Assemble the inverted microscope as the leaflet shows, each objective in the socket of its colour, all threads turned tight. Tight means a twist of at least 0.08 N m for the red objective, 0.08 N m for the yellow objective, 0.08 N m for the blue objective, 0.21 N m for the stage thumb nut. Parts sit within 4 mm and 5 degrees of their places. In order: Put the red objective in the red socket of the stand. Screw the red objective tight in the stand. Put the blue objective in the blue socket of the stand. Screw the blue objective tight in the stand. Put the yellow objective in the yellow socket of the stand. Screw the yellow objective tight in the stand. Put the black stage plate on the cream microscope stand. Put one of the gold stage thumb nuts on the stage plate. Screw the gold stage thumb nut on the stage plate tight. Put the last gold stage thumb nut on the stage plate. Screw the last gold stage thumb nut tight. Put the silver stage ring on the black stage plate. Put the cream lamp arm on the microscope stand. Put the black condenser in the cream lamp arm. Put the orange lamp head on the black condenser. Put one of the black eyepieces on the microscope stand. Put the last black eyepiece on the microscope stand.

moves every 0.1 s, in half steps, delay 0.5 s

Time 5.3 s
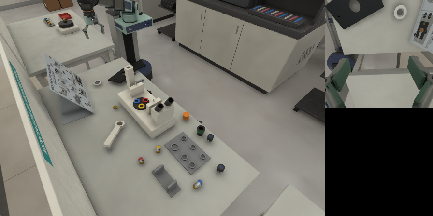C546 R387633544500600500421500439096e389585567

hold
R500496500
R500488500e500488500
R500474500e500474500
R500460500e500460500
R500448500e500448500
R500436500e500436500
R500430500e502430499
R500432500e502432499
R500436500e500436500
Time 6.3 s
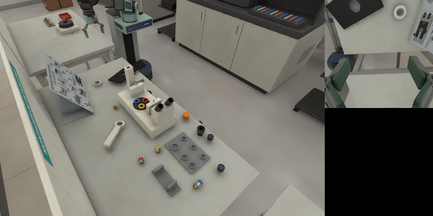C546 R387631544500600500421500439096e389583567

R500440500e500440500
R500440500e500440500
R500442500e500442500
R500442500e500442500
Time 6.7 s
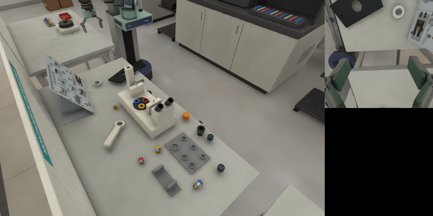C546 R387622544500600500421500439096e389574567

R500444500e500444500
R500444500e500444500
R500446500e500446500
R500446500e500446500
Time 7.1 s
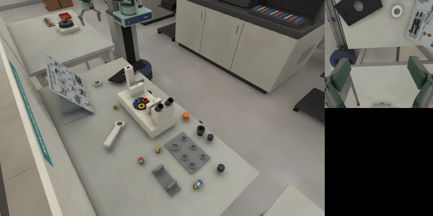C546 R387612544500600500421500439096e389564567

R500446500e500446500
R500444500e500444500
R500446500e500446500
R500452500e502452499
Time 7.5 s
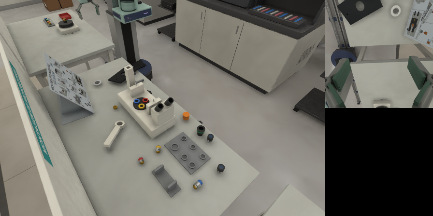C546 R387603544500600500421500439096e389554567

R500464500e500462500
R500478500
hold
hold
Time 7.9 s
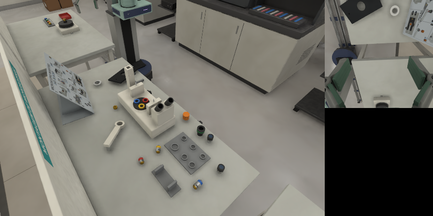C546 R387594544500600500421500439096e389546567

hold
hold
B502500499
B506500497
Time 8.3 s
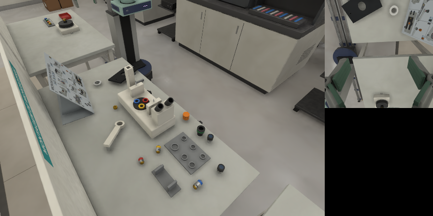C546 R387587544500600500421500439096e389539567

B512500493
B518500490
B524501487
B529501485
B535501482
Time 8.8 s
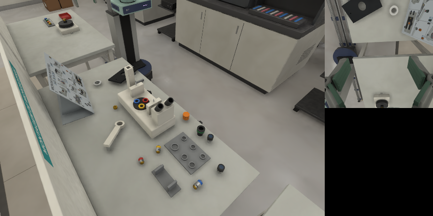C546 R386587544500600500421500439096e389539567

B540502479
B544503477
B548504475
B553505472
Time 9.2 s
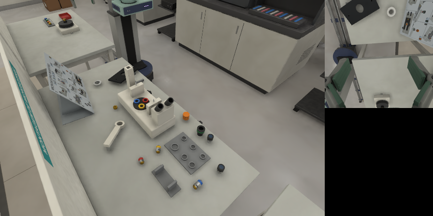C546 R385587539500600500419500441096e388539562

B557507470
B561509468
B564510467
B567512465
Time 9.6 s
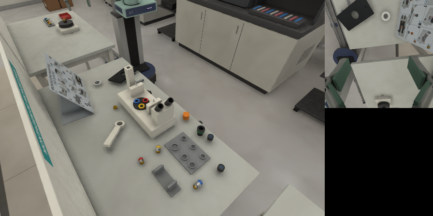C546 R381587527500600500416500446096e386539550

B569515464
B570517463
B571519463
B571521462
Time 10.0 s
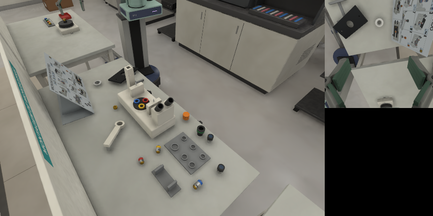C546 R377587512500600500411500454096e383539535

B572524462
B571526462
B570528462
B568529462
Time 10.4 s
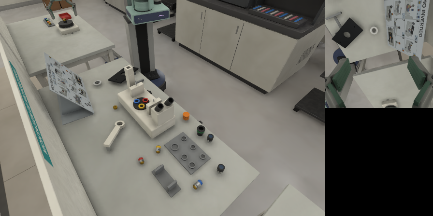C546 R372586496500600500407500464096e380539517

B565530463
B562531464
B559531466
B556532467
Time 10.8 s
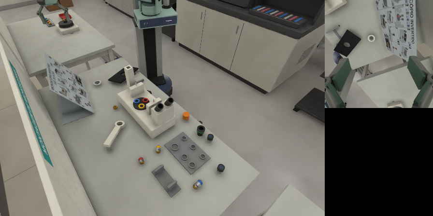C546 R368587481500600500403500474096e379539501

B552532468
B549530470
B544529473
B539528475
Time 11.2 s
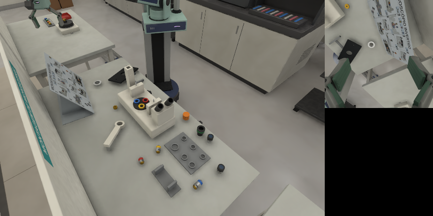C546 R365587469500600500401500485096e378539488

B535526477
B531523479
B527521482
B522518485
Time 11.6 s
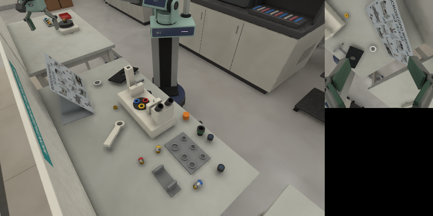C546 R363586461500600500400500495096e378538478

B518515487
B513511490
B509508494
B505504497
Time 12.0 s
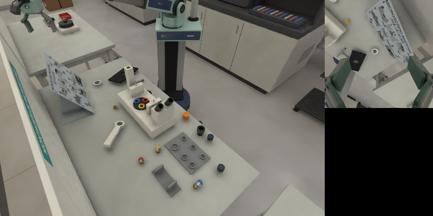C546 R363587456500600500400500502096e379539473

hold
hold
hold
hold
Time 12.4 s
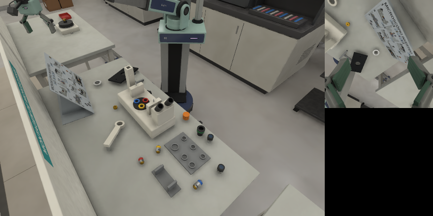C546 R363587454500600500400500505096e380539470

hold
hold
hold
E509500
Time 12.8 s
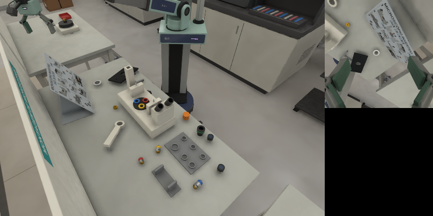C546 R363587453500600500400500506096e380539469

E532501
E562502
E584503
E586503
E564502
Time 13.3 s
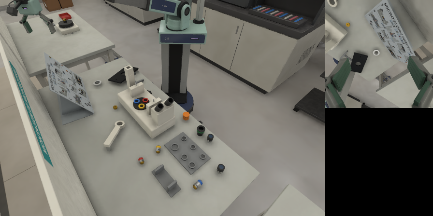C546 R363587453500600500400500506096e380539469

hold
hold
hold
hold
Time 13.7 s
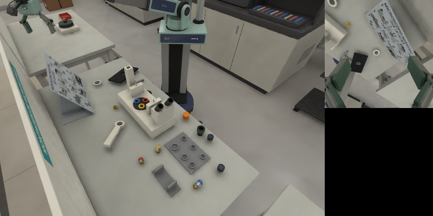C546 R363587453500600500400500506096e380539469

hold
hold
R512512497500498500500
R526526489500496500500
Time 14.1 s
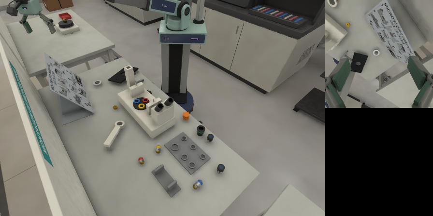C546 R363587453500600500400500506096e380539469

R550548481500486500500
R571566473500476500500
R589586468500464500500
R602598462500456500500
R608604460500450500500
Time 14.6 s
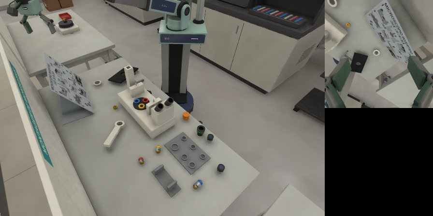C546 R364587453500600500400500506096e380539469

R612606458500448500500
R613608459500448500500
R614608458500448500500
R614608458500450500500
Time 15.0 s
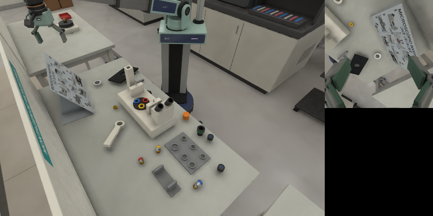C546 R375598449500600500400500492096e389547466

R613608459499452498500
R613606459499462498500
R613606459499474498500
R605598462
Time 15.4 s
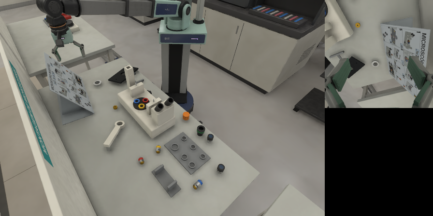C546 R390613443500600500405500468096e406563461

R593588466
R574570474
R554550480
R533530487500500500500
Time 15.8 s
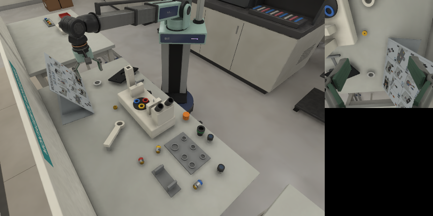C546 R410632436500600500418500442096e422578456

R515514494
hold
hold
hold
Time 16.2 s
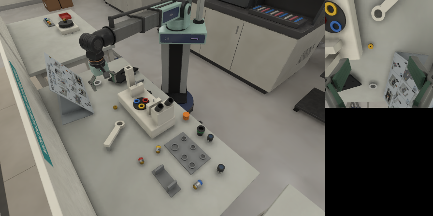C546 R424645431500600500421500439096e436591452

R508510487
R518524473
R533544449
R545560431500500500493
R558576412493500497500
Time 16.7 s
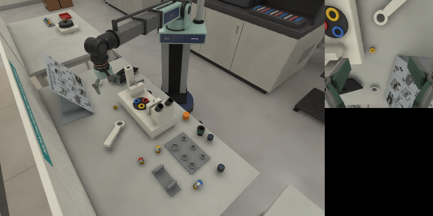C546 R428649429500600500421500439096e440594451

R568586398485500493474
R572592390471504486500
R575594386458506481476
R575594386449512475500
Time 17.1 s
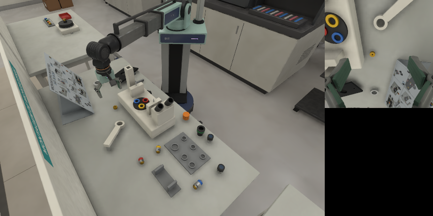C546 R430652426500600500421500439096e442597448

R576592385445518470481
R575590383446524467500
R572590385449528465500
R566586394459528468500
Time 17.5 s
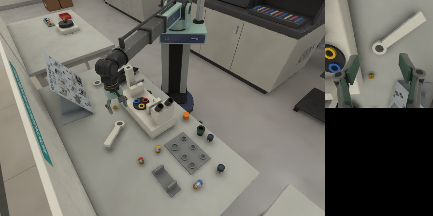C546 R440665410503600494420499439070e448608437

R558578407467524474500
R544564426479516483500
R528552449
R514532471495504496500
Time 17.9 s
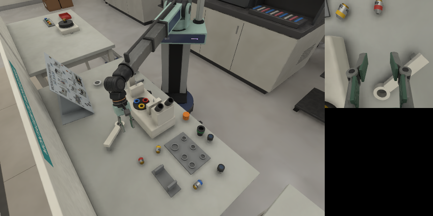C546 R452680392516593466415495447041e453625434

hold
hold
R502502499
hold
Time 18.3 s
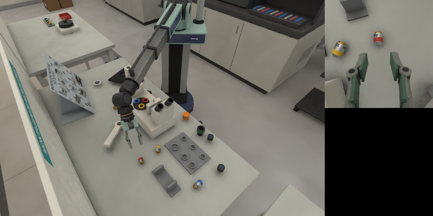C546 R463694375523581446408500460041e457642430

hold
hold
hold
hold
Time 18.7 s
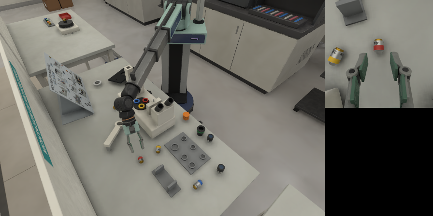C546 R464697373524580444408500461041e459647427

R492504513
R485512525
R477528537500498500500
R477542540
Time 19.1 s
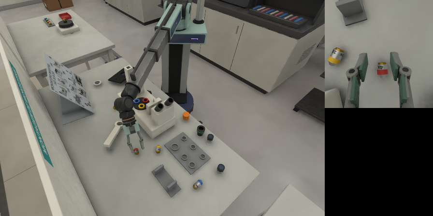C546 R464697373524580444408500461041e459647427

R484550523
R496548501
R504540485
R508532483501498502476
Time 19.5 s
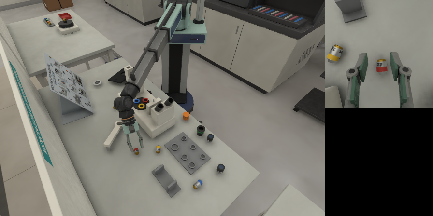C546 R463698375524580444408500461041e458647429

R505520487
hold
R501502497500500500500
hold
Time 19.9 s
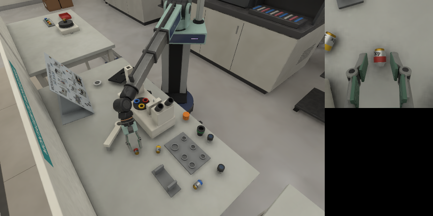C546 R460704378524580444408500460041e455654433

hold
R500482500
R499456503501500502490
R502420518500494510500
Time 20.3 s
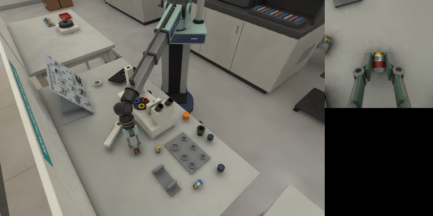C546 R461708376524580445409500460024e456657430

R504390538498484526500
R508372558498466550500
R508364572498448574500
R510366583499434590500
R513374593501428597500
R513388607503426600500
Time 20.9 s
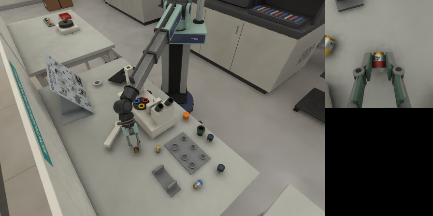C546 R461703377523580445409499459024e457652431

R515406621506424600500
R517428634510424600500
R518448643512422599500
R521470651516422598500
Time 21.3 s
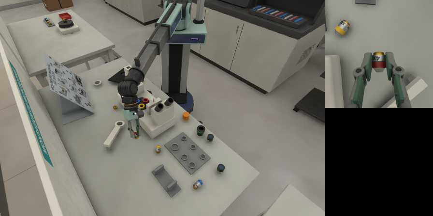C546 R462682387508585448427470439024e466631440

R522486652519422599500
R522500652522424599500
R522512649523426598500
R519536635521434587500
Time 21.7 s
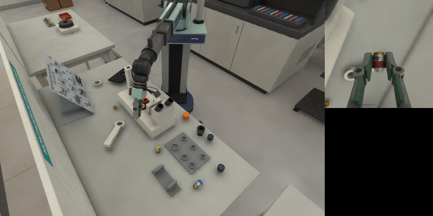C546 R465666405482584448482445418024e481618459

R519558613520446571500
R514568577513466547500
R509564545507482524500
R504544519
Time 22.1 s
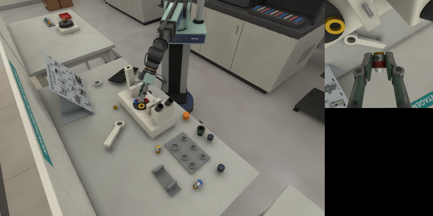C546 R468663429462573443545461420024e495620486

R500524507
R499510503
hold
hold
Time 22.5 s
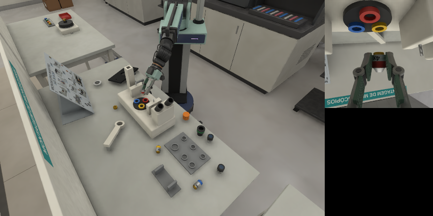C546 R471668447453562437577493436024e503631509

hold
R500508500
R500518500
R500524500
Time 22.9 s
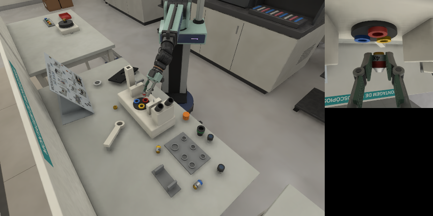C546 R471676451452560436580500440024e503636511

R500528500
R500526500
R500522500
R500518500
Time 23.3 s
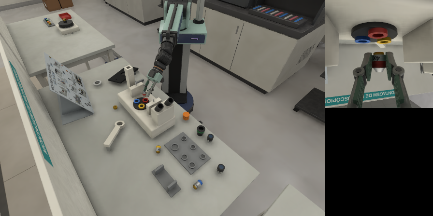C546 R471676451452560436580500440024e503636511

hold
R498510501
hold
R500504500
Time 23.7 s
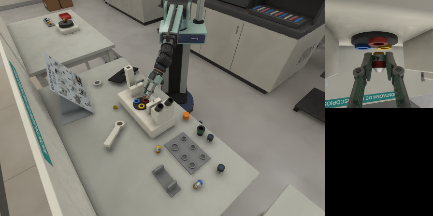C546 R471680451452560436580500440024e503639511

hold
hold
hold
R500500500500500500510
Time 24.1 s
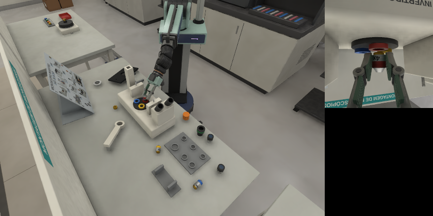C546 R471683451452560436580500440024e503641511

hold
hold
hold
R500500500502500499500
R498500501510500493500
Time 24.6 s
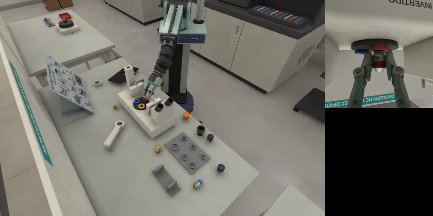C546 R471683451452560436580500440024e503642511

R497498499518500488500
R497498499531500479500
R498498497542500469500
R499498496550500463500
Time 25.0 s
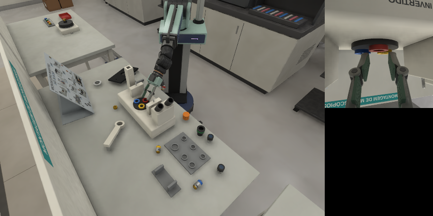C546 R471683451452560436580500440034e503642511

R501498494554498458500
R501498494555498457500
R500500493555498457500
R498502494554500458500
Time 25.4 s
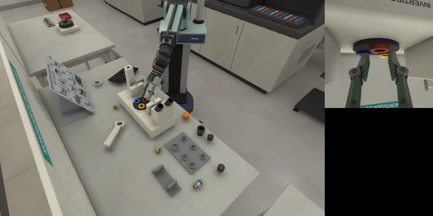C546 R471683451457570443580500440034e501638508

R497504495552500459500
R497502495545500467500
R498502497535500473486
R499502498523500484500
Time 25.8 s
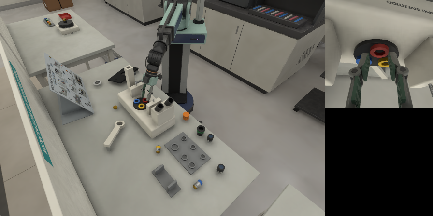C546 R470683450475591467580500440034e493629495

R500500500512500492500
hold
hold
hold
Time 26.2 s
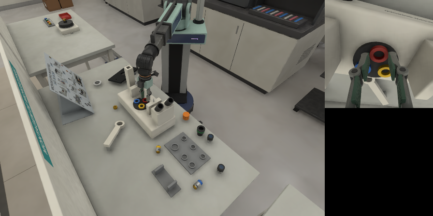C546 R470683449495600493580500440034e482624479

hold
hold
R500502500500546500500
R500502500500592500500
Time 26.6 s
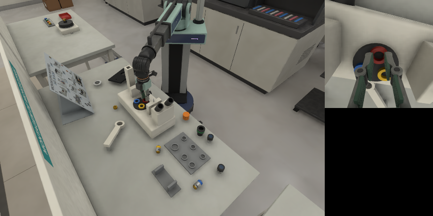C546 R470683449500600500580500440020e478624473

R500500500500628500500
R500500500500642500500
R500500500500648500500
R500500500500650500500
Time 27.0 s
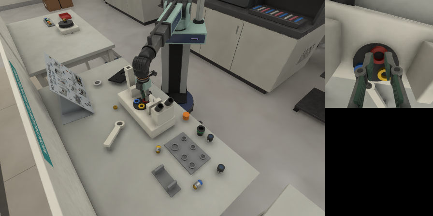C546 R470683449500600500580500440020e478624473

R500500500500650500500
R500500500500650500500
R500500500500650500500
R500500500500650500500
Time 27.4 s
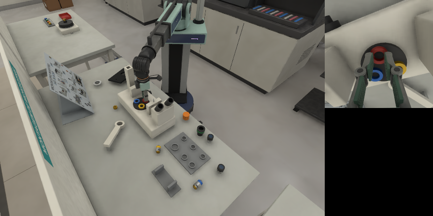C546 R470683449500600500535500406020e478624473

R500500500500650500500
R500500500500650500500
R500500500500650500500
R500500500500650500500
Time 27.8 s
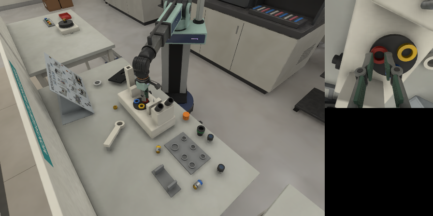C546 R470683449500600500447500415020e478624473

R500500500500650500500
R500500500500650500500
R500500500500650500500
R500500500500650500500
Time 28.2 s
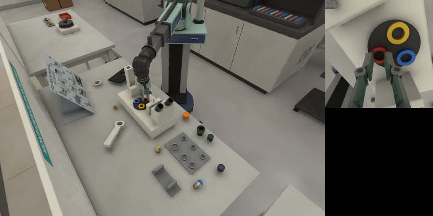C546 R470683449500600500402500482020e478624473

R500500500500650500500
R500500500500650500500
R500500500500650500500
R500500500500650500500
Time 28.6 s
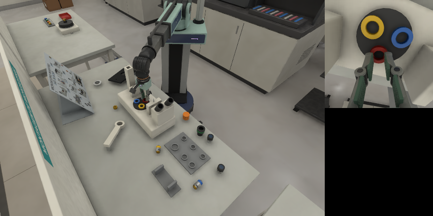C546 R470683449500600500420500560020e478624473

R500500500500650500500
R500500500500650500500
R500500500500650500500
R500500500500650500500
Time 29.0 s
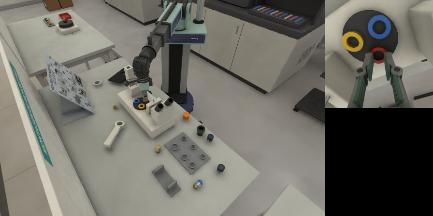C546 R470683449500600500489500599020e478624473

R500500500500650500500
R500500500500642500512
R500500500500604500500
hold
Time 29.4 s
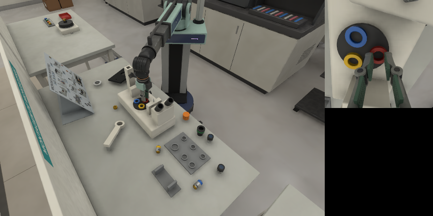C546 R470683449500600500566500575020e478624473

hold
R500500500498500501500
R500500500498460501500
R500500500500416500500
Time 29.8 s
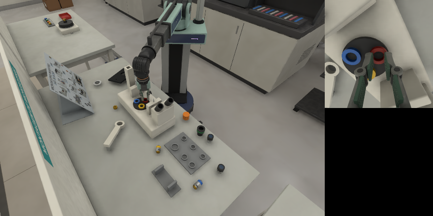C546 R470683449500600500600500505025e478624472

R500500500500382500500
R500500500500366500500
R500500500500360500500
R500500500500358500500
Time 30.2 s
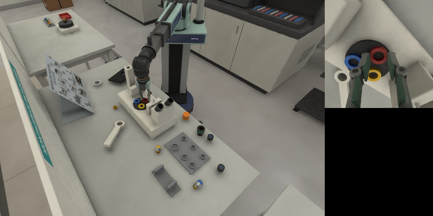C546 R470683449500600500600500490032e478624473

R499500498500358500500
R500500500500358500500
R500500500500358500500
R500500500500358500500
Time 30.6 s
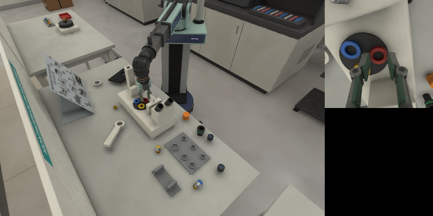C546 R470683449500600500587500549032e478624473

R500500500500358500500
R500500500500358500500
R500500500500358500500
R500500500500358500500
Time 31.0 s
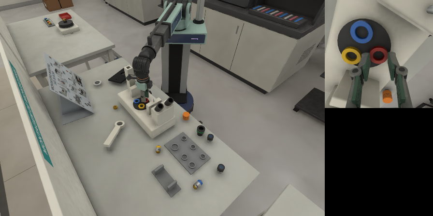C546 R470683449500600500527500596032e478624473

R500500500500358500500
R500500500500358500500
R500500500500358500500
R500500500500358500500
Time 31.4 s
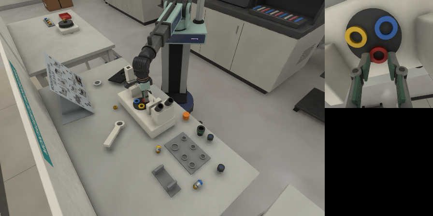C546 R470683449500600500452500587032e478624473

R500500500500358500500
R500500500500358500500
R500502500500358500500
R500502500500358500500
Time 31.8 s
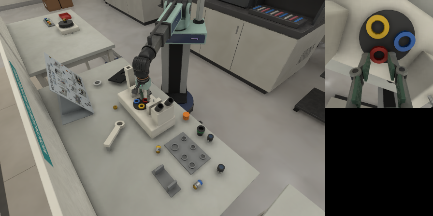C546 R470683449500600500404500528032e478624473

R500500500500358500500
R500500500500366500500
R500500500500402500500
R500500500500444500500
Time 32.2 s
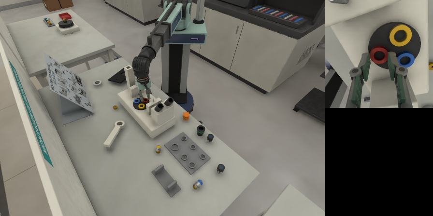C546 R470683449500600500412500452032e478624473

hold
R500500500500492500488
hold
hold
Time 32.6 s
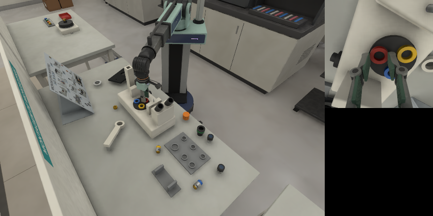C546 R470684449500600500469500405032e478624473

hold
hold
hold
R500500500500544500500
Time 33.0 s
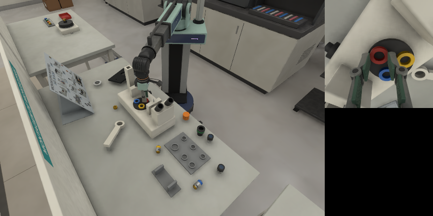C546 R470684449500600500485500401032e478624472

R500500500500588500500
R500500500500622500500
R500500500500636500500
R500500500500640500500
R500500500500642500500
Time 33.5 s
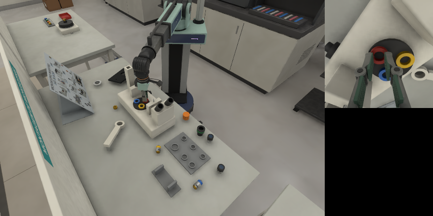C546 R470684449500600500485500401020e478624472

R500500500500642500500
R500500500500642500500
R500500500500642500500
R500500500500642500500
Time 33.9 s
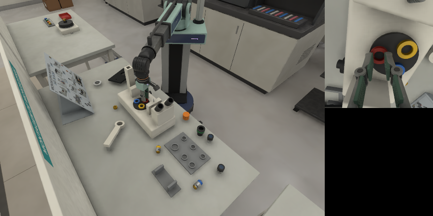C546 R470684449500600500436500423020e478624473

R500500500500642500500
R500500500500642500500
R500500500500642500500
R500500500500642500500
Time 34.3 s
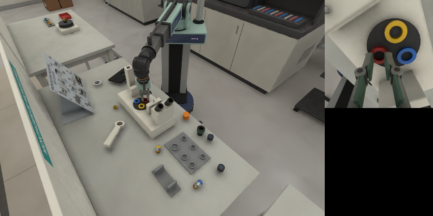C546 R470684449500600500402500481020e478624473

R500500500500642500500
R500500500500642500500
R500500500500642500500
R500500500500642500500
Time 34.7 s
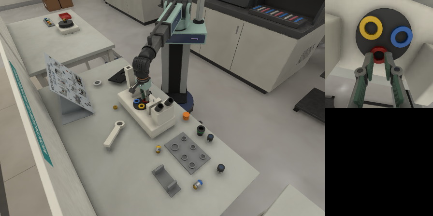C546 R470684449500600500422500563020e478624473

R500500500500642500500
R500500500500642500500
R500500500500642500500
R500500500500642500500
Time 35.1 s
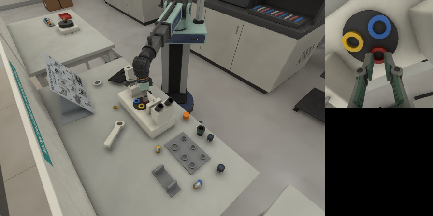C546 R470684449500600500489500599020e478624473

R500500500500642500500
R500500500500634500512
R500500500500598500500
R500500500500556500500
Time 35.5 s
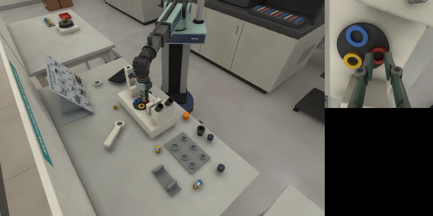C546 R470684449500600500562500578020e478624473

hold
R500500500500500500500
R500500500500458500500
R500500500500414500500
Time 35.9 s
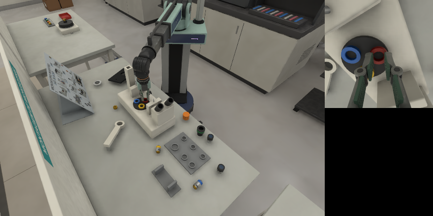C546 R470684449500600500599500513020e478625473

R500500500500382500500
R500500500500366500500
R500500500500362500500
R500500500500358500500
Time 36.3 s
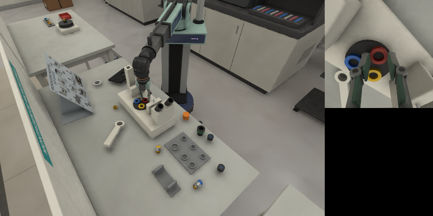C546 R470684449500600500599500489032e478625473

R500500500500358500500
R500500500500358500500
R500500500500358500500
R500500500500358500500
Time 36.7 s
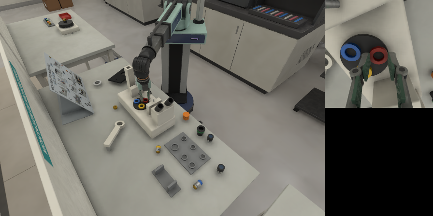C546 R470684449500600500591500541032e478625473

R500500500500358500500
R500500500500358500500
R500500500500358500500
R500500500500358500500
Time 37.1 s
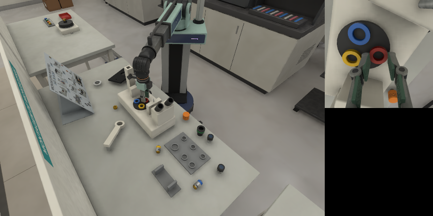C546 R470684449500600500536500593032e478624473

R500500500500358500500
R500500500500358500500
R500500500500358500500
R500500500500358500500
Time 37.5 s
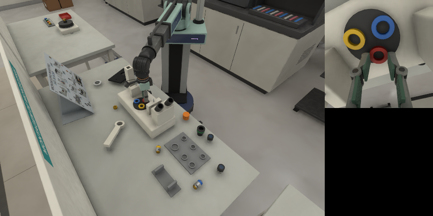C546 R470684449500600500460500592032e478624473

R500500500500358500500
R500500500500358500500
R500500500500358500500
R500500500500358500500
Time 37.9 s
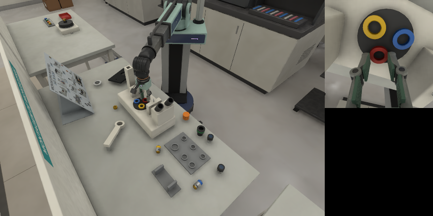C546 R470684449500600500407500537032e478624473

R500500500500358500500
R500500500500366500500
R500500500500402500500
R500500500500444500500
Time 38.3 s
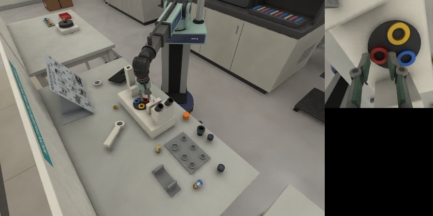C546 R470684449500600500408500461032e478625473

hold
R500500500498492501488
hold
hold
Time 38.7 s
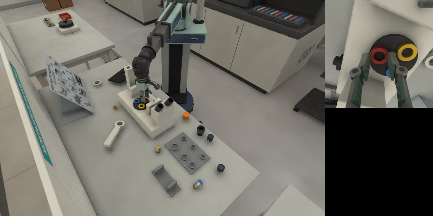C546 R470684449501600500461500408032e478625473

hold
hold
hold
R500500500500544500500
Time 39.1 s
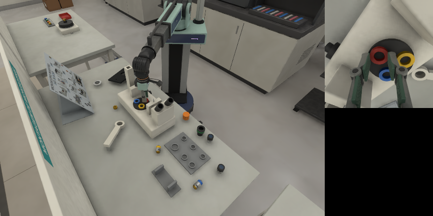C546 R470684449500600500485500401031e478625473

R500500500502588499500
R500500500502622499500
R500500500500636500500
R500500500500640500500
R500500500500642500500
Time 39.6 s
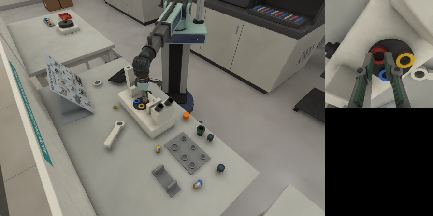C546 R470684449500600500485500401020e478625473

R500500500500642500500
R500500500500642500500
R500500500500642500500
R500500500500642500500
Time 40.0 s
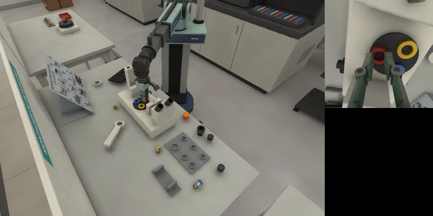C546 R470684449500600500436500423020e478625473

R500500500500642500500
R500500500500642500500
R500500500500642500500
R500500500500642500500
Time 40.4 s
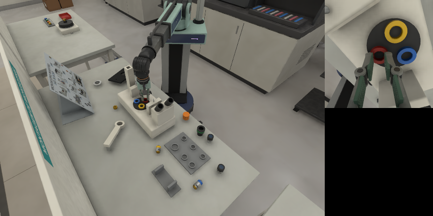C546 R470684449500600500400500490020e478625473

R500500500500642500500
R500500500500642500500
R500500500500642500500
R500500500500642500500
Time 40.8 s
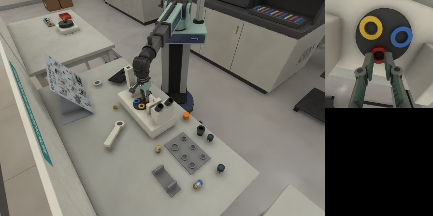C546 R470684449500600500422500563020e478625473

R500500500500642500500
R500500500500642500500
R500500500500642500500
R500500500500642500500
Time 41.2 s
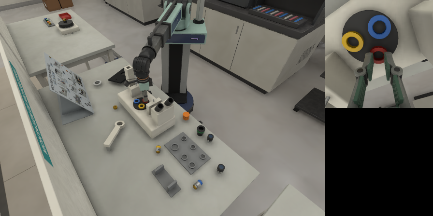C546 R470684449500600500489500599020e478625473

R500500500500642500500
R500500500500634500512
R500500500500598500500
R500500500498556501500
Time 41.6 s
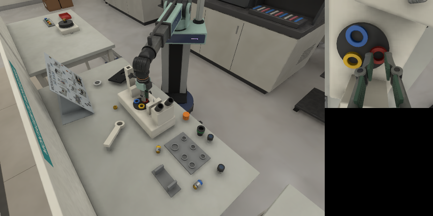C546 R470684449500600500562500578020e478625472

hold
R500500500500500500500
R500500500500458500500
R500500500500416500500
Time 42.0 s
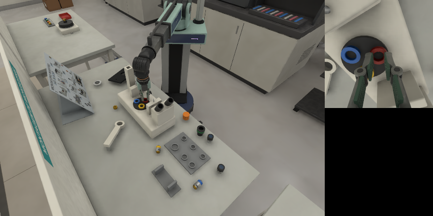C546 R470684449500600500599500513020e478625472

R500500500500382500500
R500500500500366500500
R500502500500360500500
R500502500500358500500
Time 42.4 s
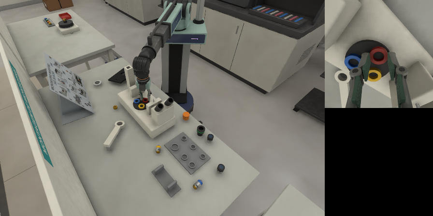C546 R470684449500600500599500489032e478625473

R500500500500358500500
R500500500500358500500
R500500500500358500500
R500500500500358500500
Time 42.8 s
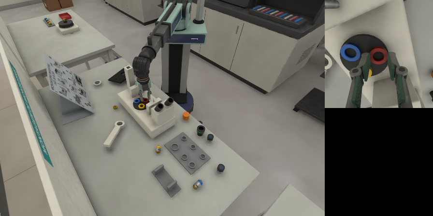C546 R470684449500600500595500532032e478625473

R500500500500358500500
R500500500500358500500
R500500500500358500500
R500500500500358500500
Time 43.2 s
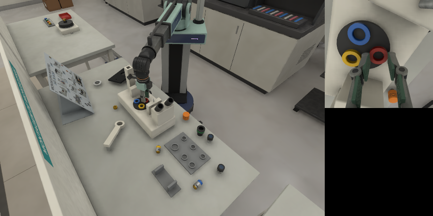C546 R470684449500600500536500593032e478625473

R500500500500358500500
R500500500500358500500
R500500500500358500500
R500500500500358500500
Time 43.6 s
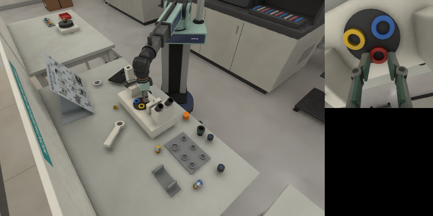C546 R470684449500600500460500592032e478625473

R500500500500358500500
R500500500500358500500
R500500500500358500500
R500500500500358500500
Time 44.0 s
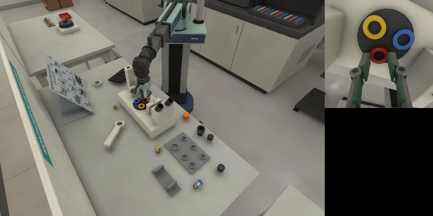C546 R470684449500600500407500537032e478625473

R500500500500358500500
R500500500500366500500
R500500500500402500500
R500500500500444500500
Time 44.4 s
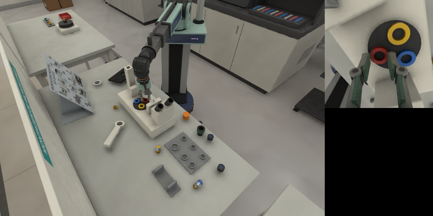C546 R470684449500600500408500461032e478625473

hold
R500500500500492500488
hold
hold
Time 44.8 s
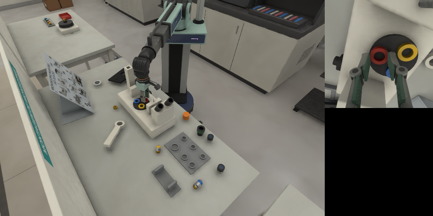C546 R470684449500600500453500412032e478625473

hold
hold
hold
R500500500500542500500
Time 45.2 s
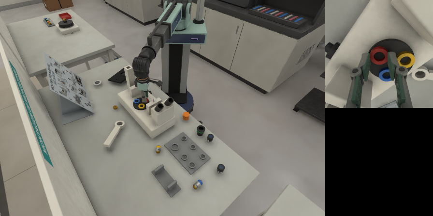C546 R470684449500600500485500401032e478625473

R500500500500586500500
R500500500500620500500
R500500500500632500500
R500500500500636500500
R500500500500638500500
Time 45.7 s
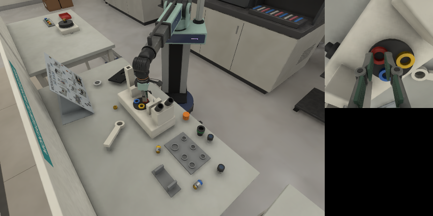C546 R470684449500600500485500401020e478625473

R500500500500640500500
R500500500500640500500
R500500500500638500500
R500500500500638500500
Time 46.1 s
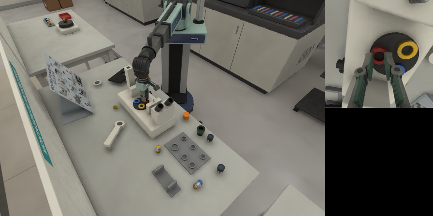C546 R470684449500600500437500422020e478625473

R500500500500638500500
R500500500500638500500
R500500500500638500500
R500500500500640500500
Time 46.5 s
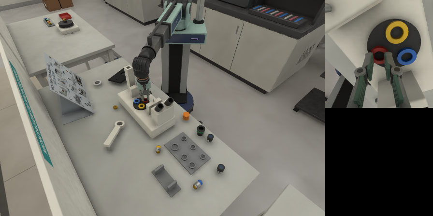C546 R470684449500600500401500487020e478625473

R500500500500640500500
R500500500500640500500
R500500500500638500500
R500500500500632500500
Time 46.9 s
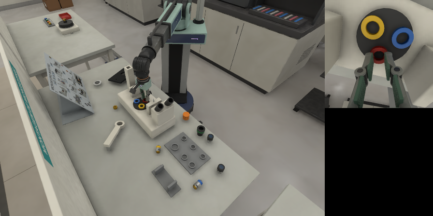C546 R470684449500600500419500559020e478625473

R500500500500596500500
R500500500500556500500
hold
hold
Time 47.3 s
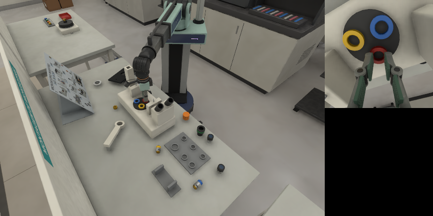C546 R470684449500600500482500598020e478625473

hold
hold
R500500500500546500500
R500500500500592500500
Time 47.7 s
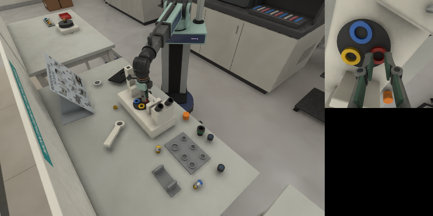C546 R470684449500600500540500592020e478625473

R500500500500630500500
R500500500500644500500
R500500500500650500500
R500500500500644500500
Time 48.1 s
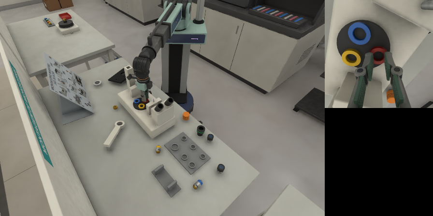C546 R470684449500600500543500590020e478625473

R500500500500606500500
hold
hold
hold
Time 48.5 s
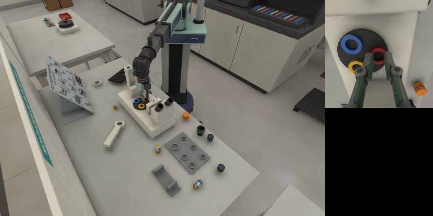C546 R470684449500600500585500553020e478625473

hold
hold
R500480500
R501456497500498500506
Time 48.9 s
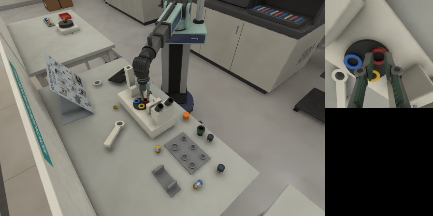C546 R470684449500600500600500491020e478625473

R506422481500492500500
R517398462500482500522
R532388430500462500500
R544390402500444500521
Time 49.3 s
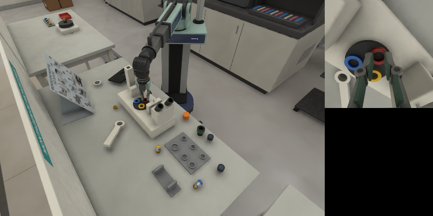C546 R470684449500600500599500488020e478625473

R553400379500430500500
R560412364500426500522
R564422357500424500500
R566430353500424500522
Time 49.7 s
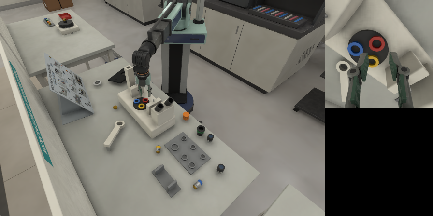C546 R471672446500600500600500494042e479616471

R566432353500422500500
R568434352499422498511
R568434352499422498500
R566434353499426498500
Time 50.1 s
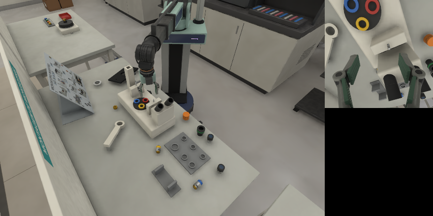C546 R480656427500600500595500530075e485602454

R564440359500432500500
R557444371500442500500
R546454398500460500500
R534466426500476500500
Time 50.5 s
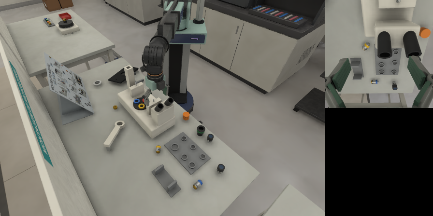C546 R490645403500600500574500567096e493592431

R521480456
hold
hold
R499500498
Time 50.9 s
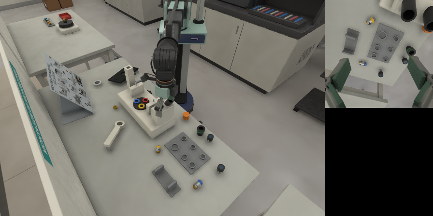C546 R499636384500600500548500588096e502583408

hold
hold
hold
R510504515
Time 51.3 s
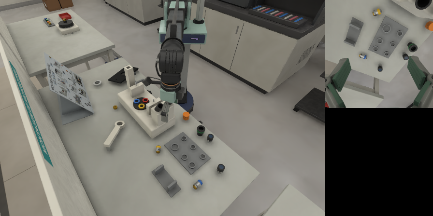C546 R504632374500600500538500592096e506579398

R524510535
R545518566
R562524591
R578530614500492500500
R588532629500482500494
R591536636500458500500
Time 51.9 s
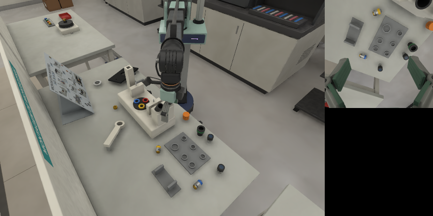C546 R504632374500600500538500592096e506579399

R593536640500434500488
R594538641502414499500
R594536641502404499495
R594536641502400499500
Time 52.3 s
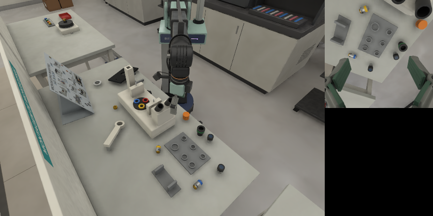C546 R514636389500600500537500593096e514582411

R593536640502398499495
R596536640500398500500
R595536639500398500495
R593536640500398500500
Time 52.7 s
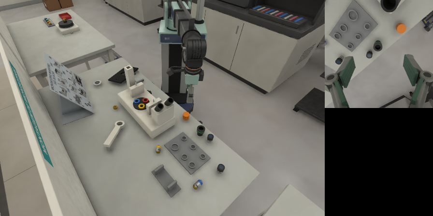C546 R527641408499600500509500600084e527588433

R593538640502398499495
R593538640502398499500
R594538641502398499497
R593542640502398499500
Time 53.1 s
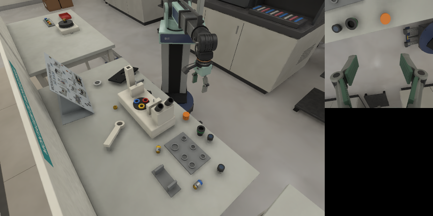C546 R544647434500600500448500586071e540593456

R591552636502398499500
R585570628502398499500
R579586618500400500500
R567600597500414500500
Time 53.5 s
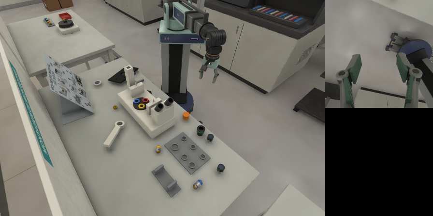C546 R559654456500600500411500545061e552599478

R553606578500432500500
R538592556502456499500
R524572539502476499500
R514542524
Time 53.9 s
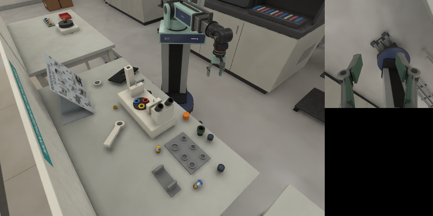C546 R574663477500600500401500490060e563606498

hold
hold
hold
hold
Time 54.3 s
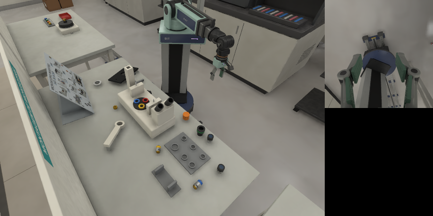C546 R582678490499600500411499455060e571619511

hold
R500504500
R500510500e500510500
R500518500e500518500
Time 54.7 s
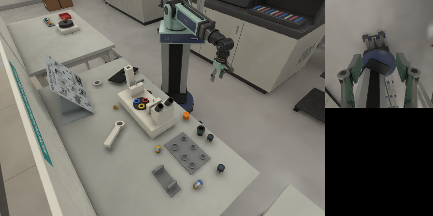C546 R583682492500600500412500453060e572623514

R500526500e500526500
R500534500e500534500
R500542500e500544500
R500552500e500552500
R500560500e498560501
R500566500e500564500
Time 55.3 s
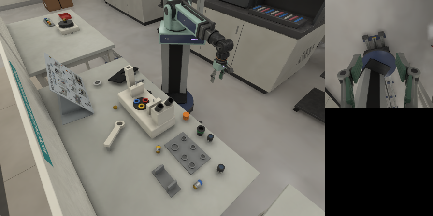C546 R583684492500600500412500453060e572624514

R500564500e500564500
R502562499e500562500
R502560499e500560500
R500556500e500556500
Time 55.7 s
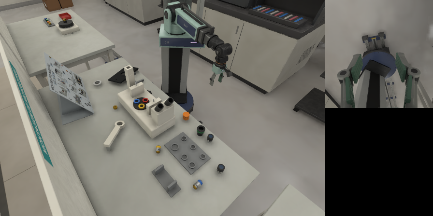C546 R583691492500600500412500453060e572631514

R500554500e498554501
R500548500e498550501
R500554500e498554501
R500552500e498552501
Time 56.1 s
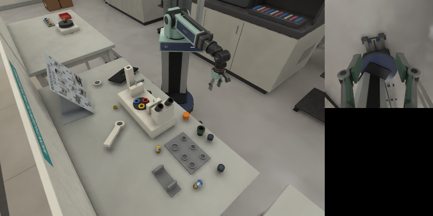C546 R583702492500600500412500453060e572641514

R500548500e498548501
R500544500e499544498
R500544500e498546501
R500548500e498550501
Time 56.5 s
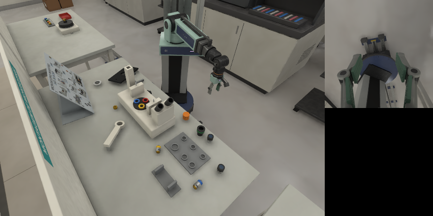C546 R583709492500600500412500453060e572649514

R500550500e498552501
R500556500e498556501
R500550500e498550501
R500546500e498546501
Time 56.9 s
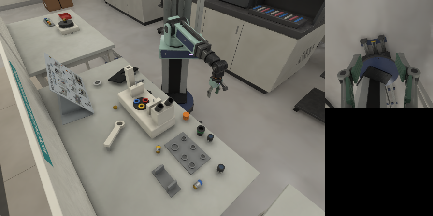C546 R583718492500600500412500453060e572657514

R500542500e498544501
R500550500e499552503
R500554500e499556503
R500556500e500556500
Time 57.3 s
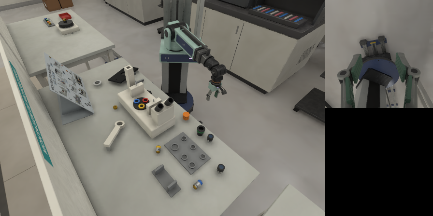C546 R583726492500600500412500453060e572665514

R500554500e499554498
R500556500e498556501
R500552500e498552501
R500548500e498548501
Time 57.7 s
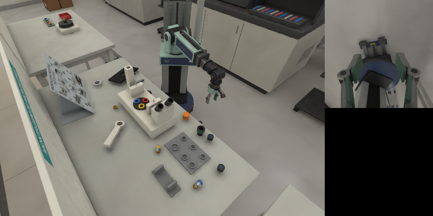C546 R583734492500600500412500453060e572673514

R500544500e499546503
R500548500e498550501
R500554500e499556503
R500556500e499558503
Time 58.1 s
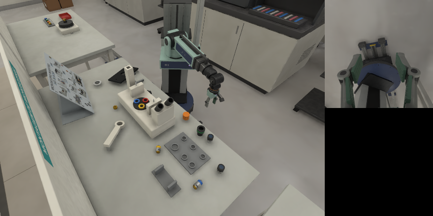C546 R583743492500600500412500453060e572682514

R500560500e498560501
R500552500e498554501
R500556500e498556501
R500552500e498552501
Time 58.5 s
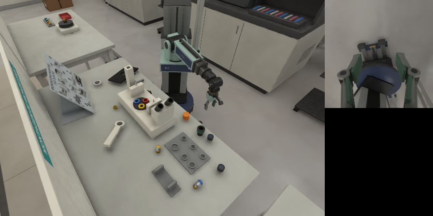C546 R583750492500600500412500453060e572689514

R500546500e500546500
R500546500e499548503
R500550500e499552503
R500554500e500554500
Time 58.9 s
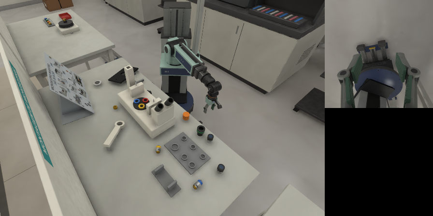C546 R583759492500600500412500453060e572698514

R500554500e498554501
R500548500e500548500
R500546500e498548501
R500544500e498546501
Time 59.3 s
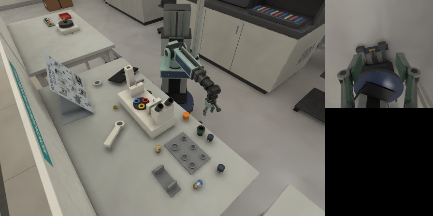C546 R583767492500600500412500453060e572706514

R500538500e498542501
R500530500
R500522500e498524501
hold
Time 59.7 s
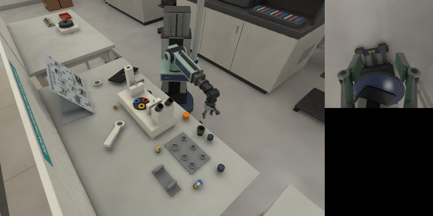C546 R583775492500600500412500453060e572715514

hold
hold
hold
R500504500
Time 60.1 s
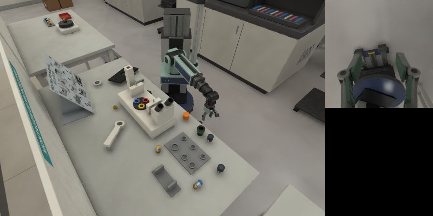C546 R583781492500600500412500453060e572721514

R500508500e498508501
R500516500e498516501
R500526500e498528501
R500538500e499540503
R500548500e499550503
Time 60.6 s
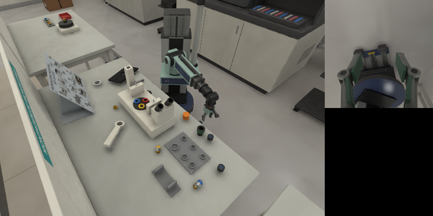C546 R583782492500600500412500453060e572723514

R500558500e498558501
R500568500e500566500
R500568500e500566500
R500566500e500564500
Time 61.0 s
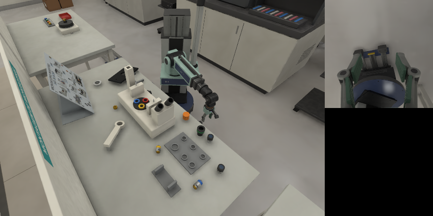C546 R583785492500600500412500453060e572725514

R500558500e501558502
R500556500e498556501
R500552500e498552501
R500548500e498548501
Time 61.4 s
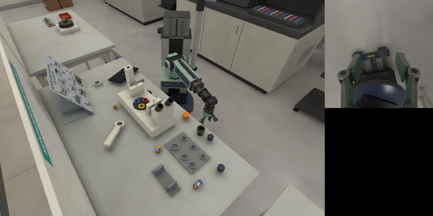C546 R583795492500600500412500453060e572733514

R500544500e499546503
R500548500e498550501
R500554500e498556501
R500560500e498560501
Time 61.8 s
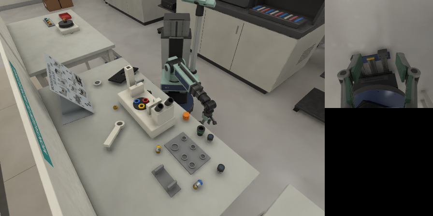C546 R583803492500600500412500453060e572743514

R500554500e500554500
R500552500e500552500
R500550500e498552501
R500554500e498556501
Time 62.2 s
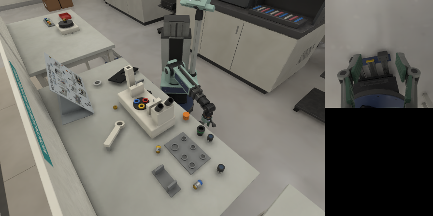C546 R583812492500600500412500453060e572751514

R500560500e500560500
R500562500e500562500
R500562500e501562502
R500558500e500558500
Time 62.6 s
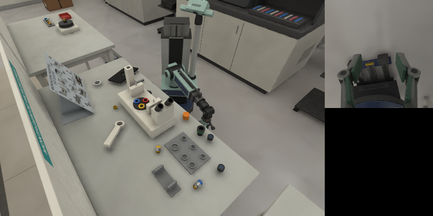C546 R583821492500600500412500453060e572760514

R500556500e500556500
R500556500e498556501
R500550500e501552502
R500554500e500554500
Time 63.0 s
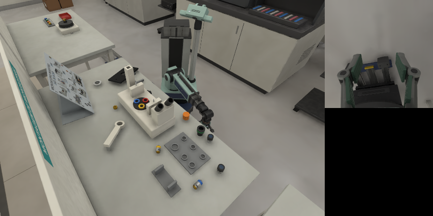C546 R583830492500600500412500453060e572769514

R500556500e500556500
R500556500e498556501
R500550500e498550501
R500542500e498544501
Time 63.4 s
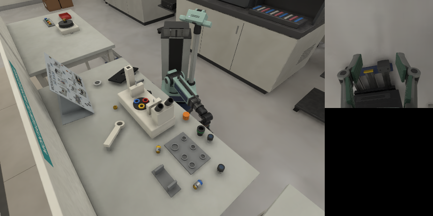C546 R583839492500600500412500453060e572778514

R500534500e498538501
R500524500
hold
R500506500
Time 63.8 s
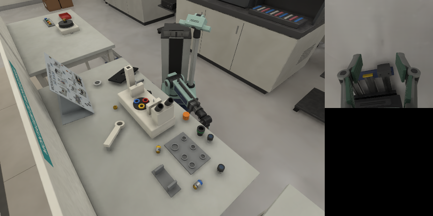C546 R583848492500600500412500453060e572787514

hold
hold
hold
R498502501
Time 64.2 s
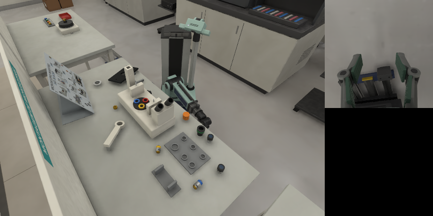C546 R583853492500600500412500453060e572793514

R481504501
R458508502498498501500
R422514503497496502500
R389520501493496507497
R365528483489492515500
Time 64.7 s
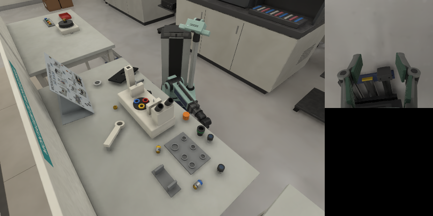C546 R583853492500600500412500453060e572794514

R350536465486488522495
R342540450485484527500
R338542448485482532500
R333542454489482534500
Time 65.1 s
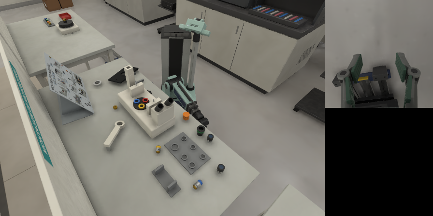C546 R576855492499600499413499451060e567795514

R331540463492480534496
R328540472495480535500
R328538482498480536500
R327536492500478536500
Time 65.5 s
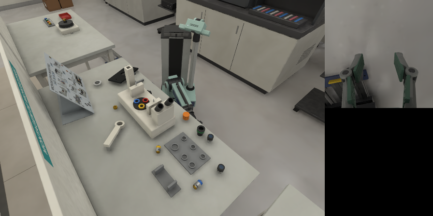C546 R552860487489599492417486447055e553799515

R326534501505478535496
R325530511508478536500
R325528518512478535500
R328524528515478536500
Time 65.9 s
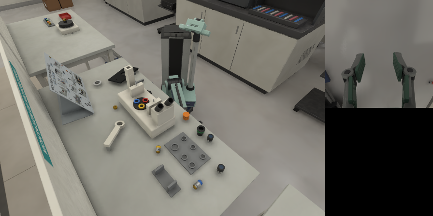C546 R526867481473595486427470439051e539805513

R328520535519476535496
R329516544522476536500
R332510552525474534500
R333506561528474534500
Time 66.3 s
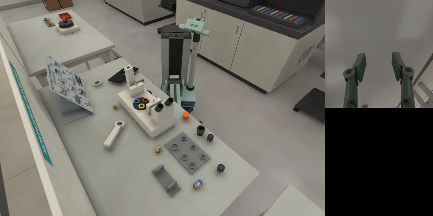C546 R498872481458589484441459430047e524813514

R335504564533474533497
R335508553536474531500
R332514535539474529500
R328522521541474528500
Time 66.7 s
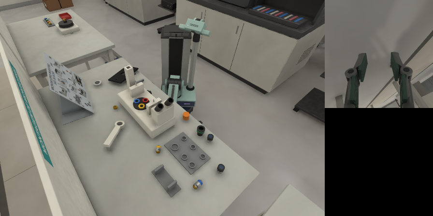C546 R474875486445583486456457421043e509819517

R327528512544474526500
R326532508544474521500
R330538507541476518500
R348554505532482515500
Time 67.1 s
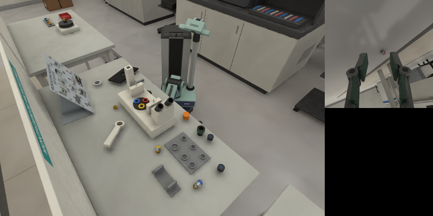C546 R444876496432573490478467408040e493823523

R371566503521488510500
R403566503512494507500
R431554501
R458534499
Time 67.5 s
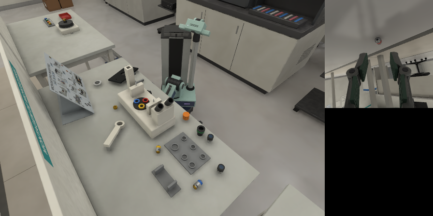C546 R417881499425566496494488401040e474831520

hold
hold
hold
hold
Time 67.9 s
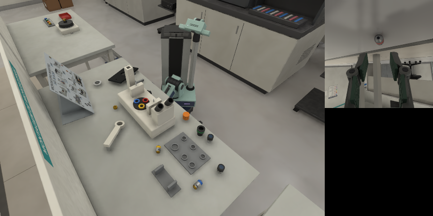C546 R399889499422562499501499400040e457842517

R488508501500494500500
R477518501500488500500
R461532503500482500500
R448540502500480500500
R444544500500484500500
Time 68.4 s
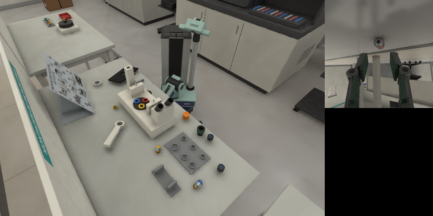C546 R394893499421562499502500400040e452846517

R449542496
R459534497
R469524497
hold
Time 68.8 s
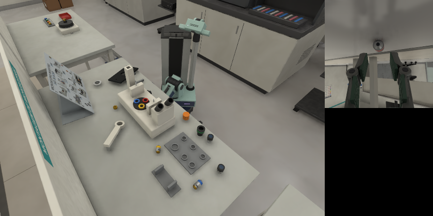C546 R390896499421562494508500400040e450848519

R490506500
R497502499
R499502498500500500476
hold
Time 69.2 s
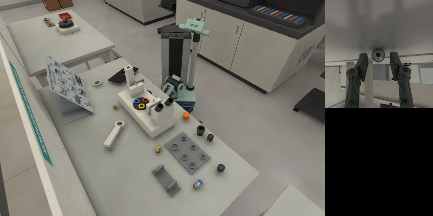C546 R382903499422562489513500401040e442854520

R500500500
hold
hold
hold
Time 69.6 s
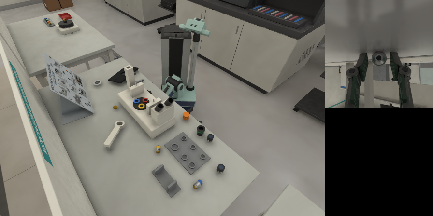C546 R380904499422562490513500401040e440856520

R500478500
R504454499
R525422497497502499500
R554406497493504497500
R597410497484510494500
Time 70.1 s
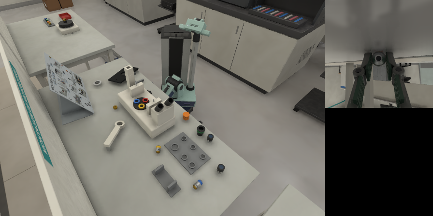C546 R380904499422562490513500401024e439856520

R633426496473516489500
R661446494463524484500
R672458493458528481500
R677466493454530476500
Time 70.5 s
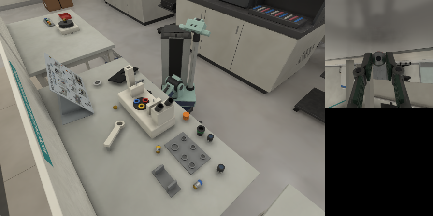C546 R381898499422562489513500401024e440851520

R677470493455532473500
R676474488457532469500
R677478478460532467500
R674486461462530463500
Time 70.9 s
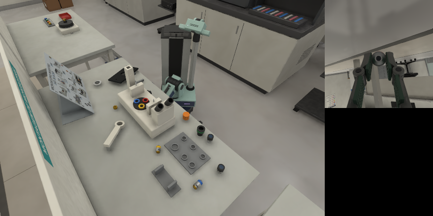C546 R403885498425565487503484401024e456838522

R670492444466530460500
R669496435470530460500
R672494436476530458500
R675488443481528458500
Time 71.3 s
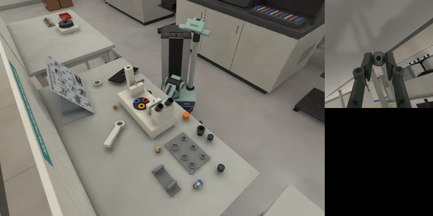C546 R431880496432571483483462409024e478829525

R676482450483526458500
R679478460489524459500
R680474469492524460500
R681470478497524461500
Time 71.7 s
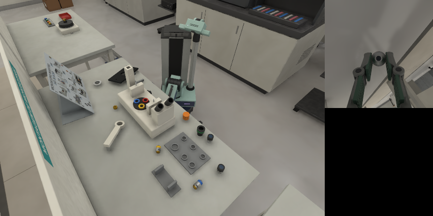C546 R454878490442579480462452421024e495822523

R681466488500522461500
R680462501504520461500
R679460510508520463500
R677458524511520463500
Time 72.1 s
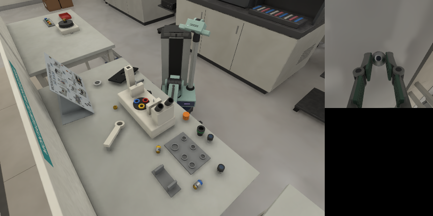C546 R482875481457588479441456432024e510816516

R675456533515518465500
R673456544519516468500
R672456552520514472500
R670456553517510479500
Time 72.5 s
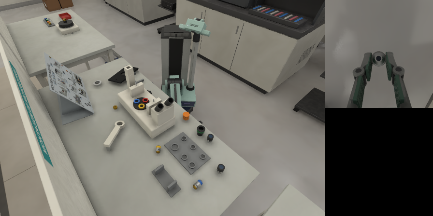C546 R514869479476596483424471442024e525809513

R668458547513506487500
R662462532
R653468514
R625476502
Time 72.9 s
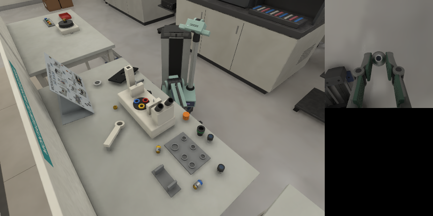C546 R542862485492599493415490449024e540802513

R594484496
R557490495
hold
hold
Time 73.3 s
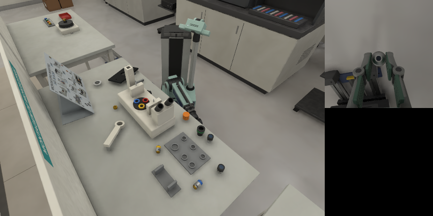C546 R568856492499600499413499451024e557796516

R503500501502500499500
hold
hold
hold
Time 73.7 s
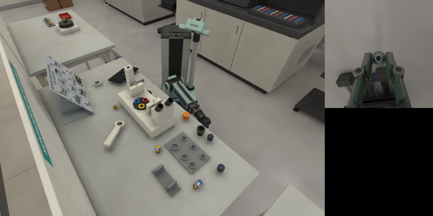C546 R583853492500600499413499452024e571794514

R502498499
R502494499
R500486500e500486500
R500478500
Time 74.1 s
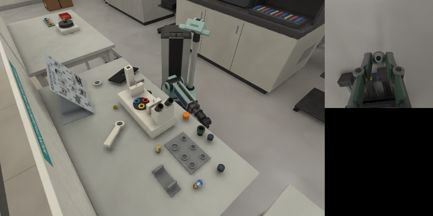C546 R583853492500600500413500452024e571794514

R500468500e498468501
R500462500e498462501
R500452500e498452501
R500446500e498444501
R500436500e498438501
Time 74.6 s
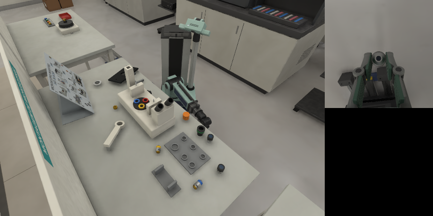C546 R584852492500600500413500452024e572793514

R500428500e498432501
R500434500e498436501
R500438500e498438501
R500440500e498440501
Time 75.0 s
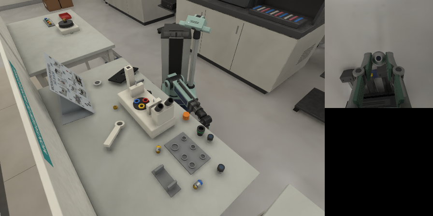C546 R584847492500600500413500452024e572787514

R500440500e498440501
R500438500e498438501
R500438500e500438500
R500438500e500438500
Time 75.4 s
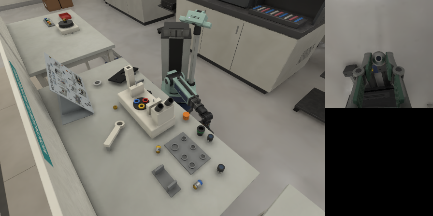C546 R584835492500600500413500452024e572777514

R500438500e500438500
R500438500e500438500
R500436500e499438503
R500440500e500440500
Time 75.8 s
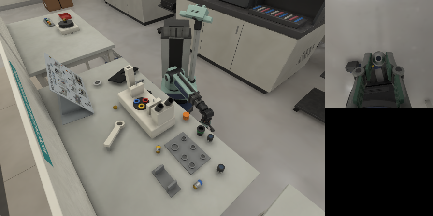C546 R583825492500600500413500452024e572767514

R500442500e500442500
R500442500e500442500
R500442500e500442500
R500442500e500442500
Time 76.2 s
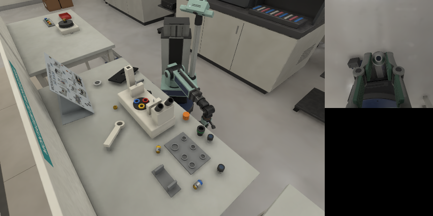C546 R583815492500600500413500452024e572757514

R500440500e501440502
R500438500e501438502
R500438500e500438500
R500440500e500440500
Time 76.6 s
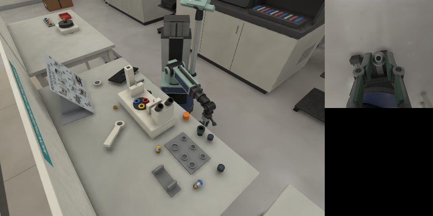C546 R583806492500600500413500452024e572748514

R500440500e500440500
R500440500e500440500
R500440500e500440500
R500440500e500440500
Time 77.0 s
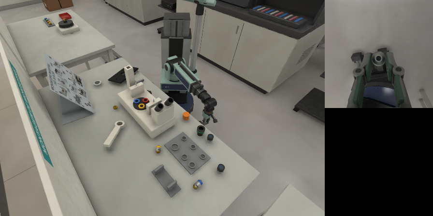C546 R583796492500600500413500452024e572738514

R500442500e500442500
R500442500e500442500
R500442500e500442500
R500440500e500440500
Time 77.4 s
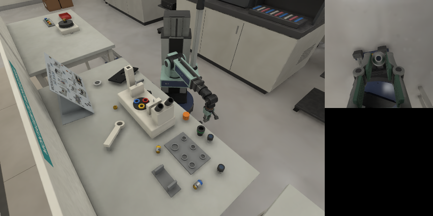C546 R583787492500600500413500452024e572729514

R500440500e500440500
R500440500e500440500
R500442500e500442500
R500442500e500442500
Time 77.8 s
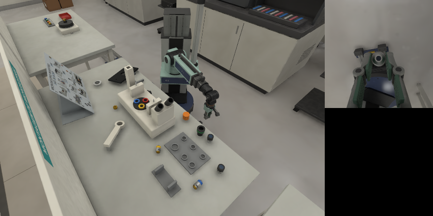C546 R583777492500600500413500452024e571719514

R500442500e500442500
R500444500e500444500
R500450500e500450500
R500458500e500456500
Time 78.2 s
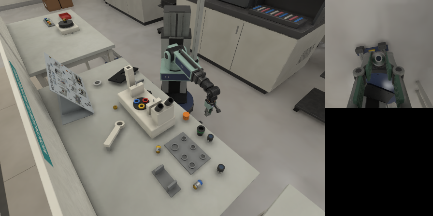C546 R583768492500600500413500452024e571710514

R500468500e500466500
R500476500e500474500
R500486500
hold
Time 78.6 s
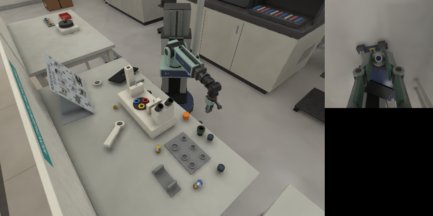C546 R583760492500600500413500452024e571701514

hold
hold
R500496500
R500492500
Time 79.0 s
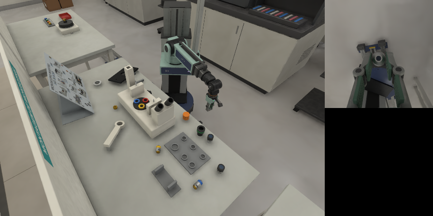C546 R583754492500600500413500452024e572695514

R500484500e499486503
R500474500e499474503
R500464500e499464503
R500454500e498454501
R500444500e498444501
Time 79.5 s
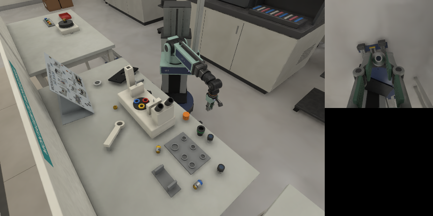C546 R583753492500600500413500452024e572694514

R500434500e499436503
R500426500e499430503
R500432500e499434503
R500434500e499436503
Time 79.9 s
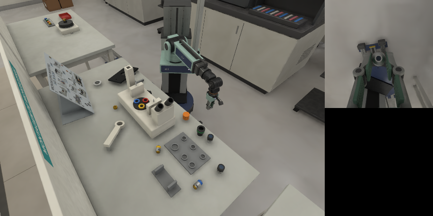C546 R583749492500600500413500452024e572690514

R500438500e499438503
R500436500e499436503
R500436500e499436503
R500436500e499438503
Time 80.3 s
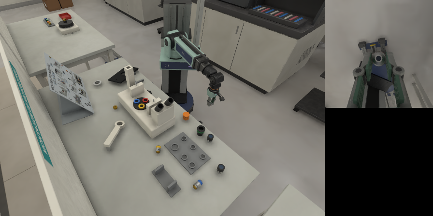C546 R583739492500600500413500452024e572681514

R500440500e498442501
R500448500e498448501
R500446500e498446501
R500444500e498442501
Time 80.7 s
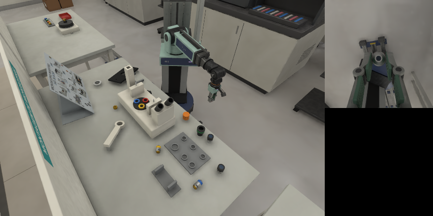C546 R583728492500600500413500452024e572671514

R500440500e501440502
R500438500e501438502
R500438500e501438502
R500436500e498438501
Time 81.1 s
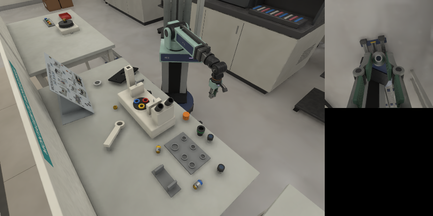C546 R583720492500600500413500452024e572661514

R500442500e498442501
R500444500e498444501
R500442500e498442501
R500440500e501440502
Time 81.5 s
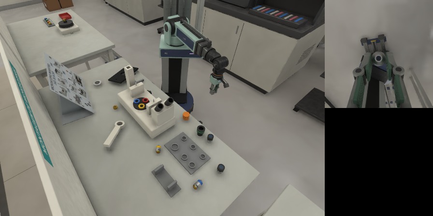C546 R583710492500600500413500452024e572652514

R500438500e499438503
R500438500e499438503
R500440500e499440503
R500446500e498444501
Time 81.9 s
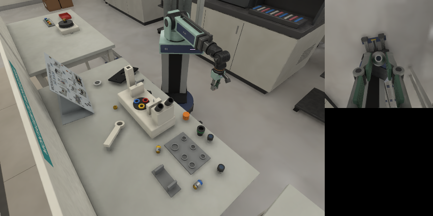C546 R583700492500600500413500452024e571642514

R500456500e500454500
R500466500e500464500
R500478500
R500486500
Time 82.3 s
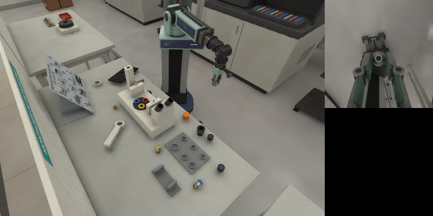C546 R583691492500600500413500452024e572633514

hold
hold
hold
hold
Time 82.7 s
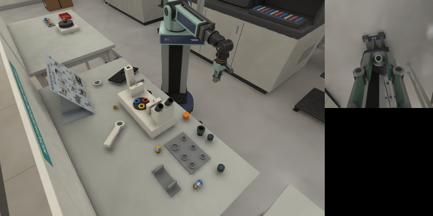C546 R583684492500600500413500452024e572625514

R491482497
R478462493500498500500
R461430486503494498500
R446402481507486495500
R431378474510476490500
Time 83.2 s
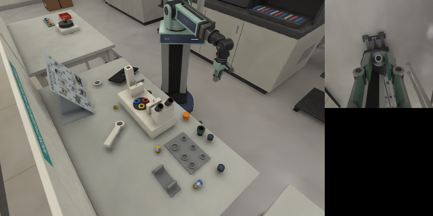C546 R584683492500600500413500452024e572623514

R419366471514468488500
R401372466513462484500
R385386460512460482500
R368412452510458479500
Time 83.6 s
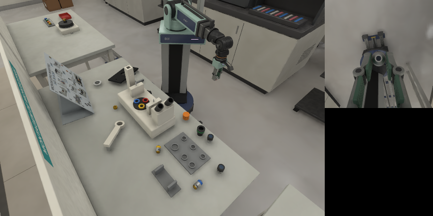C546 R581678491500600500413501451024e569619513

R355436447509458477500
R345460444506458474500
R341478442502458472500
R338490441499458470500
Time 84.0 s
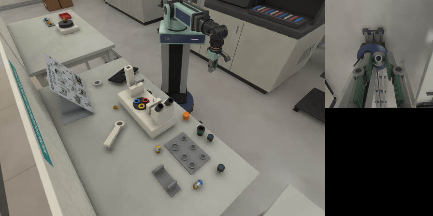C546 R569658486506600507422509439024e557604506

R337496439493458468500
R337500439490460468500
R337500439486460469500
R337504439482460466500
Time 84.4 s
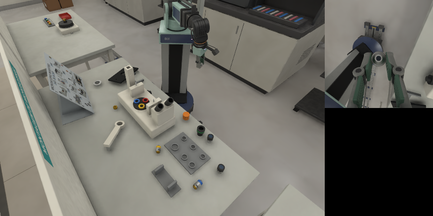C546 R547646479516598515440522423024e535595495

R340510440479460466500
R343528440475462466500
R350548443471464469500
R363576448467464469500
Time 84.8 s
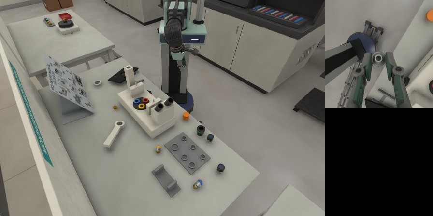C546 R521645469530594518463529412024e508595483

R380602456466468472500
R402618463470474477500
R422618471477482484500
R448600480
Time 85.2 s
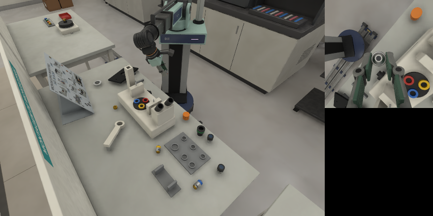C546 R496646459544589517489524404024e479599473

R469578490493494497500
R485548496
hold
hold
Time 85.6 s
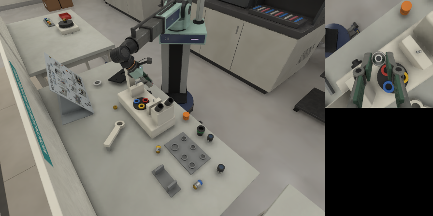C546 R477658452554583511507509401024e455614468

hold
hold
R500508500
R499518498
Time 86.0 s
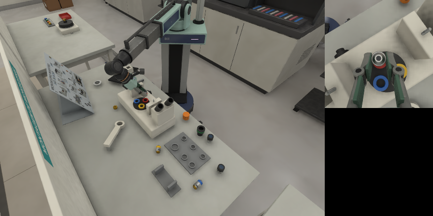C546 R469675449558581508514500401024e448627466

R499526498
R499528498
R500524500
R500522500
R500516500
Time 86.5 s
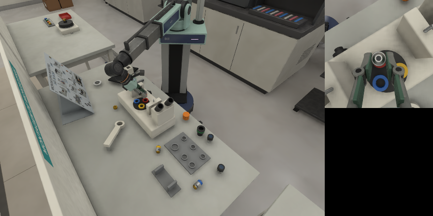C546 R469676449558581508514500401024e448627466

R500512500
R500508500
R500508500
hold
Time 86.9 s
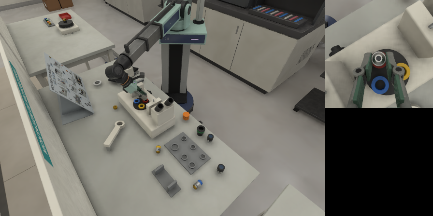C546 R468680449558581509514500401024e447631466

hold
R503506501500500500510
hold
hold
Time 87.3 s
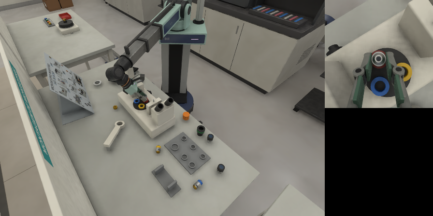C546 R468682449558581508514500401024e447633466

hold
hold
R500498500498500511500
R500496500496500527500
R503496501494500545500
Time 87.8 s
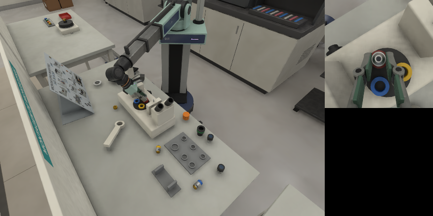C546 R468683449558581508514500401025e447633466

R504496502492500559500
R504498502490500567500
R504500502490500570500
R503502501490500563500
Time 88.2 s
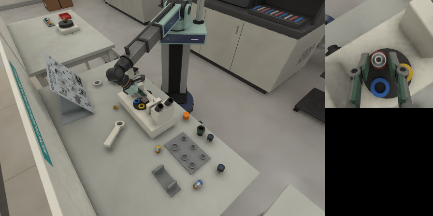C546 R469683449557582508514500401034e448634466

R503502498491500550486
R502500499493500532500
hold
R500500500499500506500
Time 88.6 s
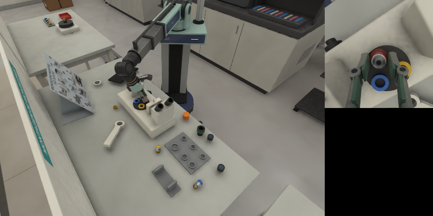C546 R469683449532595505514501401034e461627469

hold
R500500500500500500495
hold
hold
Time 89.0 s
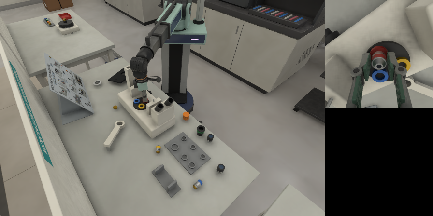C546 R470683449503600500514500401025e476624472

R500500500500546500500
R500500500500592500500
R500500500500630500500
R500500500500644500500
R500500500500648500500
R500500500500650500500
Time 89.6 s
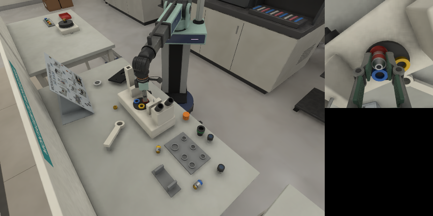C546 R470683449500600500514500401024e478624473

R500500500500650500500
R500500500500652500500
R500500500500652500500
R499500498500652500500
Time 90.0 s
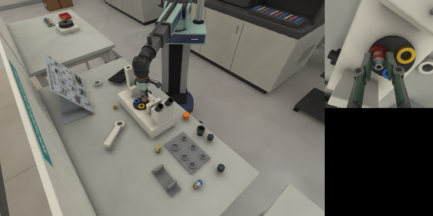C546 R470683449500600500467500406024e478624473

R499500498500650500500
R499500498500650500500
R497500499500650500500
R497500499500652500500
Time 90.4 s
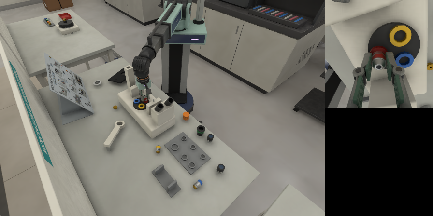C546 R470683449500600500405500469024e478624473

R497500499500652500500
R497500499500652500500
R498500501500652500500
R498500501500652500500
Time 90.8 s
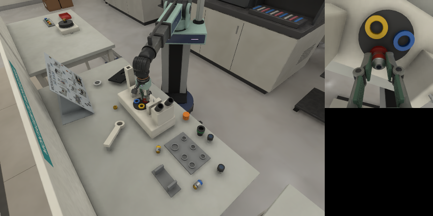C546 R470683449500600500413500549024e478624473

R498500501500652500500
R498500501500650500500
R498500501500650500500
R498500501500650500500
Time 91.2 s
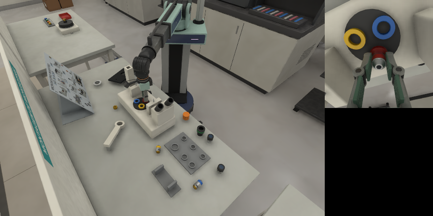C546 R470683449500600500478500598024e478624472

R498500501500652500500
R498500501500644500510
R498500501500606500508
hold
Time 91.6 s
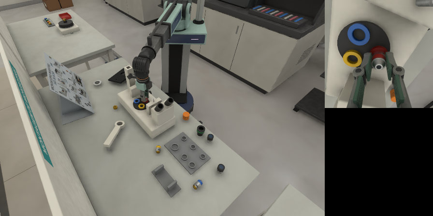C546 R470683449500600500557500582024e478624472

hold
R500500500500500500500
R500500500500456500500
R500500500500410500500
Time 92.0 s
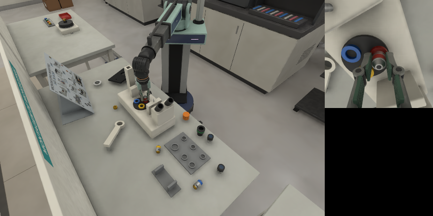C546 R470683449500600500599500514024e478624472

R500500500500376500500
R500500500500360500500
R500500500500354500500
R500500500500350500500
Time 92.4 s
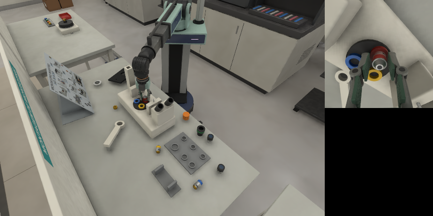C546 R470683449500600500599500489032e477624473

R500500500500350500500
R500500500500350500500
R500500500500350500500
R500500500500350500500
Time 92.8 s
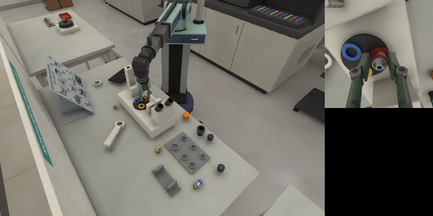C546 R470683449500600500594500534032e478624473

R500500500500350500500
R500500500500350500500
R500500500500350500500
R500500500500350500500
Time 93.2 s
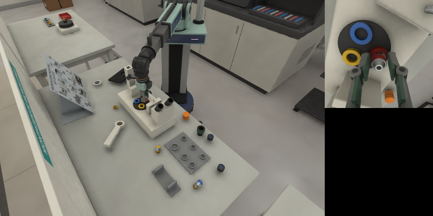C546 R470683449500600500540500592032e478624472

R500500500500350500500
R500500500500350500500
R500500500500350500500
R500500500500350500500
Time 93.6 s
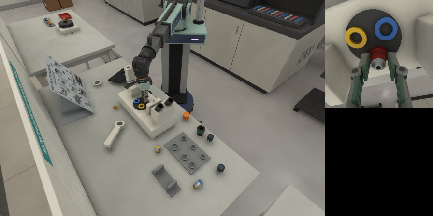C546 R470683449500600500450500587032e478624473

R500500500500350500500
R500500500500350500500
R500500500500350500500
R500500500500350500500
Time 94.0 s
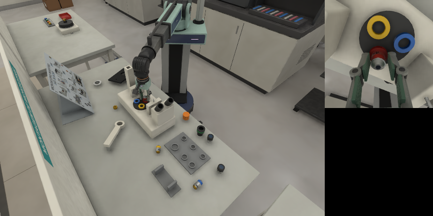C546 R470683449500600500405500532032e478624473

R500500500500350500500
R500500500500358500500
R500500500500396500500
R500500500500440500500
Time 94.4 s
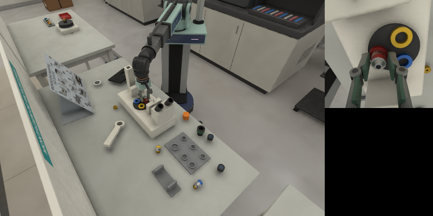C546 R470683449500600500417500444032e478624473

hold
R500500500500492500488
hold
hold
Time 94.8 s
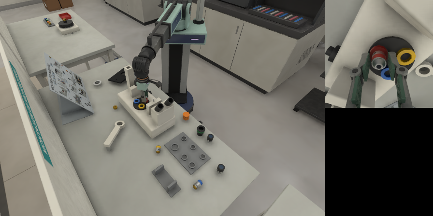C546 R470683449500600500484500401032e478624473

hold
hold
hold
R500500500500546500495
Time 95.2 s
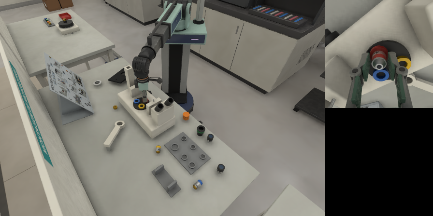C546 R470683449500600500510500401032e478624473

R500500500500592500500
R500500500500628500500
R500500500500642500500
R500500500500648500500
R500500500500650500500
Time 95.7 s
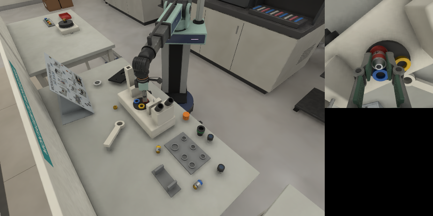C546 R470683449500600500511500401024e478624473

R500500500500650500500
R500500500500650500500
R499500498500650500500
R499500498500650500500
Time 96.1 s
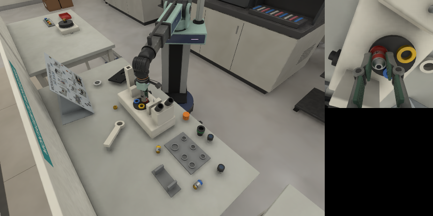C546 R470683449500600500455500411024e478624473

R499500498500650500500
R499500498500650500500
R499500498500650500500
R497500499500650500500
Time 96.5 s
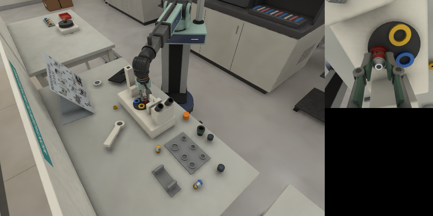C546 R470683449500600500404500472024e478624473

R497500499500650500500
R497500499500650500500
R497500499500650500500
R497500499501652502500
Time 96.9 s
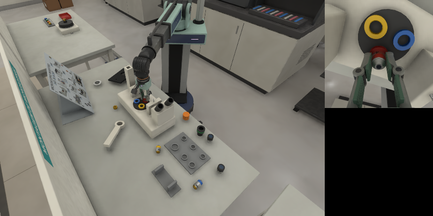C546 R470683449500600500414500551024e478625473

R497500499501652502500
R498500501501650502500
R498500501500650500500
R497500502500650500500
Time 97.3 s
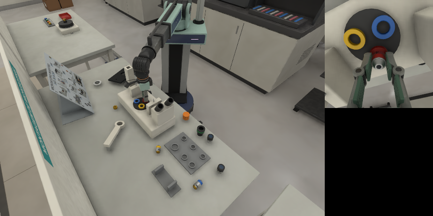C546 R470684449500600500479500598024e478625473

R497500502500650500500
R498500501500642500510
R498500501500604500508
R498498501500560500500
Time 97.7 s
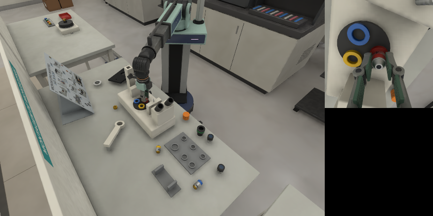C546 R470684449500600500558500582024e478625472

hold
R500500500500502500500
R501500502500456500500
R501500502500410500500
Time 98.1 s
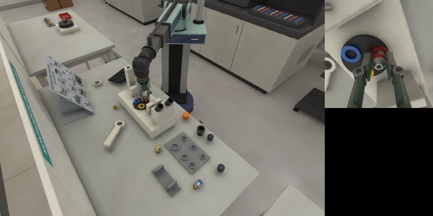C546 R470684449500600500599500514024e478625472

R500500500500374500500
R500500500501358502500
R500500500501354502500
R500500500500352500500
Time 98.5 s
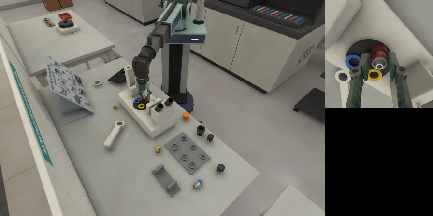C546 R470683449500600500599500488032e478624473

R500500500500350500500
R500500500500350500500
R500500500500350500500
R500500500500350500500
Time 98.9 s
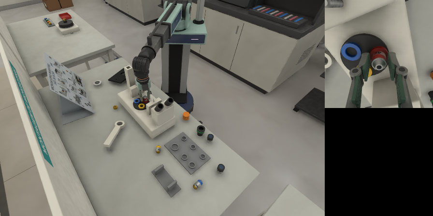C546 R470683449500600500590500543032e478624473

R500500500500350500500
R500500500500350500500
R500500500500350500500
R500500500500350500500
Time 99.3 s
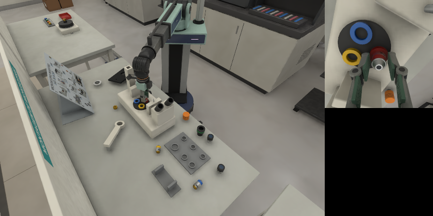C546 R470683449500600500530500595032e478624473

R500500500500350500500
R500500500500350500500
R500502500500350500500
R500502500500350500500
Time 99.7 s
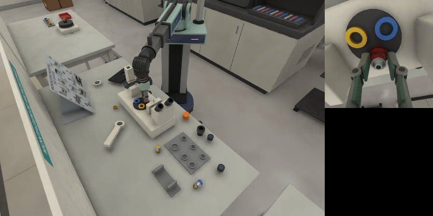C546 R470683449500600500451500587032e478624473

R500500500500350500500
R500500500500350500500
R500500500498350501500
R500500500498350501500
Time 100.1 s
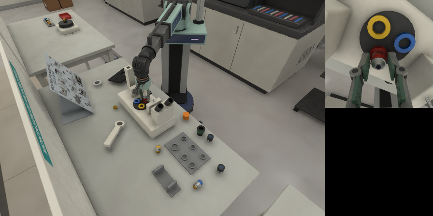C546 R470683449500600500403500523032e478624473

R500500500500350500500
R500500500500358500500
R500500500500396500500
R500500500500440500500
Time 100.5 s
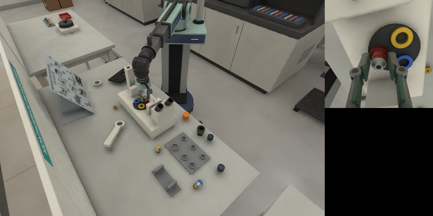C546 R470684449500600500417500444032e478625473

hold
R500500500500492500488
hold
hold
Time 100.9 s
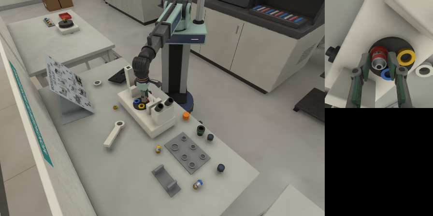C546 R470684449500600500475500403032e478625473

hold
hold
hold
R500500500500546500495
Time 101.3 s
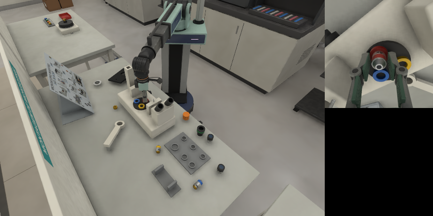C546 R470684449500600500510500401032e478625473

R500500500500592500500
R500500500500628500500
R500500500500642500500
R500500500500648500500
R500500500500650500500
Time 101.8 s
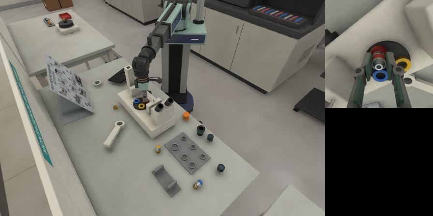C546 R470684449500600500510500401024e478625473

R500500500500650500500
R500500500500650500500
R500500500500650500500
R500500500500650500500
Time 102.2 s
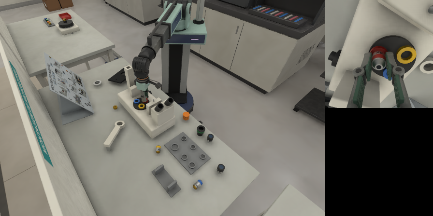C546 R470684449500600500464500407024e478625473

R499500498500650500500
R497500499500650500500
R497500499500650500500
R497500499500650500500
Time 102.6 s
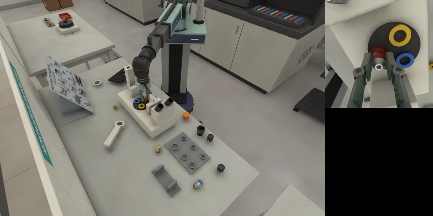C546 R470684449500600500404500472024e478625473

R498500501500650500500
R498500501500650500500
R498500501500650500500
R498500501500650500500
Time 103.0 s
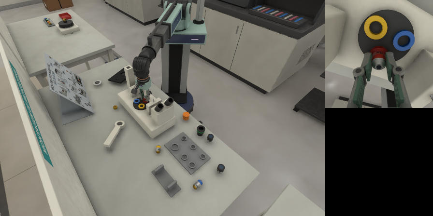C546 R470684449500600500409500542024e478625473

R498500501500650500500
R498500501500650500500
R498500501500650500500
R498500501500650500500
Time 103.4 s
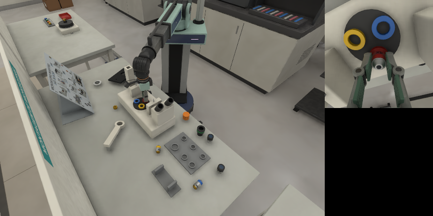C546 R470684449500600500469500595024e478625473

R498500501500652500500
R498500501500644500510
R498500501500606500508
hold
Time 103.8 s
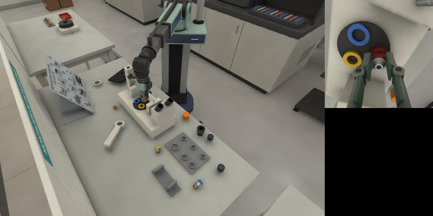C546 R470684449500600500557500582024e478625472

hold
R500500500500500500500
R500500500500456500500
R500500500500410500500
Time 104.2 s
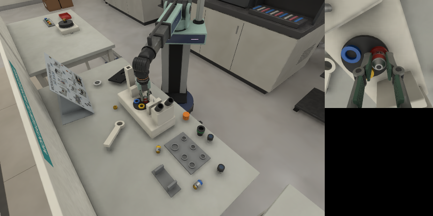C546 R470684449500600500597500523024e478625472

R500500500500374500500
R500500500500358500500
R500500500500354500500
R500500500500352500500
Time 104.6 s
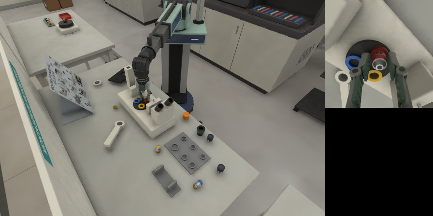C546 R470684449500600500599500488032e478625473

R500500500500350500500
R500500500500350500500
R500500500500350500500
R500500500500350500500
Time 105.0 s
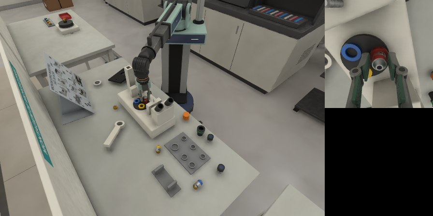C546 R470684449500600500594500534032e478625472

R500500500500350500500
R500500500500350500500
R500500500500350500500
R500500500500350500500
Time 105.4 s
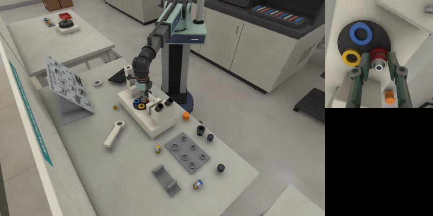C546 R470684449500600500530500595032e478625473

R500500500500350500500
R500500500500350500500
R500500500500350500500
R500500500500350500500
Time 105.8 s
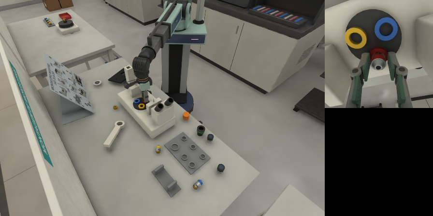C546 R470684449500600500451500587032e478625473

R500500500500350500500
R500500500500350500500
R500500500500350500500
R500500500500350500500
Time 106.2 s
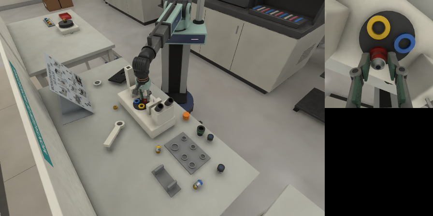C546 R470684449500600500403500523032e478625473

R500500500500350500500
R500500500500358500500
R500500500500396500500
R500500500500440500500
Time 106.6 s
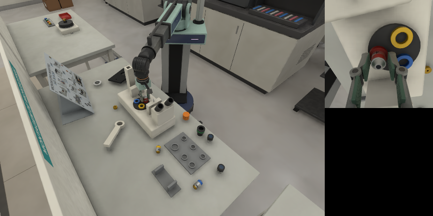C546 R470684449500600500417500444032e478625473

hold
R500500500500492500488
hold
hold
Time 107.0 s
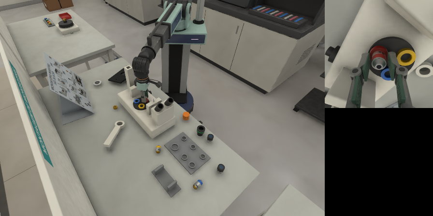C546 R470684449500600500484500401032e478625473

hold
hold
R500500500500500500495
hold
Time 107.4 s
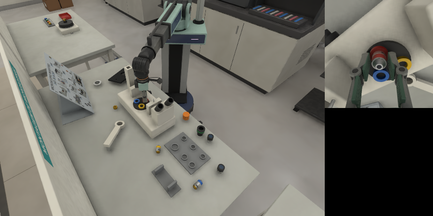C546 R470684449500600500510500401032e478625473

hold
R500500500500546500500
R500500500500592500500
R500500500500628500500
R500500500500642500500
R500500500500646500500
R500500500500648500500
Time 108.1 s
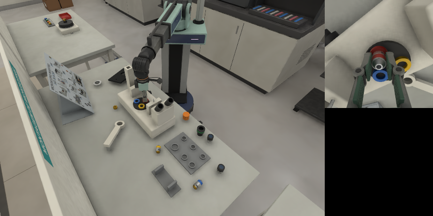C546 R470684449500600500510500400024e478625472

R500500500500650500500
R500500500500650500500
R499500498500650500500
R499500498500650500500
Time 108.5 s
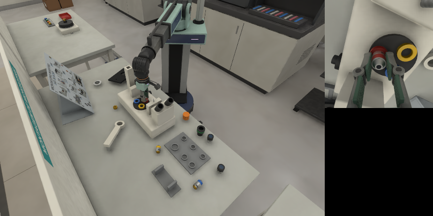C546 R470684449500600500446500416024e478625473

R499500498500650500500
R499500498500650500500
R499500498500650500500
R497500499500650500500
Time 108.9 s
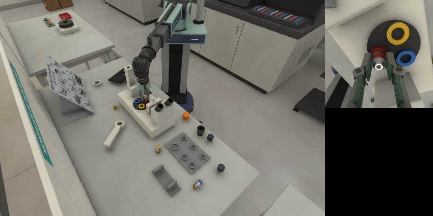C546 R470684449500600500402500481024e478625473

R497500499500650500500
R497500499500648500500
R497500499500648500500
R497500499500642500500
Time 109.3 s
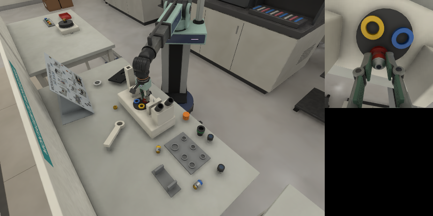C546 R470684449500600500419500559024e478625473

R497500499500604500500
R498500501500560500500
hold
hold
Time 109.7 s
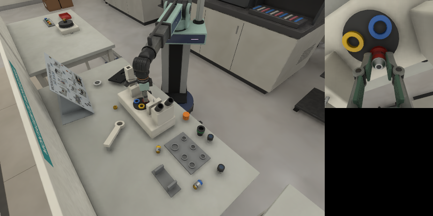C546 R470684449500600500488500599024e478625473

hold
hold
R498500501501546502500
R498500501501592502500
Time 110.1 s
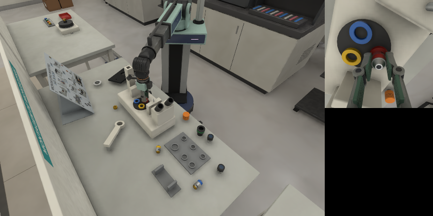C546 R470684449500600500540500592024e478625472

R498500501500630500500
R498500501500644500500
R498500501500650500500
R498500501500644500500
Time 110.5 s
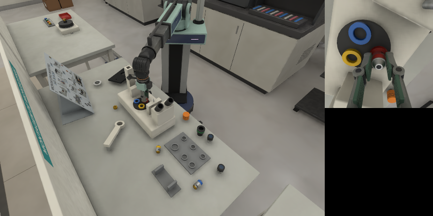C546 R470684449500600500544500590024e478625473

R498498501500606500500
R498500501500562500500
R498500501500528500500
hold
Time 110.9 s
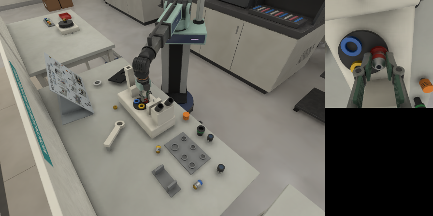C546 R470684449500600500590500544024e478625472

R499500498
hold
hold
R499500498500500500510
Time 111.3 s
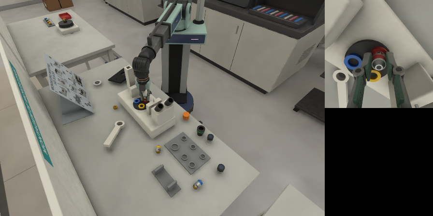C546 R470684449500600500600500490025e478625473

hold
hold
hold
hold
hold
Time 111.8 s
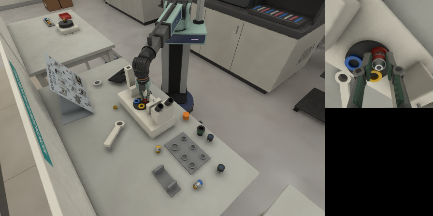C546 R470684449500600500599500487024e478625473

R500488500
R500470500
R505440494501496502500
R515410480501488502500
R526388463501464504500
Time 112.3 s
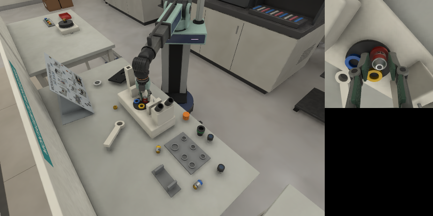C546 R470684449500600500599500487034e478625472

R535374449500432507500
R543374442501402512500
R545384438503384515500
R550400432504374517500
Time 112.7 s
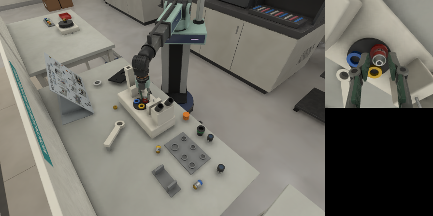C546 R470680449500600500599500488034e478621472

R553416425507372517500
R559432416510372518503
R563446408512372518503
R567462403514372520500
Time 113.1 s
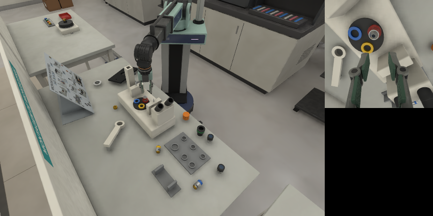C546 R474661442497600500598503517034e483606466

R570474401516372520500
R572484400517372522500
R572492400520372522500
R572496397520372522500
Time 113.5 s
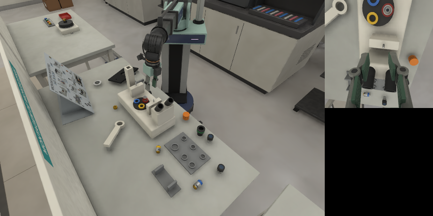C546 R483646431488599497564510576035e494593456

R572498397523374523500
R572498397524374525500
R574500399525374526500
R572502400529376528500
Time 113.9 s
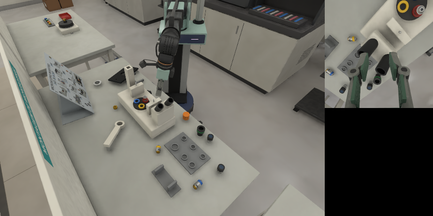C546 R492641417481598495507507600037e507589443

R572506400530376530500
R570514401531376532500
R570524401533378533500
R568534405533378533503
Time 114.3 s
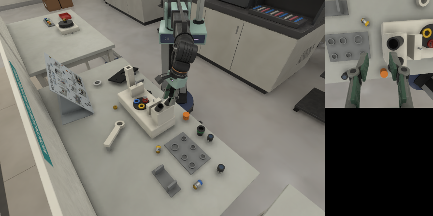C546 R505641399473596490435490575037e521590429

R565546407535380537500
R561562415536380538500
R557574420537380540500
R551584429538382542500
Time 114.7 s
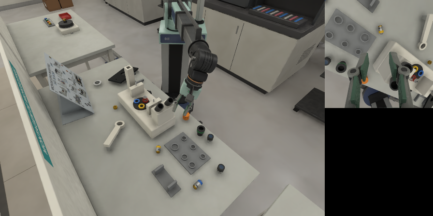C546 R516641383466593484406469514037e534591417

R546592437539384543500
R543598442541384545500
R539602444542386547500
R539608444541386549500
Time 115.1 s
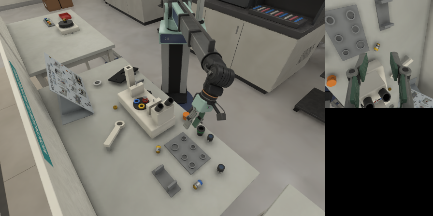C546 R527648368462589477427455449040e546599405

R539614444541388549500
R538620442536402546500
R537620441528424537500
R529608446518450526500
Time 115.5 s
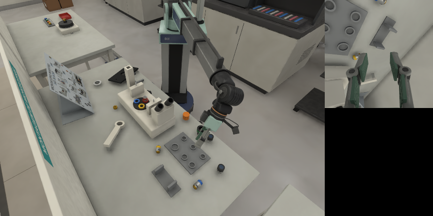C546 R535662357458586470485461409040e555613399

R512588458
R500558471
R494532485
hold
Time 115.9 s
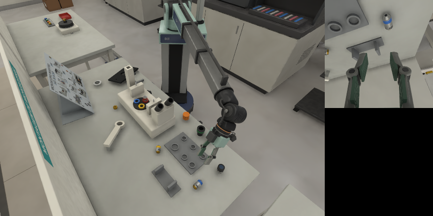C546 R540677349456582463542483411040e561631393

hold
hold
hold
R490516492502502499500
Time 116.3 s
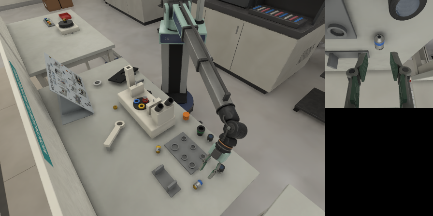C546 R544695340455580460567500426040e565646387

R481532484502504499500
R470552474502506499500
R468560471
R470554474500504500500
R475542481
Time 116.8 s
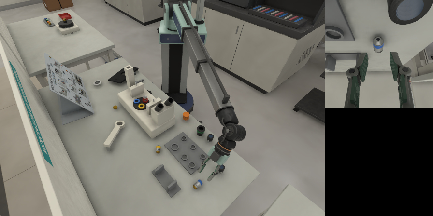C546 R543697339455580459567500426040e564648387

R484526487
hold
hold
R500500500500500500476
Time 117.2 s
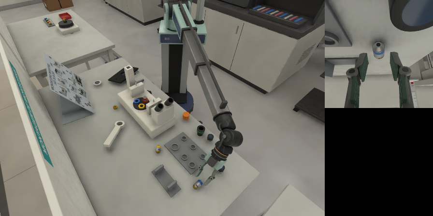C546 R540702337455580461565500424040e561653383

hold
hold
hold
hold
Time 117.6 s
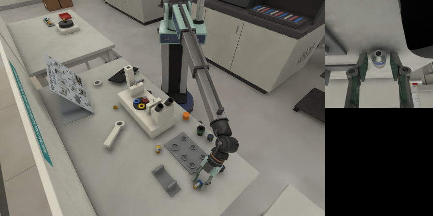C546 R537709334454580461564500423040e559658380

hold
R500478500
R498454504500500500490
R490416517496506498500
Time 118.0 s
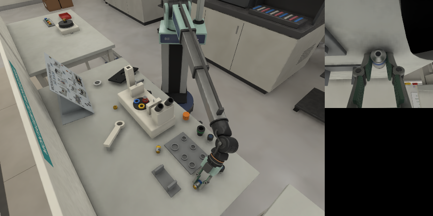C546 R536709333454580461564500423024e559658380

R478388535492514496500
R465364551482534491500
R456352564471554483500
R452346572460574477500
R448346577453586474500
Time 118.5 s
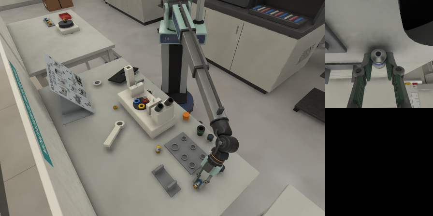C546 R536708333454580461564500423024e559656380

R445346579448594473500
R442348581443596474500
R436358590440596473500
R429372602439596474500
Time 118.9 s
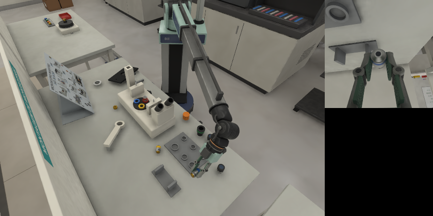C546 R533690339453580462556493417024e555639386

R420394617437594475500
R413416628435594479500
R406446639433594480500
R403466644432592481500
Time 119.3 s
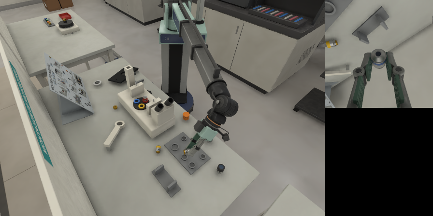C546 R524662352446577465504461408024e551618397

R400484648430590480500
R399494649430590483500
R397498651428590484500
R399500649425588486500
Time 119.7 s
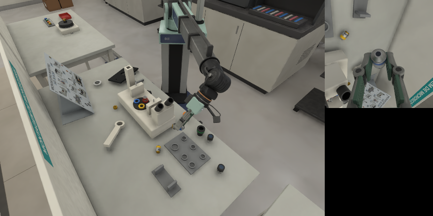C546 R512644370440574469455437437024e543603412

R399508649423586487500
R401518650422586488500
R403538644420584489500
R409562635421584491500
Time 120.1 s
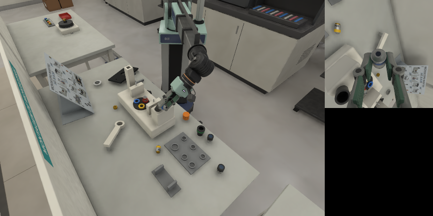C546 R498640390434570473431429486024e532602433

R418590621422580493500
R430616606426574495500
R443628587439558496500
R454626570456542499500
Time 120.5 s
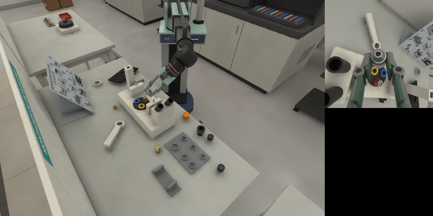C546 R479641417427565480436446554024e521605454

R469608550474524498500
R481582532487512499500
R491550516
hold
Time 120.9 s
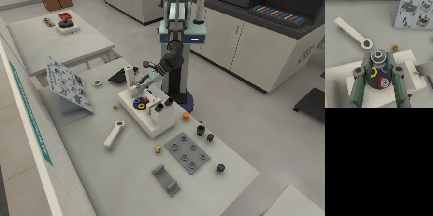C546 R465653437422561486468480593024e512618470

hold
R500502500
hold
hold
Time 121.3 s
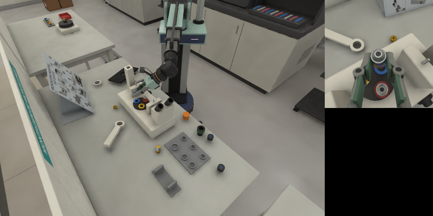C546 R460670446420559489485499599024e508634478

R500510500
R502518499
R502526499
R502528499
R500526500
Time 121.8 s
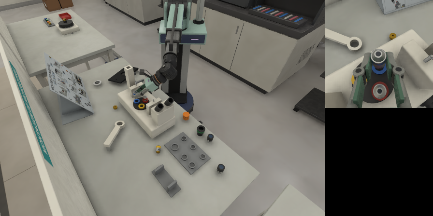C546 R459675448420559489486500599024e507636478

R500522500
R500518500
hold
R500510500
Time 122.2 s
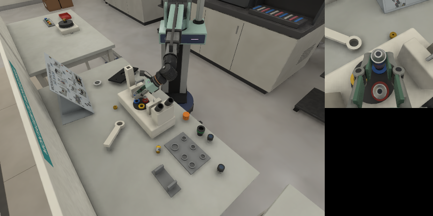C546 R459677447420559489486500599024e507638478

hold
hold
R501506502502500499510
hold
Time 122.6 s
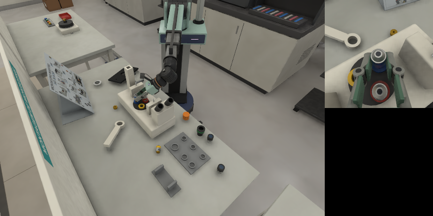C546 R459681447420559489486500599024e507642478

R500504500
hold
R500498500499500498500
R500498500500500490500
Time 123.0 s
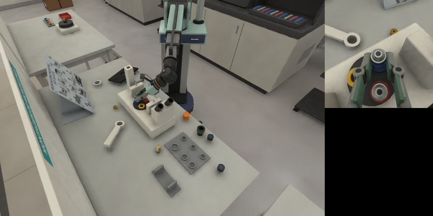C546 R459682447420559489486500599024e507642478

R500496500501500477500
R497496499504500461500
R497496499508500448500
R494494499509500438500
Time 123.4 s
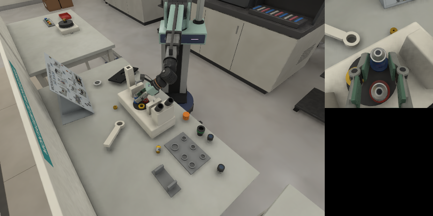C546 R459682448420560489486499599034e507643478

R496494498510500433500
R494496499510500433500
R494496499509500431500
R496498498510500433500
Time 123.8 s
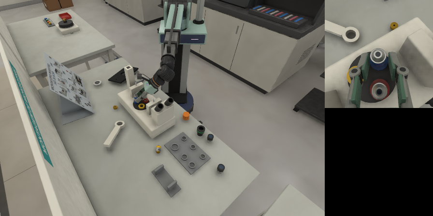C546 R459682448427567490486500599034e504639478

R496500498508500434500
R496502498508500444500
R496502498507492457500
R497500499506458474500
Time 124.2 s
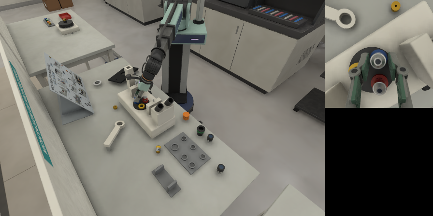C546 R458681448458591495486500599034e490628475

R500500500504416488500
R500500500501384494500
R500500500501370497497
R500502500500364500500
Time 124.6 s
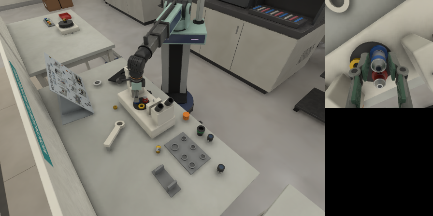C546 R457681447491600499486500599034e473623471

R500500500500362500500
R500500500500360500500
R500500500500360500500
R500500500500362500500
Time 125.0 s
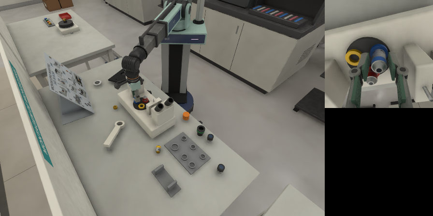C546 R457681447500600500445500584034e467623470

R500500500500362500500
R500500500500362500500
R500500500500360500500
R500500500498360501500
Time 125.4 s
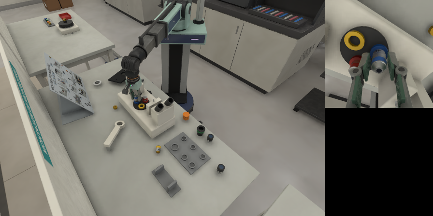C546 R457681447500600500403500523031e467623470

R500500500498362501500
R500500500500362500500
R500500500500368500489
R500500500500404500500
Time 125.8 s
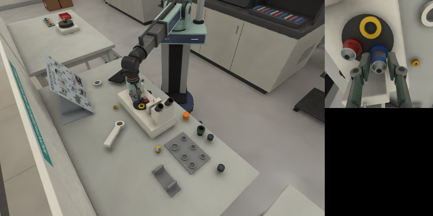C546 R457681447500600500413500450031e467623470

R500500500500444500500
hold
hold
hold
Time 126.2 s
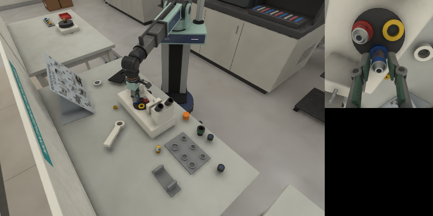C546 R457681447500600500472500404031e467623470

R500500500500500500495
hold
hold
R500500500500546500500
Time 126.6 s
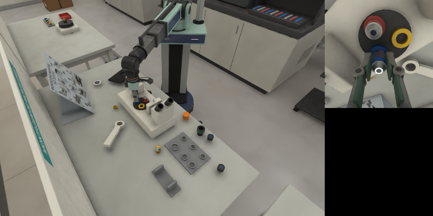C546 R457681447500600500504500400024e467623470

R500500500500590500500
R500500500500628500500
R500500500500642500500
R500500500500648500500
R500500500500650500500
R500500500500650500500
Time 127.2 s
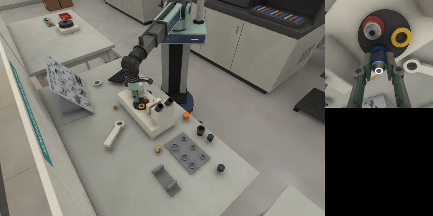C546 R457681447500600500494500400024e467623470

R500500500500650500500
R500500500500650500500
R500500500500652500500
R500500500500652500500
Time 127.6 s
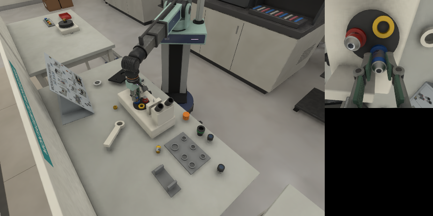C546 R457681447500600500426500432024e467623470

R500500500500650500500
R500500500500650500500
R500500500500650500500
R500500500500650500500
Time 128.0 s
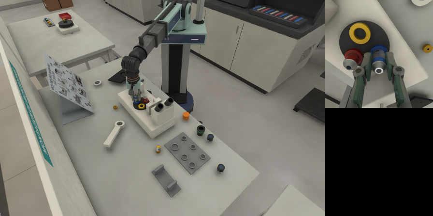C546 R457681447500600500400500508024e467623470

R500500500500650500500
R500500500500650500500
R500500500500650500500
R500500500500652500500
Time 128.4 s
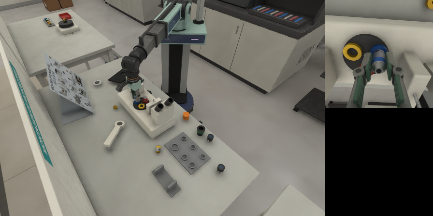C546 R457682447500600500438500579024e467623470

R500500500500652500500
R500500500500650500500
R500500500500650500500
R500500500500650500500
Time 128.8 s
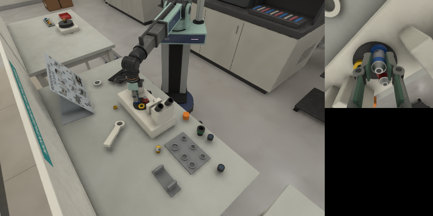C546 R457682447500600500516500599024e467623470

R500500500500644500510
R500500500500604500508
R500500500500560500500
hold
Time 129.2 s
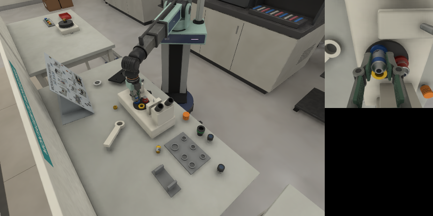C546 R457682447500600500577500563024e467623470

R500500500500500500500
R500500500500456500500
R500500500500410500500
R500500500500376500500
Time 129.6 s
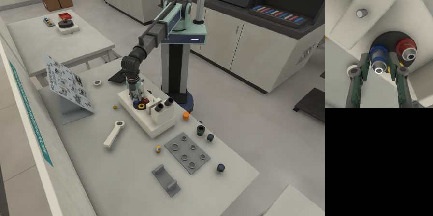C546 R457682447500600500599500487032e467623470

R500500500500358500500
R500500500500352500500
R500500500500350500500
R500500500500350500500
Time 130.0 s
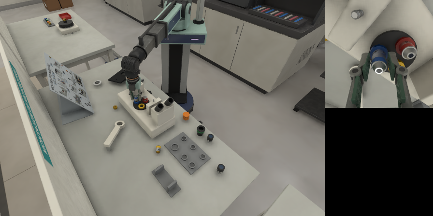C546 R457682447500600500600500493032e466623470

R500500500500350500500
R500500500500350500500
R500500500500350500500
R500500500500350500500
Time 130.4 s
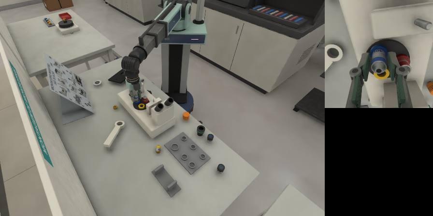C546 R457682447500600500583500555032e467623470

R500500500500350500500
R500500500500350500500
R500500500500350500500
R500500500500350500500
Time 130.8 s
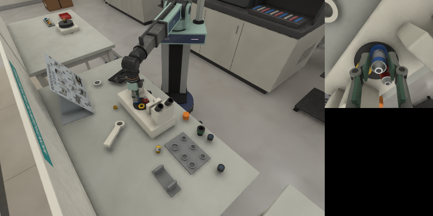C546 R457682447500600500506500600032e467623470

R500500500500350500500
R500500500500350500500
R500500500500350500500
R500500500501350502500
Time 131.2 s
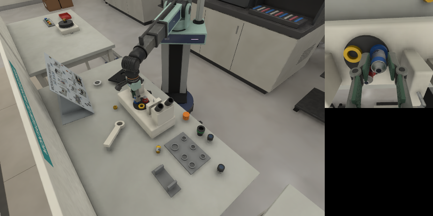C546 R457682447500600500431500572032e467623470

R500500500501350502500
R500500500500350500500
R500500500500350500500
R500500500500350500500
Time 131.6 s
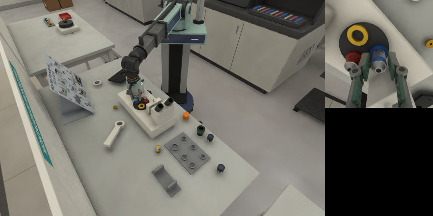C546 R457682447500600500400500508032e467623470

R500500500500356500500
R500500500500394500500
hold
hold
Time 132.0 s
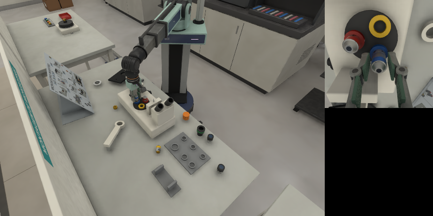C546 R457682447500600500433500425032e467623470

R500500500500492500488
hold
hold
hold
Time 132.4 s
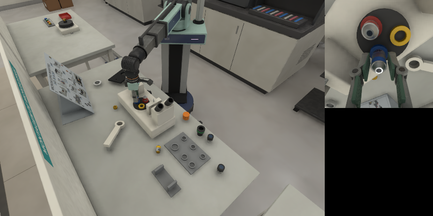C546 R457682447500600500499500400032e467623470

hold
hold
R500500500500500500495
hold
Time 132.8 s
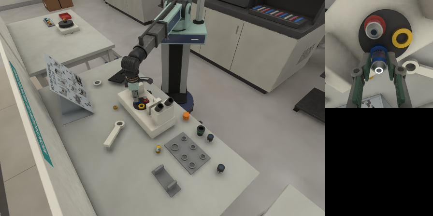C546 R457682447500600500505500400029e466623470

hold
R500500500500546500500
R500500500500592500500
R500500500500630500500
R500500500500644500500
R500500500500648500500
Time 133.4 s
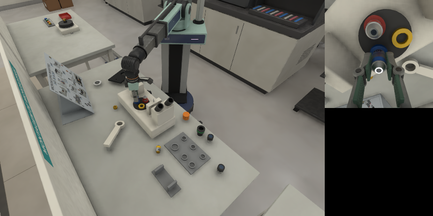C546 R457682447500600500505500400024e466623470

R500500500500650500500
R500500500500650500500
R500500500500650500500
R500500500500650500500
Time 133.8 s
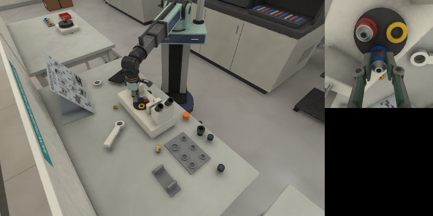C546 R457682447500600500468500405024e467623470

R500500500500650500500
R500500500500650500500
R500500500500650500500
R500500500500650500500
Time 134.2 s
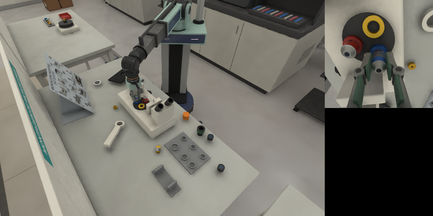C546 R457682447500600500414500449024e467623470

R500500500500650500500
R500500500500650500500
R500500500500650500500
R500500500500650500500
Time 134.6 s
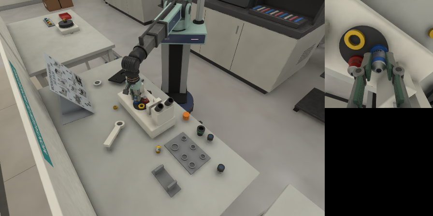C546 R457682447500600500404500529024e467623470

R500500500500652500500
R500500500500652500500
R500500500500650500500
R500500500500650500500
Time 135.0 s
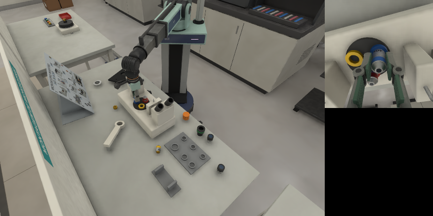C546 R457682447500600500465500594024e467623470

R500500500500650500500
R500500500500650500500
R500500500500644500510
R500500500500604500508
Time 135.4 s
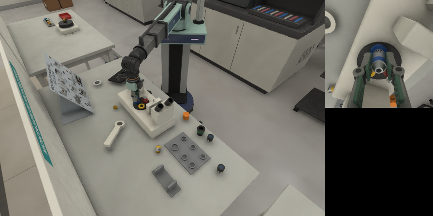C546 R457682447500600500536500593024e467623470

R500500500500560500500
hold
R500500500500500500500
R500500500500456500500
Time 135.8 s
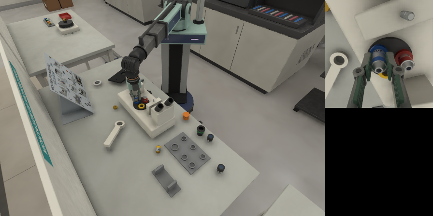C546 R457682447500600500596500527024e467623470

R500500500500410500500
R500500500500376500500
R500500500500358500500
R500500500500352500500
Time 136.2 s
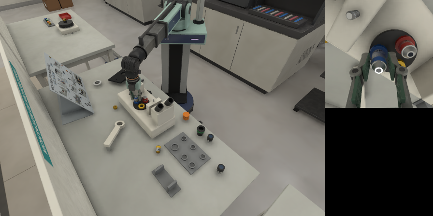C546 R457682447500600500598500482032e467623470

R500500500500350500500
R500500500500350500500
R500500500500350500500
R500500500500350500500
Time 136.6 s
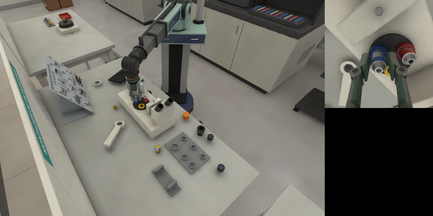C546 R457682447500600500598500518032e467623470

R500500500500350500500
R500500500500350500500
R500500500500350500500
R500500500500350500500
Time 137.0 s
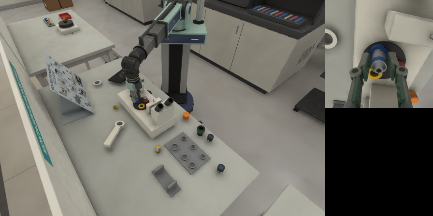C546 R457682447500600500554500584032e467623470

R500500500500350500500
R500500500500350500500
R500500500500350500500
R500500500500350500500
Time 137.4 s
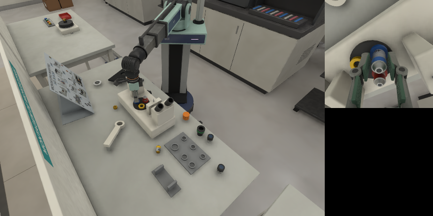C546 R457682447500600500475500597032e467623470

R500500500500350500500
R500500500500350500500
R500500500500350500500
R500500500500350500500
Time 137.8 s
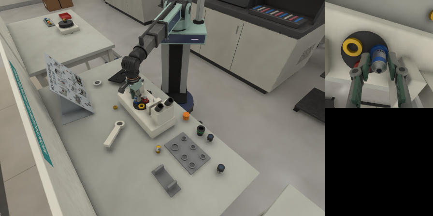C546 R457682447500600500412500548032e467623470

R500500500500350500500
R500500500500350500500
R500500500500356500500
R500500500498394501500
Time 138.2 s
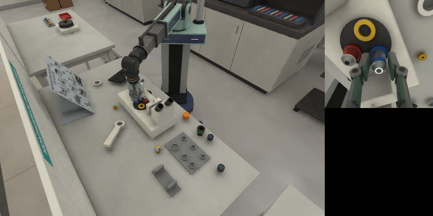C546 R457682447500600500405500468032e467623470

hold
hold
R500500500500492500488
hold
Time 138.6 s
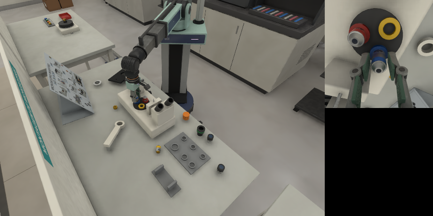C546 R457682447500600500459500409032e466623470

hold
R500500500
hold
R500500500500500500495
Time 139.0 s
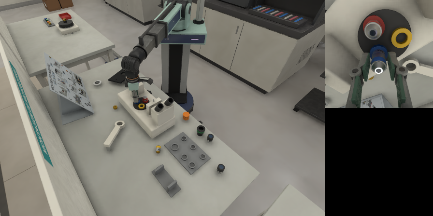C546 R457682447500600500504500400032e467623470

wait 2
R500500500500546500500
R500500500500592500500
R500500500500630500500
R500500500500644500500
R500500500500648500500
R500500500500650500500
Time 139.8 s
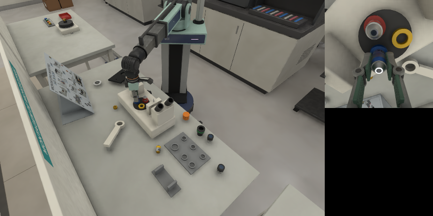C546 R457682447500600500505500400024e467623470

R500500500500650500500
R500500500500650500500
R500500500500650500500
R500500500500650500500
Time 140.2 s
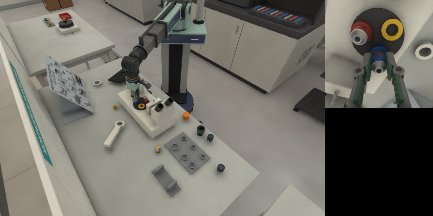C546 R457682447500600500459500409024e467623470

R500500500500650500500
R500500500500650500500
R500500500500650500500
R500500500500650500500
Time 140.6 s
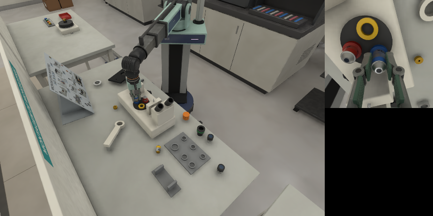C546 R457682447500600500403500478024e467623470

R500500500500650500500
R500500500500650500500
R500500500500652500500
R500500500500652500500
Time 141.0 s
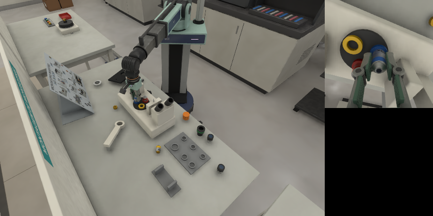C546 R457682447500600500417500556024e467623470

R500500500500650500500
R500500500500650500500
R500500500500650500500
R500500500500650500500
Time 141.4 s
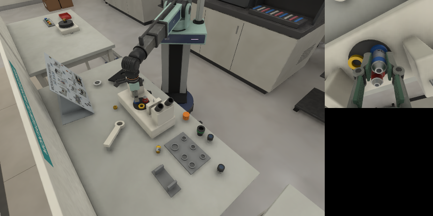C546 R457682447500600500485500599024e467623470

R500500500500650500500
R500500500500644500510
R500500500500606500508
hold
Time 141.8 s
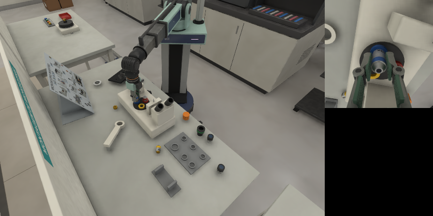C546 R457682447500600500563500578024e467623470

hold
R500500500500500500500
R500500500500456500500
R500500500500410500500
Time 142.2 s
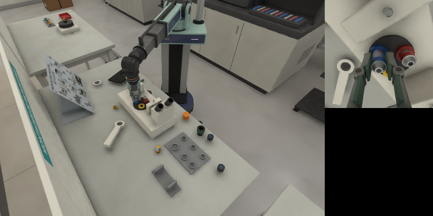C546 R457682447500600500600500508026e466623470

R500500500500374500500
R500500500500358500500
R500500500500352500500
R500500500500350500500
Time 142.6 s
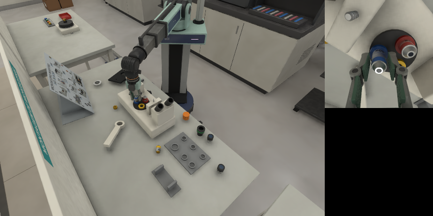C546 R457682447500600500598500482032e466623470

R500500500500350500500
R500500500500350500500
R500500500500350500500
R500500500500350500500
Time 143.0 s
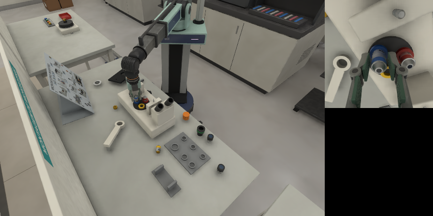C546 R457682447500600500593500537032e466623470

R500500500500350500500
R500500500500350500500
R500500500500350500500
R500500500500350500500
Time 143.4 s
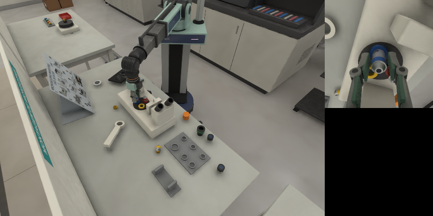C546 R457682447500600500536500593032e467623470

R500500500500350500500
R500500500500350500500
R500500500500350500500
R500500500500350500500
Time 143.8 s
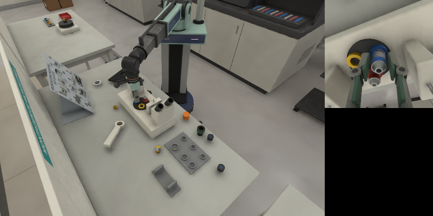C546 R457682447500600500456500590032e467623470

R500500500500350500500
R500500500500350500500
R500500500500350500500
R500500500500350500500
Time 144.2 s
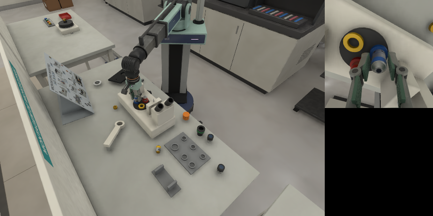C546 R457682447500600500408500538032e467623470

R500502500500350500500
R500502500500356500500
R500500500500396500500
R500500500500440500500
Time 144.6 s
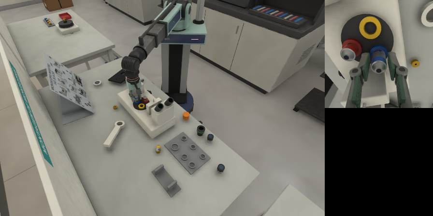C546 R457682447500600500414500449032e467623470

hold
R500500500500492500488
hold
hold
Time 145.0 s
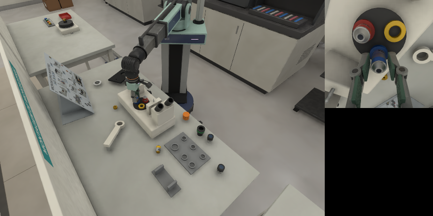C546 R457682447500600500478500402032e466623470

hold
hold
R500500500500500500495
hold
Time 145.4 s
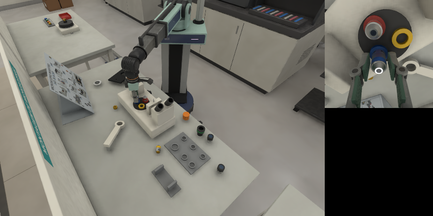C546 R457682447500600500505500400032e466623470

hold
R500500500500546500500
R500500500500592500500
R500500500500628500500
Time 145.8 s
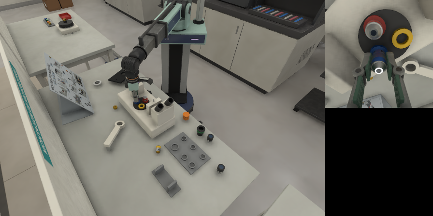C546 R457682447500600500505500400024e466623470

R500500500500642500500
R500500500500648500500
R500500500500650500500
R500500500500650500500
R500500500500650500500
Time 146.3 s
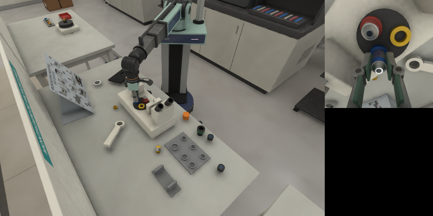C546 R457682447500600500486500401024e466623470

R500500500500650500500
R500500500500650500500
R500500500500650500500
R500500500500650500500
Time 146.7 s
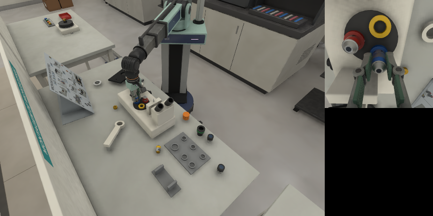C546 R457682447500600500420500440024e467623470

R500500500500650500500
R500500500500650500500
R500500500500650500500
R500500500500648500500
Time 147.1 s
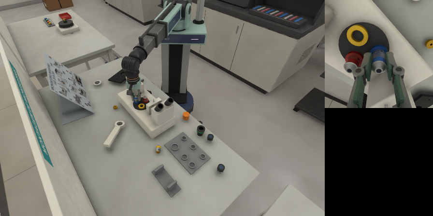C546 R457682447500600500402500518024e467623470

R500500500500648500500
R500500500500642500500
R500500500500604500500
R500500500500560500500
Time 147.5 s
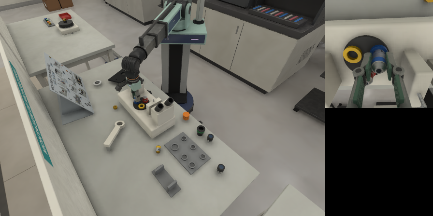C546 R457682447500600500447500585024e467623470

hold
hold
hold
hold
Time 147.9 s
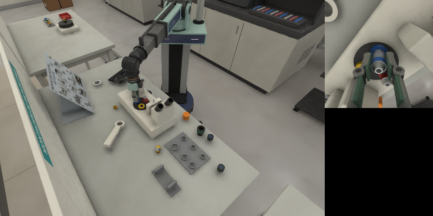C546 R457682447500600500524500597024e467623470

R500498500500546500500
R500498500500594500500
R500498500500632500500
R500498500500644500500
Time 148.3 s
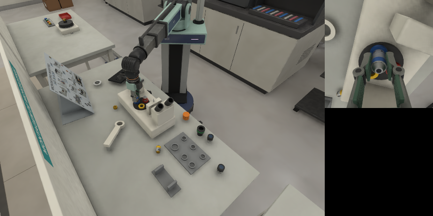C546 R457682447500600500548500587024e467623470

R500498500500650500500
R500498500500644500500
R500498500500606500500
hold
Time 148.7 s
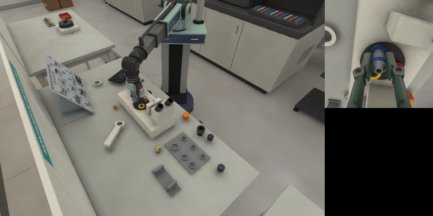C546 R457682447500600500564500577024e467623470

R500498500500526500500
hold
hold
hold
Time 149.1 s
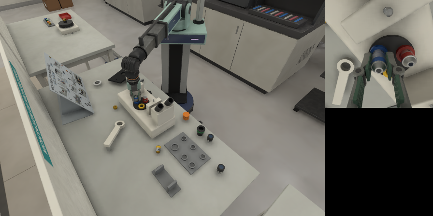C546 R457682447500600500600500508024e467623470

hold
hold
hold
hold
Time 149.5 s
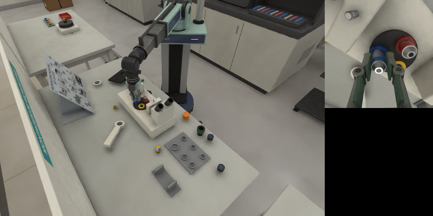C546 R457682447500600500598500482025e467623470

R501498502
hold
hold
R501498502500502500510
R501498502500502500508
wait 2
R499500498500500500500
hold
R500500500500476500500
R498500501500434500500
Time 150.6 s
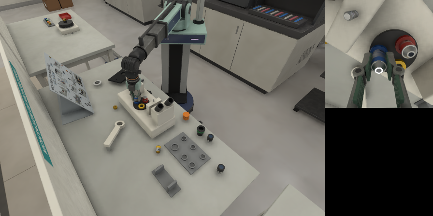C546 R457682447500600500598500481027e467623470

R500500500500394500500
R500500500500368500500
R500500500500382500500
R500500500500422500500
hold
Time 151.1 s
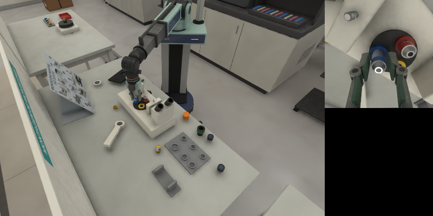C546 R457682447500600500598500481032e467623470

hold
R500500500500496500488
hold
hold
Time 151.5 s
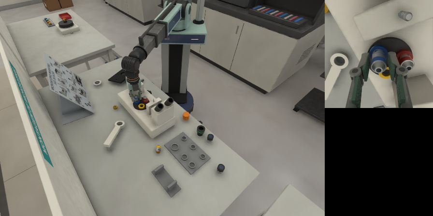C546 R457682447500600500590500543032e467623470

hold
hold
hold
R500500500500500500495
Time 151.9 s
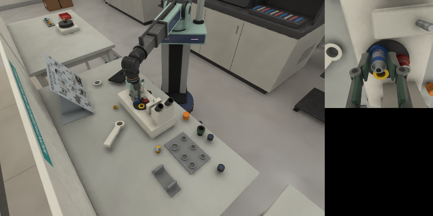C546 R457682447500600500582500557032e467623470

hold
hold
hold
hold
R500502500
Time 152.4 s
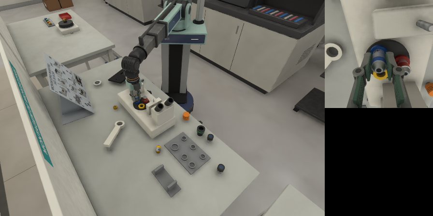C546 R457682447500600500582500557024e467623470

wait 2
R500502500500544500500
R500502500500590500500
R500502500500626500500
R500502500500634500500
R500502500500600500500
R500500500500560500500
hold
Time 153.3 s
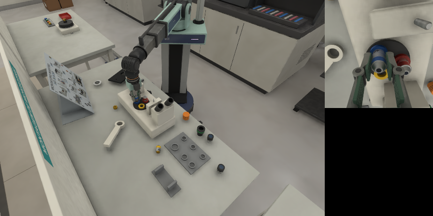C546 R457682447500600500587500549025e467623470

R500500500
hold
hold
R500500500500502500510
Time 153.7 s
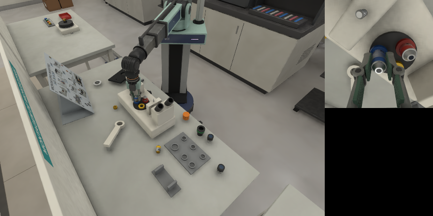C546 R457682447500600500600500492025e467623470

hold
hold
hold
hold
hold
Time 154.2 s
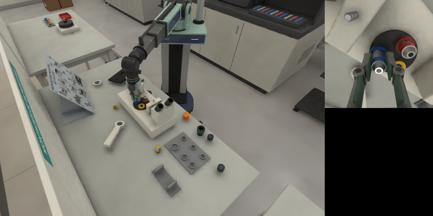C546 R457682447500600500598500482024e467623470

R500490500
R500470500
R503440493499496498500
R506408481498488497500
R515398448496468491506
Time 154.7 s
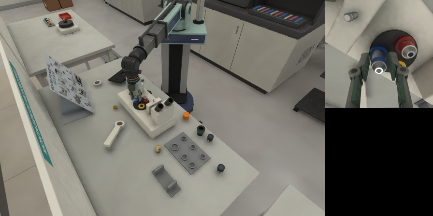C546 R457682447500600500598500481035e467623470

R528412406495440482500
R540440368491416477512
R548468344488400472500
R552490336481394469505
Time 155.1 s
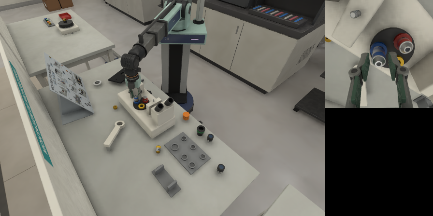C546 R457676447501600500598499482035e467620470

R553506333477394470500
R551526337471394469505
R550550342467396469500
R545578357462398470500
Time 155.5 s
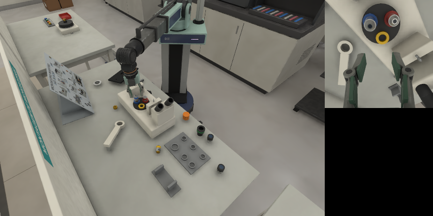C546 R461663432510599499599490514047e465608459

R541606375458400471500
R534624397459410472500
R532628415463426477500
R528614438471448483500
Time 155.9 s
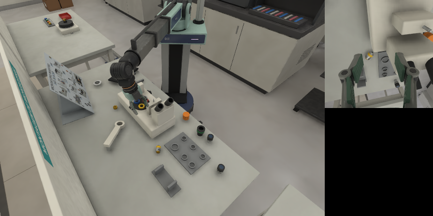C546 R470664406528596498571481568057e463609434

R526590460
R522560480
R514532493
hold
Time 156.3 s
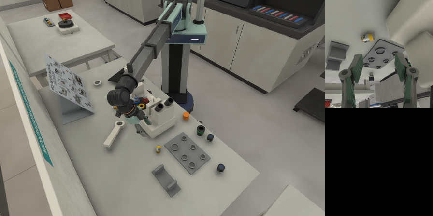C546 R476678388543590498529489595057e459625413

R502504499
hold
hold
R509518499
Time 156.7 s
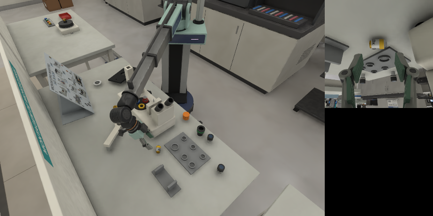C546 R480695379550587497506500600057e459641405

R519536499500502500500
R532556497
R538564498
R535558498
R526546499500500500477
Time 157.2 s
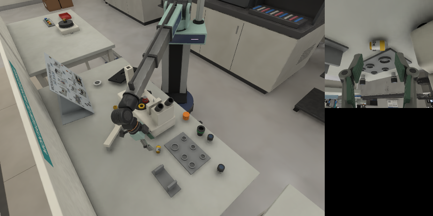C546 R481696379550587497506500600057e460643405

R516528499
hold
hold
hold
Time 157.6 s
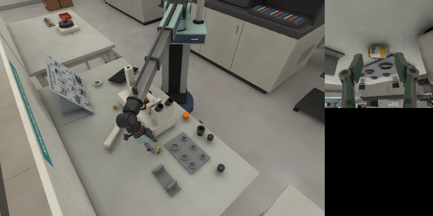C546 R486704379550587497507500600057e464649405

hold
hold
hold
R494486502
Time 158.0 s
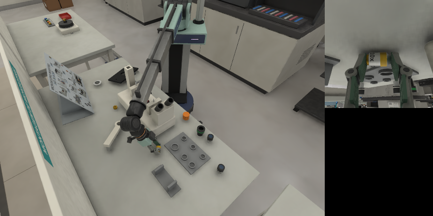C546 R488709379550587497507500600043e466654404

R484468501
R460450498500496510500
R435446494499492523500
R411458486499484544500
R394476480499478562500
R388494478498474572500
R390508478497474570500
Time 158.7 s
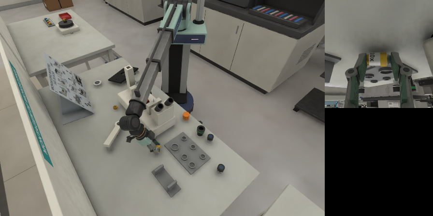C546 R487706379550587497507500600042e466653404

R413524482499480552500
R440540487500488532500
R468546493
R485540496
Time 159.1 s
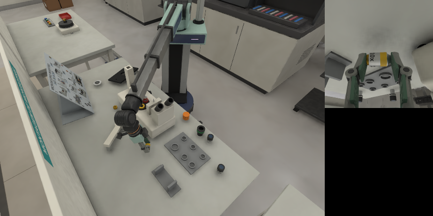C546 R473700377528596499498501600042e464643402

R494524499
hold
hold
hold
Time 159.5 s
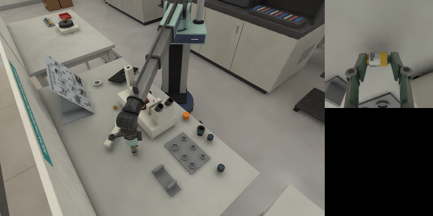C546 R461703374503600500488500599042e466643398

R500502500500500500516
hold
hold
hold
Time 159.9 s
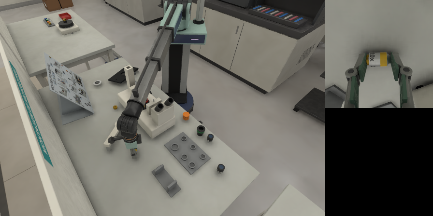C546 R459708374500600500487500599042e465647397

hold
hold
R500498500
R500482500
R499464503497504499497
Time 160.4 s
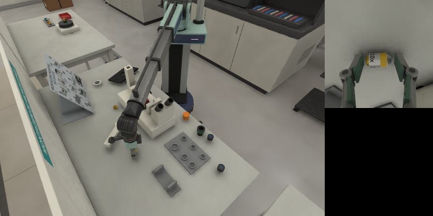C546 R459708374500600500487500599059e465647398

R500454510488520493500
R499456520478542486492
R498466526468566478500
R498474528461582471496
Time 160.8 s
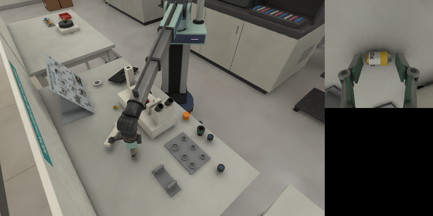C546 R459708374500600500487500599059e465648397

R498482528459590465500
R496484527458594461496
R496486527459596455500
R496486527462596451500
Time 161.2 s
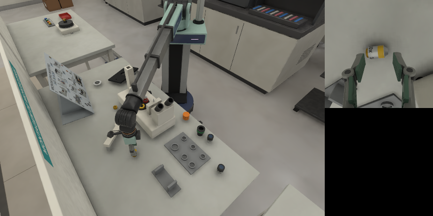C546 R459703375502600495496505600050e464642401

R495488528462594448500
R495488528464592444500
R495488528467586445500
R495492528471576450497
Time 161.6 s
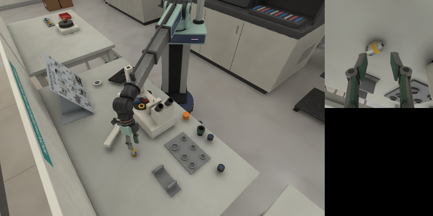C546 R458699380512594467550523584042e460642420

R497504517481554465500
R499514503488530479500
R499516496
hold
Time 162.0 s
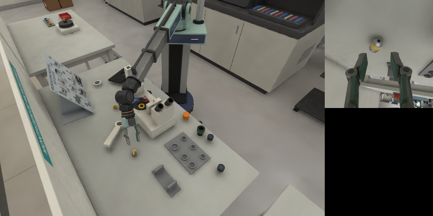C546 R458697384513580442589516542042e459646438

hold
hold
hold
hold
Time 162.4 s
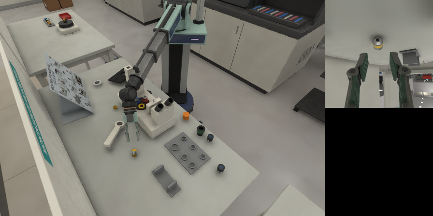C546 R457697387509571430599500514039e461651449

hold
R501514484
R503528469
R504546453
R504552446
R503548452
R504538463
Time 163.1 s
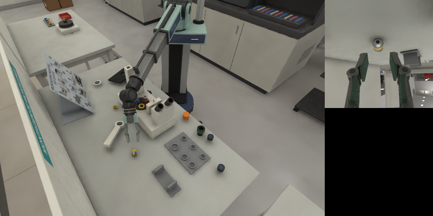C546 R457698386509571430599500513039e461652449

R503522479
hold
hold
R500502500501500502477
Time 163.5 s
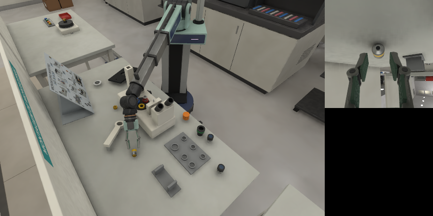C546 R458705379510571430599500513039e461657443

R500500500
hold
hold
hold
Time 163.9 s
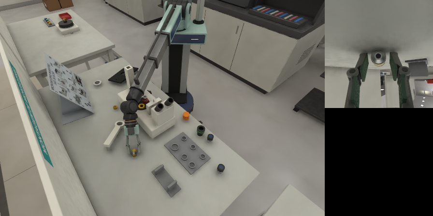C546 R458709376510571430599500513039e461662438

hold
R500478500
R499454503499498503500
R501418516500488514500
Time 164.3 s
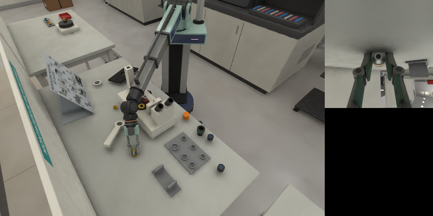C546 R458709376509571430599500513024e461662438

R505392533503474532500
R507378546504454558500
R507376556507438580500
R509380562508426594500
R509384569512420599500
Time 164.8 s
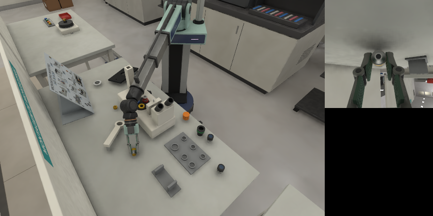C546 R458705376509571430599501514024e461659438

R508392579516416601500
R509404591520416600500
R512422606523416601500
R514440616525418600500
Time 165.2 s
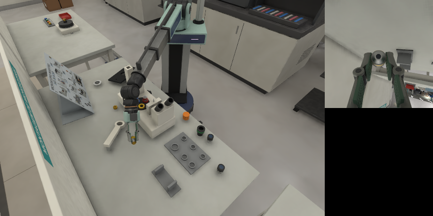C546 R459686383503575434587531538024e465642443

R517462627527418600500
R517480631529418599500
R518496633533418598500
R517508631537422596500
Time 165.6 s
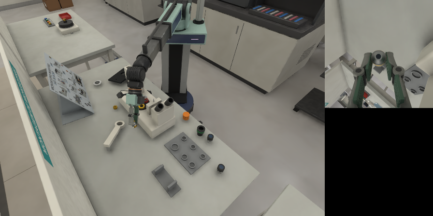C546 R460669396489578438535561571024e473625453

R516530622537430589500
R513550607532442575500
R510564575522462550500
R506562544512480528500
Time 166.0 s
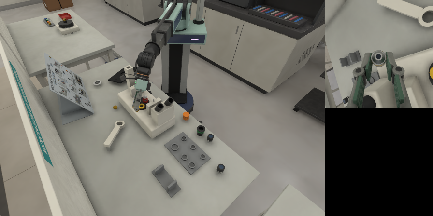C546 R463663416474577441467550580024e484618470

R504544519505492511500
hold
hold
hold
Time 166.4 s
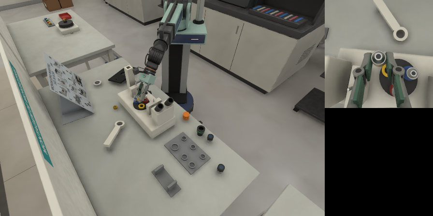C546 R465667433461572443427513567024e494624490

hold
R500508500
R500518500
R500524500
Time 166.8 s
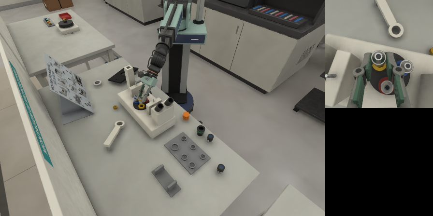C546 R466675438457570443420500560024e496631495

R500526500
R500524500
R500524500
R500518500
R500512500
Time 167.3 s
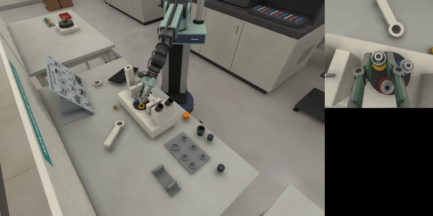C546 R466676439457570443420500560024e496632495

R500508500
R500506500
hold
hold
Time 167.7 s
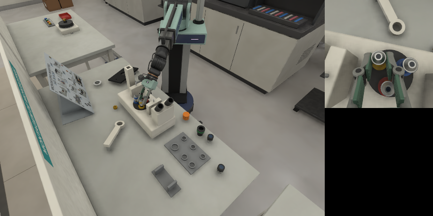C546 R466680438457570443420500560024e496635495

R500506500500500500510
hold
hold
hold
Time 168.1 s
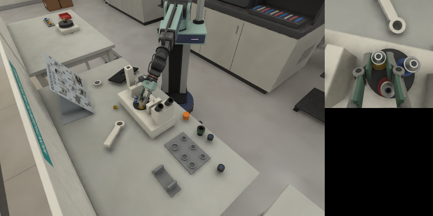C546 R466682438457570443420500560024e496637495

R500498500505500497500
R500498500515500490500
R499496498528500481500
R498496497540500470500
R497496495549500462500
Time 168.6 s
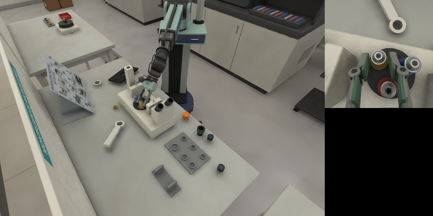C546 R466683438457570443420500560034e496637495

R498498494555500457500
R498498494557500456500
R498500494557498456500
R497500495552498459500
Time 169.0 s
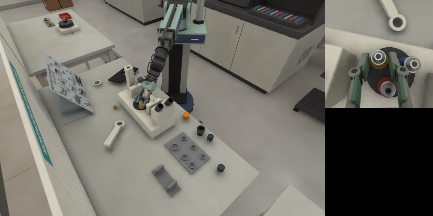C546 R466682438460575448420500560034e495635492

R498502497543500468500
R498502497530500477486
R499502498518500488500
hold
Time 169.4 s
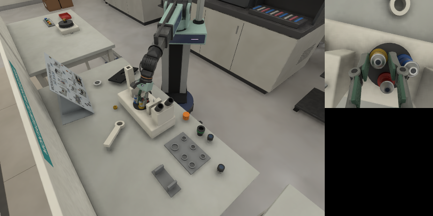C546 R465682438478593472420500560034e485626478

hold
R500500500
hold
R500500500500500500495
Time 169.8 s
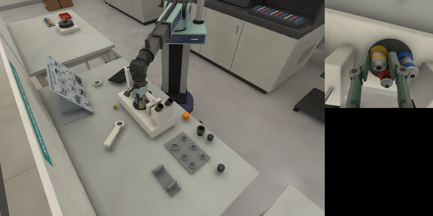C546 R465682437497600496420500560034e475624463

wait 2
R500500500500542500500
R500500500500584500500
R500500500500618500500
R500500500500630500500
R500500500500634500500
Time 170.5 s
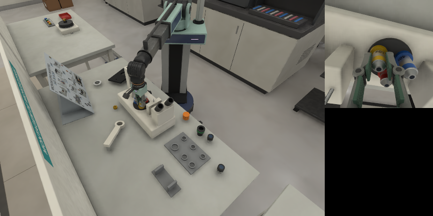C546 R465682437500600500420500560024e473624461

R500500500500636500500
R500500500500636500500
R500500500500636500500
R500500500500636500500
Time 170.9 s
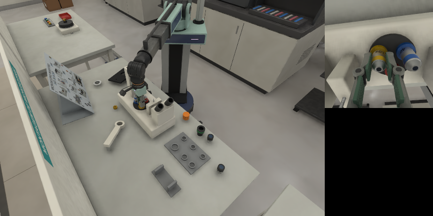C546 R465682437500600500452500588024e473624460

R500500500500636500500
R500500500500636500500
R500500500500636500500
R500500500500636500500
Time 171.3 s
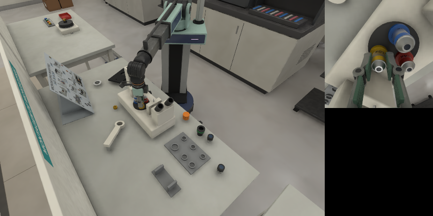C546 R465682437500600500524500597024e473624460

R500500500500630500510
R500500500500596500508
hold
hold
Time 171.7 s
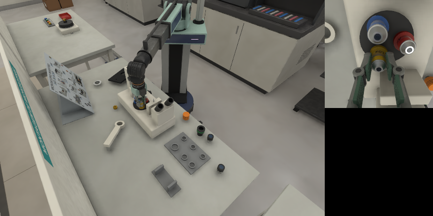C546 R465682437500600500578500562024e473624460

R500500500500500500500
R500500500500456500500
R500500500500410500500
R500500500500374500500
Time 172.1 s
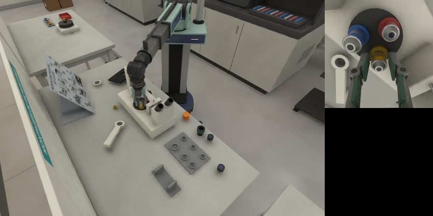C546 R465682437500600500600500493033e473624460

R500500500500356500500
R500500500500350500500
R500500500500348500500
R500500500500348500500
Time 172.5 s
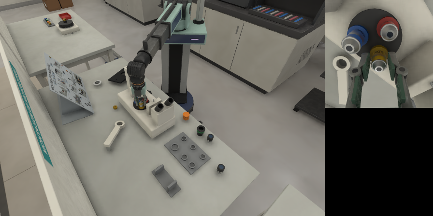C546 R465682437500600500600500493033e473624460

R500500500500348500500
R500500500500350500500
R500500500500350500500
R500500500500348500500
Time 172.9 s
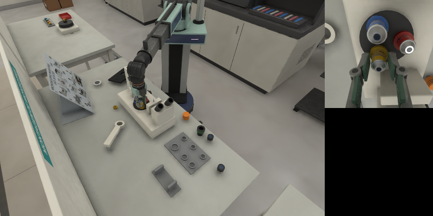C546 R465682437500600500579500561032e473624460

R500500500500348500500
R500500500500348500500
R500500500500348500500
R500500500500348500500
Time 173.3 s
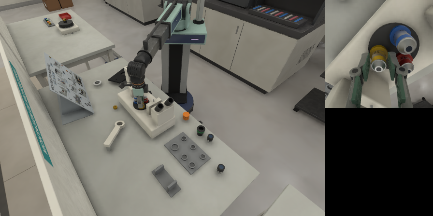C546 R465682437500600500498500600032e473624460

R500500500500348500500
R500500500500348500500
R500500500500350500500
R500500500500350500500
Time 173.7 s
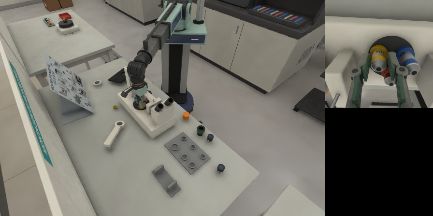C546 R465682437500600500424500565032e473624461

R500500500500348500500
R500500500500348500500
R500500500500348500500
R500500500500348500500
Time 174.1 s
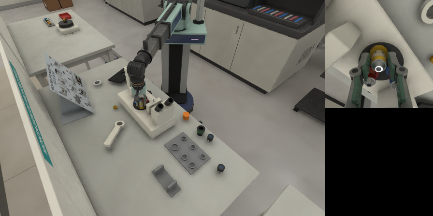C546 R465682437500600500401500488032e473624461

R500500500500348500500
R500500500498348501500
R500500500498348501500
R500500500500348500500
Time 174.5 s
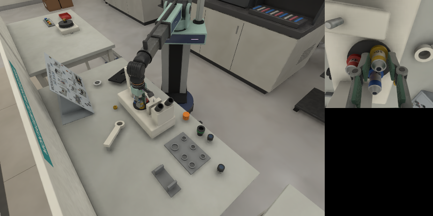C546 R465682437500600500434500425032e473624461

R500500500500356500500
R500500500500396500500
R500500500500440500500
hold
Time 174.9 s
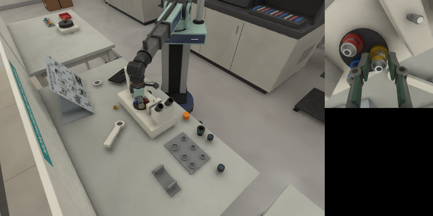C546 R465682437500600500511500401032e473624460

R500500500500492500488
hold
hold
hold
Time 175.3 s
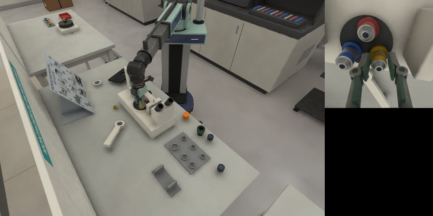C546 R465682437500600500580500440032e473624460

hold
hold
R500500500500500500495
hold
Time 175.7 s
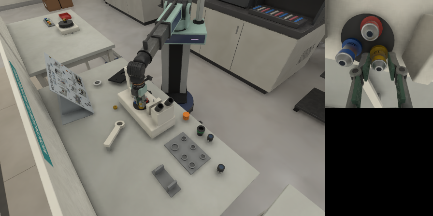C546 R465682437500600500584500445027e473624460

hold
R500500500500546500500
R500500500500592500500
R500500500500630500500
R500500500500644500500
R500500500500650500500
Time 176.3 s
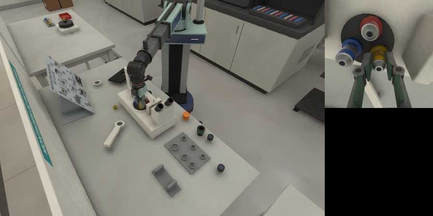C546 R465682437500600500584500445024e473624460

R500500500500652500500
R500500500500652500500
R500500500500652500500
R500500500500652500500
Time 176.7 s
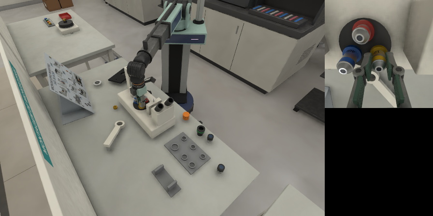C546 R465682437500600500558500418024e473624461

R500500500500652500500
R500500500500652500500
R500500500500652500500
R500500500500652500500
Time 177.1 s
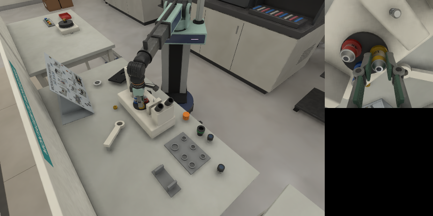C546 R465682437500600500479500402024e473624461

R500500500500652500500
R500500500500650500500
R500500500500650500500
R500500500500652500500
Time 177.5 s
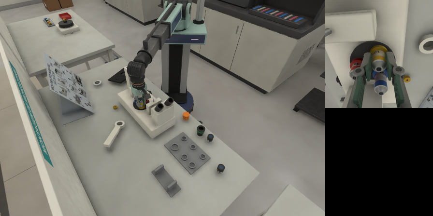C546 R465682437500600500414500449024e473624461

R500500500500652500500
R500500500500652500500
R500500500500652500500
R500500500500652500500
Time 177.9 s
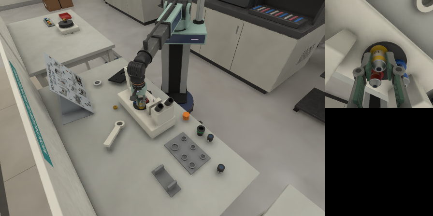C546 R465682437500600500405500530024e473624461

R500500500500652500500
R500500500500652500500
R500500500500652500500
R500500500500652500500
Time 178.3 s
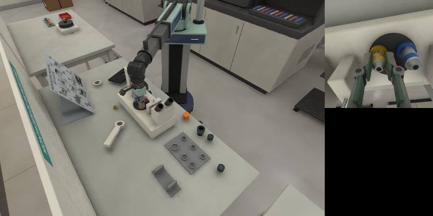C546 R465683437500600500448500586024e473624460

R500500500500652500500
R500500500500652500500
R500500500500644500510
R500500500500604500508
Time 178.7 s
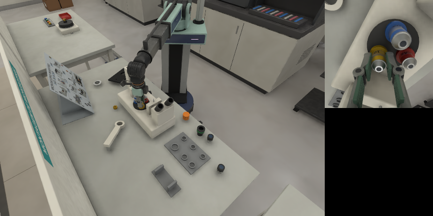C546 R465683437500600500538500592024e473624460

R500500500500560500500
hold
R500500500500500500500
R500500500500456500500
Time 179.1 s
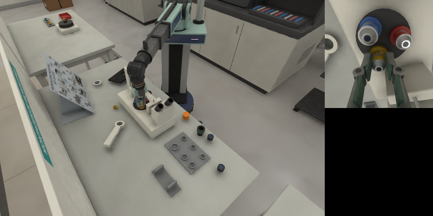C546 R465683437500600500594500534024e473624460

R500500500500410500500
R500500500500374500500
R500500500500356500500
R500500500500350500500
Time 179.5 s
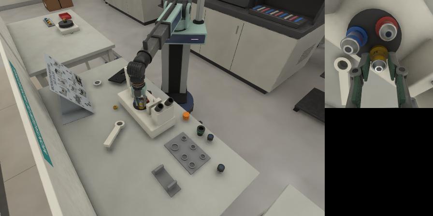C546 R465683437500600500599500490032e473624460

R500500500500350500500
R500500500500350500500
R500500500500348500500
R500500500500348500500
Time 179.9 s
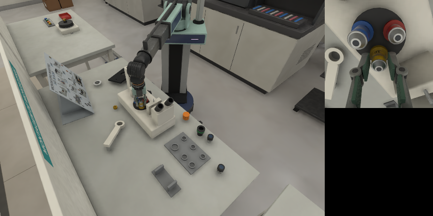C546 R465683437500600500597500525032e473624460

R500500500500348500500
R500500500500348500500
R500500500500348500500
R500500500500348500500
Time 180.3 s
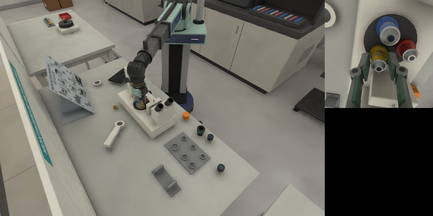C546 R465683437500600500548500588032e473624460

R500500500500350500500
R500500500500350500500
R500500500500348500500
R500500500500348500500
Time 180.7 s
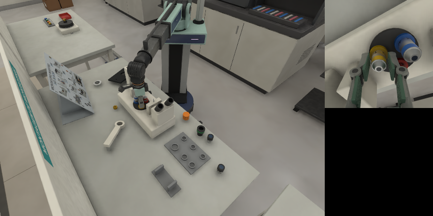C546 R465683437500600500467500594032e473624460

R500500500500348500500
R500500500500348500500
R500500500500348500500
R500500500500348500500
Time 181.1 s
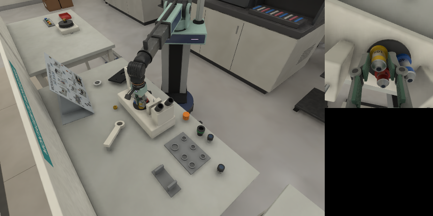C546 R465683437500600500408500539032e473624461

R500500500500348500500
R500500500500348500500
R500500500500348500500
R500500500500350500500
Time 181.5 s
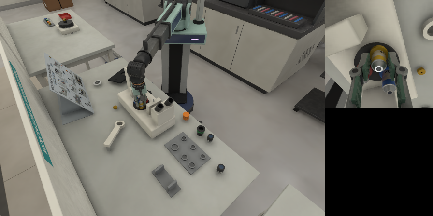C546 R465683437500600500409500458032e473624461

R500500500500350500500
R500500500500348500500
R500500500498356501500
R500500500498394501500
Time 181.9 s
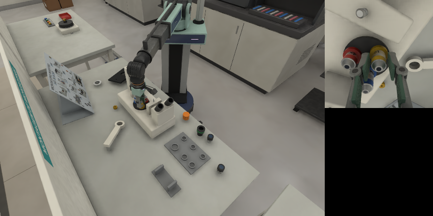C546 R465683437500600500460500408032e473624460

R500500500500440500500
hold
R500500500500492500488
hold
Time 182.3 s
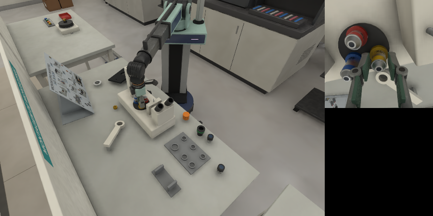C546 R465683437500600500550500413032e473624460

hold
hold
hold
R500500500500500500495
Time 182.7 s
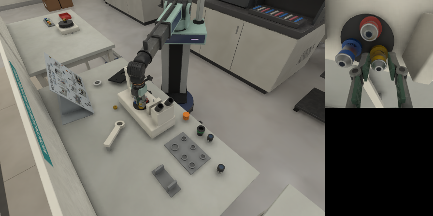C546 R465683437500600500583500444032e473624460

hold
hold
R500500500500546500500
R500500500500592500500
R500500500500630500500
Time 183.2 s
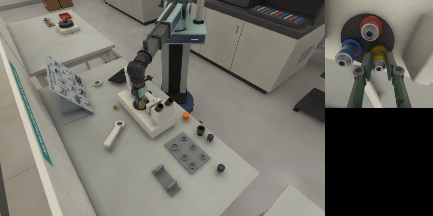C546 R465683437500600500584500445024e473624460

R500500500500644500500
R500500500500650500500
R500500500500652500500
R500500500500652500500
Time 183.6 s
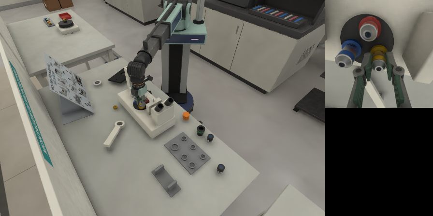C546 R465683437500600500577500437024e473624460

R500500500500652500500
R500500500500652500500
R500500500500652500500
R500500500500652500500
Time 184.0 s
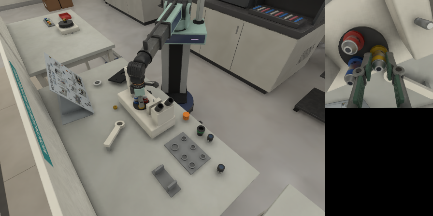C546 R465683437500600500511500401024e473624460

R500500500500652500500
R500500500500652500500
R500500500500652500500
R500500500500652500500
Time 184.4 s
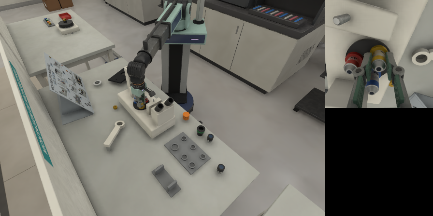C546 R465683437500600500434500425024e473624460

R500500500500652500500
R500500500500652500500
R500500500500650500500
R500500500500650500500
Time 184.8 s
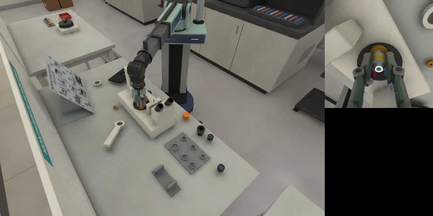C546 R465683437500600500400500499024e473624460

R500500500500652500500
R500500500500652500500
R500500500500652500500
R500500500500652500500
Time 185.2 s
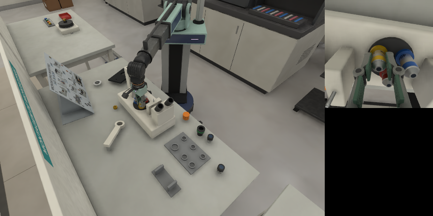C546 R465683437500600500432500573024e473624460

R500500500500652500500
R500500500500652500500
R500500500500652500500
R500500500500652500500
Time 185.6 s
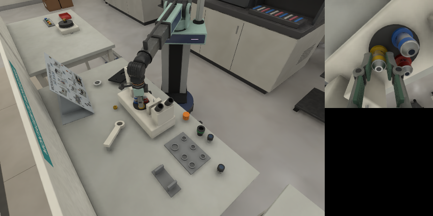C546 R465683437500600500508500600024e473624460

R500500500500644500510
R500500500500606500508
hold
hold
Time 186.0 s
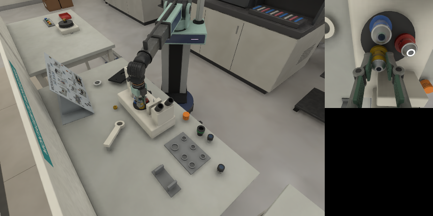C546 R465683437500600500579500561024e473624460

R500500500500500500500
R500500500500456500500
R500500500500410500500
R500500500500374500500
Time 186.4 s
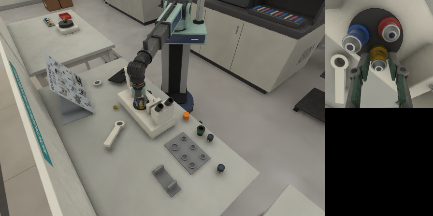C546 R465683437500600500600500499035e473624460

R500500500500356500500
R500500500500350500500
R500500500500348500500
R500500500500348500500
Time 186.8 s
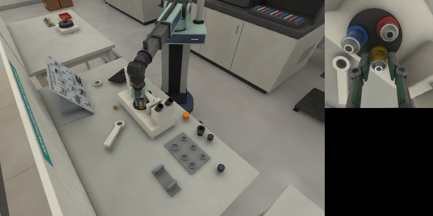C546 R465683437500600500600500500032e473624460

R500500500500350500500
R500500500500350500500
R500500500500348500500
R500500500500348500500
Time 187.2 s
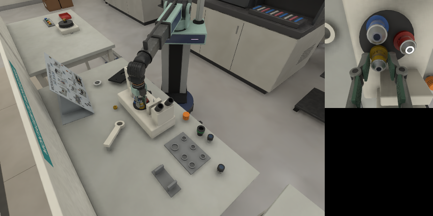C546 R465683437500600500572500569032e473624460

R500500500500348500500
R500500500500348500500
R500500500500348500500
R500500500500348500500
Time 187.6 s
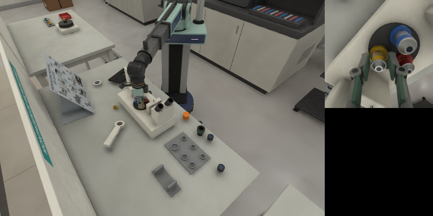C546 R465683437500600500498500600032e473624460

R500500500500348500500
R500500500500350500500
R500500500500350500500
R500500500500348500500
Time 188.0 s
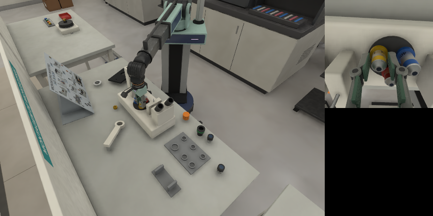C546 R465683437500600500424500565032e473624461

R500500500500348500500
R500500500500348500500
R500500500500348500500
R500500500500348500500
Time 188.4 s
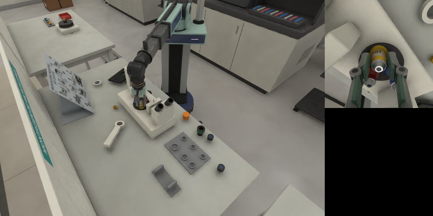C546 R465683437500600500401500488032e473624460

R500500500500348500500
R500500500500348500500
R500500500500350500500
R500500500500350500500
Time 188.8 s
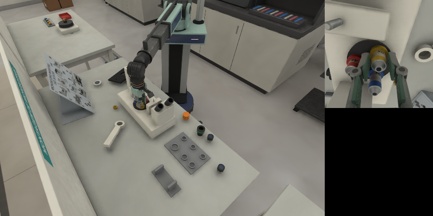C546 R465683437500600500442500419032e473624460

R500500500500356500500
R500500500500394500500
hold
hold
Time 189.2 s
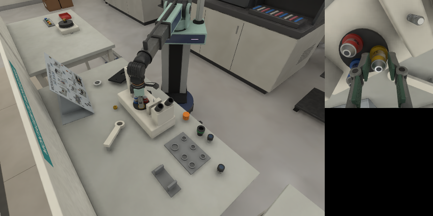C546 R465683437500600500521500402032e473624460

R500500500499492498488
hold
hold
R500500500500500500500
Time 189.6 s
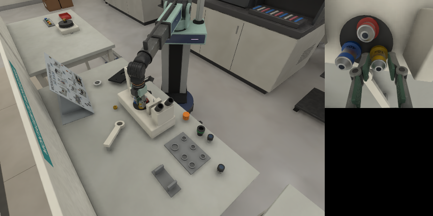C546 R465683437500600500580500440032e473624460

hold
R500500500500500500495
hold
hold
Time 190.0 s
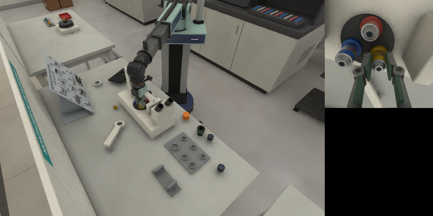C546 R465683437500600500584500445024e473624460

R500500500500546500500
R500500500500592500500
R500500500500630500500
R500500500500644500500
R500500500500650500500
R500500500500652500500
R500500500500652500500
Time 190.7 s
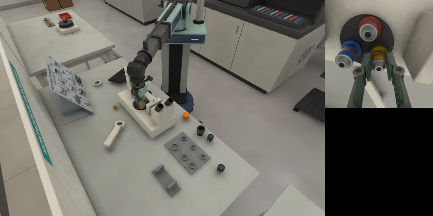C546 R465683437500600500577500437024e473624460

R500500500500652500500
R500500500500652500500
R500500500500652500500
R500500500500652500500
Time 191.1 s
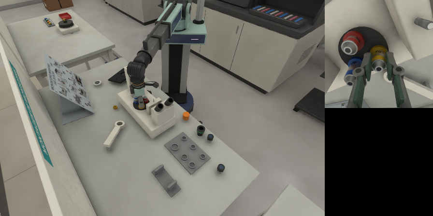C546 R465683437500600500511500401024e473624460

R500500500500652500500
R500500500500652500500
R500500500500652500500
R500500500500650500500
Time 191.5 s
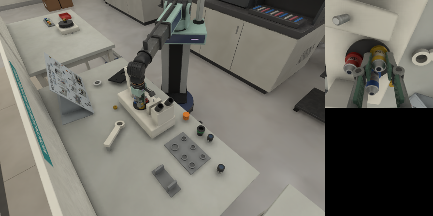C546 R465683437500600500433500425024e473624461

R500500500500650500500
R500500500500652500500
R500500500500652500500
R500500500500652500500
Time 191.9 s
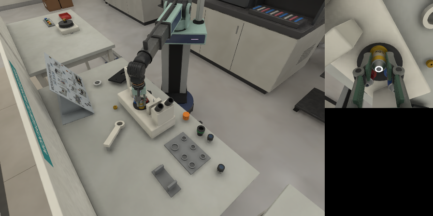C546 R465683437500600500400500499024e473624461

R500500500500652500500
R500500500500652500500
R500500500500644500500
R500500500500606500500
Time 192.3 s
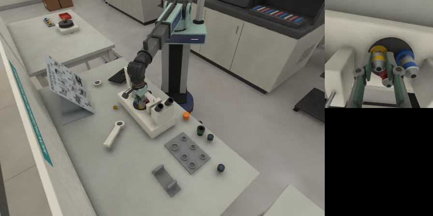C546 R465683437500600500432500573024e473624461

hold
hold
R500500500500508500500
hold
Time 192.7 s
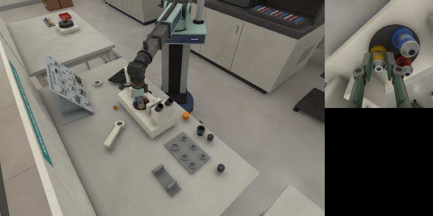C546 R465683437500600500508500600024e473624460

hold
hold
R500500500500546500500
R500500500500592500500
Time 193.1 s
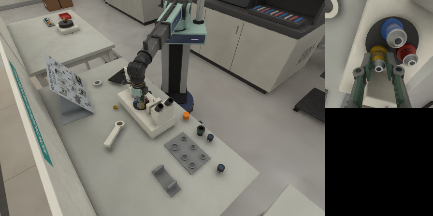C546 R465683437500600500542500591024e473624460

R500500500500630500500
R500500500500644500500
R500500500500650500500
R500500500500644500500
R500500500500606500500
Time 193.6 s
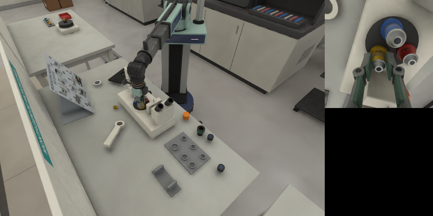C546 R465683437500600500544500590024e473624460

R500500500500562500500
hold
hold
hold
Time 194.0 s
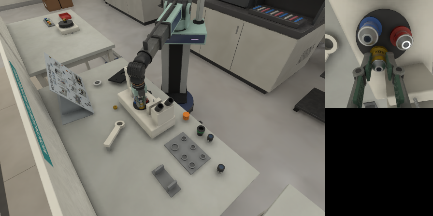C546 R465683437500600500594500534024e473624460

hold
R500500500500502500510
hold
hold
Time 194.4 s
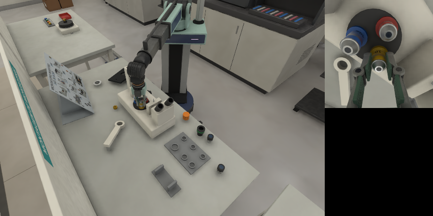C546 R465683437500600500599500489025e473624460

hold
R500488500
R500468500
R498434504
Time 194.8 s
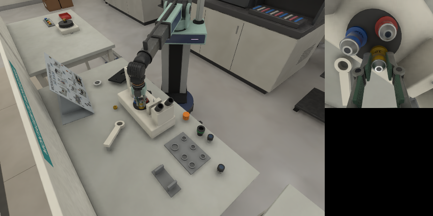C546 R465683437500600500599500488025e473624460

R495400511
R488370525500502500500
R478354546499504498500
R465356573501508497504
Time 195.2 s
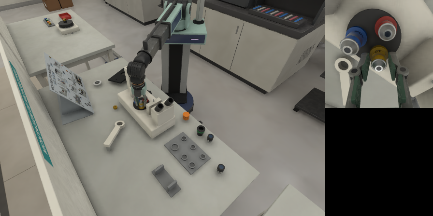C546 R465682437500600500599500488034e473624460

R451372599499510496500
R441400623499512496505
R432430641498512494500
R425458653498512494500
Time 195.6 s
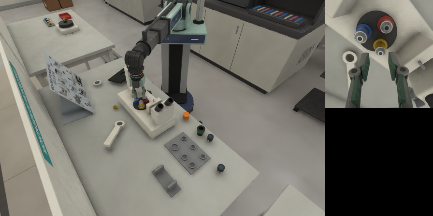C546 R464669438500600500599500487034e473612462

R423478660498512494500
R421490661498514497505
R421496664498514497500
R421500664498514497500
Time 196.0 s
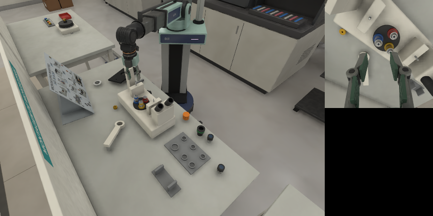C546 R456646454502600499598498482040e466594475

R421502661498514497500
R421508661498514497505
R423520660498514497500
R425540656496514498500
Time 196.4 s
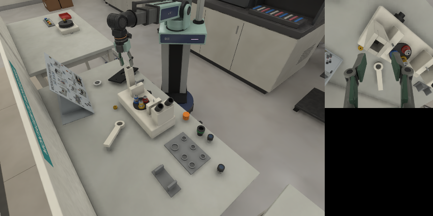C546 R445642476505600498597494476046e456590498

R426564647496514498500
R433588636496514498500
R439612619496512498500
R447632607496512498503
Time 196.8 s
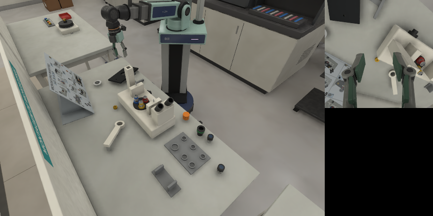C546 R431643505507600495594491468050e446591523

R452646593496512501500
R458648584496512501500
R463642574498510501500
R474624557
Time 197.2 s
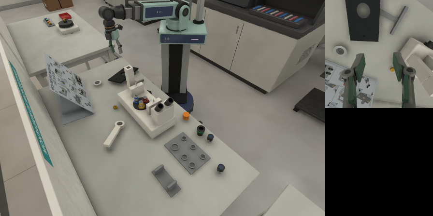C546 R420653529509599491591488461050e436598545

R483598536
R494568516
R499538506
hold
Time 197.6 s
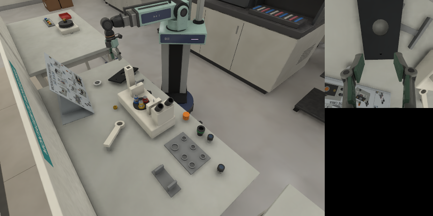C546 R412676544509599488588486455053e430616560

R500504500
hold
hold
R502520499
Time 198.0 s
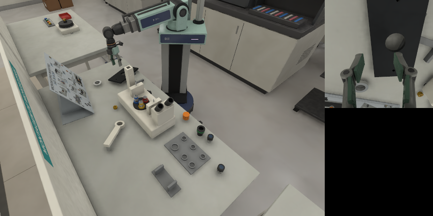C546 R409691549509599487588486454053e427630566

R504542495
R506566491
R506576491
R507568493501500502500
R505552494
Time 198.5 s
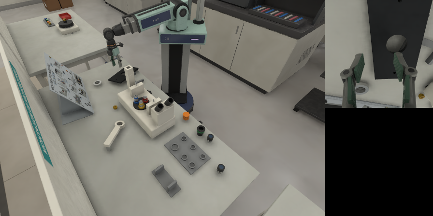C546 R409692549509599488588487454054e427632566

R503532498
hold
R500506500
R500500500500500500467
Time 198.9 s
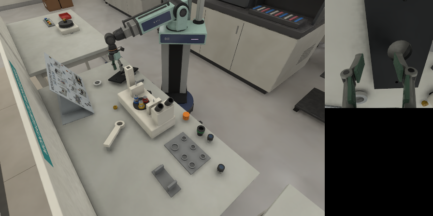C546 R410701548509599488588487454053e428638565

hold
hold
hold
hold
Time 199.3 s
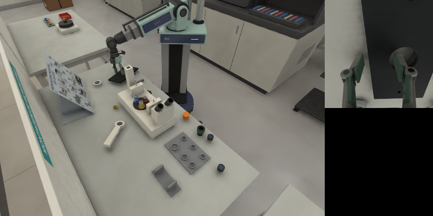C546 R411708548508599488588487454054e428644564

hold
hold
hold
R500480500
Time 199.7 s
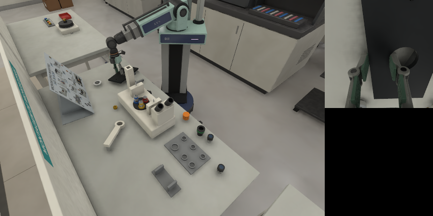C546 R411708548508599488588487454036e428644564

R501456497
R506416491
R511382480499496498500
R518354463499486498500
R526344446500476500500
R534342433501464502500
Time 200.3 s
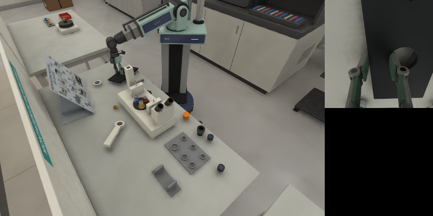C546 R411707548508599488588488454035e428644564

R538344425501456504500
R541346418501452504500
R543350415501452504500
R547360405502452503500
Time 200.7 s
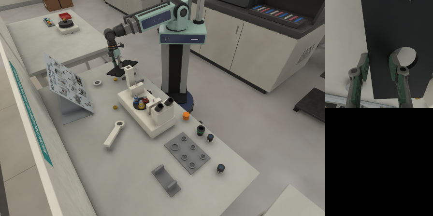C546 R412688544508599489590488457035e430631562

R552372392502452503500
R561394376502450503500
R566416363501450504500
R572444354501452504500
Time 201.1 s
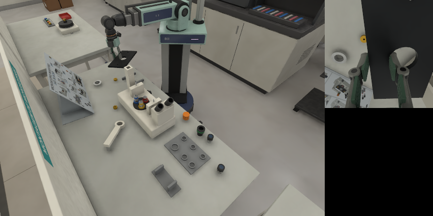C546 R418664532507599492598491480035e435611551

R575466347499452503500
R577482343501452502500
R577492340501452502500
R577496340502452503500
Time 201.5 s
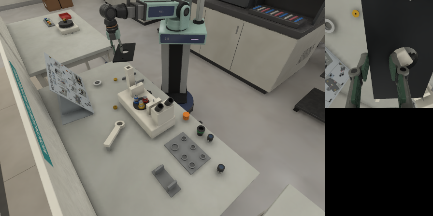C546 R427644515506600496600495506035e441594535

R577498340501454504500
R577498340499458503500
R576504341499466503500
R573520345500478500500
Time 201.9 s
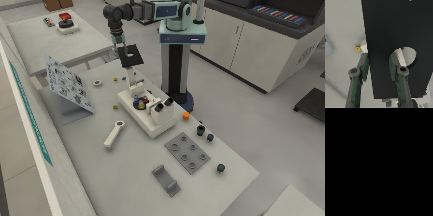C546 R438639490503600498594497533035e450587514

R568544359
R550580400
R528604445
R511604480
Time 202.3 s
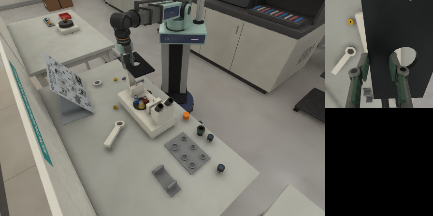C546 R451639465500600500583500555035e461587490

R503582498
R499548503
R499522503
hold
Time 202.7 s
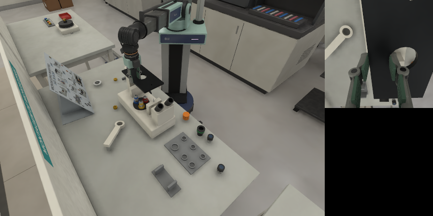C546 R460645445499600499579501561035e469592468

hold
hold
hold
R500504500503500498500
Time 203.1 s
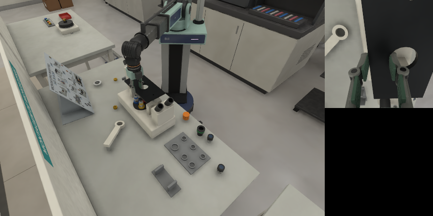C546 R461661442500600499579501561035e471604466

R500514500
R500520500
R501520502
R499518503
R499518503
R500524500
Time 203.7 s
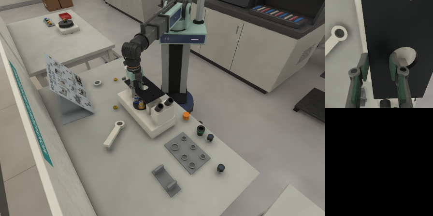C546 R461662442500600499579500561035e470606466

R500528500
R500524500
R501516502
hold
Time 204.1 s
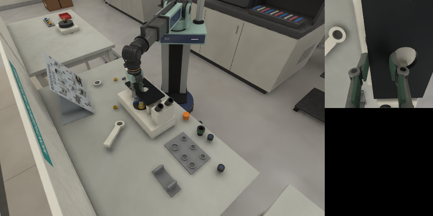C546 R461665442500600500579500561035e470609466

hold
R500498500
hold
hold
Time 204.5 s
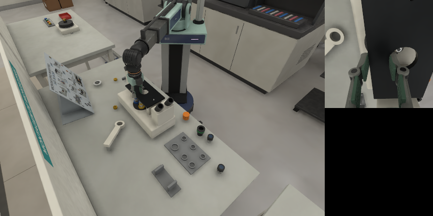C546 R461670442500600500579500561035e470613466

R500502500500500500515
hold
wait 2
R500500500
hold
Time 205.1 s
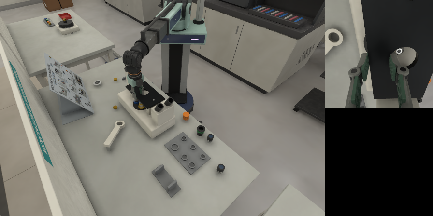C546 R461671443500600500579499561035e470614466

R500490500
R498472501
R485454506499496498500
R461438514498490494500
R427440524499482488497
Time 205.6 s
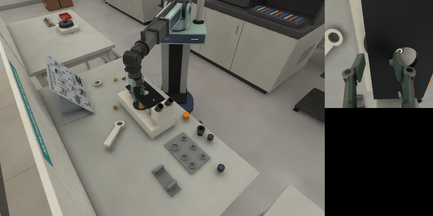C546 R461671443500600500579499561050e470614466

R393454535498474482497
R368480542495466479500
R356502548491462477500
R359530548487462477500
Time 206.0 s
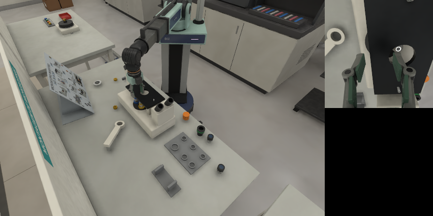C546 R460667443501600500579499562050e470611466

R367560543484462477500
R382588537481464479497
R401614532478464481500
R419624527477468484500
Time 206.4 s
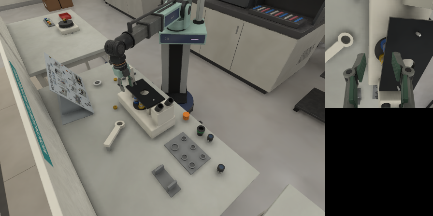C546 R444660448510599499568494573047e453605470

R437622521482474488500
R459606514487482492500
R480584506
R496558501
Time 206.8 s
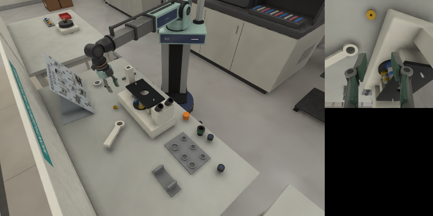C546 R425668454522597495553492584044e428612477

R502532499498500501500
hold
hold
R500500500500500500500
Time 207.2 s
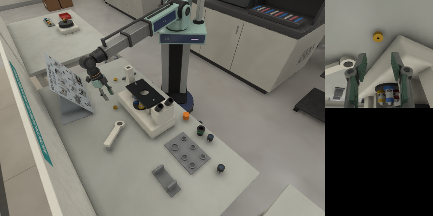C546 R413689458532594488538499592044e413630483

hold
R500502500
R506518498
R514538495
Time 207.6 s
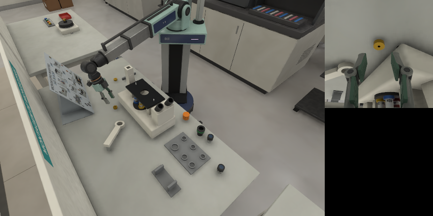C546 R413694458532594487537500593044e412637483

R522558493
R523570491
R522562493
R515550494
R509530496
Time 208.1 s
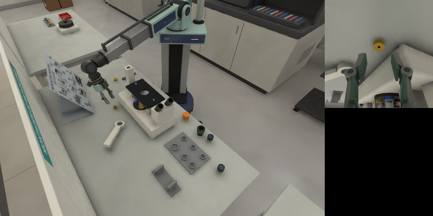C546 R413696458532594488537500593044e412638483

hold
hold
R502502499500500500474
hold
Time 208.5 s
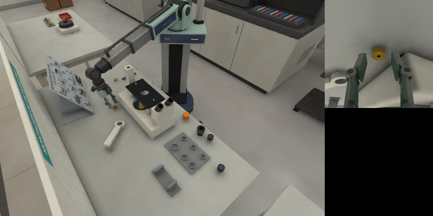C546 R417706457532594488537500593044e415646482

hold
hold
hold
hold
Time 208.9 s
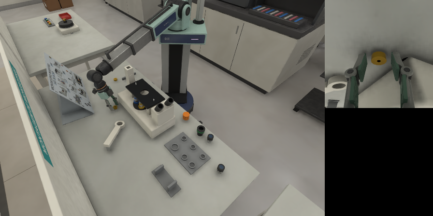C546 R418708456532594488537500593044e416649482

R500480500
R497458499498498501500
R488424493498484504500
R478402486497466507500
R468390478496436512500
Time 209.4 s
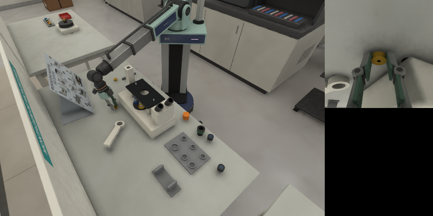C546 R418708456532594488537500593027e416649482

R465388473495410518500
R471386479496392519500
R484386487498382518500
R516394501499378516500
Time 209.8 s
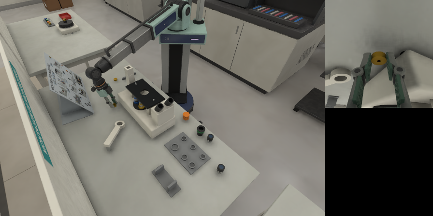C546 R417701456531594488534501594027e416645482

R549406515501378512500
R579422526504378509500
R596436531507378507500
R606448534511376505500
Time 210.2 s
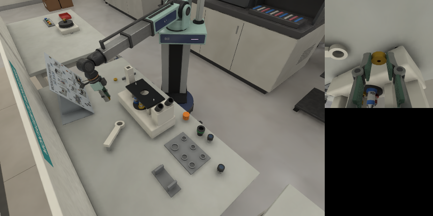C546 R412686452526596498494504600027e413628473

R611454535514376503500
R614458536517378500500
R617460536521382498500
R615464537522396497500
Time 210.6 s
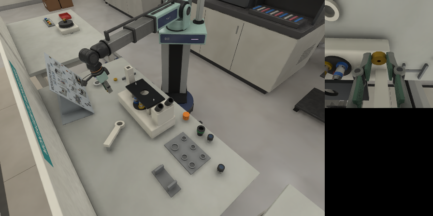C546 R419668454514598514427501569027e423614467

R610468534519414496500
R587486528514442495500
R560504520
R531512510503488498500
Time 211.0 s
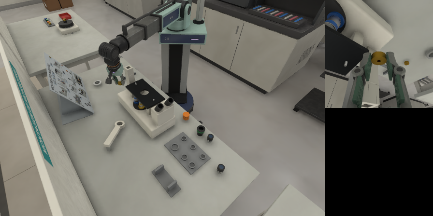C546 R437661460498597525400496508027e447607467

R515510504
hold
hold
hold
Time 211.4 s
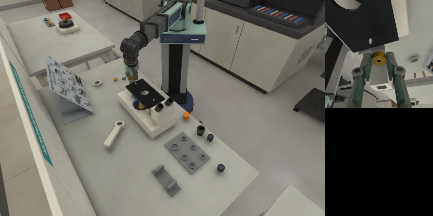C546 R452657465487594531406499465027e469604470

R500508500
R500518500
R499528498
R499530498
R500524500
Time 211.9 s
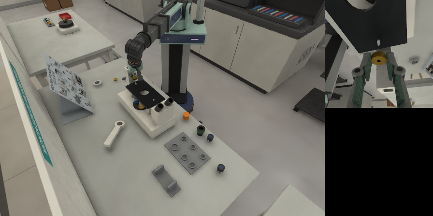C546 R456658466486594531408500460027e473606471

hold
hold
hold
hold
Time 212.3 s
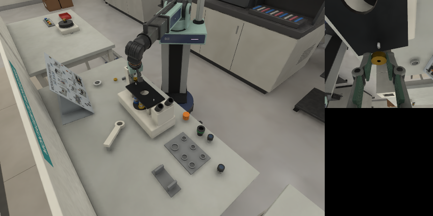C546 R456661466486594532408500460027e473608471

R501504497
R501508497
R501512497
R500514500
R500514500
R500512500
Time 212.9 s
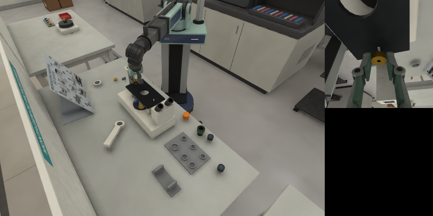C546 R456663466486594531408500460027e473610471

hold
hold
R500504500500500500510
R500504500500500500509
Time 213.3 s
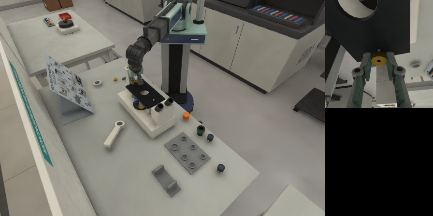C546 R456665466486594532408500460027e473612471

hold
hold
R500500500497500499500
R500498500489500495500
R499498503480500492500
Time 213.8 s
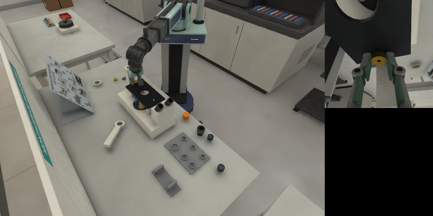C546 R456666466486594532408500460027e473613471

R499498506465500485500
R497500507456500482500
R498502504456500482500
R498502504463500484483
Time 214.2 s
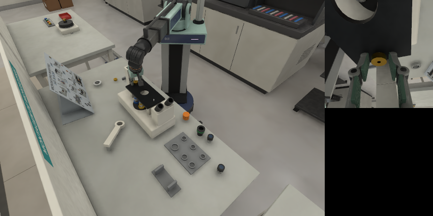C546 R456667466486594531408500460036e473613471

hold
hold
R500500500496500498500
hold
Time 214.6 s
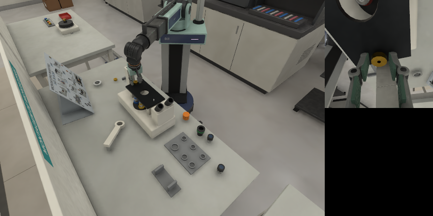C546 R456667466493598517408500460036e470611480

hold
hold
R500502500500542500500
R500502500500584500490
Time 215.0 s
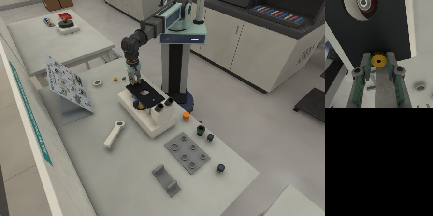C546 R456667467499600501408500460027e467610489

R500502500500618500500
R500502500500632500500
R500502500498636501500
R500502500498638501500
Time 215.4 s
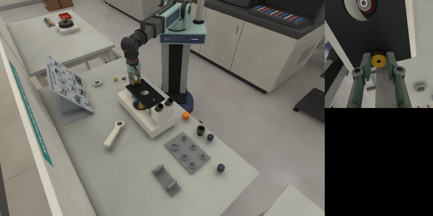C546 R456667467500600500408500461027e467610489

R500502500500638500500
R500500500500638500500
R500500500500638500500
R500500500500638500500
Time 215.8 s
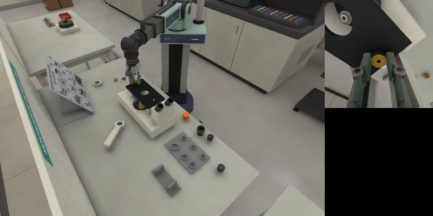C546 R456667467500600501402500521027e467610489

R500500500500638500500
R500500500500638500500
R500500500500638500500
R500500500500638500500
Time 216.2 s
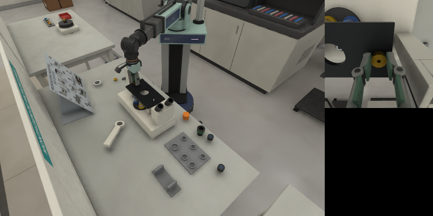C546 R456667467500600500443500582027e467610489

R500500500500638500500
R500500500500640500500
R500500500500640500500
R500500500500638500500
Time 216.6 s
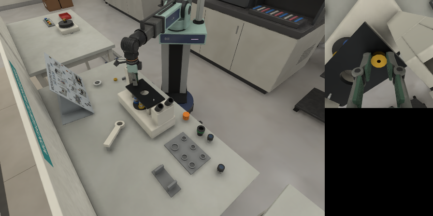C546 R456667467500600500515500599027e467610489

R500500500500638500500
R500500500500632500510
R500500500500596500508
R500500500500556500500
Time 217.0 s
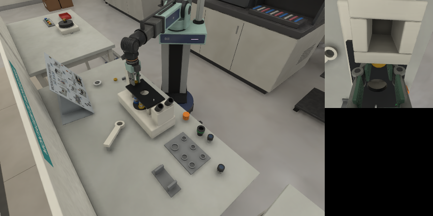C546 R456667467500600500579500561027e467611489

hold
R500500500500500500500
R500500500500456500500
R500500500500412500500
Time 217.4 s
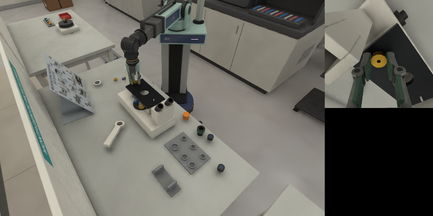C546 R456667467500600500600500492033e467611489

R500500500500378500500
R500500500500362500500
R500500500500356500500
R500500500500354500500
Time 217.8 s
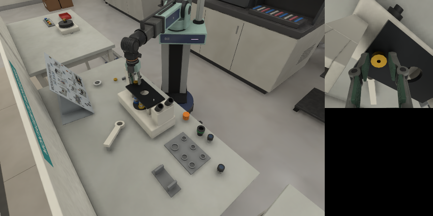C546 R456667467500600500598500478035e467611489

R500500500500354500500
R500500500500354500500
R500500500500354500500
R500500500500352500500
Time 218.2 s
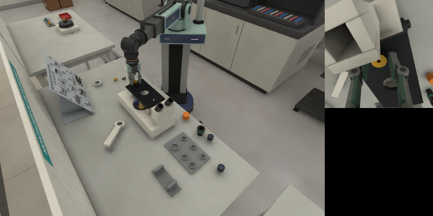C546 R456667467500600500592500540035e467611489

R500500500500352500500
R500500500500354500500
R500500500500354500500
R500500500500354500500
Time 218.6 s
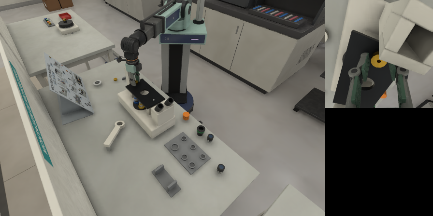C546 R456667467500600500535500594035e467611489

R500500500500354500500
R500500500500354500500
R500500500500354500500
R500500500500352500500
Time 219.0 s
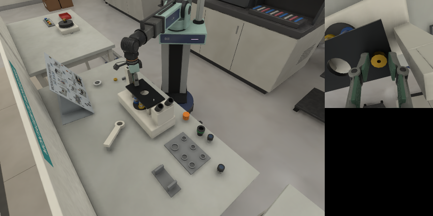C546 R456667467500600500456500590035e467611489

R500502500500352500500
R500502500500352500500
R500500500500354500500
R500500500500354500500
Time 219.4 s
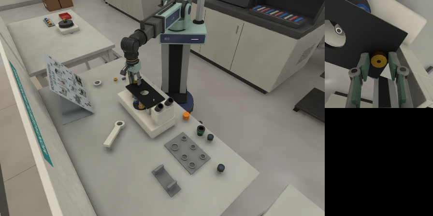C546 R456667467500600500405500531035e467611489

R500500500500354500500
R500500500500354500500
R500500500500354500500
R500500500500354500500
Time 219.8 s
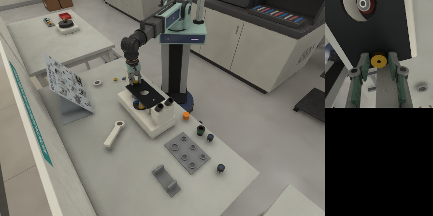C546 R456667467500600500412500453035e467611489

R500500500500354500500
R500500500500360500500
R500500500500398500500
R500500500500440500500
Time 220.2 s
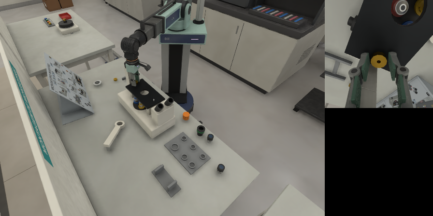C546 R456667467500600500473500404035e467611489

hold
R500500500500492500484
hold
hold
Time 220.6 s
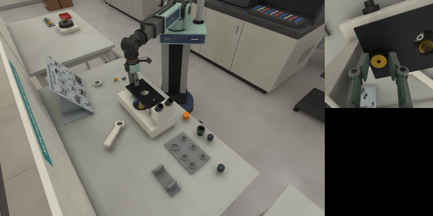C546 R456667467500600500549500413035e467611489

hold
hold
hold
R500500500500546500500
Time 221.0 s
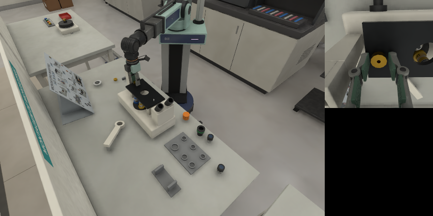C546 R456667467500600500563500422033e467611489

R500500500500590500500
R500500500500626500500
R500500500498640501500
R500500500498644501500
R500500500500646500500
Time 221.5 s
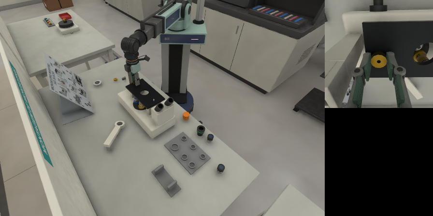C546 R456667467500600500563500422027e467611489

R500500500500646500500
R500500500500646500500
R500500500500646500500
R500500500498646501500
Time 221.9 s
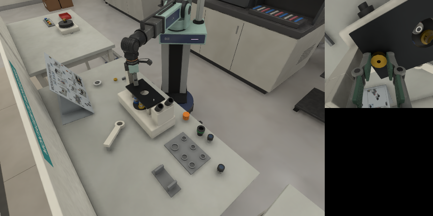C546 R456667467500600500512500401027e467611489

R500500500498648501500
R500500500500648500500
R500500500500648500500
R500500500500646500500
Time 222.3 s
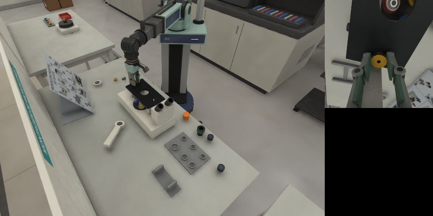C546 R456667467500600500445500416027e467611489

R500500500500646500500
R500500500500646500500
R500500500500646500500
R500498500500648500500
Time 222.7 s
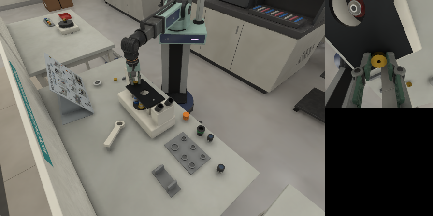C546 R456667467500600500400500491027e467611489

R500498500500648500500
R500498500500648500500
R500498500500646500500
R500498500500646500500
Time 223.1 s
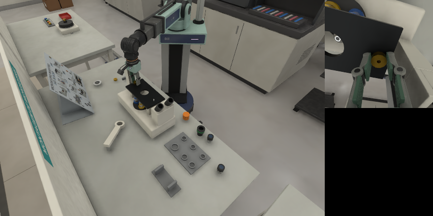C546 R456667467500600500425500566027e467611489

R500498500500646500500
R500498500500646500500
R500498500500646500500
R500498500500648500500
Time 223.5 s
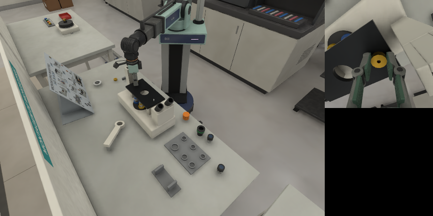C546 R456667467500600500496500600027e467611489

R500498500500648500500
R500498500500640500510
R500498500500602500508
hold
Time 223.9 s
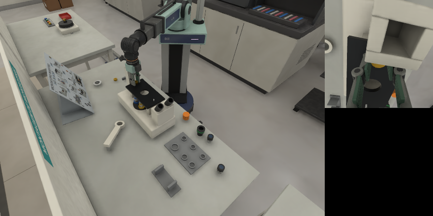C546 R456667467500600500569500573027e467611489

R500500500500524500500
R500500500500500500500
R500500500500458500500
R500500500500412500500
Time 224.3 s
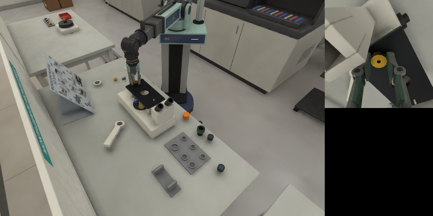C546 R456667467500600500600500501027e467611489

R500500500500378500500
R500500500500362500500
R500500500500356500500
R500500500500354500500
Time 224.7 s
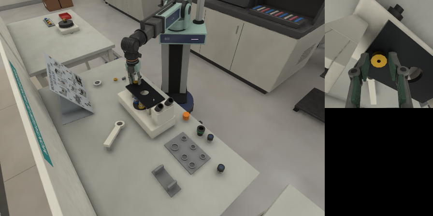C546 R456667467500600500597500477035e467611489

R500500500500354500500
R500502500500354500500
R500502500500354500500
R500500500500354500500
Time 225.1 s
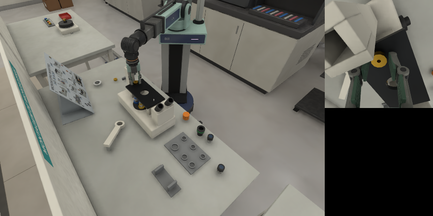C546 R456667467500600500598500522035e467611489

R500500500501352502500
R500500500501352502500
R500500500501352502500
R500500500500354500500
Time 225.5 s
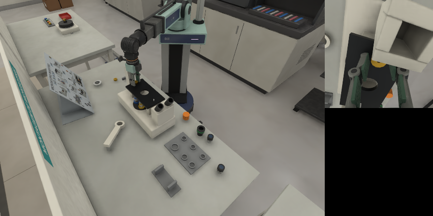C546 R456667467500600500553500585035e467611489

R500500500500354500500
R500500500500354500500
R500500500500354500500
R500500500500354500500
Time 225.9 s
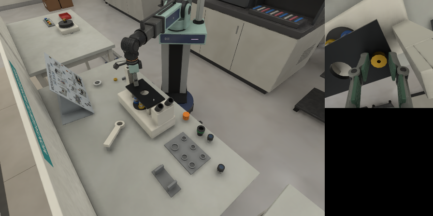C546 R456667467500600500465500594035e467611489

R500500500500354500500
R500500500500354500500
R500500500500354500500
R500500500500354500500
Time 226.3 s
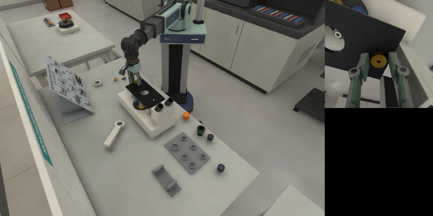C546 R456667467500600500408500540035e467611489

R500500500500352500500
R500500500500352500500
R500500500500352500500
R500500500500354500500
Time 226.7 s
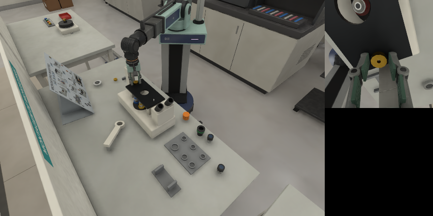C546 R456667467500600500407500462035e467611489

R500500500498354501500
R500500500498362501500
R500500500500398500500
R500500500500442500500
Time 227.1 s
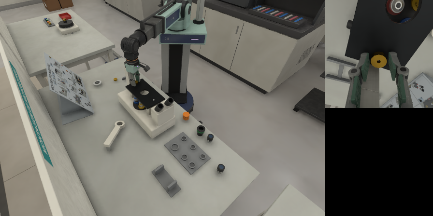C546 R456667467500600500463500407035e467611489

hold
R500500500500492500483
hold
hold
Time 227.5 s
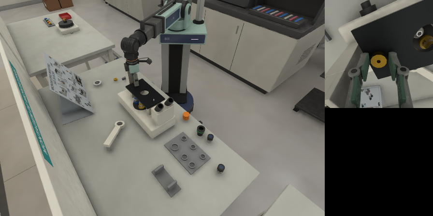C546 R456667467500600500541500409035e467611489

hold
hold
hold
R500500500500544500500
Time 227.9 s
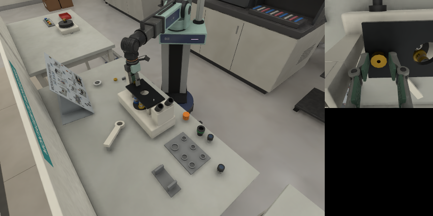C546 R456667467500600500563500422035e467611489

R500500500500590500500
R500500500500626500500
R500500500500640500500
R500500500500644500500
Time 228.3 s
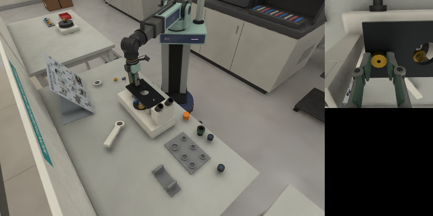C546 R456667467500600500563500422027e467611489

R500500500500646500500
R500500500500646500500
R500500500500648500500
R500500500500648500500
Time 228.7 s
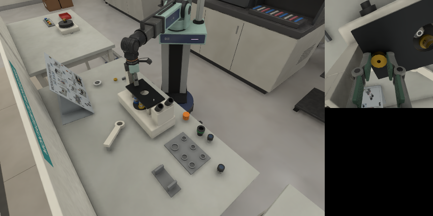C546 R456667467500600500522500402027e467611489

R500500500500648500500
R500500500500646500500
R500500500500646500500
R500500500500646500500
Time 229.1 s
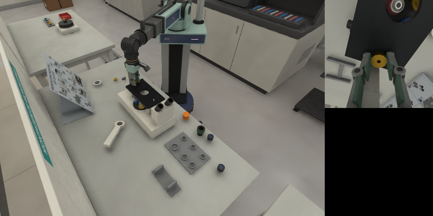C546 R456667467500600500445500416027e467611489

R500500500500646500500
R500500500500646500500
R500500500500646500500
R500500500500648500500
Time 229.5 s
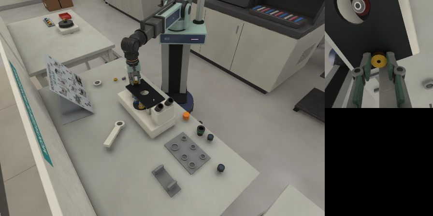C546 R456667467500600500402500482027e467611489

R500500500500648500500
R500500500500648500500
R500500500500646500500
R500500500500646500500
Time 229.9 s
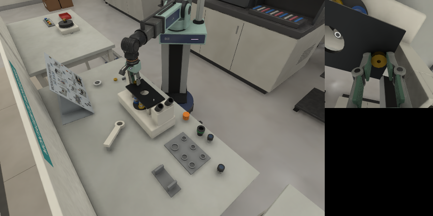C546 R456667467500600500413500549027e467611489

R500500500500646500500
R500500500500648500500
R500500500500648500500
R500500500500646500500
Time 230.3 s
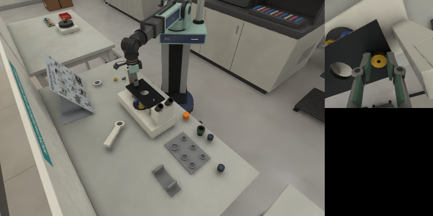C546 R456667467500600500485500599027e467611489

R500500500500646500500
R500500500500646500500
R500500500500640500510
R500500500500602500508
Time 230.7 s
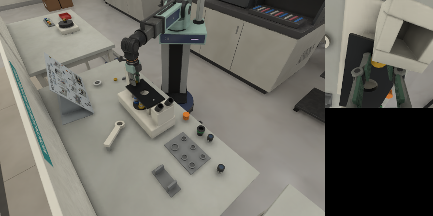C546 R456667467500600500553500585027e467611489

R500498500500560500500
hold
R500500500500500500500
R500500500500456500500
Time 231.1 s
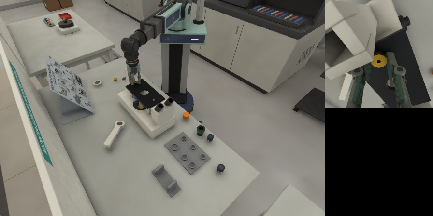C546 R456667467500600500599500511027e467611489

R500500500500412500500
R500500500500378500500
R500500500500362500500
R500500500500356500500
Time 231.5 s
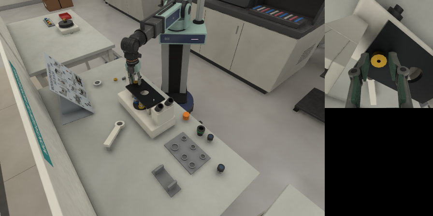C546 R456667467500600500597500476035e467611489

R500500500500354500500
R500500500500354500500
R500500500500354500500
R500500500500354500500
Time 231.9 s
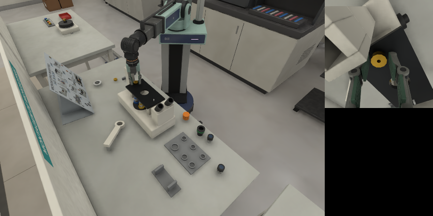C546 R456667467500600500598500521035e467611489

R500500500500354500500
R500500500500352500500
R500500500500352500500
R500502500500352500500
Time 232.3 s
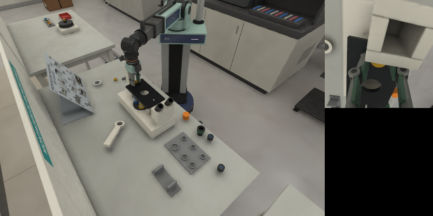C546 R456667467500600500561500579035e467611489

R500502500500354500500
R500500500500354500500
R500500500500354500500
R500500500500354500500
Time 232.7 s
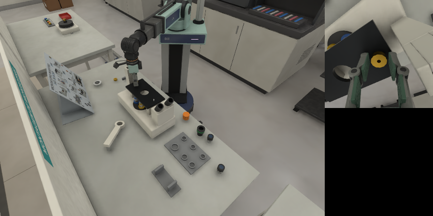C546 R456667467500600500475500597035e467611489

R500500500500354500500
R500500500500354500500
R500500500500354500500
R500500500500354500500
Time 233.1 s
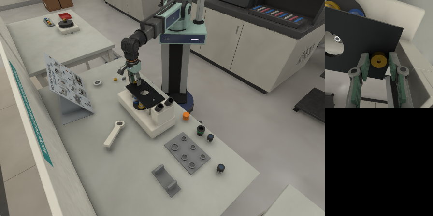C546 R456668467500600500418500558035e467611489

R500500500500352500500
R500500500500352500500
R500500500500352500500
R500500500500354500500
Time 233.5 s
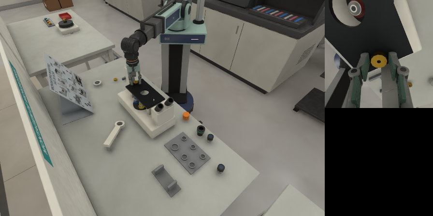C546 R456667467500600500404500472035e467611489

R500500500500354500500
R500500500498354501500
R500500500498360501500
R500500500500398500500
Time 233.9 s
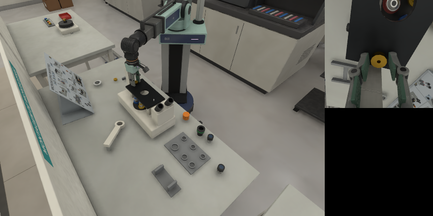C546 R456667467500600500454500411035e467611489

R500500500500442500500
hold
R500500500500492500483
hold
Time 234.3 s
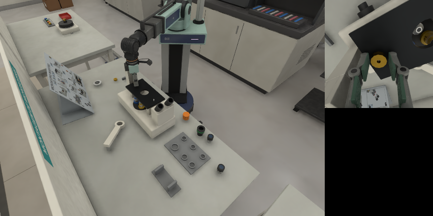C546 R456668467500600500523500403035e467611489

hold
hold
hold
hold
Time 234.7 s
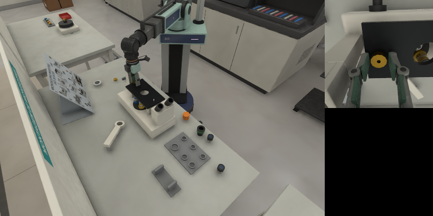C546 R456668467500600500562500422035e467611489

R500500500500546500500
R500500500500590500500
R500500500500626500500
R500500500500640500500
R500500500500644500500
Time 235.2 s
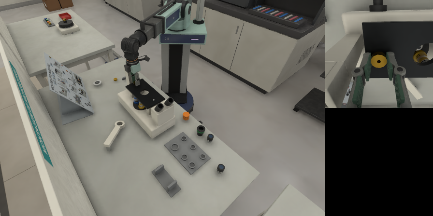C546 R456667467500600500563500422027e467611489

R500500500500646500500
R500500500500646500500
R500500500500646500500
R500500500500646500500
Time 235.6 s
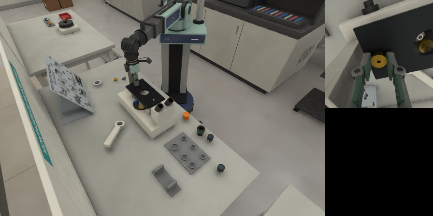C546 R456668467500600500540500408027e467611489

R500500500500648500500
R500500500500648500500
R500500500500648500500
R500500500500646500500
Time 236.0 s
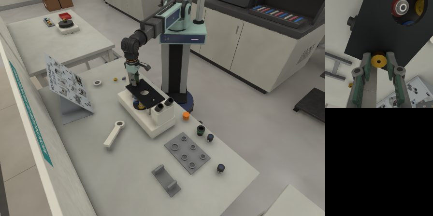C546 R456668467500600500454500411027e467611489

R500500500500646500500
R500500500500646500500
R500500500500646500500
R500500500500648500500
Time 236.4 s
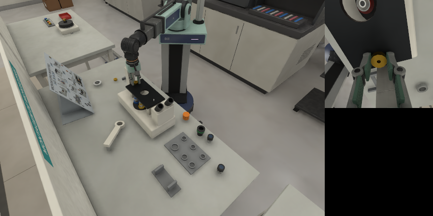C546 R456668467500600500404500472027e467611489

R500500500500648500500
R500500500500648500500
R500500500500646500500
R500500500500646500500
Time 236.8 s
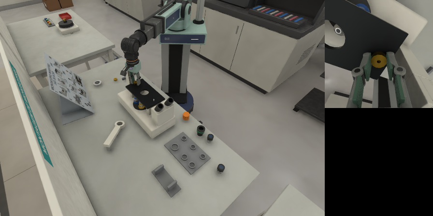C546 R456668467500600500413500549027e467611489

R500500500500646500500
R500500500500646500500
R500500500500646500500
R500500500500648500500
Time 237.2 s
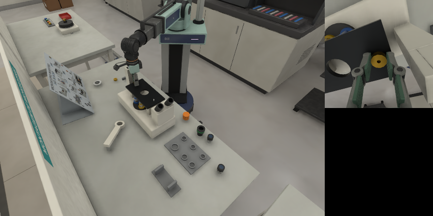C546 R456668467500600500476500597027e467611489

R500500500500648500500
R500498500500648500500
R500498500500640500510
R500498500500602500508
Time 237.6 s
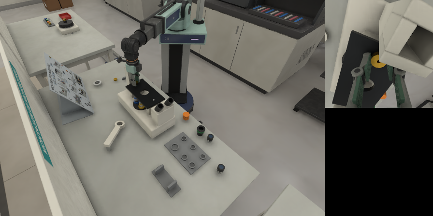C546 R456668467500600500553500585027e467611489

R500498500500558500500
hold
R500502500500500500500
R500500500500458500500
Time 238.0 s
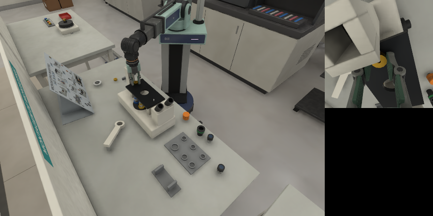C546 R456668467500600500598500521027e467611489

R500500500500412500500
R500500500500378500500
R500500500500362500500
R500500500500356500500
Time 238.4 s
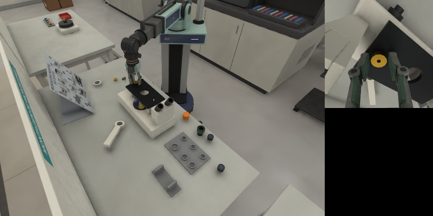C546 R456667467500600500597500477035e467611489

R500500500500354500500
R500500500500354500500
R500500500500354500500
R500500500500354500500
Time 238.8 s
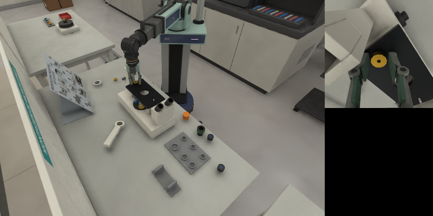C546 R456668467500600500599500512035e467611489

R500502500500352500500
R500502500500352500500
R500500500500352500500
R500500500500354500500
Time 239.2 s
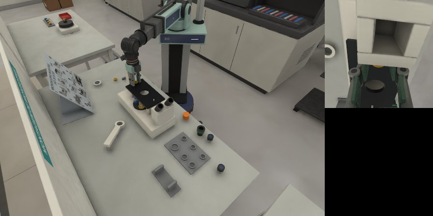C546 R456668467500600500561500579035e467611489

R500500500500354500500
R500500500500354500500
R500500500500354500500
R500500500500354500500
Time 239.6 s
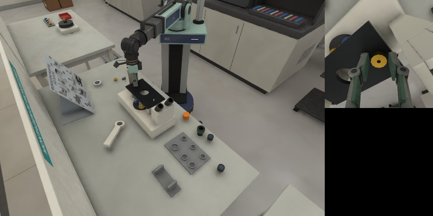C546 R456668467500600500485500599035e467611489

R500500500500354500500
R500500500500354500500
R500500500500352500500
R500500500500352500500
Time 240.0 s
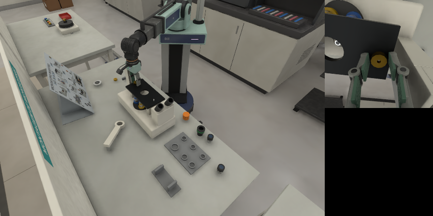C546 R456668467500600500418500558035e467611489

R500500500500354500500
R500500500498354501500
R500500500498354501500
R500500500498354501500
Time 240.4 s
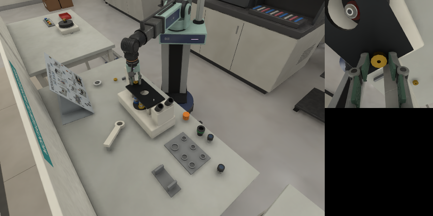C546 R456668467500600500402500482035e467611489

R500500500500354500500
R500500500500354500500
R500500500500360500500
R500500500500398500500
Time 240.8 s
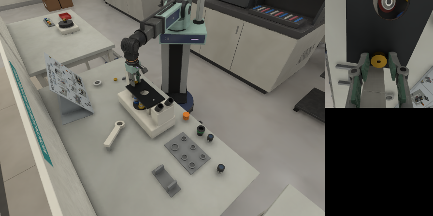C546 R456668467500600500445500416035e467611489

R500500500500440500500
hold
R500500500500492500483
hold
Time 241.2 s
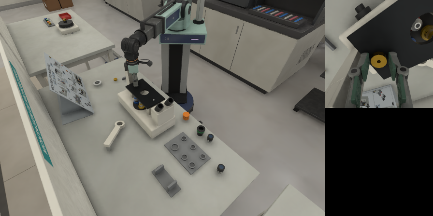C546 R456668467500600500522500402035e467611489

hold
hold
hold
hold
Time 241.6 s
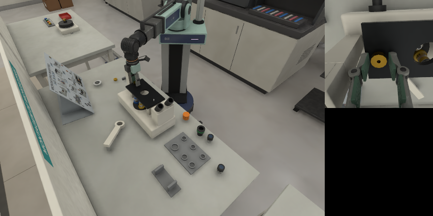C546 R456668467500600500562500422035e467611489

R500500500500546500500
R500500500500590500500
R500500500500626500500
R500500500500640500500
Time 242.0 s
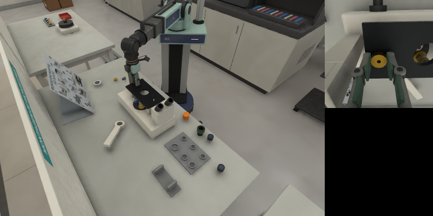C546 R456668467500600500563500422027e467611489

R500500500500644500500
R500500500500646500500
R500500500500646500500
R500500500500648500500
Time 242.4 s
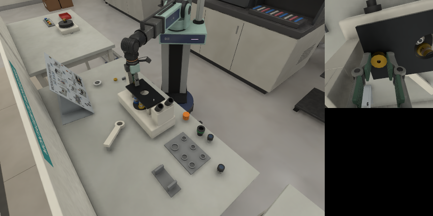C546 R456668467500600500547500412027e467611489

R500500500500648500500
R500500500500648500500
R500500500500646500500
R500500500500646500500
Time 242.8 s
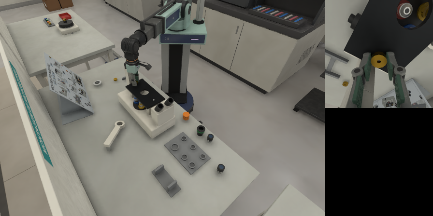C546 R456668467500600500463500407027e467611489

R500500500500646500500
R500500500500648500500
R500500500500648500500
R500500500500648500500
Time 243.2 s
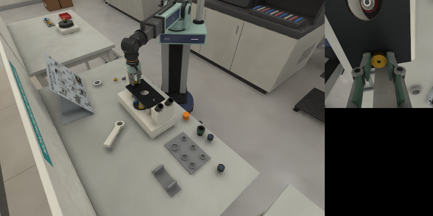C546 R456668467500600500407500463027e467611489

R500500500500646500500
R500500500500646500500
R500500500500646500500
R500500500500648500500
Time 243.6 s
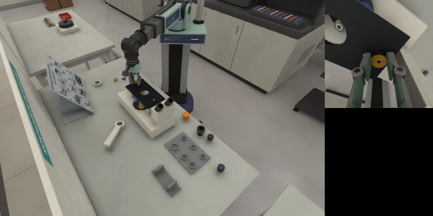C546 R456668467500600500409500541027e467611489

R500500500500648500500
R500500500500640500500
R500500500500602500500
R500500500500558500500
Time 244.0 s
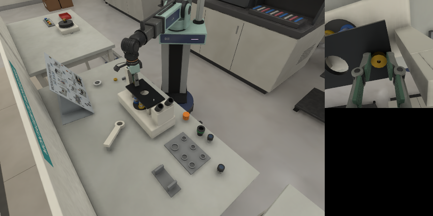C546 R456668467500600500466500594027e467611489

hold
hold
hold
hold
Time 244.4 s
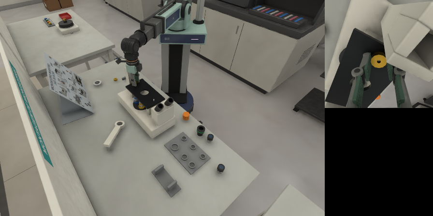C546 R456668467500600500543500590027e467611489

R500500500500546500500
R500500500500590500500
R500500500500626500500
R500500500500638500500
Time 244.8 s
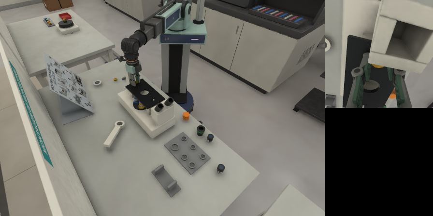C546 R456668467500600500557500582027e467611489

R500500500500644500500
R500498500500638500500
R500498500500602500500
hold
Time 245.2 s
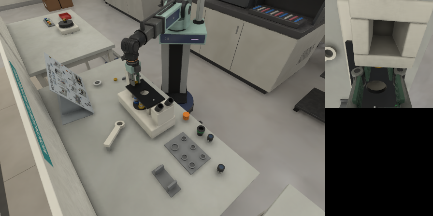C546 R456668467500600500577500563027e467611489

hold
hold
hold
hold
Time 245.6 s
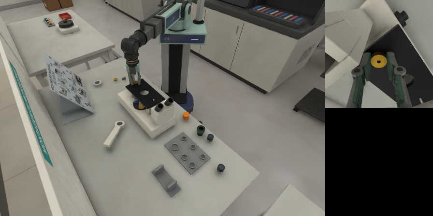C546 R456668467500600500600500501027e467611489

R500500500500500500510
hold
hold
hold
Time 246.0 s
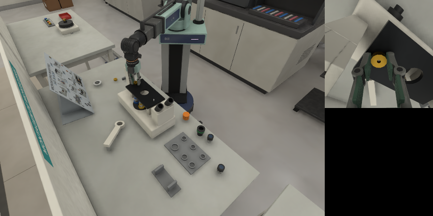C546 R456668467500600500597500476027e467611489

hold
hold
R502490499
R502472499
R508444487500498500500
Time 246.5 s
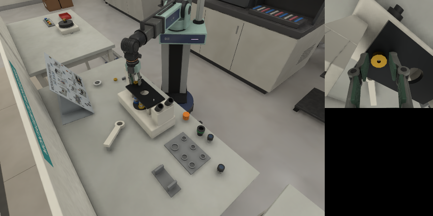C546 R456668467500600500597500476037e467611489

R520418472500494500500
R526392463500482500500
R524370464500466500500
R501372494500454500503
R464396544500446500500
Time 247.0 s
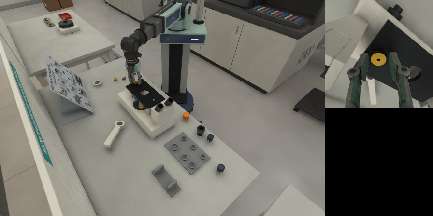C546 R456665467500600500597500476037e467610489

R430432589500442500500
R407464619500440500500
R400484629500438500500
R397494633500438500500
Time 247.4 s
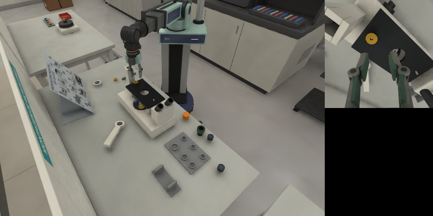C546 R460648461500600500599500487037e469597485

R397504633500440500500
R396512632501440502503
R398530628501440502500
R402550623501438502500
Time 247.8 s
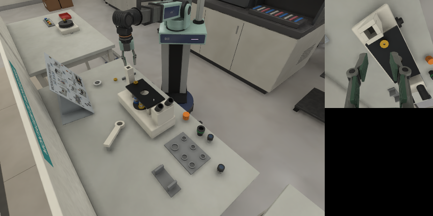C546 R449637474500600500598500519040e463586493

R411576614501438502500
R421600600501438502500
R432622585501440502500
R443636573501440502500
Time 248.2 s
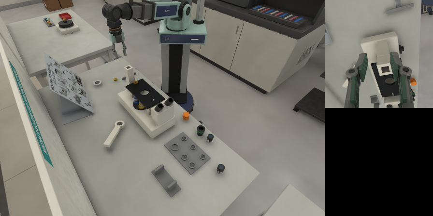C546 R433638495501600499587500550043e450586512

R451646563501440502500
R455650558501442502500
R459646553501450502500
R462636548501462502500
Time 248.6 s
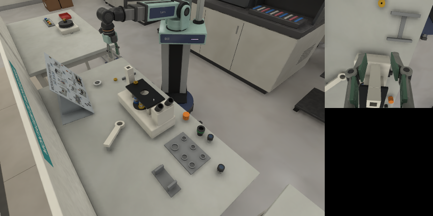C546 R419650513501600499565500576043e438595528

R472616536500476500500
R483590524
R491560511
R498534504
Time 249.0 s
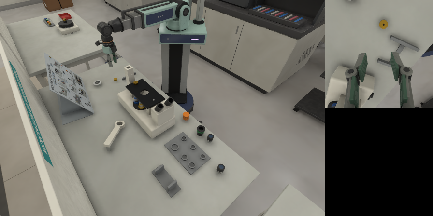C546 R410673523500600500537500593043e431613537

hold
hold
R500500500
hold
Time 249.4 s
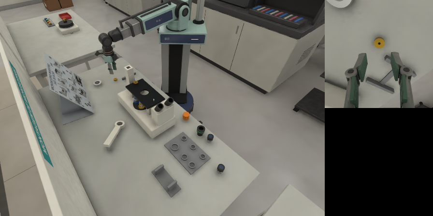C546 R406691529501600500524500597043e427630542

R500500500500498500500
R500510500500490500500
R502522499500478500500
R502538499500464500500
R502552499501454502500
R502558499501462502500
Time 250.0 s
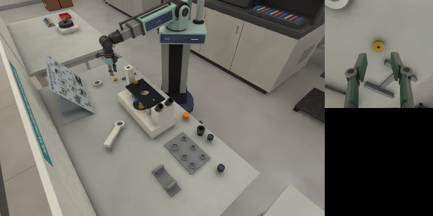C546 R406694529500600500524500597043e426633542

R502558499
R500550500
R500538500500498500475
R500524500
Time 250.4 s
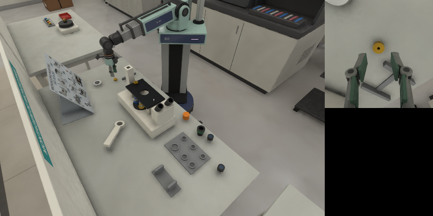C546 R406697529500600500515500599043e426635542

hold
hold
hold
hold
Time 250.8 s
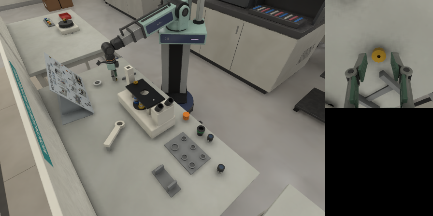C546 R406706529500600500498500600043e427643542

R500482500
R502458499500498500500
R511422485500492500500
R524394471500478500500
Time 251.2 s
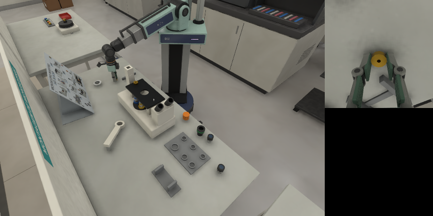C546 R406709529500600500498500600027e427645542

R534374455500450500500
R545362445500418500500
R550360439499392498500
R552362438499376498500
R551364436499370498500
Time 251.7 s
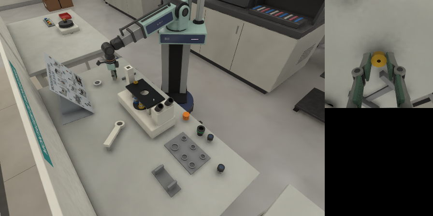C546 R406704529500600500497500600027e427641541

R552366435500366500500
R556370430500366500500
R560376425500366500500
R568390415500366500500
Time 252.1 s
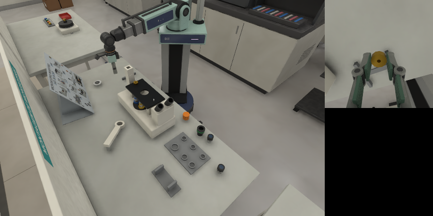C546 R413683521499600500462499592027e433623535

R575404405502364499500
R583424395502364499500
R590444387501366497500
R594464382499366498500
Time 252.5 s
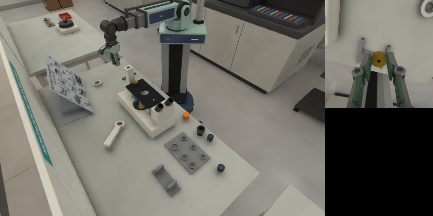C546 R421661510499600500410500545027e440606527

R596480378499366498500
R598492377499366498500
R598496377499366498500
R598500377499368498500
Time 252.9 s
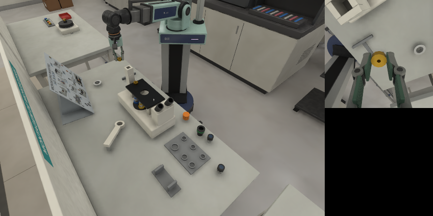C546 R432645496499600500404499472027e448592515

R598500377499368498500
R598504377499368498500
R598508377499366498500
R598520377499368498500
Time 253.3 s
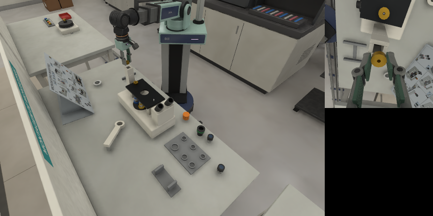C546 R445640480500600500440500420027e460588498

R596534381499374498500
R584562396499396498500
R567582418500424500500
R543586446500454500500
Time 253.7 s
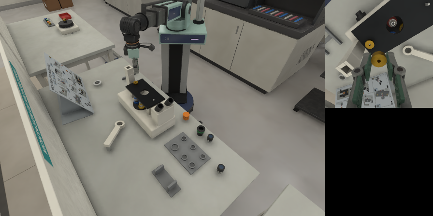C546 R463640457500600501518501402027e472588480

R526574470
R511546488
R504524495
hold
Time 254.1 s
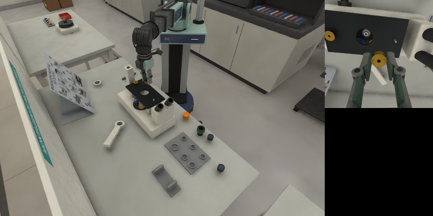C546 R476644440500600501572500431027e484592462

R500502500
hold
hold
R500508500
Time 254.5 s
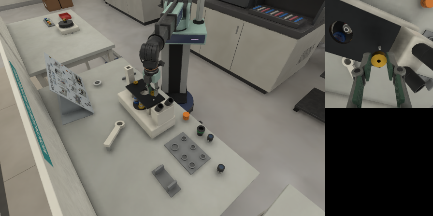C546 R483658431500600501588500452027e489602455

R500516500
R500526500
R500530500
R500524500
hold
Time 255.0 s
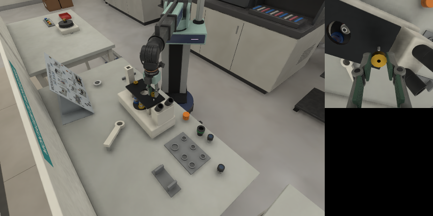C546 R484659431500600501588500452027e489603455

hold
hold
hold
R500504500
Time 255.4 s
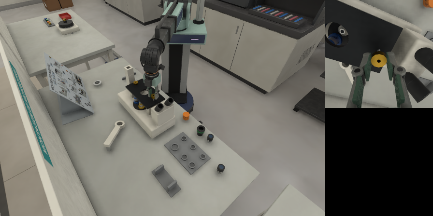C546 R484662431500600501588500452027e489606455

R500508500
R499512498
R499514498
R500514500
R500512500
hold
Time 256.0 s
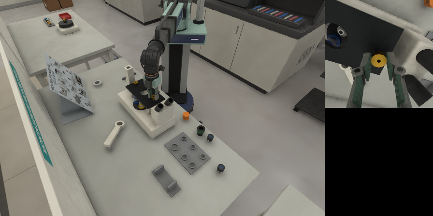C546 R484664431500600501588500452027e489608455

R500504500498500501500
hold
hold
hold
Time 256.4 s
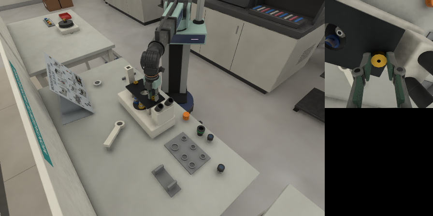C546 R483666431500600501588500452027e489610455

R499504498500546500500
R499504498500592500500
R499504498500630500500
R499504498500644500500
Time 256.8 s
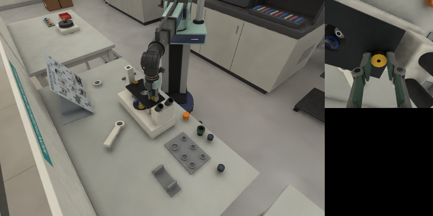C546 R484667431500600500588500452027e489610455

R499502498500650500500
R499502498500652500500
R499502498500652500500
R499502498500652500500
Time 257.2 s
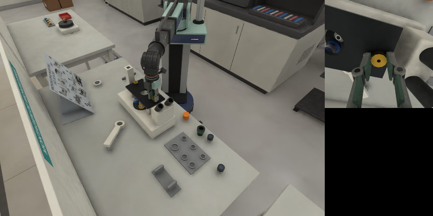C546 R484667431500600500578500437027e489610455

R499502498500652500500
R499502498500652500500
R499502498501652502500
R499502498501652502500
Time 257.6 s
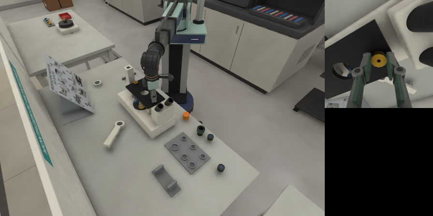C546 R484667431500600500509500400027e489610455

R499502498501652502500
R499502498500652500500
R499502498500652500500
R499502498500652500500
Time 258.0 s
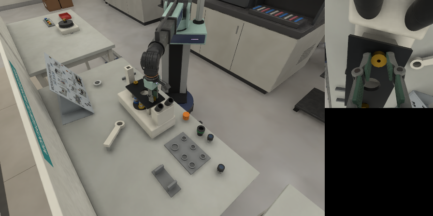C546 R484667431500600500433500426027e489610455

R499502498501652502500
R499502498501652502500
R499502498501654502500
R499502498501654502500
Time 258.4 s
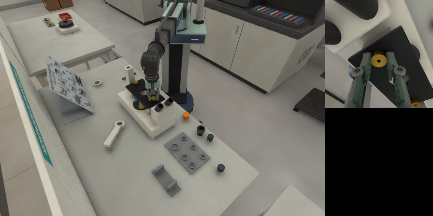C546 R484667431500600500401500488027e489610455

R499502498501652502500
R499502498501652502500
R499502498500652500500
R499502498500652500500
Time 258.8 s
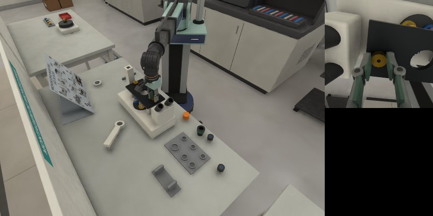C546 R484667431500600500431500573027e489610455

R499502498500652500500
R499502498500652500500
R499502498500652500500
R499502498500644500510
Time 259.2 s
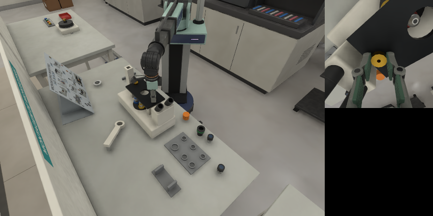C546 R484667431500600500507500600027e489610455

R499502498500606500508
hold
hold
R501500502500500500500
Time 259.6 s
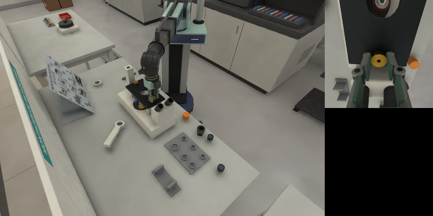C546 R484667431500600500579500562027e489610455

R501500502500458500500
R501500502500414500500
R500500500500380500500
R500500500500364500500
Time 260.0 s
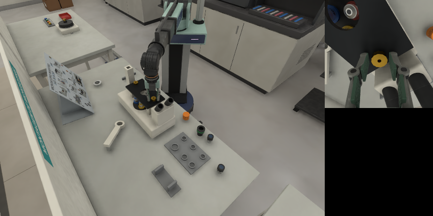C546 R483667431500600500600500505037e489611455

R500500500500360500500
R500500500500358500500
R500500500500356500500
R500500500500356500500
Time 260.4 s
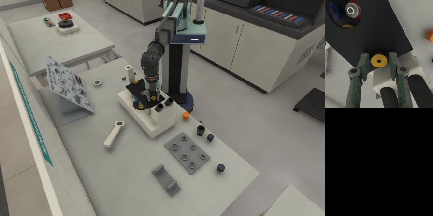C546 R484667431500600500598500517035e489611456

R500500500500356500500
R500500500500356500500
R500500500500356500500
R500500500500356500500
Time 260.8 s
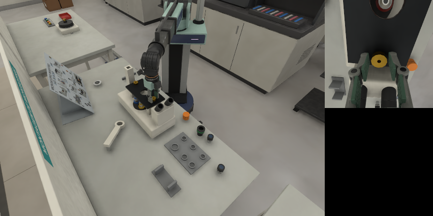C546 R484667431500600500568500574035e489611456

R500500500500356500500
R500500500500356500500
R500500500500356500500
R500500500500356500500
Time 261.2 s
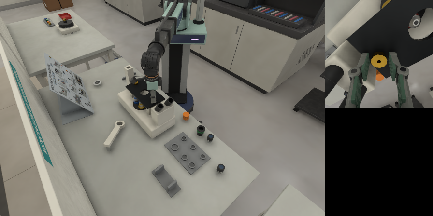C546 R484667431500600500485500599035e489611455

R500500500500356500500
R500500500500356500500
R500500500500358500500
R500500500500358500500
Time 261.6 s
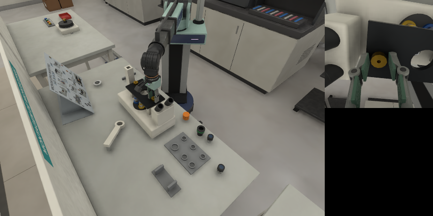C546 R484667431500600500419500559035e489611455

R500500500500356500500
R500500500500356500500
R500500500500356500500
R500500500500356500500
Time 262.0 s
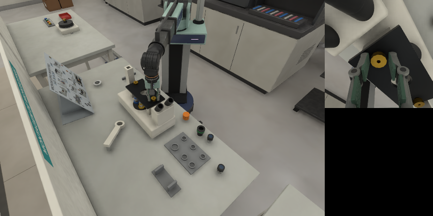C546 R484667431500600500401500484035e489611455

R500500500500356500500
R500500500500364500500
R500500500500400500500
R500500500500442500500
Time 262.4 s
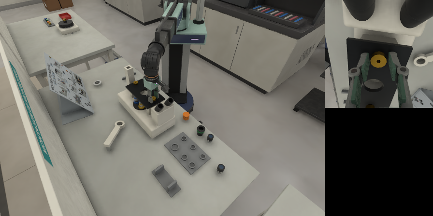C546 R484667431500600500441500419035e489611455

hold
R500500500500492500483
hold
hold
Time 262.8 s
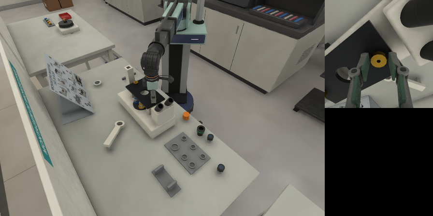C546 R484667431500600500516500401035e489611455

hold
hold
hold
hold
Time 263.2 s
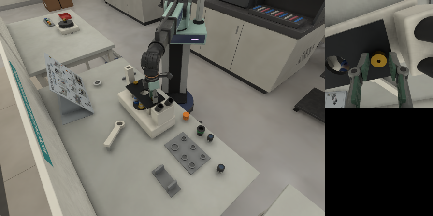C546 R484667431500600500540500408035e489611455

hold
R500500500500544500500
R500500500500588500500
R500500500500624500500
R500500500500638500500
R500500500500642500500
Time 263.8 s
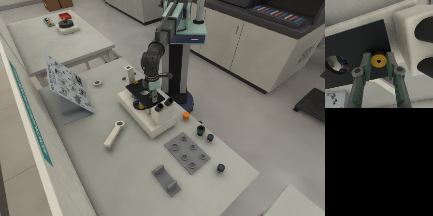C546 R484667431500600500540500408027e489611455

R500500500500644500500
R500500500500644500500
R500500500500644500500
R500500500500644500500
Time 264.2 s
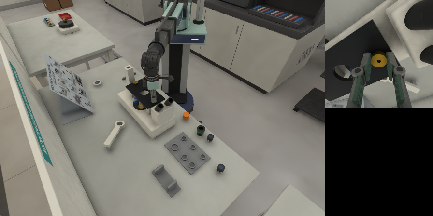C546 R483667431500600500506500400027e489611455

R500500500500644500500
R500500500501644502500
R500500500501644502500
R499500498501644502500
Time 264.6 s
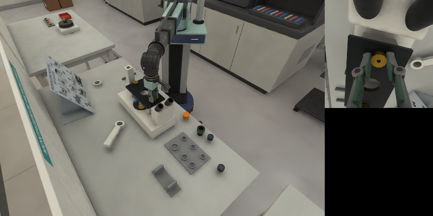C546 R484667431500600500433500425027e489611456

R499500498500644500500
R499500498500644500500
R499500498501644502500
R499500498501644502500
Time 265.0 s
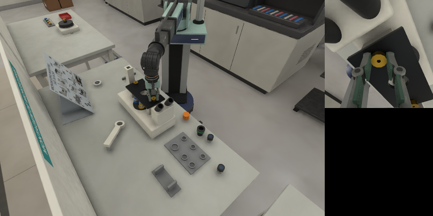C546 R484667431500600500400500495027e489611456

R499500498501644502500
R497500499501644502500
R498500501501644502500
R498500501501644502500
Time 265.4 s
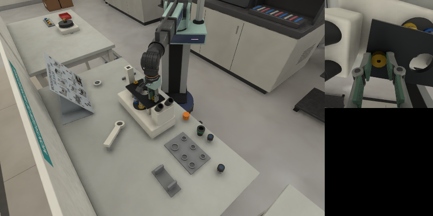C546 R484667431500600500420500559027e489611456

R498500501500644500500
R498500501500644500500
R498500501500644500500
R498500501502644499500
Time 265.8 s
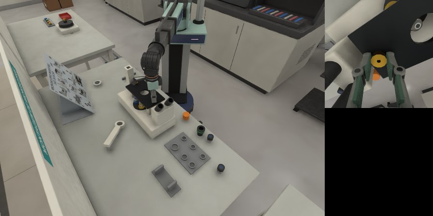C546 R484667431500600500486500599027e489611456

R498500501502636499510
R498500501502600499508
R500500500500558500500
hold
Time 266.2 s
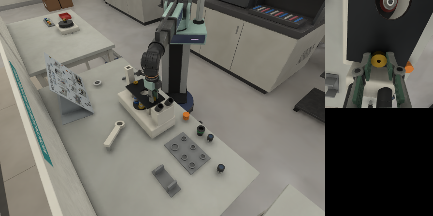C546 R484667431500600500568500574027e489611456

R500500500500500500500
R500500500500458500500
R500500500500414500500
R500500500500380500500
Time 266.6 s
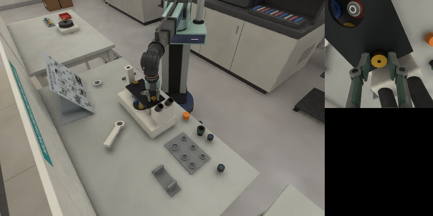C546 R483667431500600500600500509037e489611456

R500500500500364500500
R500500500500358500500
R500500500500358500500
R500500500500356500500
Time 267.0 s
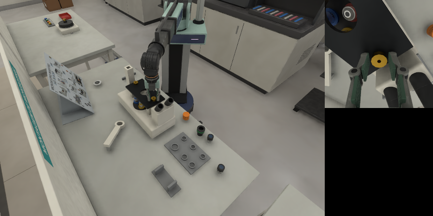C546 R483667431500600500600500501035e489611456

R500500500500356500500
R500500500500356500500
R500500500500356500500
R500500500500356500500
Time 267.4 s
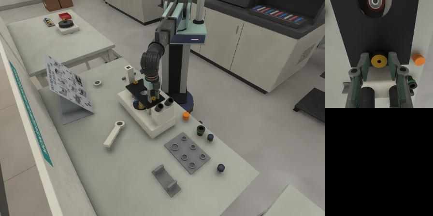C546 R483667431500600500574500567035e489611456

R500500500500356500500
R500500500500356500500
R500500500500356500500
R500500500500356500500
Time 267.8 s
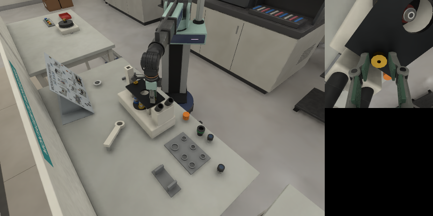C546 R483667431500600500505500600035e489611455

R500500500500358500500
R500500500500358500500
R500500500500356500500
R500500500500356500500
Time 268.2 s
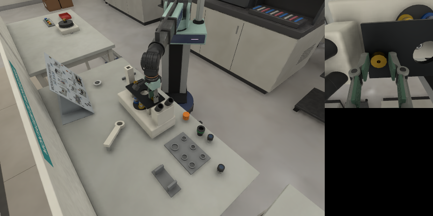C546 R483667431500600500440500580035e489611456

R500500500500356500500
R500500500500356500500
R500500500500356500500
R500500500500356500500
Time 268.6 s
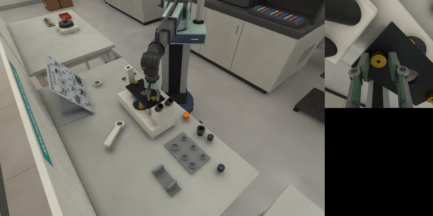C546 R483667431500600500400500505035e489611456

R500500500500356500500
R500500500500356500500
R500500500500364500500
R500500500500400500500
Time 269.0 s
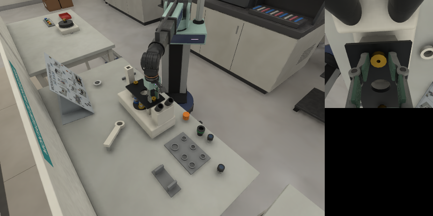C546 R483667431500600500427500432035e489611456

hold
R500500500500476500500
R500500500500492500484
hold
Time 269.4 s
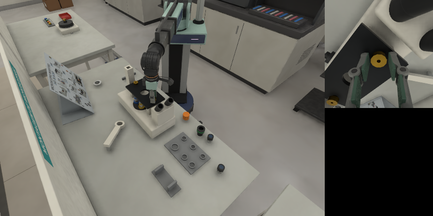C546 R483667431500600500497500400035e489611456

hold
hold
hold
hold
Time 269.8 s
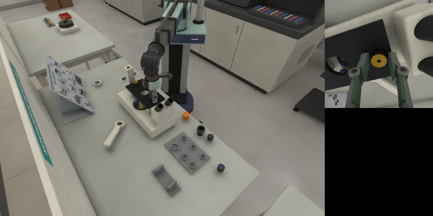C546 R483667431500600500539500408035e489611456

R500500500500544500500
R500500500500588500500
R500500500500624500500
R500500500500638500500
R500500500500642500500
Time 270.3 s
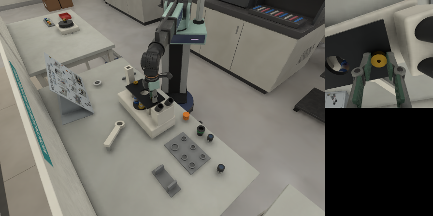C546 R483667431500600500540500408027e489611456

R500500500500644500500
R500500500500644500500
R500500500500644500500
R500500500500644500500
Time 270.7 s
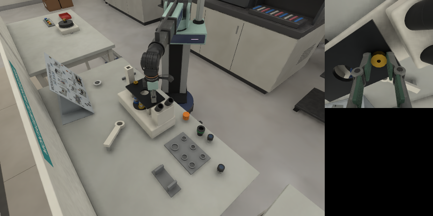C546 R483667431500600500505500400027e489611456

R500500500500644500500
R500500500500644500500
R499500498500644500500
R499500498500644500500
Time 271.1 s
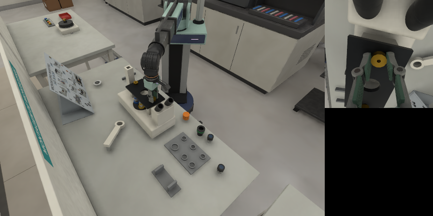C546 R484667431500600500433500426027e489611456

R499500498500644500500
R499500498500644500500
R499500498500644500500
R499500498500644500500
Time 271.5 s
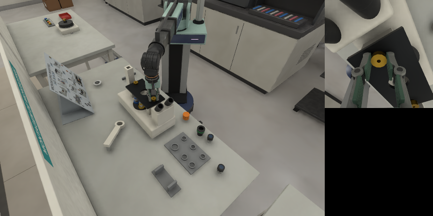C546 R484667431500600500400500495027e489611456

R499500498500644500500
R497500499500644500500
R497500499500644500500
R497500499500644500500
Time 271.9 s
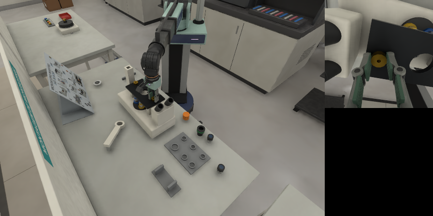C546 R484667431500600500426500567027e489611456

R498500501500644500500
R498500501500644500500
R498500501500644500500
R498500501502644499500
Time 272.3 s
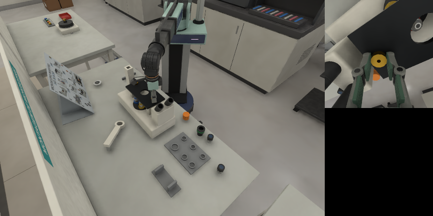C546 R484667431500600500496500600027e489611456

R498500501502636499510
R498500501502600499508
hold
R500500500500524500500
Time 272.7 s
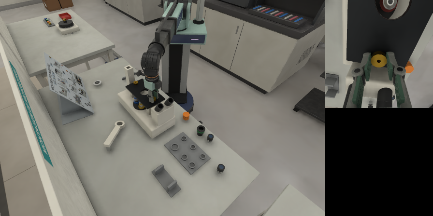C546 R484667431500600500568500573027e489611456

R500500500500500500500
R500500500500458500500
R500500500500414500500
R500500500500380500500
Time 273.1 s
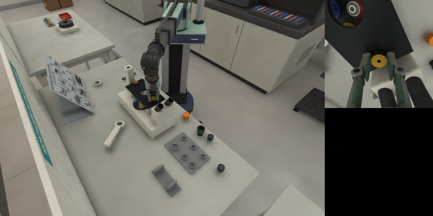C546 R483667431500600500600500509035e489611456

R500500500500364500500
R500500500500360500500
R500500500500358500500
R500500500500356500500
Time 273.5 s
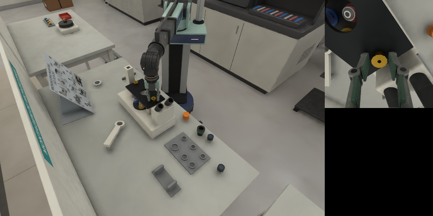C546 R483667431501600500600499504035e489611456

R500500500500356500500
R500500500500356500500
R502500499500356500500
R502500499500356500500
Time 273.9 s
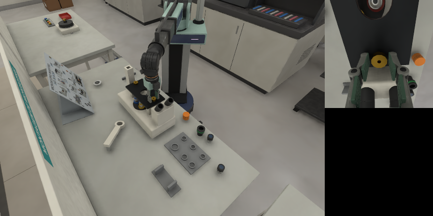C546 R483667431500600500581499559035e489611455

R500500500500356500500
R500500500500356500500
R500500500500356500500
R500500500500356500500
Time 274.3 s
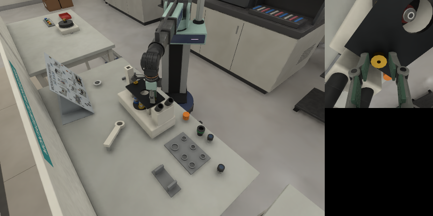C546 R483667431500600500505500600035e489611455

R500500500500356500500
R500500500500356500500
R500500500500356500500
R500500500500356500500
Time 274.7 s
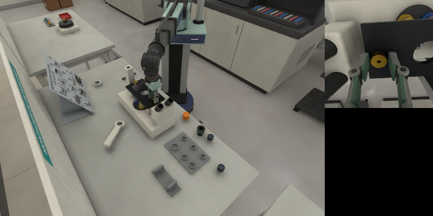C546 R484667431500600500433500574035e489611455

R500500500500356500500
R500500500500358500500
R500500500500358500500
R500500500500356500500
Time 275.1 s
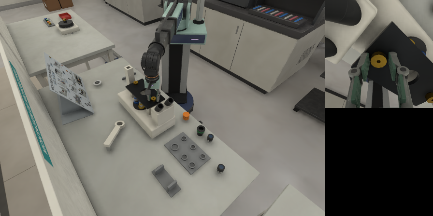C546 R484667431500600500400500504035e489611456

R500500500500356500500
R500500500500356500500
R500500500500364500500
R500500500500400500500
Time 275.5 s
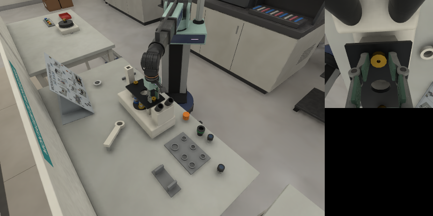C546 R484667431500600500427500432035e489611456

R500500500500442500500
hold
R500500500500492500483
hold
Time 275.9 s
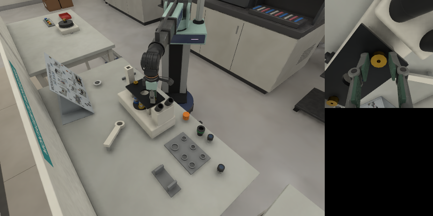C546 R484667431500600500496500400035e489611456

hold
hold
hold
hold
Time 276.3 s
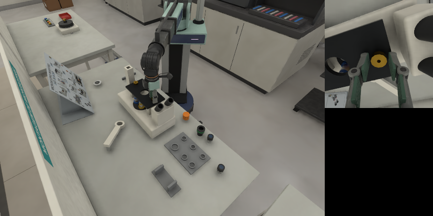C546 R484667431500600500539500408035e489611456

R500500500500544500500
R500500500500588500500
R500500500500624500500
R500500500500638500500
R500500500500642500500
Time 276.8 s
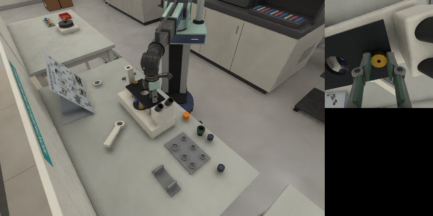C546 R484667431500600500540500408027e489611456

R500500500500644500500
R500500500500644500500
R500500500500644500500
R500500500500644500500
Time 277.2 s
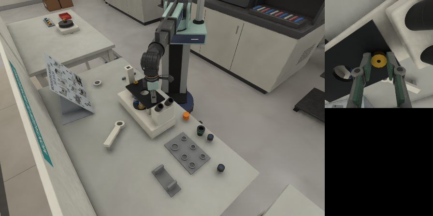C546 R484667431500600500505500400027e489611456

R500500500500644500500
R500500500500644500500
R500500500500644500500
R499500498500644500500
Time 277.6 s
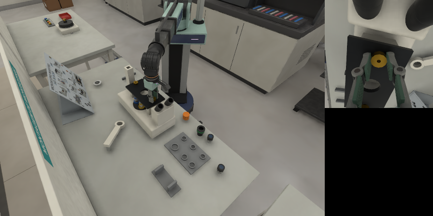C546 R484667431500600500433500426027e489611456

R499500498500644500500
R499500498500644500500
R499500498500644500500
R499500498500644500500
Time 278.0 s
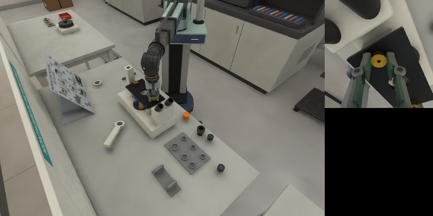C546 R484668431500600500400500495027e489611456

R499500498500644500500
R497500499500644500500
R498500501500644500500
R498500501500644500500
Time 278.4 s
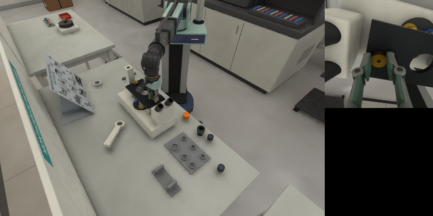C546 R484668431500600500426500567027e489611456

R498500501500644500500
R498500501500644500500
R498500501500644500500
R498500501500644500500
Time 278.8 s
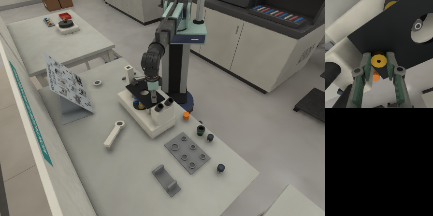C546 R484668431500600500486500599027e489611456

R498500501500636500510
R498500501500600500508
R498500501500558500500
hold
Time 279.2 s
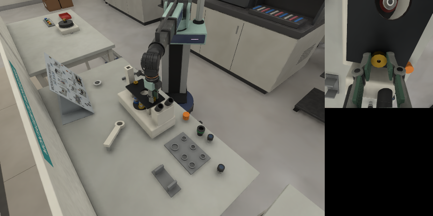C546 R484668431500600500560500580027e489611455

R502500499500500500500
R502500499500458500500
R500500500500414500500
R500500500500380500500
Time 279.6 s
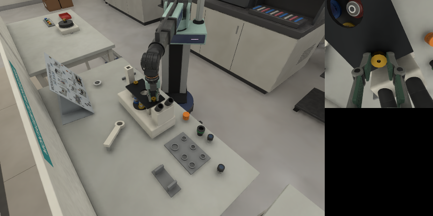C546 R484668431500600500600500509028e489611456

R500500500500364500500
R500500500500358500500
R500500500500356500500
R500500500500356500500
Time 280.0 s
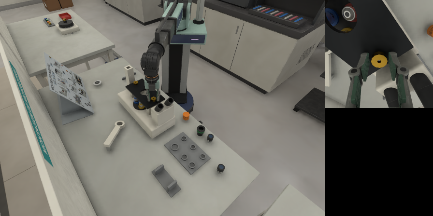C546 R483668431500600500600500501035e489611456

R500500500500356500500
R500500500500356500500
R500500500500356500500
R500500500500356500500
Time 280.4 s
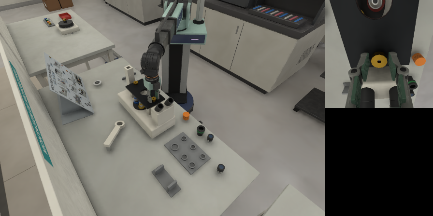C546 R484668431500600500575500567035e489611456

R500500500500358500500
R500500500500358500500
R500500500500356500500
R500500500500356500500
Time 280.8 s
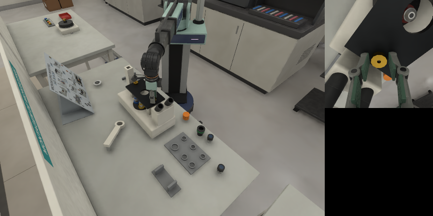C546 R484668431500600500505500600035e489611456

R500500500500356500500
R500500500500356500500
R500500500500356500500
R500500500500356500500
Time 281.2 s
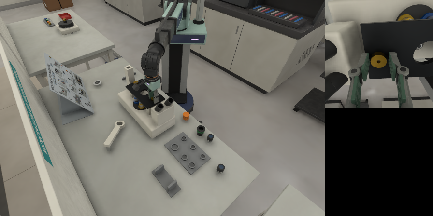C546 R483668431500600500440500580035e489611456

R500500500500356500500
R500500500500356500500
R500500500500356500500
R500500500500356500500
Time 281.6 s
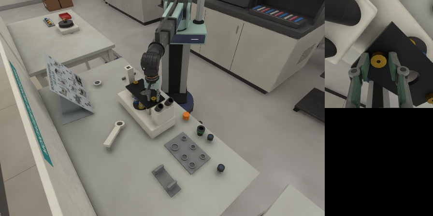C546 R483668431500600500400500504035e489611456

R500500500500356500500
R500500500500356500500
R500500500500364500500
R500500500500400500500
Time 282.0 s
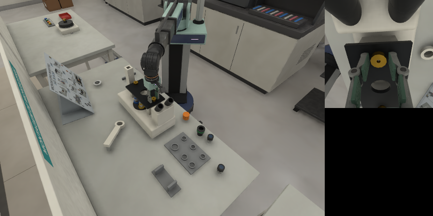C546 R483668431500600500420500440035e489611456

hold
hold
R500500500500492500483
hold
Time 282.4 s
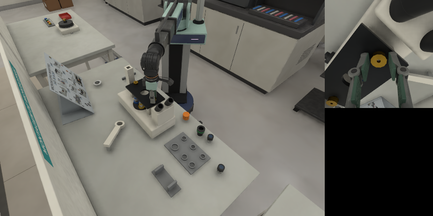C546 R483668431500600500487500401035e489611456

hold
hold
hold
hold
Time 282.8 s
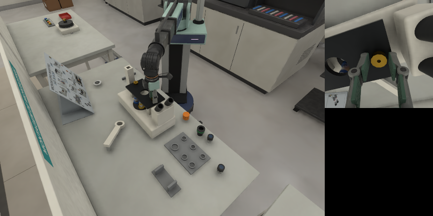C546 R483668431500600500538500408035e489611455

hold
hold
R500500500500544500500
R500500500500588500500
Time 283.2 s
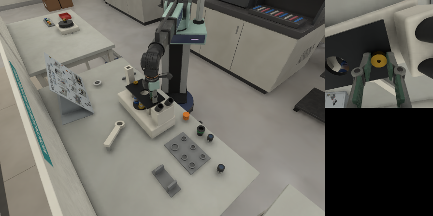C546 R483668431500600500540500408027e489611455

R500500500500624500500
R500500500500638500500
R500500500500642500500
R500500500500642500500
R500500500500642500500
R500500500500644500500
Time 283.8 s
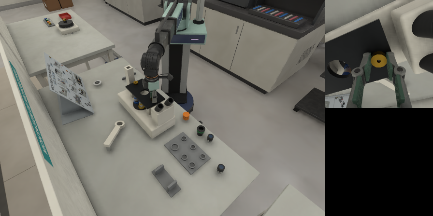C546 R483668431500600500523500403027e489611455

R500500500501644502500
R500500500501644502500
R500500500500644500500
R499500498500644500500
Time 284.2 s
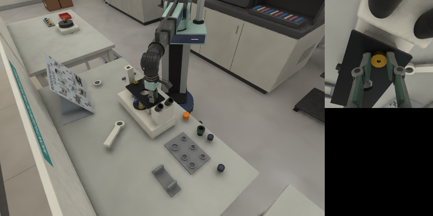C546 R483668431500600500449500414027e489611456

R499500498500644500500
R499500498500642500500
R499500498500642500500
R499500498500642500500
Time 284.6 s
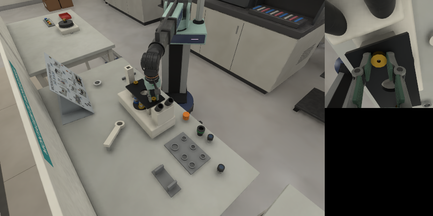C546 R484668431500600500406500465027e489611456

R499500498500644500500
R499500498501644502500
R497500499501644502500
R497500499501636502500
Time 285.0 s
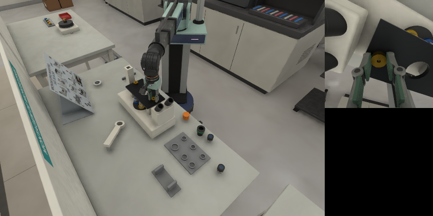C546 R484668431500600500414500551027e489611456

R498500501500600500500
R498500501500558500500
hold
hold
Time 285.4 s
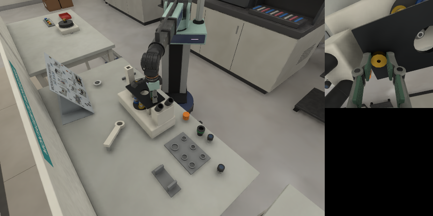C546 R484668431500600500475500597027e489611456

hold
hold
R498500501500544500500
R498500501501588502500
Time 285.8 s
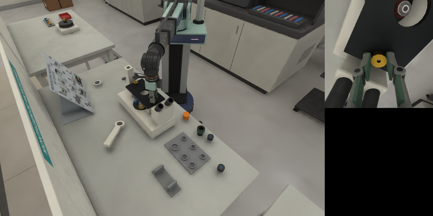C546 R484668431500600500532500595027e489611456

R498500501501624502500
R498500501501638502500
R498500501500644500500
R498500501500638500500
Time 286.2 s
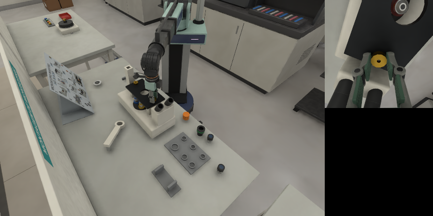C546 R484668431500600500538500593027e489611456

R498498501500602500500
hold
hold
R499498498500510500500
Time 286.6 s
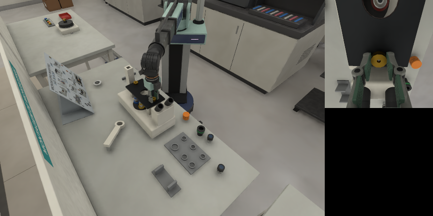C546 R484668431500600500581500559027e489611455

hold
hold
hold
R499498498500502500510
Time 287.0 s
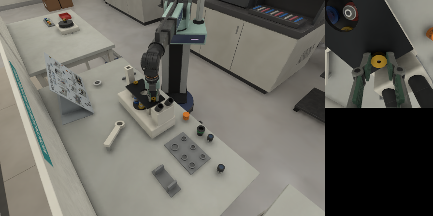C546 R484668431500600500600500505027e489611456

R499498498500500500508
hold
hold
hold
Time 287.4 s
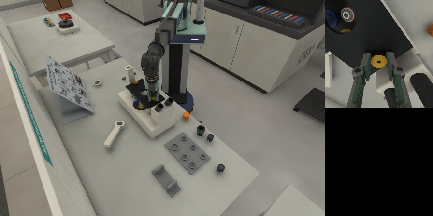C546 R484668431500600500600500499027e489611456

hold
R500500500
hold
R501502502500480500500
R501500502500442500500
R500500500500408500500
R500500500500386500500
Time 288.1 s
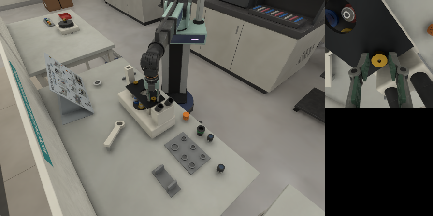C546 R483668431500600500600500499035e489611455

R500500500500378500500
R500500500500374500500
R500500500500394500500
R500500500500430500500
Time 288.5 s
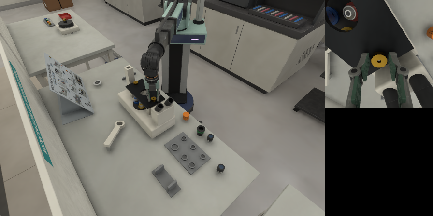C546 R483668431500600500600500509035e489611456

hold
hold
R500500500500498500484
hold
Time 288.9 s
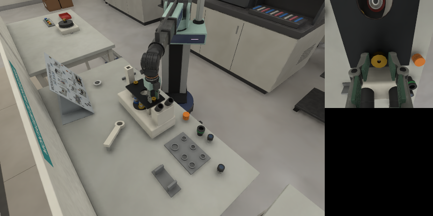C546 R483668431500600500580500560035e489611455

hold
hold
hold
hold
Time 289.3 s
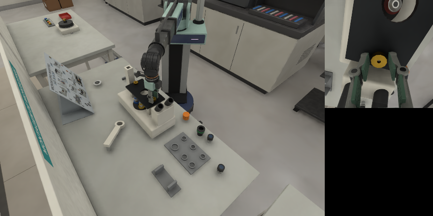C546 R483668431500600500551500586035e489611456

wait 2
R500500500500544500500
R500500500500586500500
R500500500500624500500
R500500500500632500500
R500500500500600500500
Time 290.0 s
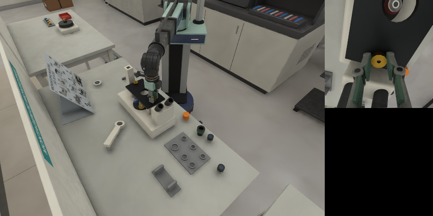C546 R484668431500600500551500586027e489611455

R500500500500560500500
hold
hold
hold
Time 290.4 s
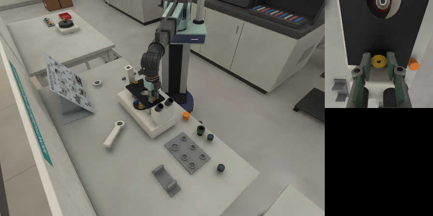C546 R484668431500600500577500564028e489611455

hold
R500500500500502500510
hold
hold
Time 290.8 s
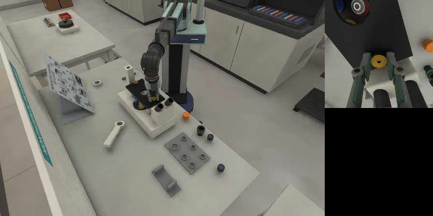C546 R484668431500600500597500526027e489611456

hold
hold
hold
R498492501
R495476506
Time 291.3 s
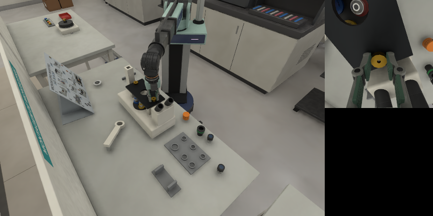C546 R484668431500600500597500525027e489611456

R481466525
R456468557
R432478588500496500500
R412488612500488500500
R403494624500468500503
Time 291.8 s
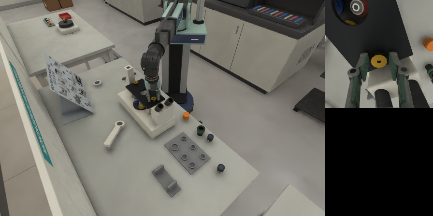C546 R484668431500600500597500524037e489611456

R401498628500440500500
R409506618500430500500
R424518598500436500500
R447528571501456502500
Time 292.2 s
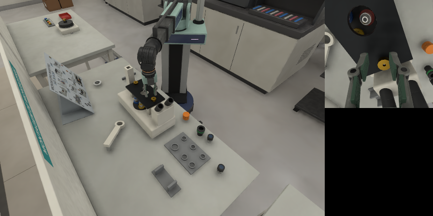C546 R478663438500600500597500525037e484607462

R469532540
R487528516501490502478
hold
hold
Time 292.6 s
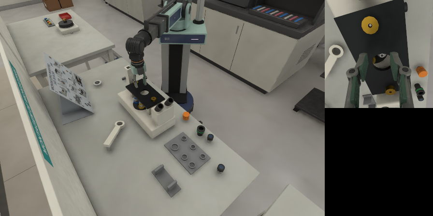C546 R465662456501600500590499543040e472607481

R500502500
hold
hold
hold
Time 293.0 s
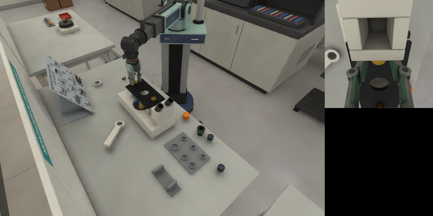C546 R456666467500600500577500563040e467610489

hold
hold
hold
hold
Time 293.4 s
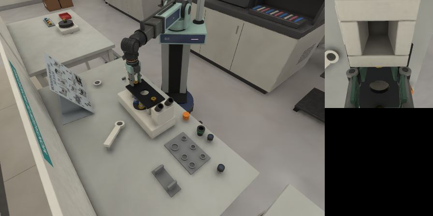C546 R456668467500600500577500564040e467611489

hold
R500500500500544500500
R500500500500588500500
R500500500500624500500
R500500500500632500500
R500500500500600500500
hold
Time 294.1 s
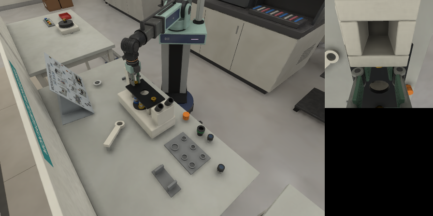C546 R456668467500600500577500564027e467611489

R500500500500526500500
hold
hold
hold
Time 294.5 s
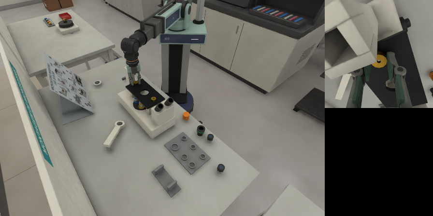C546 R456668467500600500597500526028e467611489

hold
R500500500500502500510
hold
hold
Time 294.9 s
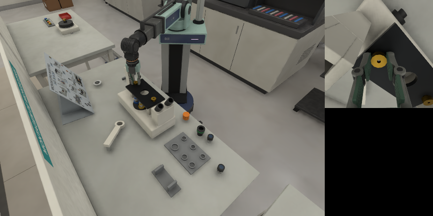C546 R456668467500600500600500493027e467611489

hold
hold
hold
R500490500
R501470497
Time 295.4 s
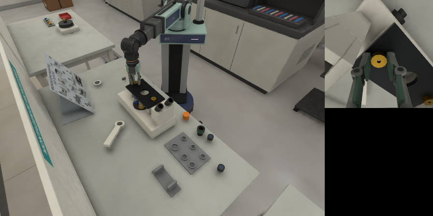C546 R456668467500600500600500491029e467611489

R507438485
R518408466500504500500
R521380459500508500506
R512360468500512500500
R476370500500516500511
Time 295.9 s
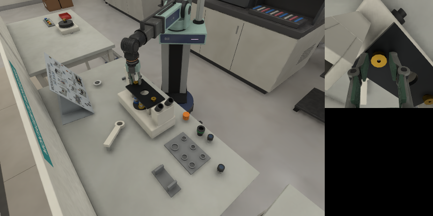C546 R456667467500600500600500491037e467611489

R429402541500518500500
R388440577500520500506
R364470595500520500500
R355486604500520500504
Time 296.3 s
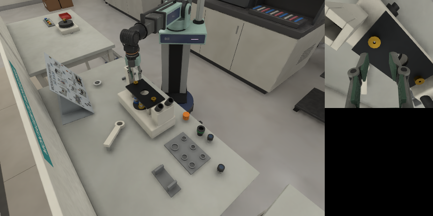C546 R458655463500600500599500489037e468601485

R352496606500520500500
R352502606500520500505
R352508606501518502500
R355522604501520502505
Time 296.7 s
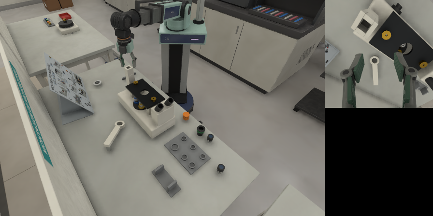C546 R447637468500600500598500479054e461586488

R358540600501520502500
R366566594501520502505
R376592585501520502500
R391616575501520502500
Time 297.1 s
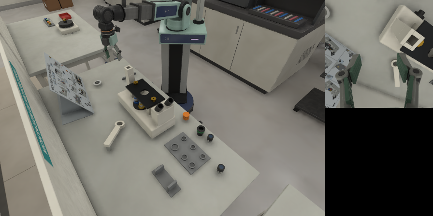C546 R424636485501600499595499468063e442584502

R405636563501520502500
R416648555501518502500
R422654549501518502500
R430652546500516500500
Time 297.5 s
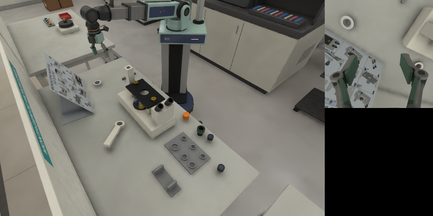C546 R402643501501600499591499458074e422589515

R436646541500514500500
R448626533
R466600521
R482568512
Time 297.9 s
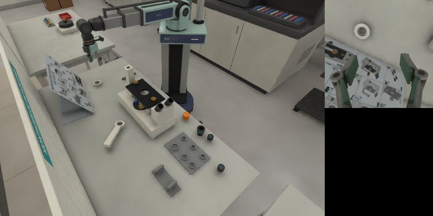C546 R386664511501600500586499448074e408606524

R493538505
hold
hold
hold
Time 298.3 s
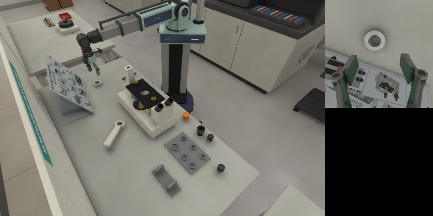C546 R376687517501600500582499442074e398626529

hold
R501520502
R503540501
R501564502
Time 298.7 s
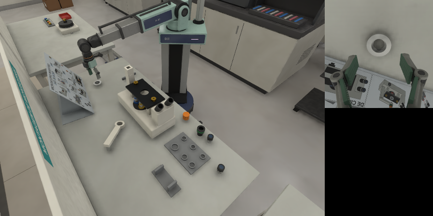C546 R375693518501600500582499442074e396633530

R500572500
R500568500
R500552500
R500532500
hold
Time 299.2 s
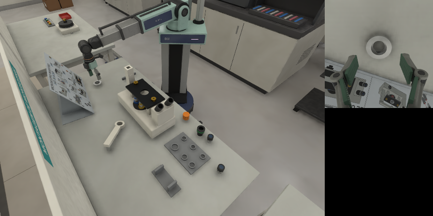C546 R375696518500600500582500442074e396635530

hold
R500502500501500502474
hold
hold
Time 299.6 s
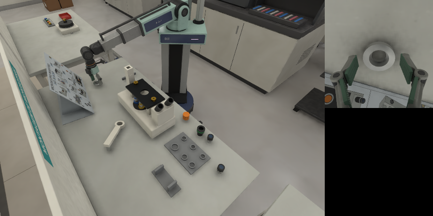C546 R375707518501600500582500442074e396644530

hold
hold
hold
hold
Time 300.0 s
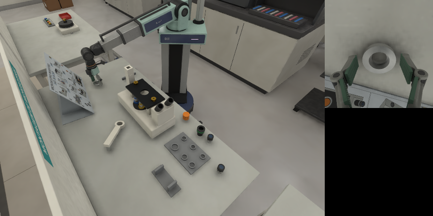C546 R375708518500600500582500442074e396646530

hold
R500480500
R503458498
R513424491
R528398481500496500500
R543376468500490500500
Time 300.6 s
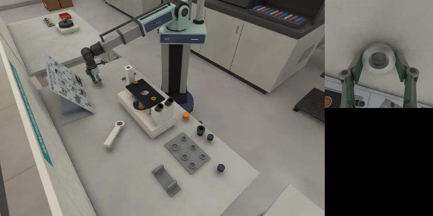C546 R375708518500600500582500442057e396646530

R557362459500484500500
R563356454499478498500
R568354451499474498500
R568354451499474498500
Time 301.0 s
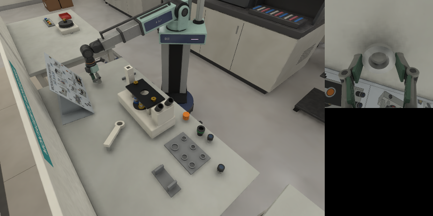C546 R376701517500600500582500442057e397641530

R571356449500472500500
R578362444500472500500
R586370438500472500500
R600388429500472500500
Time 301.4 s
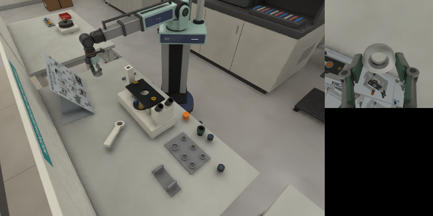C546 R384679511500600500587500450057e404624525

R610406420499472498500
R621432412501472497500
R628452407501472497500
R633474404500472500500
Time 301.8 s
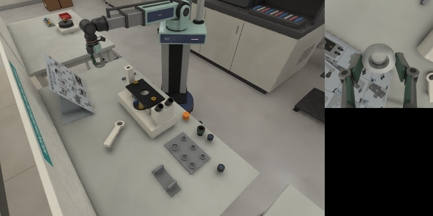C546 R396657503499600500593501464057e414604519

R636486402500472500500
R638496401499472498500
R638500401499472498500
R638506401499472498500
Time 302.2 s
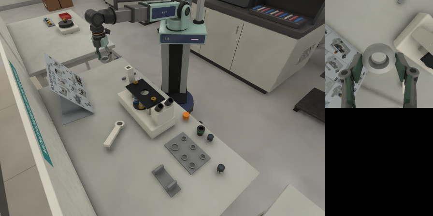C546 R414642490500600500598500479057e429590509

R636516402499472498500
R631534405499472498500
R623554411499474498500
R602578425500478500500
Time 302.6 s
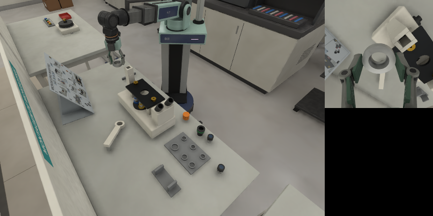C546 R432639476499600501600501492057e447587496

R578594444
R548590464500492500500
R526574482
R512544492
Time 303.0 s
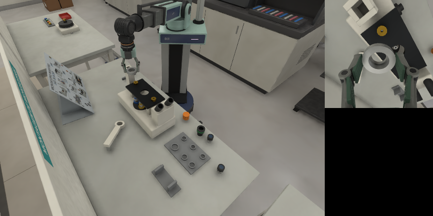C546 R457643459500600500600500510057e465589482

hold
R502508499
hold
hold
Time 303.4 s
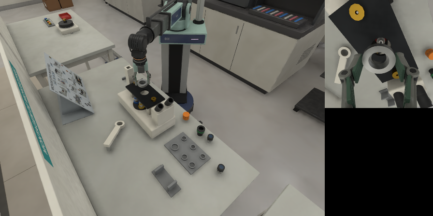C546 R469656450499600501598500518057e477600473

hold
R500508500
R500518500
R500528500
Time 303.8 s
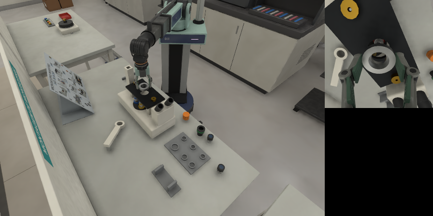C546 R470661449500600500598500518057e478605473

R500530500
R500528500
R500524500
R500520500
R500516500
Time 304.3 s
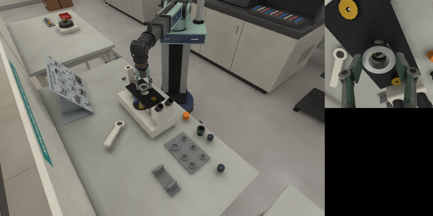C546 R470662449500600500598500518057e478606472

R500512500
R500512500
hold
hold
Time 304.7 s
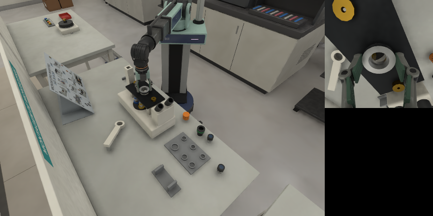C546 R470667449500600500598500518057e478610472

hold
R500504500500500500515
hold
hold
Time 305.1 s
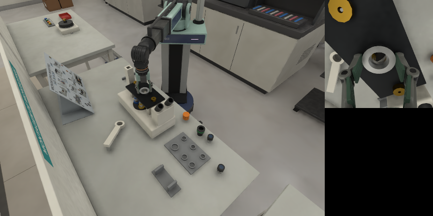C546 R470669449500600500598500518057e478612472

hold
R500500500
hold
R498492497
R494476492
R478468471497502499497
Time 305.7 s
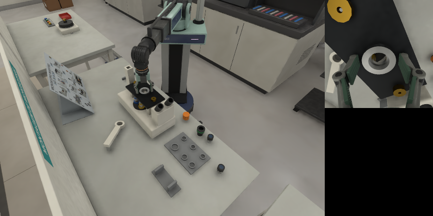C546 R470669449500600500598500518073e478613472

R455470438494506499500
R430480405493512500492
R410492380488520501500
R401498366486524500495
R397502360484526501500
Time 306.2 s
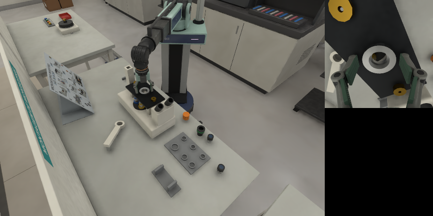C546 R470668449500600500598500518072e478612472

R394504359484526501495
R396508358484528501500
R397520360483528500500
R400536365483528500500
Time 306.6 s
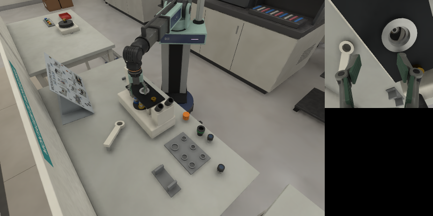C546 R462665439500600498599501514064e470608462

R410560380483526500500
R429584403486522500500
R449594433490516500500
R471586457
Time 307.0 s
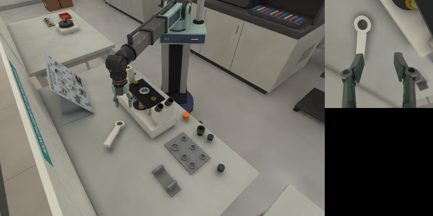C546 R444665414498599489600501498054e455609443

R487562477
R495534489
hold
hold
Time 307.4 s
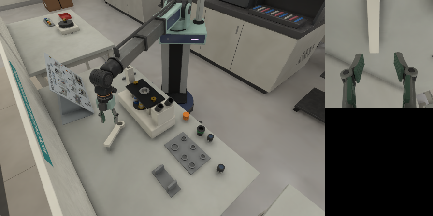C546 R429673394497598480599500483054e442617428

hold
hold
R499520496
R499540491
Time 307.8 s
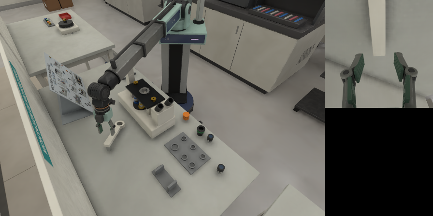C546 R426684388496598478598499479054e438627423

R498562487499500503500
R498572482
R497566485
R498552489500500500500
R498530494
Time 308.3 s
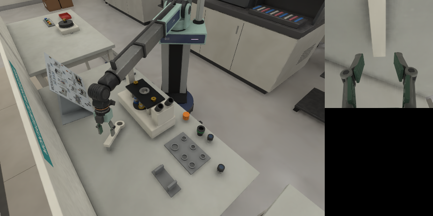C546 R425685388496597478598500479054e438628423

hold
hold
R500502500500500500464
R500500500
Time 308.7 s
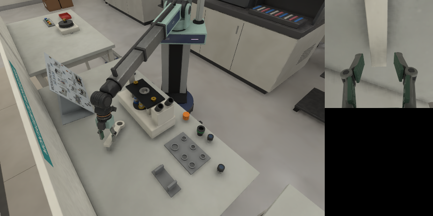C546 R425696386495597478598501479054e439637421

hold
hold
hold
hold
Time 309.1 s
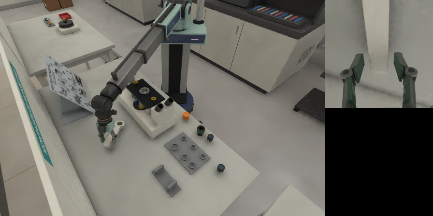C546 R425699385495597478598500479054e438641420

hold
hold
R500478500
R499454503
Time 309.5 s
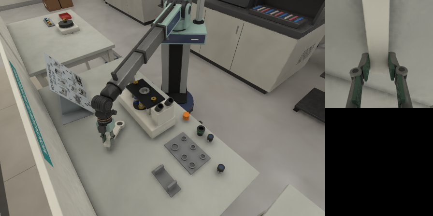C546 R425700385495597478598500479032e438641420

R504418519501494502500
R510394539502484503500
R513396559506460508500
R517410568508438512500
R517430571510420515500
R516442566510412518500
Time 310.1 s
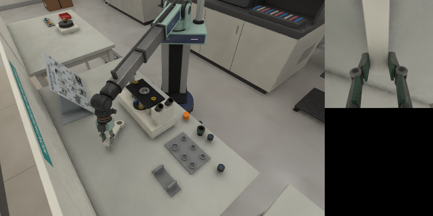C546 R425696385495597478598500479032e438639420

R515448565510410518500
R515450565509410516500
R515454565510410515500
R515454565510410515500
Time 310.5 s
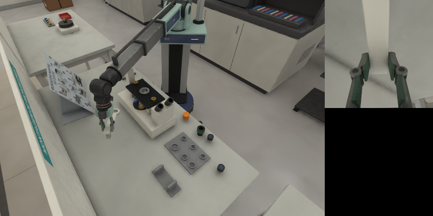C546 R427680394495598479600505502032e440625427

R515454565510408515500
R515454565510408515500
R515454565509408513500
R515452565509410513500
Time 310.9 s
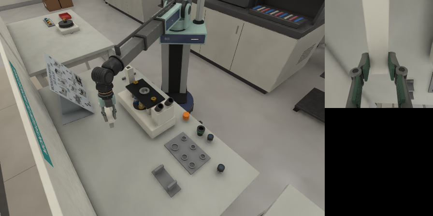C546 R429673403496598481589513544032e443617436

R515454565509410513500
R515454565509408513500
R517454564510408510500
R517454564510408510500
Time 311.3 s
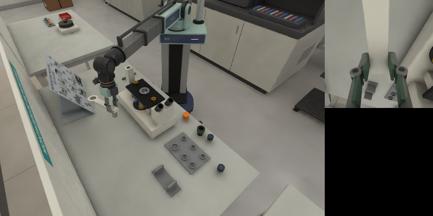C546 R432665414497599484550515585032e445610445

R517454564508408509500
R515454565507408510500
R516452566507408510500
R516454566506408508500
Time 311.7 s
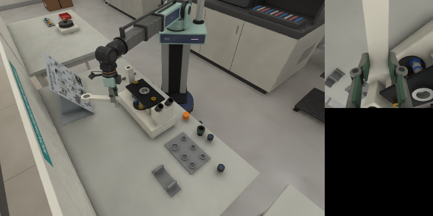C546 R434659424497599487507513599032e447604453

R515454565507408507500
R515454565507408507500
R515454565506408505500
R515452565506408505500
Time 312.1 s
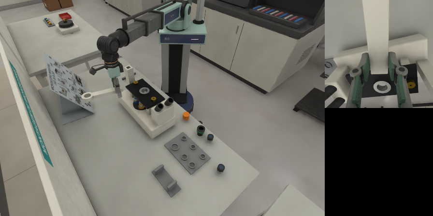C546 R437652434499600490457508590032e449598461

R515454565505408504500
R515454565505408504500
R515454565504408502500
R516454566506408501500
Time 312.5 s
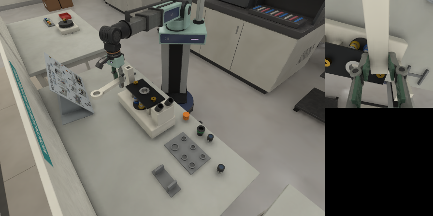C546 R439645444499600493418503558032e452591470

R516452569506408501500
R518454575506410501500
R521460587503424501500
R523472593502444499500
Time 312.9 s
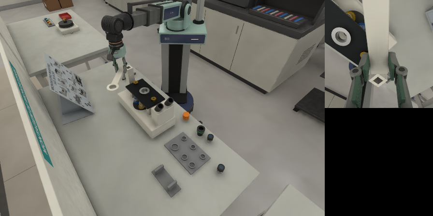C546 R442637454499600496401500510032e454585478

R518500572502466499500
R511524541
R505530514
hold
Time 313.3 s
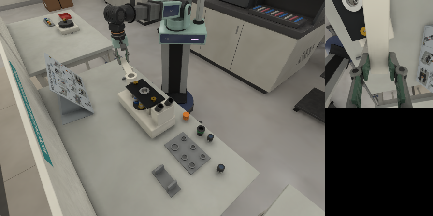C546 R445629467500600500411500455032e456579487

hold
hold
R500498500497500499500
hold
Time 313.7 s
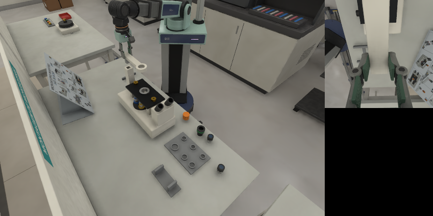C546 R447630478500600501421501438032e460579498

hold
hold
R500512500
R500526500
R500532500
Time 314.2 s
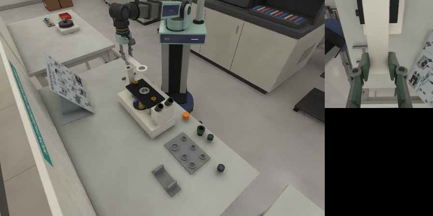C546 R447631478500600501421500438032e460581498

R500528500496500498500
R500522500
R500518500
R500522500
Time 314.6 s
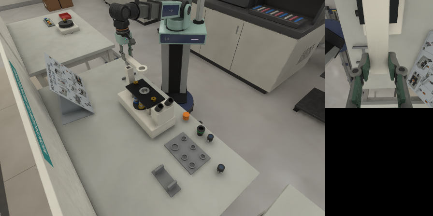C546 R447632478500600501421500438032e460581498

R502526499
R500530500
R500532500
R500532500
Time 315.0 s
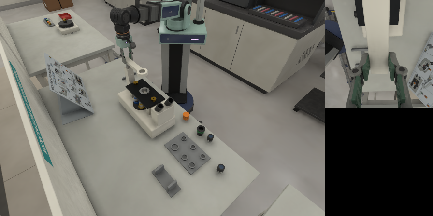C546 R447637478500600500421500438032e460585499

R500532500
R500524500
R500516500
hold
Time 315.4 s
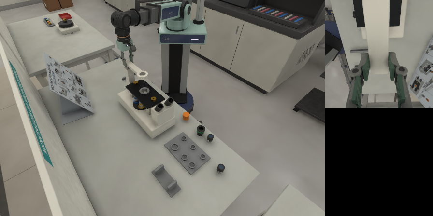C546 R447642478500600500421500438032e460589499

hold
hold
R502506499500500500518
hold
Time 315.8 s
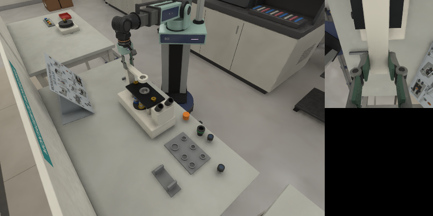C546 R447647478500600500421500438032e460593499

hold
R501500502
R501488502
R500468500
R513450491
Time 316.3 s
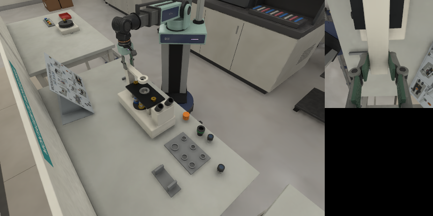C546 R447647478500600500421500438041e460594499

R537440472500498500500
R571446449500492500503
R603464424500484500500
R625480407500478500504
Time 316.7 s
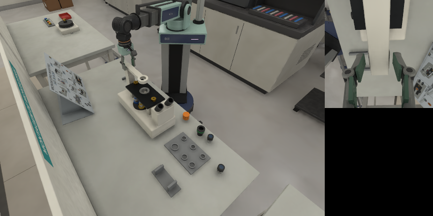C546 R447647478500600500421500438050e460594499

R637492399502474499500
R642498396500472500500
R643500397500470500500
R645500396499470498500
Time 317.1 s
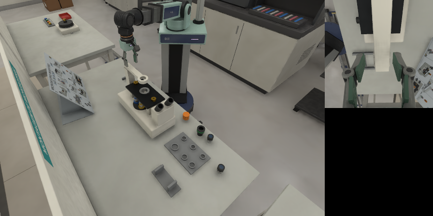C546 R454638473500600500423500436053e464587496

R643500397499470498500
R643500397499470498504
R643502397499470498500
R643510397499468498506
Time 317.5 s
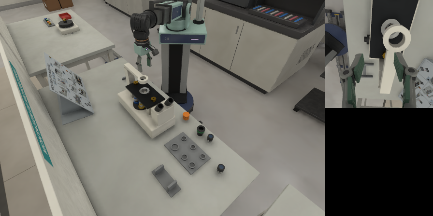C546 R475636457499600500432500426054e481585482

R640524397499468498500
R636544402499470498500
R628568407500470500500
R617592415500470500500
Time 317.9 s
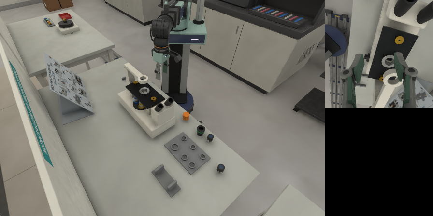C546 R498636441499600500446500416055e500585467

R603614424499470498500
R590632433499470498500
R581642442499470498500
R574644449499474498500
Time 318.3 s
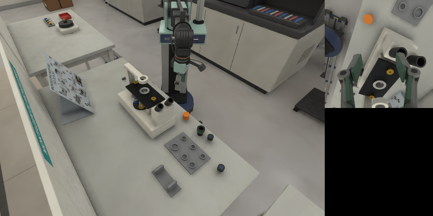C546 R520641424500600500461500408060e519587451

R565638453500482500500
R551618465500488500500
R532594476
R517564489
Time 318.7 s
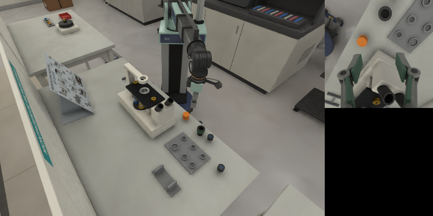C546 R537659412500600500477500403060e534601438

R507536495
hold
hold
hold
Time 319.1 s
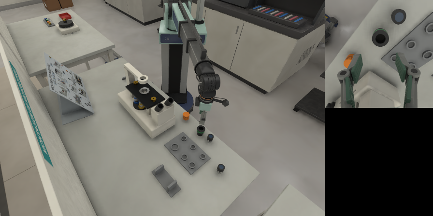C546 R547680405500600500487500401060e543620430

hold
R500520500
R498542501
R498564501
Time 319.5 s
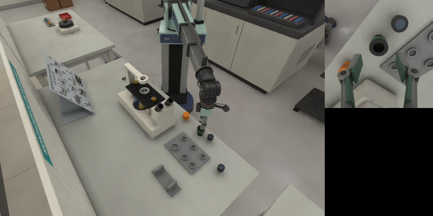C546 R548686404500600500488500401060e545627429

R498574501
R500568500
R500552500
R500532500
hold
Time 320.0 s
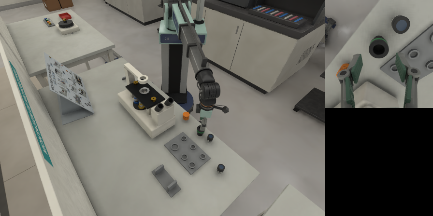C546 R548690404500600500488500401060e545630429

hold
R500502500500500500475
hold
hold
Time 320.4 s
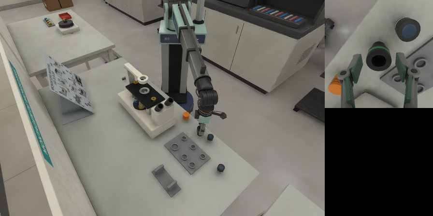C546 R548700404500600500488500401060e545639429

hold
hold
hold
hold
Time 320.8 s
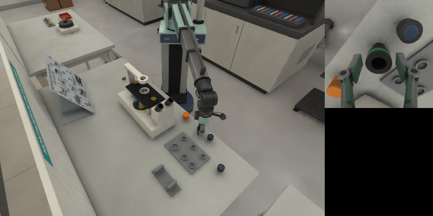C546 R548701404500600500488500401060e545641429

R500500500500500500490
hold
hold
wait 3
R500480500
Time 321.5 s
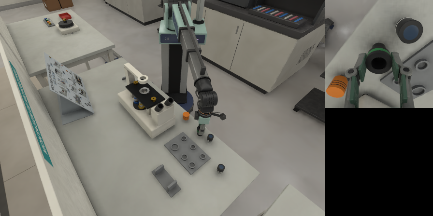C546 R548701404500600500488500401042e545641429

R498456501
R487420509500502500500
R472390516500504500500
R455366526500510500500
R444352531500516500500
R436348537500520500500
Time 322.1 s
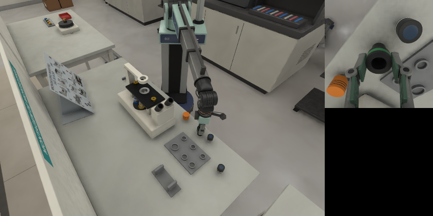C546 R548700404500600500488500401042e545640429

R431346540500524500500
R424350545501524502500
R416356548501524502500
R405370556501524502500
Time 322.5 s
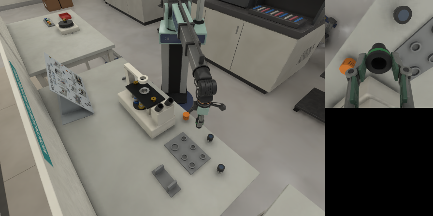C546 R544683407500600500485500401042e542627431

R392384562501524502500
R379404571501524502500
R368420576501524502500
R358438580501524502500
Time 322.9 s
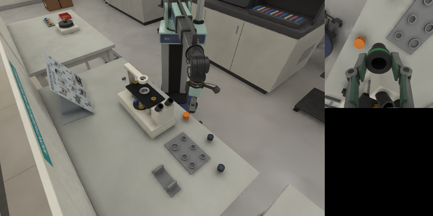C546 R534662412500600500474500403042e533606437

R355450582501524502500
R352460585503524501500
R353464583503524501500
R361470581501520502500
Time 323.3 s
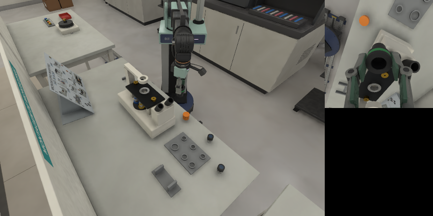C546 R515640423499600500460500408042e519589446

R374476571501516502500
R405492556
R436508537
R468514520
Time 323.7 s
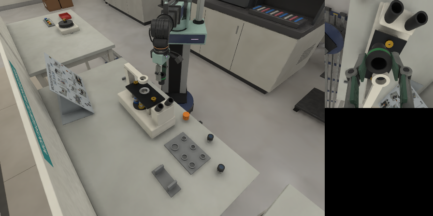C546 R492632436499600501448501415042e499581458

hold
hold
hold
hold
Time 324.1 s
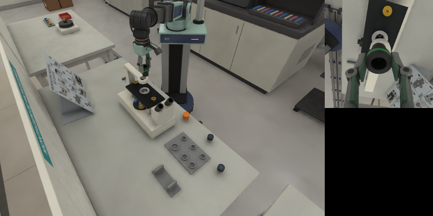C546 R473629447499600501441501419042e482578469

R497510499
R497520499
R497526499
R500524500
R500522500
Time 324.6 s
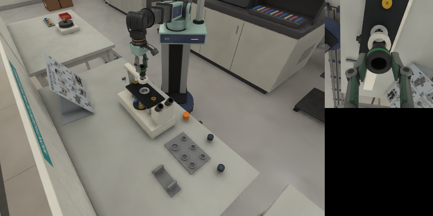C546 R470631449499600502441501419042e478580471

R500522500
R498526501
R498530501
R499534503
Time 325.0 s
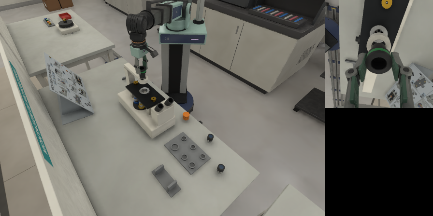C546 R470634449499600502441501419042e478582471

R499534503
R499528503
R499518503
R499510503
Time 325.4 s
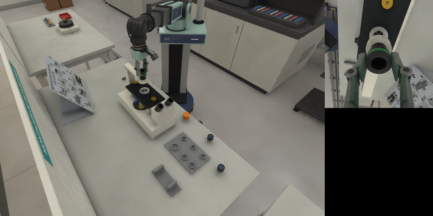C546 R470637449499600502441501419042e478585471

hold
hold
R497502502500500500516
hold
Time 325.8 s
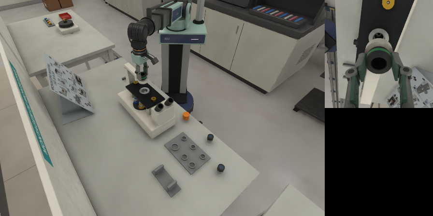C546 R470643449499600501441501419042e478589471

hold
hold
R502496499
R502480499
R506464498
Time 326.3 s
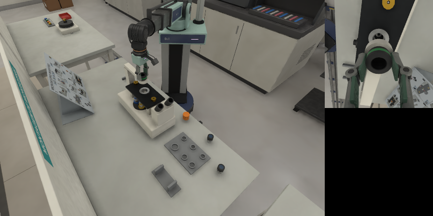C546 R470643449499600502441501419044e478590472

R524452493
R549454486
R585490476500496500500
R612530469500490500500
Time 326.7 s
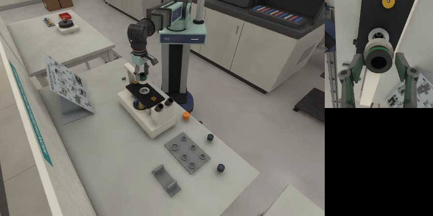C546 R469643449499600501441500419058e478591472

R629566465500486500500
R635584463499484498500
R635592463499482498500
R633596464499482498500
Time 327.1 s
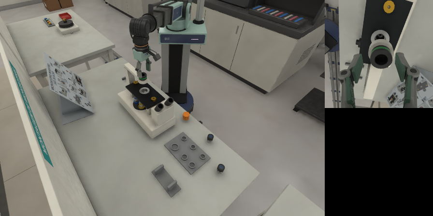C546 R474636448499600501441500419058e481585471

R629600465499482498500
R624606466499482498500
R614616468498482497500
R604624472498484497500
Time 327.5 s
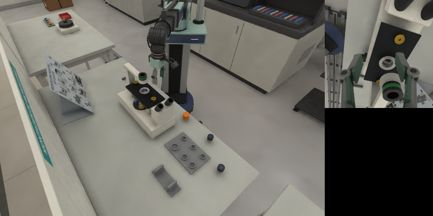C546 R494646442499600501447500415058e497591467

R588624476498486497500
R570618481499490498500
R547598487
R527574494
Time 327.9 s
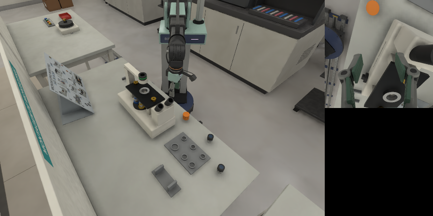C546 R514662437499600501456500410058e514605462

R512546499
hold
R500508500
hold
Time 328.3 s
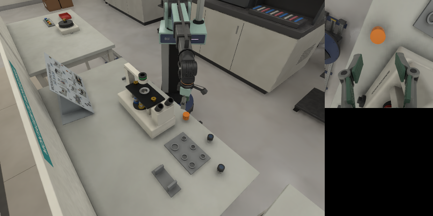C546 R528682433500600500462500407058e526621458

hold
R500520500
R500542500
R500564500
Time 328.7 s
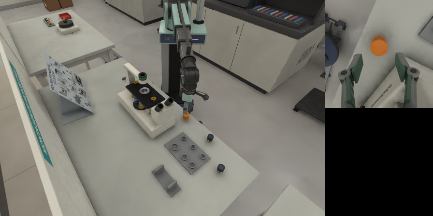C546 R530690432500600500463500407058e529630457

R500576500
R500568500
R500554500
R500530500
hold
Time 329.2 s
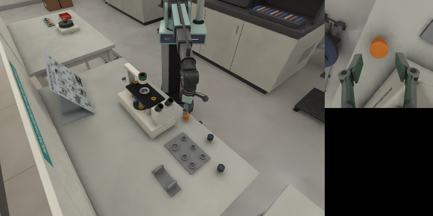C546 R530693432500600500463500407058e529632457

hold
R500502500500500500473
hold
hold
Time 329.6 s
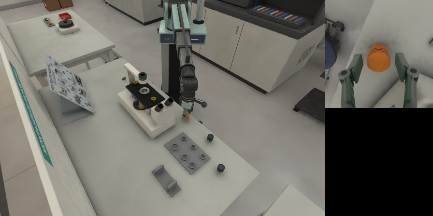C546 R530704432500600500463500407058e529641457

hold
hold
hold
R500482500
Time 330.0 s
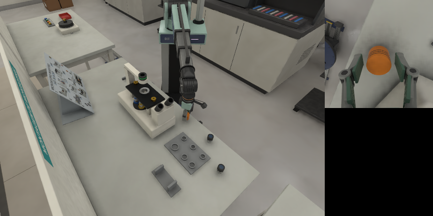C546 R530705432500600500463500407051e529643457

R498460501500500500490
R489426502
R477398506500502500500
R462374509500508500500
R451360514500512500500
R444352517501516502500
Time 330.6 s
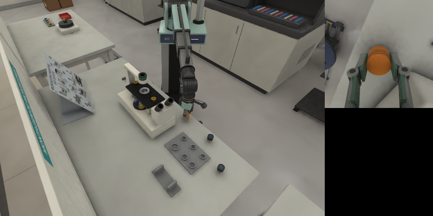C546 R530705432500600500463500407039e529643457

R438352519501516502500
R429354520501518502500
R418360522501518502500
R406368526501518502500
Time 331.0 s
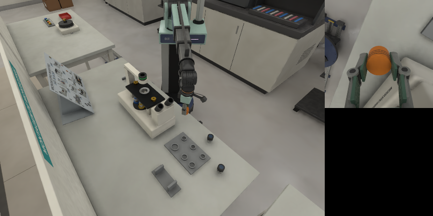C546 R527690433500600500462500408038e527631458

R398376528501518502500
R388386531501516502500
R379394532501516502500
R371402535
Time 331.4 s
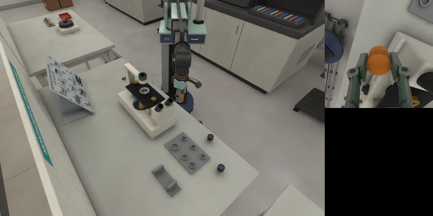C546 R519670435500600500455500411038e519610461

R370410536
R374420535501504502500
R386432532
R414460523
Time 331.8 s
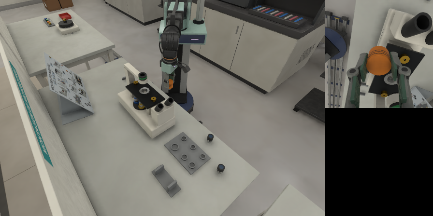C546 R502646440499600500445500416038e506593464

R442486515
R470502509
hold
hold
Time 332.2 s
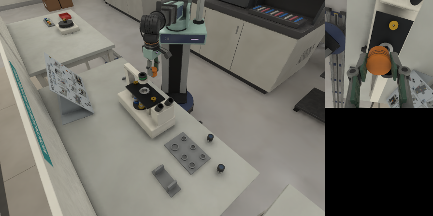C546 R482631445499600501441500419038e489580469

hold
hold
R500510500
R498518501502500499500
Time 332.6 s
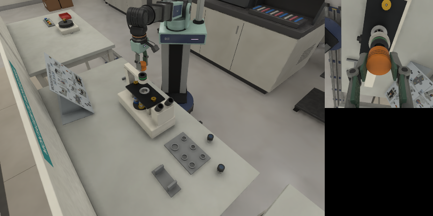C546 R470627448499600501441500419038e479576471

R498524501
R498524501
R500522500
R500520500
R500520500
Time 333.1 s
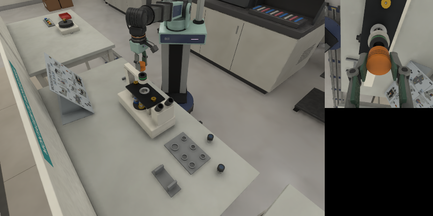C546 R470627449498600501441500419038e478577471

R500520500
R500518500
R498516501
R498512501
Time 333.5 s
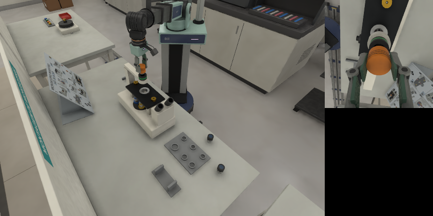C546 R470631449499600502441501419038e478580471

R498508501
R498506501
hold
hold
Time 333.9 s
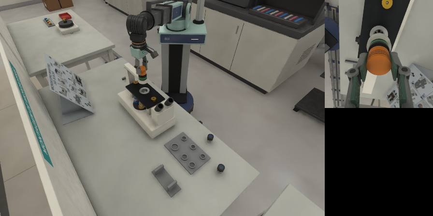C546 R470634449499600502441501419038e478583471

R501502502500500500516
hold
hold
hold
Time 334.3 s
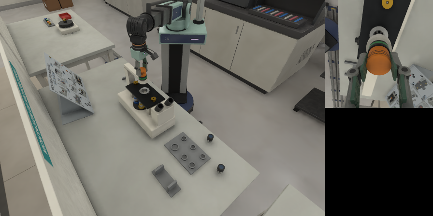C546 R470636449499600502441501419038e478584471

R500500500
hold
R500496500
R502480499
R508466494
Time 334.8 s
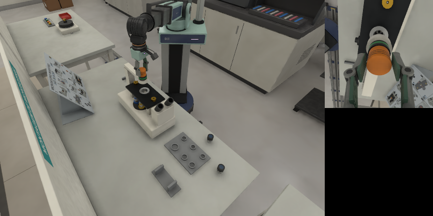C546 R470636449499600502441501419054e478584471

R536472475500498500500
R571490451499494498500
R604518429498488497500
R622536416497480495497
R631548412495476493500
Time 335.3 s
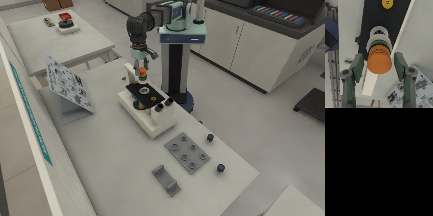C546 R470635449499600502441501419055e478584471

R636554409496474491500
R638556411496474491500
R638558411496474491500
R638556411495474489500
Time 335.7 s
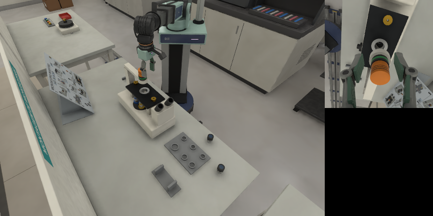C546 R481634441500600501444501417055e485581466

R638558411495476489497
R636558409496476491500
R635564410496476491500
R631570412496476491500
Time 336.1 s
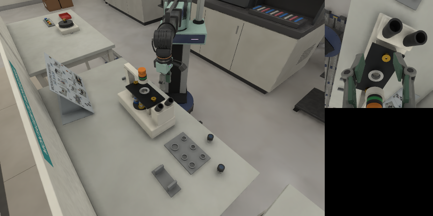C546 R500641429503600500455501411052e501588453

R625580417496476491500
R615596424496476491500
R605612433496478491500
R588620445497482492500
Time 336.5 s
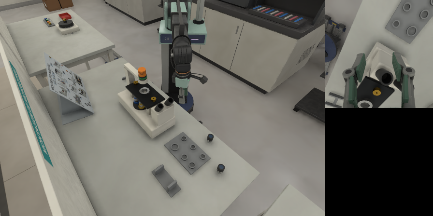C546 R521650414509600498468501405049e517596440

R570618457498488494500
R548600472
R530576484
R514546493
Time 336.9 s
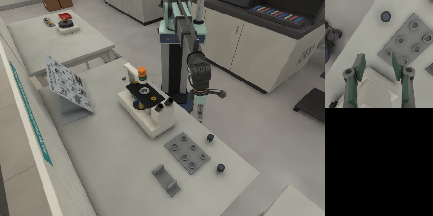C546 R544665399514599498482501402049e533607427

hold
hold
hold
hold
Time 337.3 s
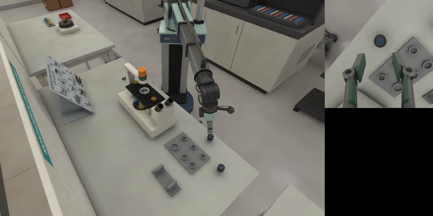C546 R555683392517599499489500401049e542624419

R502520499
R506540498
R511564498
R513572498
R512566499
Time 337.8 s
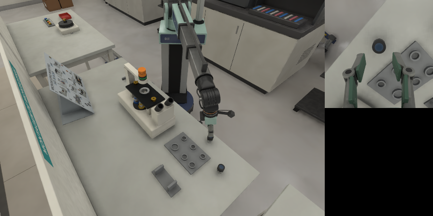C546 R556687392517598498489500401049e544629418

R509550499
R506532501
hold
hold
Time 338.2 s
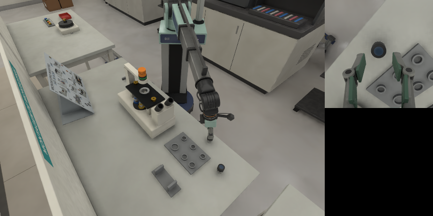C546 R557694392517598498489500401049e544633417

R500502500500500500475
R500500500
hold
hold
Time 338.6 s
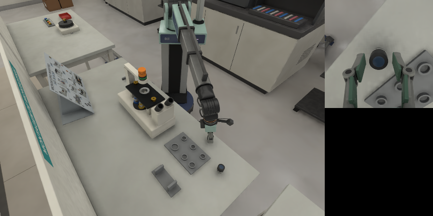C546 R558701392517598498489500401049e546641417

hold
hold
R500480500
R496458501500500500490
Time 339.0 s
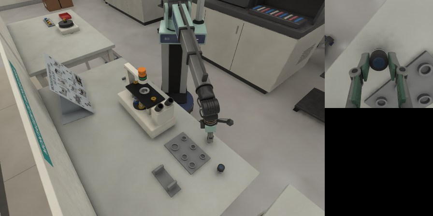C546 R559702392517598498489500401033e546642417

R480428506503510505500
R459404514507524510500
R431386523515552521500
R414376530519576531500
R402374533520596540500
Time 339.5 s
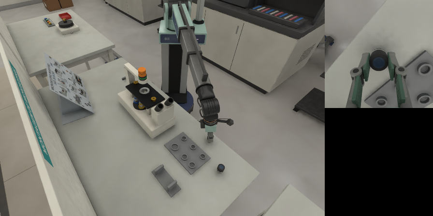C546 R559701392517598498489500401031e546642417

R397374534516606545500
R396376535511610548500
R398378536507610549500
R398382536501610550500
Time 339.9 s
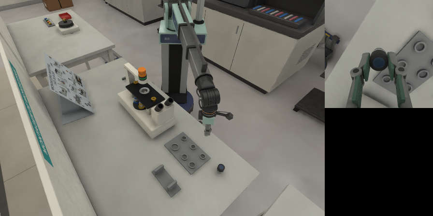C546 R552686394511599501473503404030e543629418

R402384533496608551500
R406390533494596548500
R413404533493580539500
R430434529495554528500
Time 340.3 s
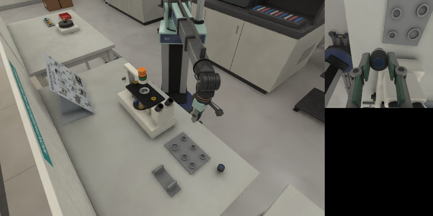C546 R535666399490599509425498434030e540612419

R449468525
R470490516
hold
hold
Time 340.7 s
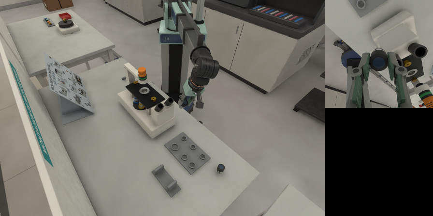C546 R520647405472594519405474485030e535598419

hold
hold
R496506505
R494514509
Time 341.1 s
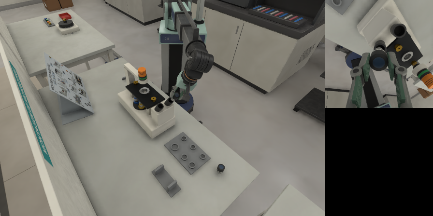C546 R512641408467592523406466502030e530592420

R491520511
R491522511
R492520510
R494520509
R494518509
R494518509
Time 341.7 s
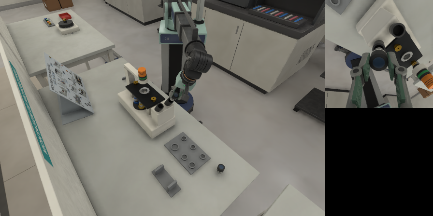C546 R511642409467592523406465502030e529593421

R494518509
R492522510
R492522510
R492520510
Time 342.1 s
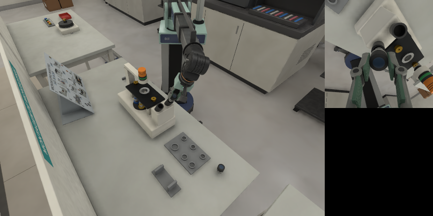C546 R510646411467592523406465502030e528596423

R493516507
R495512506
hold
hold
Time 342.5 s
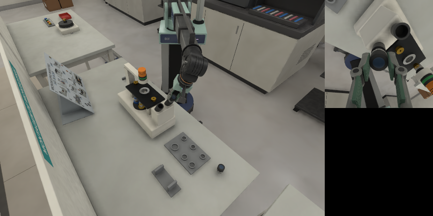C546 R509648412467592523406466502030e527599424

R497504502500500500515
hold
hold
hold
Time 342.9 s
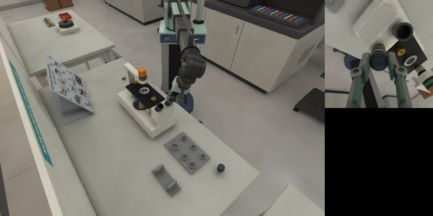C546 R508652414467592522406466502030e526601426

hold
hold
R502498499
R507482495
R516464489
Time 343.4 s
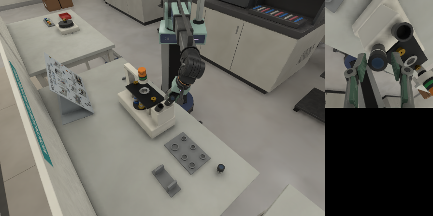C546 R507652414467592523406466502046e526602426

R536452468
R558456446
R580488419
R594526400499500498500
R598558389495494493500
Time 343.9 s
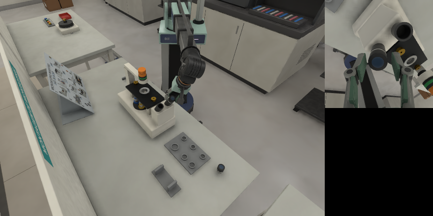C546 R508651414467592522406466502046e526601426

R601576385488486486500
R601582385481478479500
R602586384475472471503
R601586382470470467500
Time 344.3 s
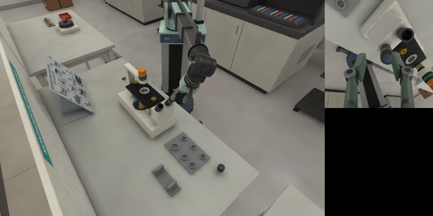C546 R517646405467592522406466502046e533595419

R603586381469470465500
R604586383469472465500
R602584384469476465500
R594582392471480469500
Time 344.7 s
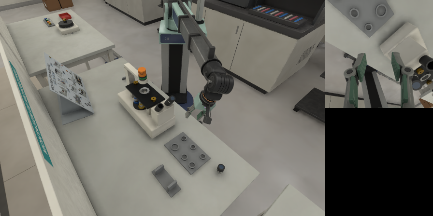C546 R533657387472595514404472497046e545603404

R583578405477484474500
R559570430483490482500
R536560456
R516538477
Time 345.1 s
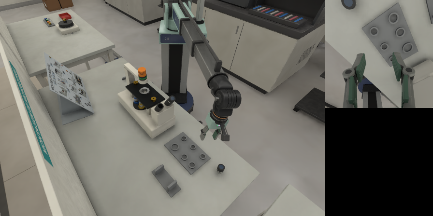C546 R549671368489599496402489484049e551613396

R506520491
hold
R500502500500500500500
hold
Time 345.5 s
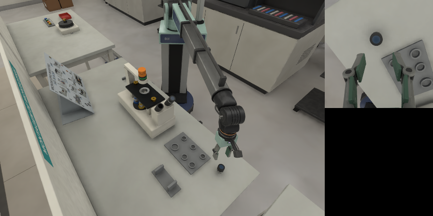C546 R562683353503599484403499477049e556625387

hold
R501520497
R501540494
R502562489
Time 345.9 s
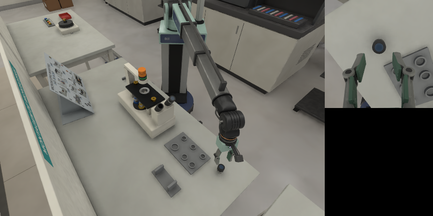C546 R563687351504598483403500477049e557629386

R502572489
R502566489
R502552492
R501530494
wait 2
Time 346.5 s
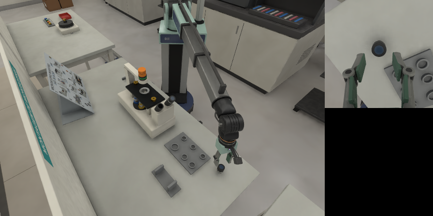C546 R563692351504598483403500477049e557634385

R500502500500500500475
R500500500
hold
hold
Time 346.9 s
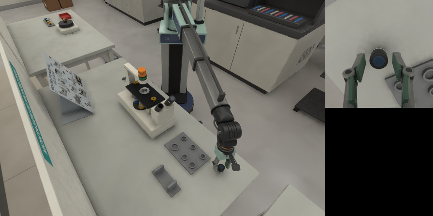C546 R564701349504598483403500477049e557642383

hold
hold
hold
R500500500500500500490
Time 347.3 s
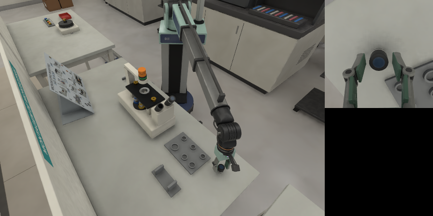C546 R564702349504598483403500477044e557642383

hold
hold
hold
hold
R500478500
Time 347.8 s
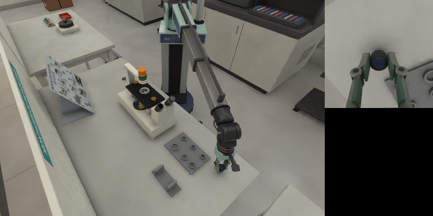C546 R564702349504598483403500477031e557642383

R495456503
R475428520502500503500
R448410541506502505500
R419398563511504512500
R399394576515506519500
R388394584519508524500
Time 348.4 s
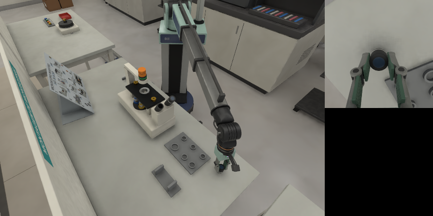C546 R564701349504598483403500477030e557642383

R383396587521510524500
R382396590521512524500
R379398593524514525500
R379398593524516525500
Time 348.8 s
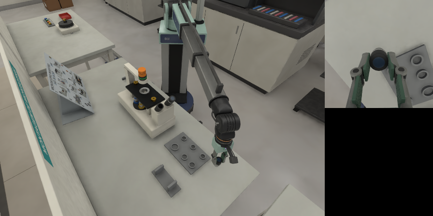C546 R557689354501599485403498477030e553630387

R381398591524518525500
R381396591523520523500
R382398590523520523500
R387404587521518520500
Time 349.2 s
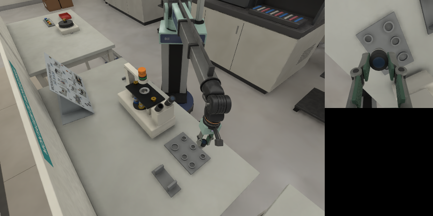C546 R539672368489599496402488481030e543615395

R397418580517516515500
R419448565511510509500
R441478548506506505500
R466496528
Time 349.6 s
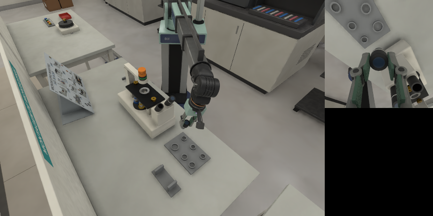C546 R520656382476597510403478488030e532602402

hold
hold
hold
hold
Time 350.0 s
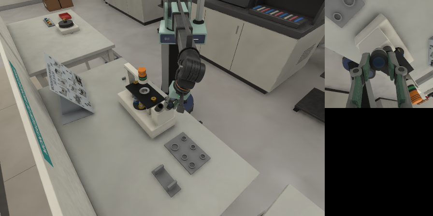C546 R503642395470593521405470494030e521592408

R498506504
R496514508
R492520510
R492522510
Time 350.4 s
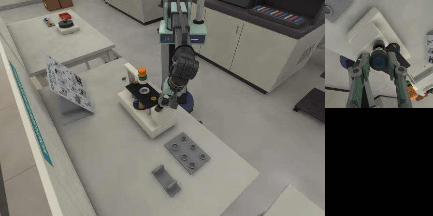C546 R499641399468592523405469495030e518592411

R492522510
R494520509
R494518509
R494518509
R494518509
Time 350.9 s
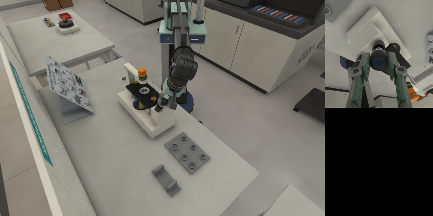C546 R498644400468592523405469495030e517593412

R492520510
R492520510
R492520510
R493518507
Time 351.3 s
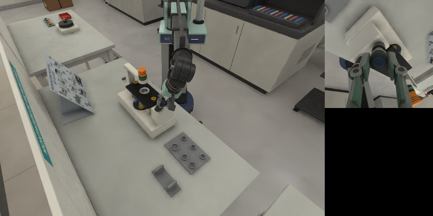C546 R497647401469592523405469495030e516596413

R495514506
hold
hold
R498504501500500500515
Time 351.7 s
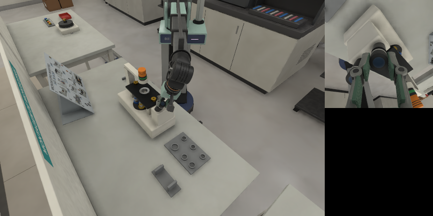C546 R496650403469592523405469495030e515599415

hold
hold
hold
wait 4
R501498502
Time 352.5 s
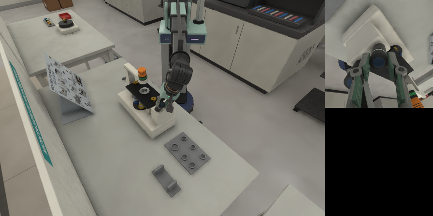C546 R495652404468592523405469495030e514601416

R507480495
R513458491500500500517
R520428486
R523404484500500500535
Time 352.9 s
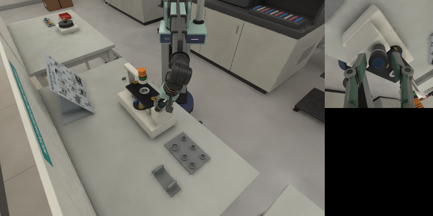C546 R495652404468592523405469495046e514601416

R521390485
R518388488
R515402490
R512422492
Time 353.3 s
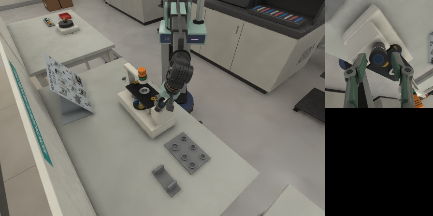C546 R496648403468592523405469495046e515599415

R507452495
R503474498
hold
hold
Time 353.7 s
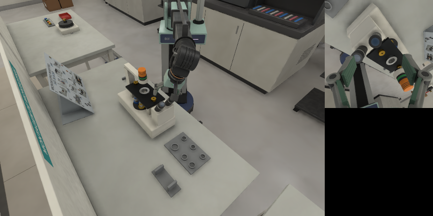C546 R500632401468592522405469495081e518585413

hold
hold
hold
hold
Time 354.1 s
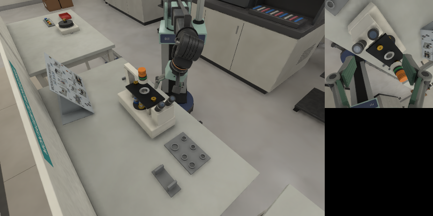C546 R501624400468592522405469495081e519576412

hold
hold
hold
hold
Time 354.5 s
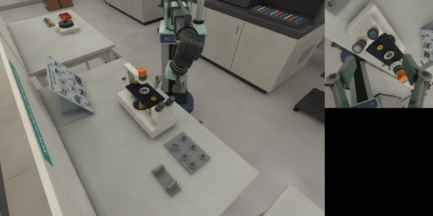C546 R501623400468592523405469495081e519576412

hold
hold
hold
hold
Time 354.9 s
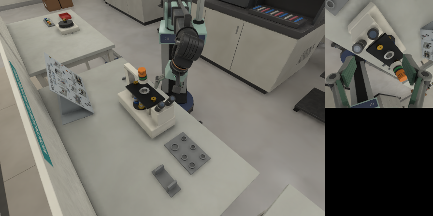C546 R501623400468592523405469495081e519576412

done
